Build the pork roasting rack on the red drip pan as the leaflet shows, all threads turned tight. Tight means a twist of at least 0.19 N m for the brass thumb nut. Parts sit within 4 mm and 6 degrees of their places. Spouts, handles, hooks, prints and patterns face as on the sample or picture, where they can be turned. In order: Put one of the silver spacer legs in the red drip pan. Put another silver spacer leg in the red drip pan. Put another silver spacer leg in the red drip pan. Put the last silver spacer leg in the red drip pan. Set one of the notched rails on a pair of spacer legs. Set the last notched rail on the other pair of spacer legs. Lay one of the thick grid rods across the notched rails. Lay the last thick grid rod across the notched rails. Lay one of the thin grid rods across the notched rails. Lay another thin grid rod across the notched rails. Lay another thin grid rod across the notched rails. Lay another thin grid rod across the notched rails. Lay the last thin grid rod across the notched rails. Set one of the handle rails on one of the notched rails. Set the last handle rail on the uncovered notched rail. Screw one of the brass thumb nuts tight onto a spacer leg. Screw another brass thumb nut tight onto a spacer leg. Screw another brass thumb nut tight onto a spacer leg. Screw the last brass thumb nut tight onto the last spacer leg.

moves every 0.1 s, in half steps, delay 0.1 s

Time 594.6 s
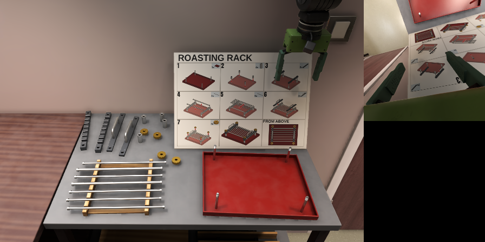C538 R587616447500600500400500502104e597460378

hold
B500500504
B500500516
B500500532
B500500546
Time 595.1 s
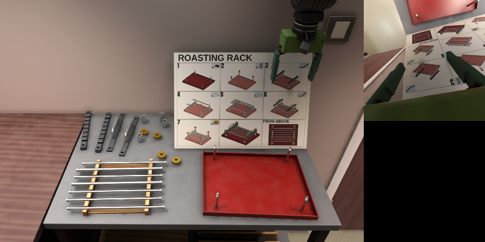C538 R574616445500600500400500496104e590460377

B500500557
B500500565
B500500569
B500500570
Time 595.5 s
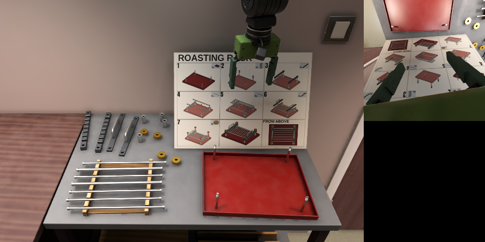C538 R540616436500600500402500478104e566460370

B500500566
B500500559
B500500549
B500500536
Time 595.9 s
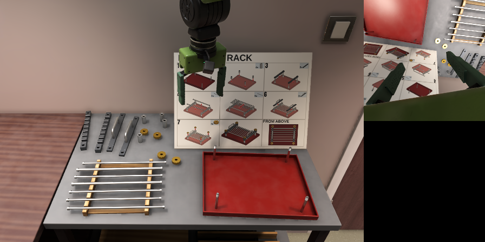C538 R506615419500600500408500461104e544460360

B500500520
hold
hold
hold
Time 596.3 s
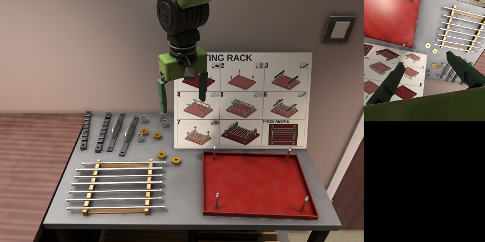C538 R500616415500600500409500458104e540460357

hold
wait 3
Re503504496
R500498500
Re507506492
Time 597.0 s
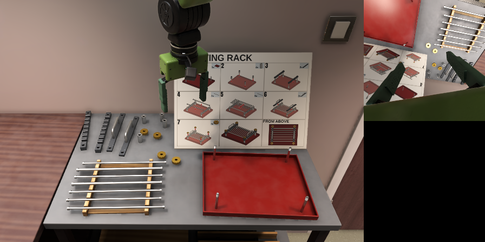C538 R500616415500600500409500458104e540461357

Re506508490
Re508512489
Re508510489
Re509512487
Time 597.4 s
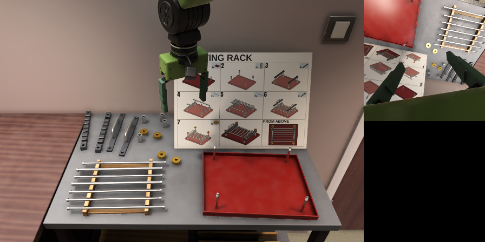C538 R500615415500600500409500458104e542463354

Re511514486
Re511516486
Re510516484
Re511518483
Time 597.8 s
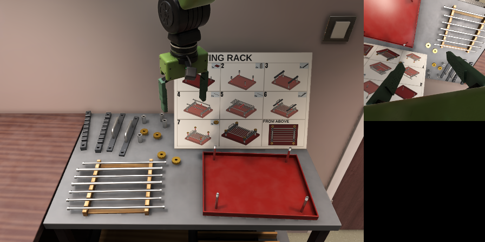C538 R500615415500600500409500458104e544466351

Re513520482
Re513522482
Re513522482
Re513522482
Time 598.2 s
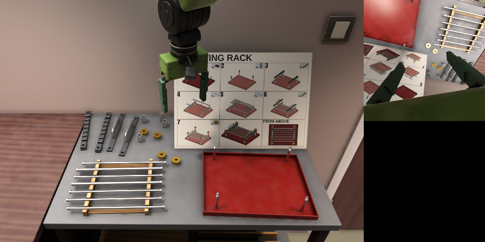C538 R500615415500600500409500458104e547471347

Re513522482
Re511524483
Re511524483
Re511524483
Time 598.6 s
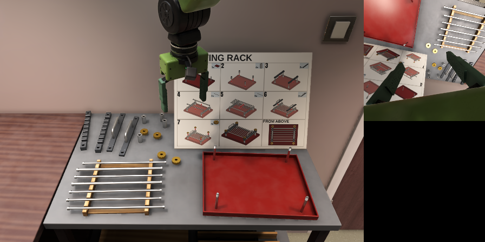C538 R500615415500600500409500458104e550476343

Re511524483
Re511526483
Re511526483
Re511526483
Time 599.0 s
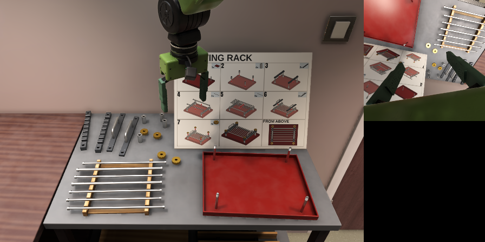C538 R500615415500600500409500458104e552482339

Re511528483
Re511530483
Re511530483
Re511530483
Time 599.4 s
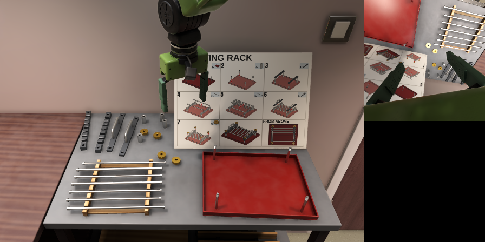C538 R500615415500600500409500458104e555488335

Re511530486
Re509530487
Re509530487
Re509530487
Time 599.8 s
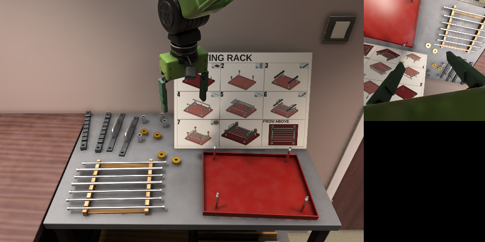C538 R500615415500600500409500458104e557495332

Re509530487
Re509532487
Re506528490
R500502500e505522493
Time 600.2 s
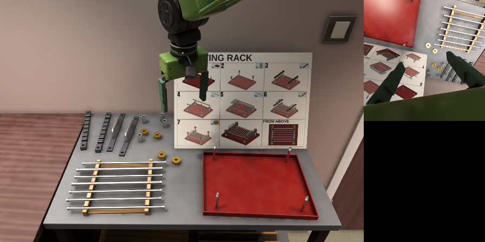C538 R500615415500600500409500458104e559501329

Re504516494
Re504516495
Re504514495
hold
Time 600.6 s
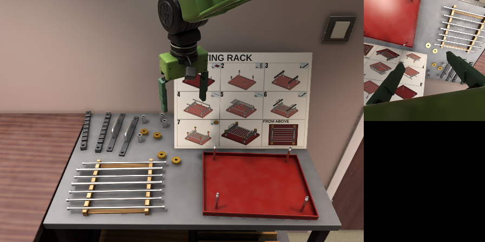C538 R500615415500600500409500458104e560505328

Re501508497
hold
hold
hold
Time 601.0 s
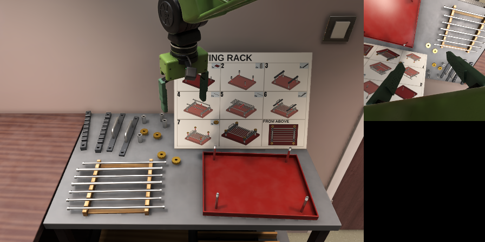C538 R500615415500600500409500458104e560506328

hold
R490516507500500500460
R478530518497502499460
R464546530496502497460
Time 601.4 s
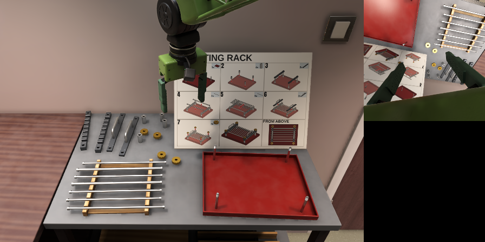C538 R498618417500600499409500458089e558508331

R456558536496502497460
R447566541495502498460
R445570542495502498470
R445570542495502498500
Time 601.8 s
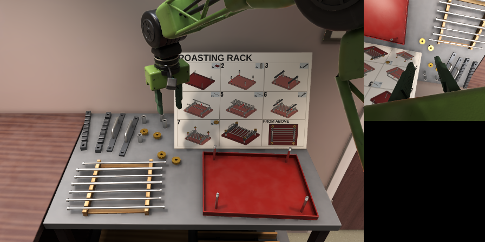C538 R487632426502600495408500460033e546519344

R443570542495504498500
R444572544495504498500
R446570543
R446568543497502499500
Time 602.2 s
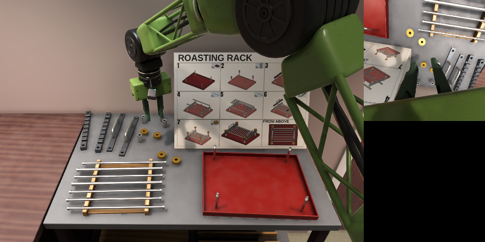C538 R475648435504600491408500462031e534534357

R447566541495502498500
R453558535495502498500
R463546528497502499500
R474532520
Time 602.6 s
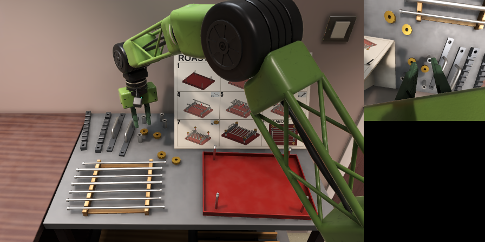C538 R464661444505599488407500463031e525549367

R483524515500502500500
R488514508
R490510507
hold
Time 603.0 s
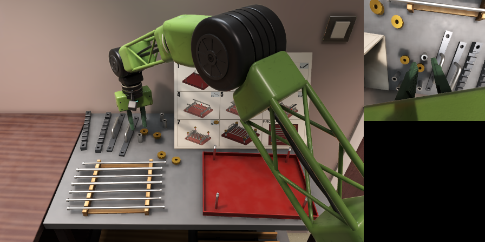C538 R462664446505599488407500464031e522554370

hold
hold
hold
R504518494
R505536488
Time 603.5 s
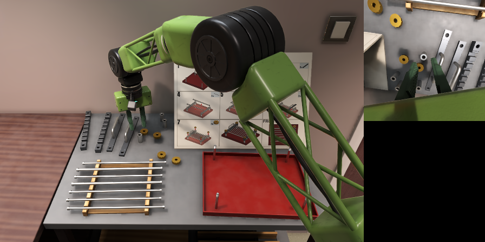C538 R462664446505599488407500464031e522554370

R504544491498500501500
R504542494
R501534497
R500520496
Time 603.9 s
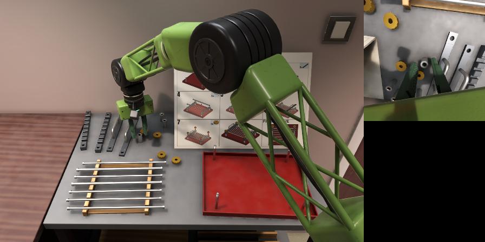C538 R463674444505599487407500464031e521557371

R501508497
hold
hold
R500500500500500500469
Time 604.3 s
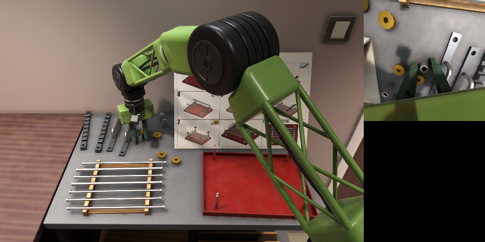C538 R463676444505599487407500464031e521557372

hold
hold
hold
hold
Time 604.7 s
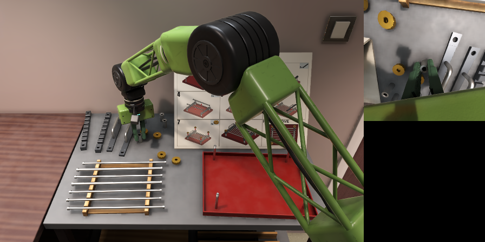C538 R463676444505599487407500464016e521557372

hold
hold
hold
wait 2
R501478502
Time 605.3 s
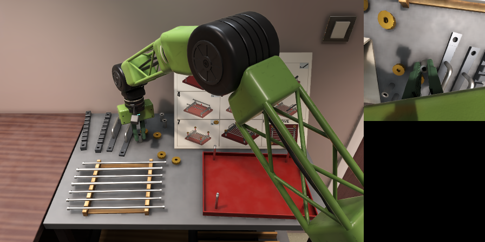C538 R463676444505599487407500464015e521557372

R507458501
R528446488500502500500
R549448473
R569454460500504500500
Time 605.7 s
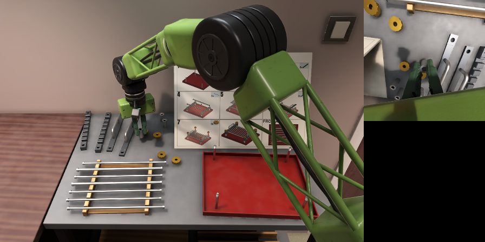C538 R468665441504599487406500465015e526548367

R583466451
R591480445499504498500
R591484440499504498500
R590488443499504498500
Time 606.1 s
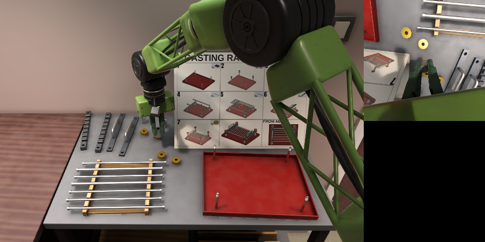C538 R487660429504599487405500468015e539532358

R590490443500504500500
R590490443500504500500
R590488443499504498500
R590490443497504499500
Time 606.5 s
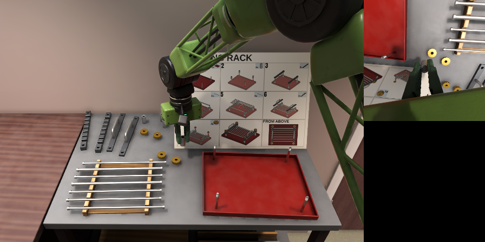C538 R505658418504599487404500470015e551520349

R590492443
R592490442500504500500
R590490443
R590488443499504498500
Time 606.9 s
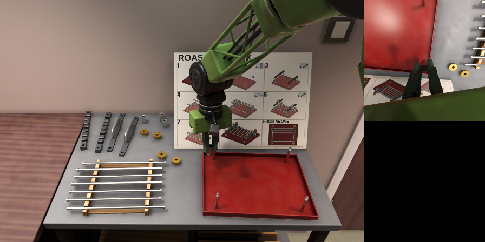C538 R527656403503599487404499473015e564511340

R590490443
R590490443499504498500
R590490443
R590490443500504500500
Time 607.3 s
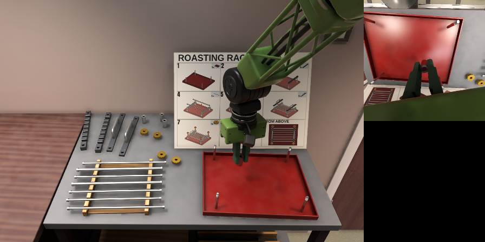C538 R545654392503599487403500476015e575503330

R590490443500504500500
R590490443497504499500
R588490444497504499500
R580490450
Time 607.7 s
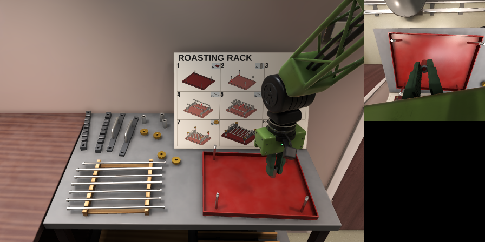C538 R567652377502599486402499479015e587497320

R566492457499502498500
R548496471499502498500
R532496479
R520498487
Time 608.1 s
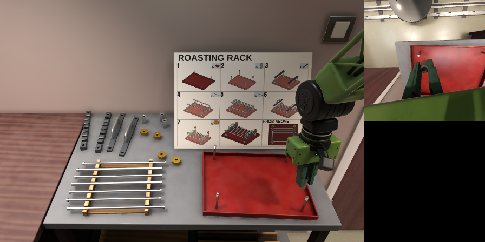C538 R578650370502599486402499480015e593494313

R513498491
R507498496
hold
hold
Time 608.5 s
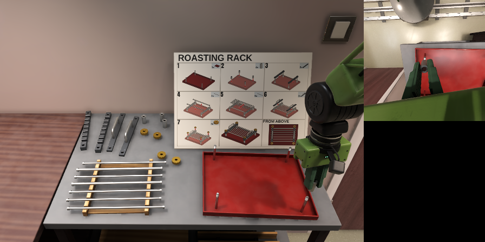C538 R580650369502599486402499480015e594494312

hold
R500518500
R502534499
R501536502500502500500
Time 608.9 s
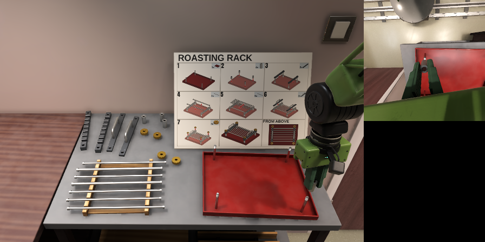C538 R580653369502599486402499480015e593495316

R500528500
R500522500
R500520500
R500526500
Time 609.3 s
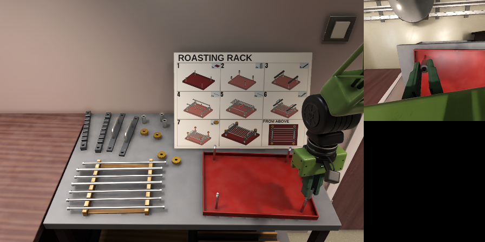C538 R580660369502599486402499481015e592497321

R500536500
R500546500
R500552500
R500544500
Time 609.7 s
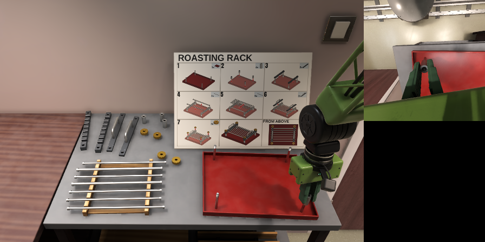C538 R580669369502599486402499481015e590501331

R500530500
R500520500
R500514500500500500510
hold
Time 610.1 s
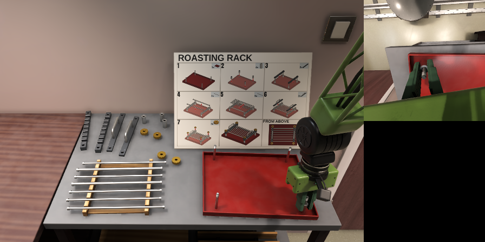C538 R580674369502599486402499481015e588504337

hold
hold
hold
hold
R500478500
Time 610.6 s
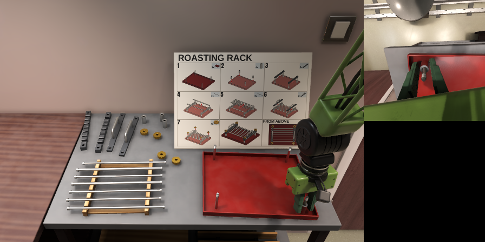C538 R580675369502599486402499481025e588504337

R500452500
R499428498
R494418505502500499505
R474424515503498501500
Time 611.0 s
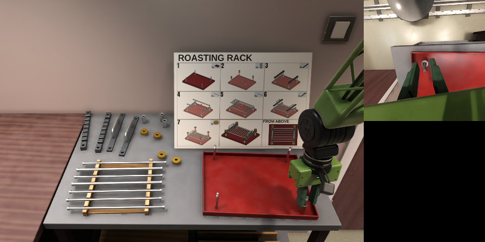C538 R580660369502599487402500481027e591497322

R453444531503498501500
R430468547503500501500
R414482555505500502500
R407494559505498502500
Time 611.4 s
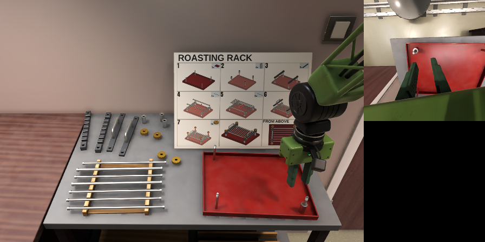C538 R568652377502599489402500480030e587497319

R407502559505498502500
R406508562505500502500
R405508560506500504500
R405508560506500504500
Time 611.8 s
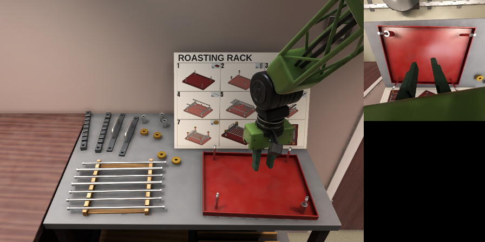C538 R547652390501600493402500479030e576502327

R407508561507500501500
R406510562507500501500
R407508561506498504500
R408508562506498504500
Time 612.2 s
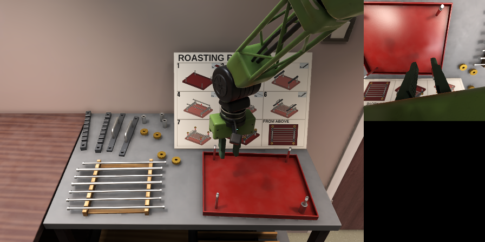C538 R527653404501600497402500479030e564508336

R409508564505500502500
R409508564507500501500
R410508566508498503500
R411508568506498504500
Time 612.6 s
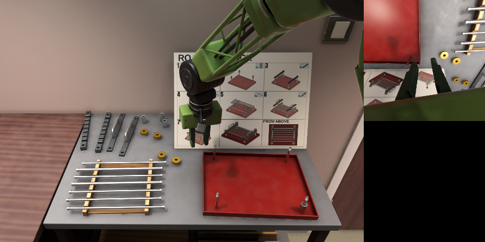C538 R504655420499600502402500478030e552517344

R414508569505500502500
R416508572505500502500
R417508576508498503500
R426508585
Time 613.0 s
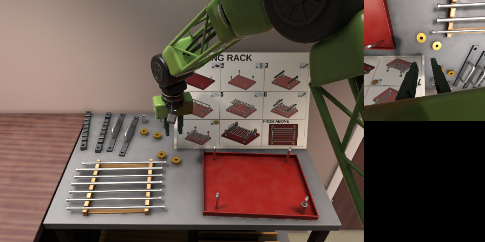C538 R485657436498600506403500477030e541528353

R435508589505500502500
R441512595508500503500
R444512593508498503500
R454516586505498502500
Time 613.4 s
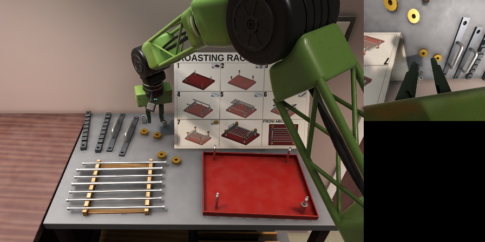C538 R473658453498599510403500477030e532542365

R461520574505500502500
R472518555505500502500
R481514537
R489508523503500501500
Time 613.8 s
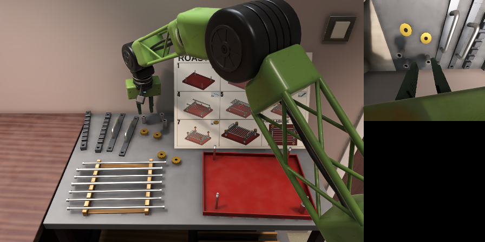C538 R465662468497599513403500477030e527554373

R492506515
hold
hold
hold
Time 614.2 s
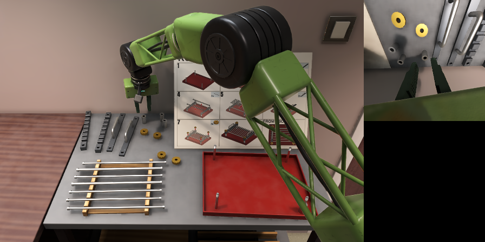C538 R464663470497599513403500477030e527555374

hold
R498520501
R497540504
R496550506
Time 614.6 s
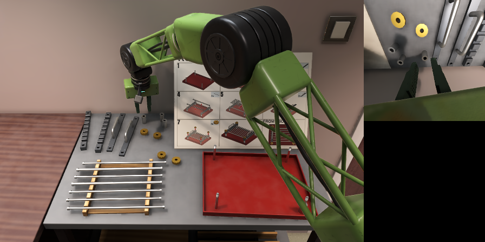C538 R464668471497599513403500477030e526557375

R496544506
R498534505
R499524503
R501508502
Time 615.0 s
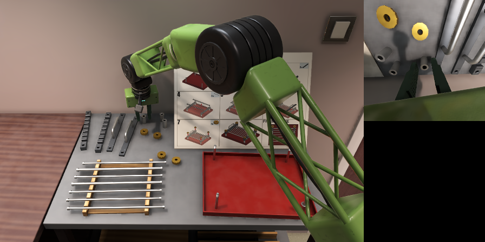C538 R463675472497599513403500477030e524561378

hold
R500500500500500500470
hold
hold
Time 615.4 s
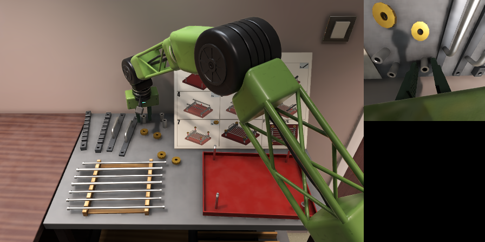C538 R463675472497599514403500477022e524562378

hold
hold
hold
hold
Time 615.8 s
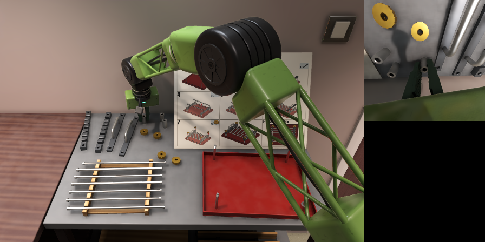C538 R463675472497599514403500477015e524562378

hold
R502480495
R506458486
R518444464
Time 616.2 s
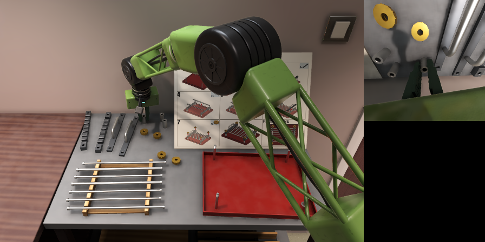C538 R464671470497599514403500477015e526558376

R530448440
R542456420
R549470410
R551484407
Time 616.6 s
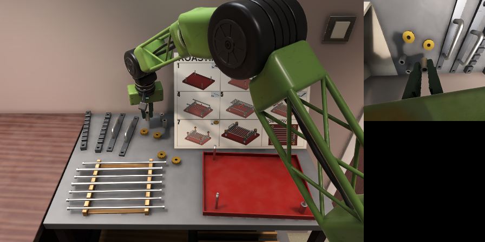C538 R471662457496599514403500477015e532541364

R556490407
R566490413
R574490420
R582486431
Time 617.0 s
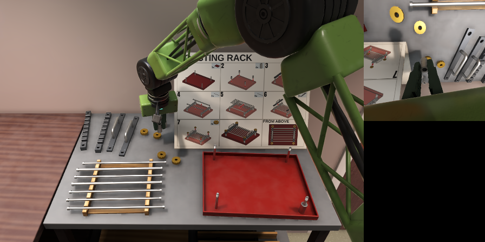C538 R484660437496599514403500477015e541526351

R591484445
R599482461
R603480472
R605480480
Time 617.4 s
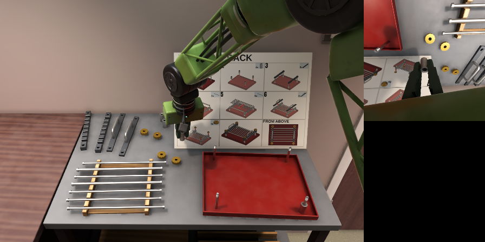C538 R507656425496599514403500477015e555516343

R605480487
R607482490
R607484490
R607486490
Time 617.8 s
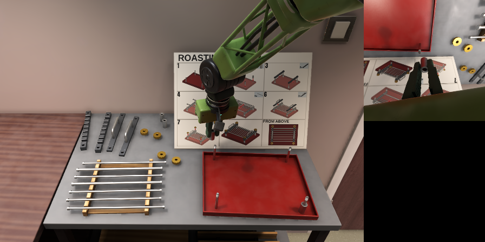C538 R528652423496599514403499477015e569509339

R607490490
R607494490
R607494490
R609498489
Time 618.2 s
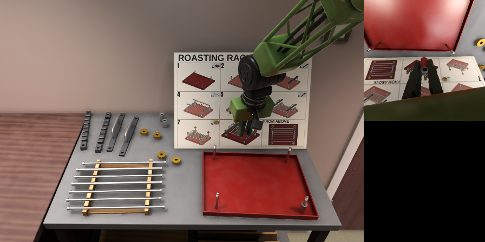C538 R552650420496599514403499477015e582504335

R607500490
R594500490
R580500493
R560500494
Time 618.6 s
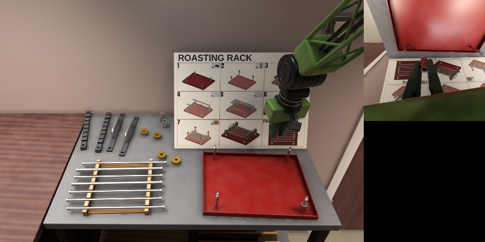C538 R574650418496599514403499477015e592502333

R541498497
R525498496
R517500498
hold
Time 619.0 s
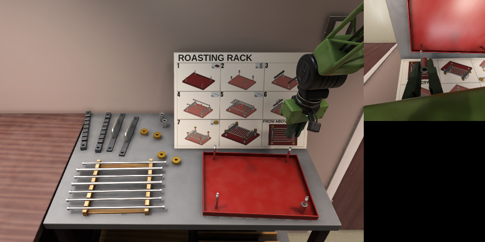C538 R582650417497599514403500477015e596501332

hold
R500500500
hold
R500502500
R500518500
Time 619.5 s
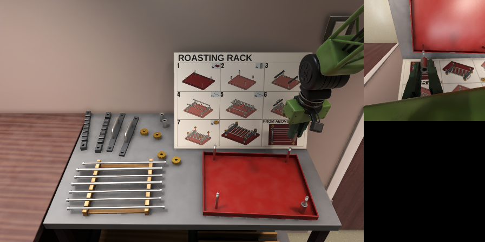C538 R583650417497599514403500477015e596501332

R502532499
R501534502
R500528500
R500524500
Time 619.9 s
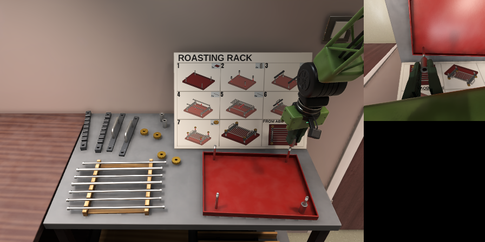C538 R583657417497599514403500477015e595504337

R500522500
R500526500
R500536500
R500546500
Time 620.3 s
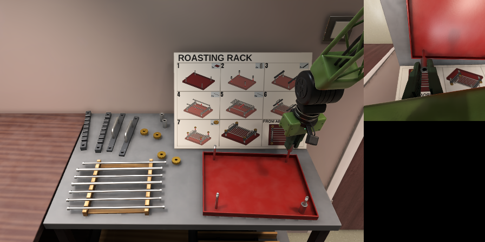C538 R583663417497599513403500477015e594506342

R500552500
R500544500
R500530500
R500518500
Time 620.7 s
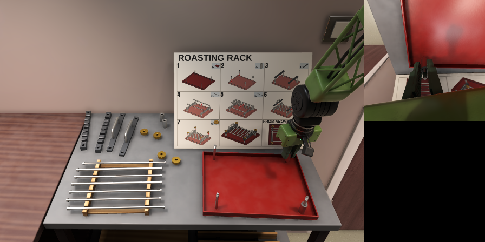C538 R583673417497599513403500477015e593511350

R500514500500500500510
hold
hold
hold
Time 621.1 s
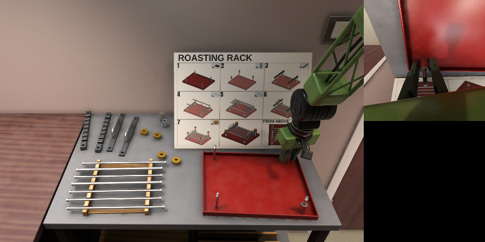C538 R583674417497599513403500477025e593512351

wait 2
R500478500
R500454500
R499428498500502500500
R494420501500506500506
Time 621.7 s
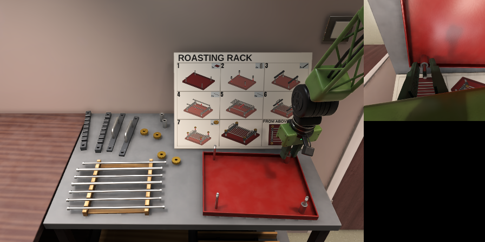C538 R583665417497599513403500477025e594507344

R472428503499514498500
R448448508499522498500
R421470513499528498500
R403486513499530498500
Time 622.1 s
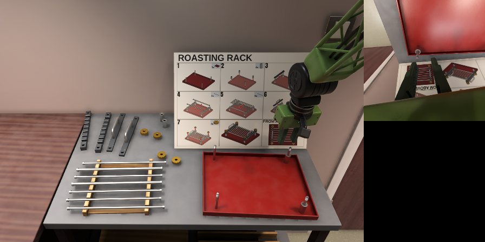C538 R575653418499599514401501490031e589503336

R392504517499532498500
R394510516499532498500
R395512515501532497500
R394514516501534497500
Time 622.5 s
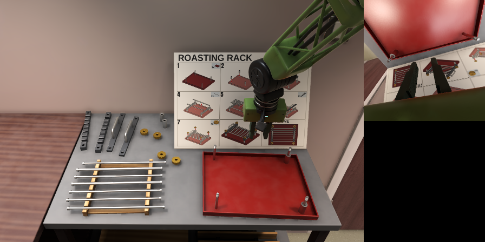C538 R552654422505599512401503514031e575508340

R394514516502534499500
R394516516502532499500
R395516515504532498500
R395514518504532498500
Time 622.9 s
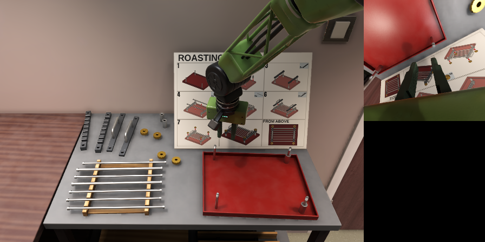C538 R528657426510599512408504538031e559515345

R395514518504532498500
R395516518504532498500
R395514520504532498500
R397514523505532497500
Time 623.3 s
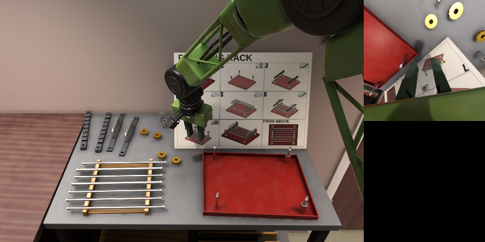C538 R505660430515598511420505560031e543525350

R397514528505530497500
R401514530505530497500
R417512536505528497500
R440508544504524498500
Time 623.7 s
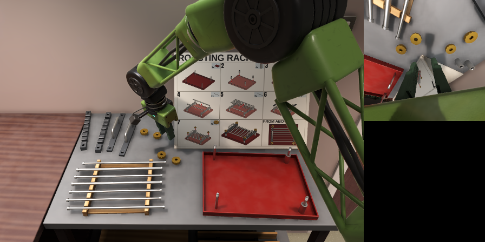C538 R483663436520597511437505578031e528537356

R475502560504522500500
R502500575506524499500
R517498581505524497500
R518502579505522497500
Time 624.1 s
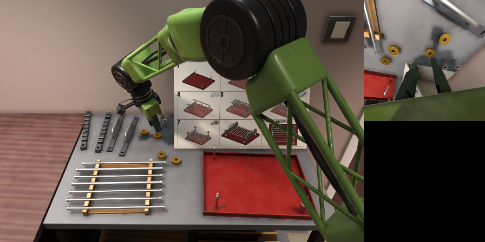C538 R479663450523597510452503588031e526547365

R513500561506516499500
R509498540504510500500
R506500526502506499500
R503502519502504499500
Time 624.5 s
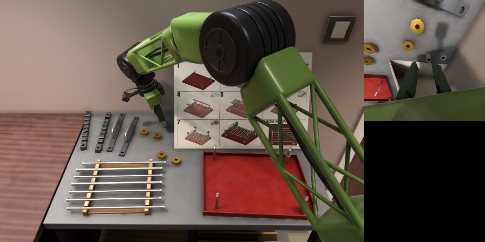C538 R481663462525596510463500593031e526553372

R502500508
hold
R500500500
hold
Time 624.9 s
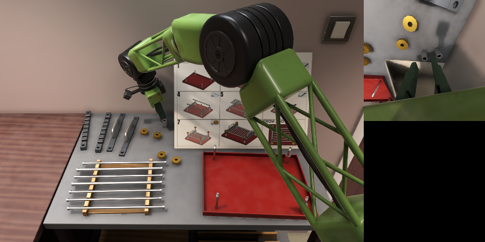C538 R482663464526596510464500593031e526553372

R500502500
R504518503
R509536504
R512546505
R511544503
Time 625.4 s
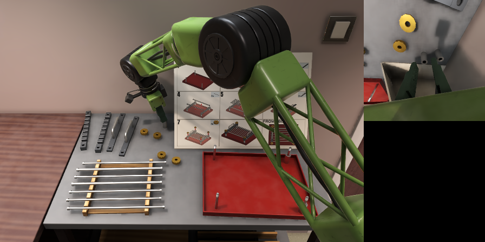C538 R483670464526596510464500593031e526556374

R508534503
R505522502
hold
R503504501
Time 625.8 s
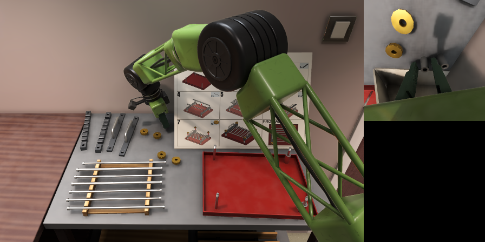C538 R484675465526596510464500593031e526558376

R503500501500500500469
hold
hold
hold
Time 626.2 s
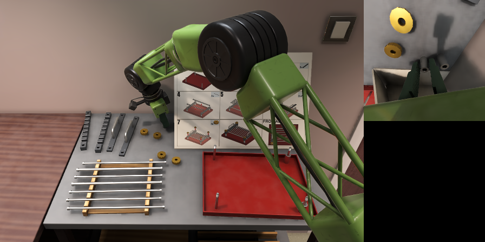C538 R485675465526596510464500593016e526558376

hold
hold
hold
hold
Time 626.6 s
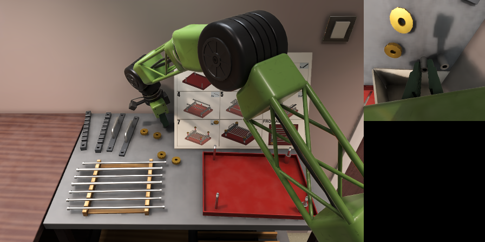C538 R485675465526596510464500593015e526558376

R494480496
R487456493500498500500
R482436482500492500500
R477434469500488500500
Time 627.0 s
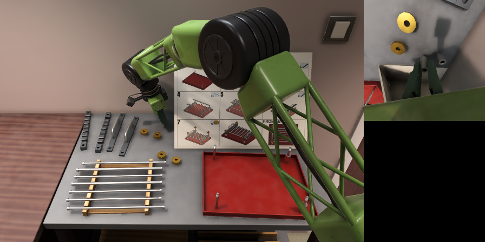C538 R482667463525596511461500592015e526554372

R478450448500486500500
R487472430498486501500
R510482423498484501500
R535478424498484501500
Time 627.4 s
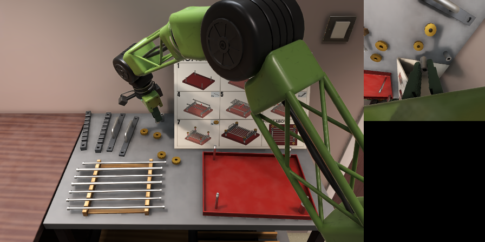C538 R480659449524596513451500587015e527542361

R561470435500484500500
R580468446500482500500
R589468450497480499500
R590472452497482499500
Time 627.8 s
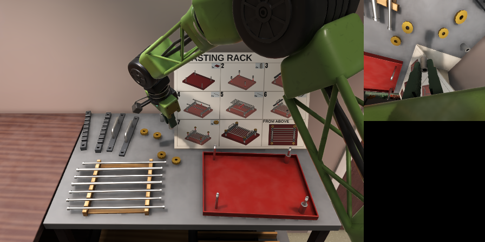C538 R497653436521596517439500579015e540526350

R594482455499482498500
R594488455500482500500
R582494458500484500500
R570498466499486498500
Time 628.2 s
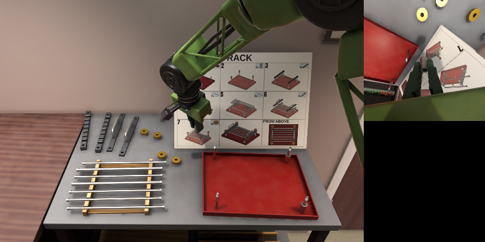C538 R516650426519596519429499570015e553514340

R552500474499490498500
R536498482500494500500
R521498489500496500500
R514500493
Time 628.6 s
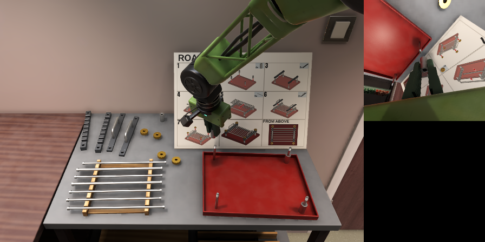C538 R525650422518596520425500566015e558510337

hold
hold
hold
R501518502
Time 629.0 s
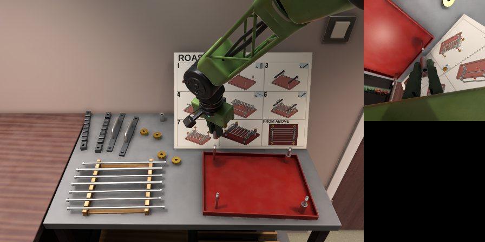C538 R526650421518596520425500566015e559510336

R501534502
R501536502
R501528497502500499500
R499522498
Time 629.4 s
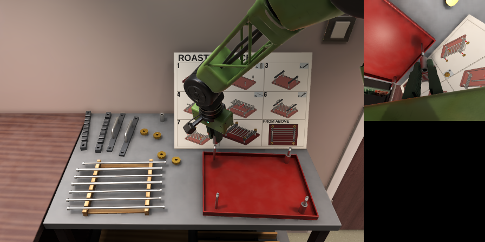C538 R526657421518596521425500566015e557513340

R498522501
R500526500
R500536500
R500546500
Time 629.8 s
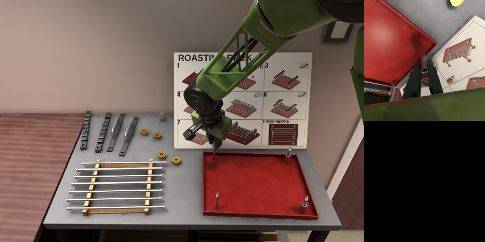C538 R526664422518596521425500566015e554516343

R500552500
R500544500
R500532500
R500518500
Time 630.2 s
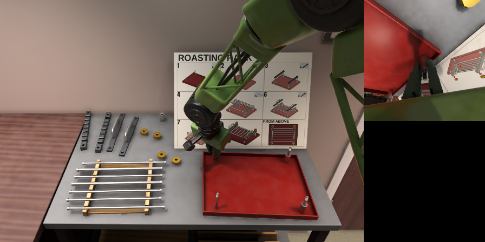C538 R526673421518596521425500566015e551520348

R500512500500500500510
R502506499
hold
hold
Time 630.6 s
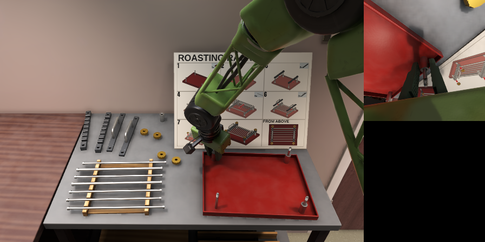C538 R526674421518596521425500566025e551521349

hold
hold
R500478500
R500454500
R500436500
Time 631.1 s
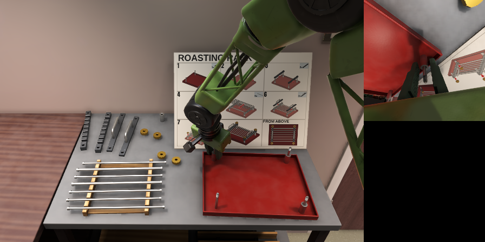C538 R526669421518596521425500566025e552518347

R495432503500498500506
R479448508
R461474516502500499500
R433498527503500496500
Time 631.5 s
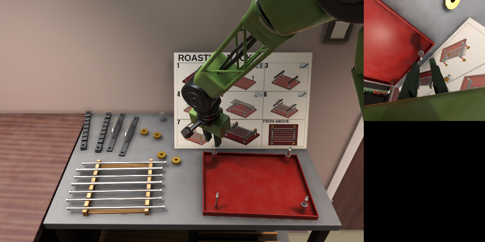C538 R522658423518596522424500565025e553515342

R413506533504498495500
R402514537504498495500
R401514539505498497500
R401514544505498497500
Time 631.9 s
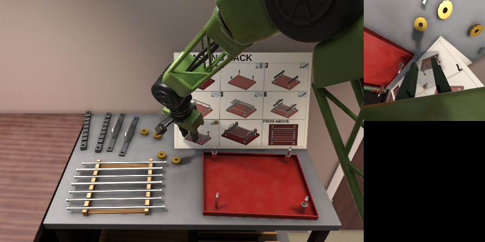C538 R498661432521594525424500564031e540524347

R404514549505498497500
R409514560505498497500
R422512571505498497500
R443508587505498497500
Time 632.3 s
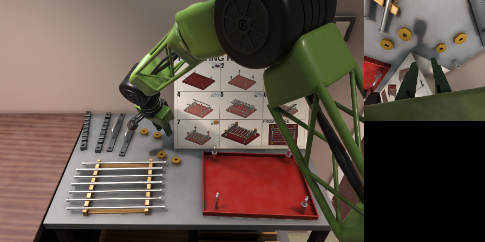C538 R481663444523593528423500564031e527537355

R469504597
R492502594504498498500
R505500585505498497500
R508498563
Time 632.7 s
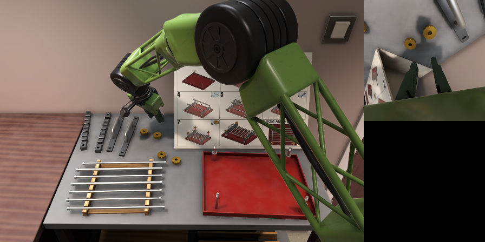C538 R478664466525592531422500563031e524549366

R507498544
R503498528502500499500
R502502517
R500500509
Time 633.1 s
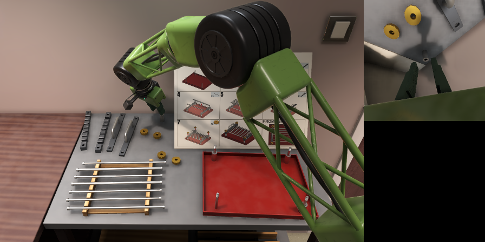C538 R479664471526591531422500563031e524552369

hold
hold
hold
R505518506
R511536512
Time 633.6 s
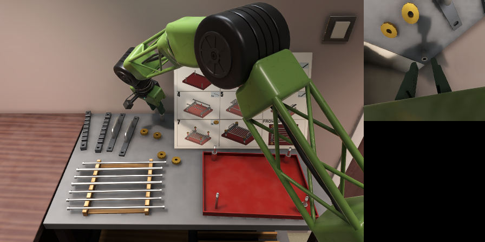C538 R479664472526591532422500563031e524553370

R513546516
R514542513
R510534511
R506520508
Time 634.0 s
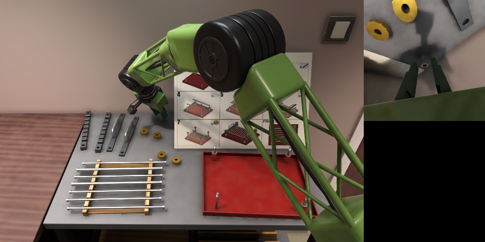C538 R482673475526591531422500563031e524558374

R502508504
hold
R500500500502498499469
hold
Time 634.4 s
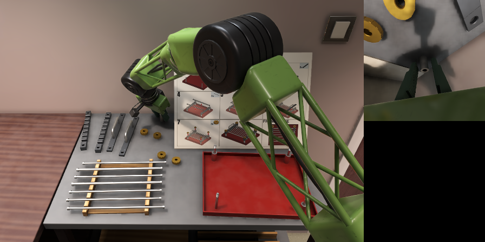C538 R482675476526591532422500562030e524558375

R499500498500500500500
hold
hold
hold
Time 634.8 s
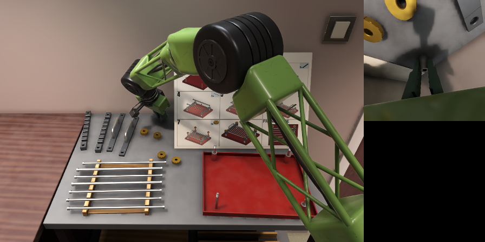C538 R482675476526591532422500562015e524558375

hold
hold
R495482494
R489462483500498500500
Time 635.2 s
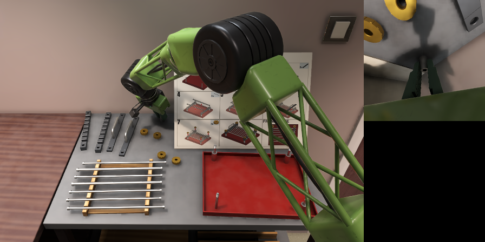C538 R482675475526591532422500562015e524557374

R482446464500496500500
R480448447500496500500
R488464432500496500500
R499482422498494501500
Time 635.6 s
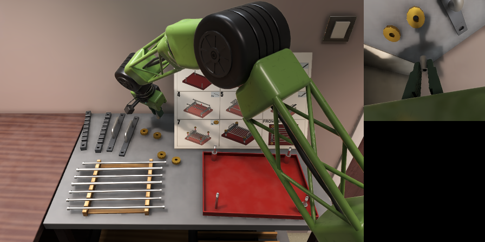C538 R478664466525591533420500560015e524548365

R516490413498494501500
R533490407500494500500
R543486404499492498500
R547486407497494499500
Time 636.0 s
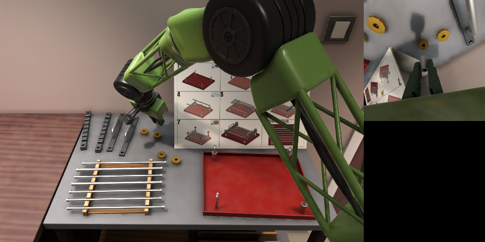C538 R483662447523591535417499556015e529534352

R549486407497494499500
R552484408500494500500
R552484408500494500500
R552484408497494499500
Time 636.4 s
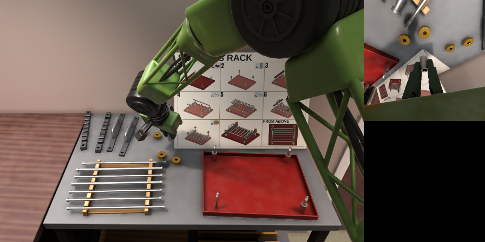C538 R494658426521591536414499552015e537520338

R553484410497494499500
R554484412499492498500
R554482412500492500500
R553484410500494500500
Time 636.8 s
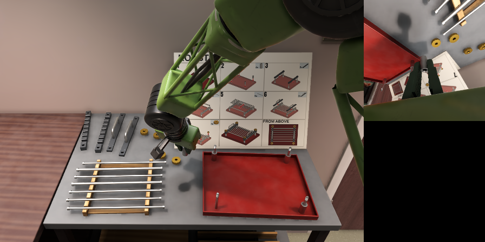C538 R507655404519591537411499546015e546509325

R553484410499494498500
R552484413499494498500
R548486422497496499500
R539488435497496499500
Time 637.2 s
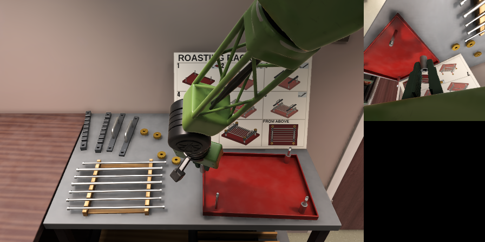C538 R518651385517591538409500542015e555501312

R526494453500496500500
R519494468
R512496480
R509498487
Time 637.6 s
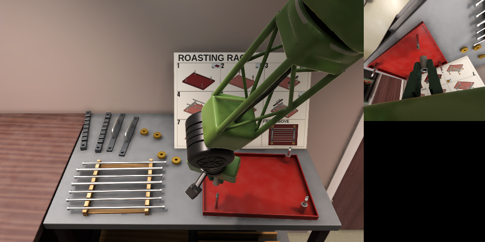C538 R522650377516591538408500540015e560498306

R504498494499498498500
hold
R498500501500500500500
hold
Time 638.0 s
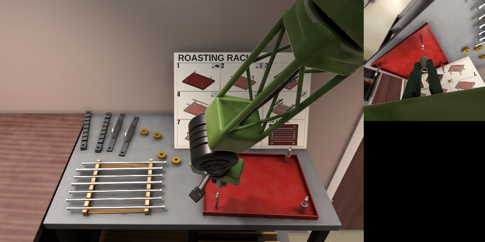C538 R523650376517591538408501539015e560498305

R500500500
R500504500
R500516500
R499530503
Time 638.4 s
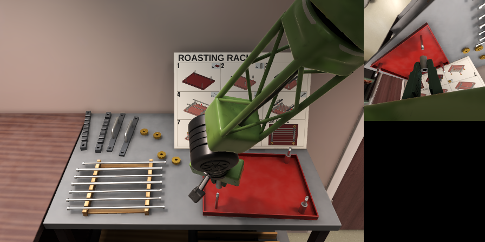C538 R523652376517591538408500539015e559498306

R499534503
R500530500
R501524497
R500522500
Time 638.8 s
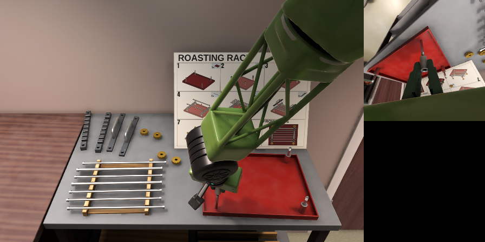C538 R523658376517591538408500539015e555501310

R500526500
R500534500
R500546500
R500554500
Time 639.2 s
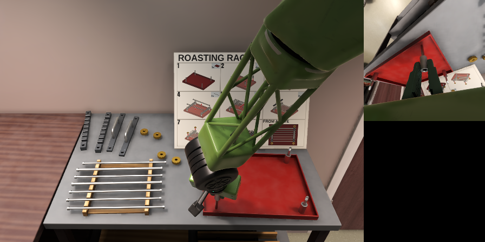C538 R523667376517591538408500539015e549505316

R500544500
R500530500
R500518500
R500512500500500500510
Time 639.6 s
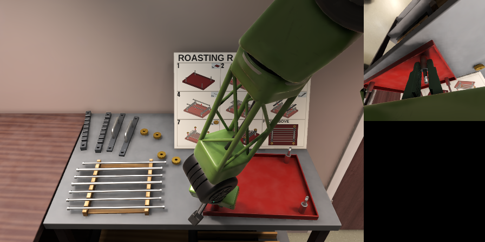C538 R523673376517591538408500539015e544509321

R500506500
hold
hold
hold
hold
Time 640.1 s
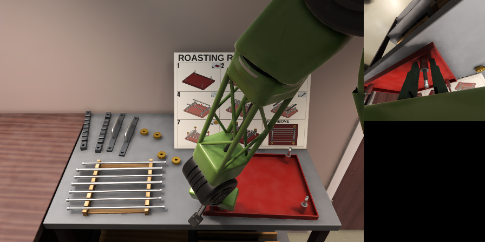C538 R523674376517591538408500539025e543509322

R500478500
R500456500
R502432499
R497422504498498501506
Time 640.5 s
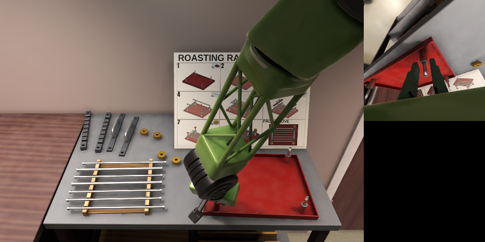C538 R523663376516591538408500539025e550504315

R483426511496496500500
R464444527493496499500
R442466545491494500500
R428482557489492501500
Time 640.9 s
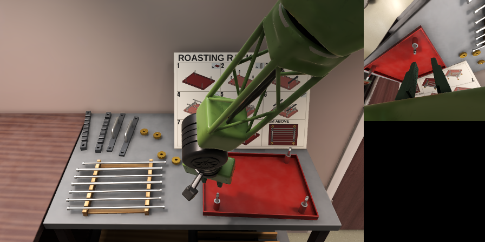C538 R514652383515593533406502535031e555501311

R420498563489490501500
R419506566489490501500
R418510564489490501500
R416514565490490503500
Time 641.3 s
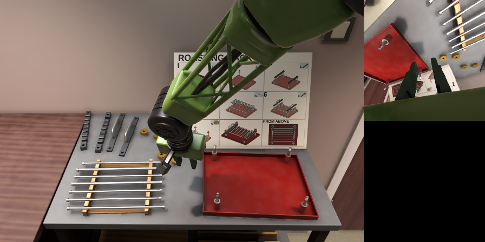C538 R498653396513596527404504529031e546508322

R418512564492490502500
R419512566492490502500
R418514564490490503500
R419514566490490503500
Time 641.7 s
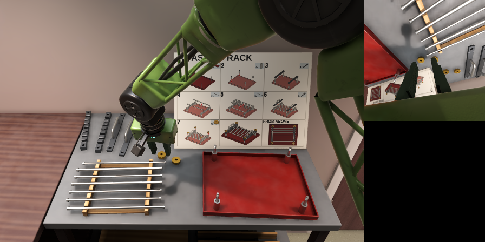C538 R480655410510597520403505522031e535519334

R419512566491490505500
R418512564491490505500
R420512563491490505500
R419514566490490503500
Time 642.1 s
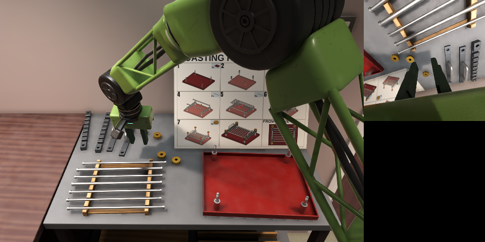C538 R462658425506599513401504514031e524532346

R419514566490490503500
R418514564491490505500
R420512563491492505500
R420512563493492504500
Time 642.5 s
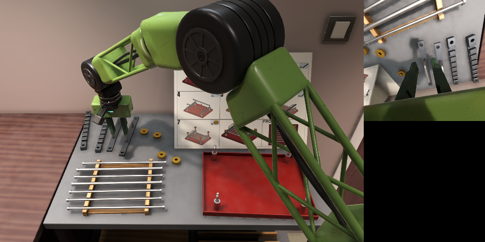C538 R442661441503600505400503506031e514550359

R428514557493492504500
R440510546496492505500
R459506534497494504500
R471504522496496502500
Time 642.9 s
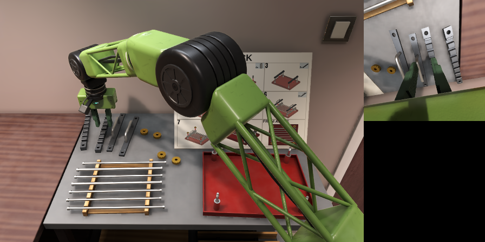C538 R431663449501600501400501501031e506567367

R480502514
R488504511
R494500505501500502500
hold
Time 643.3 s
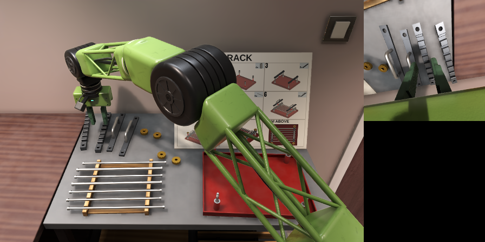C538 R428663452500600500400500500031e504572370

hold
hold
R500512509
R499526521
R499544525
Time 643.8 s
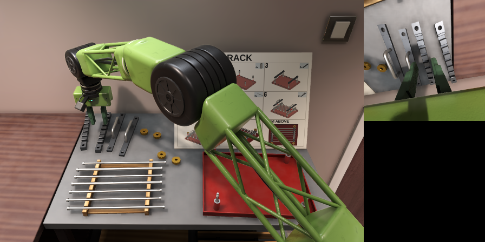C538 R428665453500600500400500500031e504575371

R500552522
R500548513
R500540504
R500526500
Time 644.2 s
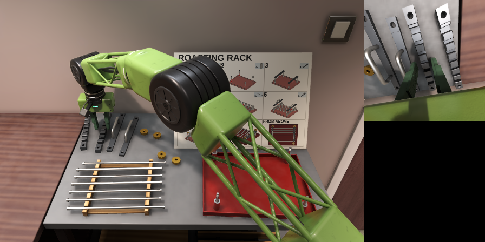C538 R428675457500600500400500500031e502581375

R500518500
hold
hold
R500500500500500500469
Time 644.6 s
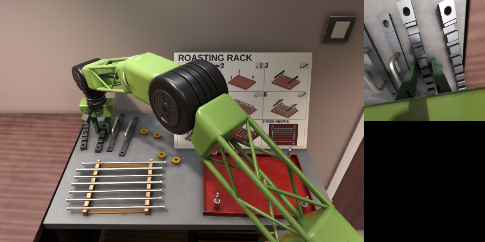C538 R428678457500600500400500500031e502582375

hold
hold
hold
hold
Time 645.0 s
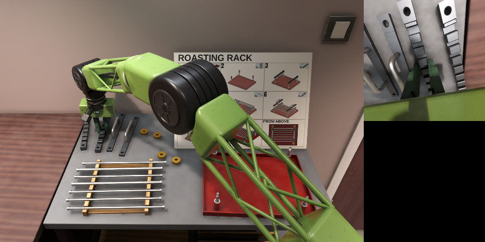C538 R428678457500600500400500500018e502582375

hold
hold
hold
R502478499
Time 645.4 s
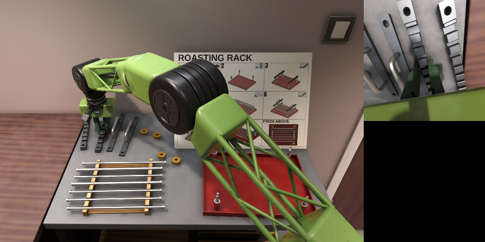C538 R428678457500600500400500500018e502582375

R503454496
R512424487
R523408475500502500500
R543414456
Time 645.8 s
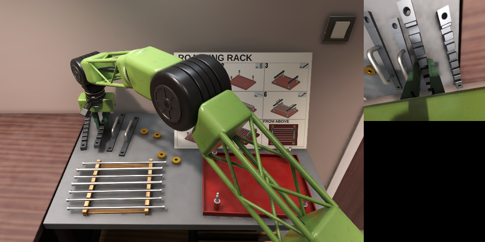C538 R430665454500600500400500500018e505572371

R557434440
R567458430
R572476425500502500500
R580486428
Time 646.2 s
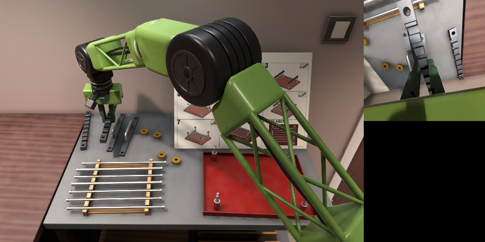C538 R442656442500600501400500501018e516549359

R585486434
R592486442
R595486449497502499500
R598486455
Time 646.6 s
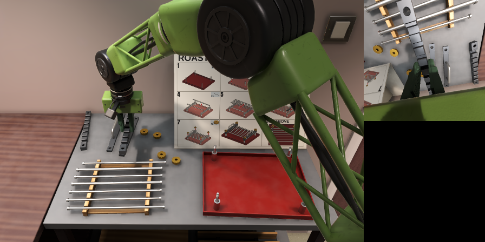C538 R464653426499600501400499502018e529532350

R600486458
R602486462
R602484466499502498500
R604484470
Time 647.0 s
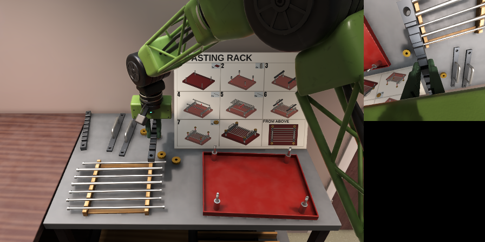C538 R486651418500600500400500503018e543520343

R604484471
R604486474500502500500
R604486474
R604488474
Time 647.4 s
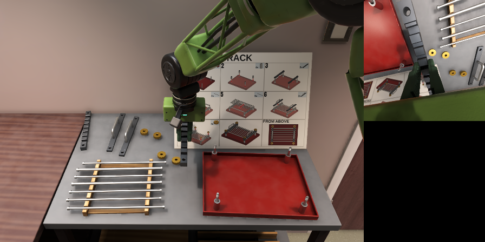C538 R506649412499600500400499504018e557511336

R604488474
R604490474
R606492475499502498500
R606496475
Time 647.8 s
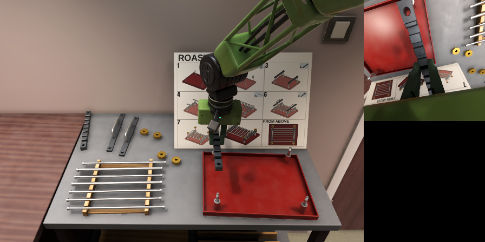C538 R532647405500600500400500504018e570504330

R604500476500502500500
R604506474
R604510474
R604518474
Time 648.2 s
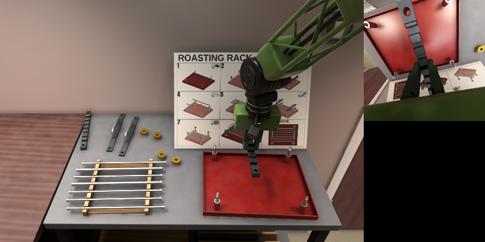C538 R555649399499600500400499505018e582500326

R600524476499502498500
R588524480
R576522482
R556516487
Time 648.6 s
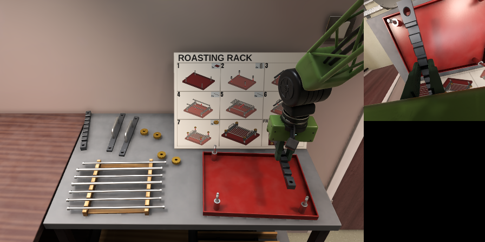C538 R573654395500600500400500506018e591499326

R538510492
R524504494
R514502497
R506500499
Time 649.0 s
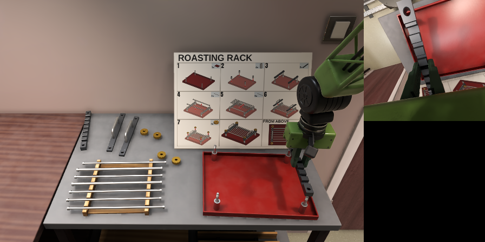C538 R581656393500600500400500506018e594499327

hold
hold
R499508503
R501520502
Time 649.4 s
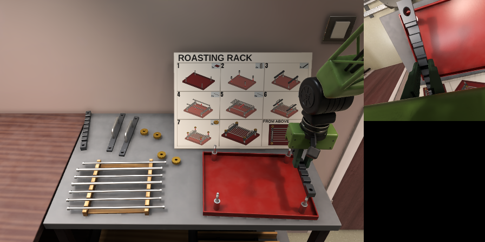C538 R582657393500600500400500506018e593500328

R501522502
R500518500
R500520500
R500524500
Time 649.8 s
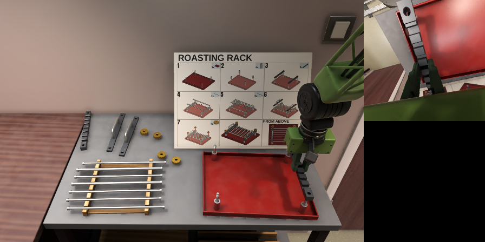C538 R582663393500600500400500506018e593502333

R499522498
R500522500
R500516500
R500512500502500499510
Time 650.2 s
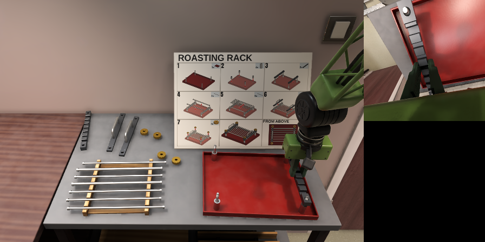C538 R582668393500600500400500506018e592504338

R500504500502502499508
hold
hold
hold
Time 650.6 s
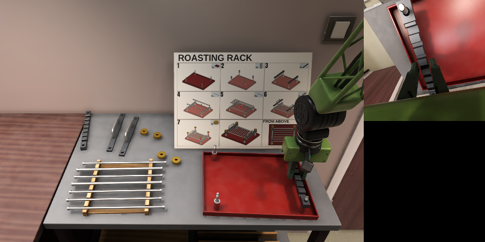C538 R582669393500600501400500507027e592504338

hold
R499478498
R494456501500498500504
R475444508
R451448518500498500500
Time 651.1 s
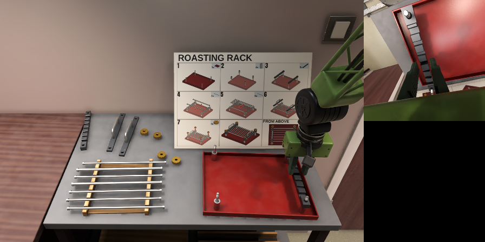C538 R578660395500600501400500506031e592501331

R425460525500496500500
R406476532
R397494537498496501500
R397500535
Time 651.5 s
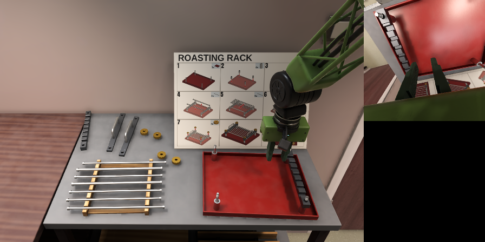C538 R557655402500600500400500503031e583502331

R396504537501496502500
R395506536
R395506536501496502500
R397506537500496500500
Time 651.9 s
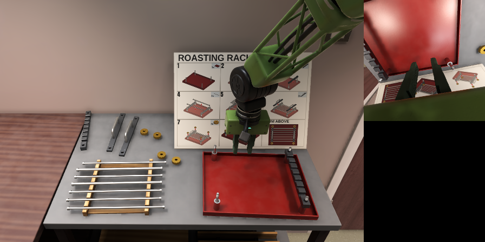C538 R534656410500600500400500500031e570508337

R397506537500496500500
R397506535501496502500
R397506535
R396506537501496502500
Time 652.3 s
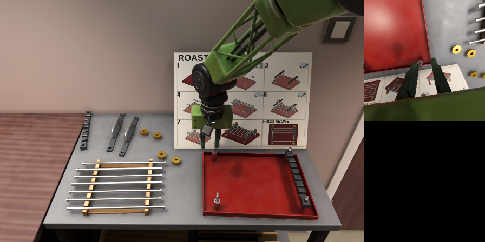C538 R514657417500600501400500498031e557515344

R396506537
R397506535500496500500
R397506535
R396508537501496502500
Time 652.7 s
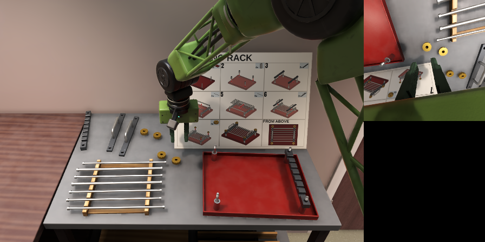C538 R491658425501600500400501495031e543524350

R397506537501496502500
R397506535501496502500
R395506536
R395506536500496500500
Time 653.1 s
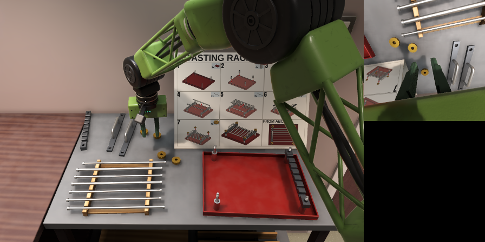C538 R468660433500600500400500493031e529536356

R397506537
R397508537501496502500
R397506537
R397506535501496502500
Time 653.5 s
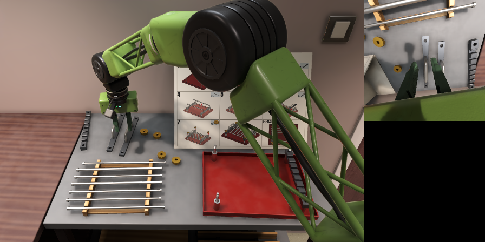C538 R445661441500600500400500490031e515552362

R397508535
R397508537501496502500
R406508532
R420506527500498500500
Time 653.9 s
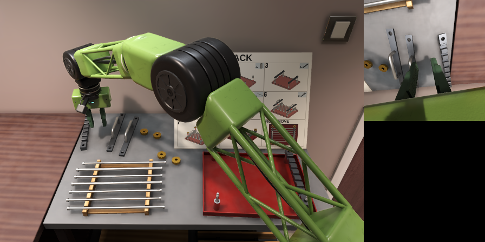C538 R423662448500600500401500487031e501572368

R441502521502498499500
R460504514
R476500510501498502500
R484502508
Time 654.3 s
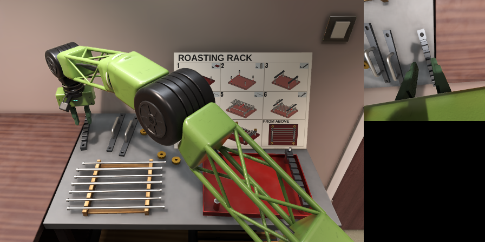C538 R413663452500600500401500486031e494586371

hold
hold
hold
hold
R497514511
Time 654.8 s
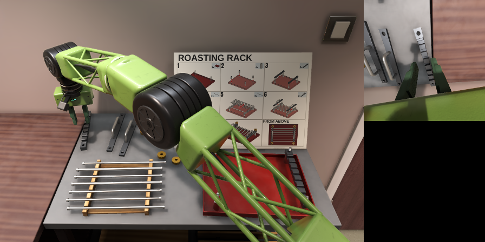C538 R412663452500600501401500486031e494588371

R496528522
R496548527
R497550520
R497550511
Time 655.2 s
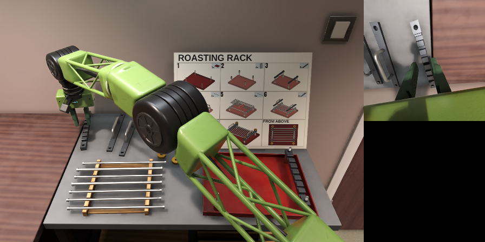C538 R412670457500600500401500486031e492597375

R497540504
R500526500
R500518500
R500508500
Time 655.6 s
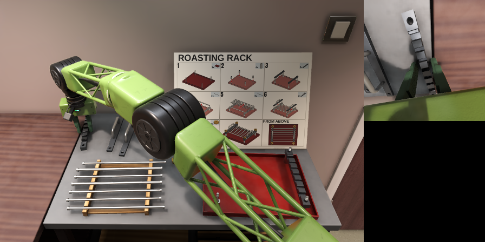C538 R411678458500600501401500486031e492600376

hold
R500500500500500500469
hold
hold
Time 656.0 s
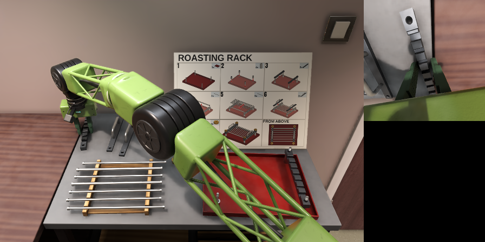C538 R411678458500600501401500486018e492600376

hold
hold
hold
hold
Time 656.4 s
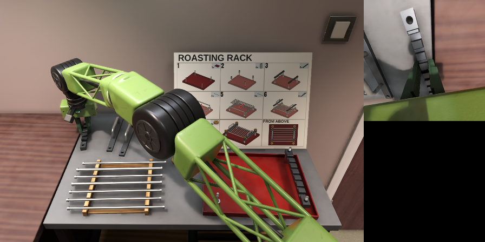C538 R411678458500600500401500486018e492600376

hold
R503478496
R507456492500502500500
R525444478500504500500
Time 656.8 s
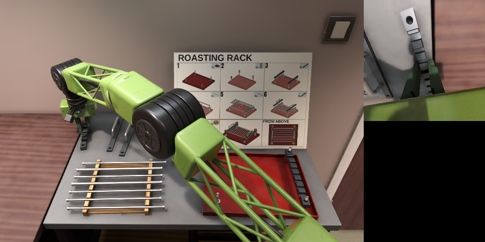C538 R412676457500600500401500486018e492597375

R540446464500504500500
R553452450
R562464441500504500500
R570478435
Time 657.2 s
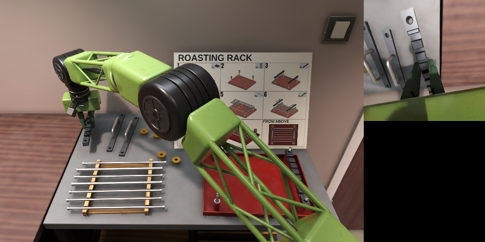C538 R421666448500600501401500488018e501572367

R576482430500504500500
R580486428500506500500
R582488427499506498500
R582490427499504498500
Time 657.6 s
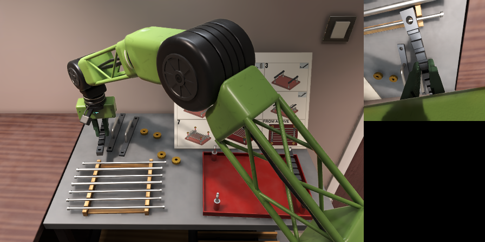C538 R438664433499600501400500493018e513549356

R584488430500504500500
R585488434500506500500
R589490437499506498500
R592490442499504498500
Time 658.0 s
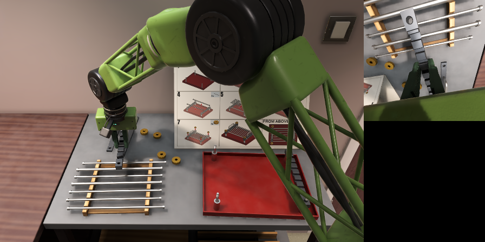C538 R456662417499600501400500496018e524532346

R594490447499504498500
R597490453500504500500
R599490456500504500500
R603488463499506498500
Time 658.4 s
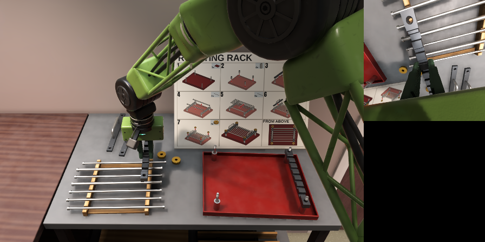C538 R480660404500600501400500500018e537520339

R604488470499506498500
R604488474500504500500
R605488478500504500500
R601490482499504498500
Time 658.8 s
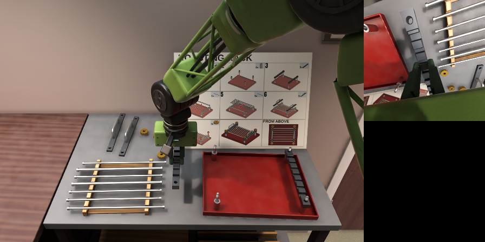C538 R501659399499600501400499503018e551511334

R590490483499504498500
R571492486500504500500
R551492490
R533496494
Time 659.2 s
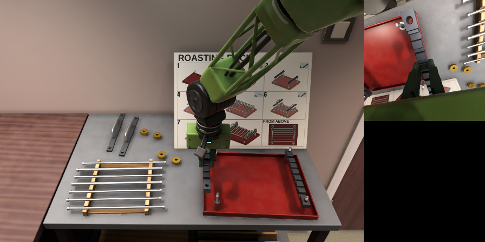C538 R519657395499600501400499506018e561507330

R523496497
R513496498
R504496500
hold
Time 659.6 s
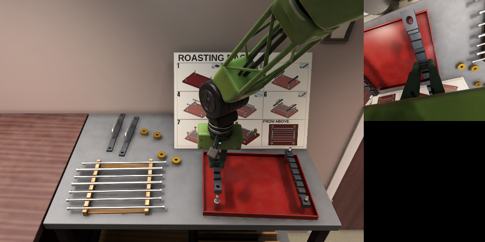C538 R523657394500600501400500506018e563506330

R500498500
hold
R500502500
R500512500500502500500
R500520500
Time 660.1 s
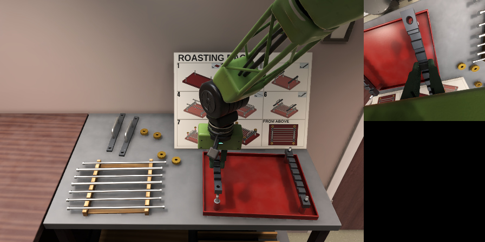C538 R523659394500600501400500507018e562507331

R502520499
R502518499502500499500
R501522502
R500526500
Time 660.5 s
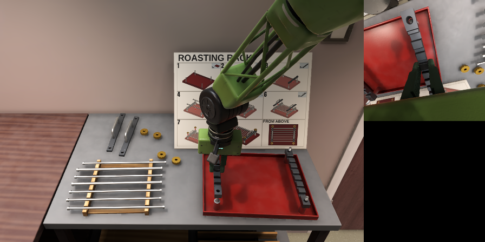C538 R523664394500600501400500507018e560509334

R500524500
R499520498
R500512500
R500508500500500500510
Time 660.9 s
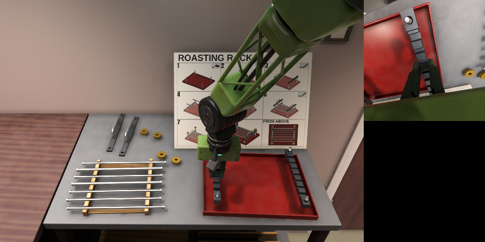C538 R523669394500600501400500507018e558511337

R500504500500500500508
hold
hold
hold
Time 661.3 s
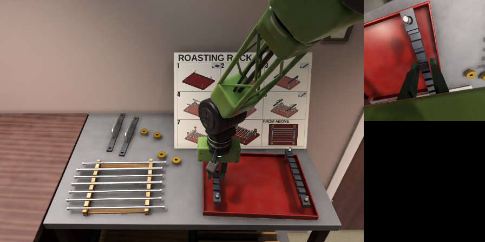C538 R523669394500600501400500507027e558511338

hold
R500482500
R500464500
R500448500
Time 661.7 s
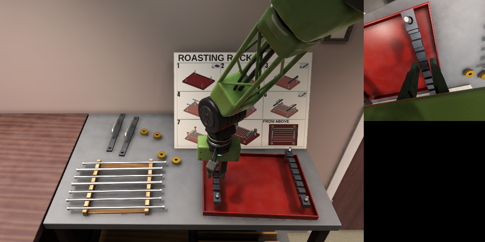C538 R523664394500600501400500507027e559509335

R500444500
R500448500
R500462500
R500482500
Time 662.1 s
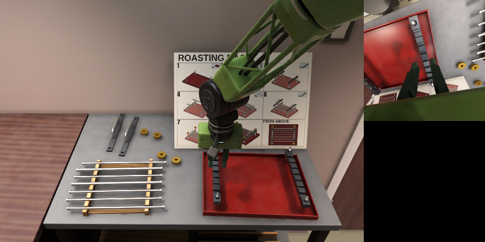C538 R523655394500600501400500507027e564505328

hold
hold
hold
B499499501
B496492509
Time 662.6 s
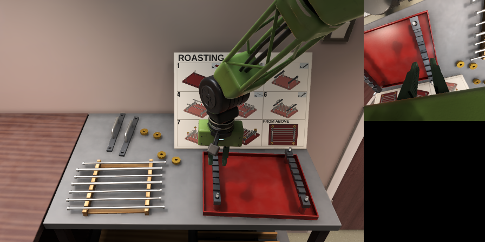C538 R523654394500600501400500506027e564505328

R500498500 B490478525
B482465540
B477458549
B475457551
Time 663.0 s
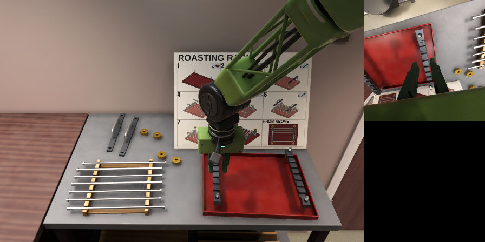C538 R523654383500600501400500496027e570505322

B476462546
B482473534
B490488517
hold
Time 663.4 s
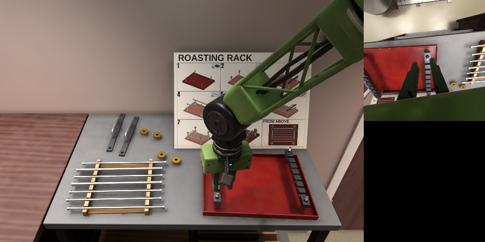C538 R524654371500600501401500485027e577505315

hold
hold
hold
hold
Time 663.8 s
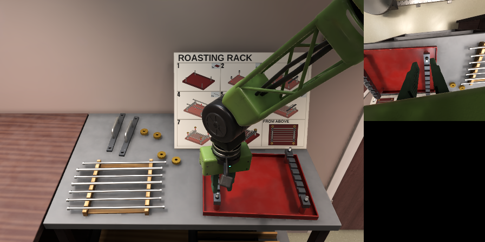C538 R523654371500600501401500486027e577505315

R481502507500488500494
R461506516500472500500
R438512525500456500500
R422512531500444500500
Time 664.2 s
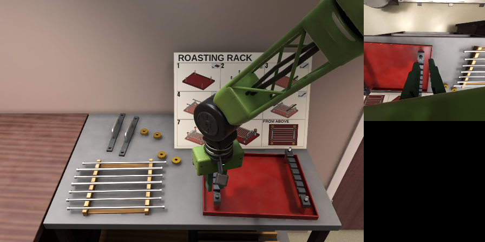C538 R515655375500600501406500466021e572508318

R412514534500436500500
R406514536500432500500
R406514536500430500500
R405516537500430500500
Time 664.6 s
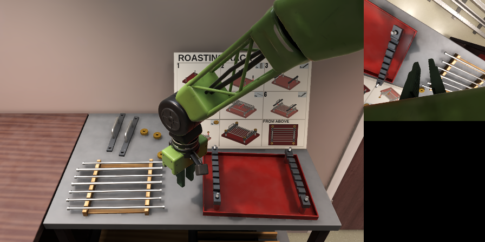C538 R493658384500600500440501420021e559517325

R405514537500432500500
R408514536500434500500
R422512531501440502500
R437510526501452502500
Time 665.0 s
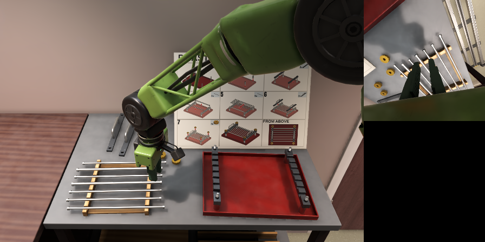C538 R474661391500600500483500401021e546528331

R454506519500466500500
R467506515500476500500
R479504508501484502500
R487500505501492502500
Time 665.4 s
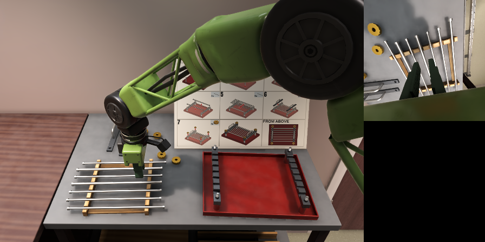C538 R468662393500600500499500400021e541533333

hold
hold
R500500500
hold
hold
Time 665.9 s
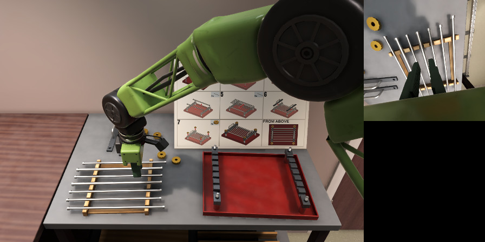C538 R467662394500600501500501400021e540533333

hold
R501500502
hold
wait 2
R482506500
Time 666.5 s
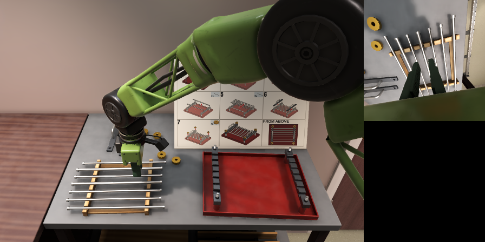C538 R467662394500600501500501400021e540533333

R463512498
R445522499
R435526500
R441532499498498501500
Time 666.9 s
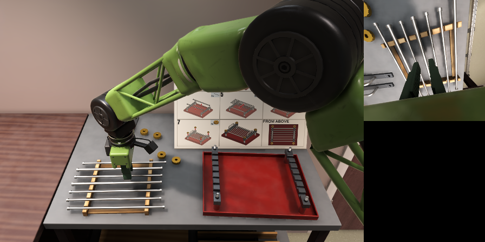C538 R456666394500600500500500400021e533540334

R459536499
R479536499500500500500
R493536499
R500528500
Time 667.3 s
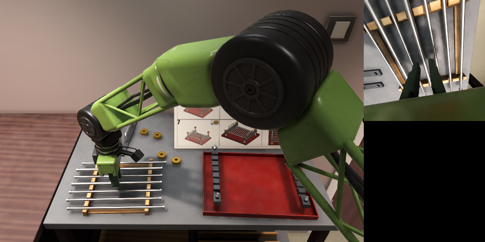C538 R450675394500600500501500400021e527546336

R501520502
R500510500
hold
hold
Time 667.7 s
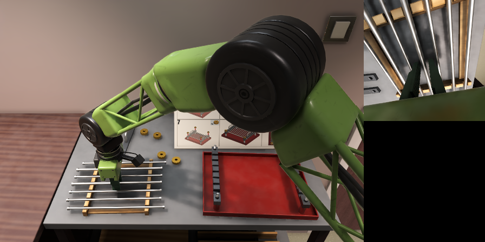C538 R450677394500600500501500400021e526548337

R500500500500500500479
hold
hold
hold
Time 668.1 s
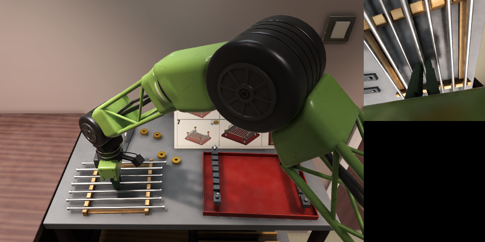C538 R450677394500600500501500400009e526548337

hold
hold
hold
hold
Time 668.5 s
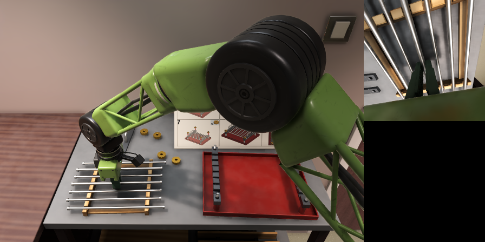C538 R450677394500600500501500400008e526548337

R501480502
R505458502
R527446504
R549448509500502500500
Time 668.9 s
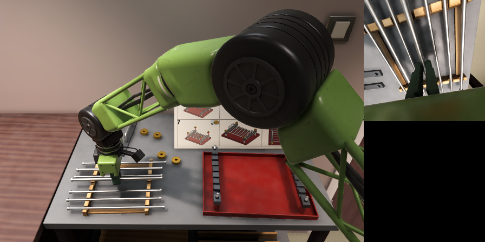C538 R453670394500600500501500400008e530543336

R573456515
R592470518500502500500
R600484521
R602490520499502498500
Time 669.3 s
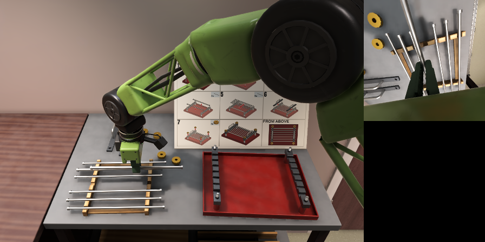C538 R474663398500600500499500400008e543533336

R600496521
R603498522500502500500
R603498522500504500500
R602498520
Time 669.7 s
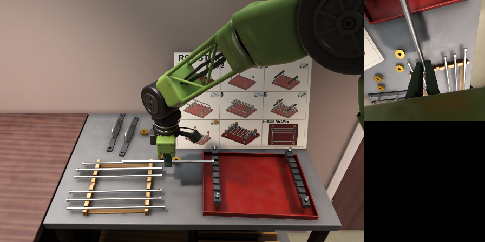C538 R494662402499600500497500400008e556526338

R600498521
R603498522
R603498522499502498500
R600498521500504500500
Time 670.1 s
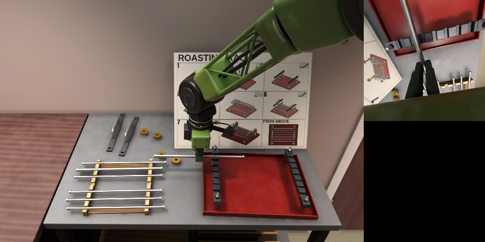C538 R517662407500600500496500400008e569520340

R600498521
R599498519501502497500
R588498518
R572498513500502500500
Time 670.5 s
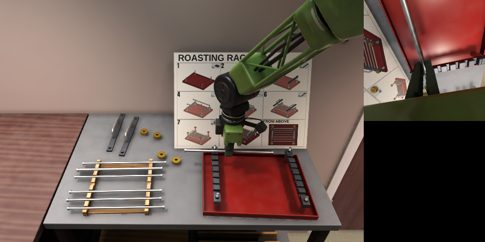C538 R540662411500600500494500400008e581516342

R553500511
R535498507
R521500505
R515500503
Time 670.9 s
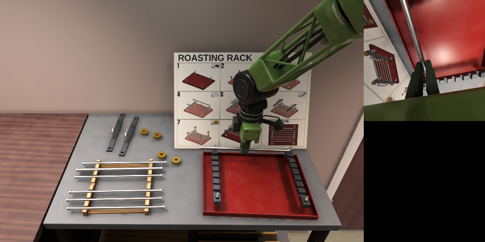C538 R547662413500600500494500400008e586515343

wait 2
R500498500
hold
R502500499
R513508498
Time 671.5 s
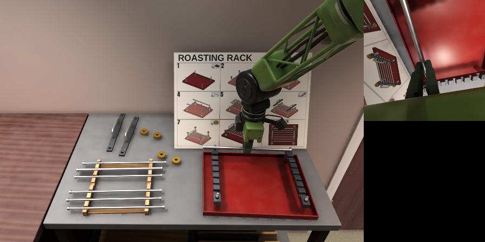C538 R548662413500600500494500400008e586515343

R526516498
R526522498
R519524497
R511522499
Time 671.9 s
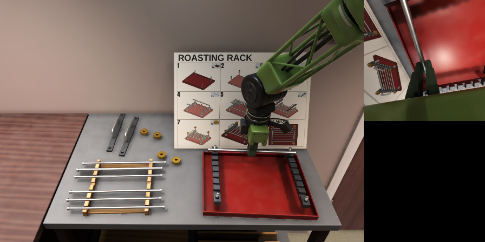C538 R553666412500600500494500400008e588516345

R504518500
R500514500
R500510500499500498510
R500504500500500500508
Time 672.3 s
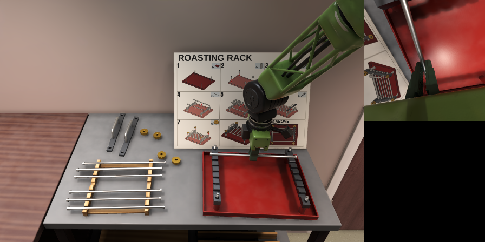C538 R554670412500600500494500400008e587517347

hold
hold
hold
hold
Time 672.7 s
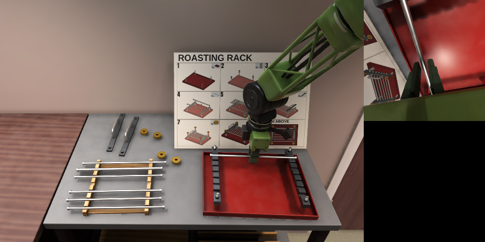C538 R554670412500600500494500400016e587517347

hold
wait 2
R500480500
R496460500500500500504
R481448498
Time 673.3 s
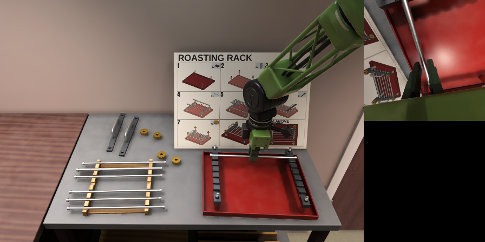C538 R553664412500600500494500400019e588515344

R459452499499498498500
R430462495
R407478494500498500500
R396492495
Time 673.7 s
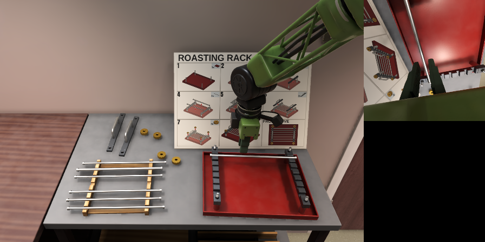C538 R539657412501600500495500400020e582515340

R396500495500498500500
R396506495
R396510495501498502500
R396510495501496502500
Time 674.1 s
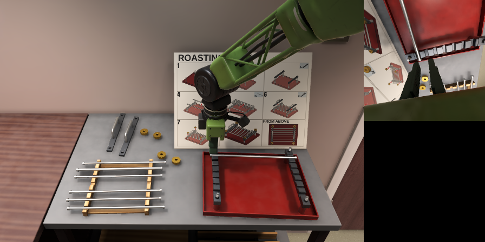C538 R516658411501600500497500400020e569520340

R396510495
R396510495
R396510495500498500500
R395508493
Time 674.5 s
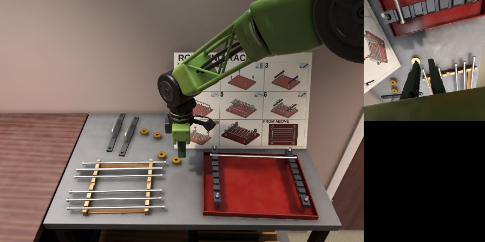C538 R490660409501600500499500400020e555528341

R398510494501498502500
R412508495501496502500
R428506496
R446504496
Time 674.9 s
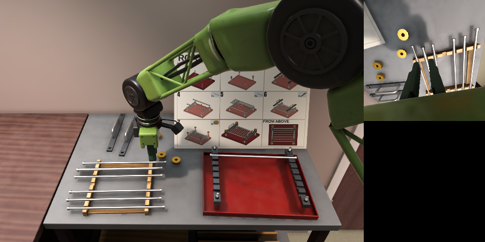C538 R472662408501600500500500400020e544536341

R463504498
R478502500
R484502499
hold
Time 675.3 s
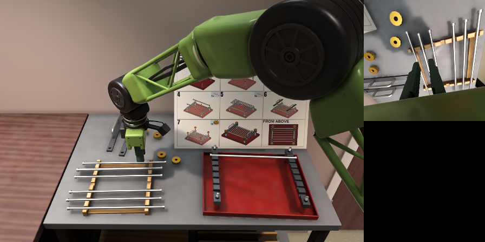C538 R467662408501600500500500400020e540539342

R497500499
hold
hold
R482506500
R464512500
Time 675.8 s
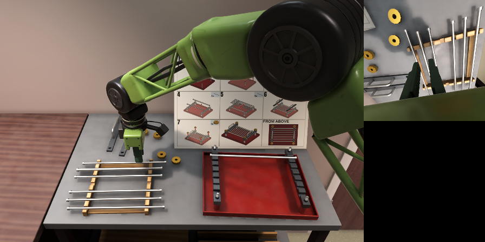C538 R467662408500600500500500400020e539540342

R444522500
R436524499
R444532500
R460536500
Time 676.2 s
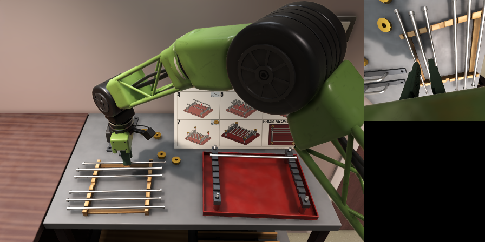C538 R454667408501600500500500400020e530548343

R478536500
R493538499
R500528500
R501518502
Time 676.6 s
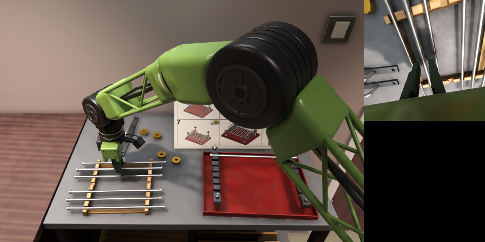C538 R450675408501600500500500400020e526553345

R502508499
R502504499
hold
R500500500498500501480
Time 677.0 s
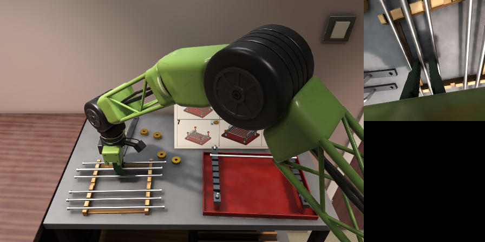C538 R450677408500600500500500400020e526553345

hold
hold
hold
hold
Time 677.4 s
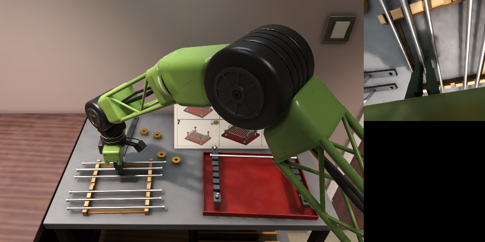C538 R450677408500600500500500400009e526554345

hold
hold
hold
R500480500
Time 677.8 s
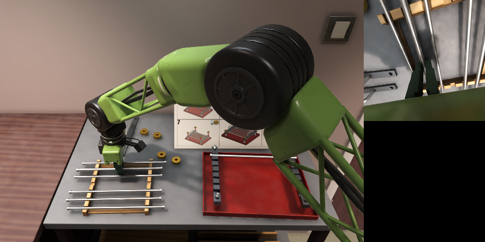C538 R450677408500600500500500400008e526554345

R506458499
R525446492
R549446486
R572456479500502500500
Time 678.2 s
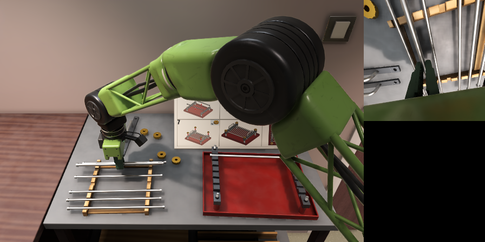C538 R454668407500600500500500400008e532545342

R589470472
R596484469500502500500
R601490469
R601496469499502498500
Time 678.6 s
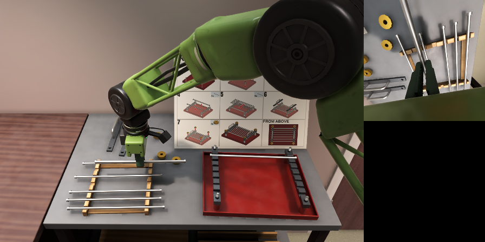C538 R477662400499600500499500400008e546531337

R601498469
R601498469499502498500
R602498471
R599498470499502498500
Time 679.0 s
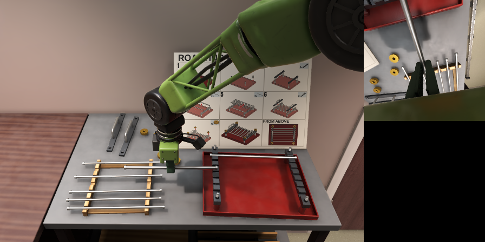C538 R496662394499600500498500400008e559521332

R599498470
R599498470500502500500
R599498470500504500500
R601498469
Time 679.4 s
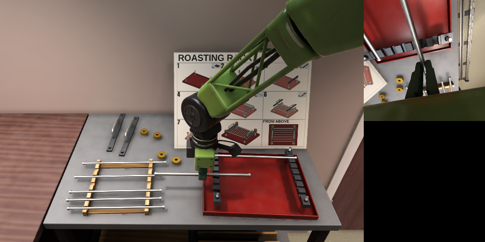C538 R518662387499600500496500400008e572512328

R597498471499502498500
R586498474
R570498478
R553500484
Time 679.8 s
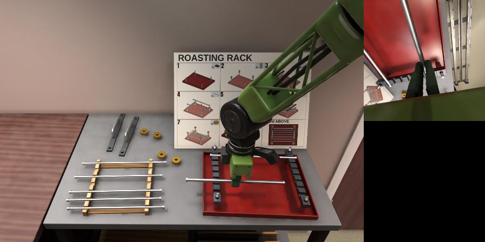C538 R538662380499600500494500400008e582507324

R535500489
R523500493
R516500496500502500500
hold
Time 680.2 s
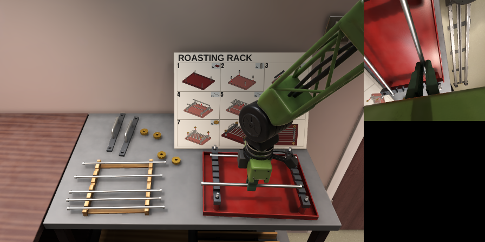C538 R546662378500600500494500400008e586505323

hold
hold
hold
R513506498
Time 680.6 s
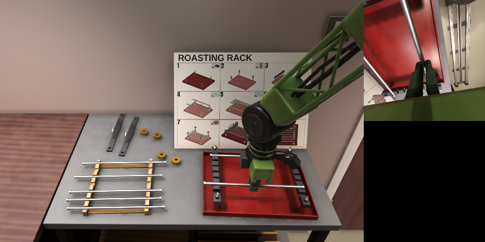C538 R546662378500600500494500400008e586505323

R526514498
R526522498
R520526499501500497500
R511524499
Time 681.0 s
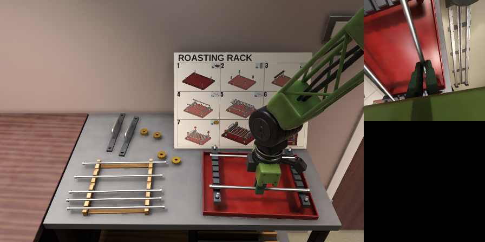C538 R551667378500600500494500400008e586506326

R504518498
R500512500
R500508500501500502510
R500504500501500502508
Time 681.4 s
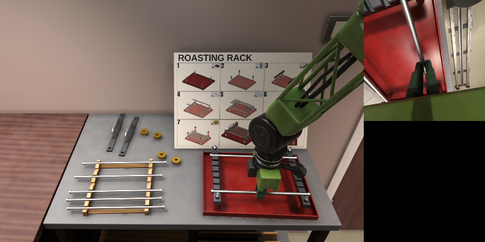C538 R551670377500600501494501400015e585508328

hold
hold
hold
hold
R500480500
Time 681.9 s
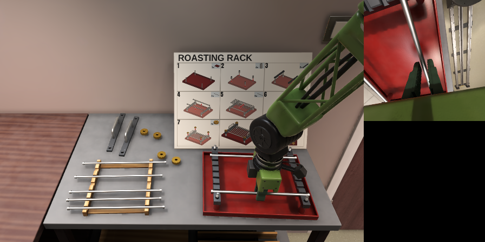C538 R551670377500600500494500400016e585508328

R496458502
R480446506500500500503
R458452510500498500500
R430464518
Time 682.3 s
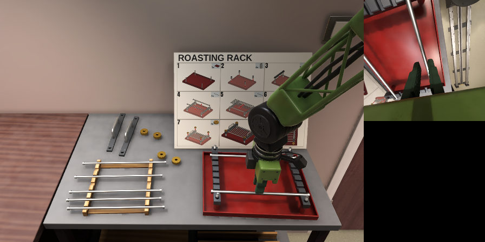C538 R547660379500600501494501400019e587504322

R411478523500498500500
R400494528
R399502527500498500500
R399506527500496500500
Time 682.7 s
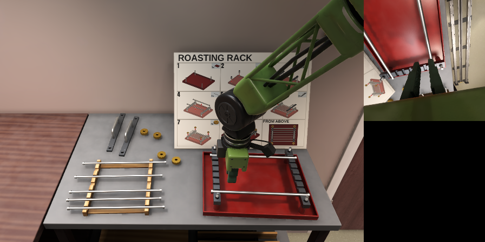C538 R526657384501600500496500400019e576509324

R397510528
R398512529
R399510527499498503500
R399510527501496502500
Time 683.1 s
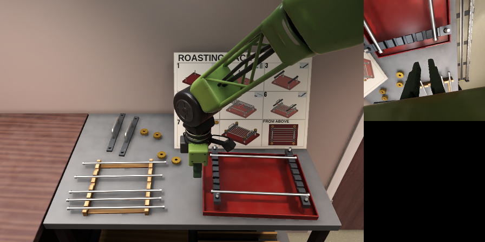C538 R501659391500600500498500400019e563517330

R399510527
R399512527500498500500
R402510528
R412510525501498502500
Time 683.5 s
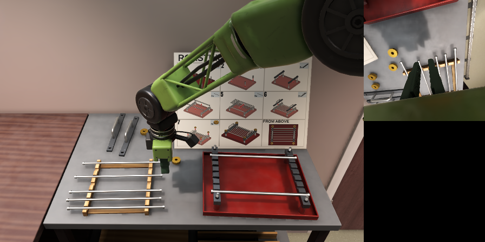C538 R479662397501600500500500400019e549528335

R427506519
R448504513
R465504511
R477502507
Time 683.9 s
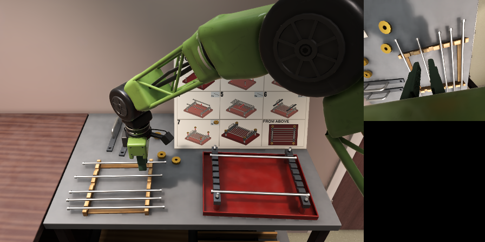C538 R469662400500600500500500400019e541535337

R484502504
R492502502500498500500
hold
R500500500
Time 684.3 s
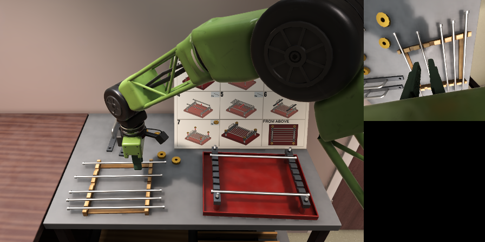C538 R467663401500600500501500400019e540536338

hold
R497500499
R482504500
R466510499
R448520499
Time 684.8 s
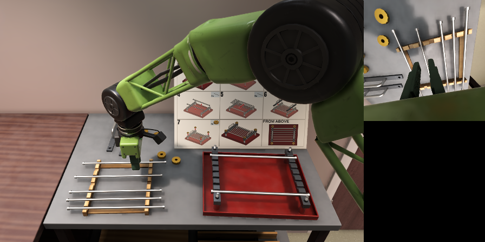C538 R463664401500600500501500400019e537538338

R436528499
R442534500
R460534500
R480536501
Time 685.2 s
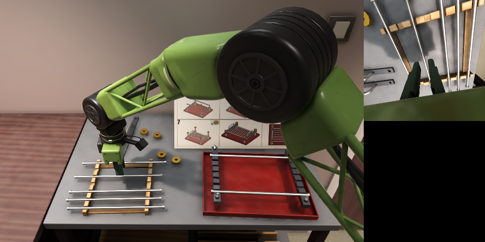C538 R451670401501600500501500400019e528547339

R494538501
R500528500
R502518499
hold
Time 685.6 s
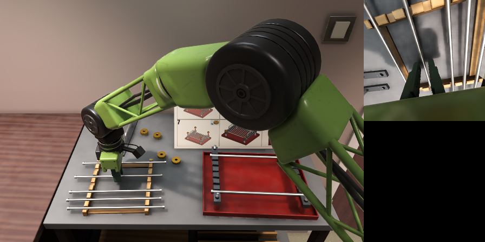C538 R450677401500600500501500400019e526550341

hold
R500500500501502502481
hold
R500500500500500500500
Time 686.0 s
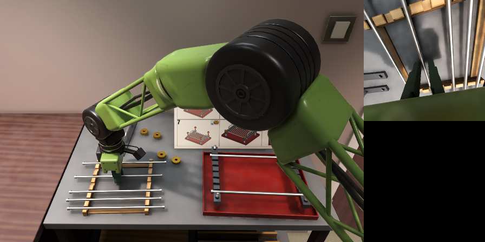C538 R450677401500600501500501400008e526550341

hold
hold
hold
hold
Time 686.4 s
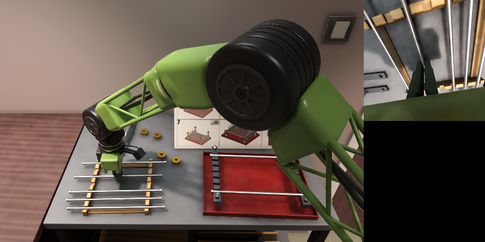C538 R450677401500600501500501400005e526550341

hold
R500480500
R505460502
R525448501
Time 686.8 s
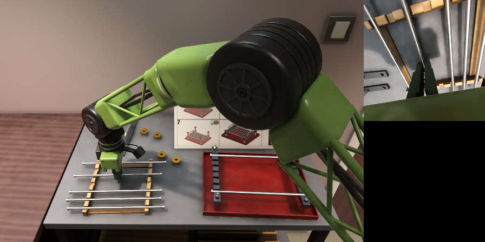C538 R451673401500600501500501400005e528548340

R548448502
R574456505498502501500
R590468506
R600482507499502498500
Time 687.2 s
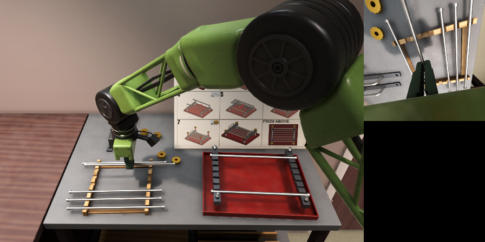C538 R466664402499600500499500400005e539537338

R602490506
R603496508500502500500
R602498506500504500500
R602498506
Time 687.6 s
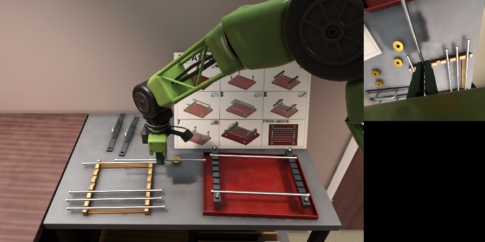C538 R489662403499600500497500400005e553528338

R603498508499502498500
R603498508
R602498506500502500500
R602498506
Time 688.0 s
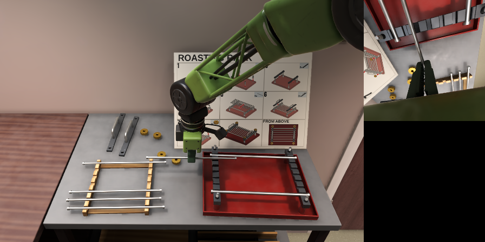C538 R511662405499600500496500400005e566521339

R602496506501502497500
R600498507499502498500
R598498506500502500500
R589500506500502500500
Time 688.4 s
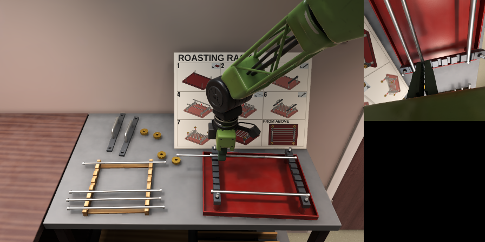C538 R536662406499600500494500400005e579515339

R570500505
R551498503
R535498502
R523500502
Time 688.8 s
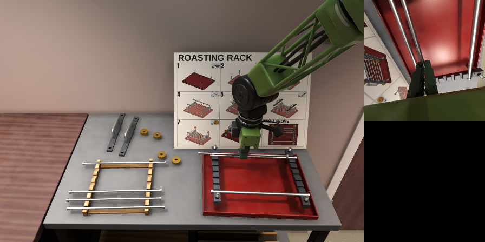C538 R546662407499600500494500400005e585513339

R514500502
R507500501
hold
R500500500500502500500
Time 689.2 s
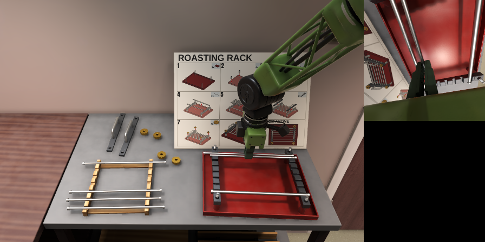C538 R548662407499600500494500400005e586513339

hold
hold
R512506501
R524514499
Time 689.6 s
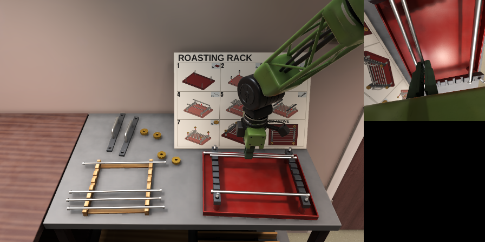C538 R549662407499600500493500400005e587513340

R527522500
R520524499
R511522499
R504518498
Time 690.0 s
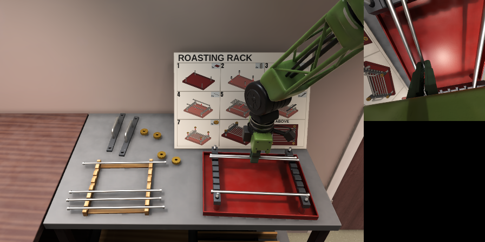C538 R553667407499600500493500400005e588514342

R500514500
R498510501500500500510
R500504500500500500507
hold
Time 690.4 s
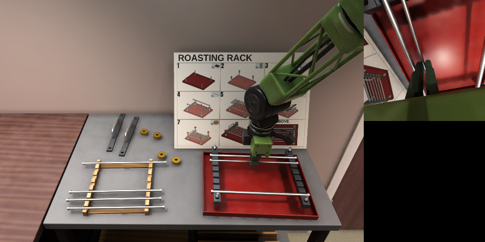C538 R553669407499600500493500400016e587515344

hold
hold
hold
R500480500
R496460500500500500506
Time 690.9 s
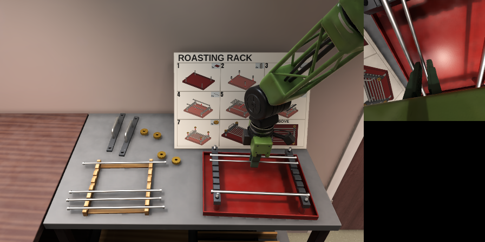C538 R553668407499600500493500400013e588514343

R480450501
R460452505500498500500
R436462506
R414476508500498500500
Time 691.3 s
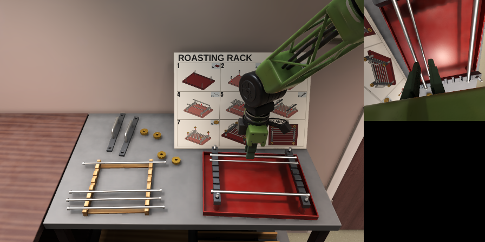C538 R545657407499600500494500400019e586512337

R400494511
R397502510500498500500
R399508509500498500500
R397510510500498500500
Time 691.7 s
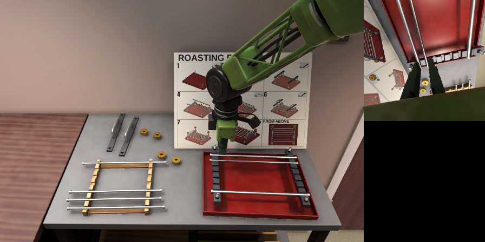C538 R523657410500600500496500400019e573518339

R399510509501496502500
R397510510
R399510509500498500500
R399512509500498500500
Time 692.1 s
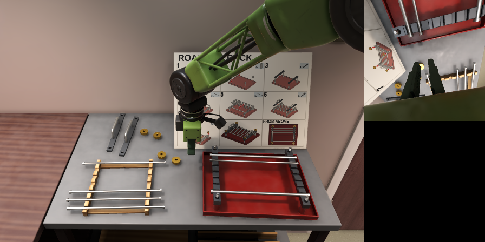C538 R500659412500600500498500400019e560526342

R399512509
R402510510501498502500
R414510508
R431508506
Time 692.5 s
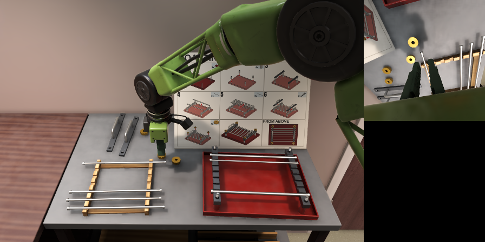C538 R479662414500600500499500400019e547536344

R449504506500498500500
R466504504
R479504502
R485500501
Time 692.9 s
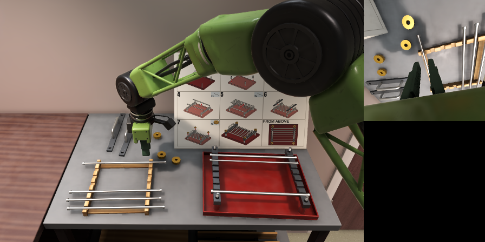C538 R470663415500600500500500400019e542540346

hold
R498500501
hold
hold
R484506499
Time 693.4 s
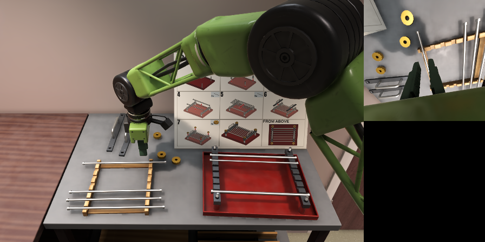C538 R469663415500600500500500400019e541541346

R463512498
R444522500
R435526500
R442532500
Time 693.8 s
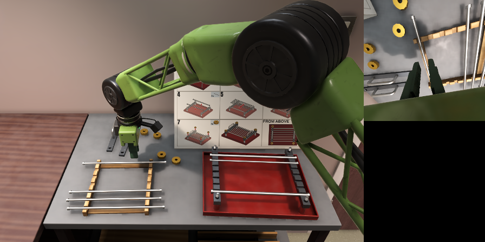C538 R457668415501600500500500400019e534548347

R459536499501500502500
R480536501
R496536500
R500530500
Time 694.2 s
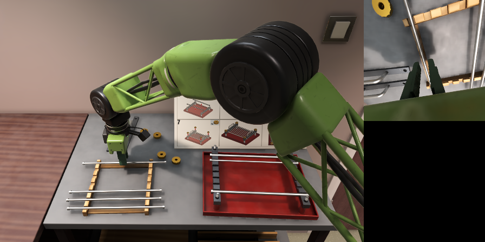C538 R453675415500600500500500400019e529554348

R500520500
R500510500
hold
R500500500500500500481
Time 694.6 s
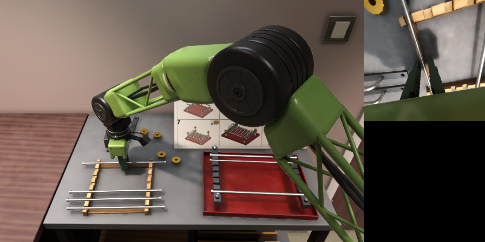C538 R453677415500600500500500400019e528555349

hold
hold
hold
hold
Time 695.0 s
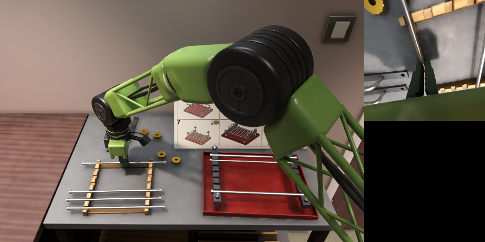C538 R453677415500600500500500400005e528555349

hold
hold
hold
R502478499
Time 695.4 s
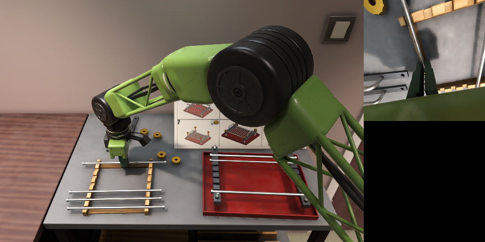C538 R453677415500600500500500400005e528555349

R508456498
R531442495500502500500
R557446493
R584456489500502500500
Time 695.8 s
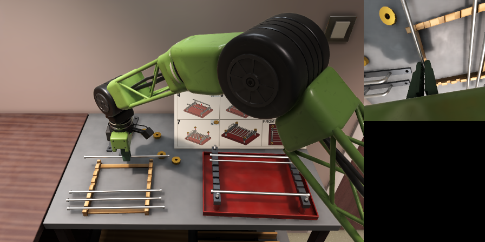C538 R462665413499600501499501400005e535547346

R598472486
R606486484499502498500
R609492485
R609498485499502498500
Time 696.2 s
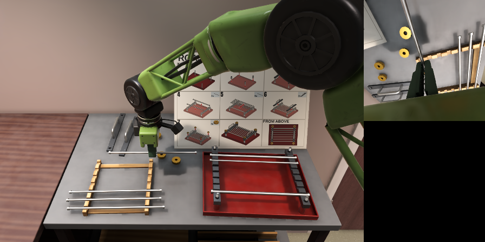C538 R485663410500600501498501400005e549533343

R611498484500502500500
R609498485500502500500
R609496485
R609500485499502498500
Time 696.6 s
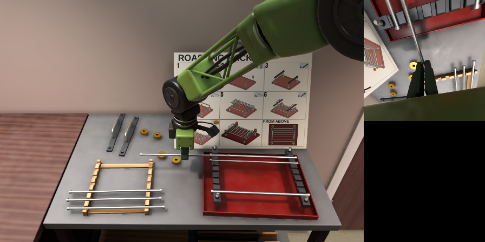C538 R510663406499600501496501400005e563523340

R609498485
R609498485499502498500
R607498486499504498500
R597498487
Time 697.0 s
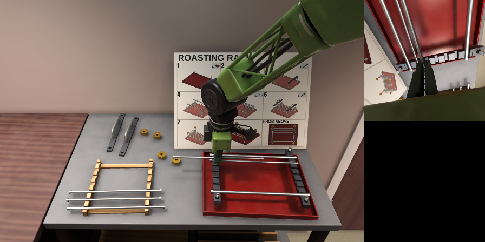C538 R531662403500600500494500400005e577515338

R582498490
R561498491
R542500494
R527500495500502500500
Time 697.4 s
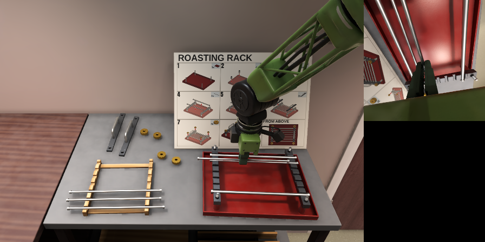C538 R545662401500600500494500400005e585512336

R515498499
R507498501
hold
hold
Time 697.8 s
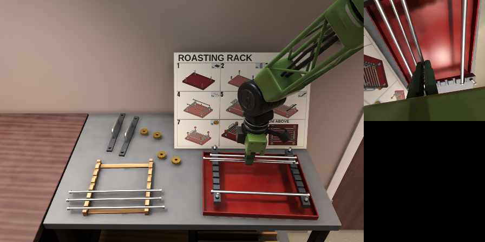C538 R547662401500600500493500400005e586511336

hold
R513508498
R526516498
R527522500
R520524499
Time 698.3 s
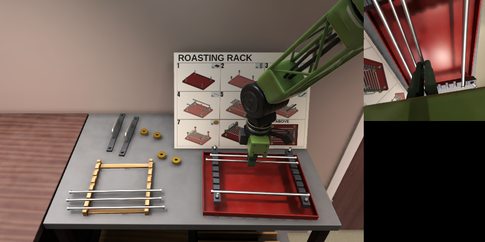C538 R552665401499600500493500400005e587512338

R511522499
R504518500
R500514500
R500510500500498500510
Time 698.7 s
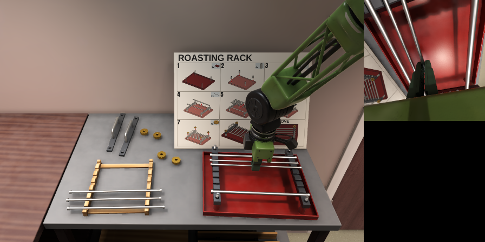C538 R553669401500600500493500400005e587513340

R500504500500498500507
hold
hold
hold
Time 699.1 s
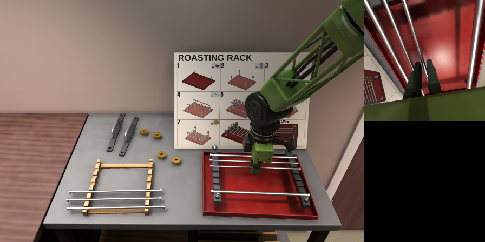C538 R553670401500600500494500400013e586514341

hold
R499480498
R495460498
R480448497
R459450494
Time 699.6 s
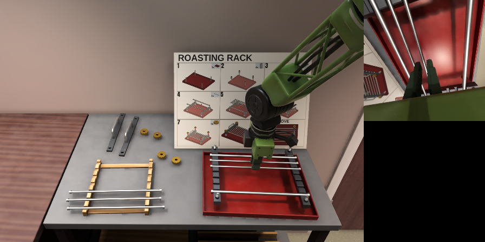C538 R551663400500600500494500400013e588511336

R431462488500498500500
R411478485
R398494485500498500500
R396502481500498500500
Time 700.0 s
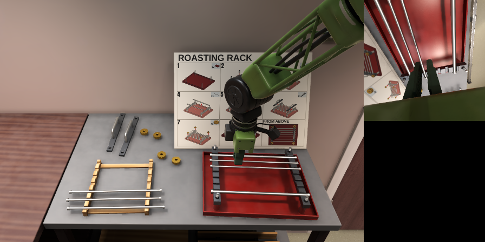C538 R533657398500600500495500400013e580511332

R396508481500496500500
R397508483
R397510483
R397512483500498500500
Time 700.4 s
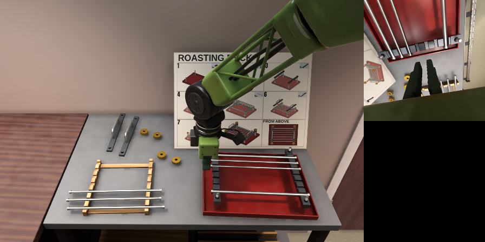C538 R507659393501600500497500400013e566516331

R397510483
R398510485499498503500
R399510482499496503500
R401510483
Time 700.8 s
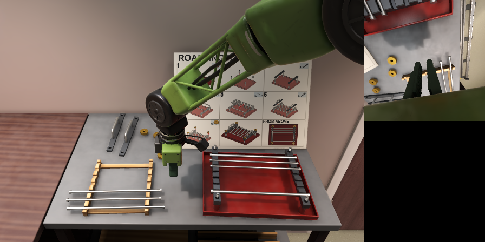C538 R487661390500600500499500400013e552523330

R411508485
R427508488500498500500
R448506491
R463504494
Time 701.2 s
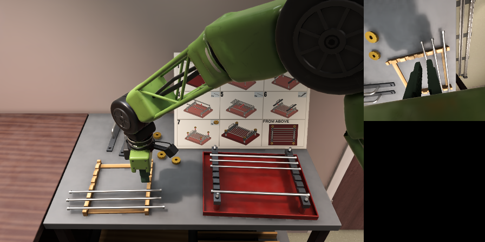C538 R471663387501600500501500400013e542530330

R476500497
R485502497
hold
R498500501
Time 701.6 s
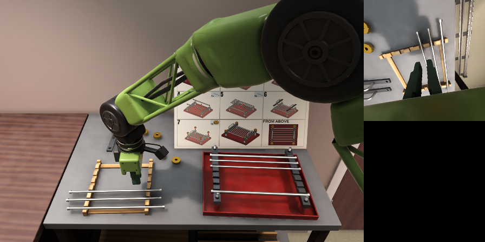C538 R467663387500600500501500400013e540531329

hold
hold
R484504499
R464512500
R444522500
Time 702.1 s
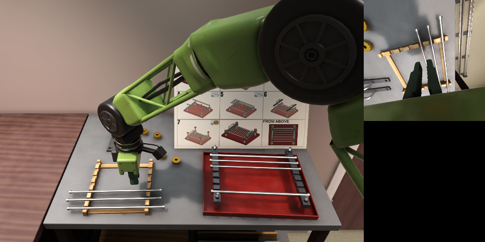C538 R463664387500600500501500400013e537533330

R436524499
R443532498
R460534500501500502500
R479536502
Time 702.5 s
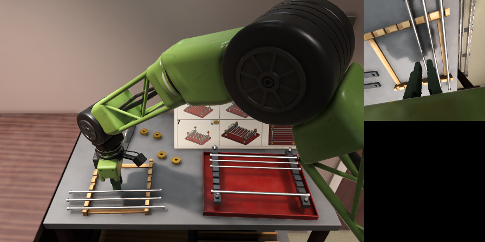C538 R451671387500600500501500400013e529542332

R493536499
R500530500
R502520499
hold
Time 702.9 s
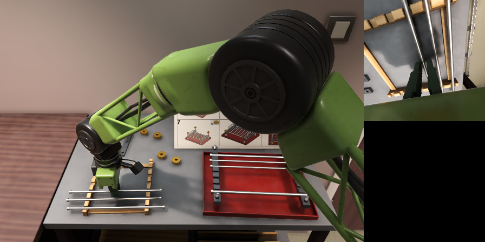C538 R451677387500600500501500400013e526545333

hold
R500500500500500500487
hold
hold
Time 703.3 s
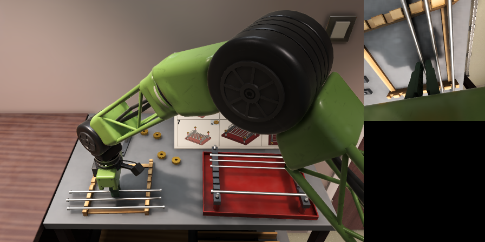C538 R451677387500600500501500400006e526545333

hold
hold
hold
hold
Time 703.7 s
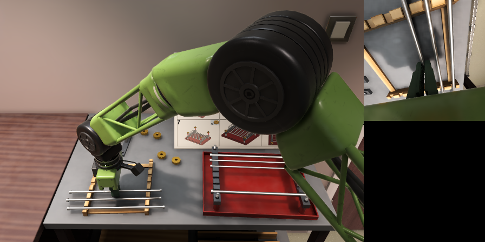C538 R451677387500600500501500400005e526545333

hold
R500480500
R505458502
R526446502
R547450505500502500500
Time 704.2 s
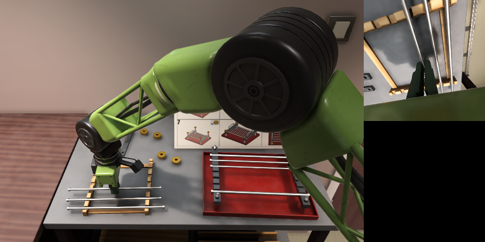C538 R452671387500600500501500400005e530540331

R571458507
R591470507499502498500
R601482509499502498500
R602490511500502500500
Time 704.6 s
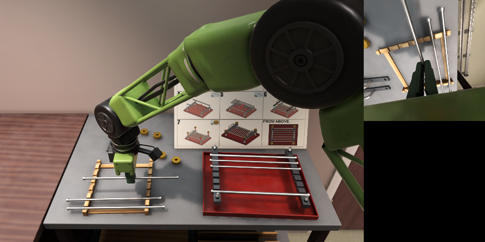C538 R469664388500600500499500400005e543530331

R601496509500502500500
R601498509499502498500
R601498509499502498500
R603498508
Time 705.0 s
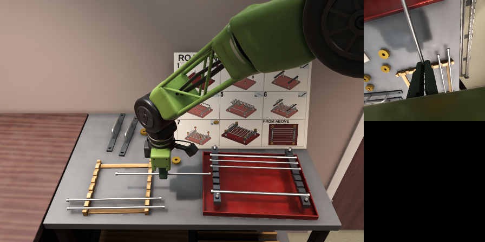C538 R491663390499600500498500400005e556522331

R602498511500502500500
R602498511
R601498509499502498500
R601498509501504497500
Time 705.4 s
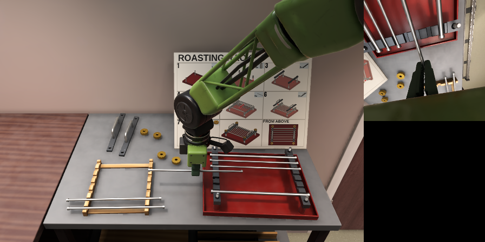C538 R514662392499600500497500400005e569516332

R600500512
R599498510500502500500
R587498507
R570498505
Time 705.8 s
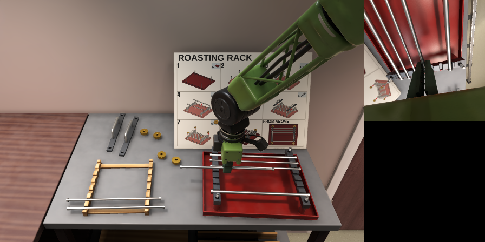C538 R536662394499600500494500400005e581511332

R549500504
R534500505
R521498503
R516500501500502500500
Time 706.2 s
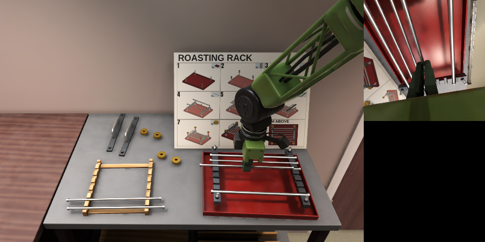C538 R546662395499600500494500400005e586510333

hold
hold
hold
hold
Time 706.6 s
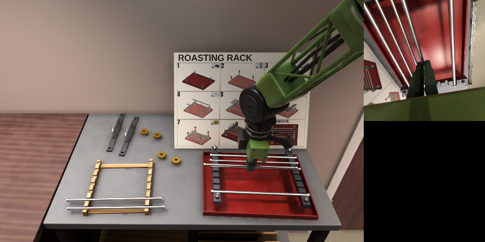C538 R547662395499600500494500400005e586510333

R513506500
R527514500
R527520500
R520524499
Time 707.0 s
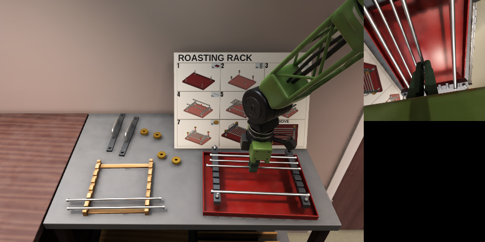C538 R551664395499600500494500400005e587510334

R511524499
R503518501
R500512500
R500510500500500500510
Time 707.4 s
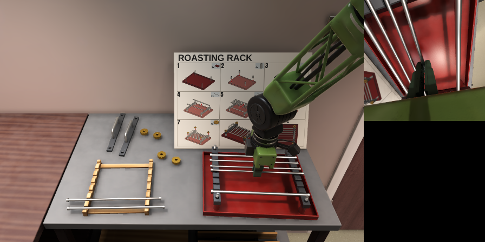C538 R553669395499600500494500400005e587512337

R500506500500500500507
hold
hold
hold
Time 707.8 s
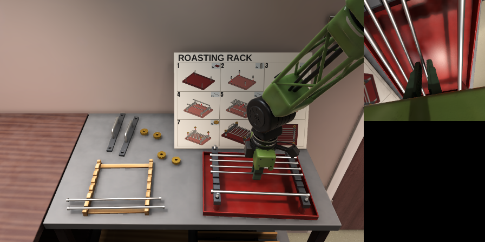C538 R553670395499600500494500400013e586512338

hold
R500478500
R496458500500500500506
R481448494502498499500
R459454490
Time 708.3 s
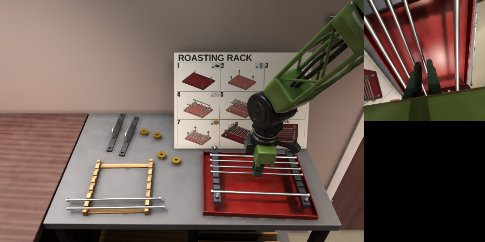C538 R552664395499600500494500400016e588509332

R434462480
R414478476498498501500
R403494473
R401502472500498500500
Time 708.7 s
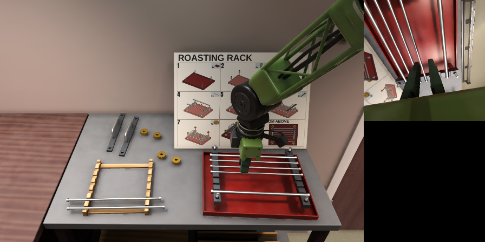C538 R536657391500600500495500400019e580509327

R399506473500498500500
R399508473500498500500
R401510472500498500500
R401512472
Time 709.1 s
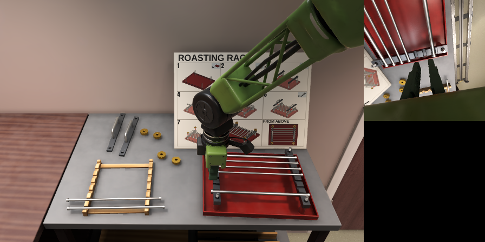C538 R514658385501600500497500400019e567513325

R401510474499498503500
R401510472499496503500
R401510472
R403512473500498500500
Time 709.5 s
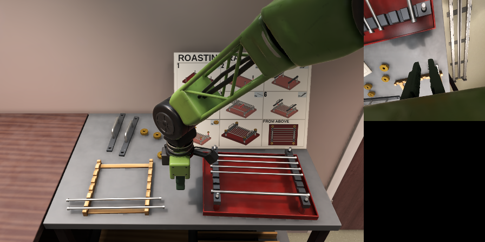C538 R492660379500600500499500400019e554519323

R415510478
R430506482
R450504485
R463504490501498502500
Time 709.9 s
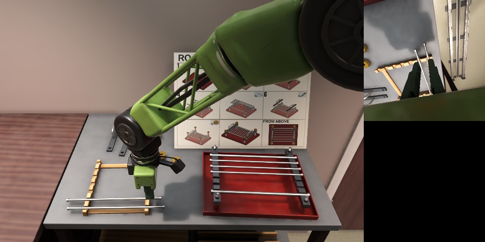C538 R474662374500600500499500400019e544524322

R478504496
R486500498
R492500497
hold
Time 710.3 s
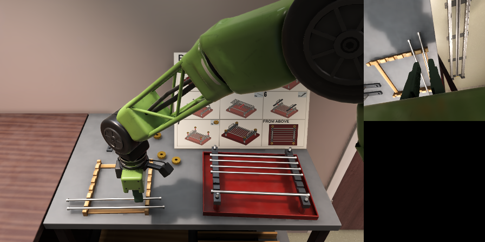C538 R470663373500600501500501400019e542525321

hold
hold
R484504499
R464510500
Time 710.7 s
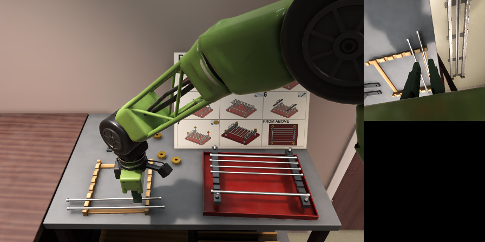C538 R467663373500600501500501400019e541526321

R445522499
R437526500
R444532500
R460534500
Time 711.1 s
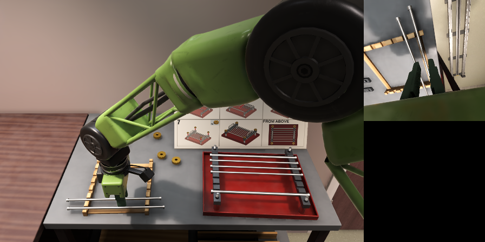C538 R456669373500600500500500400019e532534323

R478536500
R494536501
R500528500
R502520499
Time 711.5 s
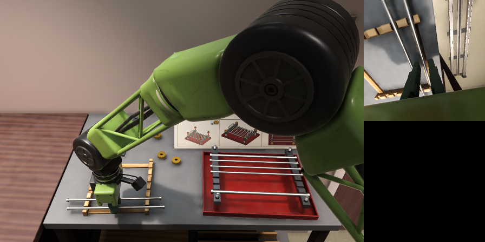C538 R453676373500600501500501400019e528538325

R500510500
hold
R500500500500500500481
hold
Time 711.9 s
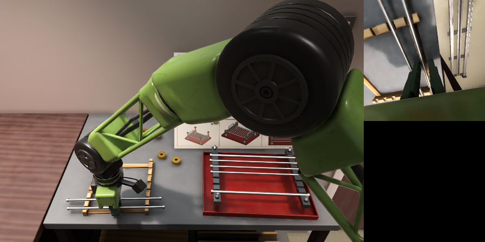C538 R453677373500600501500501400015e527539325

hold
hold
hold
hold
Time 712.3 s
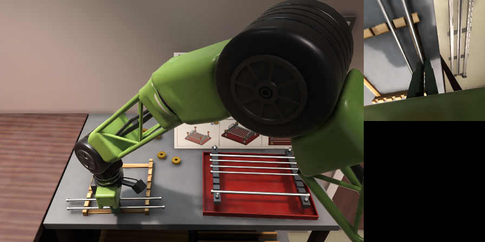C538 R453677373500600501500501400005e527539325

hold
hold
R503478501
R508454503
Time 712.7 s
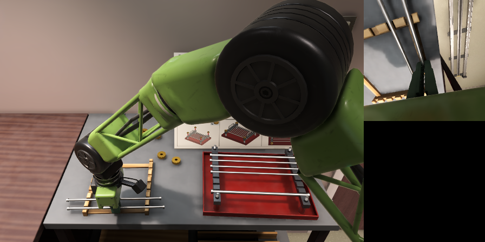C538 R453674373500600501500501400005e528538325

R530442505500502500500
R555444510
R582456515
R597470518500502500500
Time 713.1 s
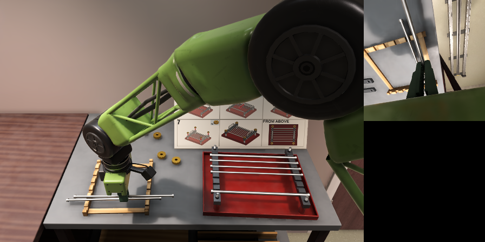C538 R465664375500600501499501400005e539528323

R605486521
R608492519499502498500
R608496519499502498500
R609498521499502498500
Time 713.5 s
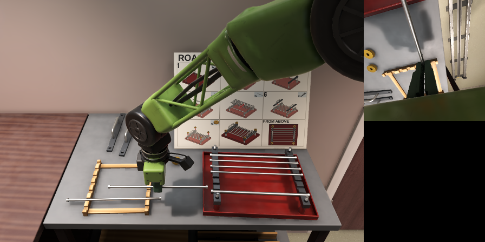C538 R488662379499600500498500400005e553520324

R609498521499504498500
R607498522
R608498519
R608498519500502500500
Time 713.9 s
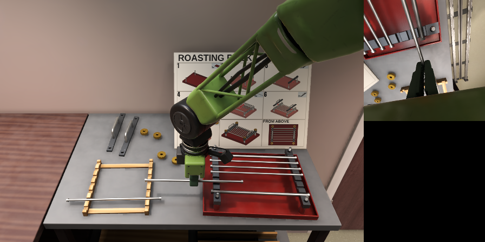C538 R515662384500600500496500400005e567514327

R608498519
R607498520
R597500518501502497500
R582500516
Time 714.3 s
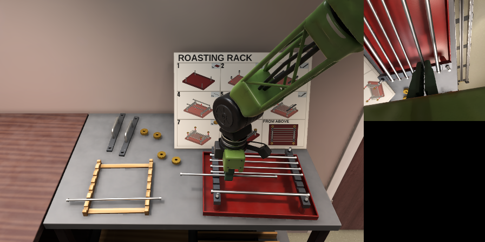C538 R536662387500600500495500400005e580509328

R560500512500502500500
R542498508
R525500505
R515500503
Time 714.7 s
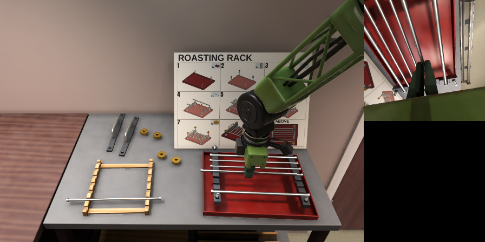C538 R546662389499600500494500400005e586508329

R507500501
hold
R500500500
hold
R503502501
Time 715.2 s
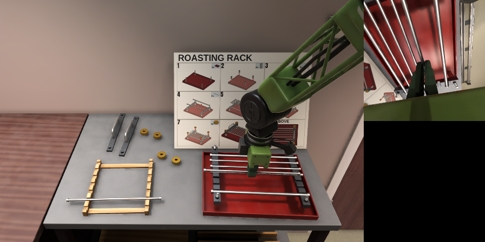C538 R547662389500600500494500400005e586508329

R513508500
R524516499
R524522499
R518526500
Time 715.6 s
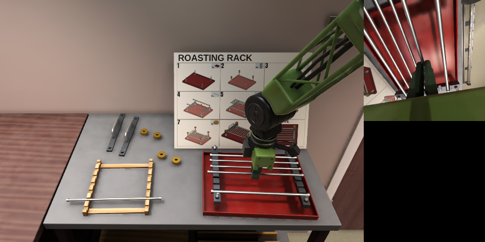C538 R551665389499600500494500400005e587508331

R511522499
R504518500
R500512500
R500510500499500498510
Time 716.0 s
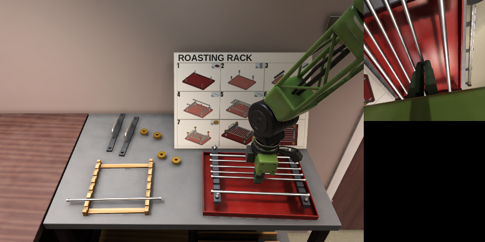C538 R552669389500600500494500400005e586510334

R500504500500500500507
R500502500500500500500
hold
hold
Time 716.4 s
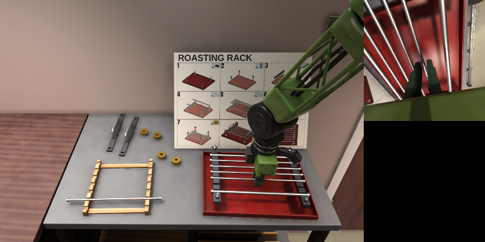C538 R552670389500600500494500400013e586510334

hold
R497480499
R495460498500500500506
R480448497
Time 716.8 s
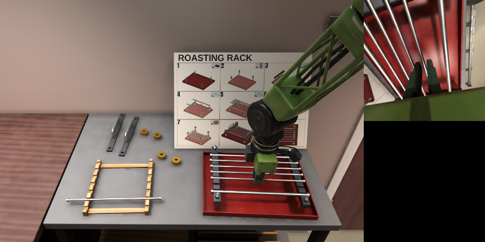C538 R552665389500600500494500400015e587508331

R461450498500498500500
R434464493
R410476490500498500500
R398492489500498500500
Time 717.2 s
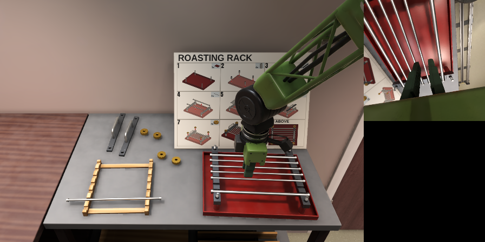C538 R538657388500600500495500400019e583507326

R398502489500498500500
R398508489500498500500
R397510487
R397510487501496502500
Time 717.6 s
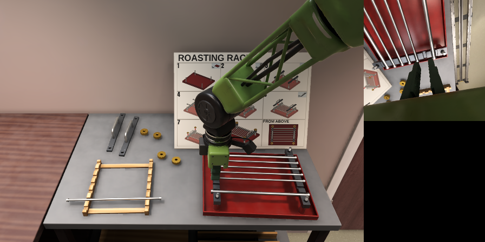C538 R512658385501600500497500400019e570512326

R398512489
R398512489
R398510489500498500500
R397510487
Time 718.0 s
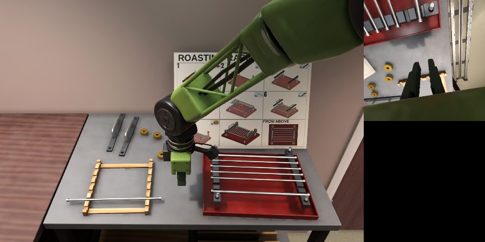C538 R493660383501600500498500400019e556519326

R400510488501498502500
R412510491
R429508493499498503500
R447506493
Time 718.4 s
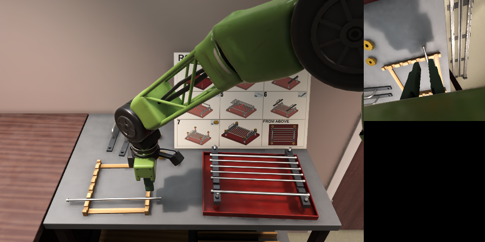C538 R472663381500600500500500400019e544526326

R464504496
R479502497
R486502498500498500500
R493500499
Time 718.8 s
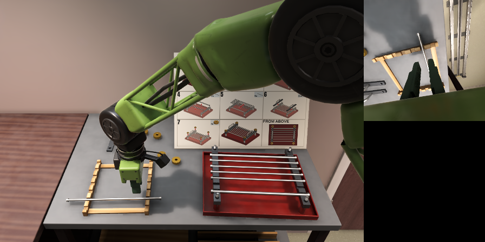C538 R467663380500600500501500400019e540529326

R497500499
hold
hold
R482506500
R464512500
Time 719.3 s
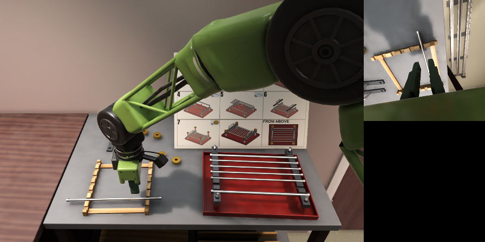C538 R466663380500600500501500400019e539530326

R445520499
R436524499
R442532500
R460536500
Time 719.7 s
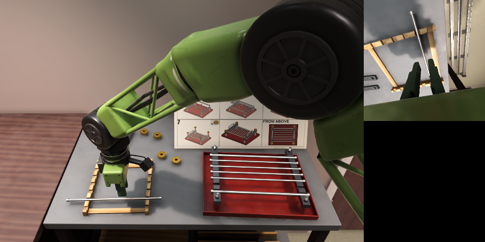C538 R454668380500600500501500400019e530538327

R480536501501502502500
R493536499
R500528500
R500518500
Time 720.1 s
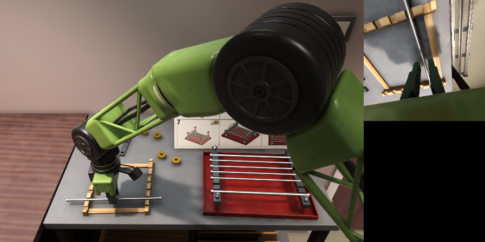C538 R451676380500600500500500400019e526542329

R500510500
hold
hold
R500498500500500500481
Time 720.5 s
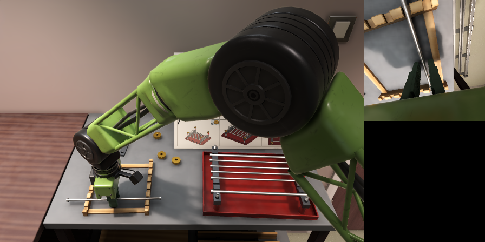C538 R450677380500600500500500400019e526543329

hold
hold
hold
hold
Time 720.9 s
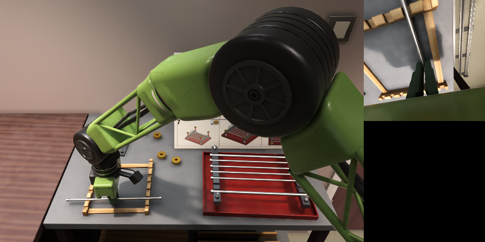C538 R450677380500600500500500400006e526542329

hold
hold
hold
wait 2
R503478501
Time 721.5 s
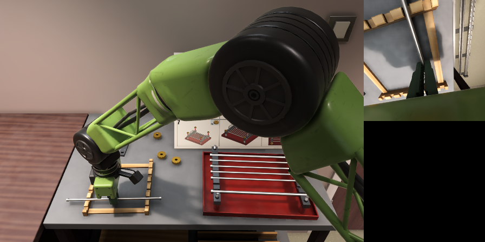C538 R450677380500600500500500400005e526542329

R509456500
R531444500
R557446502500502500500
R585458504
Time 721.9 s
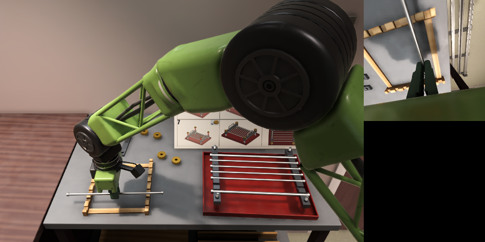C538 R455668380500600500500500400005e534534327

R601472505499502498500
R608486505499502498500
R610492505
R610496505499502498500
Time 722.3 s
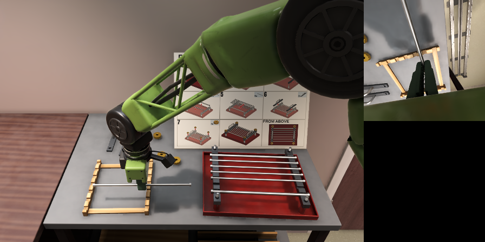C538 R478663381500600500498500400005e548524326

R610496505499504498500
R611498506
R612498504500502500500
R610498505
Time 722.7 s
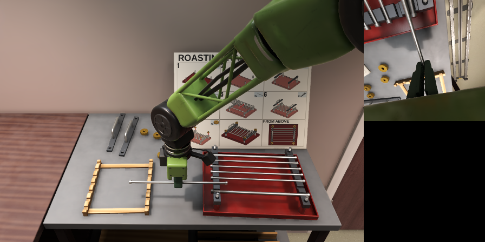C538 R502662382500600500497500400005e563516326

R610496505499502498500
R611498506
R608498505502502499500
R598498504502502499500
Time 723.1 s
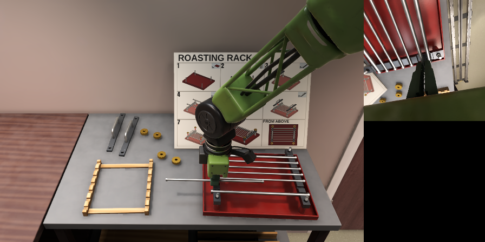C538 R529662383499600500495500400005e576510326

R584498502499502498500
R563500504499502498500
R542500503
R527498500
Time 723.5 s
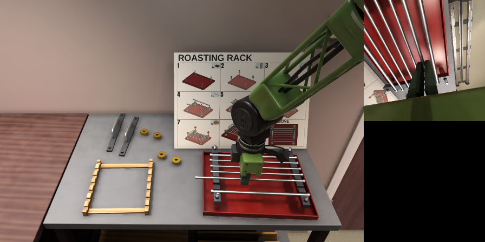C538 R543662383500600500494500400005e584507326

R516498501
R507498501
hold
R500500500
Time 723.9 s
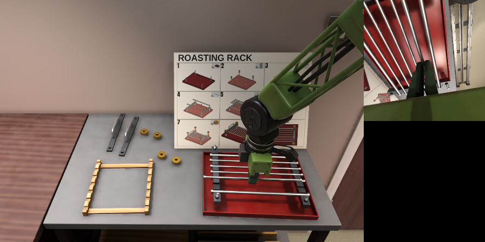C538 R546662384500600500494500400005e586506326

hold
R503502501
R513508500
R524514499
R524522499
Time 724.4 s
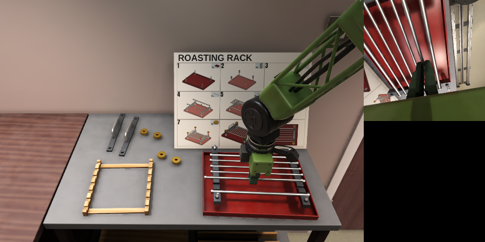C538 R548663384500600500494500400005e587507327

R520526499
R510524502
R504518500
R500514500
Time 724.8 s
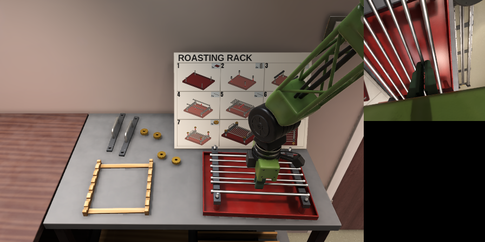C538 R552668384500600500494500400005e586508330

R500510500500500500510
R500504500500500500507
hold
hold
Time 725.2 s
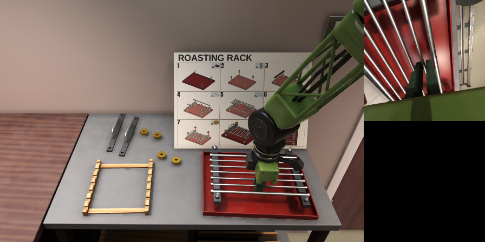C538 R552670384500600500494500400013e585509331

hold
hold
R499480498500498500500
R496458500500496500518
R480446510500486500500
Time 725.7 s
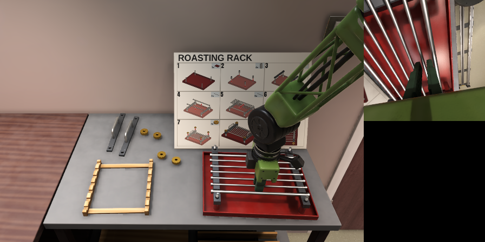C538 R551664384500600500497500400019e587507328

R460450523500478500500
R436462533500472500500
R418476542500466500500
R408494549500464500500
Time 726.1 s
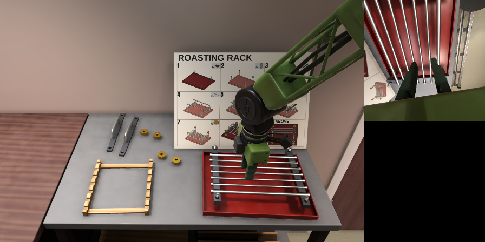C538 R538657390500600500516500401031e583508327

R406500550500464500500
R407506552500464500500
R407508552501464502500
R411508554501466502500
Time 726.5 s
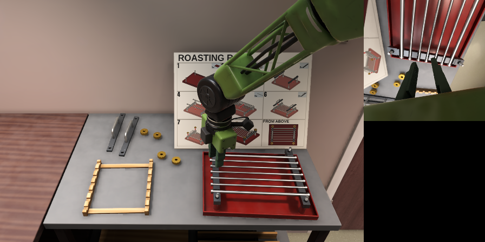C538 R518657402501600500543500410031e571516335

R411508559501466502500
R412508561501464502500
R415508561501464502500
R416508565500464500500
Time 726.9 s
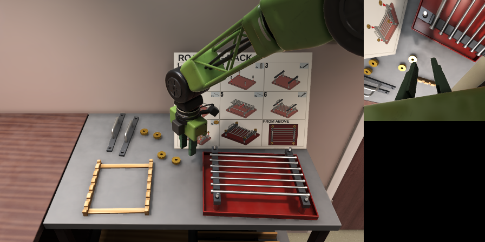C538 R499659415500600500566500425031e559528344

R417508567500464500500
R419508566501466502500
R421506569501466502500
R422508571501464502500
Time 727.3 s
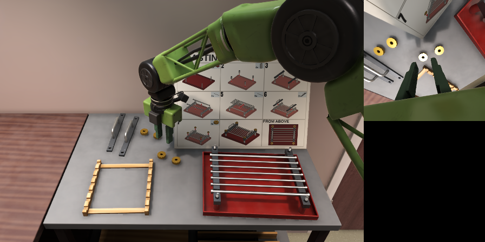C538 R478660432500600500585500448031e548542354

R423508573501464502500
R423506573501466502500
R426508571503466501500
R433508563503470501500
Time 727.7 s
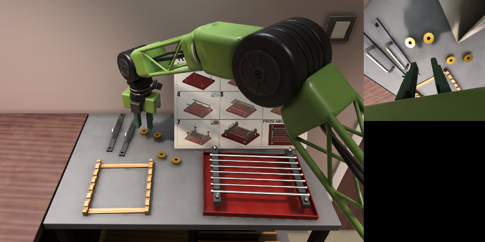C538 R462662448500600500596500472031e537562364

R444506553501474502500
R459504539500482500500
R472504525500488500500
R481502516501492502500
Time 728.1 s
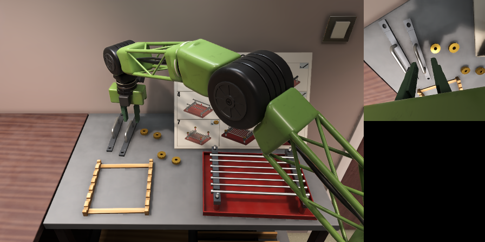C538 R454662455500600500599500485031e530577371

R488502513
hold
hold
hold
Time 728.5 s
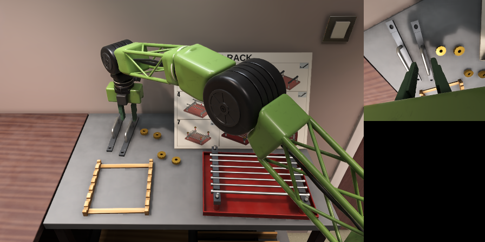C538 R453663457500600500599500486031e529580372

hold
R497512486500498500500
R494524474
R495534478
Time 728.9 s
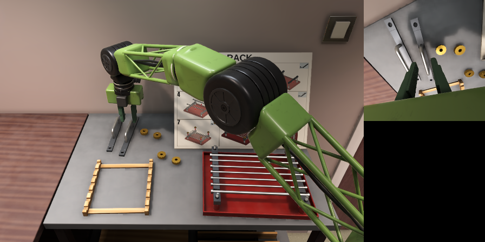C538 R452665454500600500599500487031e529578370

R499540494
R500534500
R500524500
R502510499
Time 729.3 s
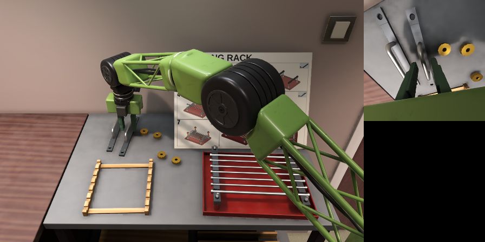C538 R452673453500600500599500487031e528580371

hold
hold
R498500501500500500469
hold
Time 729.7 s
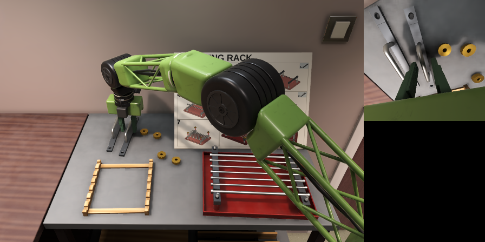C538 R452673453500600500599500487027e528580371

R500500500
hold
hold
hold
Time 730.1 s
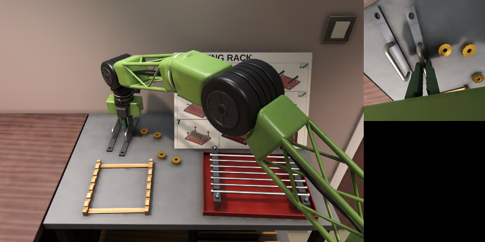C538 R452673453500600500599500487009e528580371

hold
hold
hold
hold
R501478497
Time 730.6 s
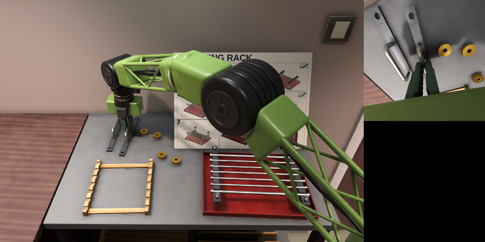C538 R452673453500600500599500487008e528580371

R504456491
R518442469
R531442446
R543452426500498500500
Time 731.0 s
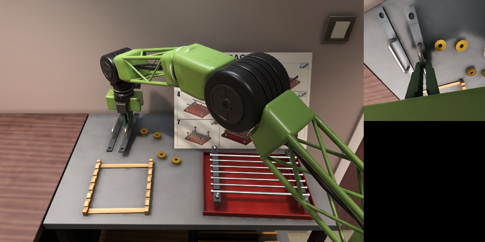C538 R454664448500600500599500487008e532568365

R551468416
R555482409499498498500
R557484408
R565488415
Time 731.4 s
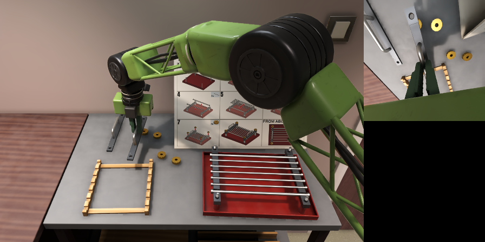C538 R467658427500600501599500488008e541546352

R575488423
R584486435500498500500
R590484443
R595484454499498498500
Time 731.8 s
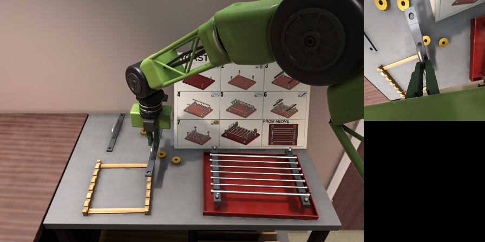C538 R482656413499600501599501489008e553530341

R599484461
R602482471
R604480476498498501500
R605482480
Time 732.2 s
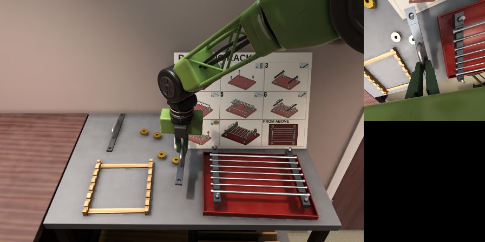C538 R504653405500600501599501490008e567518335

R606484484499498498500
R605484487
R605484487
R605486487500498500500
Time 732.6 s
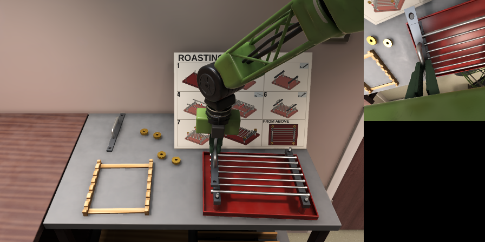C538 R528650401500600500600500491008e581510330

R605488487
R605492487
R607494486
R607500486499498498500
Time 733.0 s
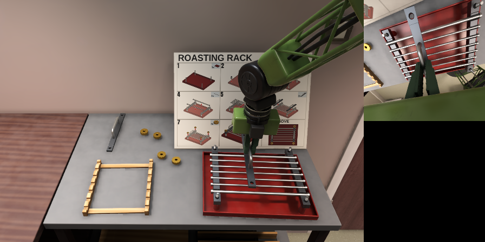C538 R554648397499600501600501492008e595504325

R604506488
R591510489
R578508490
R557506493500498500500
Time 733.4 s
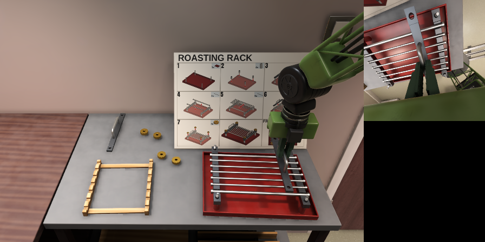C538 R575650394500600500600500493008e605501324

R540504495
R525502496
R517500498
hold
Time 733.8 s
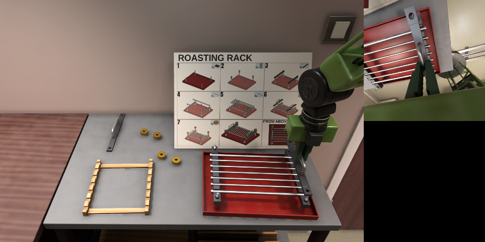C538 R581651394500600500600500494008e608500323

hold
hold
R500498500
R500500500
R499510498
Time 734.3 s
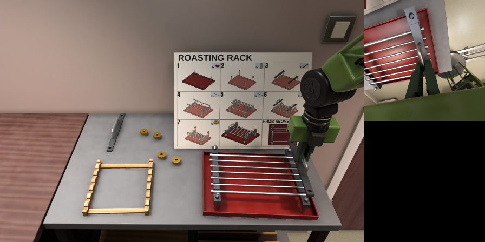C538 R582652394500600500600500494008e608500324

R499518498
R499520498501500497500
R500518500
R500516500500500500500
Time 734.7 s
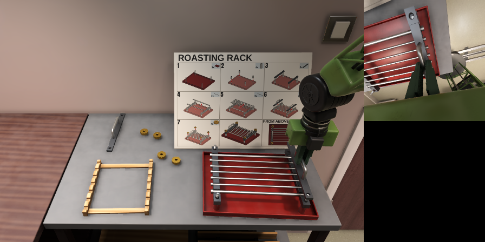C538 R581656393501600501600499494008e606502327

R502516499
R500514500
R500512500500500500511
R500506500
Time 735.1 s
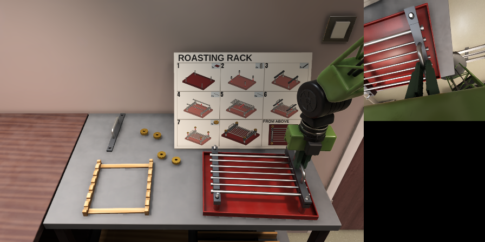C538 R581659393500600500600500494008e605503329

hold
hold
hold
hold
R500480500
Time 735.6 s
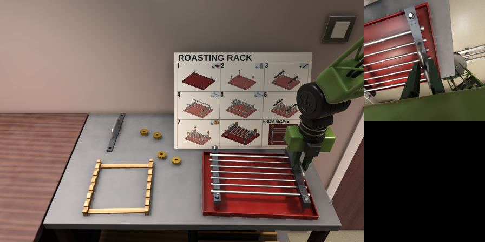C538 R581659393500600500600500494019e605503329

R496458502500500500512
R481446507
R459450516
R433460527
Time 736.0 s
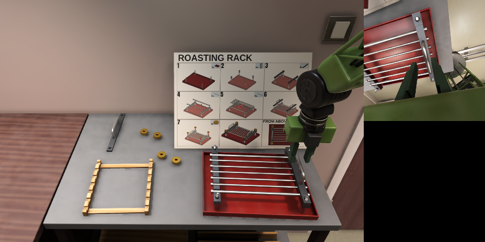C538 R577649395500600500600500494031e606500323

R415474536
R407490543
R405498542500502500500
R405502542
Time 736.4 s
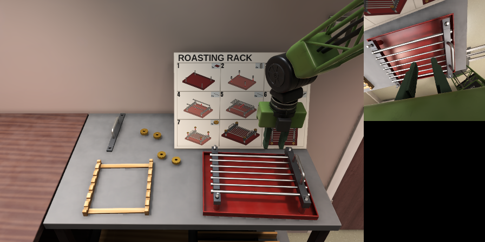C538 R557646404501600500600499493031e596505328

R405506542
R405506542
R403506543
R405506542501500502500
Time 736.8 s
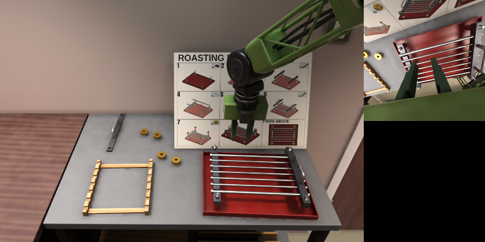C538 R536647413501600500600499493031e583512336

R405506542
R405506542
R404508540
R405508542
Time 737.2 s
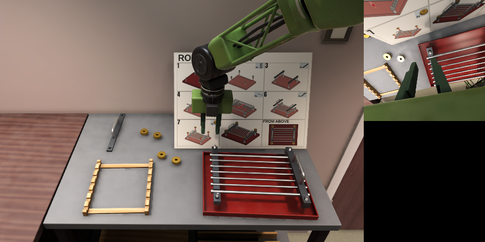C538 R515648423501600500600499493031e571522344

R405510542
R405510542
R404510540501502502500
R405512542
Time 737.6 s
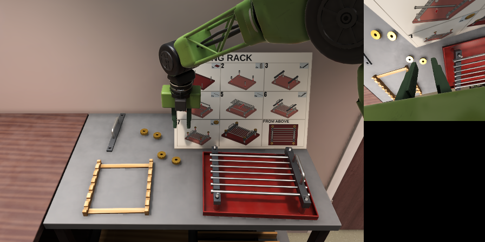C538 R494650432501600500600499493031e557534352

R405514542
R405516542
R406516541
R406520541
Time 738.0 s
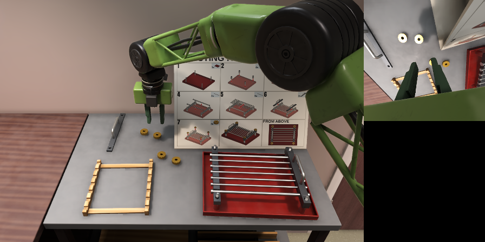C538 R473653441500600500600500492031e544550359

R406522541
R407526543
R408528540
R419526535
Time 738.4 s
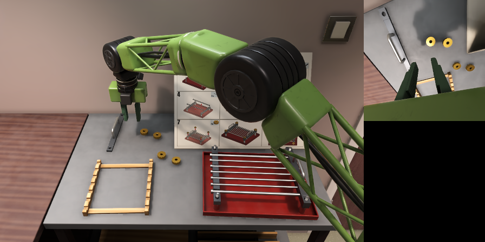C538 R450659451501600500600500492031e530573367

R434520529
R453514522
R468512516
R479506511
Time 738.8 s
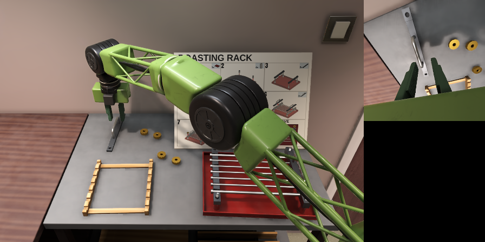C538 R441662456500600500600500492031e521593372

R486504507
R492502502
R498500501
hold
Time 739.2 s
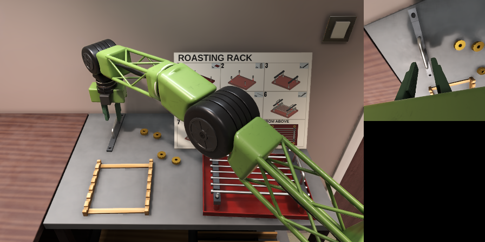C538 R439662456500600501600500492031e520597373

hold
hold
R499512485
R498526474500502500500
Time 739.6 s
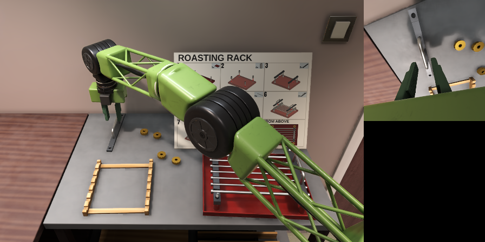C538 R439665454500600500600500492031e520595372

R498532479
R499540494
R500536500
R500522500
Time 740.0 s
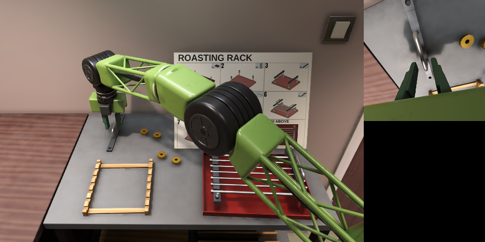C538 R439672453500600500600500491031e520593371

R500508500
R500504500
R500500500500500500469
hold
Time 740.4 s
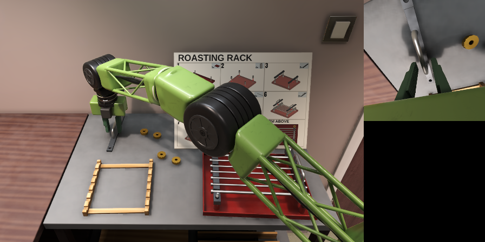C538 R439673452500600500600500491028e519594371

hold
hold
hold
hold
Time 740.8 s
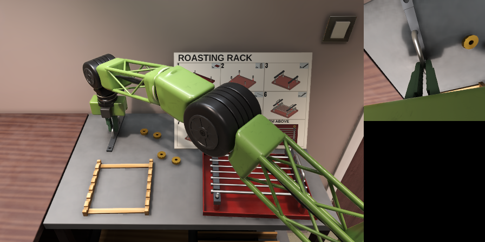C538 R439673452500600500600500491009e519594371

hold
hold
R504480498
R507458492
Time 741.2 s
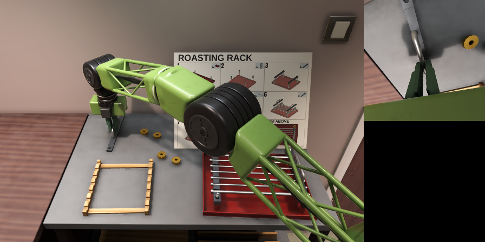C538 R439670452500600500600500491009e520593371

R522442473
R535442455
R549450441
R556468433
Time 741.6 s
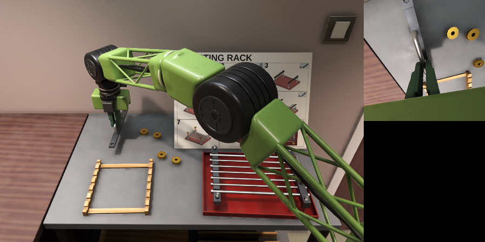C538 R446661444500600500600500491009e526573364

R561478426500498500500
R566482419
R570486417
R573488418
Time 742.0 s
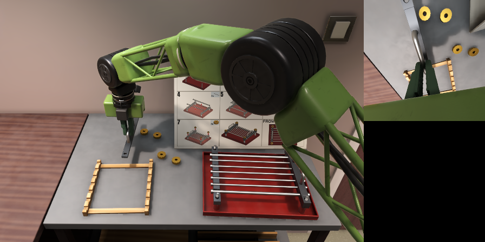C538 R462657424499600501600501492009e537549351

R574488420
R577488422
R581488430
R585488434
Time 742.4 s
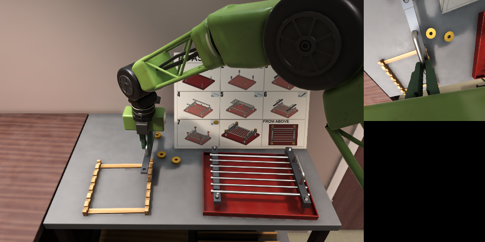C538 R477656409499600501600501492009e548532340

R591488440
R595486449
R601486460501498497500
R603486468
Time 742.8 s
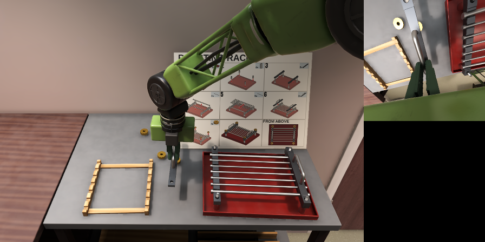C538 R501654396500600501600500493009e562519331

R596488473
R588488480500500500500
R571490484
R550492488
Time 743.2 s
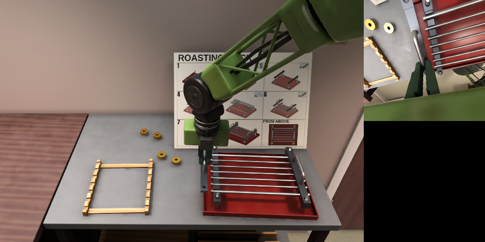C538 R518652392499600501600501493009e574511326

R530494494
R519496497
R513496498
hold
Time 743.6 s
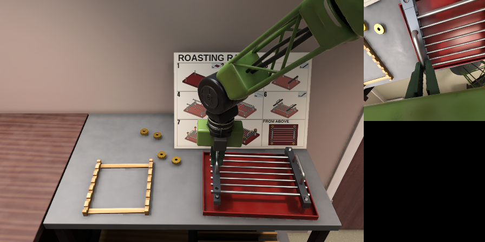C538 R523651391500600501600500493009e577509325

hold
hold
R501510502501500497500
R501520502
R499522503
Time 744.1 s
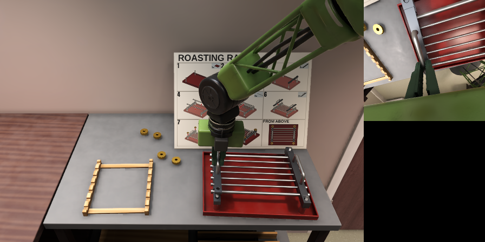C538 R523654391501600501600499493009e575510327

R501516502
R500516500
R500516500
R500512500
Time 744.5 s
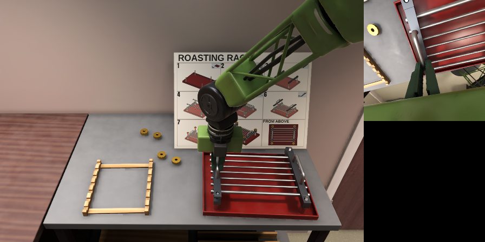C538 R523658391501600501600499493009e574512329

R500512500500500500510
hold
hold
hold
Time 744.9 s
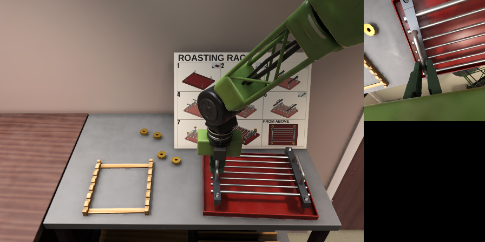C538 R523660391501600501600499493019e573512329

hold
hold
R500480500
R497460504500498500523
R484456517
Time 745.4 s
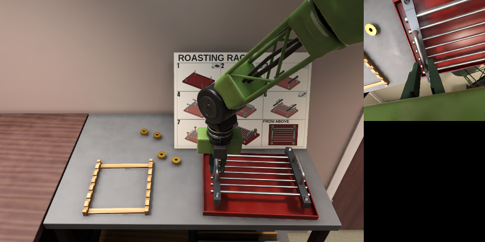C538 R523655391501600501600499494022e575511327

R464470534
R443488551498498501500
R430504565
R423522573500498500500
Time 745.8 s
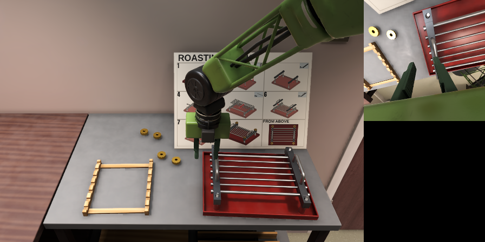C538 R512652402501600500600499495042e569516333

R424532570501496502500
R438542559
R451548545501498502500
R464542532
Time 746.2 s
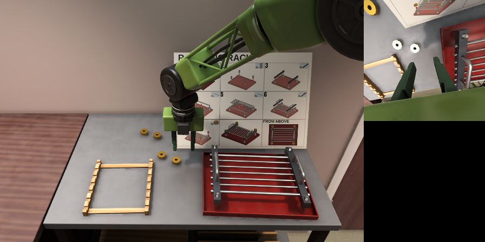C538 R498660415500600500600500497042e558529344

R477530521
R488518513
R493512508
R496506505
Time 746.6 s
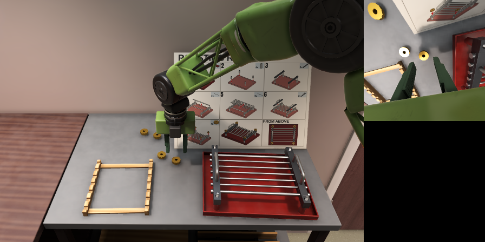C538 R494665419500600500600500497042e555533348

hold
hold
hold
R501520497500498500500
R501540497
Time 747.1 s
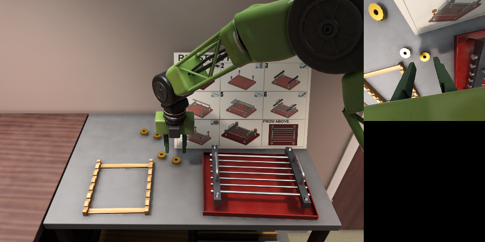C538 R494666419500600500600500497042e554534349

R502548499
R502544499
R500534500
R500524500
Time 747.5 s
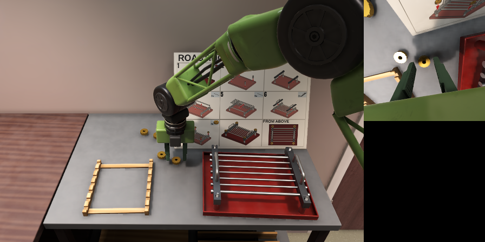C538 R494676418500600500600500498042e551538352

R500510500
hold
R500500500500500500460
R500500500500500500460
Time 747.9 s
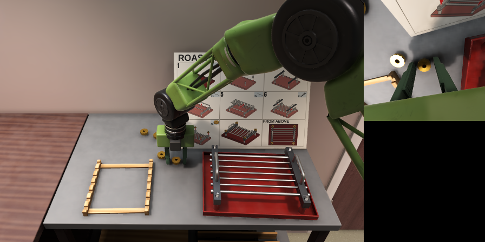C538 R494678418500600500600500498042e551539352

R500500500500500500460
hold
hold
hold
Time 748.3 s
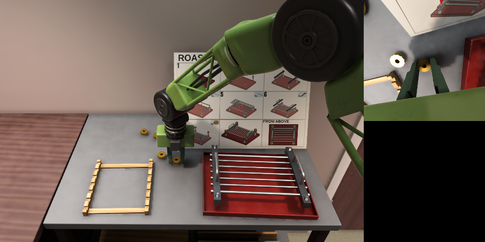C538 R494678418500600500600500498027e551539352

hold
hold
R503480501
R509456500
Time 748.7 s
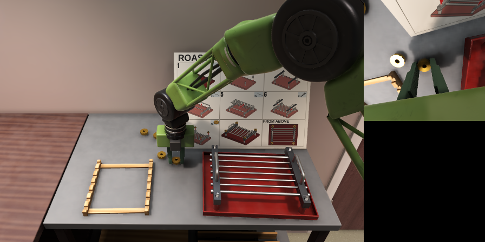C538 R494677418500600500600500498026e552538352

R529438499500498500500
R553432498
R576436499500498500500
R589448499500498500500
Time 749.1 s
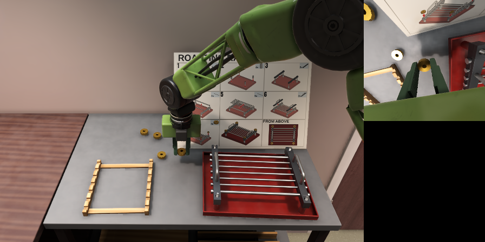C538 R503664418500600501600500499026e562528347

R597460497500496500500
R602466497
R603472499499498498500
R603478499499498498500
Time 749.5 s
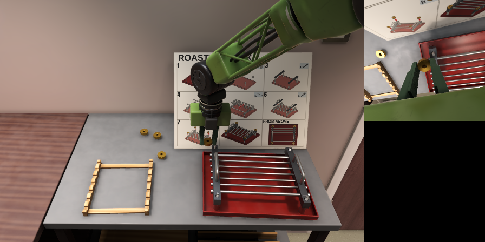C538 R524655418499600501600501501026e577518343

R605480498499496498500
R606482497
R605488498500498500500
R605492498500496500500
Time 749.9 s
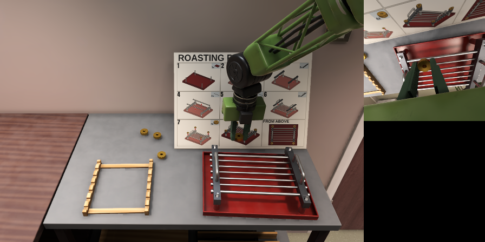C538 R548652417500600500600500504026e591512340

R605496498
R603500499499498498500
R593500498
R577498497499498498500
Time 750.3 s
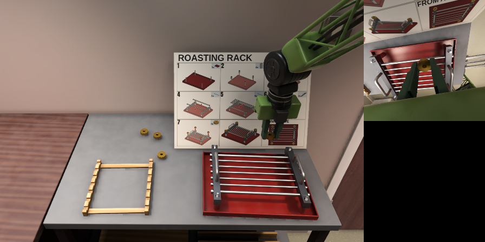C538 R570651417500600500600500506026e602508338

R555498499
R538500501500498500500
R525500501
R516500501
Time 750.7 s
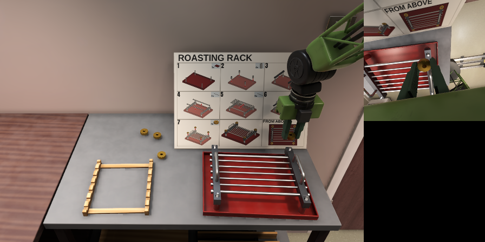C538 R582651416500600500600500507026e607507337

R507500501
hold
hold
hold
hold
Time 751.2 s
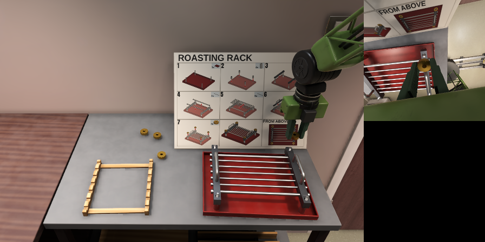C538 R583651416500600500600500507026e608507337

R499518498
R499538498
R498542501
R500532500
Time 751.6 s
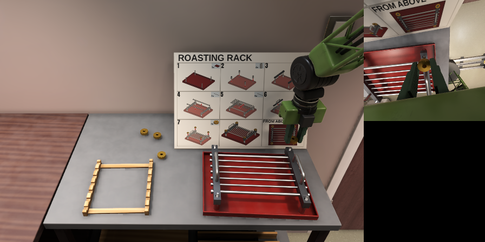C538 R583658416500600500600500507026e607509341

R500522500502500499500
R500516500
R500512500
R500512500
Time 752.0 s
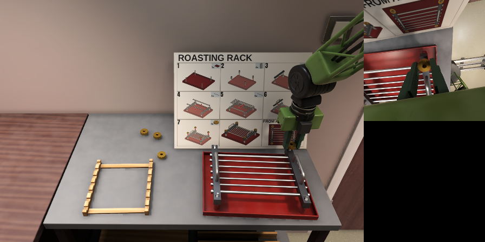C538 R583661416500600501600500507026e606511344

R500508500
hold
hold
R500502500500520500504
R500502500500542500500
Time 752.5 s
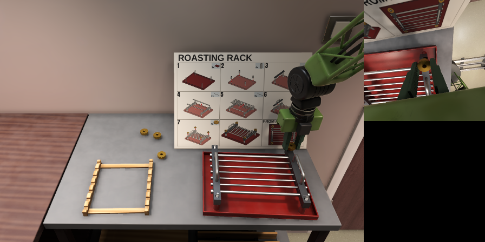C538 R583662416500600501600500501026e605511344

R500502500500560500500
R500502500500572500500
R500502500500578500500
R500502500500578500500
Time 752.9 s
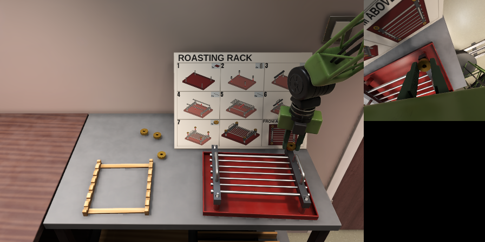C538 R583662416500600501591500459027e605511344

R500502500501578502500
R500502500501578502500
R500502500500578500500
R500502500500578500500
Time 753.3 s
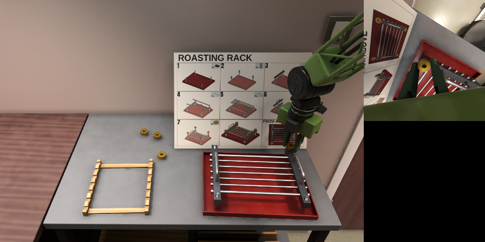C538 R583662416500600500552500415027e605511344

R500502500501578502500
R500502500501580502500
R500502500500578500500
R500502500500578500500
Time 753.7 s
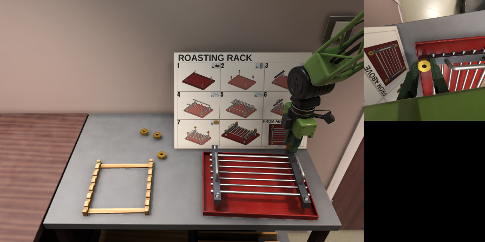C538 R583662416500600500488500401027e605511344

R500502500501578502500
R500502500500578500500
R500502500502578499500
R500502500502578499500
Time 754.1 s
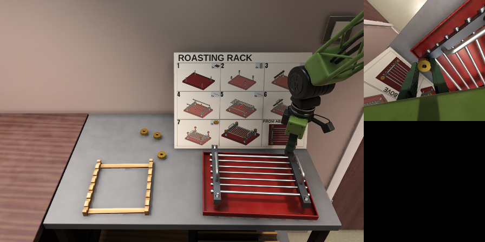C538 R583662417500600500434500425027e605511344

R500502500500578500500
R500502500500578500500
R500502500502578499500
R500502500500578500500
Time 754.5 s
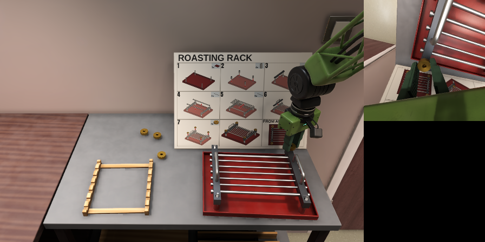C538 R583662417500600500403500475027e606511344

R500500500500578500500
R500500500502576499500
R500500500500576500500
R500500500500578500500
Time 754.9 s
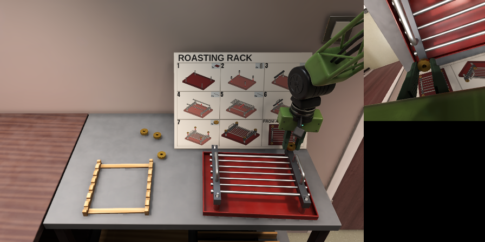C538 R583662417500600500403500526027e606511344

R500500500500578500500
R500500500500578500500
R500500500500578500500
R500500500500578500500
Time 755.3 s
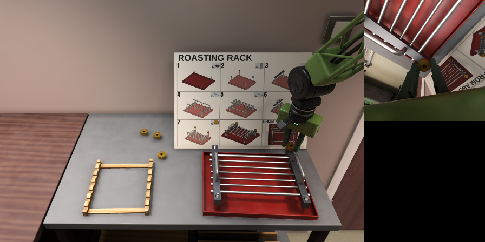C538 R583662417500600500435500576027e606511344

R500500500500578500500
R500500500500578500500
R500500500500578500500
R500500500500576500500
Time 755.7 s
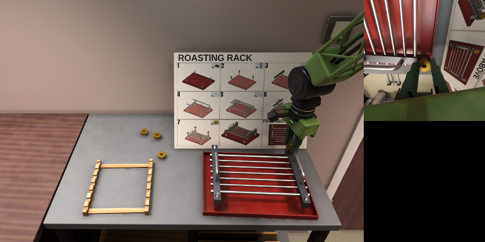C538 R583662416500600500497500600027e606511344

R500500500500576500500
R500500500500578500500
R500500500500578500500
R500500500500578500500
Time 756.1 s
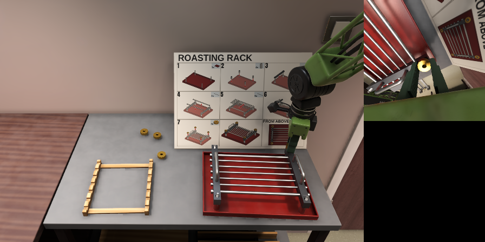C538 R583662416500600500546500589027e606511344

R500500500500578500500
R500500500500572500500
R500500500500544500500
R500500500500516500500
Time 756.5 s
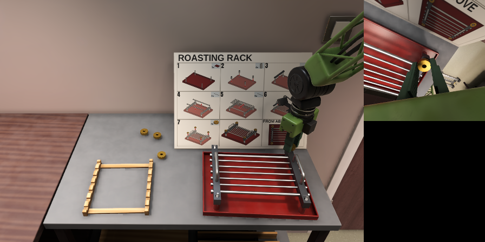C538 R583662416500600500586500552027e605511344

hold
hold
R500500500500480500510
R500500500500458500508
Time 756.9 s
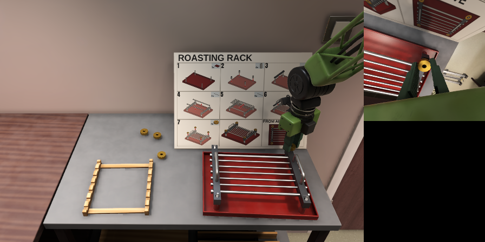C538 R583662416500600500584500554029e605511344

R500500500500438500500
R500500500500426500500
R500500500500420500500
R500500500500420500500
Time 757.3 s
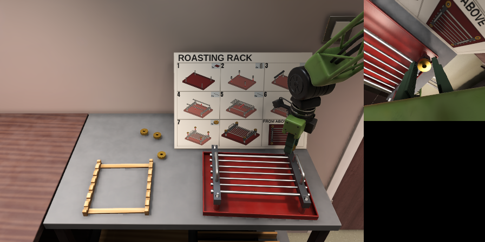C538 R583662416500600500552500586035e605511344

R500500500500420500500
R500500500500418500500
R500500500500418500500
R500500500500420500500
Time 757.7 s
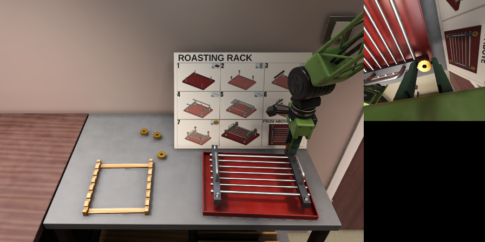C538 R583662416500600501492500600035e606511344

R500500500500420500500
R500500500500420500500
R500500500500420500500
R500500500500418500500
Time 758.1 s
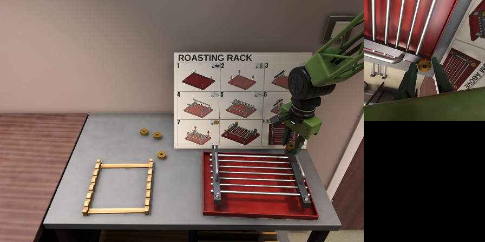C538 R583662416500600501430499572035e606511344

R500500500500418500500
R500500500500420500500
R500500500500420500500
R500500500499420498500
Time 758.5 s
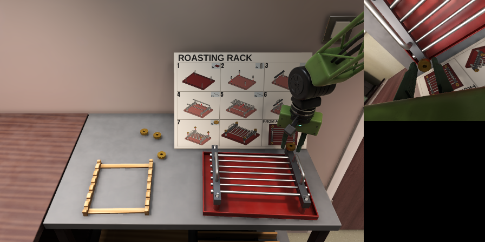C538 R583662416500600501402500518035e606511344

R500498500499420498500
R498500501500418500500
R500500500500418500500
R500500500500420500500
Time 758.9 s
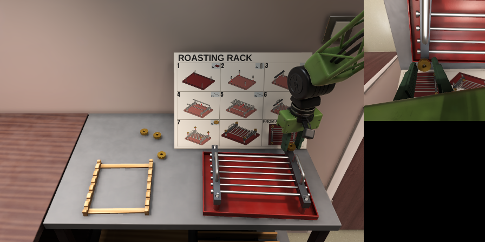C538 R583662416500600500407500464035e605511344

R500500500500420500500
R500500500500420500500
R500500500500420500500
R500498500500418500500
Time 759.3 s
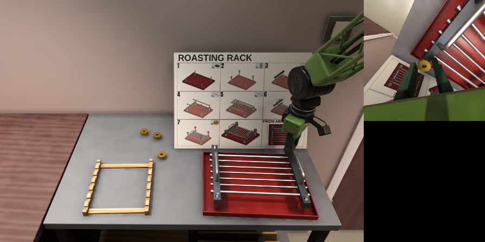C538 R583662416500600500445500417035e606511344

R500500500500418500500
R500500500500420500500
R500500500500420500500
R500500500500420500500
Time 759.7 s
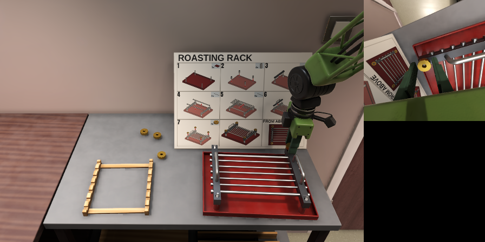C538 R583662416500600500511500401035e606511344

R500500500500420500500
R500500500500418500500
R500500500500418500500
R500500500500420500500
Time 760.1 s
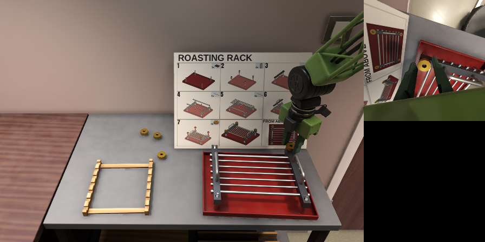C538 R583662416500600500561500421035e606511344

R500500500500420500500
R500500500500420500500
R500500500500418500500
R500500500500424500500
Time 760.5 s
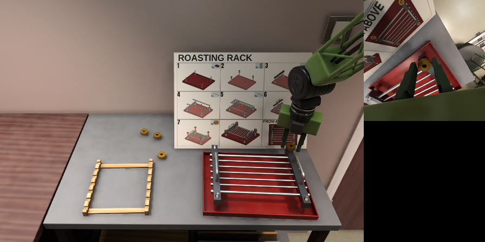C538 R583662416500600500598500479035e606511344

R500500500500454500500
hold
R500500500500498500500
hold
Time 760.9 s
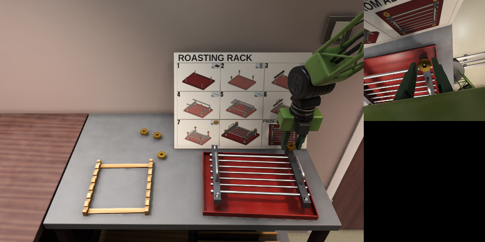C538 R583662416500600500600500499035e606511344

R500500500500504500486
R500500500500520500500
R500500500500540500500
R500500500500560500500
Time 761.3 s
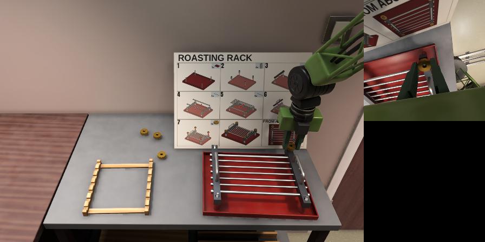C538 R583662416500600500597500478027e606511344

R500500500502574499500
R500500500500580500500
R500500500500582500500
R500500500500582500500
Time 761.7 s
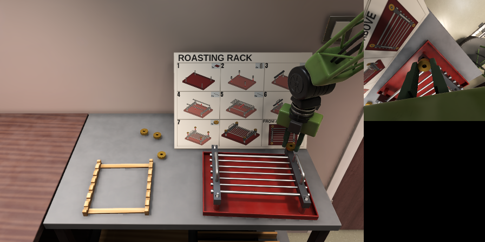C538 R583662416500600500573500431026e606511344

R500500500500580500500
R500500500500580500500
R500500500500582500500
R500500500500582500500
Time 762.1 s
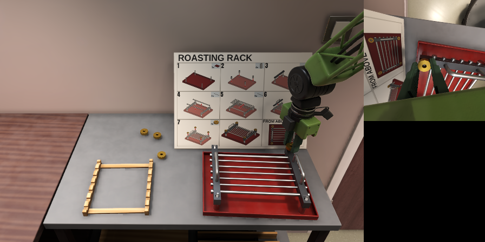C538 R583662416500600500519500402026e606511344

R500500500500580500500
R500500500500580500500
R500500500500582500500
R500500500500582500500
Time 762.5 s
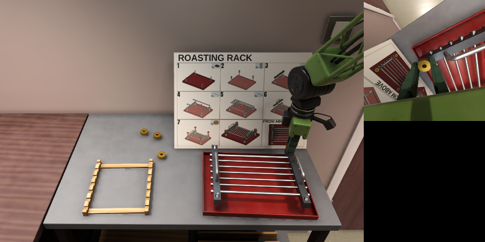C538 R583662416500600500458500409026e605511344

R500500500500582500500
R500500500500580500500
R500500500500580500500
R500500500500582500500
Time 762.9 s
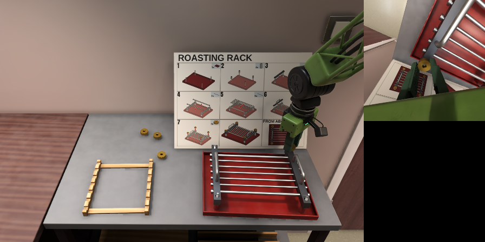C538 R583662416500600500413500450026e605511344

R500500500500582500500
R500500500500580500500
R500500500500580500500
R500500500500582500500
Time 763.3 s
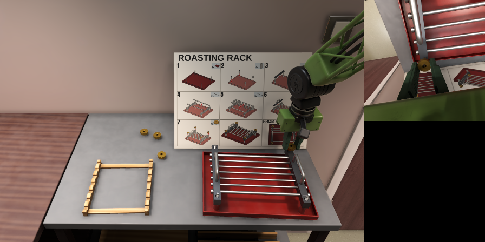C538 R583662416500600500400500510026e605511344

R500500500502582499500
R500500500502580499500
R500500500500580500500
R500500500500582500500
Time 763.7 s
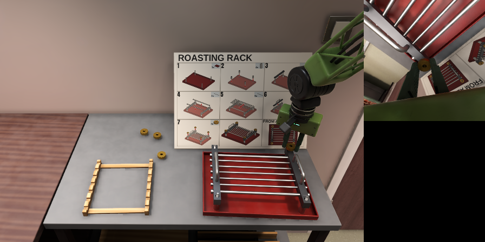C538 R583662416500600500430500572026e605511344

R500500500500582500500
R500500500500580500500
R500500500500580500500
R500500500500582500500
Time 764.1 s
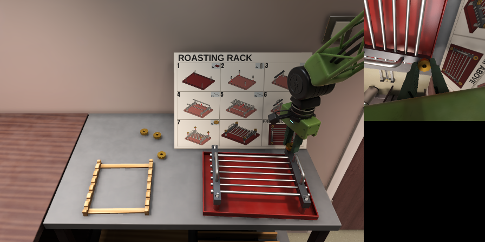C538 R583662416500600500485500599026e605511344

R500500500500582500500
R500500500500580500500
R500500500500580500500
R500500500500582500500
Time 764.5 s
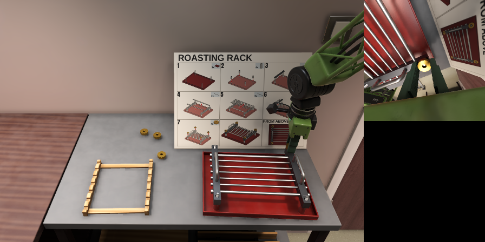C538 R583662416500600500538500593026e605511345

R500500500500582500500
R500500500502580499500
R500500500502576499500
R500500500500548500500
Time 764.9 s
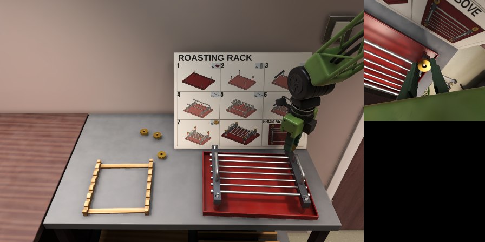C538 R583662416500600500586500550026e605511345

hold
hold
R500500500500480500510
R500500500500458500509
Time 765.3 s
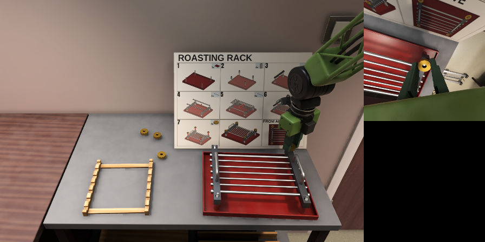C538 R583662416500600500585500553026e605511345

R500500500500440500500
R500500500500428500500
R500500500500424500500
R500500500500422500500
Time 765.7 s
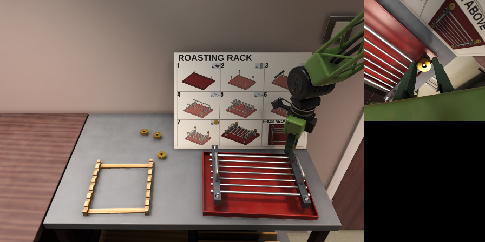C538 R583662416500600500547500588036e605511345

R500500500500422500500
R500500500500422500500
R500500500500422500500
R500500500500424500500
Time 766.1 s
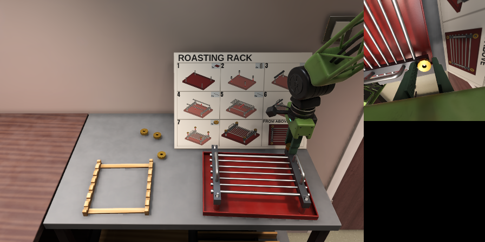C538 R583662416500600500482500598035e605511344

R500500500500424500500
R500500500500422500500
R500500500500422500500
R500500500500422500500
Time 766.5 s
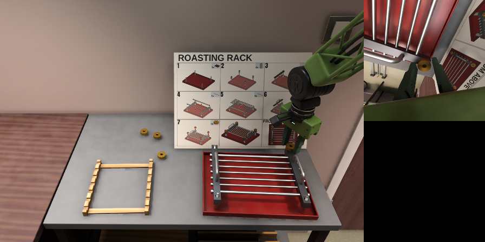C538 R583662416500600500430500572035e605511344

R500500500500422500500
R500500500500422500500
R500500500500424500500
R500500500500424500500
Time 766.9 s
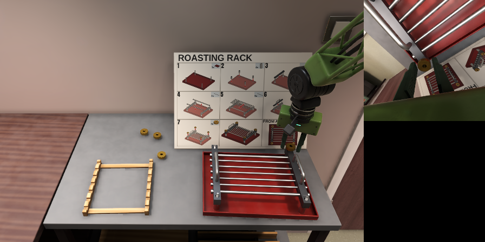C538 R583662416500600501404500527035e605511344

R500500500500422500500
R500500500500422500500
R500500500500422500500
R500500500500422500500
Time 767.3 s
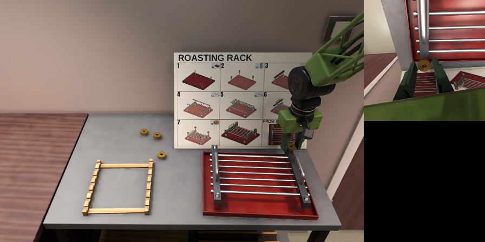C538 R583662416500600501405500469035e606511344

R500500500500424500500
R500500500500424500500
R500500500500422500500
R500500500500422500500
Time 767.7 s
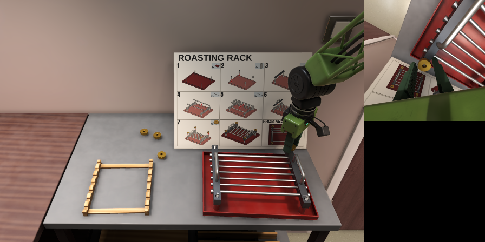C538 R583662416500600500445500417035e606511344

R500500500502422499500
R500500500502422499500
R500500500499424498500
R500502500499424498500
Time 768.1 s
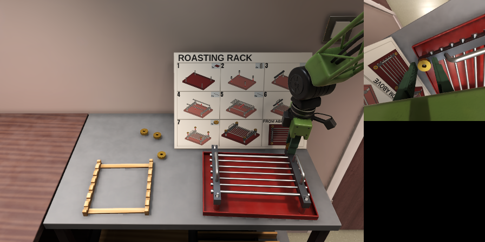C538 R583662417500600501493501400035e605511344

R500500500500422500500
R500498500500422500500
R500500500500422500500
R500502500500422500500
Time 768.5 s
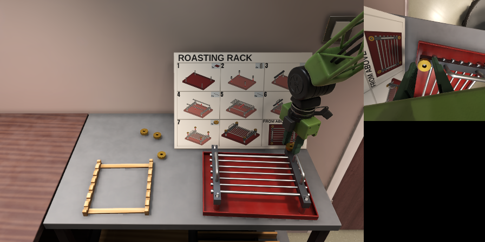C538 R583662416500600501557500418035e605511344

R500500500500424500500
R500500500500428500500
R500500500500456500500
R500500500500486500500
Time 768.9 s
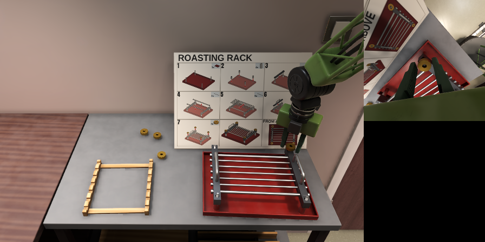C538 R583662417500600500585500448035e606511344

R500500500500498500500
hold
R500500500500504500485
R500500500500520500500
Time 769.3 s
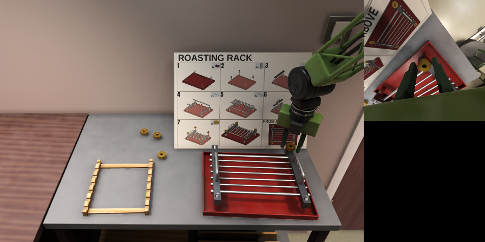C538 R583662416500600500584500446030e606511344

R500500500500540500500
R500500500500558500500
R500500500500572500500
R500500500500578500500
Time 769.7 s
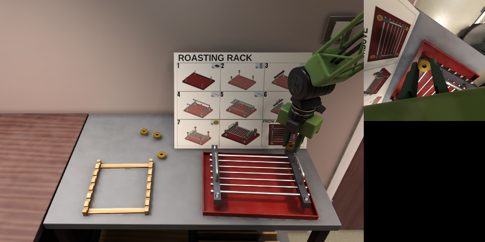C538 R583662416500600501557500418026e605511344

R500500500500578500500
R500500500500576500500
R500500500500576500500
R500500500500578500500
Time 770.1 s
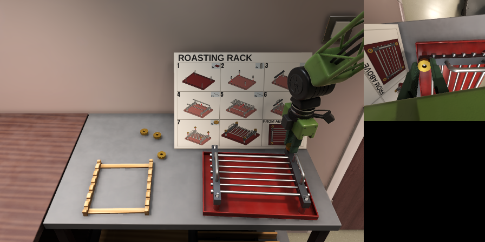C538 R583662416500600500501500400026e605511344

R500500500500578500500
R500500500500578500500
R500500500500578500500
R500500500500578500500
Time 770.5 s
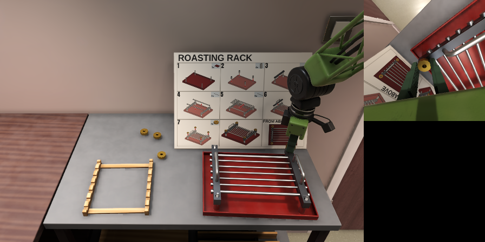C538 R583662416500600500444500417026e605511345

R500500500500578500500
R501500502500578500500
R501500502500576500500
R501500502500576500500
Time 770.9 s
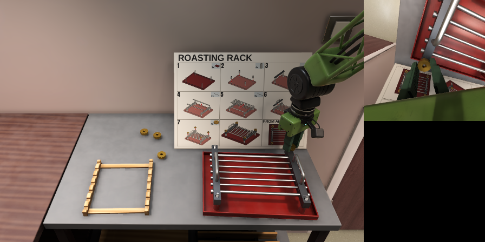C538 R583662416500600500405500469026e605511345

R500500500500578500500
R500500500500578500500
R501500502500578500500
R501500502500578500500
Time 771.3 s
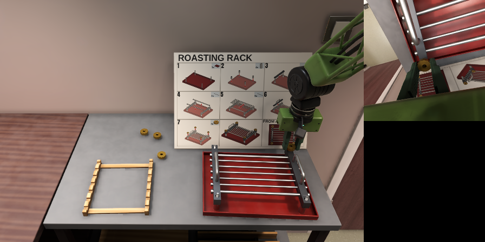C538 R583662416500600500404500528026e605511345

R501500502500578500500
R501500502500578500500
R501500502502576499500
R501500502502576499500
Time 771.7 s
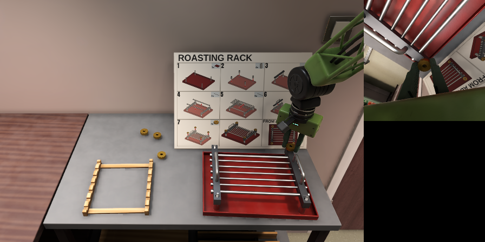C538 R583662416500600500436500576026e605511345

R501500502500578500500
R501500502500578500500
R501500502500578500500
R500500500500578500500
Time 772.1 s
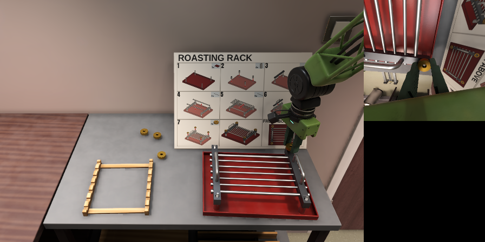C538 R583662416500600500483500598026e605511345

R500500500500578500500
R503500501500578500500
R503502501500576500500
R500502500500576500500
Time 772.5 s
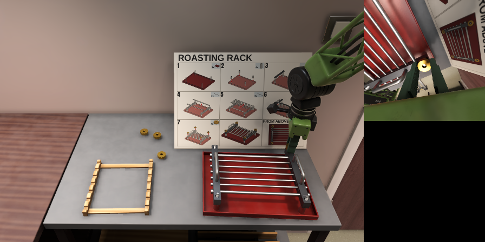C538 R583662416500600500547500588026e606511345

R500502500500578500500
R500502500500578500500
R502502499500572500500
R502502499500544500500
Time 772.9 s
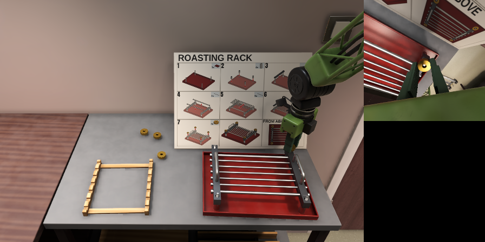C538 R583662416500600500584500554026e606511345

R502502499500516500500
hold
hold
R500502500500478500510
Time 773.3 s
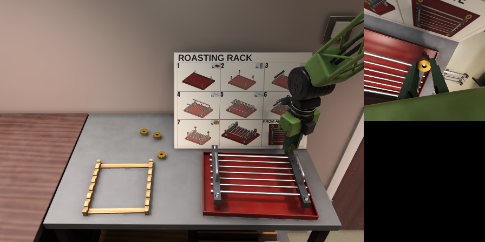C538 R583662416500600500588500548026e605511345

R500502500500456500509
R500502500500440500500
R500500500500428500500
R500498500500422500500
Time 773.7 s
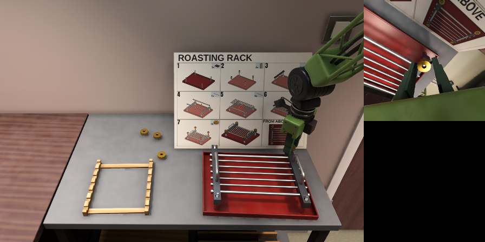C538 R583663416500600500560500580035e605511345

R500500500500422500500
R500500500500422500500
R500500500500422500500
R500500500500422500500
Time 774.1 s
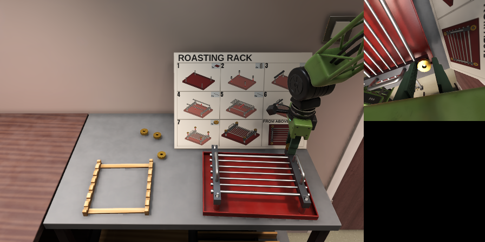C538 R583662416500600500497500600035e605511345

R500500500500422500500
R500500500500424500500
R500500500500424500500
R500500500500422500500
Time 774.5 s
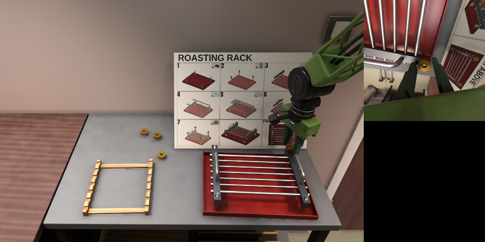C538 R583663417500600500441500581035e605511345

R500500500500422500500
R500500500500422500500
R500500500500422500500
R500500500500424500500
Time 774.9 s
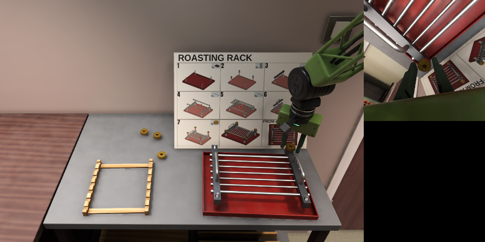C538 R583663417500600500409500541035e605511345

R500500500500424500500
R500500500500422500500
R500500500500422500500
R500500500500422500500
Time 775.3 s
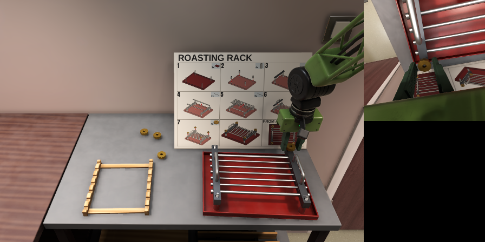C538 R583662416500600500401500483035e606511345

R500500500500422500500
R500500500500424500500
R500500500502424499500
R500500500502422499500
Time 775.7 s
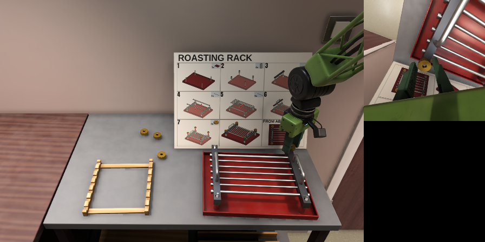C538 R583663417500600501428500431035e606511345

R500500500500422500500
R500500500499422498500
R500500500499422498500
R500500500500422500500
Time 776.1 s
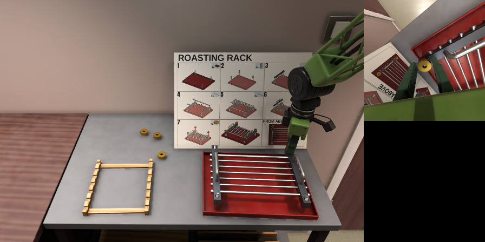C538 R583662417500600500487500401035e605511345

R501502502500424500500
R500500500500424500500
R500500500500422500500
R502500499500422500500
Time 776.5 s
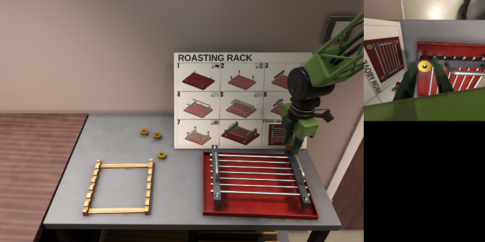C538 R583663417500600501538500407035e605511345

R500500500500422500500
R500500500500422500500
R500500500500428500500
R500500500500456500500
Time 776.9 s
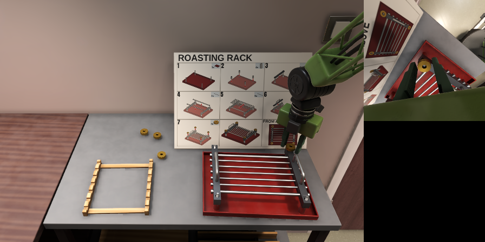C538 R583663417500600500585500447035e606511345

hold
hold
hold
R500500500500520500485
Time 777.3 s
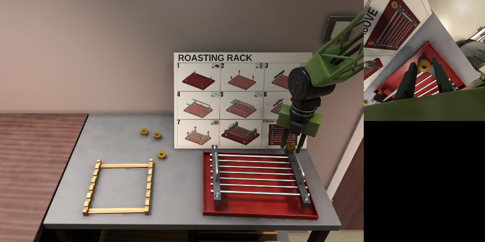C538 R583663417500600500586500448035e606511345

R500500500500542500500
R500500500500560500500
R499500498500572500500
R499500498500576500500
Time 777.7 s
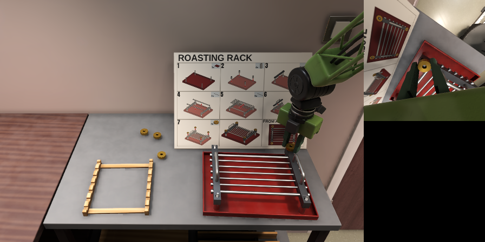C538 R583663417500600501557500418027e605511345

R500500500500578500500
R500500500500578500500
R500500500500578500500
R500500500500578500500
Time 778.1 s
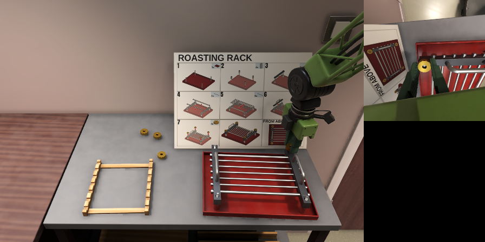C538 R583663416500600500493500400027e605511345

R498500501500578500500
R498500501500576500500
R498500501500576500500
R498500501500578500500
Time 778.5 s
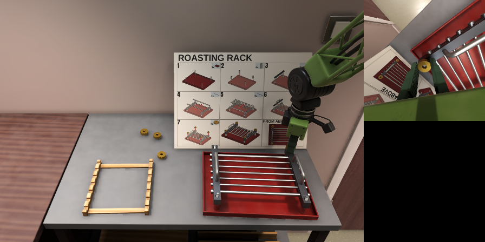C538 R583663416500600500439500421027e605511345

R498500501500578500500
R498500501500578500500
R498500501500578500500
R498500501500578500500
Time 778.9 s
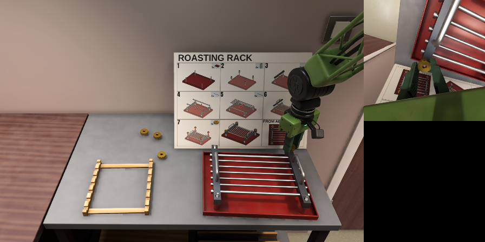C538 R583663416500600500405500469027e605511345

R498500501500578500500
R500500500500578500500
R500500500500578500500
R500500500500576500500
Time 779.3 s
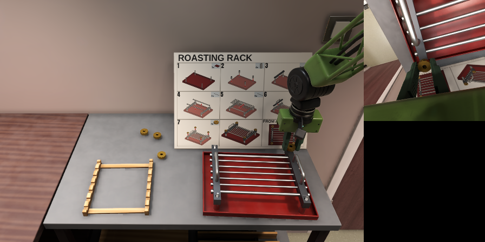C538 R583663416500600500404500528027e605511345

R500500500500576500500
R500500500500578500500
R500500500500578500500
R500500500500578500500
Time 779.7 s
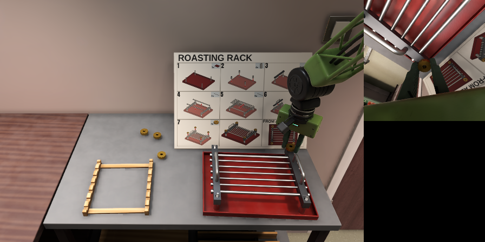C538 R583663416500600500436500577027e605511345

R500500500502578499500
R501500502502578499500
R500500500500578500500
R500500500500578500500
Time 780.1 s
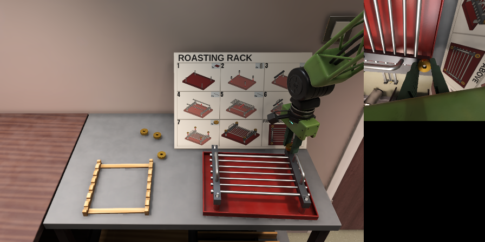C538 R583663416500600500483500599027e605511345

R500500500500578500500
R500500500500578500500
R500500500500576500500
R500500500500576500500
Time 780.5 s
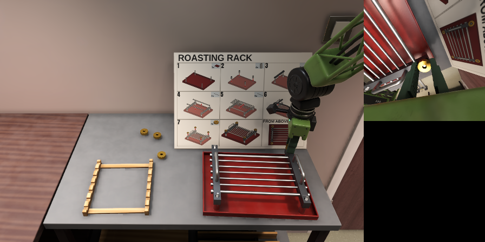C538 R583663417500600500541500591027e605511345

R500500500500578500500
R502500499500578500500
R502502499500572500500
R500500500500544500500
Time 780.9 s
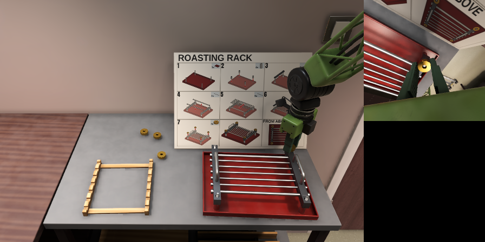C538 R583663417500600500584500554027e605511345

R500500500500516500500
hold
hold
R500500500500480500510
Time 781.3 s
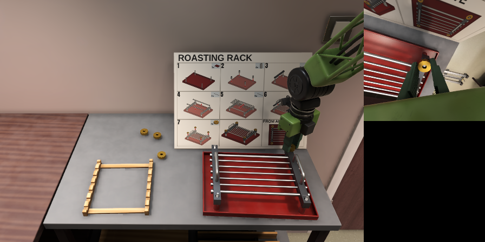C538 R583663417500600500588500548027e605511345

R500500500500458500508
R500500500500440500500
R499500498500428500500
R499500498500422500500
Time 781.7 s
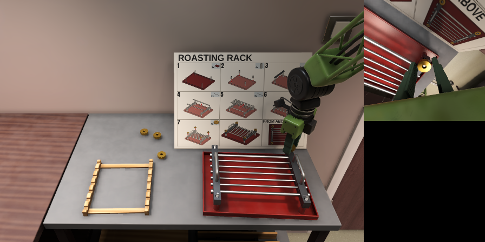C538 R583663416500600500560500580035e605511345

R500500500500422500500
R503500501500422500500
R502500499500422500500
R500500500500424500500
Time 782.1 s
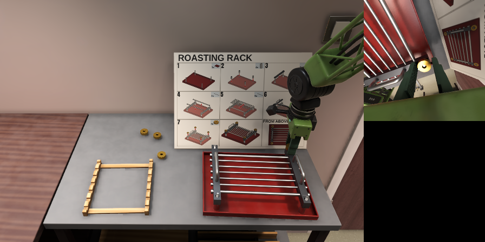C538 R583663416500600500497500600035e605511345

R498502501500424500500
R500502500500422500500
R500500500500422500500
R500498500500422500500
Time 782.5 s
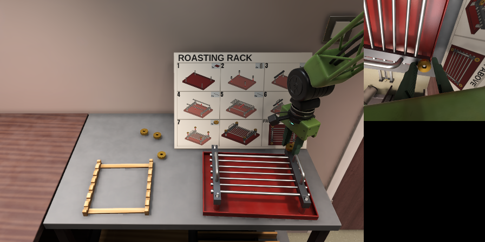C538 R583663417500600500441500581035e605511345

R500500500500422500500
R500500500500424500500
R500500500500424500500
R500500500500422500500
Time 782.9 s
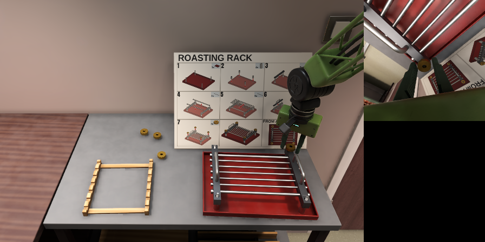C538 R583663417500600500409500542035e605511345

R500500500500422500500
R500500500500422500500
R500500500500422500500
R500500500500424500500
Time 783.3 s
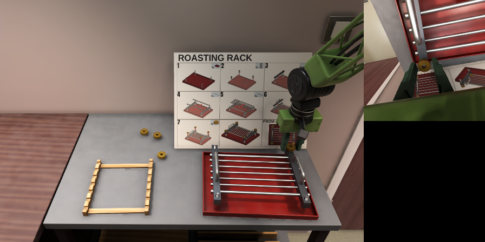C538 R583663416500600500401500483035e605511345

R500500500500424500500
R500500500500422500500
R500500500500422500500
R500500500500422500500
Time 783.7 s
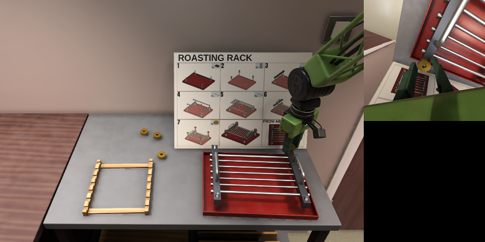C538 R583663417500600500428500431035e605511345

R500500500500422500500
R500500500500422500500
R500500500500424500500
R500500500502424499500
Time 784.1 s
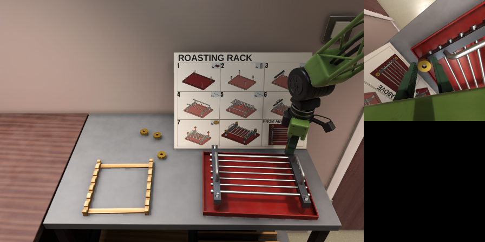C538 R583663416500600500479500402035e605511345

R500500500502422499500
R500500500500422500500
R500500500500422500500
R500500500500422500500
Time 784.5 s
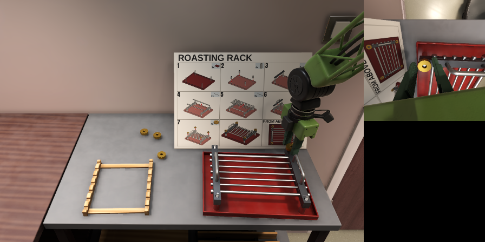C538 R583663417500600501544501410035e605511345

R499500498499424498500
R500500500499424498500
R500500500500428500500
R502500499501456502500
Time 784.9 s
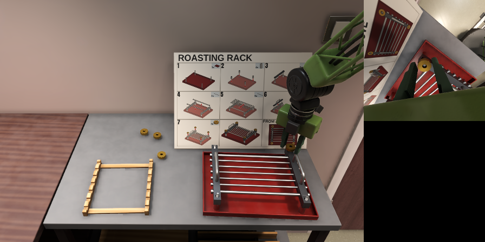C538 R583663416500600500582500443035e605511345

R500500500500484500500
hold
hold
R500500500500522500486
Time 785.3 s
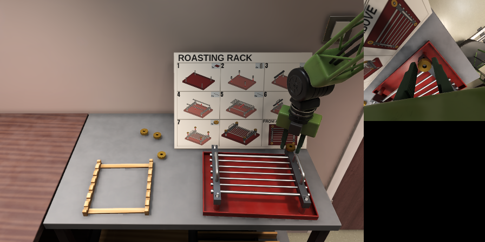C538 R583663416500600500585500447035e605511345

R500500500500544500500
R500500500500560500500
R500500500500570500500
R500500500500576500500
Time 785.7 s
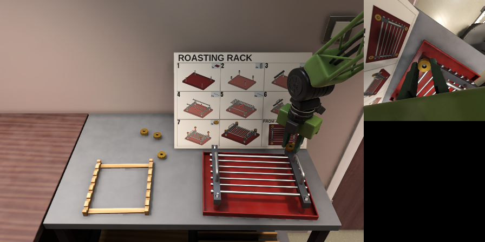C538 R583663416500600500551500414027e605511345

R500500500500578500500
R500500500500578500500
R500500500500576500500
R500500500500576500500
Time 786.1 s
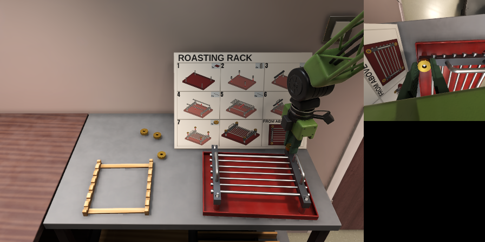C538 R583663416500600500501500400027e605512345

R500500500500578500500
R500500500500578500500
R500500500500576500500
R500500500500576500500
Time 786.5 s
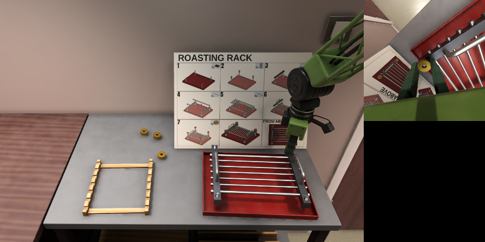C538 R583663417500600500445500416027e605512345

R500500500500578500500
R500500500500578500500
R500500500500578500500
R500500500500576500500
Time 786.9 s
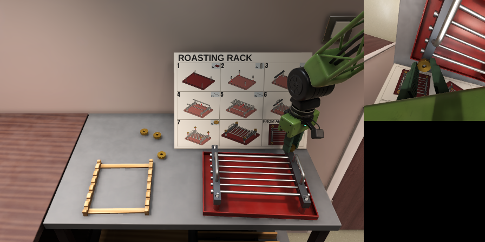C538 R583663417500600500405500468027e605512345

R500500500500576500500
R500500500500578500500
R500500500500578500500
R500502500500576500500
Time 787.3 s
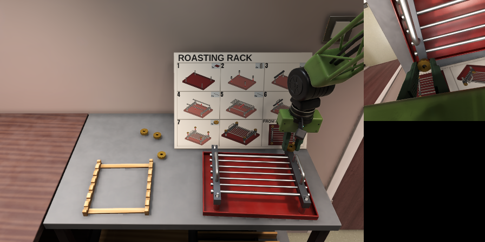C538 R583663417500600500402500519027e605512345

R500502500500576500500
R500502500500578500500
R500502500500578500500
R500502500500578500500
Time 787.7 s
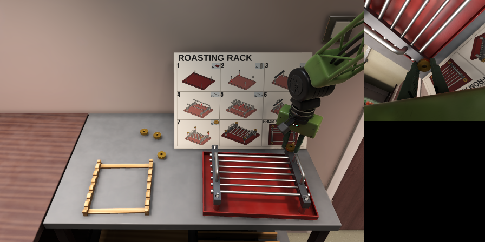C538 R583663417500600500429500571027e605512345

R500502500500578500500
R500502500500578500500
R500502500500578500500
R500502500500578500500
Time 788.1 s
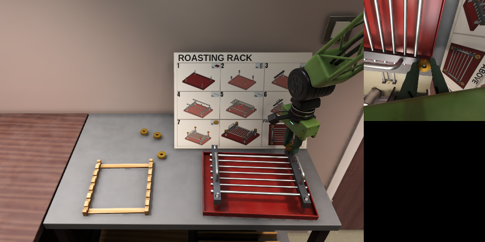C538 R583663417500600500480500598027e605512345

R500502500500574500500
R500502500500546500500
R500502500500518500500
hold
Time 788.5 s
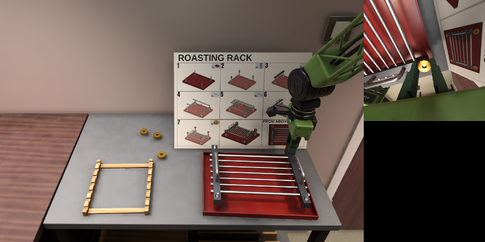C538 R583663416500600500513500599026e605512345

hold
R500500500500504500510
R500500500500504500509
hold
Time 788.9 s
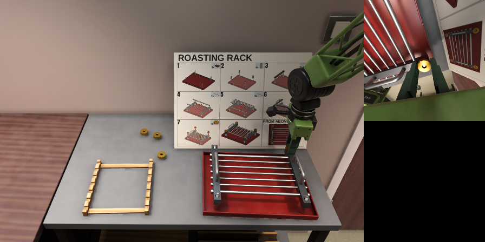C538 R583663416500600500514500599036e605512345

hold
hold
hold
R500478500500498500500
R496456500500494500507
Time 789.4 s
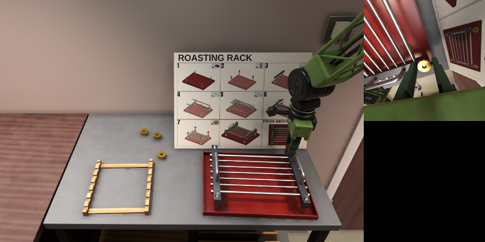C538 R583662417500600500514500599035e606511344

R476448501500484500500
R450454508500472500500
R423468508500464500500
R402484510500460500500
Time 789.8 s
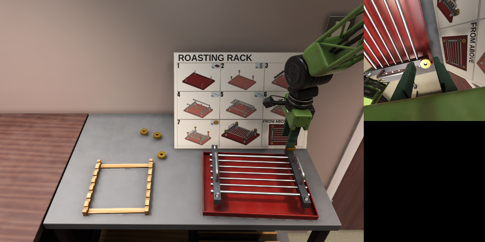C538 R573651417500600500495500600042e602509339

R392502512500458500500
R392510512500456500500
R392514512500456500500
R392518512500458500500
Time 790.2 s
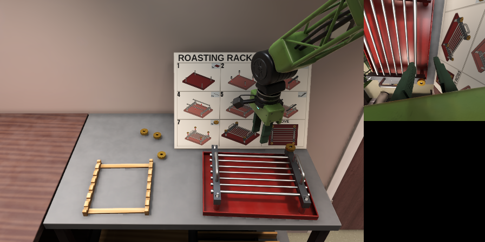C538 R552652420500600500467500594042e589514343

R391516511501458502500
R392516512501456502500
R393516514500456500500
R392516517500456500500
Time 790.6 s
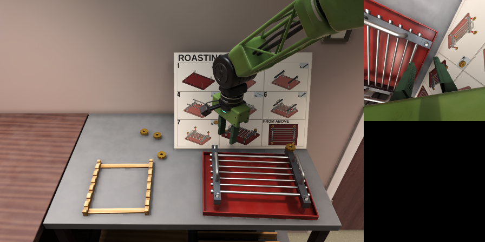C538 R528656423501600500438500578042e574522347

R393516519501458502500
R394516520501458502500
R396516524500456500500
R396516530500456500500
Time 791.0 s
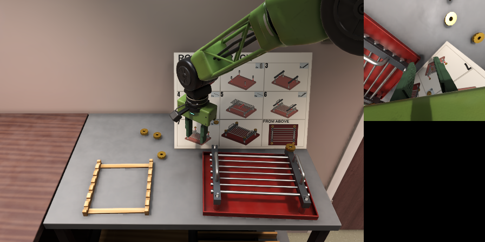C538 R501660428501600500413500550042e560533352

R398516538501458502500
R402516545501458502500
R410516557500458500500
R420514568500458500500
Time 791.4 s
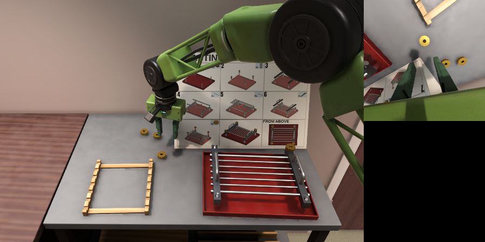C538 R480663438501600500402501519042e546548359

R432510568501462502500
R444508562501466502500
R459506548501476502500
R472506532501484502500
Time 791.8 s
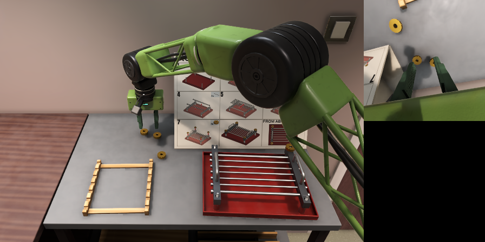C538 R468665450501600500400501495042e538564368

R483502520501490502500
R491502513
R495500507500498500500
hold
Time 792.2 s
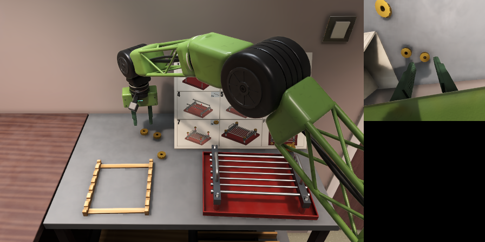C538 R465665455500600500401500489042e537569370

hold
hold
R501520502
R501542502
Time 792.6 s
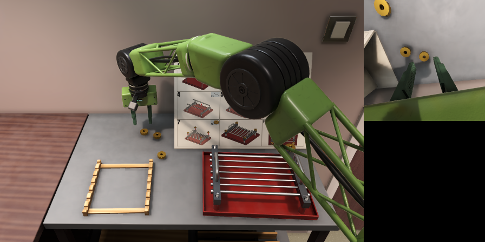C538 R465665455500600500401500489042e536570370

R501552502
R502544499500502500500
R500534500
R500524500
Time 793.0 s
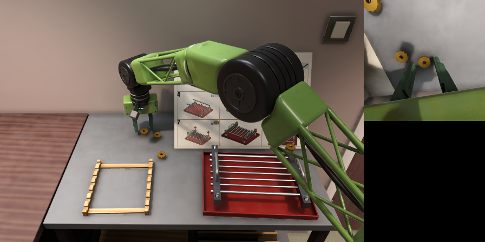C538 R465676455500600500401500490042e535573372

R500512500
hold
hold
R500498500500500500460
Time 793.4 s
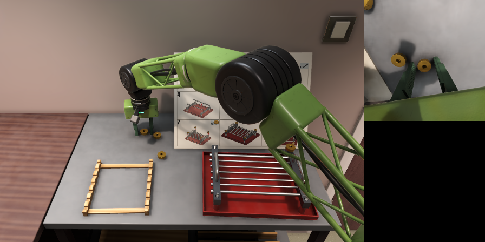C538 R465678455500600500401500490042e535574372

R500498500500500500460
R500500500500500500460
R500500500500500500467
hold
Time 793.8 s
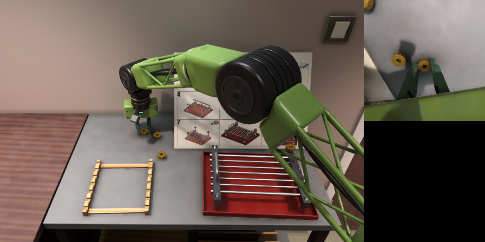C538 R465678455500600500401500490027e535574372

hold
hold
hold
hold
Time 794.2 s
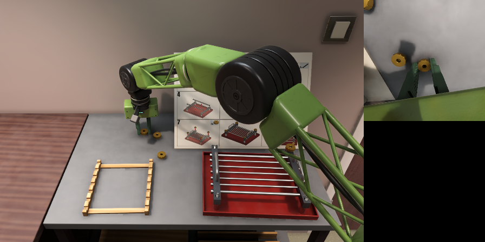C538 R465678455500600500401500490026e535574372

hold
R501480497500492500500
R504458494500482500500
R519440479500466500500
R535440462500452500500
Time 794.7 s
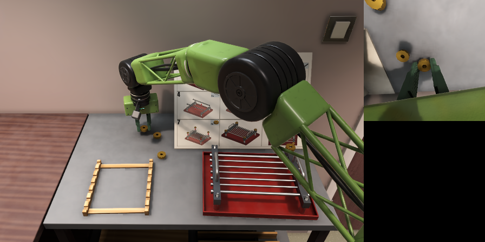C538 R468669452500600500404500470026e537568370

R549446441500444500500
R560462429500438500500
R567474425499436498500
R573478427499438498500
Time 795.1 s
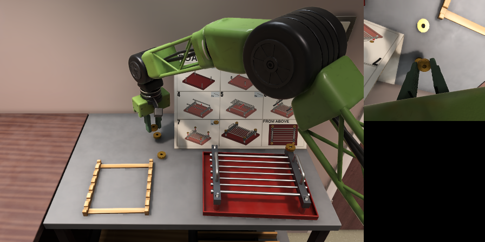C538 R481661436500600501428500430026e547547359

R577480431499438498500
R581476434499436498500
R580474437499436498500
R582474440497436499500
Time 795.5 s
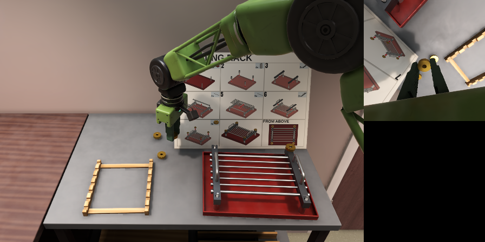C538 R496657423500600501464501407026e558531348

R585474443497436499500
R585474443500438500500
R584472444500438500500
R586470445499436498500
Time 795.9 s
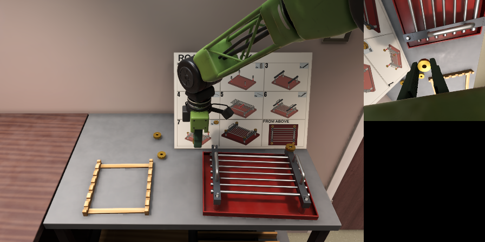C538 R515651410499600501511501401026e571517337

R587474447499436498500
R587474447499436498500
R587476447499436498500
R587480447500436500500
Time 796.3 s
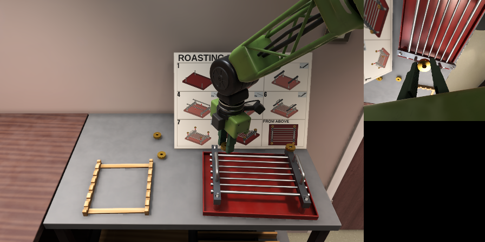C538 R537645397499600501562501422026e585507326

R587484447500436500500
R589488446499436498500
R588496444499438498500
R589502446499438498500
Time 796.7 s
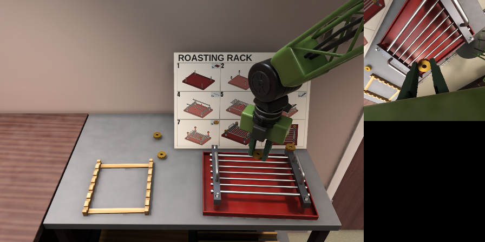C538 R554643386499600500589501454026e597499315

R587514447499436498500
R584524448500438500500
R573528454500444500500
R561526462499454498500
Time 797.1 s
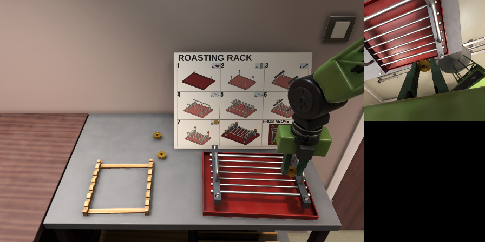C538 R572648375499600501600501499026e606495309

R545520473499466498500
R531512482500478500500
R519508488500488500500
R512506492499492498500
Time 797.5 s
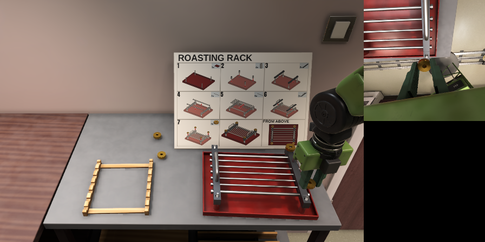C538 R579651370499600500598501517026e609494308

hold
R502500499
hold
hold
R500518500
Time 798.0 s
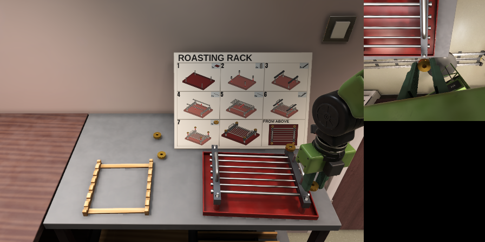C538 R580651370500600500598500519026e609494308

R501536502
R499540503
R500530500
R500522500503500501500
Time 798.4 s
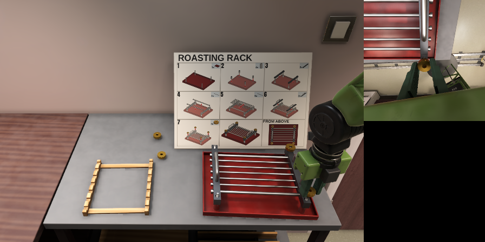C538 R580660370500600500598500519026e606497315

R500516500
R500512500
R500512500
R500506500
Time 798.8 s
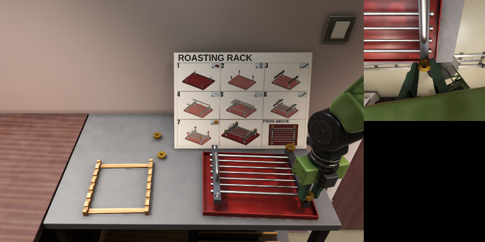C538 R580662370500600501598500519026e605498317

hold
hold
R500504500500520500504
R500504500500542500500
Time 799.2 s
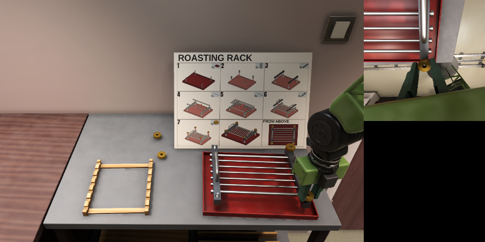C538 R580662370500600501599500513026e605498317

R500504500500560500500
R500504500500572500500
R500504500500578500500
R500504500500578500500
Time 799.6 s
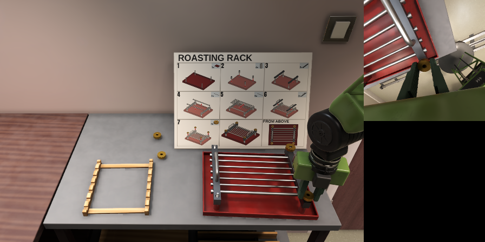C538 R580662370500600501590500456026e605498317

R500504500500578500500
R500504500500580500500
R500504500500580500500
R500504500501578502500
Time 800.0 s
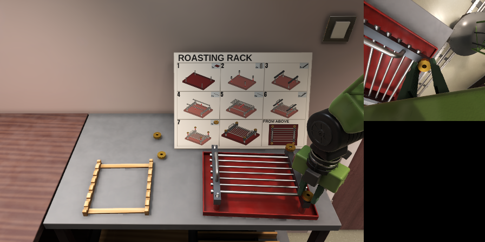C538 R580662370500600501556500417026e604498317

R500502500501578502500
R500502500500580500500
R500502500501580502500
R500502500501578502500
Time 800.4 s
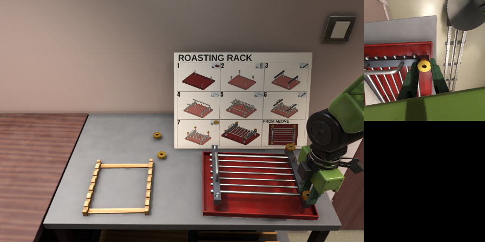C538 R580662370500600501500501400027e605498318

R500502500500578500500
R500502500500578500500
R500502500501578502500
R500502500501578502500
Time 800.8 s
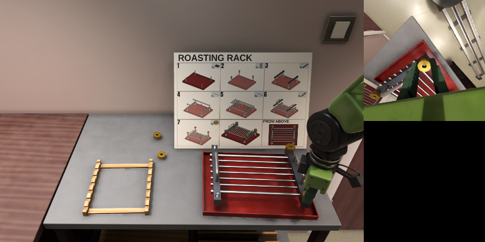C538 R580662370500600501438500422027e605498318

R500502500500578500500
R500502500500578500500
R500502500500578500500
R500502500500578500500
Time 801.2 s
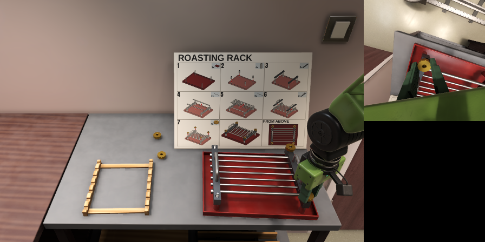C538 R580662370500600500407500463026e604498318

R500502500500578500500
R500502500500578500500
R500502500500576500500
R500502500500576500500
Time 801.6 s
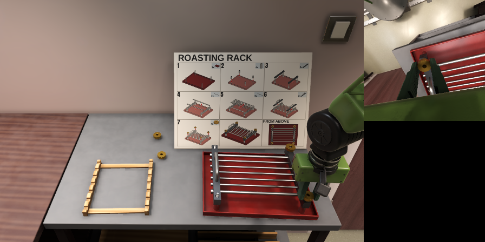C538 R580662370500600500402500521026e604498318

R500502500501578502500
R500502500501578502500
R500502500500578500500
R500502500500578500500
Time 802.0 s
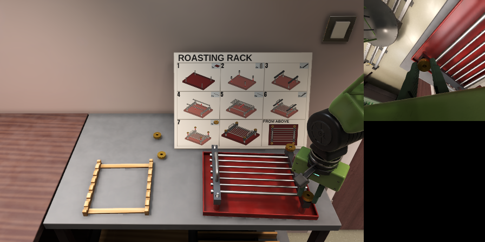C538 R580662370500600500431500573026e604498318

R500502500501578502500
R500502500501578502500
R500502500500578500500
R500502500500576500500
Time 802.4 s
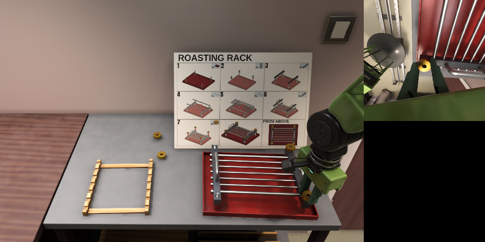C538 R580662370500600500484500599026e604498318

R500502500501576502500
R500502500501578502500
R500502500500578500500
R500502500500578500500
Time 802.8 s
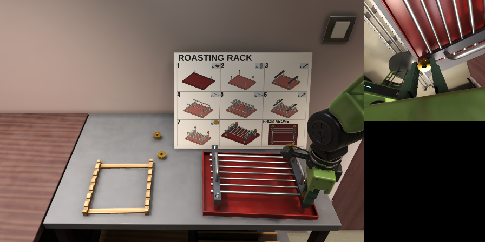C538 R580662370500600500542500591026e604498318

R500502500500578500500
R500502500500572500500
R500502500500544500500
R500502500500516500500
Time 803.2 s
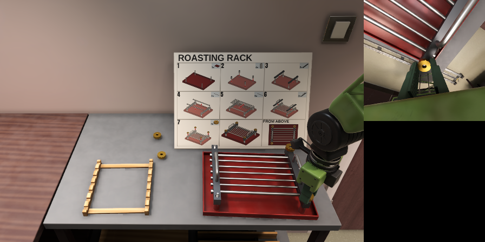C538 R580662370500600500579500561026e605498318

hold
hold
R500502500500478500510
R500502500500456500508
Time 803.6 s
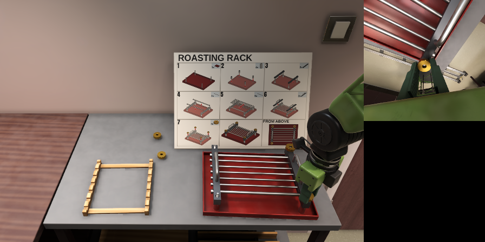C538 R580662370500600500574500568030e605498318

R500502500500440500500
R500500500500428500500
R500498500500422500500
R500500500500422500500
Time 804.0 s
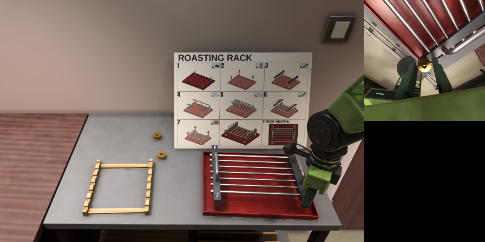C538 R580662370500600500528500596035e604498318

R500500500500422500500
R500500500500422500500
R500500500500422500500
R500500500500422500500
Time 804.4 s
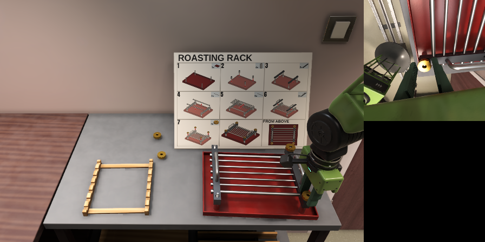C538 R580662370500600500476500597035e604498318

R500500500500424500500
R500500500500424500500
R500500500500422500500
R500500500500422500500
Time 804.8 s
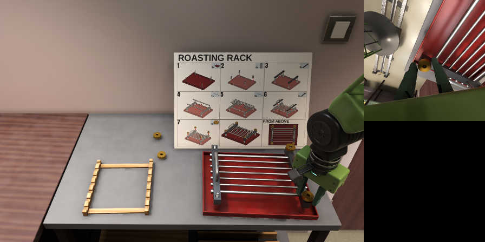C538 R580662370500600500426500567035e604498318

R500500500500422500500
R500500500500422500500
R500500500500424500500
R500500500500424500500
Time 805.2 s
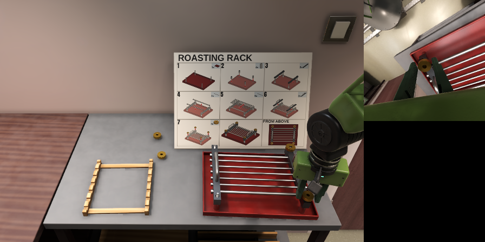C538 R580662370500600500400500507035e604498318

R500500500500422500500
R500498500500422500500
R500500500500422500500
R500500500500422500500
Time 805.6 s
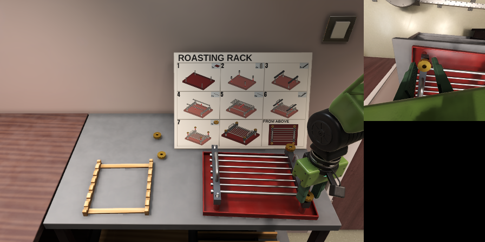C538 R580662370500600500414500449035e605498318

R500500500500424500500
R500500500500424500500
R500500500500422500500
R500500500500422500500
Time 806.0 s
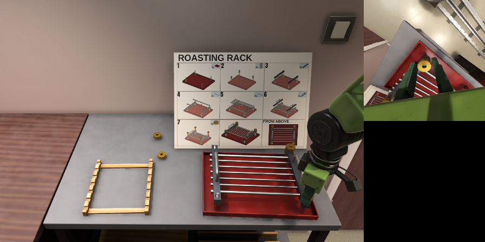C538 R580662370500600500450500413035e605498318

R500500500502422499500
R500500500502422499500
R500498500500424500500
R500500500500424500500
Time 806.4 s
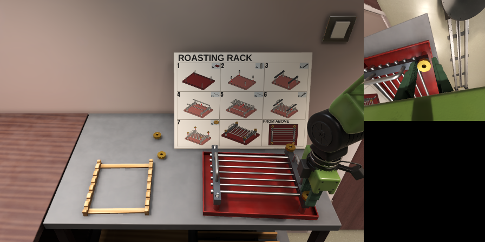C538 R580662370500600501507501400035e605498317

R500500500500422500500
R500500500500422500500
R501500502500422500500
R500500500500422500500
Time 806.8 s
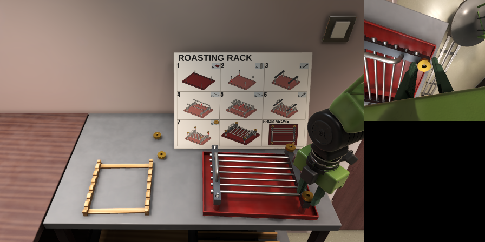C538 R580662370500600501562501422035e605498318

R500500500500424500500
R500500500500428500500
R500500500500456500500
R500500500500486500500
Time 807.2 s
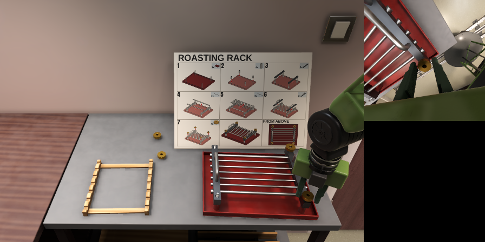C538 R580662370499600500592501460035e605498318

hold
R500500500
R500500500502502499486
R500500500500520500500
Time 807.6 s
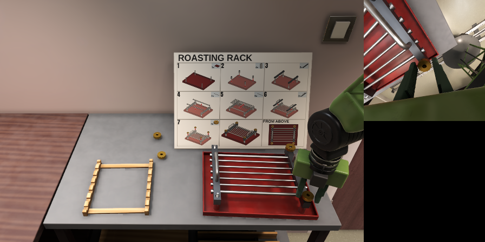C538 R580662370500600501591501458032e605498317

R500500500500540500500
R500500500500558500500
R500500500500572500500
R500500500500578500500
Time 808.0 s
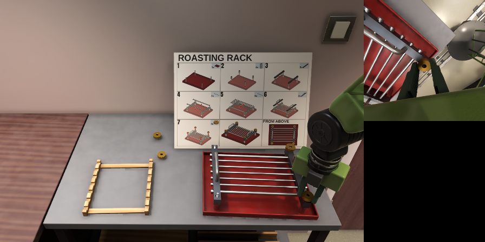C538 R580662370500600501567501426026e605498317

R500500500500578500500
R500500500500578500500
R500500500500578500500
R500500500500578500500
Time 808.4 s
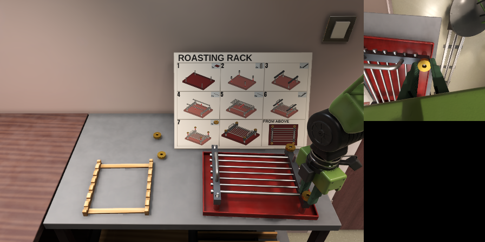C538 R580662370500600501507501400026e604498318

R500500500500578500500
R500500500500578500500
R500500500500578500500
R500500500501578502500
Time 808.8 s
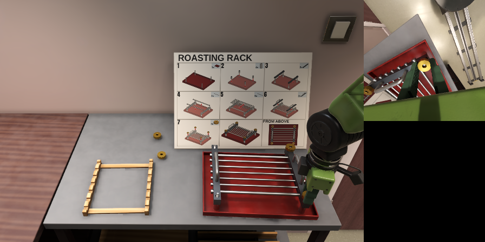C538 R580662370500600501456501410026e604498318

R500500500501578502500
R500500500500578500500
R500500500500578500500
R500500500500576500500
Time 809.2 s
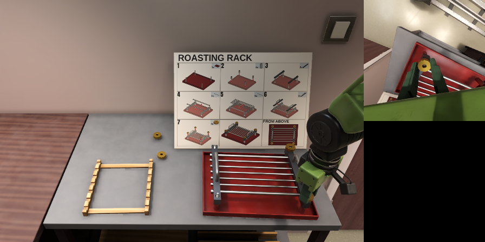C538 R580662370500600501413501451026e604498318

R500500500500576500500
R500500500501578502500
R500500500501578502500
R500500500500578500500
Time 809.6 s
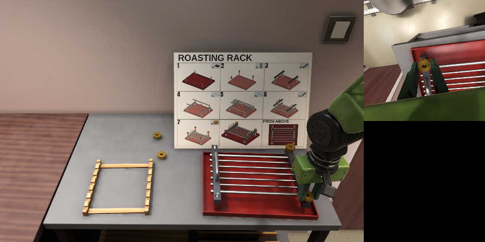C538 R580662370500600500401500515026e604498318

R500500500500578500500
R500500500501578502500
R500500500501578502500
R500500500500578500500
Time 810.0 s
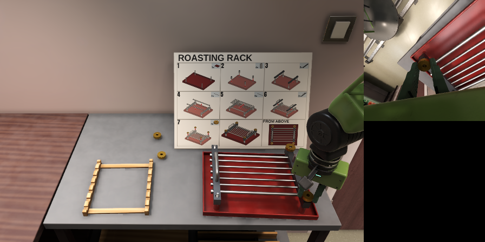C538 R580662370500600500427500568026e604498318

R500500500501578502500
R500500500501578502500
R500500500500578500500
R500500500500578500500
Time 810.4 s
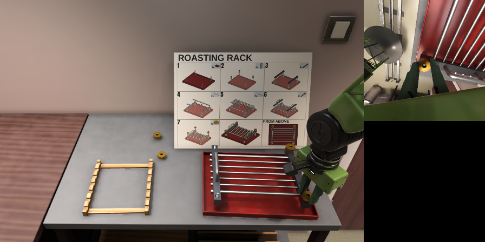C538 R580662370500600500470500596026e604498318

R500500500501578502500
R500500500500578500500
R500500500500576500500
R500500500502576499500
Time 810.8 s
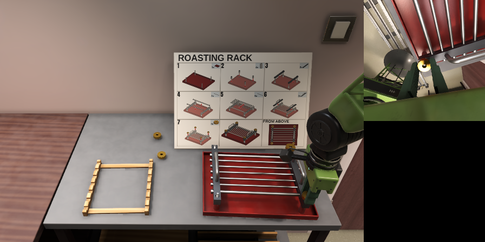C538 R580662370500600500536500593026e604498318

R500500500500578500500
R500500500500578500500
R500500500500572500500
R500500500500546500500
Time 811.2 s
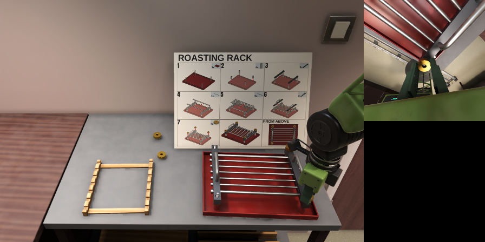C538 R580662370500600500577500564026e605498318

hold
hold
hold
R500500500500480500510
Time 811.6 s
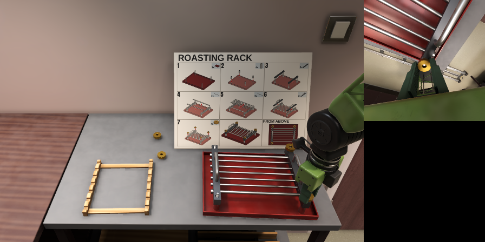C538 R580662370500600500581500559026e604498318

R500500500500458500509
R500500500502440499500
R500500500502428499500
R500500500500424500500
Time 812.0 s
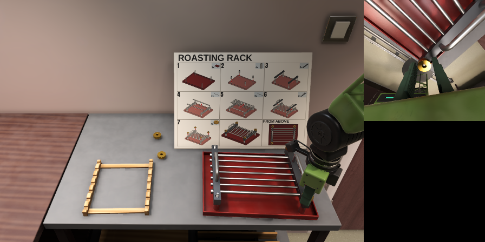C538 R580662370500600501549499587035e604498318

R500502500500422500500
R500500500500422500500
R500500500500422500500
R500500500500422500500
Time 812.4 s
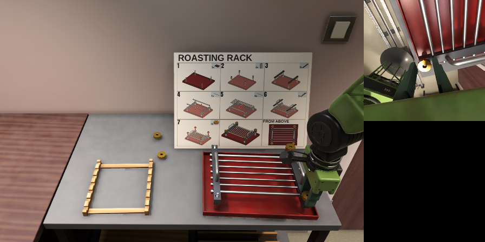C538 R580662370500600501492499600035e604498318

R500500500500424500500
R500500500500424500500
R500500500500422500500
R500500500499422498500
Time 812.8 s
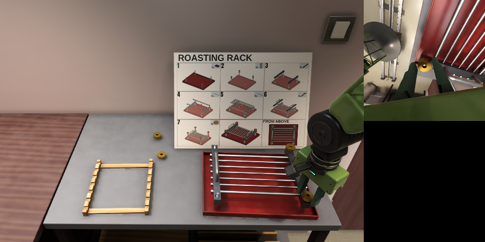C538 R580662370500600501437499578035e604498318

R500500500499422498500
R500500500500422500500
R500500500500424500500
R500500500500424500500
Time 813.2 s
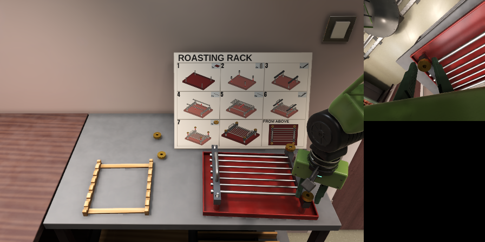C538 R580662370500600501403500523035e604498318

R500500500500422500500
R500500500500422500500
R500500500500422500500
R500500500500422500500
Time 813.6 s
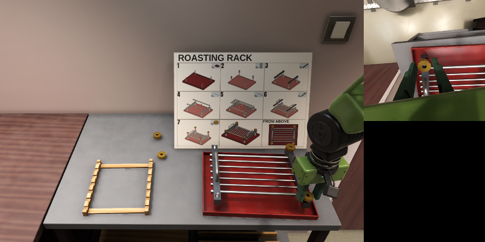C538 R580662370500600501404500471035e604498318

R500500500500424500500
R500500500500424500500
R500500500500422500500
R500500500500422500500
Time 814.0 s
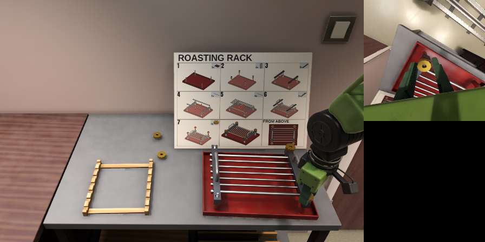C538 R580662370500600500437500422035e605498318

R500500500500422500500
R500500500502422499500
R500500500502422499500
R500500500499424498500
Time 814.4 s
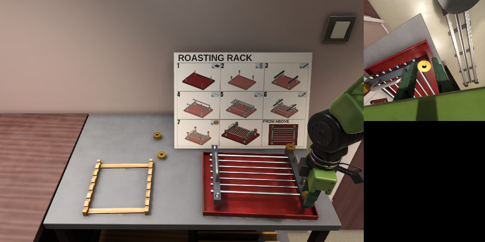C538 R580662370500600501492501400035e604498318

R500500500499424498500
R500500500500422500500
R500500500500422500500
R500500500500422500500
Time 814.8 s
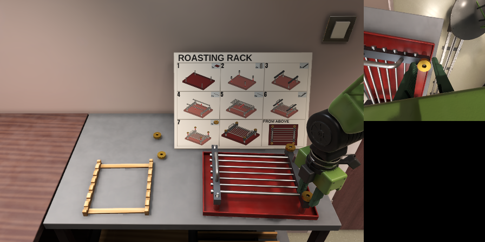C538 R580662370500600500549500413035e604498318

R500500500500422500500
R501500502500424500500
R500500500500428500500
R500500500500456500500
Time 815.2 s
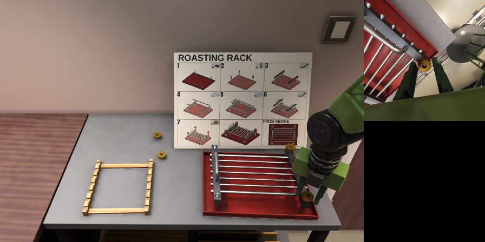C538 R580662370500600500589500454035e604498318

R500500500500486500500
R500500500500498500500
hold
R500500500500504500485
R500500500500520500500
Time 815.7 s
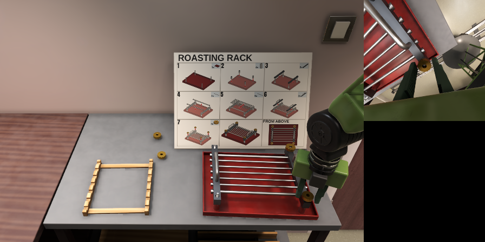C538 R580662370500600500591500459035e604498318

R500500500500540500500
R500500500500560500500
R500500500500572500500
R500500500500576500500
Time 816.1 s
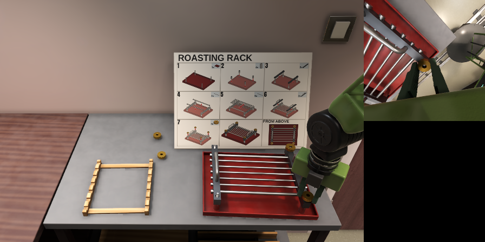C538 R580662370500600500572500430026e604499318

R500500500500576500500
R500500500500578500500
R500500500500578500500
R500500500500578500500
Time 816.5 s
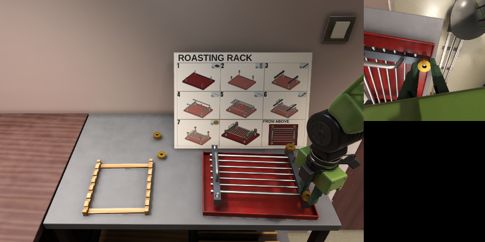C538 R580662370500600500513500401026e604499318

R500500500500578500500
R500500500500576500500
R500500500500576500500
R500500500501578502500
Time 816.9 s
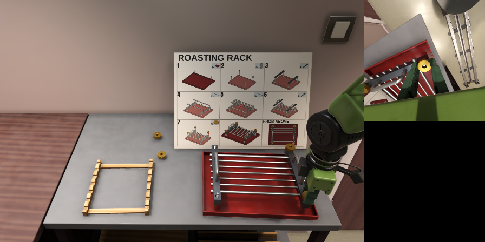C538 R580662370500600500463500407026e604499318

R500500500501578502500
R500500500500578500500
R500500500500578500500
R500500500500578500500
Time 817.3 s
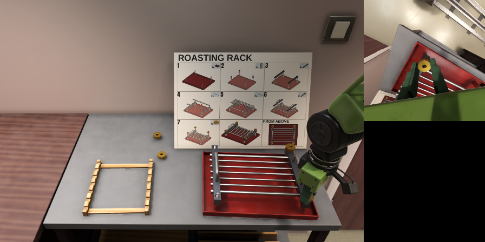C538 R580662370500600500417500444026e604499318

R500500500500576500500
R500500500500576500500
R500500500500578500500
R500500500500578500500
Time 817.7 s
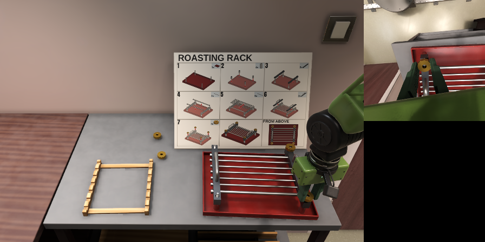C538 R580662370500600500400500508026e604499318

R500500500501578502500
R500500500501578502500
R500500500500576500500
R500500500501576502500
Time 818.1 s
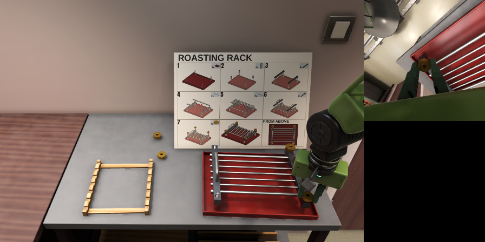C538 R580662370500600500417500556026e604499318

R500500500501578502500
R500500500500578500500
R500502500501578502500
R500502500501578502500
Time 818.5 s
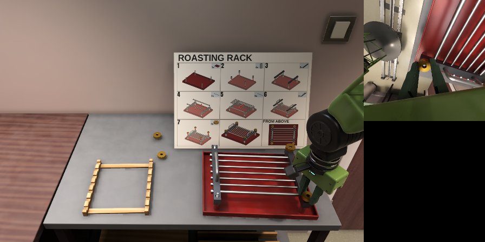C538 R580662370500600500463500593026e604499318

R500502500500576500500
R500502500500576500500
R500502500500578500500
R502502499500578500500
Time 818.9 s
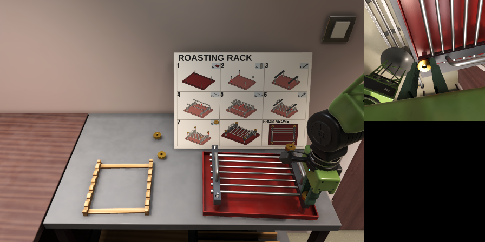C538 R580662370500600500521500598026e604499318

R502502499500578500500
R500502500500576500500
R500502500500572500500
R500502500500544500500
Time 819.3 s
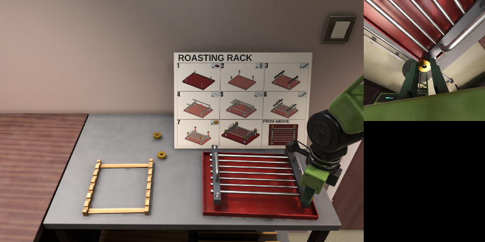C538 R580663370500600500576500565026e604499318

R502502499500514500500
R502502499500502500500
hold
R500502500500496500510
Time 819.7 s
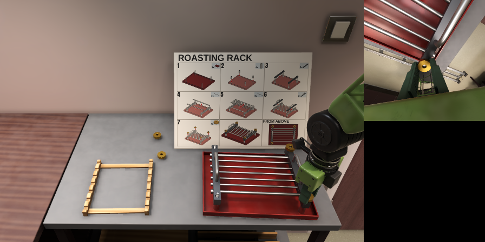C538 R580663370500600500580500559026e604499318

R500502500500480500509
R500502500500458500500
R500500500500440500500
R500498500500428500500
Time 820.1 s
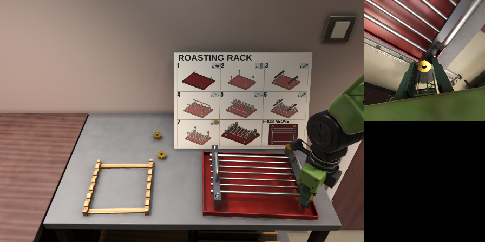C538 R580663370500600500566500575035e604499318

R500500500500422500500
R500500500500422500500
R500500500500424500500
R502500499500422500500
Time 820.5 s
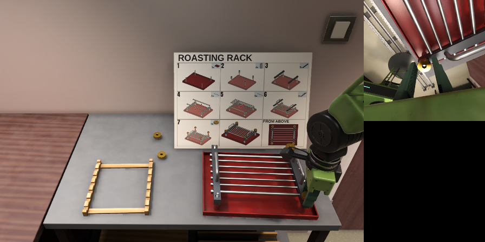C538 R580663370500600500513500599035e604499318

R500500500500422500500
R500500500500422500500
R500500500500422500500
R500500500500424500500
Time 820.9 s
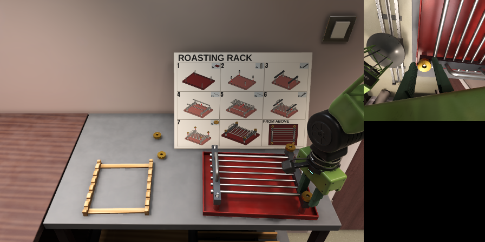C538 R580663370500600500448500586035e604499318

R500500500500424500500
R500500500500422500500
R500500500500422500500
R500500500500422500500
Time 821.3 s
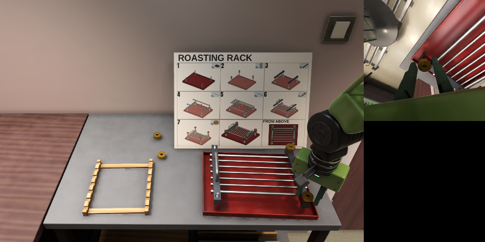C538 R580663370500600500413500549035e604499318

R500500500502422499500
R500500500502424499500
R500500500500424500500
R500500500500422500500
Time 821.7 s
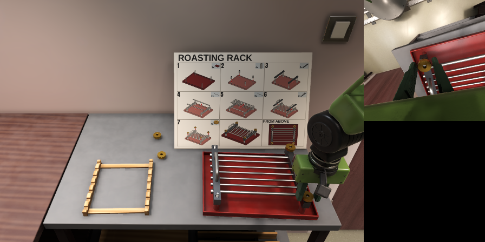C538 R580663370500600501400500492035e604499318

R500500500500422500500
R500500500499422498500
R500500500499422498500
R500500500500424500500
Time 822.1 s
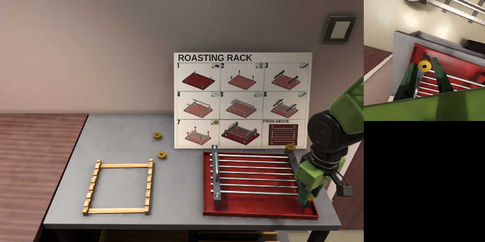C538 R580663370500600500422500437035e604499318

R500500500500424500500
R500502500500422500500
R500500500500422500500
R500500500500422500500
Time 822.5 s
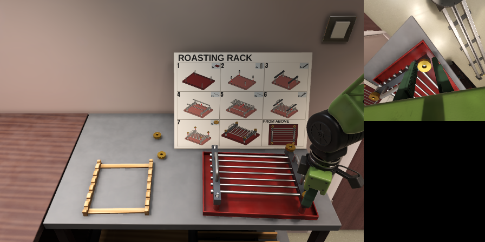C538 R580663370500600500478500402035e604499318

R500500500500422500500
R500500500500424500500
R500500500500424500500
R500500500500422500500
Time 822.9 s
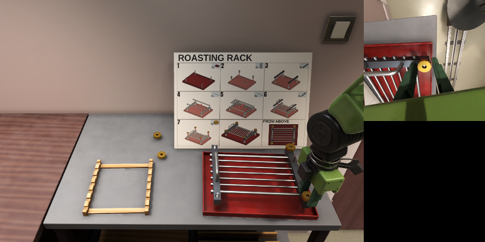C538 R580663370500600500536500407035e604499318

R500500500500422500500
R500500500500422500500
R500500500500422500500
R500500500500428500500
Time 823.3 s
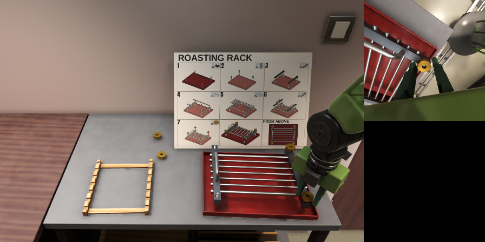C538 R580663370500600500582500443035e604499318

R500500500502456499500
hold
R500500500500498500500
hold
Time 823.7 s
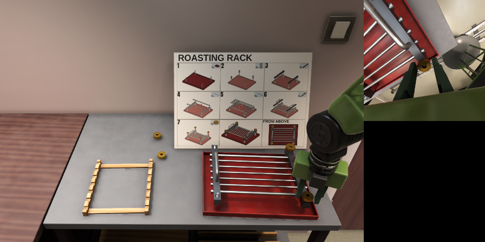C538 R580663370500600501592500461035e604499318

hold
R500500500500520500485
R500500500500542500500
R500500500500560500500
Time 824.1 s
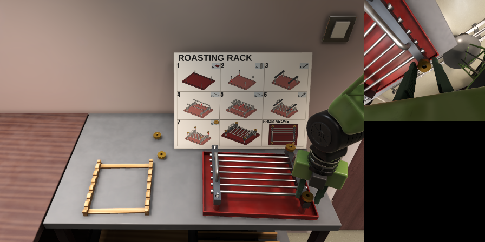C538 R580663370500600501587500451028e604499318

R500500500500572500500
R500500500500578500500
R500500500500578500500
R500500500500578500500
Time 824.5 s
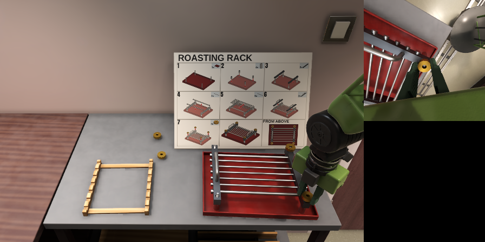C538 R580663370500600500549500413027e604499318

R500500500501578502500
R500500500501576502500
R500500500500576500500
R500500500500578500500
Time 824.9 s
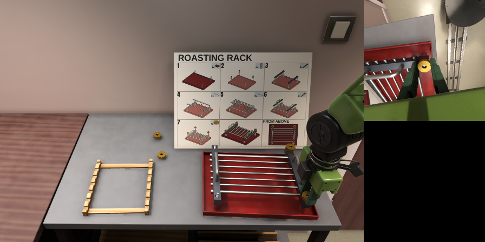C538 R580663370500600500485500401027e604499318

R500500500500578500500
R500500500500578500500
R500500500500578500500
R500500500500578500500
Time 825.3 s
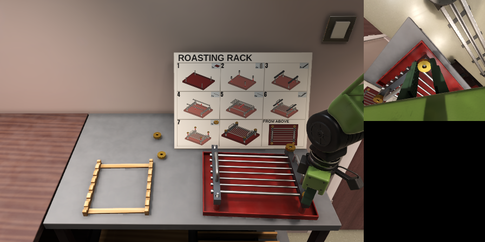C538 R580663370500600500438500422027e604499319

R500500500500578500500
R500500500500578500500
R500500500500576500500
R500500500500576500500
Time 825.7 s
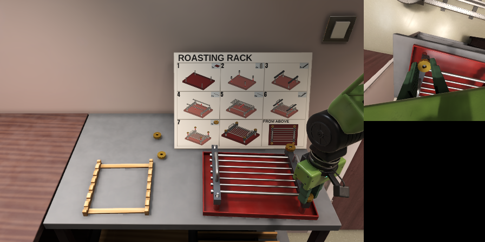C538 R580663370500600500403500477027e604499319

R500500500500578500500
R500500500500578500500
R500500500500578500500
R500500500500578500500
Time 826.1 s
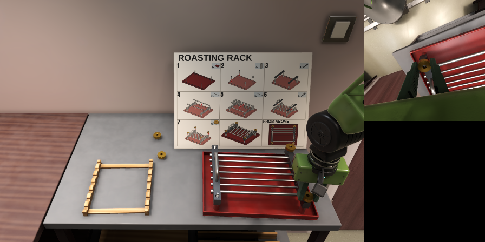C538 R580663370500600500404500529027e604499319

R500500500500578500500
R500500500500578500500
R502500499500576500500
R502500499500576500500
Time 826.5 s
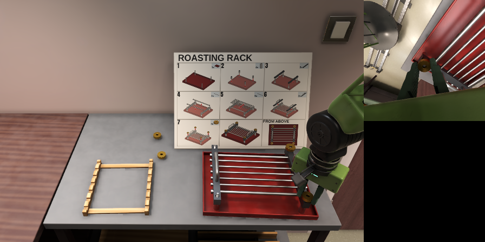C538 R580663370500600500443500582027e604499319

R502500499500578500500
R500500500500578500500
R502500499500578500500
R502500499500578500500
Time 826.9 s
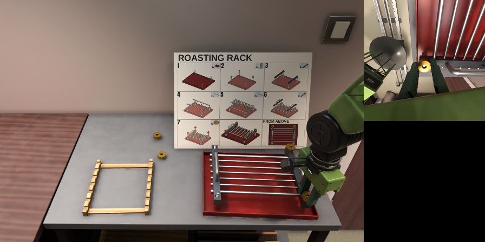C538 R580663370500600500491500600027e604499319

R502500499500578500500
R502500499500578500500
R502500499500576500500
R502500499500576500500
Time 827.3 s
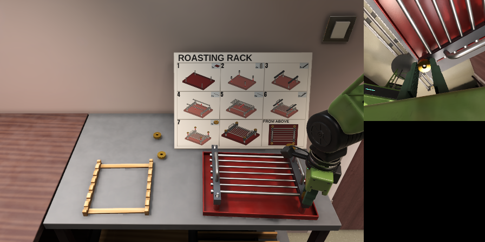C538 R580663370500600500548500587027e604499319

R502500499500572500500
R502500499500546500500
hold
hold
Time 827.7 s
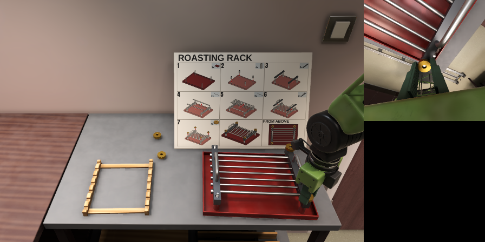C538 R580663370500600500580500560027e604499319

hold
R502500499500480500510
R502500499500456500508
R500500500500438500500
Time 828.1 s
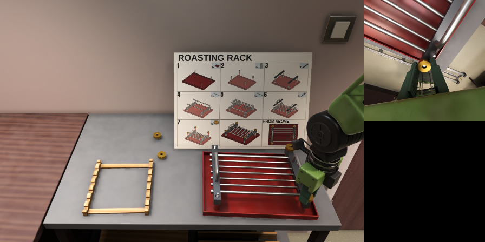C538 R580663370500600500573500568035e604499319

R500500500500426500500
R500500500500420500500
R500500500500418500500
R500500500500418500500
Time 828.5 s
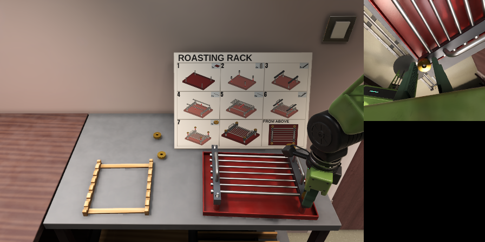C538 R580663370500600500526500597035e604499319

R500500500500420500500
R500500500500420500500
R500500500500418500500
R500500500500418500500
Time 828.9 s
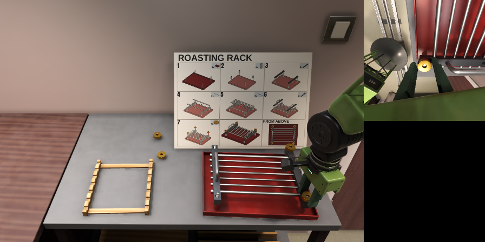C538 R580663370500600500464500593035e604499319

R500500500500420500500
R500500500500420500500
R500500500500420500500
R500500500500420500500
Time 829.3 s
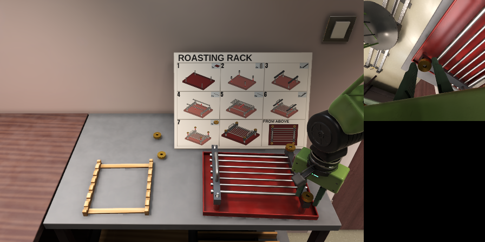C538 R580663370500600500413500549035e604499319

R500500500500420500500
R500500500500418500500
R500500500500418500500
R500500500500420500500
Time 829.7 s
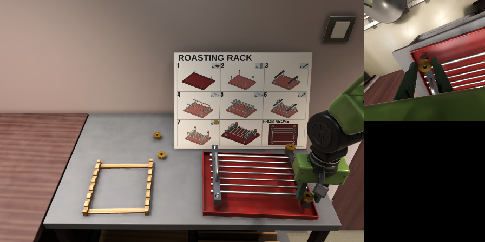C538 R580663370500600500400500496035e604499319

R500500500500420500500
R500498500500420500500
R500498500500420500500
R500500500500418500500
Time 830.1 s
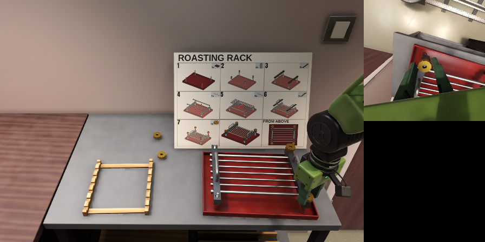C538 R580663370500600500420500440035e604499318

R500502500500418500500
R500500500502420499500
R500500500502420499500
R500500500500420500500
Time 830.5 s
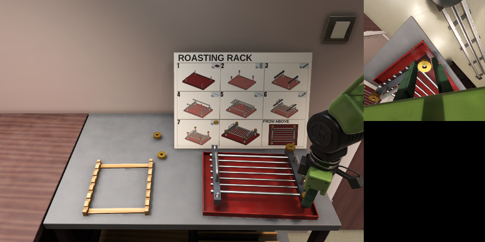C538 R580663370500600501470501404035e604499318

R500500500500420500500
R500498500500418500500
R500500500500418500500
R500500500500420500500
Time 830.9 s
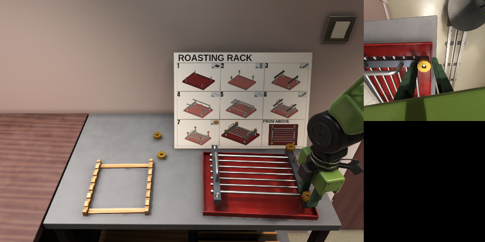C538 R580663370500600501532501405035e604499318

R500500500500420500500
R500500500500420500500
R500500500500420500500
R500500500500418500500
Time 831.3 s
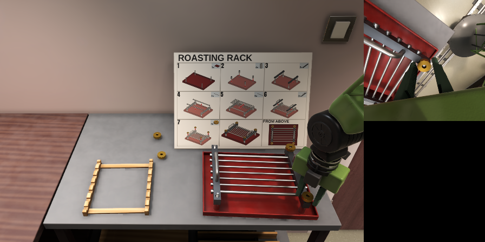C538 R580663370500600500585501447035e604499318

R500500500500418500500
R500500500500420500500
R500498500502426499500
R500500500500454500500
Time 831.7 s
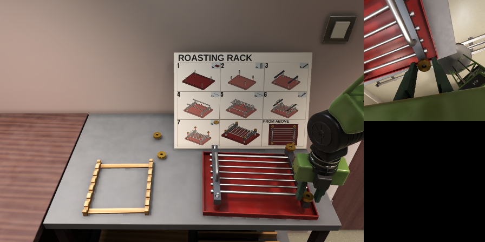C538 R580663370500600500600500498035e604499318

R500500500500484500500
hold
hold
R500500500500520500486
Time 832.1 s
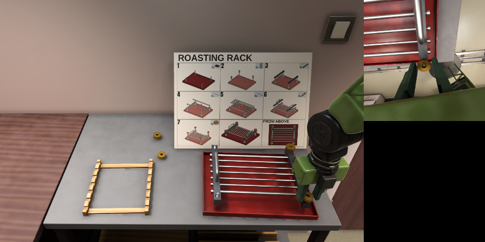C538 R580663370500600501599500512035e604499318

R500500500500542500500
R500500500500562500500
R500500500500574500500
R500500500500580500500
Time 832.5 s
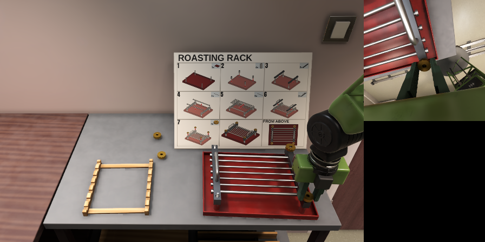C538 R580663370500600501597500476027e604499318

R500500500500580500500
R500500500500580500500
R500500500500580500500
R500500500500580500500
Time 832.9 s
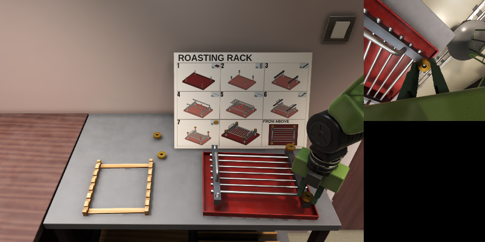C538 R580663370500600501560500420027e604499318

R500500500500580500500
R500500500500580500500
R500500500500580500500
R500500500500582500500
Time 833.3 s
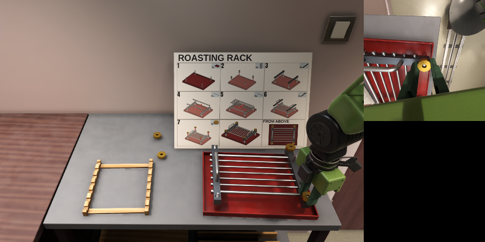C538 R580663370500600500510500401027e604499318

R500500500500582500500
R500500500501580502500
R500500500501580502500
R500500500500580500500
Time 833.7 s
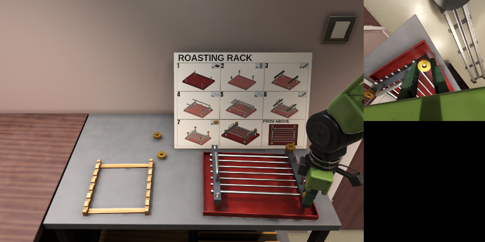C538 R580663370500600500451500413027e604499318

R500500500500580500500
R499500498500580500500
R499500498500580500500
R499500498500580500500
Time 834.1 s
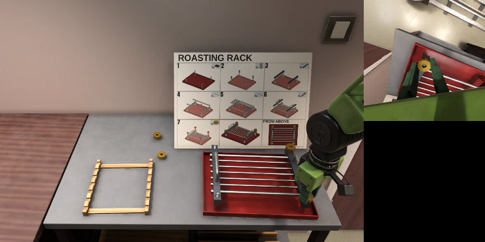C538 R580663370500600500410500457027e604499318

R499500498500580500500
R499500498500580500500
R499500498500580500500
R499502498500582500500
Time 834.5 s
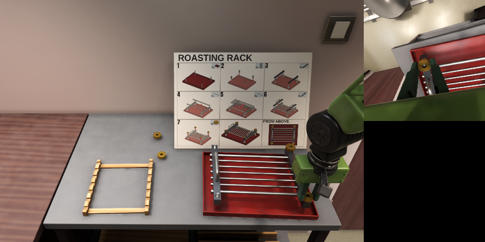C538 R580663370500600500403500525027e604499319

R499502498500582500500
R499502498500580500500
R499502498500580500500
R499502498500580500500
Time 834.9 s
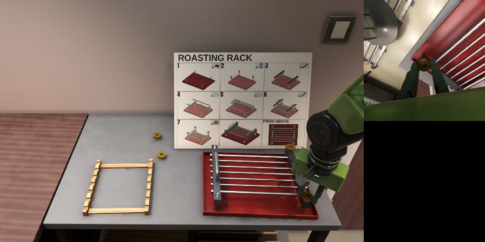C538 R580663370500600500429500571027e604499319

R499502498500582500500
R499502498500582500500
R500502500500578500500
R500502500500550500500
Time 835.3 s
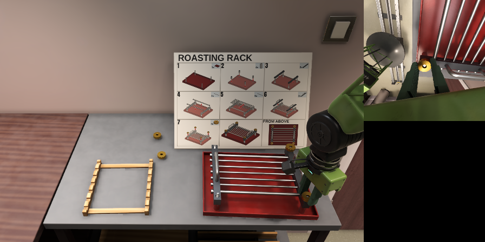C538 R580663370500600500482500598027e604499319

hold
hold
hold
R502500499500534500500
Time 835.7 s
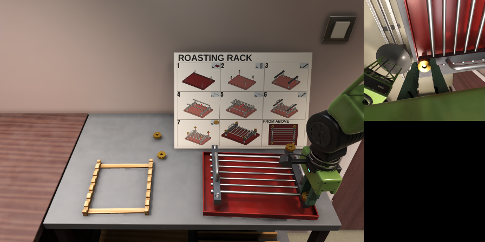C538 R580663370500600500495500600026e604499319

R502500499500560500500
R502500499500546500500
R500502500500520500504
hold
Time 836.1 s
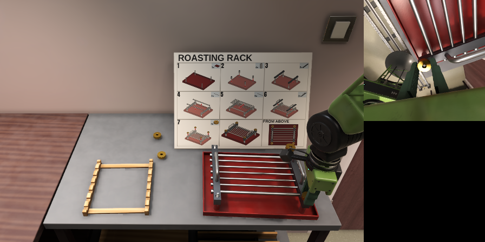C538 R580663370500600500522500597027e604499319

hold
hold
hold
R500500500500502500510
R500500500500502500508
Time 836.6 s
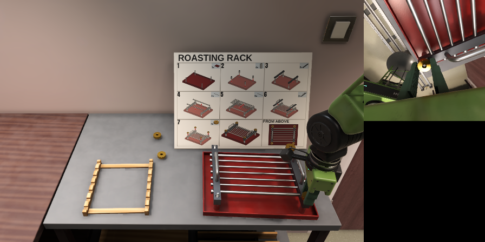C538 R580663370500600500524500597034e604499319

hold
hold
hold
hold
R500480500500496500500
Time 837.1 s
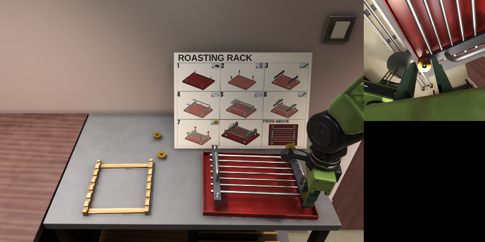C538 R580663370500600500524500597035e604499318

R496458502500488500507
R480442510500468500500
R458442524500448500500
R439452534500436500500
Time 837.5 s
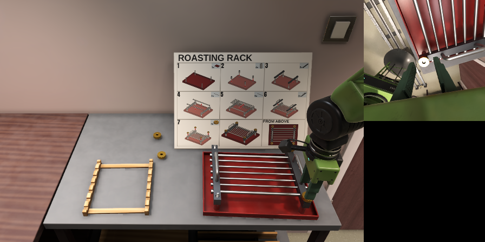C538 R576652373500600501501499600042e606496311

R424462541500430500500
R414476548500428500500
R413484549500426500500
R413490549500426500500
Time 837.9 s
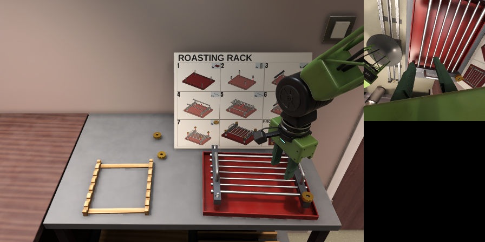C538 R558645383500600500448500586042e599498314

R412490547500428500500
R412492547501428502500
R413494549501428502500
R413496549500428500500
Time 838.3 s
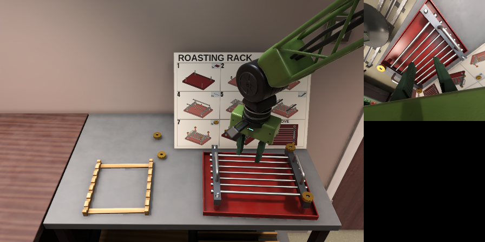C538 R536643395500600500408500539042e588504322

R411500550500428500500
R413504549501428502500
R413508549501428502500
R413516549500426500500
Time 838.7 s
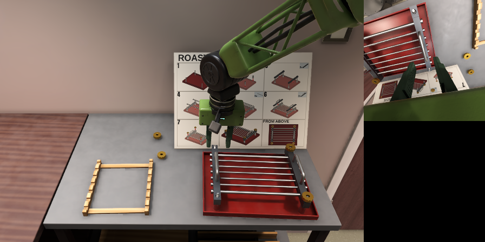C538 R517644406500600500401500484042e576512331

R414522548500426500500
R418530546501428502500
R419538544501428502500
R423548544500428500500
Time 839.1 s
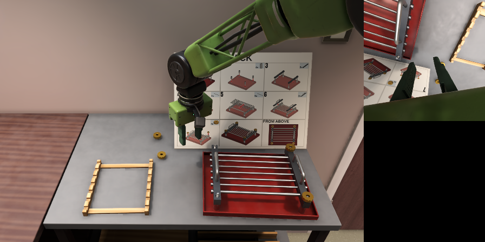C538 R498651416500600500425500434042e563524341

R429554541500430500500
R437552534501436502500
R447544529501446502500
R463532521501460502500
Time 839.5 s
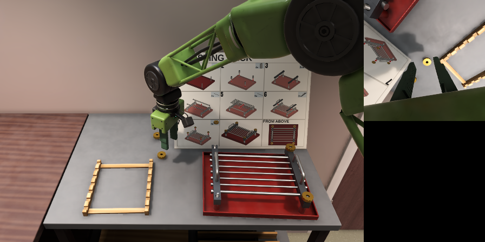C538 R487661422500600500458500409042e551536349

R474524515501474502500
R482512509501484502500
R489510505500492500500
R495504503
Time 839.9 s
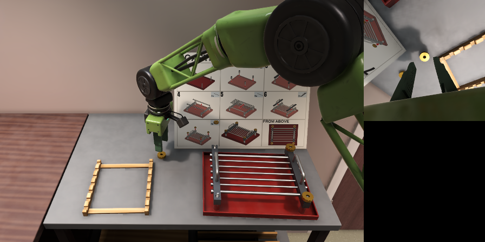C538 R482665425500600500471500404042e548541352

hold
R500500500
hold
R500504500
R500520500500498500500
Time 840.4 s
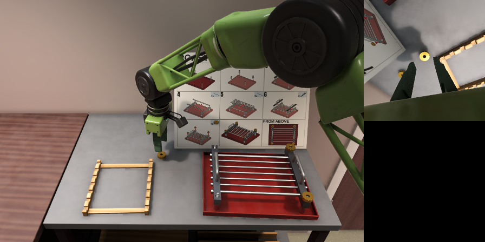C538 R482665425500600500471500404042e548541352

R500538500
R500548500
R500548500
R502536499
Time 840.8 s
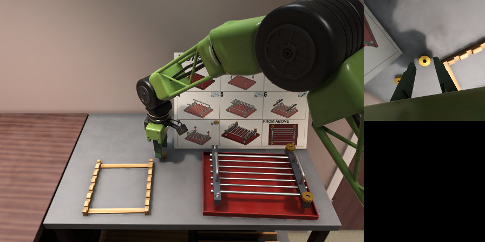C538 R482676425500600500472500404042e545545355

R500522500
R500510500
hold
hold
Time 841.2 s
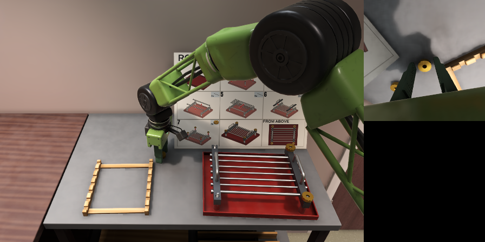C538 R482678425500600500472500404042e545546356

R500500500500500500460
R500500500500500500460
R500500500500500500460
hold
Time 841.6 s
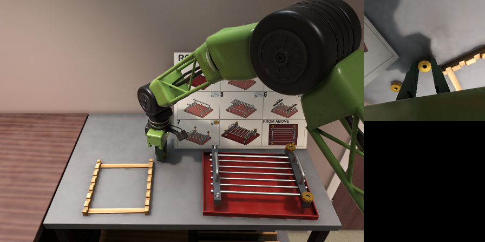C538 R482678425500600500472500404027e545546356

hold
hold
hold
hold
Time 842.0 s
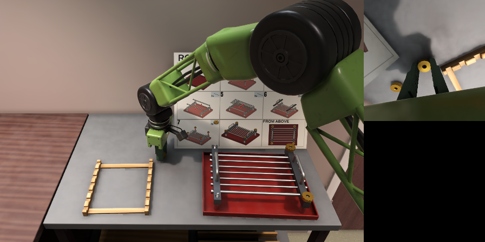C538 R482678425500600500472500404026e545546356

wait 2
R501480497500490500500
R502460495500476500500
R511446481500456500500
R518446469500440500500
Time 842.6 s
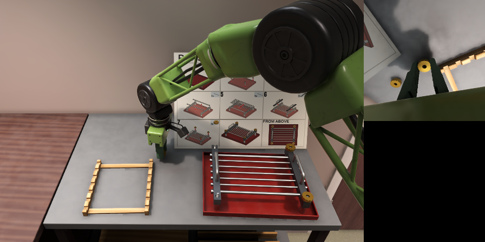C538 R483671423500600500491500400026e547542352

R527452452500430500500
R533464441500428500500
R536474434500426500500
R538478434499426498500
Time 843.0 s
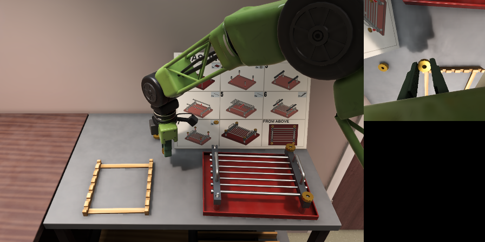C538 R489663413499600500537501407026e553530343

R539484435499426498500
R541486434499426498500
R543484435500426500500
R544484437500426500500
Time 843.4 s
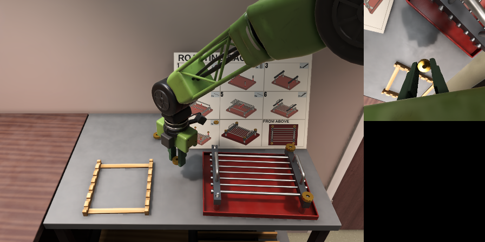C538 R499659396500600501585500448026e560521333

R548484440499426498500
R549484441499426498500
R553480446500426500500
R558480450500428500500
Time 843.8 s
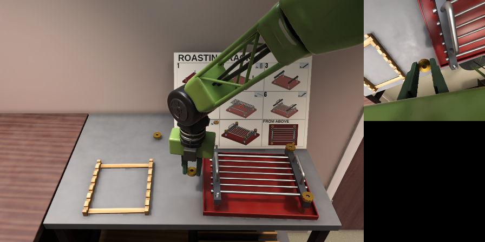C538 R508656385500600501600500495026e568512323

R552482458499434498500
R544484464499444498500
R532488475499458498500
R523492484499472498500
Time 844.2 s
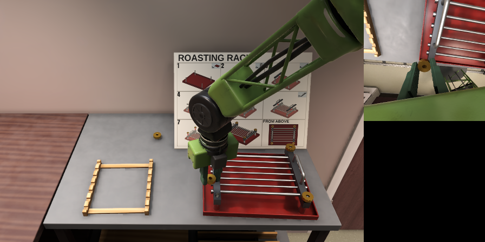C538 R519652376500600501591500541026e575506317

R515496490500482500500
R512496492498488501500
R506498495
hold
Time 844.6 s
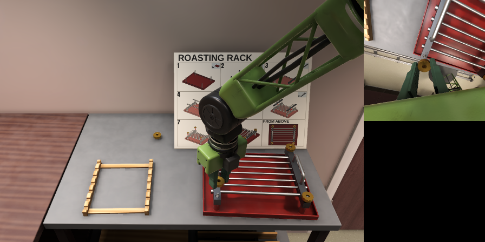C538 R522651374500600500585500552026e577505315

hold
hold
R498518501
R499536503
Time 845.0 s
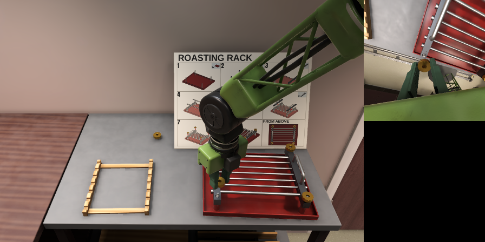C538 R522651374500600500585500552026e577505316

R497540504
R500532500503500501500
R500522500
R500516500500500500500
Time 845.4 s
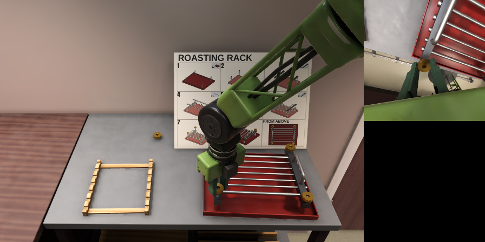C538 R522660374500600501585500552026e573508320

R500512500
R500510500
R500508500
hold
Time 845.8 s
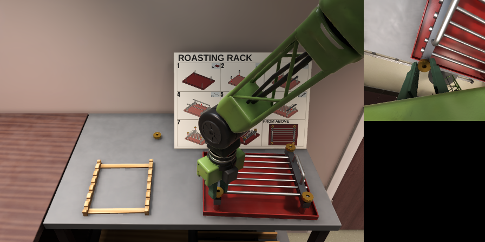C538 R522662374500600500585500552026e572509321

hold
R501502502500520500504
R501502502500542500500
R501502502500560500500
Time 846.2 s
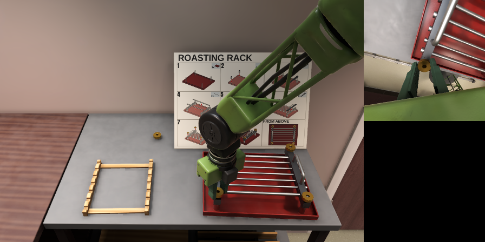C538 R522662374500600500592500539026e572509321

R501502502500572500500
R501502502500578500500
R500502500500580500500
R500502500500580500500
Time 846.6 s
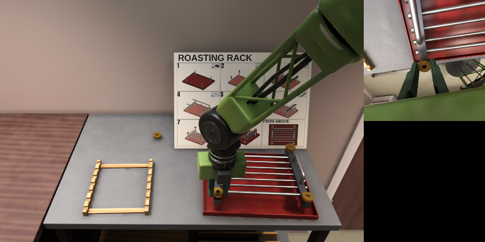C538 R522662374500600500600500490026e572509321

R501502502500580500500
R501502502500580500500
R501502502500580500500
R500502500500578500500
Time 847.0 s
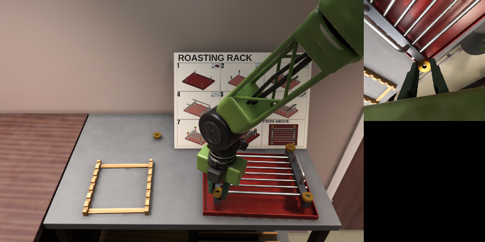C538 R522662374500600500576500436026e572509321

R500502500500578500500
R501502502500580500500
R501502502500580500500
R501502502500580500500
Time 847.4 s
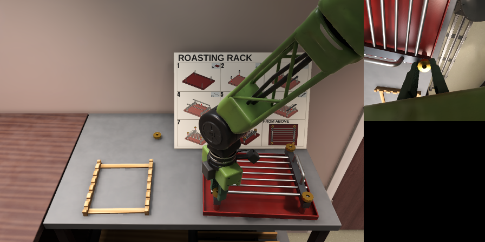C538 R522662374500600500520500402026e572509321

R498502501500580500500
R498502501500580500500
R499502503500580500500
R501502502500580500500
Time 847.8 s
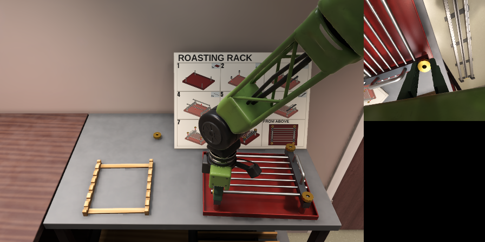C538 R522662374500600500461500408026e572509321

R499502503501578502500
R499502503500578500500
R499502503500580500500
R499502503501580502500
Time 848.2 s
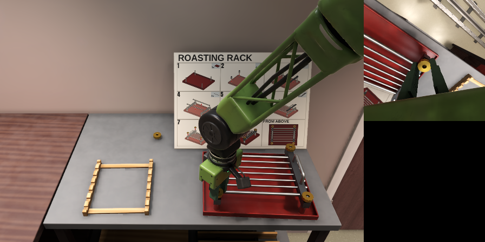C538 R522662374500600500420500440026e572509321

R499502503500580500500
R499502503500580500500
R499502503501580502500
R501502502502580499500
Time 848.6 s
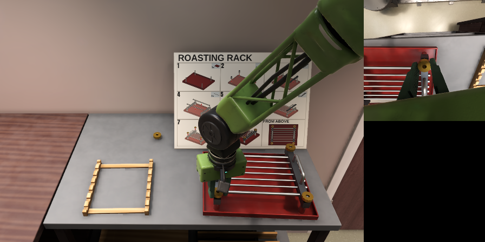C538 R522662374500600500400500503026e572509321

R501502502500578500500
R501502502501578502500
R501502502502580499500
R501500502500580500500
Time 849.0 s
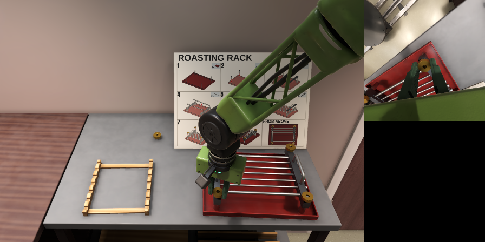C538 R522662374500600500415500552026e572509321

R501500502500580500500
R501500502502580499500
R501500502502580499500
R501500502500580500500
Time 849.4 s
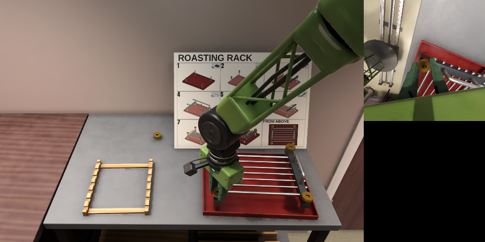C538 R522662374500600500467500594026e572509321

R501500502500578500500
R501500502502578499500
R501500502502578499500
R501500502500578500500
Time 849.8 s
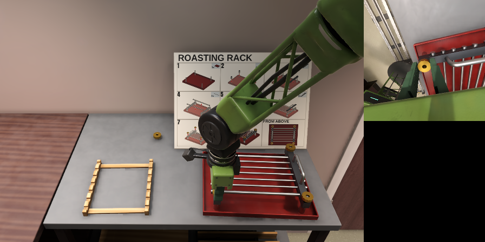C538 R522662374500600500525500597026e572509321

R501500502500574500500
R501500502502546499500
hold
hold
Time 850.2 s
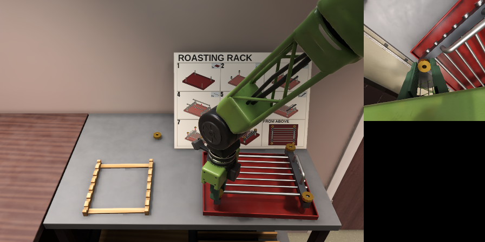C538 R522662374500600500557500582026e572509321

hold
R500500500500480500510
R500500500500458500509
R501500502502440499500
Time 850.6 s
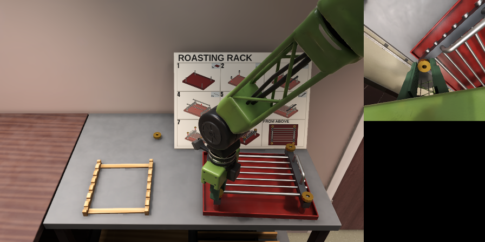C538 R522662374500600500544500590036e572509321

R500500500502428499500
R500500500500422500500
R500500500500422500500
R500500500500424500500
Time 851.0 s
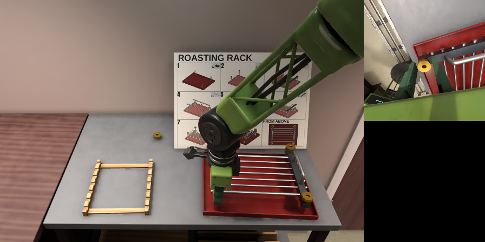C538 R522662374500600500496500600035e572509321

R500500500500422500500
R500500500500422500500
R500500500500424500500
R500500500500424500500
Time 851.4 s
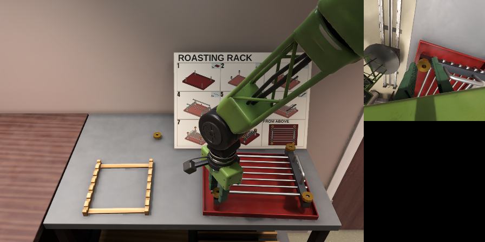C538 R522662374500600501435499576035e572509321

R500500500500422500500
R500500500500422500500
R500500500500422500500
R500500500500422500500
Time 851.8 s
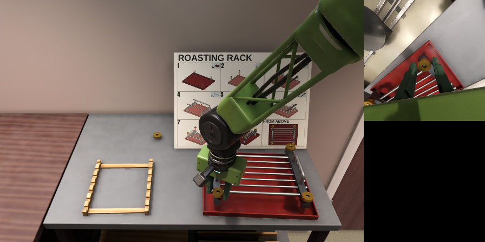C538 R522662374500600500406499533035e572509321

R500498500500422500500
R500498500502424499500
R500500500502424499500
R500500500499422498500
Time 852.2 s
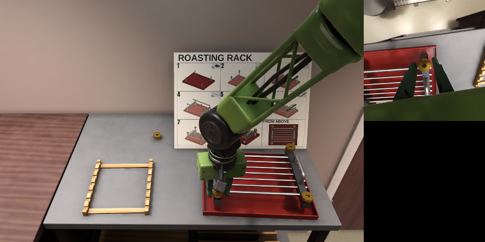C538 R522662374500600501403500475035e572509321

R500500500499422498500
R500500500500422500500
R500500500500422500500
R500500500500424500500
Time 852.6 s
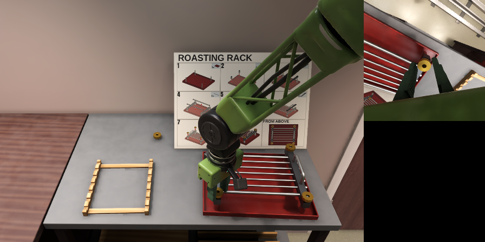C538 R522662374500600501440500420035e572509321

R500500500500424500500
R500500500500422500500
R500500500500422500500
R500500500500422500500
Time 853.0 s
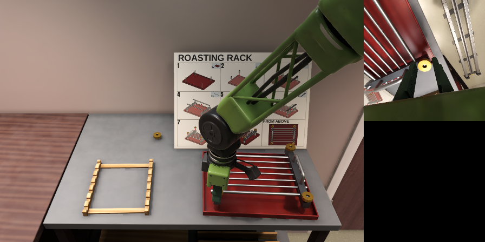C538 R522662374500600500495500400035e572509321

R500500500500422500500
R500500500500422500500
R500500500500424500500
R500500500500424500500
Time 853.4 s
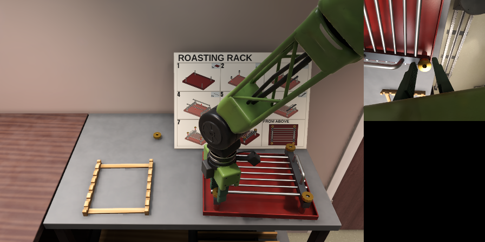C538 R522662374500600500552500414035e572509321

R500500500502422499500
R500498500502422499500
R500500500500422500500
R500500500500422500500
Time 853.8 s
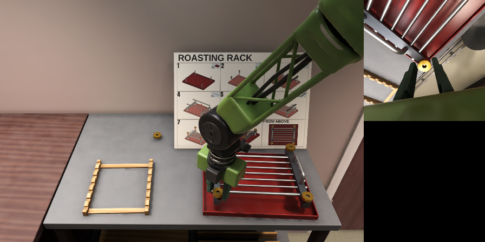C538 R522662374500600501587501451035e572509321

R500500500500428500500
R500500500500456500500
hold
hold
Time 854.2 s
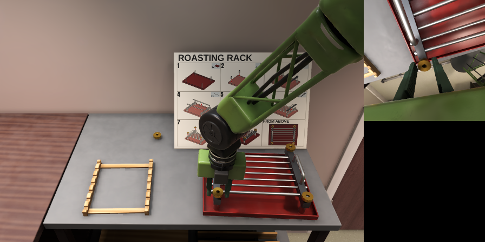C538 R522662374500600501600500491035e572509321

hold
R500500500500520500485
R500500500500542500500
R500500500500560500500
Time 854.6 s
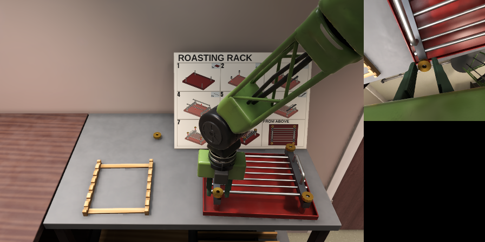C538 R522662374500600501598500481031e572509321

R500500500500572500500
R502500499500576500500
R502500499500576500500
R502500499500578500500
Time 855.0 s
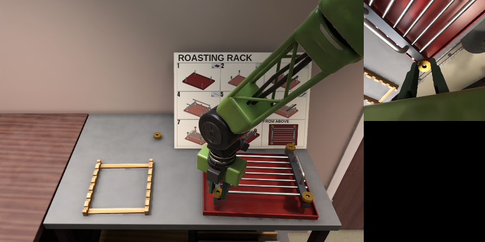C538 R522662374500600501569501428027e572509321

R500500500500578500500
R500500500500578500500
R500500500500578500500
R500500500500578500500
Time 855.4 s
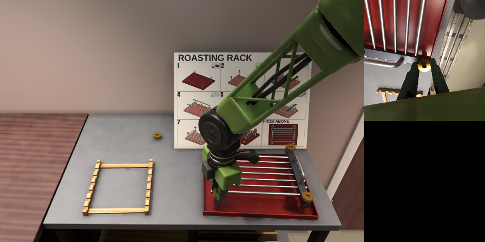C538 R522662374500600501516500401027e572509321

R500500500500576500500
R500500500500576500500
R500500500501578502500
R500500500501578502500
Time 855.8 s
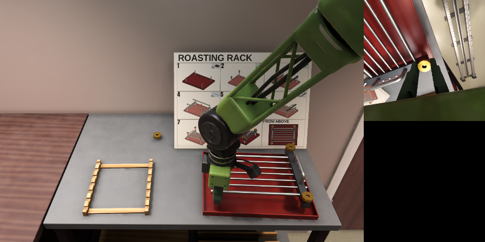C538 R522662374500600501459501409027e572509321

R500500500500578500500
R500500500500578500500
R500500500500578500500
R500500500500578500500
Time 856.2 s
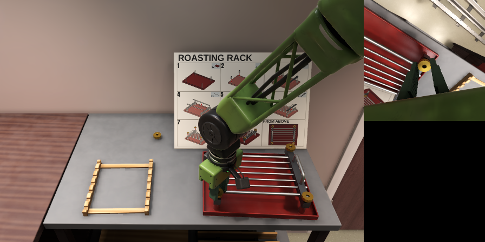C538 R522662374500600500415500448027e572509321

R500500500500578500500
R500500500500576500500
R500500500500576500500
R500500500500578500500
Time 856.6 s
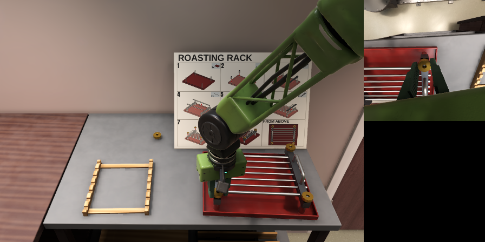C538 R522662374500600500400500504027e572509321

R500500500500578500500
R500500500500578500500
R500500500500578500500
R500500500500578500500
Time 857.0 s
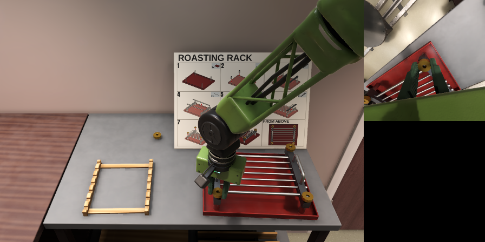C538 R522662374500600500416500554027e572509321

R500500500500578500500
R500500500500576500500
R500500500500576500500
R500500500502578499500
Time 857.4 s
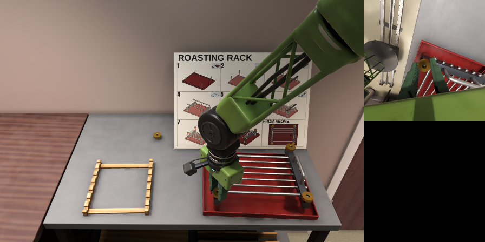C538 R522662374500600500460500592027e572509321

R500500500502578499500
R500500500500578500500
R500500500500578500500
R500500500502578499500
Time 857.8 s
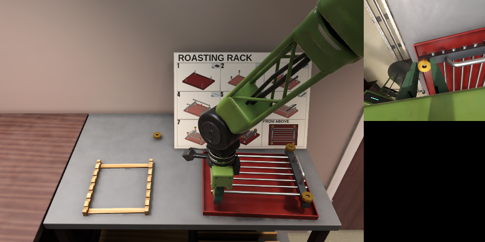C538 R522662374500600500526500597027e572509321

R500500500500572500500
R500500500500544500500
hold
R500500500500502500500
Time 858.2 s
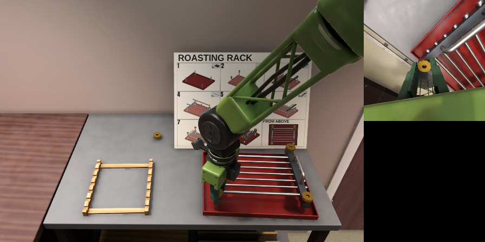C538 R522662374500600500557500582027e572509321

hold
R500500500502496499510
R500500500502480499508
R500500500500460500500
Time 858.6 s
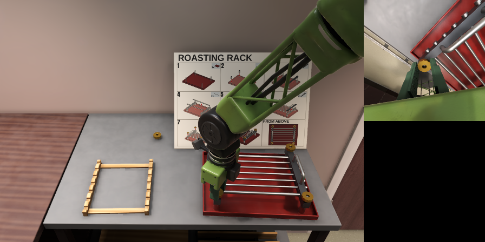C538 R522662374500600500552500586034e572509321

R500500500500442500500
R502500499500428500500
R502500499500424500500
R500500500500424500500
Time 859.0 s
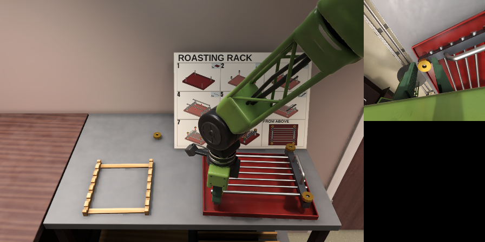C538 R522662374500600500503500600035e572509321

R500500500500422500500
R500500500500422500500
R500500500500422500500
R500500500500422500500
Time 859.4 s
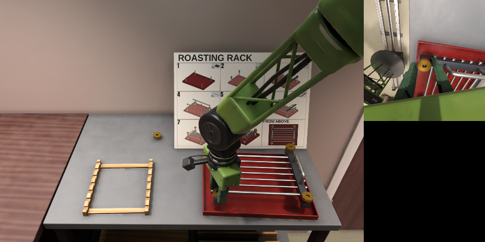C538 R522662374500600500453500588035e572509321

R500500500500424500500
R500500500500424500500
R500500500500422500500
R500500500500422500500
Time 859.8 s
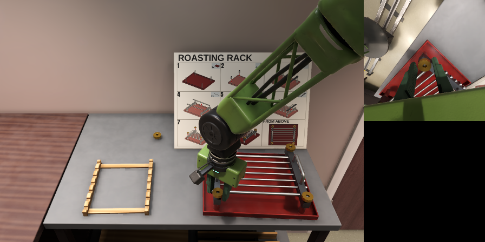C538 R522662374500600500408500540035e572509321

R500500500500422500500
R500500500500422500500
R500500500500422500500
R500500500500424500500
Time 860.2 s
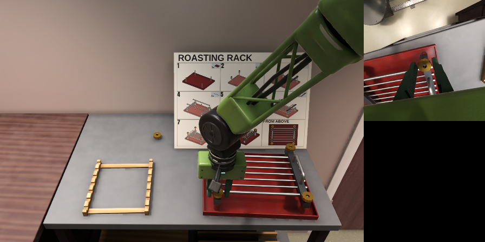C538 R522662374500600500401500489035e572509321

R500500500500424500500
R500500500500422500500
R500500500502422499500
R500500500502422499500
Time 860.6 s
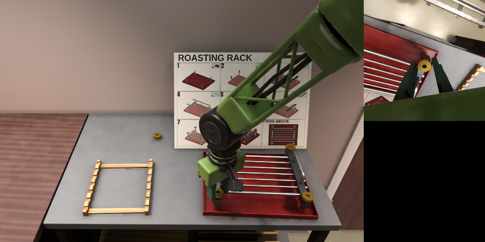C538 R522662374500600500424500435035e572509321

R500500500499422498500
R500500500499424498500
R500500500500424500500
R500500500500422500500
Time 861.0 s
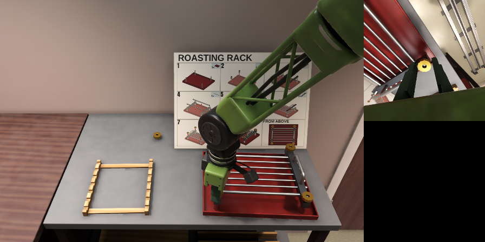C538 R522662374500600501480501402035e572509321

R500500500500422500500
R500500500500422500500
R500500500500422500500
R500502500500424500500
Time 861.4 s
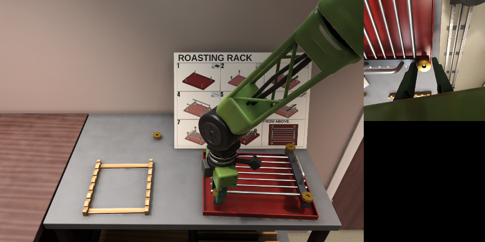C538 R522662374500600501532501405035e572509321

R500500500500424500500
R500498500500422500500
R500500500500422500500
R500500500500422500500
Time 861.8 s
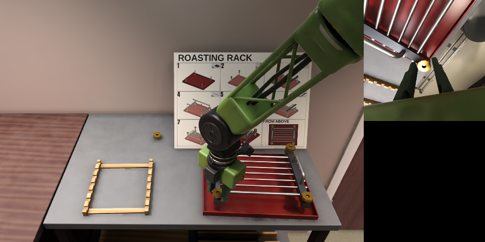C538 R522662374500600500579500439035e572509321

R500500500500422500500
R500500500500428500500
R500500500500456500500
hold
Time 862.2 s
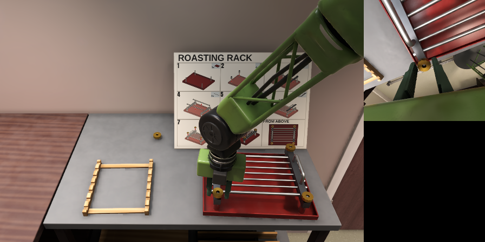C538 R522662374500600500599500489035e572509321

hold
hold
R500500500500520500486
R500500500500542500500
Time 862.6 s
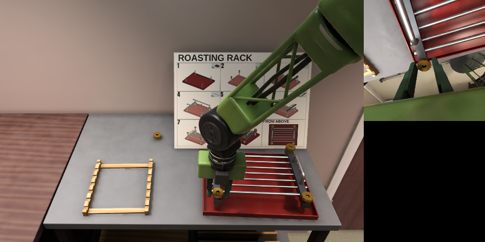C538 R522662374500600500599500486034e572509321

R500500500500560500500
R500500500500572500500
R500500500500576500500
R500500500500578500500
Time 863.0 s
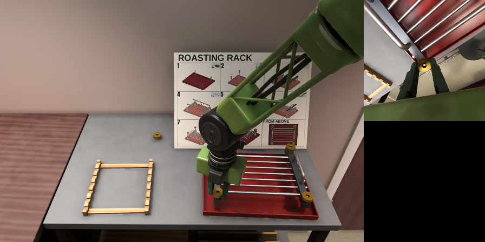C538 R522662374500600500583500445027e572509321

R500500500500578500500
R500500500500578500500
R500500500500578500500
R502500499500576500500
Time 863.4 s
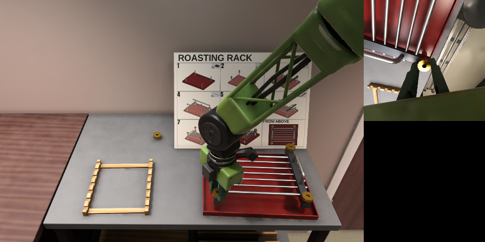C538 R522662374500600500531500405027e572509321

R502500499500576500500
R502500499500578500500
R502500499500578500500
R502500499500578500500
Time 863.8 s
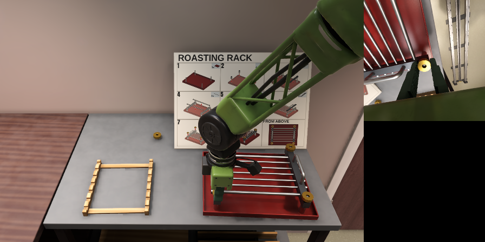C538 R522662374500600500480500402027e572509321

R502500499500578500500
R502500499500578500500
R502500499500578500500
R502500499500578500500
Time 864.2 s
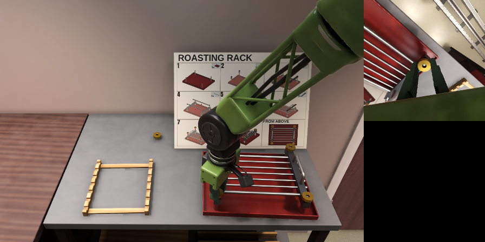C538 R522662374500600500423500436027e572509321

R502500499500576500500
R501500497500576500500
R501500497500578500500
R501500497500578500500
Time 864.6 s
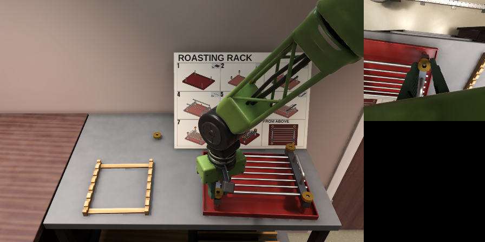C538 R522662374500600500402500482027e572509321

R502500499500578500500
R500500500500578500500
R499500498500578500500
R499500498500578500500
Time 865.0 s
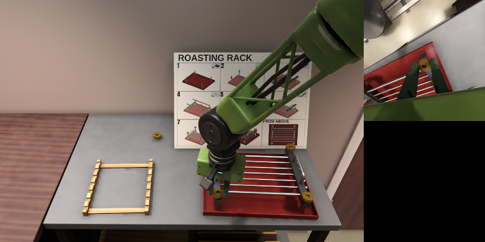C538 R522662374500600500409500541027e572509321

R499500498500578500500
R499500498500578500500
R499502498500576500500
R500502500500576500500
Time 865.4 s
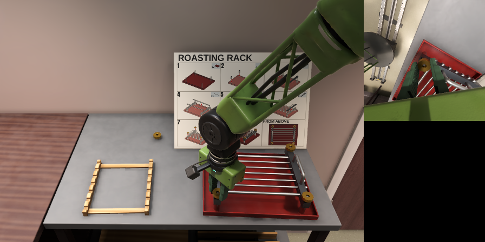C538 R522662374500600500447500585027e572509321

R500502500500578500500
R499502498500578500500
R499502498500578500500
R499502498500578500500
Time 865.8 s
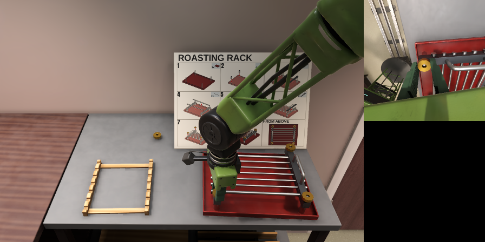C538 R522662374500600500503500600027e572509321

R500502500500578500500
R500502500500572500500
R500502500500544500500
hold
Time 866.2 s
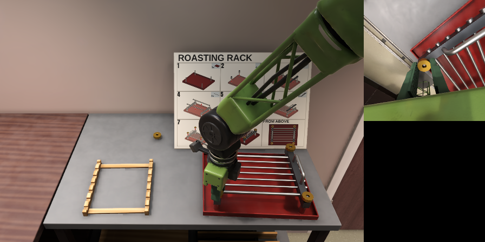C538 R522662374500600500556500583027e572509321

R500502500500502500500
hold
R500502500500496500510
R500502500500480500508
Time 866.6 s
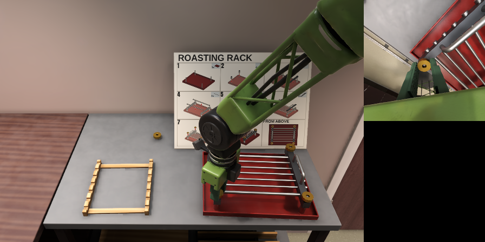C538 R522662374500600500557500582028e572509321

R500502500500460500500
R500500500500440500500
R500498500500428500500
R500498500500422500500
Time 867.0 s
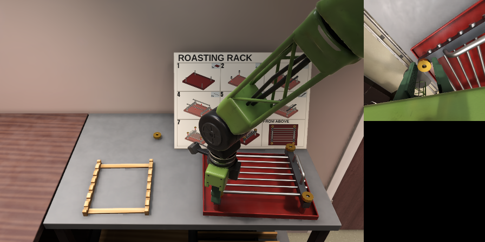C538 R522663374500600500525500597035e572509321

R500500500500422500500
R500502500500422500500
R500500500500422500500
R500500500500424500500
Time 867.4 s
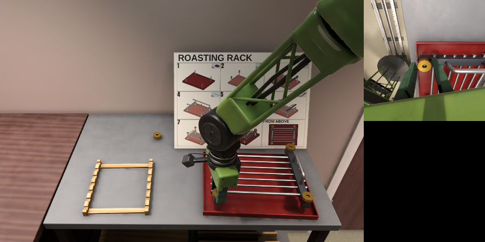C538 R522663374500600500459500591035e572509321

R500500500500424500500
R500500500500422500500
R500500500500422500500
R500500500500422500500
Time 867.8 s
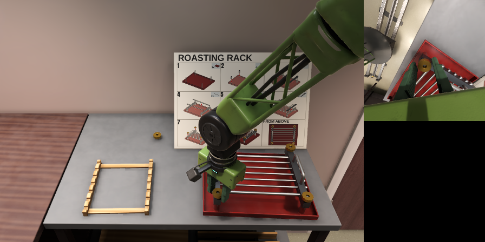C538 R522663374500600500415500553035e572509321

R500500500500422500500
R500500500500424500500
R500500500500424500500
R500500500500422500500
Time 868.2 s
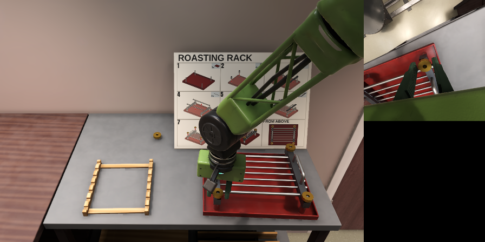C538 R522663374500600500400500497035e572509321

R500500500500422500500
R498500501500422500500
R500500500500422500500
R500500500500424500500
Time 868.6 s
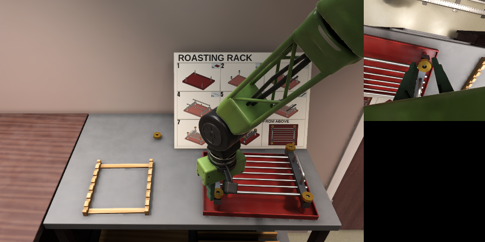C538 R522663374500600500415500447035e572509321

R500500500500424500500
R500500500500422500500
R500500500500422500500
R500500500500422500500
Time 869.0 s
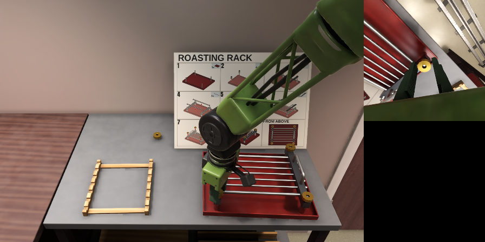C538 R522663374500600500459500409035e572509321

R500500500500422500500
R500500500502422499500
R500500500502424499500
R500500500500424500500
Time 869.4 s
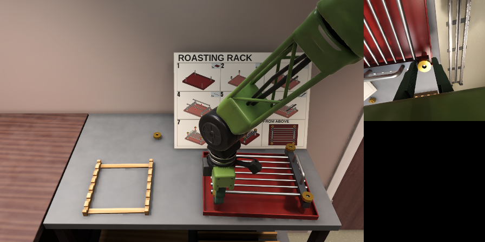C538 R522663374500600501517501402035e572509321

R500500500499422498500
R500500500499422498500
R500500500500422500500
R500500500500422500500
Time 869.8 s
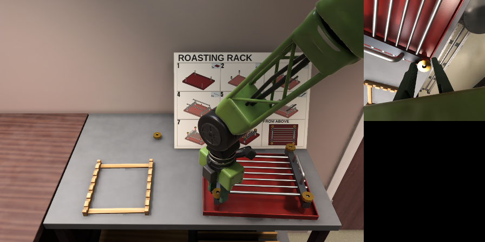C538 R522663374500600500570500428035e572509321

R500500500500424500500
R500500500500424500500
R500500500500428500500
R500500500500454500500
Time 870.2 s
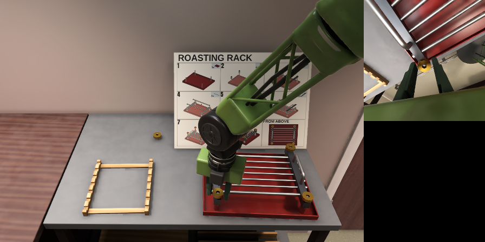C538 R522663374500600501598500479035e572509321

R500500500
hold
hold
R500500500500520500486
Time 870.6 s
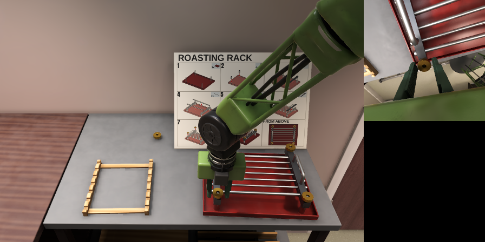C538 R522663374500600501600500492035e572509321

R500500500500542500500
R500500500500560500500
R500500500500572500500
R500500500500576500500
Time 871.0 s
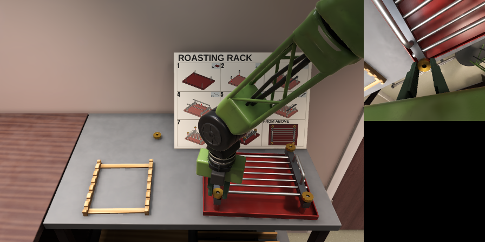C538 R522663374500600500587500451027e572509321

R500500500500578500500
R500500500500578500500
R500500500500578500500
R500500500500578500500
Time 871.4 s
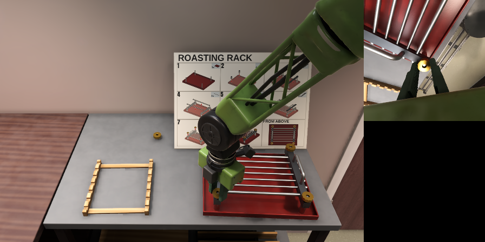C538 R522663374500600500545500411026e572509321

R500500500500578500500
R500500500500576500500
R502500499500576500500
R502500499500578500500
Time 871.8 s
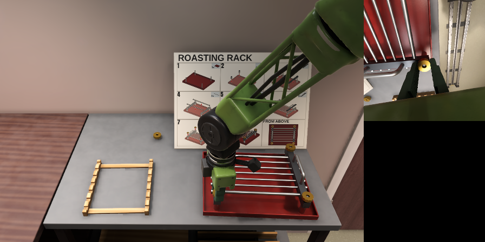C538 R522663374500600500488500401026e572509321

R502500499500578500500
R502500499500578500500
R502500499500578500500
R502500499500578500500
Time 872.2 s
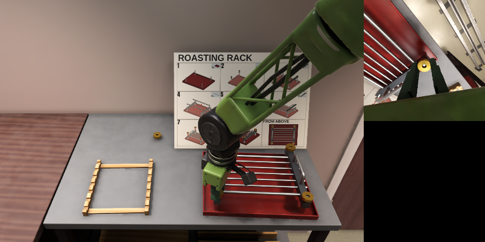C538 R522663374500600500434500425026e572509321

R502500499502578499500
R501500497502576499500
R501500497500576500500
R501500497500578500500
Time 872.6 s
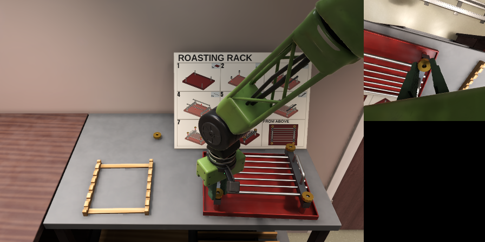C538 R522663374500600500405500467026e572509321

R501500497500578500500
R499500498500578500500
R499500498500578500500
R499502498500578500500
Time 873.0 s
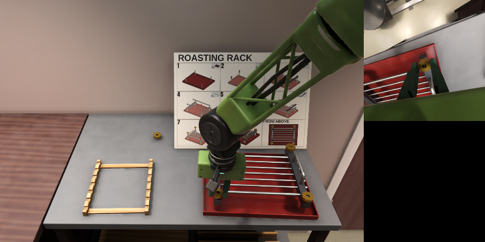C538 R522663374500600500404500526026e572509321

R499502498500576500500
R499502498500576500500
R499502498500578500500
R499502498500578500500
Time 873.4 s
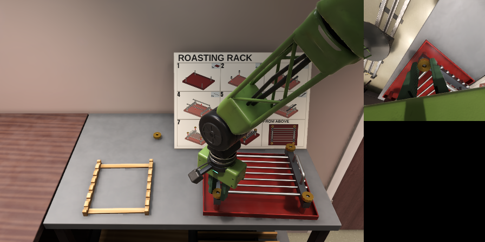C538 R522663374500600500440499580026e572509321

R499502498500578500500
R499502498500578500500
R499502498500578500500
R499502498500576500500
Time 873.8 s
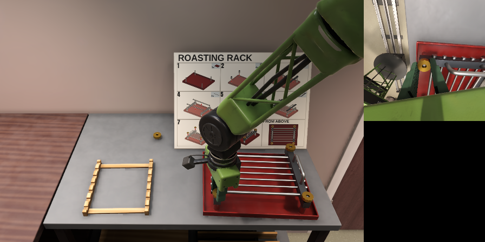C538 R522663374500600501496499600026e572509321

R497502499500576500500
R497502499500578500500
R498502501500572500500
R498502501500544500500
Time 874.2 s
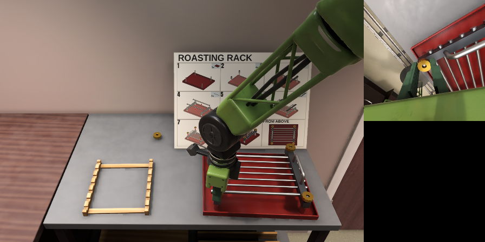C538 R522663374500600501545499589026e572509321

R498502501500516500500
hold
hold
R498502501500478500510
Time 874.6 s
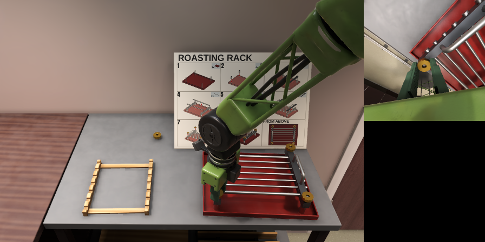C538 R522663374500600501557499582026e572509321

R498502501500456500509
R500500500500438500500
R500498500498424501500
R500500500498420501500
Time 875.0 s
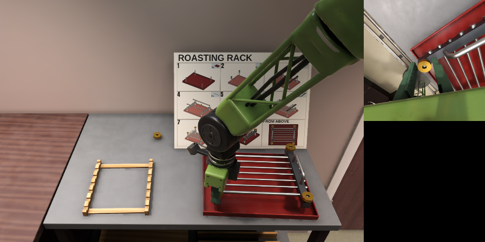C538 R522663374500600501524499597035e572509321

R500502500500420500500
R499500498500420500500
R500500500500418500500
R500500500500418500500
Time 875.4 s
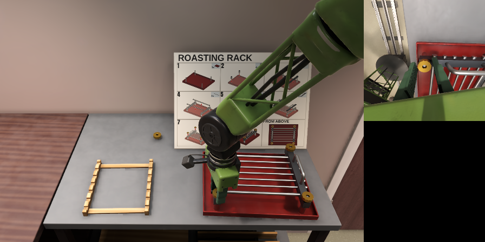C538 R522663374500600500456500590035e572509321

R500500500500420500500
R500500500500420500500
R500500500500420500500
R500500500500420500500
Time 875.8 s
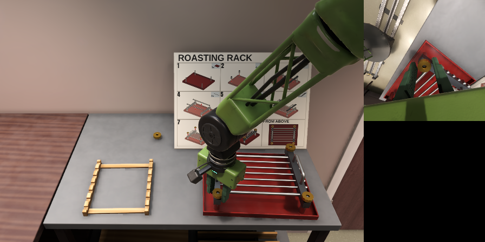C538 R522663374500600500412500548035e572509321

R500500500500418500500
R500500500500418500500
R500500500500420500500
R500500500500420500500
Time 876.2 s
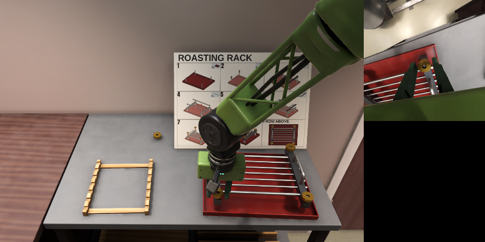C538 R522663374500600500401500487035e572509321

R500500500500420500500
R500500500500420500500
R500500500500418500500
R500500500500418500500
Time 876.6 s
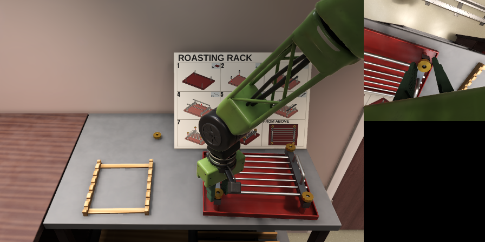C538 R522663374500600500427500432035e572509321

R500500500500420500500
R500500500500420500500
R500500500500420500500
R500500500502420499500
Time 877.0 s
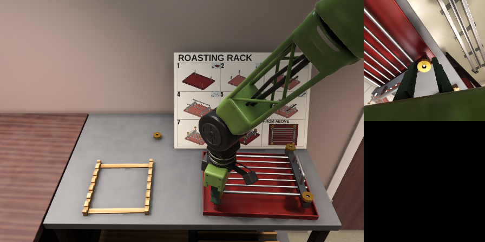C538 R522663374500600500472500404035e572509321

R500500500502418499500
R500500500500418500500
R500500500500420500500
R500500500500420500500
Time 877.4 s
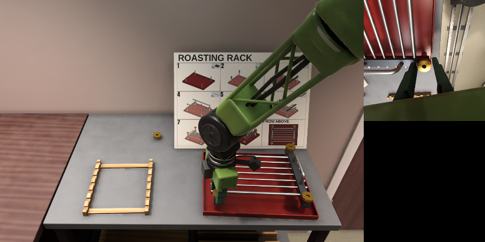C538 R522663374500600501540501408035e572509321

R500500500500420500500
R500500500499420498500
R500500500499418498500
R500500500500418500500
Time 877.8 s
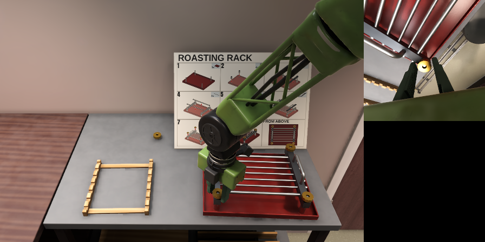C538 R522663374500600500582500442035e571509321

R500500500500420500500
R500500500500420500500
R500500500500420500500
R500500500500420500500
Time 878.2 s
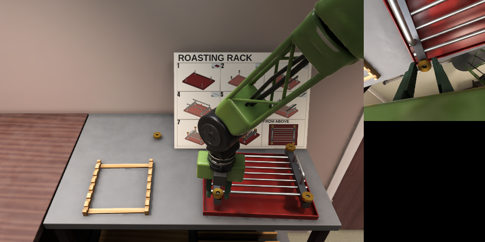C538 R522663374500600500600500508035e572509321

R500500500500424500500
R500500500500452500500
hold
hold
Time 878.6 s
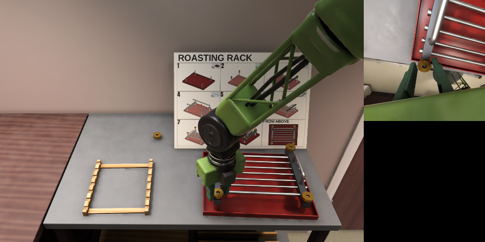C538 R522663374500600501590500543035e572509321

hold
R500500500500520500485
R500500500500542500500
R500500500500562500500
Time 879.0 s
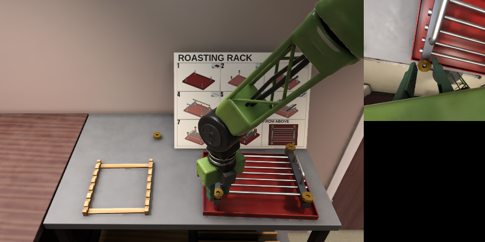C538 R522663374500600500594500533032e572509321

R500500500500574500500
R500500500500580500500
R500500500500582500500
R500500500500582500500
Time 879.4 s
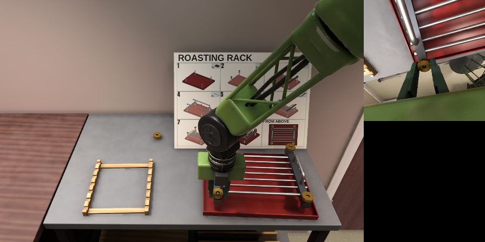C538 R522663374500600500597500478026e572509321

R500500500500580500500
R500500500500580500500
R500500500500580500500
R500500500500582500500
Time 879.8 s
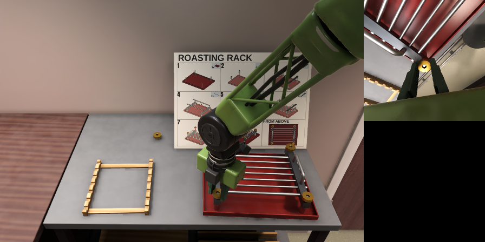C538 R522663374500600500561500421026e571509321

R500500500500582500500
R502500499500580500500
R502500499500580500500
R502500499500582500500
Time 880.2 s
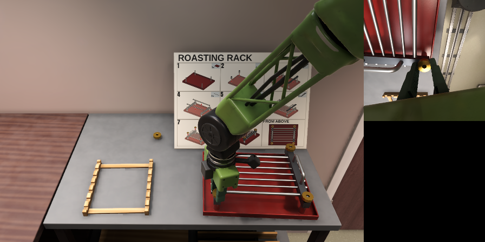C538 R522663374500600500511500401026e572510322

R502500499500582500500
R502500499500580500500
R502500499500580500500
R502500499500582500500
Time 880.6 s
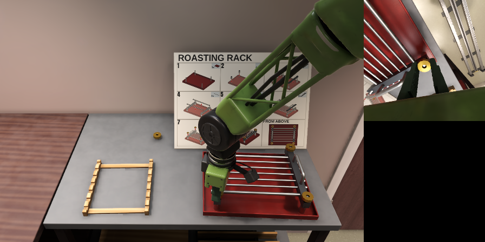C538 R522663374500600500451500413026e572509322

R502500499500582500500
R502500499500580500500
R502500499500580500500
R502500499500580500500
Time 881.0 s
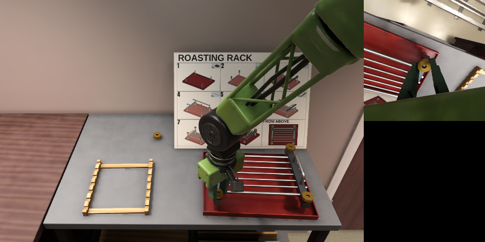C538 R522663374500600500406500465026e572509322

R502500499500580500500
R502500499500582500500
R501500497500582500500
R499500498500580500500
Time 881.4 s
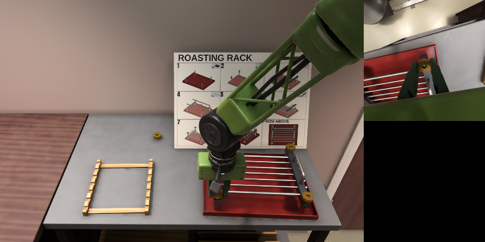C538 R522663374499600500403499526026e572509322

R499500498500580500500
R500500500500582500500
R500500500500582500500
R499500498500582500500
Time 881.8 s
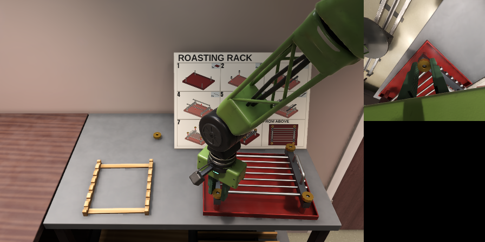C538 R522663374500600500436499577026e572509321

R499500498500578500500
R499500498500550500500
hold
R500502500500506500504
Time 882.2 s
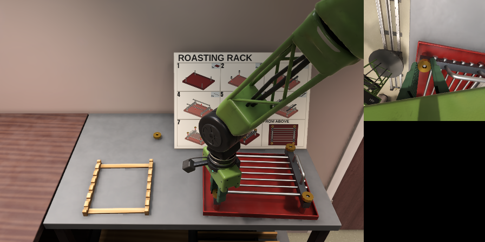C538 R522663374500600501466499594027e572509321

hold
hold
hold
hold
R502500499500504500510
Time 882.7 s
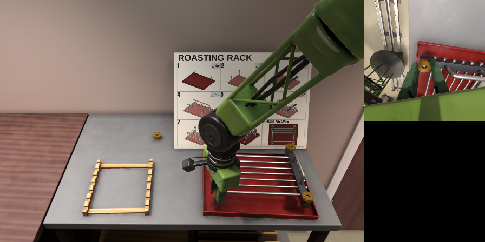C538 R522663374500600501467499594027e572509321

R502500499500504500508
R500500500
hold
hold
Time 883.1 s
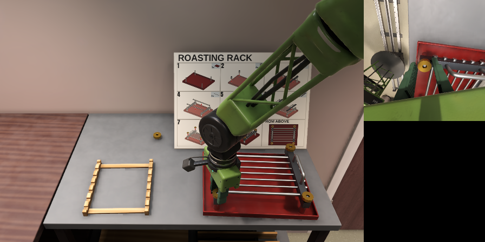C538 R522663374500600501468499595035e572509321

hold
R500480500500496500500
R499456503500488500507
R491438513500470500500
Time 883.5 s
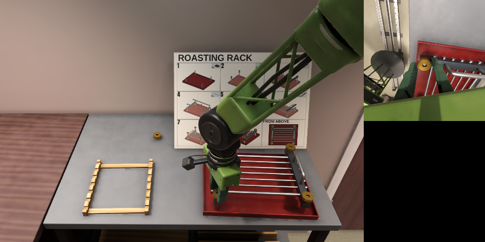C538 R522658374500600501464499593035e574507319

R479436529499452498500
R466448551500440500500
R453466571500432500500
R444488584500430500500
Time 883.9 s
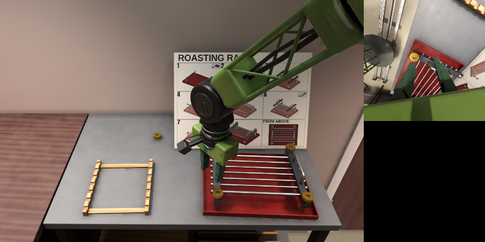C538 R513647387500600500424500564042e574508320

R441500586500428500500
R441512586500428500500
R439520587500428500500
R441524586500428500500
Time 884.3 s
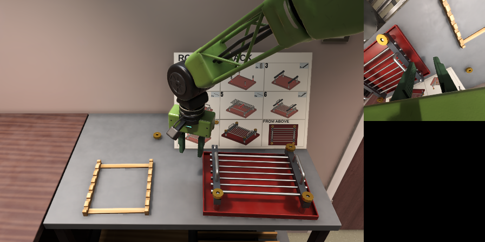C538 R500649406500600500401500515042e564519334

R443526585501428502500
R443528585501428502500
R443528585501428502500
R443528585501428502500
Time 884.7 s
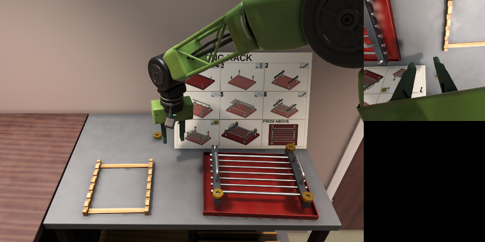C538 R487655425500600499408500461042e554533347

R445526586503428501500
R448526583502430499500
R454522577500436500500
R470516565501448502500
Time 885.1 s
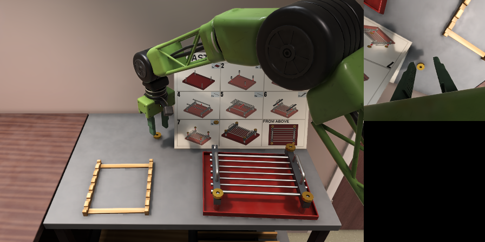C538 R478660441501600499435500424042e546550360

R488510551501460502500
R499514534503470501500
R505522522503478501500
R505520511500486500500
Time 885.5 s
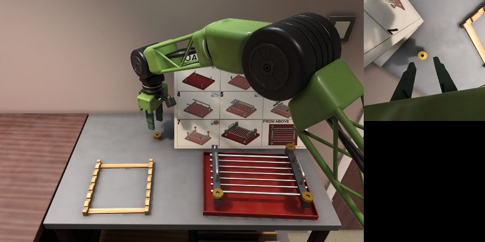C538 R477663449500600500456500410042e544556366

R503514505500492500500
hold
R500500500
hold
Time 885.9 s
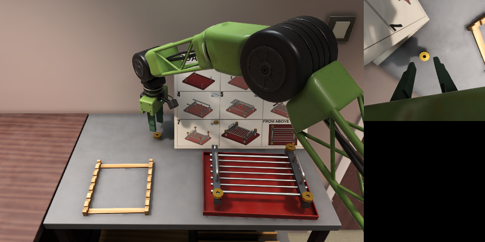C538 R477665450500600500459500409042e544557367

hold
R499520498
R499540498
R500552500
R500548500500498500500
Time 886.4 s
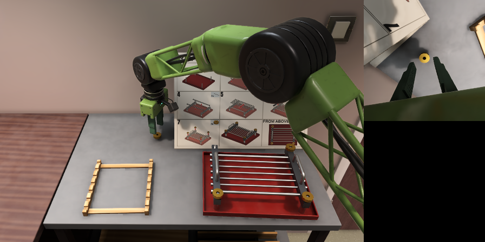C538 R477671450500600500459500409042e543560368

R500536500
R500522500
R500508500
R500504500
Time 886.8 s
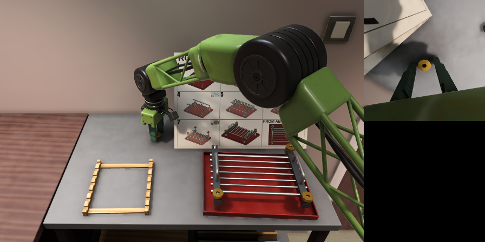C538 R477678450500600500460500408042e542562369

R500500500500500500460
R500500500500500500460
R500500500500500500460
hold
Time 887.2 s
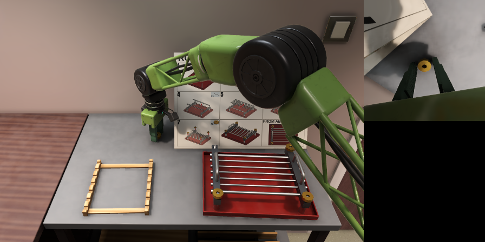C538 R477678450500600500460500408027e542563369

hold
hold
hold
hold
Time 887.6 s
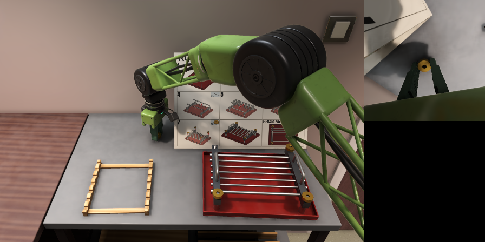C538 R477678450500600500460500408026e542563369

R502482499500490500500
R501462497500478500500
R506446490500460500500
R511444481500442500500
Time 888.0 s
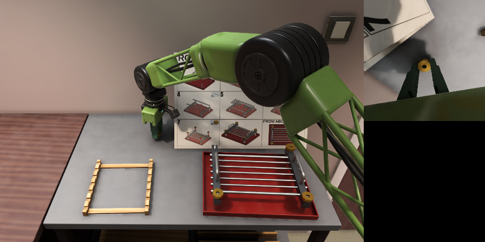C538 R478671449500600500476500403026e544559367

R522452464500432500500
R531464451500430500500
R541476448499428498500
R549482450499428498500
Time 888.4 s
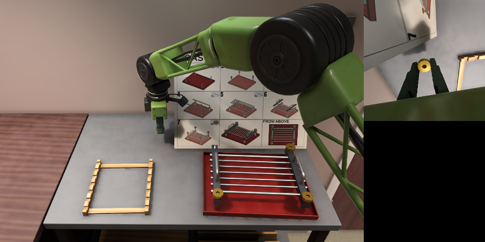C538 R484663439500600501529501404026e549546360

R556484456498428501500
R561482462498428501500
R562482468499428498500
R563482470499428498500
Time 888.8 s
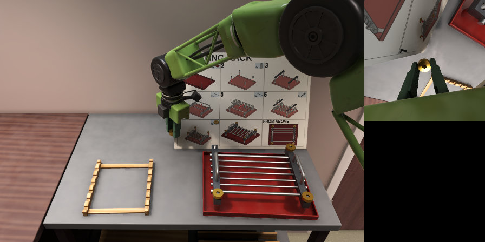C538 R495660432499600500570500429026e558535353

R565480474500428500500
R567480477500428500500
R566480475500428500500
R564482476500430500500
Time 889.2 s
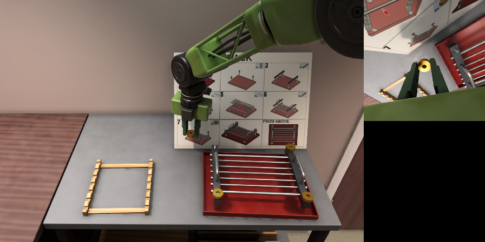C538 R511655425499600500599501483026e567526348

R557484480500438500500
R548486484499446498500
R534490487499460498500
R525492492500474500500
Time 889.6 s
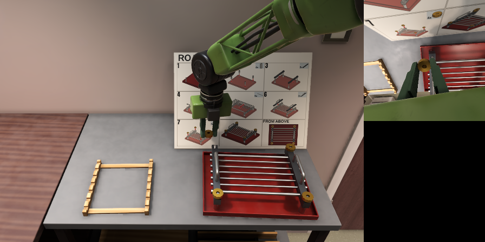C538 R522652421500600500597500524026e574520344

R518496495500484500500
R512496496500490500500
R505498497500494500500
hold
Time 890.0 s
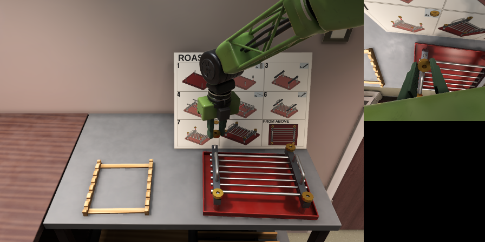C538 R525651420500600500595500532026e576519343

hold
hold
R498518501
R498536501
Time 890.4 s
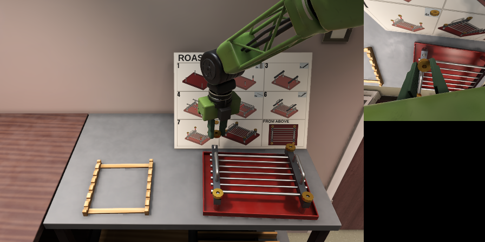C538 R525652420500600500594500533026e576519344

R498540501
R500532500
R500524500
R500516500
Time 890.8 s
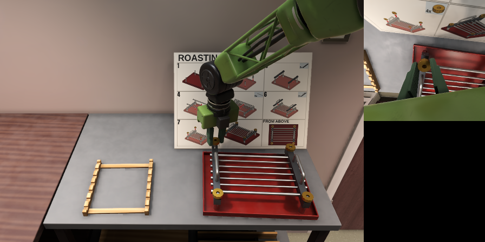C538 R525660420500600500594500533026e574522347

R500510500
R500510500
R500508500
hold
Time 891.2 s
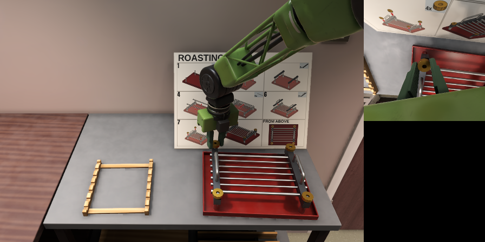C538 R525662420499600500594500533026e573523347

hold
R500502500502520499504
R500502500502542499500
R500502500499560498500
R500502500499572498500
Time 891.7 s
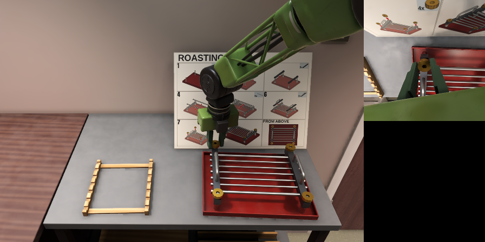C538 R525662420500600500600500505026e573523347

R500502500500578500500
R500502500500578500500
R500502500499578498500
R498502501500578500500
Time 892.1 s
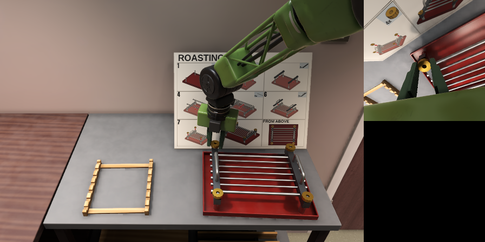C538 R525662420500600500586500449026e573523347

R498502501500578500500
R500502500500578500500
R500502500500578500500
R500502500500578500500
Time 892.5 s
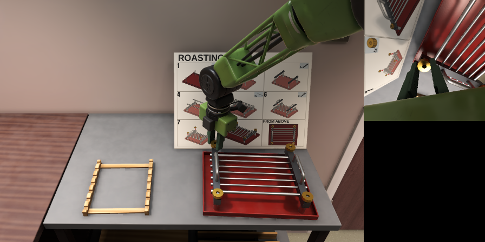C538 R525662420500600501542501409026e573523347

R498502501500578500500
R498502501498578501500
R498502501500576500500
R500502500500576500500
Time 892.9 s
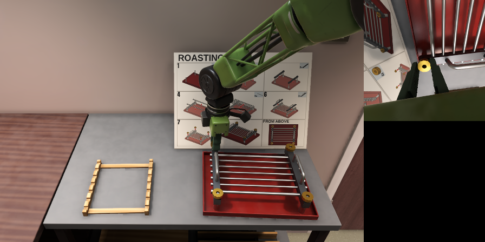C538 R525662420500600501484501401026e573523347

R500502500500578500500
R500502500500578500500
R498502501500578500500
R498502501500578500500
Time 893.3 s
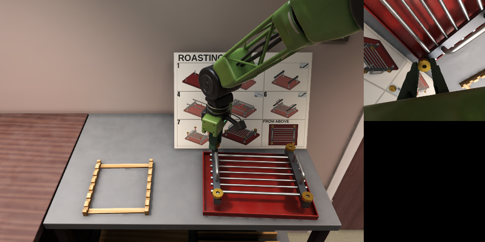C538 R525662420501600500431501427026e573523347

R498502501501578502500
R500500500501578502500
R500500500500578500500
R498500501500578500500
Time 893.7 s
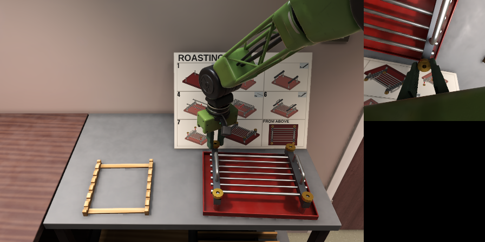C538 R525662420500600500402500478026e573523348

R498500501501578502500
R498500501501578502500
R500500500500576500500
R500500500500576500500
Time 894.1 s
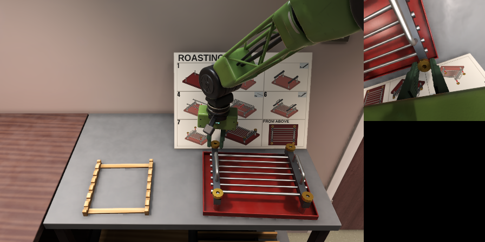C538 R525662420500600500405500530026e573523348

R498500501501578502500
R498500501500578500500
R500500500500578500500
R500500500503578501500
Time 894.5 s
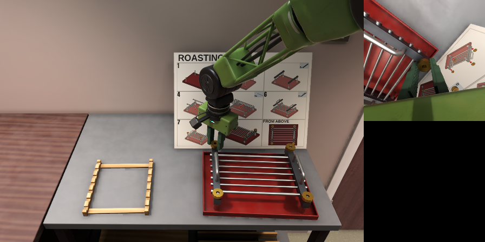C538 R525662420500600500444500583026e573523348

R500500500500578500500
R498500501500578500500
R498500501502578499500
R498500501502578499500
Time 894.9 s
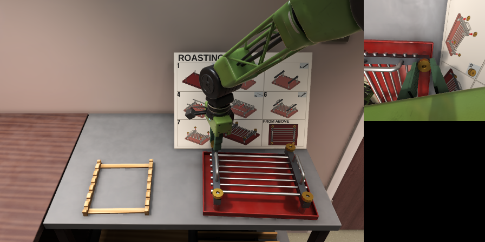C538 R525662420500600500500500600026e573523348

R500500500500578500500
R500500500500576500500
R500500500502576499500
R498500501502572499500
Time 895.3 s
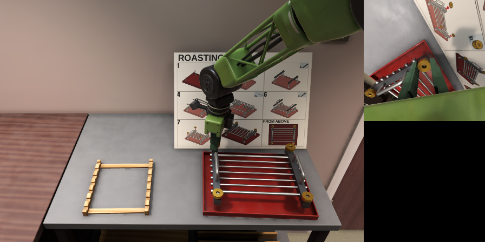C538 R525662420500600500555500583026e573523348

R498500501500546500500
hold
hold
R500500500500480500510
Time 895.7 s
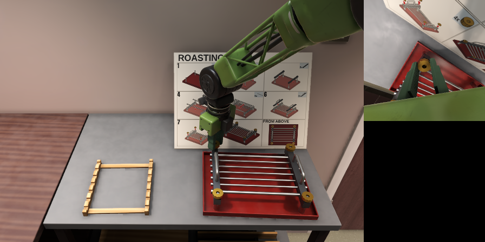C538 R525662420500600500571500570026e573523348

R498500501502458499509
R498500501502440499500
R500500500500428500500
R503500501500422500500
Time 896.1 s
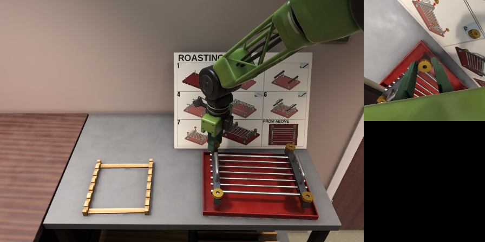C538 R525662420500600501543499590035e573523347

R500500500500422500500
R500500500500422500500
R500500500500422500500
R500500500500422500500
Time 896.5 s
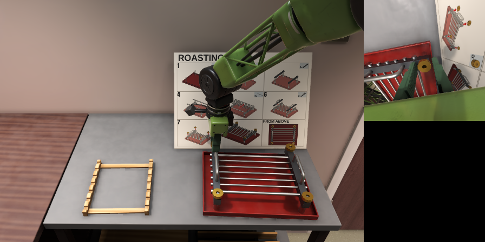C538 R525662420500600501484499599035e573523347

R500500500500424500500
R500500500500424500500
R500498500500422500500
R500500500499422498500
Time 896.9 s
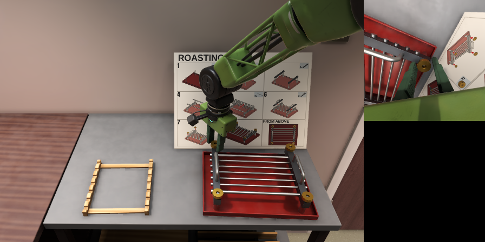C538 R525662420500600501432499573035e573523347

R500500500499422498500
R500500500500422500500
R500498500500424500500
R500500500500424500500
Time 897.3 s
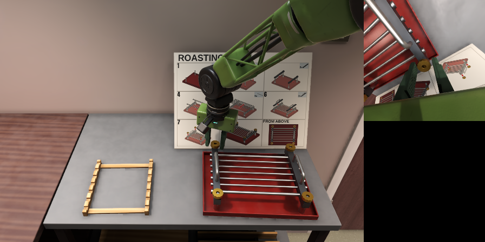C538 R525662420500600500403500522035e573523347

R500502500500422500500
R500500500500422500500
R500500500500422500500
R500500500500422500500
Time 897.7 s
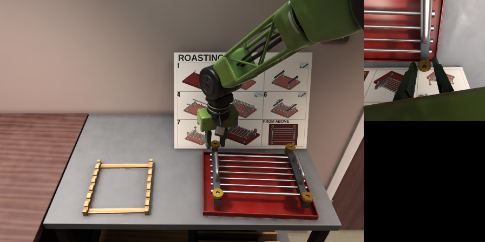C538 R525662420500600501410500457035e573523347

R500498500500422500500
R500498500500424500500
R500500500500424500500
R500500500500422500500
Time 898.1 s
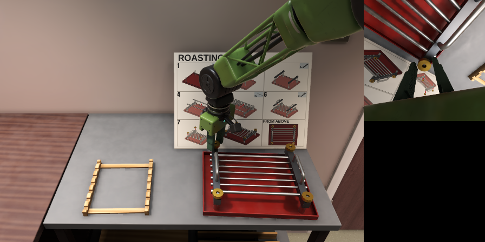C538 R525662420500600500443500418035e573523347

R500500500500422500500
R500500500500422500500
R500500500500422500500
R500500500500424500500
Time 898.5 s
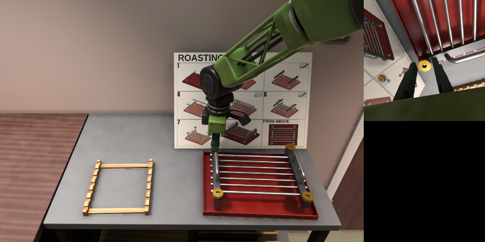C538 R525662420500600500507500400035e573523347

R500500500500424500500
R500500500500422500500
R500500500500422500500
R500500500500422500500
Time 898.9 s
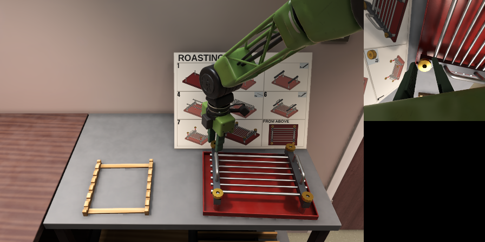C538 R525662420500600500561500421035e573523347

R500500500502422499500
R500500500502422499500
R500500500500428500500
R500500500500456500500
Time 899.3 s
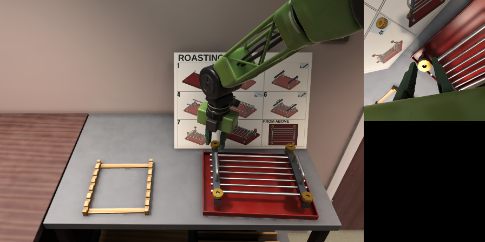C538 R525662420500600501592500462035e573523347

R500498500500486500500
hold
hold
R500500500500520500485
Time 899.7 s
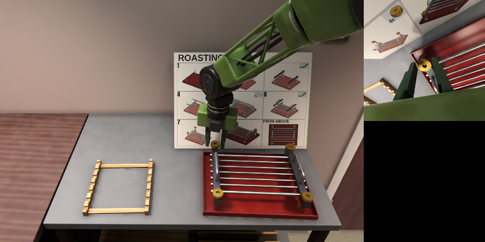C538 R525662420500600500596500474035e573523347

R500500500500542500500
R500502500500560500500
R500500500500572500500
R500500500500576500500
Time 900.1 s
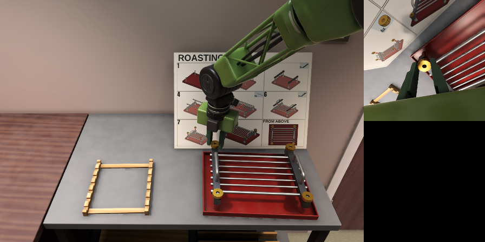C538 R525662420500600500581500442027e573523347

R500500500500578500500
R500500500500578500500
R500500500500578500500
R500500500500578500500
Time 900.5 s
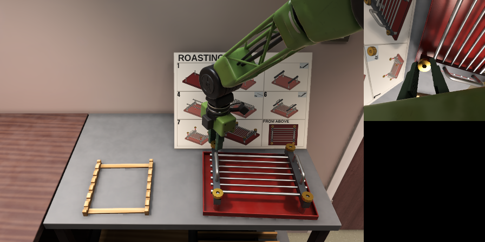C538 R525662420500600500535500406027e573523347

R500500500500576500500
R500500500500576500500
R500500500500578500500
R500500500500578500500
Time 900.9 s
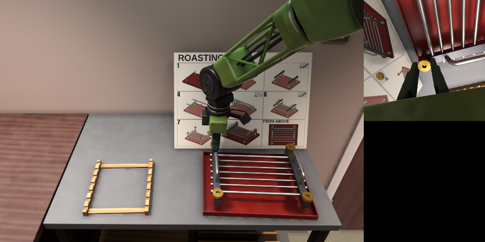C538 R525662420500600500477500403027e573523347

R500500500500578500500
R500500500500578500500
R500500500500578500500
R500500500500578500500
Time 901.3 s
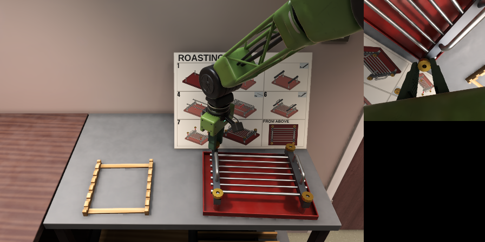C538 R525662420500600500421500438027e573523347

R500502500500576500500
R500502500500576500500
R500502500500578500500
R501502502500578500500
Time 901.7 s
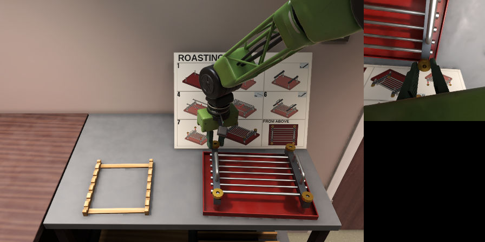C538 R525662420500600500401500485027e573523347

R501502502500578500500
R501502502500578500500
R500502500500576500500
R500502500500576500500
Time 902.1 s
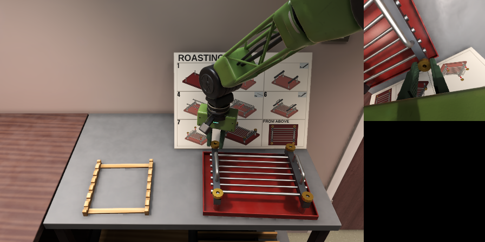C538 R525662420500600500413500550027e573523347

R501502502500578500500
R501502502500578500500
R501502502500578500500
R501502502500578500500
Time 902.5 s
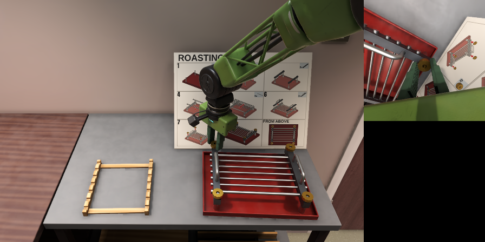C538 R525662420500600500456500590027e573523347

R501502502500578500500
R500502500500576500500
R500502500500576500500
R501502502500578500500
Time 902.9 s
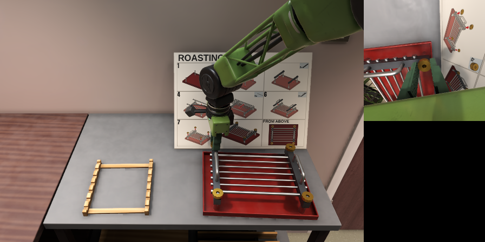C538 R525662420500600500506500600027e573523347

R503502501500578500500
R502502499500578500500
R500502500500572500500
R500502500500544500500
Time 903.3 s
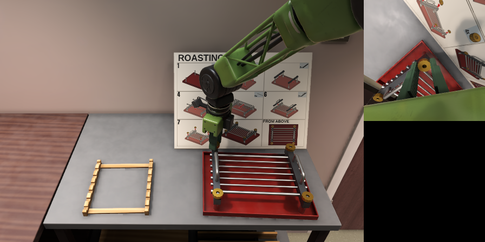C538 R525662420500600500561500579027e573523347

hold
R502502499500502500500
hold
R502502499500496500510
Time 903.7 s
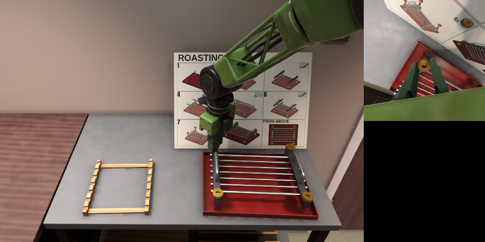C538 R525662420500600500571500571027e573523347

R500502500500480500508
R500502500500458500500
R500500500500440500500
R500500500500428500500
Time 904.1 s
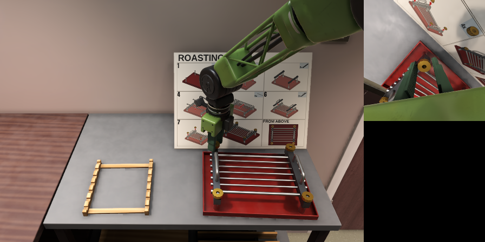C538 R525662420500600500542500591035e573523348

R500500500500424500500
R500500500500422500500
R500500500500422500500
R500500500500422500500
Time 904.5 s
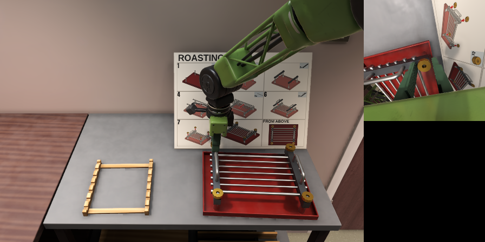C538 R525662420500600500491500600035e573523348

R500500500500422500500
R500500500500424500500
R500500500500424500500
R500500500500422500500
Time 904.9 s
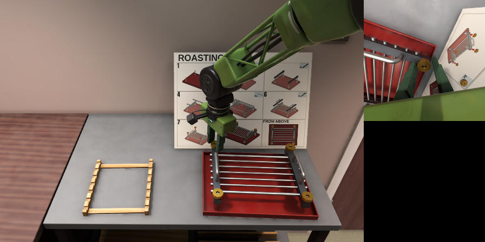C538 R525662420500600500431500573035e573523348

R500500500500422500500
R500500500500422500500
R500500500500422500500
R500500500500424500500
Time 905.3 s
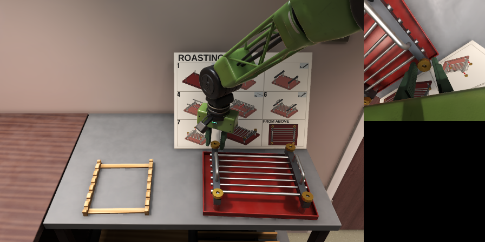C538 R525662420500600500404500528035e573523348

R500500500500424500500
R500500500500422500500
R500500500500422500500
R500500500500422500500
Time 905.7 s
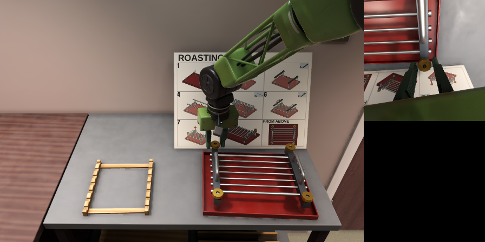C538 R525662420500600500405500470035e573523348

R500500500500422500500
R500500500500422500500
R500500500500424500500
R500500500500424500500
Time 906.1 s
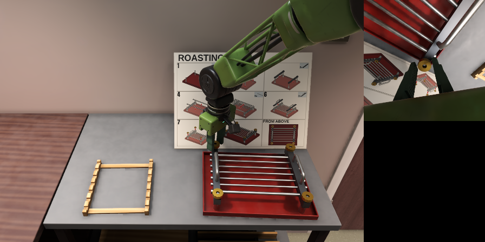C538 R525662420500600500438500422035e573523348

R500500500500422500500
R500500500500422500500
R500500500500422500500
R500500500500422500500
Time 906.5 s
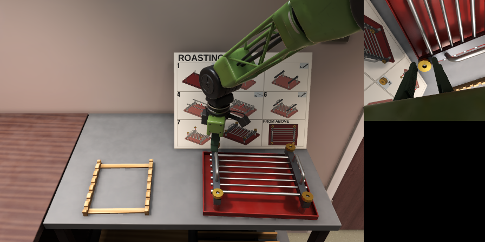C538 R525662420500600500493500400035e573523348

R500500500500424500500
R500500500500424500500
R500500500500422500500
R500500500500422500500
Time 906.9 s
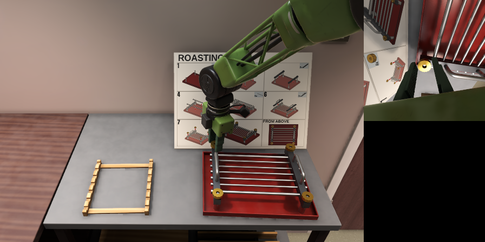C538 R525662420500600500550500413035e573523348

R500500500500422500500
R500500500500422500500
R500500500500424500500
R500500500500428500500
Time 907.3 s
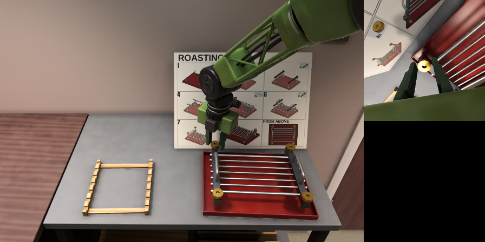C538 R525662420500600500592500462035e573523348

R500500500500456500500
R500500500500486500500
hold
hold
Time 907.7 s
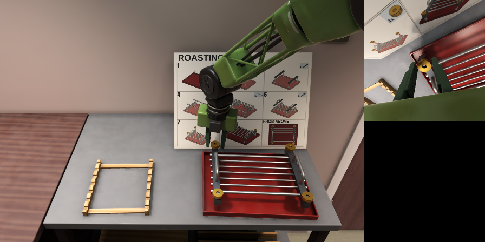C538 R525662420500600500597500474035e573523348

R500500500500520500486
R500500500500542500500
R500500500500560500500
R500500500500572500500
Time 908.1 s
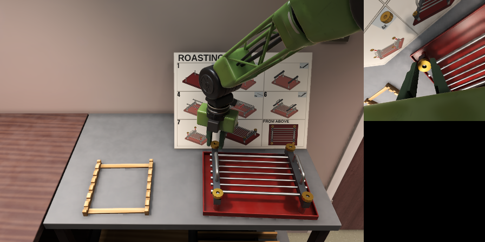C538 R525662420500600500586500448027e573523348

R500500500500576500500
R500500500500576500500
R500500500500578500500
R500500500500578500500
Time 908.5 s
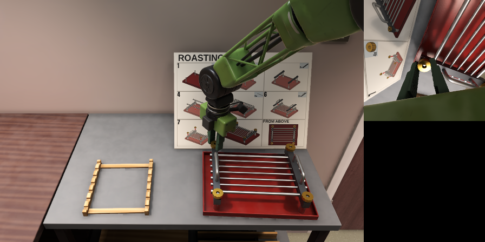C538 R525662420500600500536500407027e573523348

R500500500500578500500
R500500500500578500500
R500500500500578500500
R500500500500578500500
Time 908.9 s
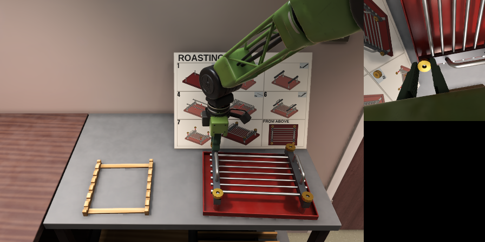C538 R525662420500600500484500401027e573523348

R500500500500576500500
R500500500500576500500
R500500500500578500500
R500500500500578500500
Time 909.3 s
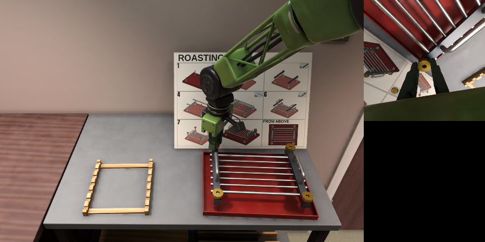C538 R525662420500600500432500427027e573523348

R500500500500578500500
R500500500500578500500
R500500500500578500500
R500500500500578500500
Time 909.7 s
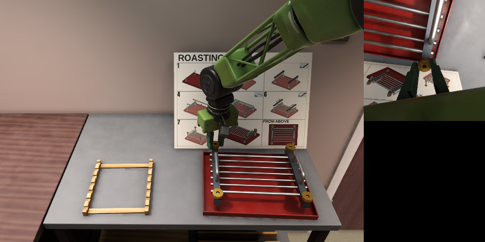C538 R525662420500600500402500478027e573523348

R500500500500576500500
R500500500500576500500
R500500500500578500500
R500500500500578500500
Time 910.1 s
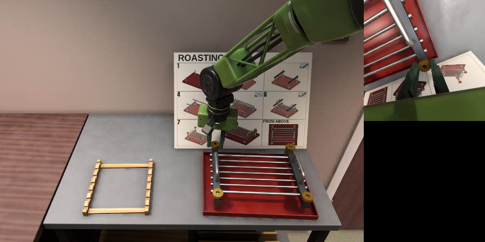C538 R525662420500600500410499543027e573523347

R500500500500578500500
R500500500500578500500
R500500500500578500500
R500502500500578500500
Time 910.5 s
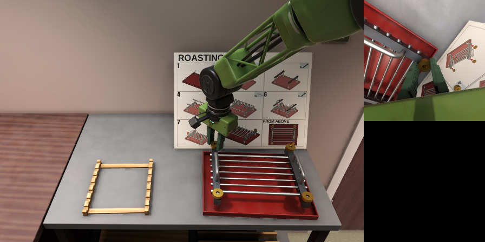C538 R525662420500600501443499582027e573523347

R500502500500576500500
R500502500500576500500
R500502500500578500500
R500502500500578500500
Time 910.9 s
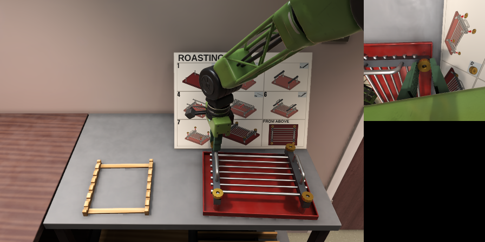C538 R525662420500600501499499600027e573523347

R500502500500578500500
R500502500500578500500
R500502500500578500500
R500502500500572500500
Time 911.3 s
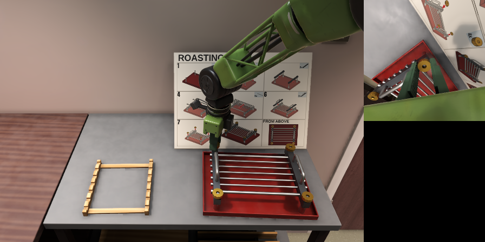C538 R525662420500600501555499583027e573523348

R500502500500544500500
hold
R500502500500502500500
hold
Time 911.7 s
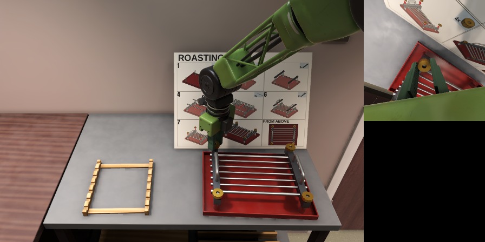C538 R525662420500600501571499571027e573523348

R500502500500496500510
R500502500500478500508
R500500500500460500500
R500498500500442500500
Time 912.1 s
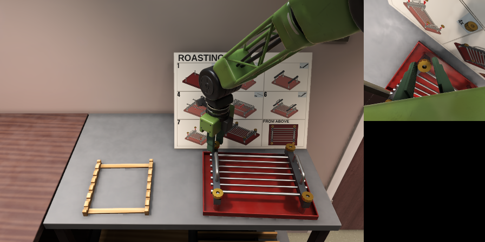C538 R525663420500600501554499584035e573523348

R500500500500428500500
R500500500500422500500
R500500500500422500500
R500500500500422500500
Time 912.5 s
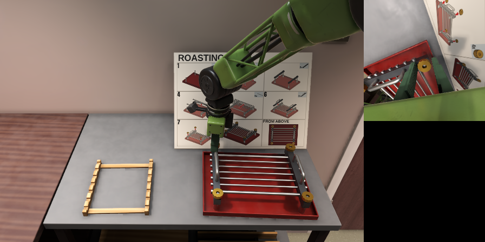C538 R525663420500600501498499600035e573523347

R500500500500422500500
R500500500500424500500
R500500500500424500500
R500500500500422500500
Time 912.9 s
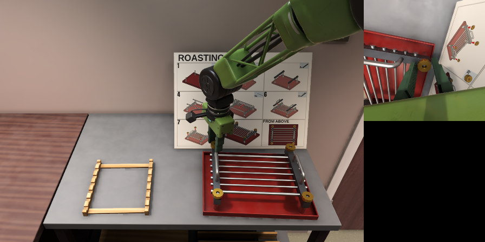C538 R525663420500600501443499582035e573523347

R500500500500422500500
R500500500500422500500
R500500500499422498500
R500500500499424498500
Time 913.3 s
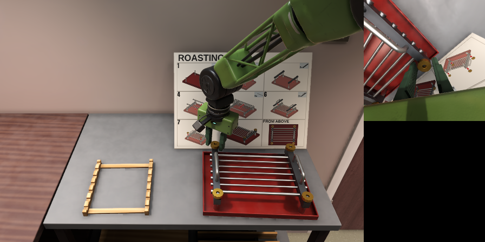C538 R525663420500600500406500535035e573523348

R500500500500424500500
R500500500500422500500
R500500500500422500500
R500502500500422500500
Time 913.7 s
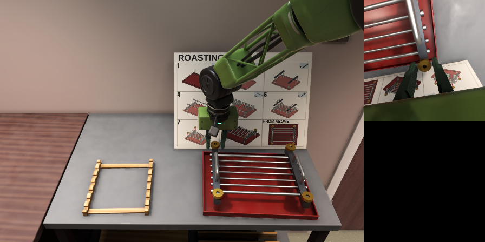C538 R525663420500600500401500484035e573523348

R502500499500422500500
R500500500500422500500
R500500500500424500500
R500500500500424500500
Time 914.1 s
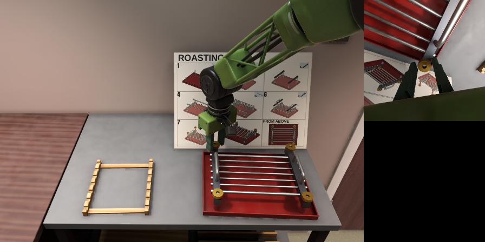C538 R525663420500600500427500432035e573523348

R500500500500422500500
R500500500500422500500
R500500500500422500500
R500500500500422500500
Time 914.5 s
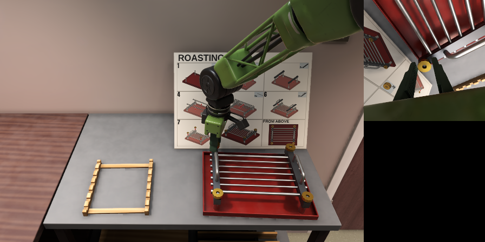C538 R525663420500600500478500402035e573523348

R500500500500424500500
R500500500500424500500
R500500500500422500500
R500500500500422500500
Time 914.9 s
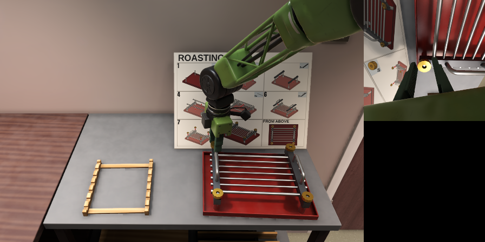C538 R525663420500600500543500410035e573523348

R500500500502422499500
R500500500502422499500
R500500500500422500500
R500500500500424500500
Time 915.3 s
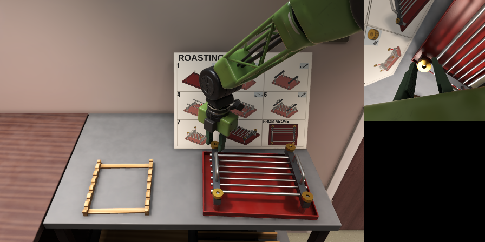C538 R525663420500600500583500444035e573523348

R500500500500428500500
R500500500500456500500
R500500500500486500500
hold
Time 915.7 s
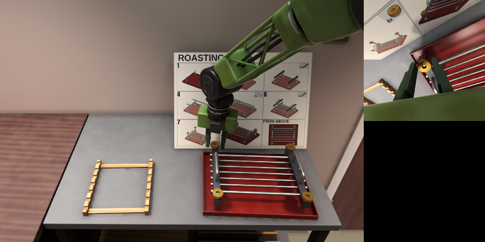C538 R525663420500600500597500475035e573523348

hold
R501500502500520500486
R500500500500542500500
R500500500500560500500
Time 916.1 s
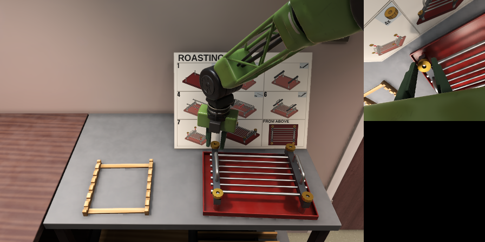C538 R525663420500600501592500460027e573523348

R500500500500572500500
R500500500500576500500
R500500500500578500500
R500500500500578500500
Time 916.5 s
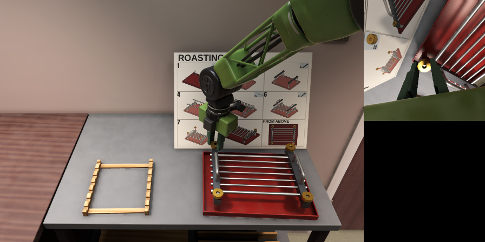C538 R525663420500600501549500413026e573523348

R498500501500578500500
R498500501500578500500
R498500501500578500500
R498500501500578500500
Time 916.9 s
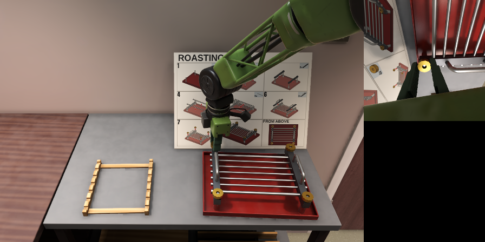C538 R525663420500600500499500400026e573523348

R498500501500576500500
R498500501500576500500
R498500501500578500500
R499500503500578500500
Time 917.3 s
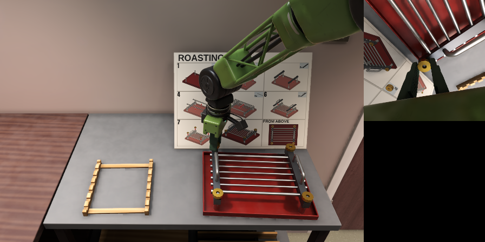C538 R525663420500600500444500417026e573523348

R499500503500578500500
R499500503500578500500
R498500501500578500500
R499500503500578500500
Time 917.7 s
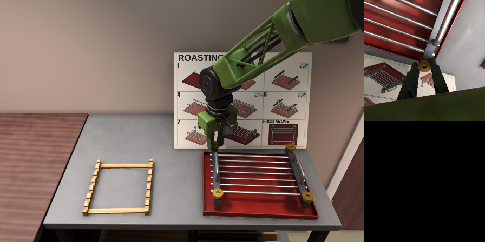C538 R525663420500600500407500463026e573523348

R499500503500578500500
R499500503500578500500
R499500503500578500500
R499500503500576500500
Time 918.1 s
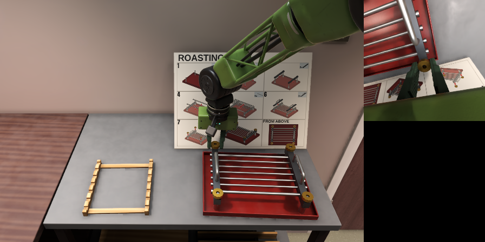C538 R525663420500600500402500522026e573523348

R501500502500576500500
R501500502500578500500
R501500502500578500500
R501502502500578500500
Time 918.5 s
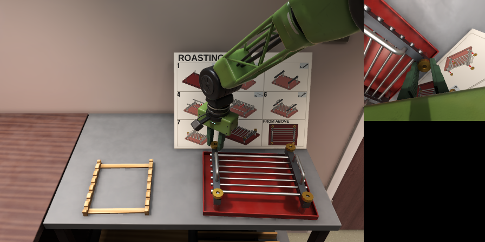C538 R525663420500600500431500573026e573523348

R501502502500578500500
R501502502500578500500
R501502502500578500500
R501502502500578500500
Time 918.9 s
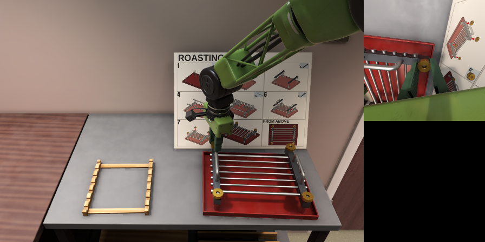C538 R525663420500600500484500599026e573523348

R501502502500578500500
R501502502500578500500
R501502502500576500500
R500502500500576500500
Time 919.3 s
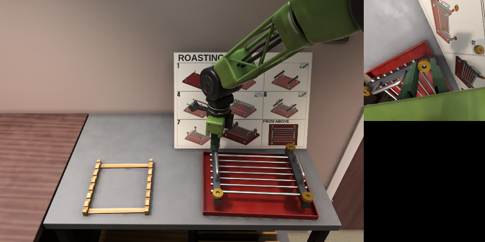C538 R525663420499600500542500591026e573523348

R500502500500572500500
R500502500500546500500
hold
hold
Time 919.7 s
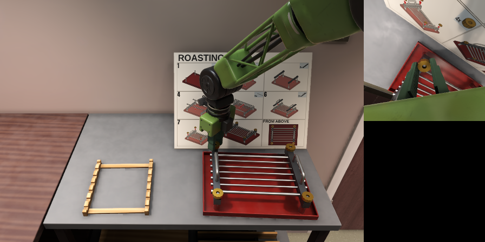C538 R525663420499600500571500571026e573523348

hold
R500502500500480500510
R500502500500458500509
R501502502500438500500
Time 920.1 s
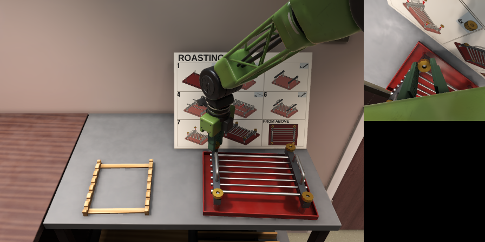C538 R525663420500600500559500581036e573523348

R501500502500424500500
R500498500500420500500
R499498498500418500500
R500500500500418500500
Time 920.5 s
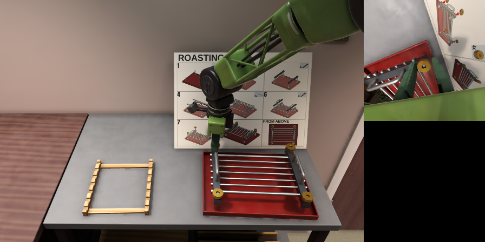C538 R525663420500600500496500600036e573523348

R500500500500420500500
R500500500500420500500
R500500500500420500500
R500500500500420500500
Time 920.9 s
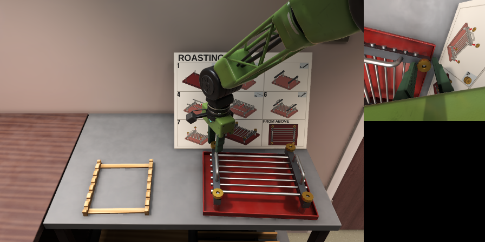C538 R525663420500600500439500579036e573523348

R500500500500418500500
R500500500500418500500
R500500500500420500500
R500500500500420500500
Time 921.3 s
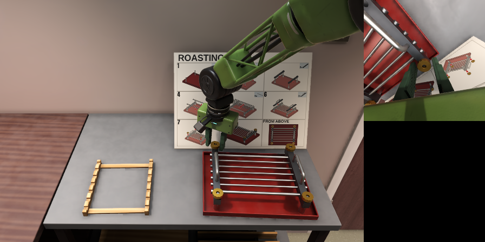C538 R525663420500600500407500536036e573523348

R500500500500420500500
R500500500500420500500
R500498500500418500500
R500500500500418500500
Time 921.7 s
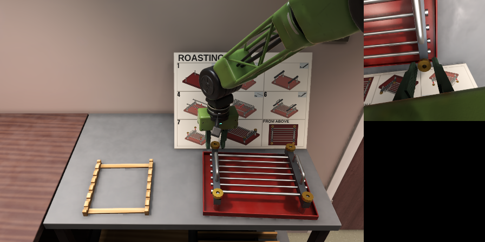C538 R525663420500600500403500475036e573523348

R500500500500420500500
R500500500500420500500
R500500500500420500500
R500500500500420500500
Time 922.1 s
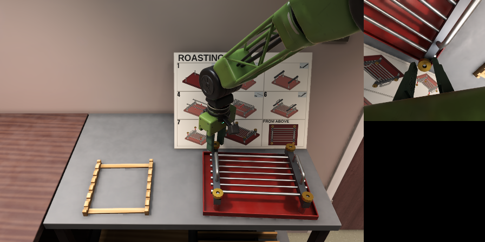C538 R525663420500600500442500419036e573523348

R500500500500418500500
R500500500500418500500
R500500500500420500500
R500500500500420500500
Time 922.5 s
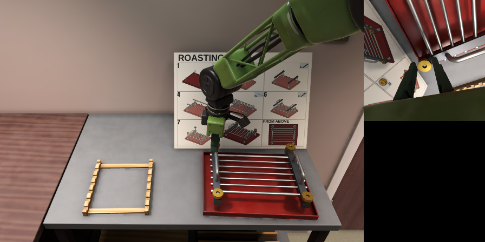C538 R525663420500600500492500400036e573523348

R500500500500420500500
R500500500500420500500
R500498500500418500500
R500500500500418500500
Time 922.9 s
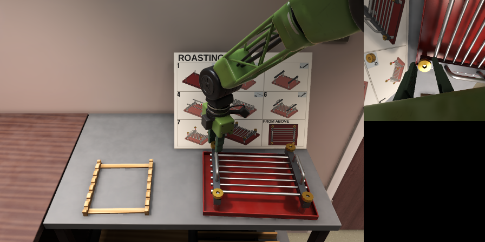C538 R525663420500600500558500419036e573523348

R500500500500420500500
R500500500500420500500
R500500500500420500500
R500500500500418500500
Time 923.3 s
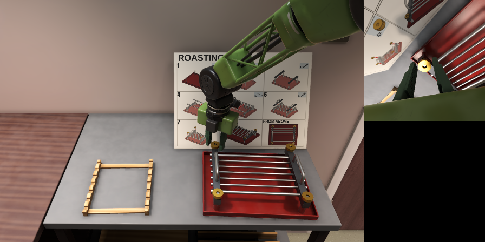C538 R525663420500600500595500467036e573523348

R500500500500418500500
R500500500500420500500
R500500500500426500500
R500500500500454500500
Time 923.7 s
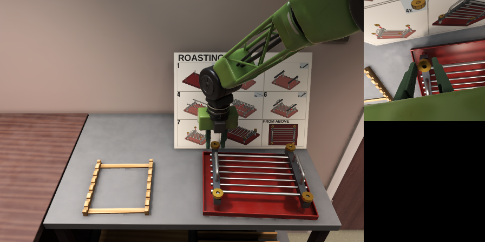C538 R525663420500600500597500523036e573523348

R500500500500484500500
hold
hold
R500500500500520500485
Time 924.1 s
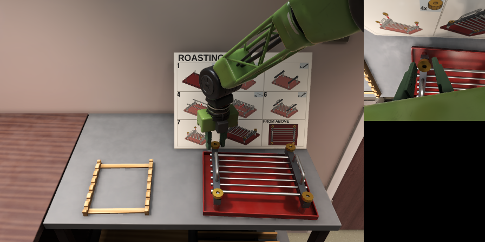C538 R525663420500600500596500526036e573523348

R500500500500542500500
R500500500500560500500
R500500500500572500500
R500500500500576500500
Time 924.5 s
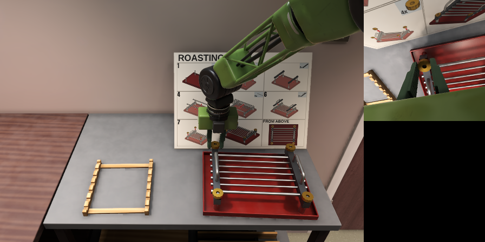C538 R525663420500600500597500477026e573523348

R500500500500578500500
R500500500500578500500
R500500500500578500500
R500500500500578500500
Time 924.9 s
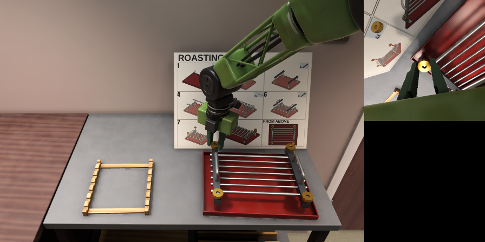C538 R525663420500600500573500431026e573523348

R500500500500576500500
R500500500500576500500
R500500500500578500500
R500500500500578500500
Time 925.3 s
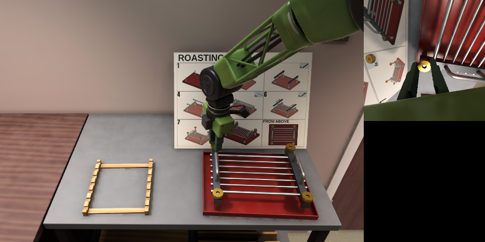C538 R525663420500600500515500401026e573523348

R500500500500578500500
R500500500500578500500
R500500500500576500500
R500500500500576500500
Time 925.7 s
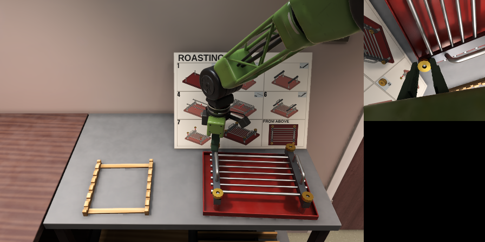C538 R525663420500600500464500407026e573523348

R500500500500578500500
R500500500500578500500
R500500500500578500500
R500500500500576500500
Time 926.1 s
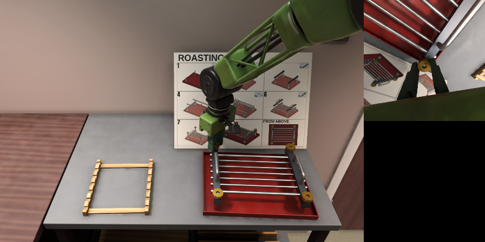C538 R525663420500600500418500443026e573523348

R500500500500576500500
R500500500500578500500
R500500500500578500500
R500500500500578500500
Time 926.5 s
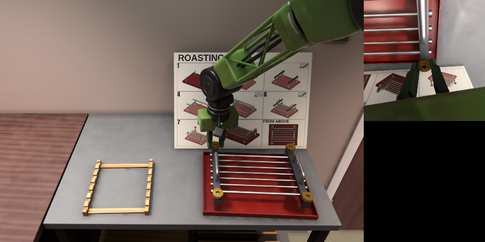C538 R525663420500600500400500499026e573523348

R500500500500578500500
R500500500500576500500
R500500500500576500500
R500500500500578500500
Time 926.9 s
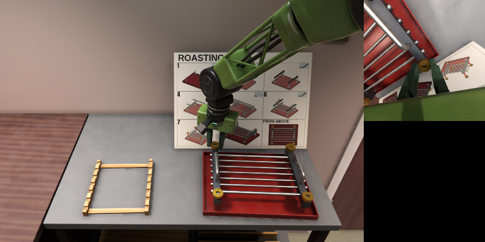C538 R525663420500600500416500554026e573523348

R500500500500578500500
R500500500500578500500
R500500500500578500500
R500500500500580500500
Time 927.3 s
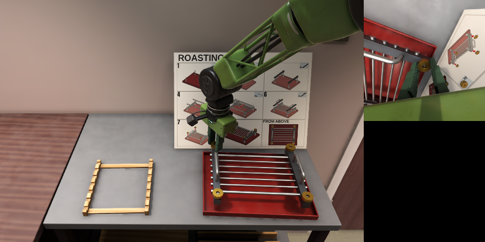C538 R525663420500600500466500594026e573523348

R500500500500576500500
R500500500500548500500
R500502500500520500504
hold
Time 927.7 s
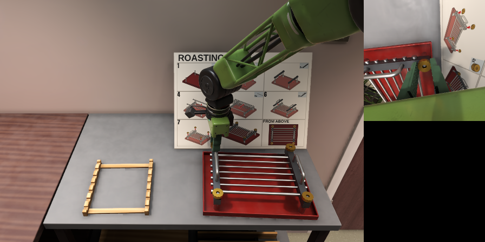C538 R525663420500600500493500600027e573523348

hold
R500500500500502500504
hold
hold
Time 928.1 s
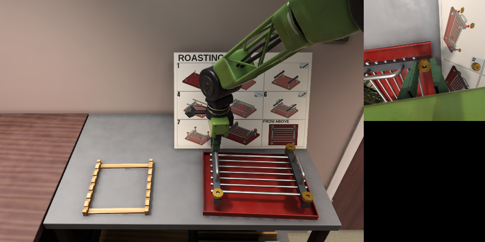C538 R525663420500600500494500600027e573523348

R500500500500532500500
R500500500500558500500
R500500500500544500500
R500500500500518500500
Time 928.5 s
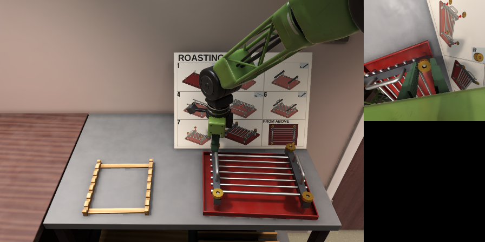C538 R525663420500600500519500598027e573523348

hold
hold
R500500500500504500510
R500500500500504500509
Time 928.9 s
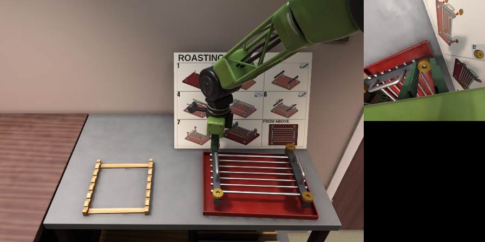C538 R525663420500600500521500598027e573523348

hold
hold
hold
hold
R502478499
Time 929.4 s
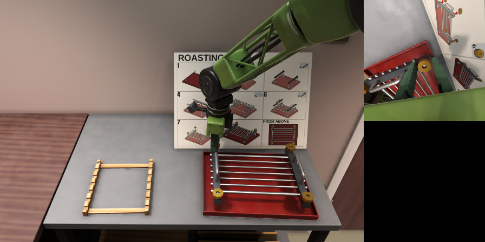C538 R525663420500600500523500597035e573523348

R502454499
R500426500
R498412501500500500535
R500414500
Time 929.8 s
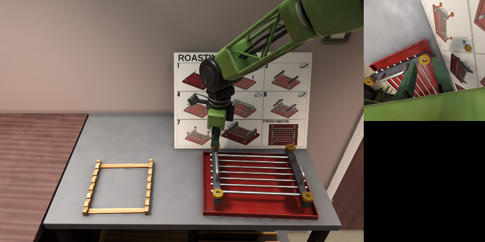C538 R525651420500600500523500597036e577518342

R502428499
R500450500
R500466500
R500484500
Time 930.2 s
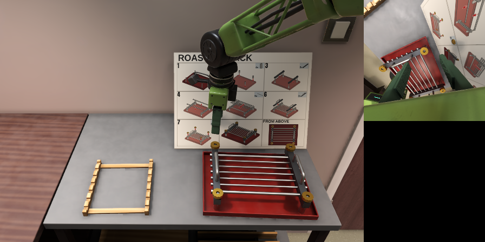C538 R525637420500600501523499597070e580514337

hold
hold
hold
hold
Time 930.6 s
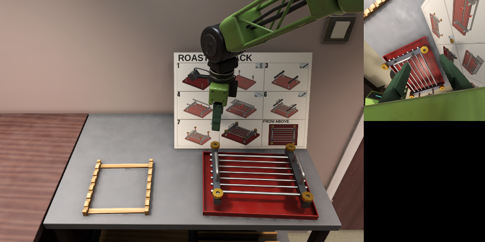C538 R525635420500600500523500597070e580514337

hold
hold
hold
hold
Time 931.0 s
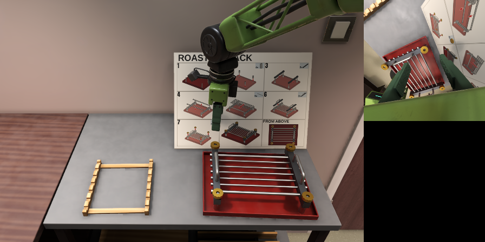C538 R525636420500600500523500597070e580514337

hold
hold
hold
hold
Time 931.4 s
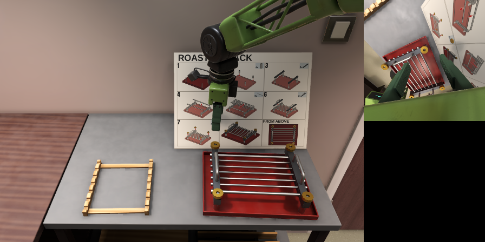C538 R525636420500600500523500597070e580514337

done
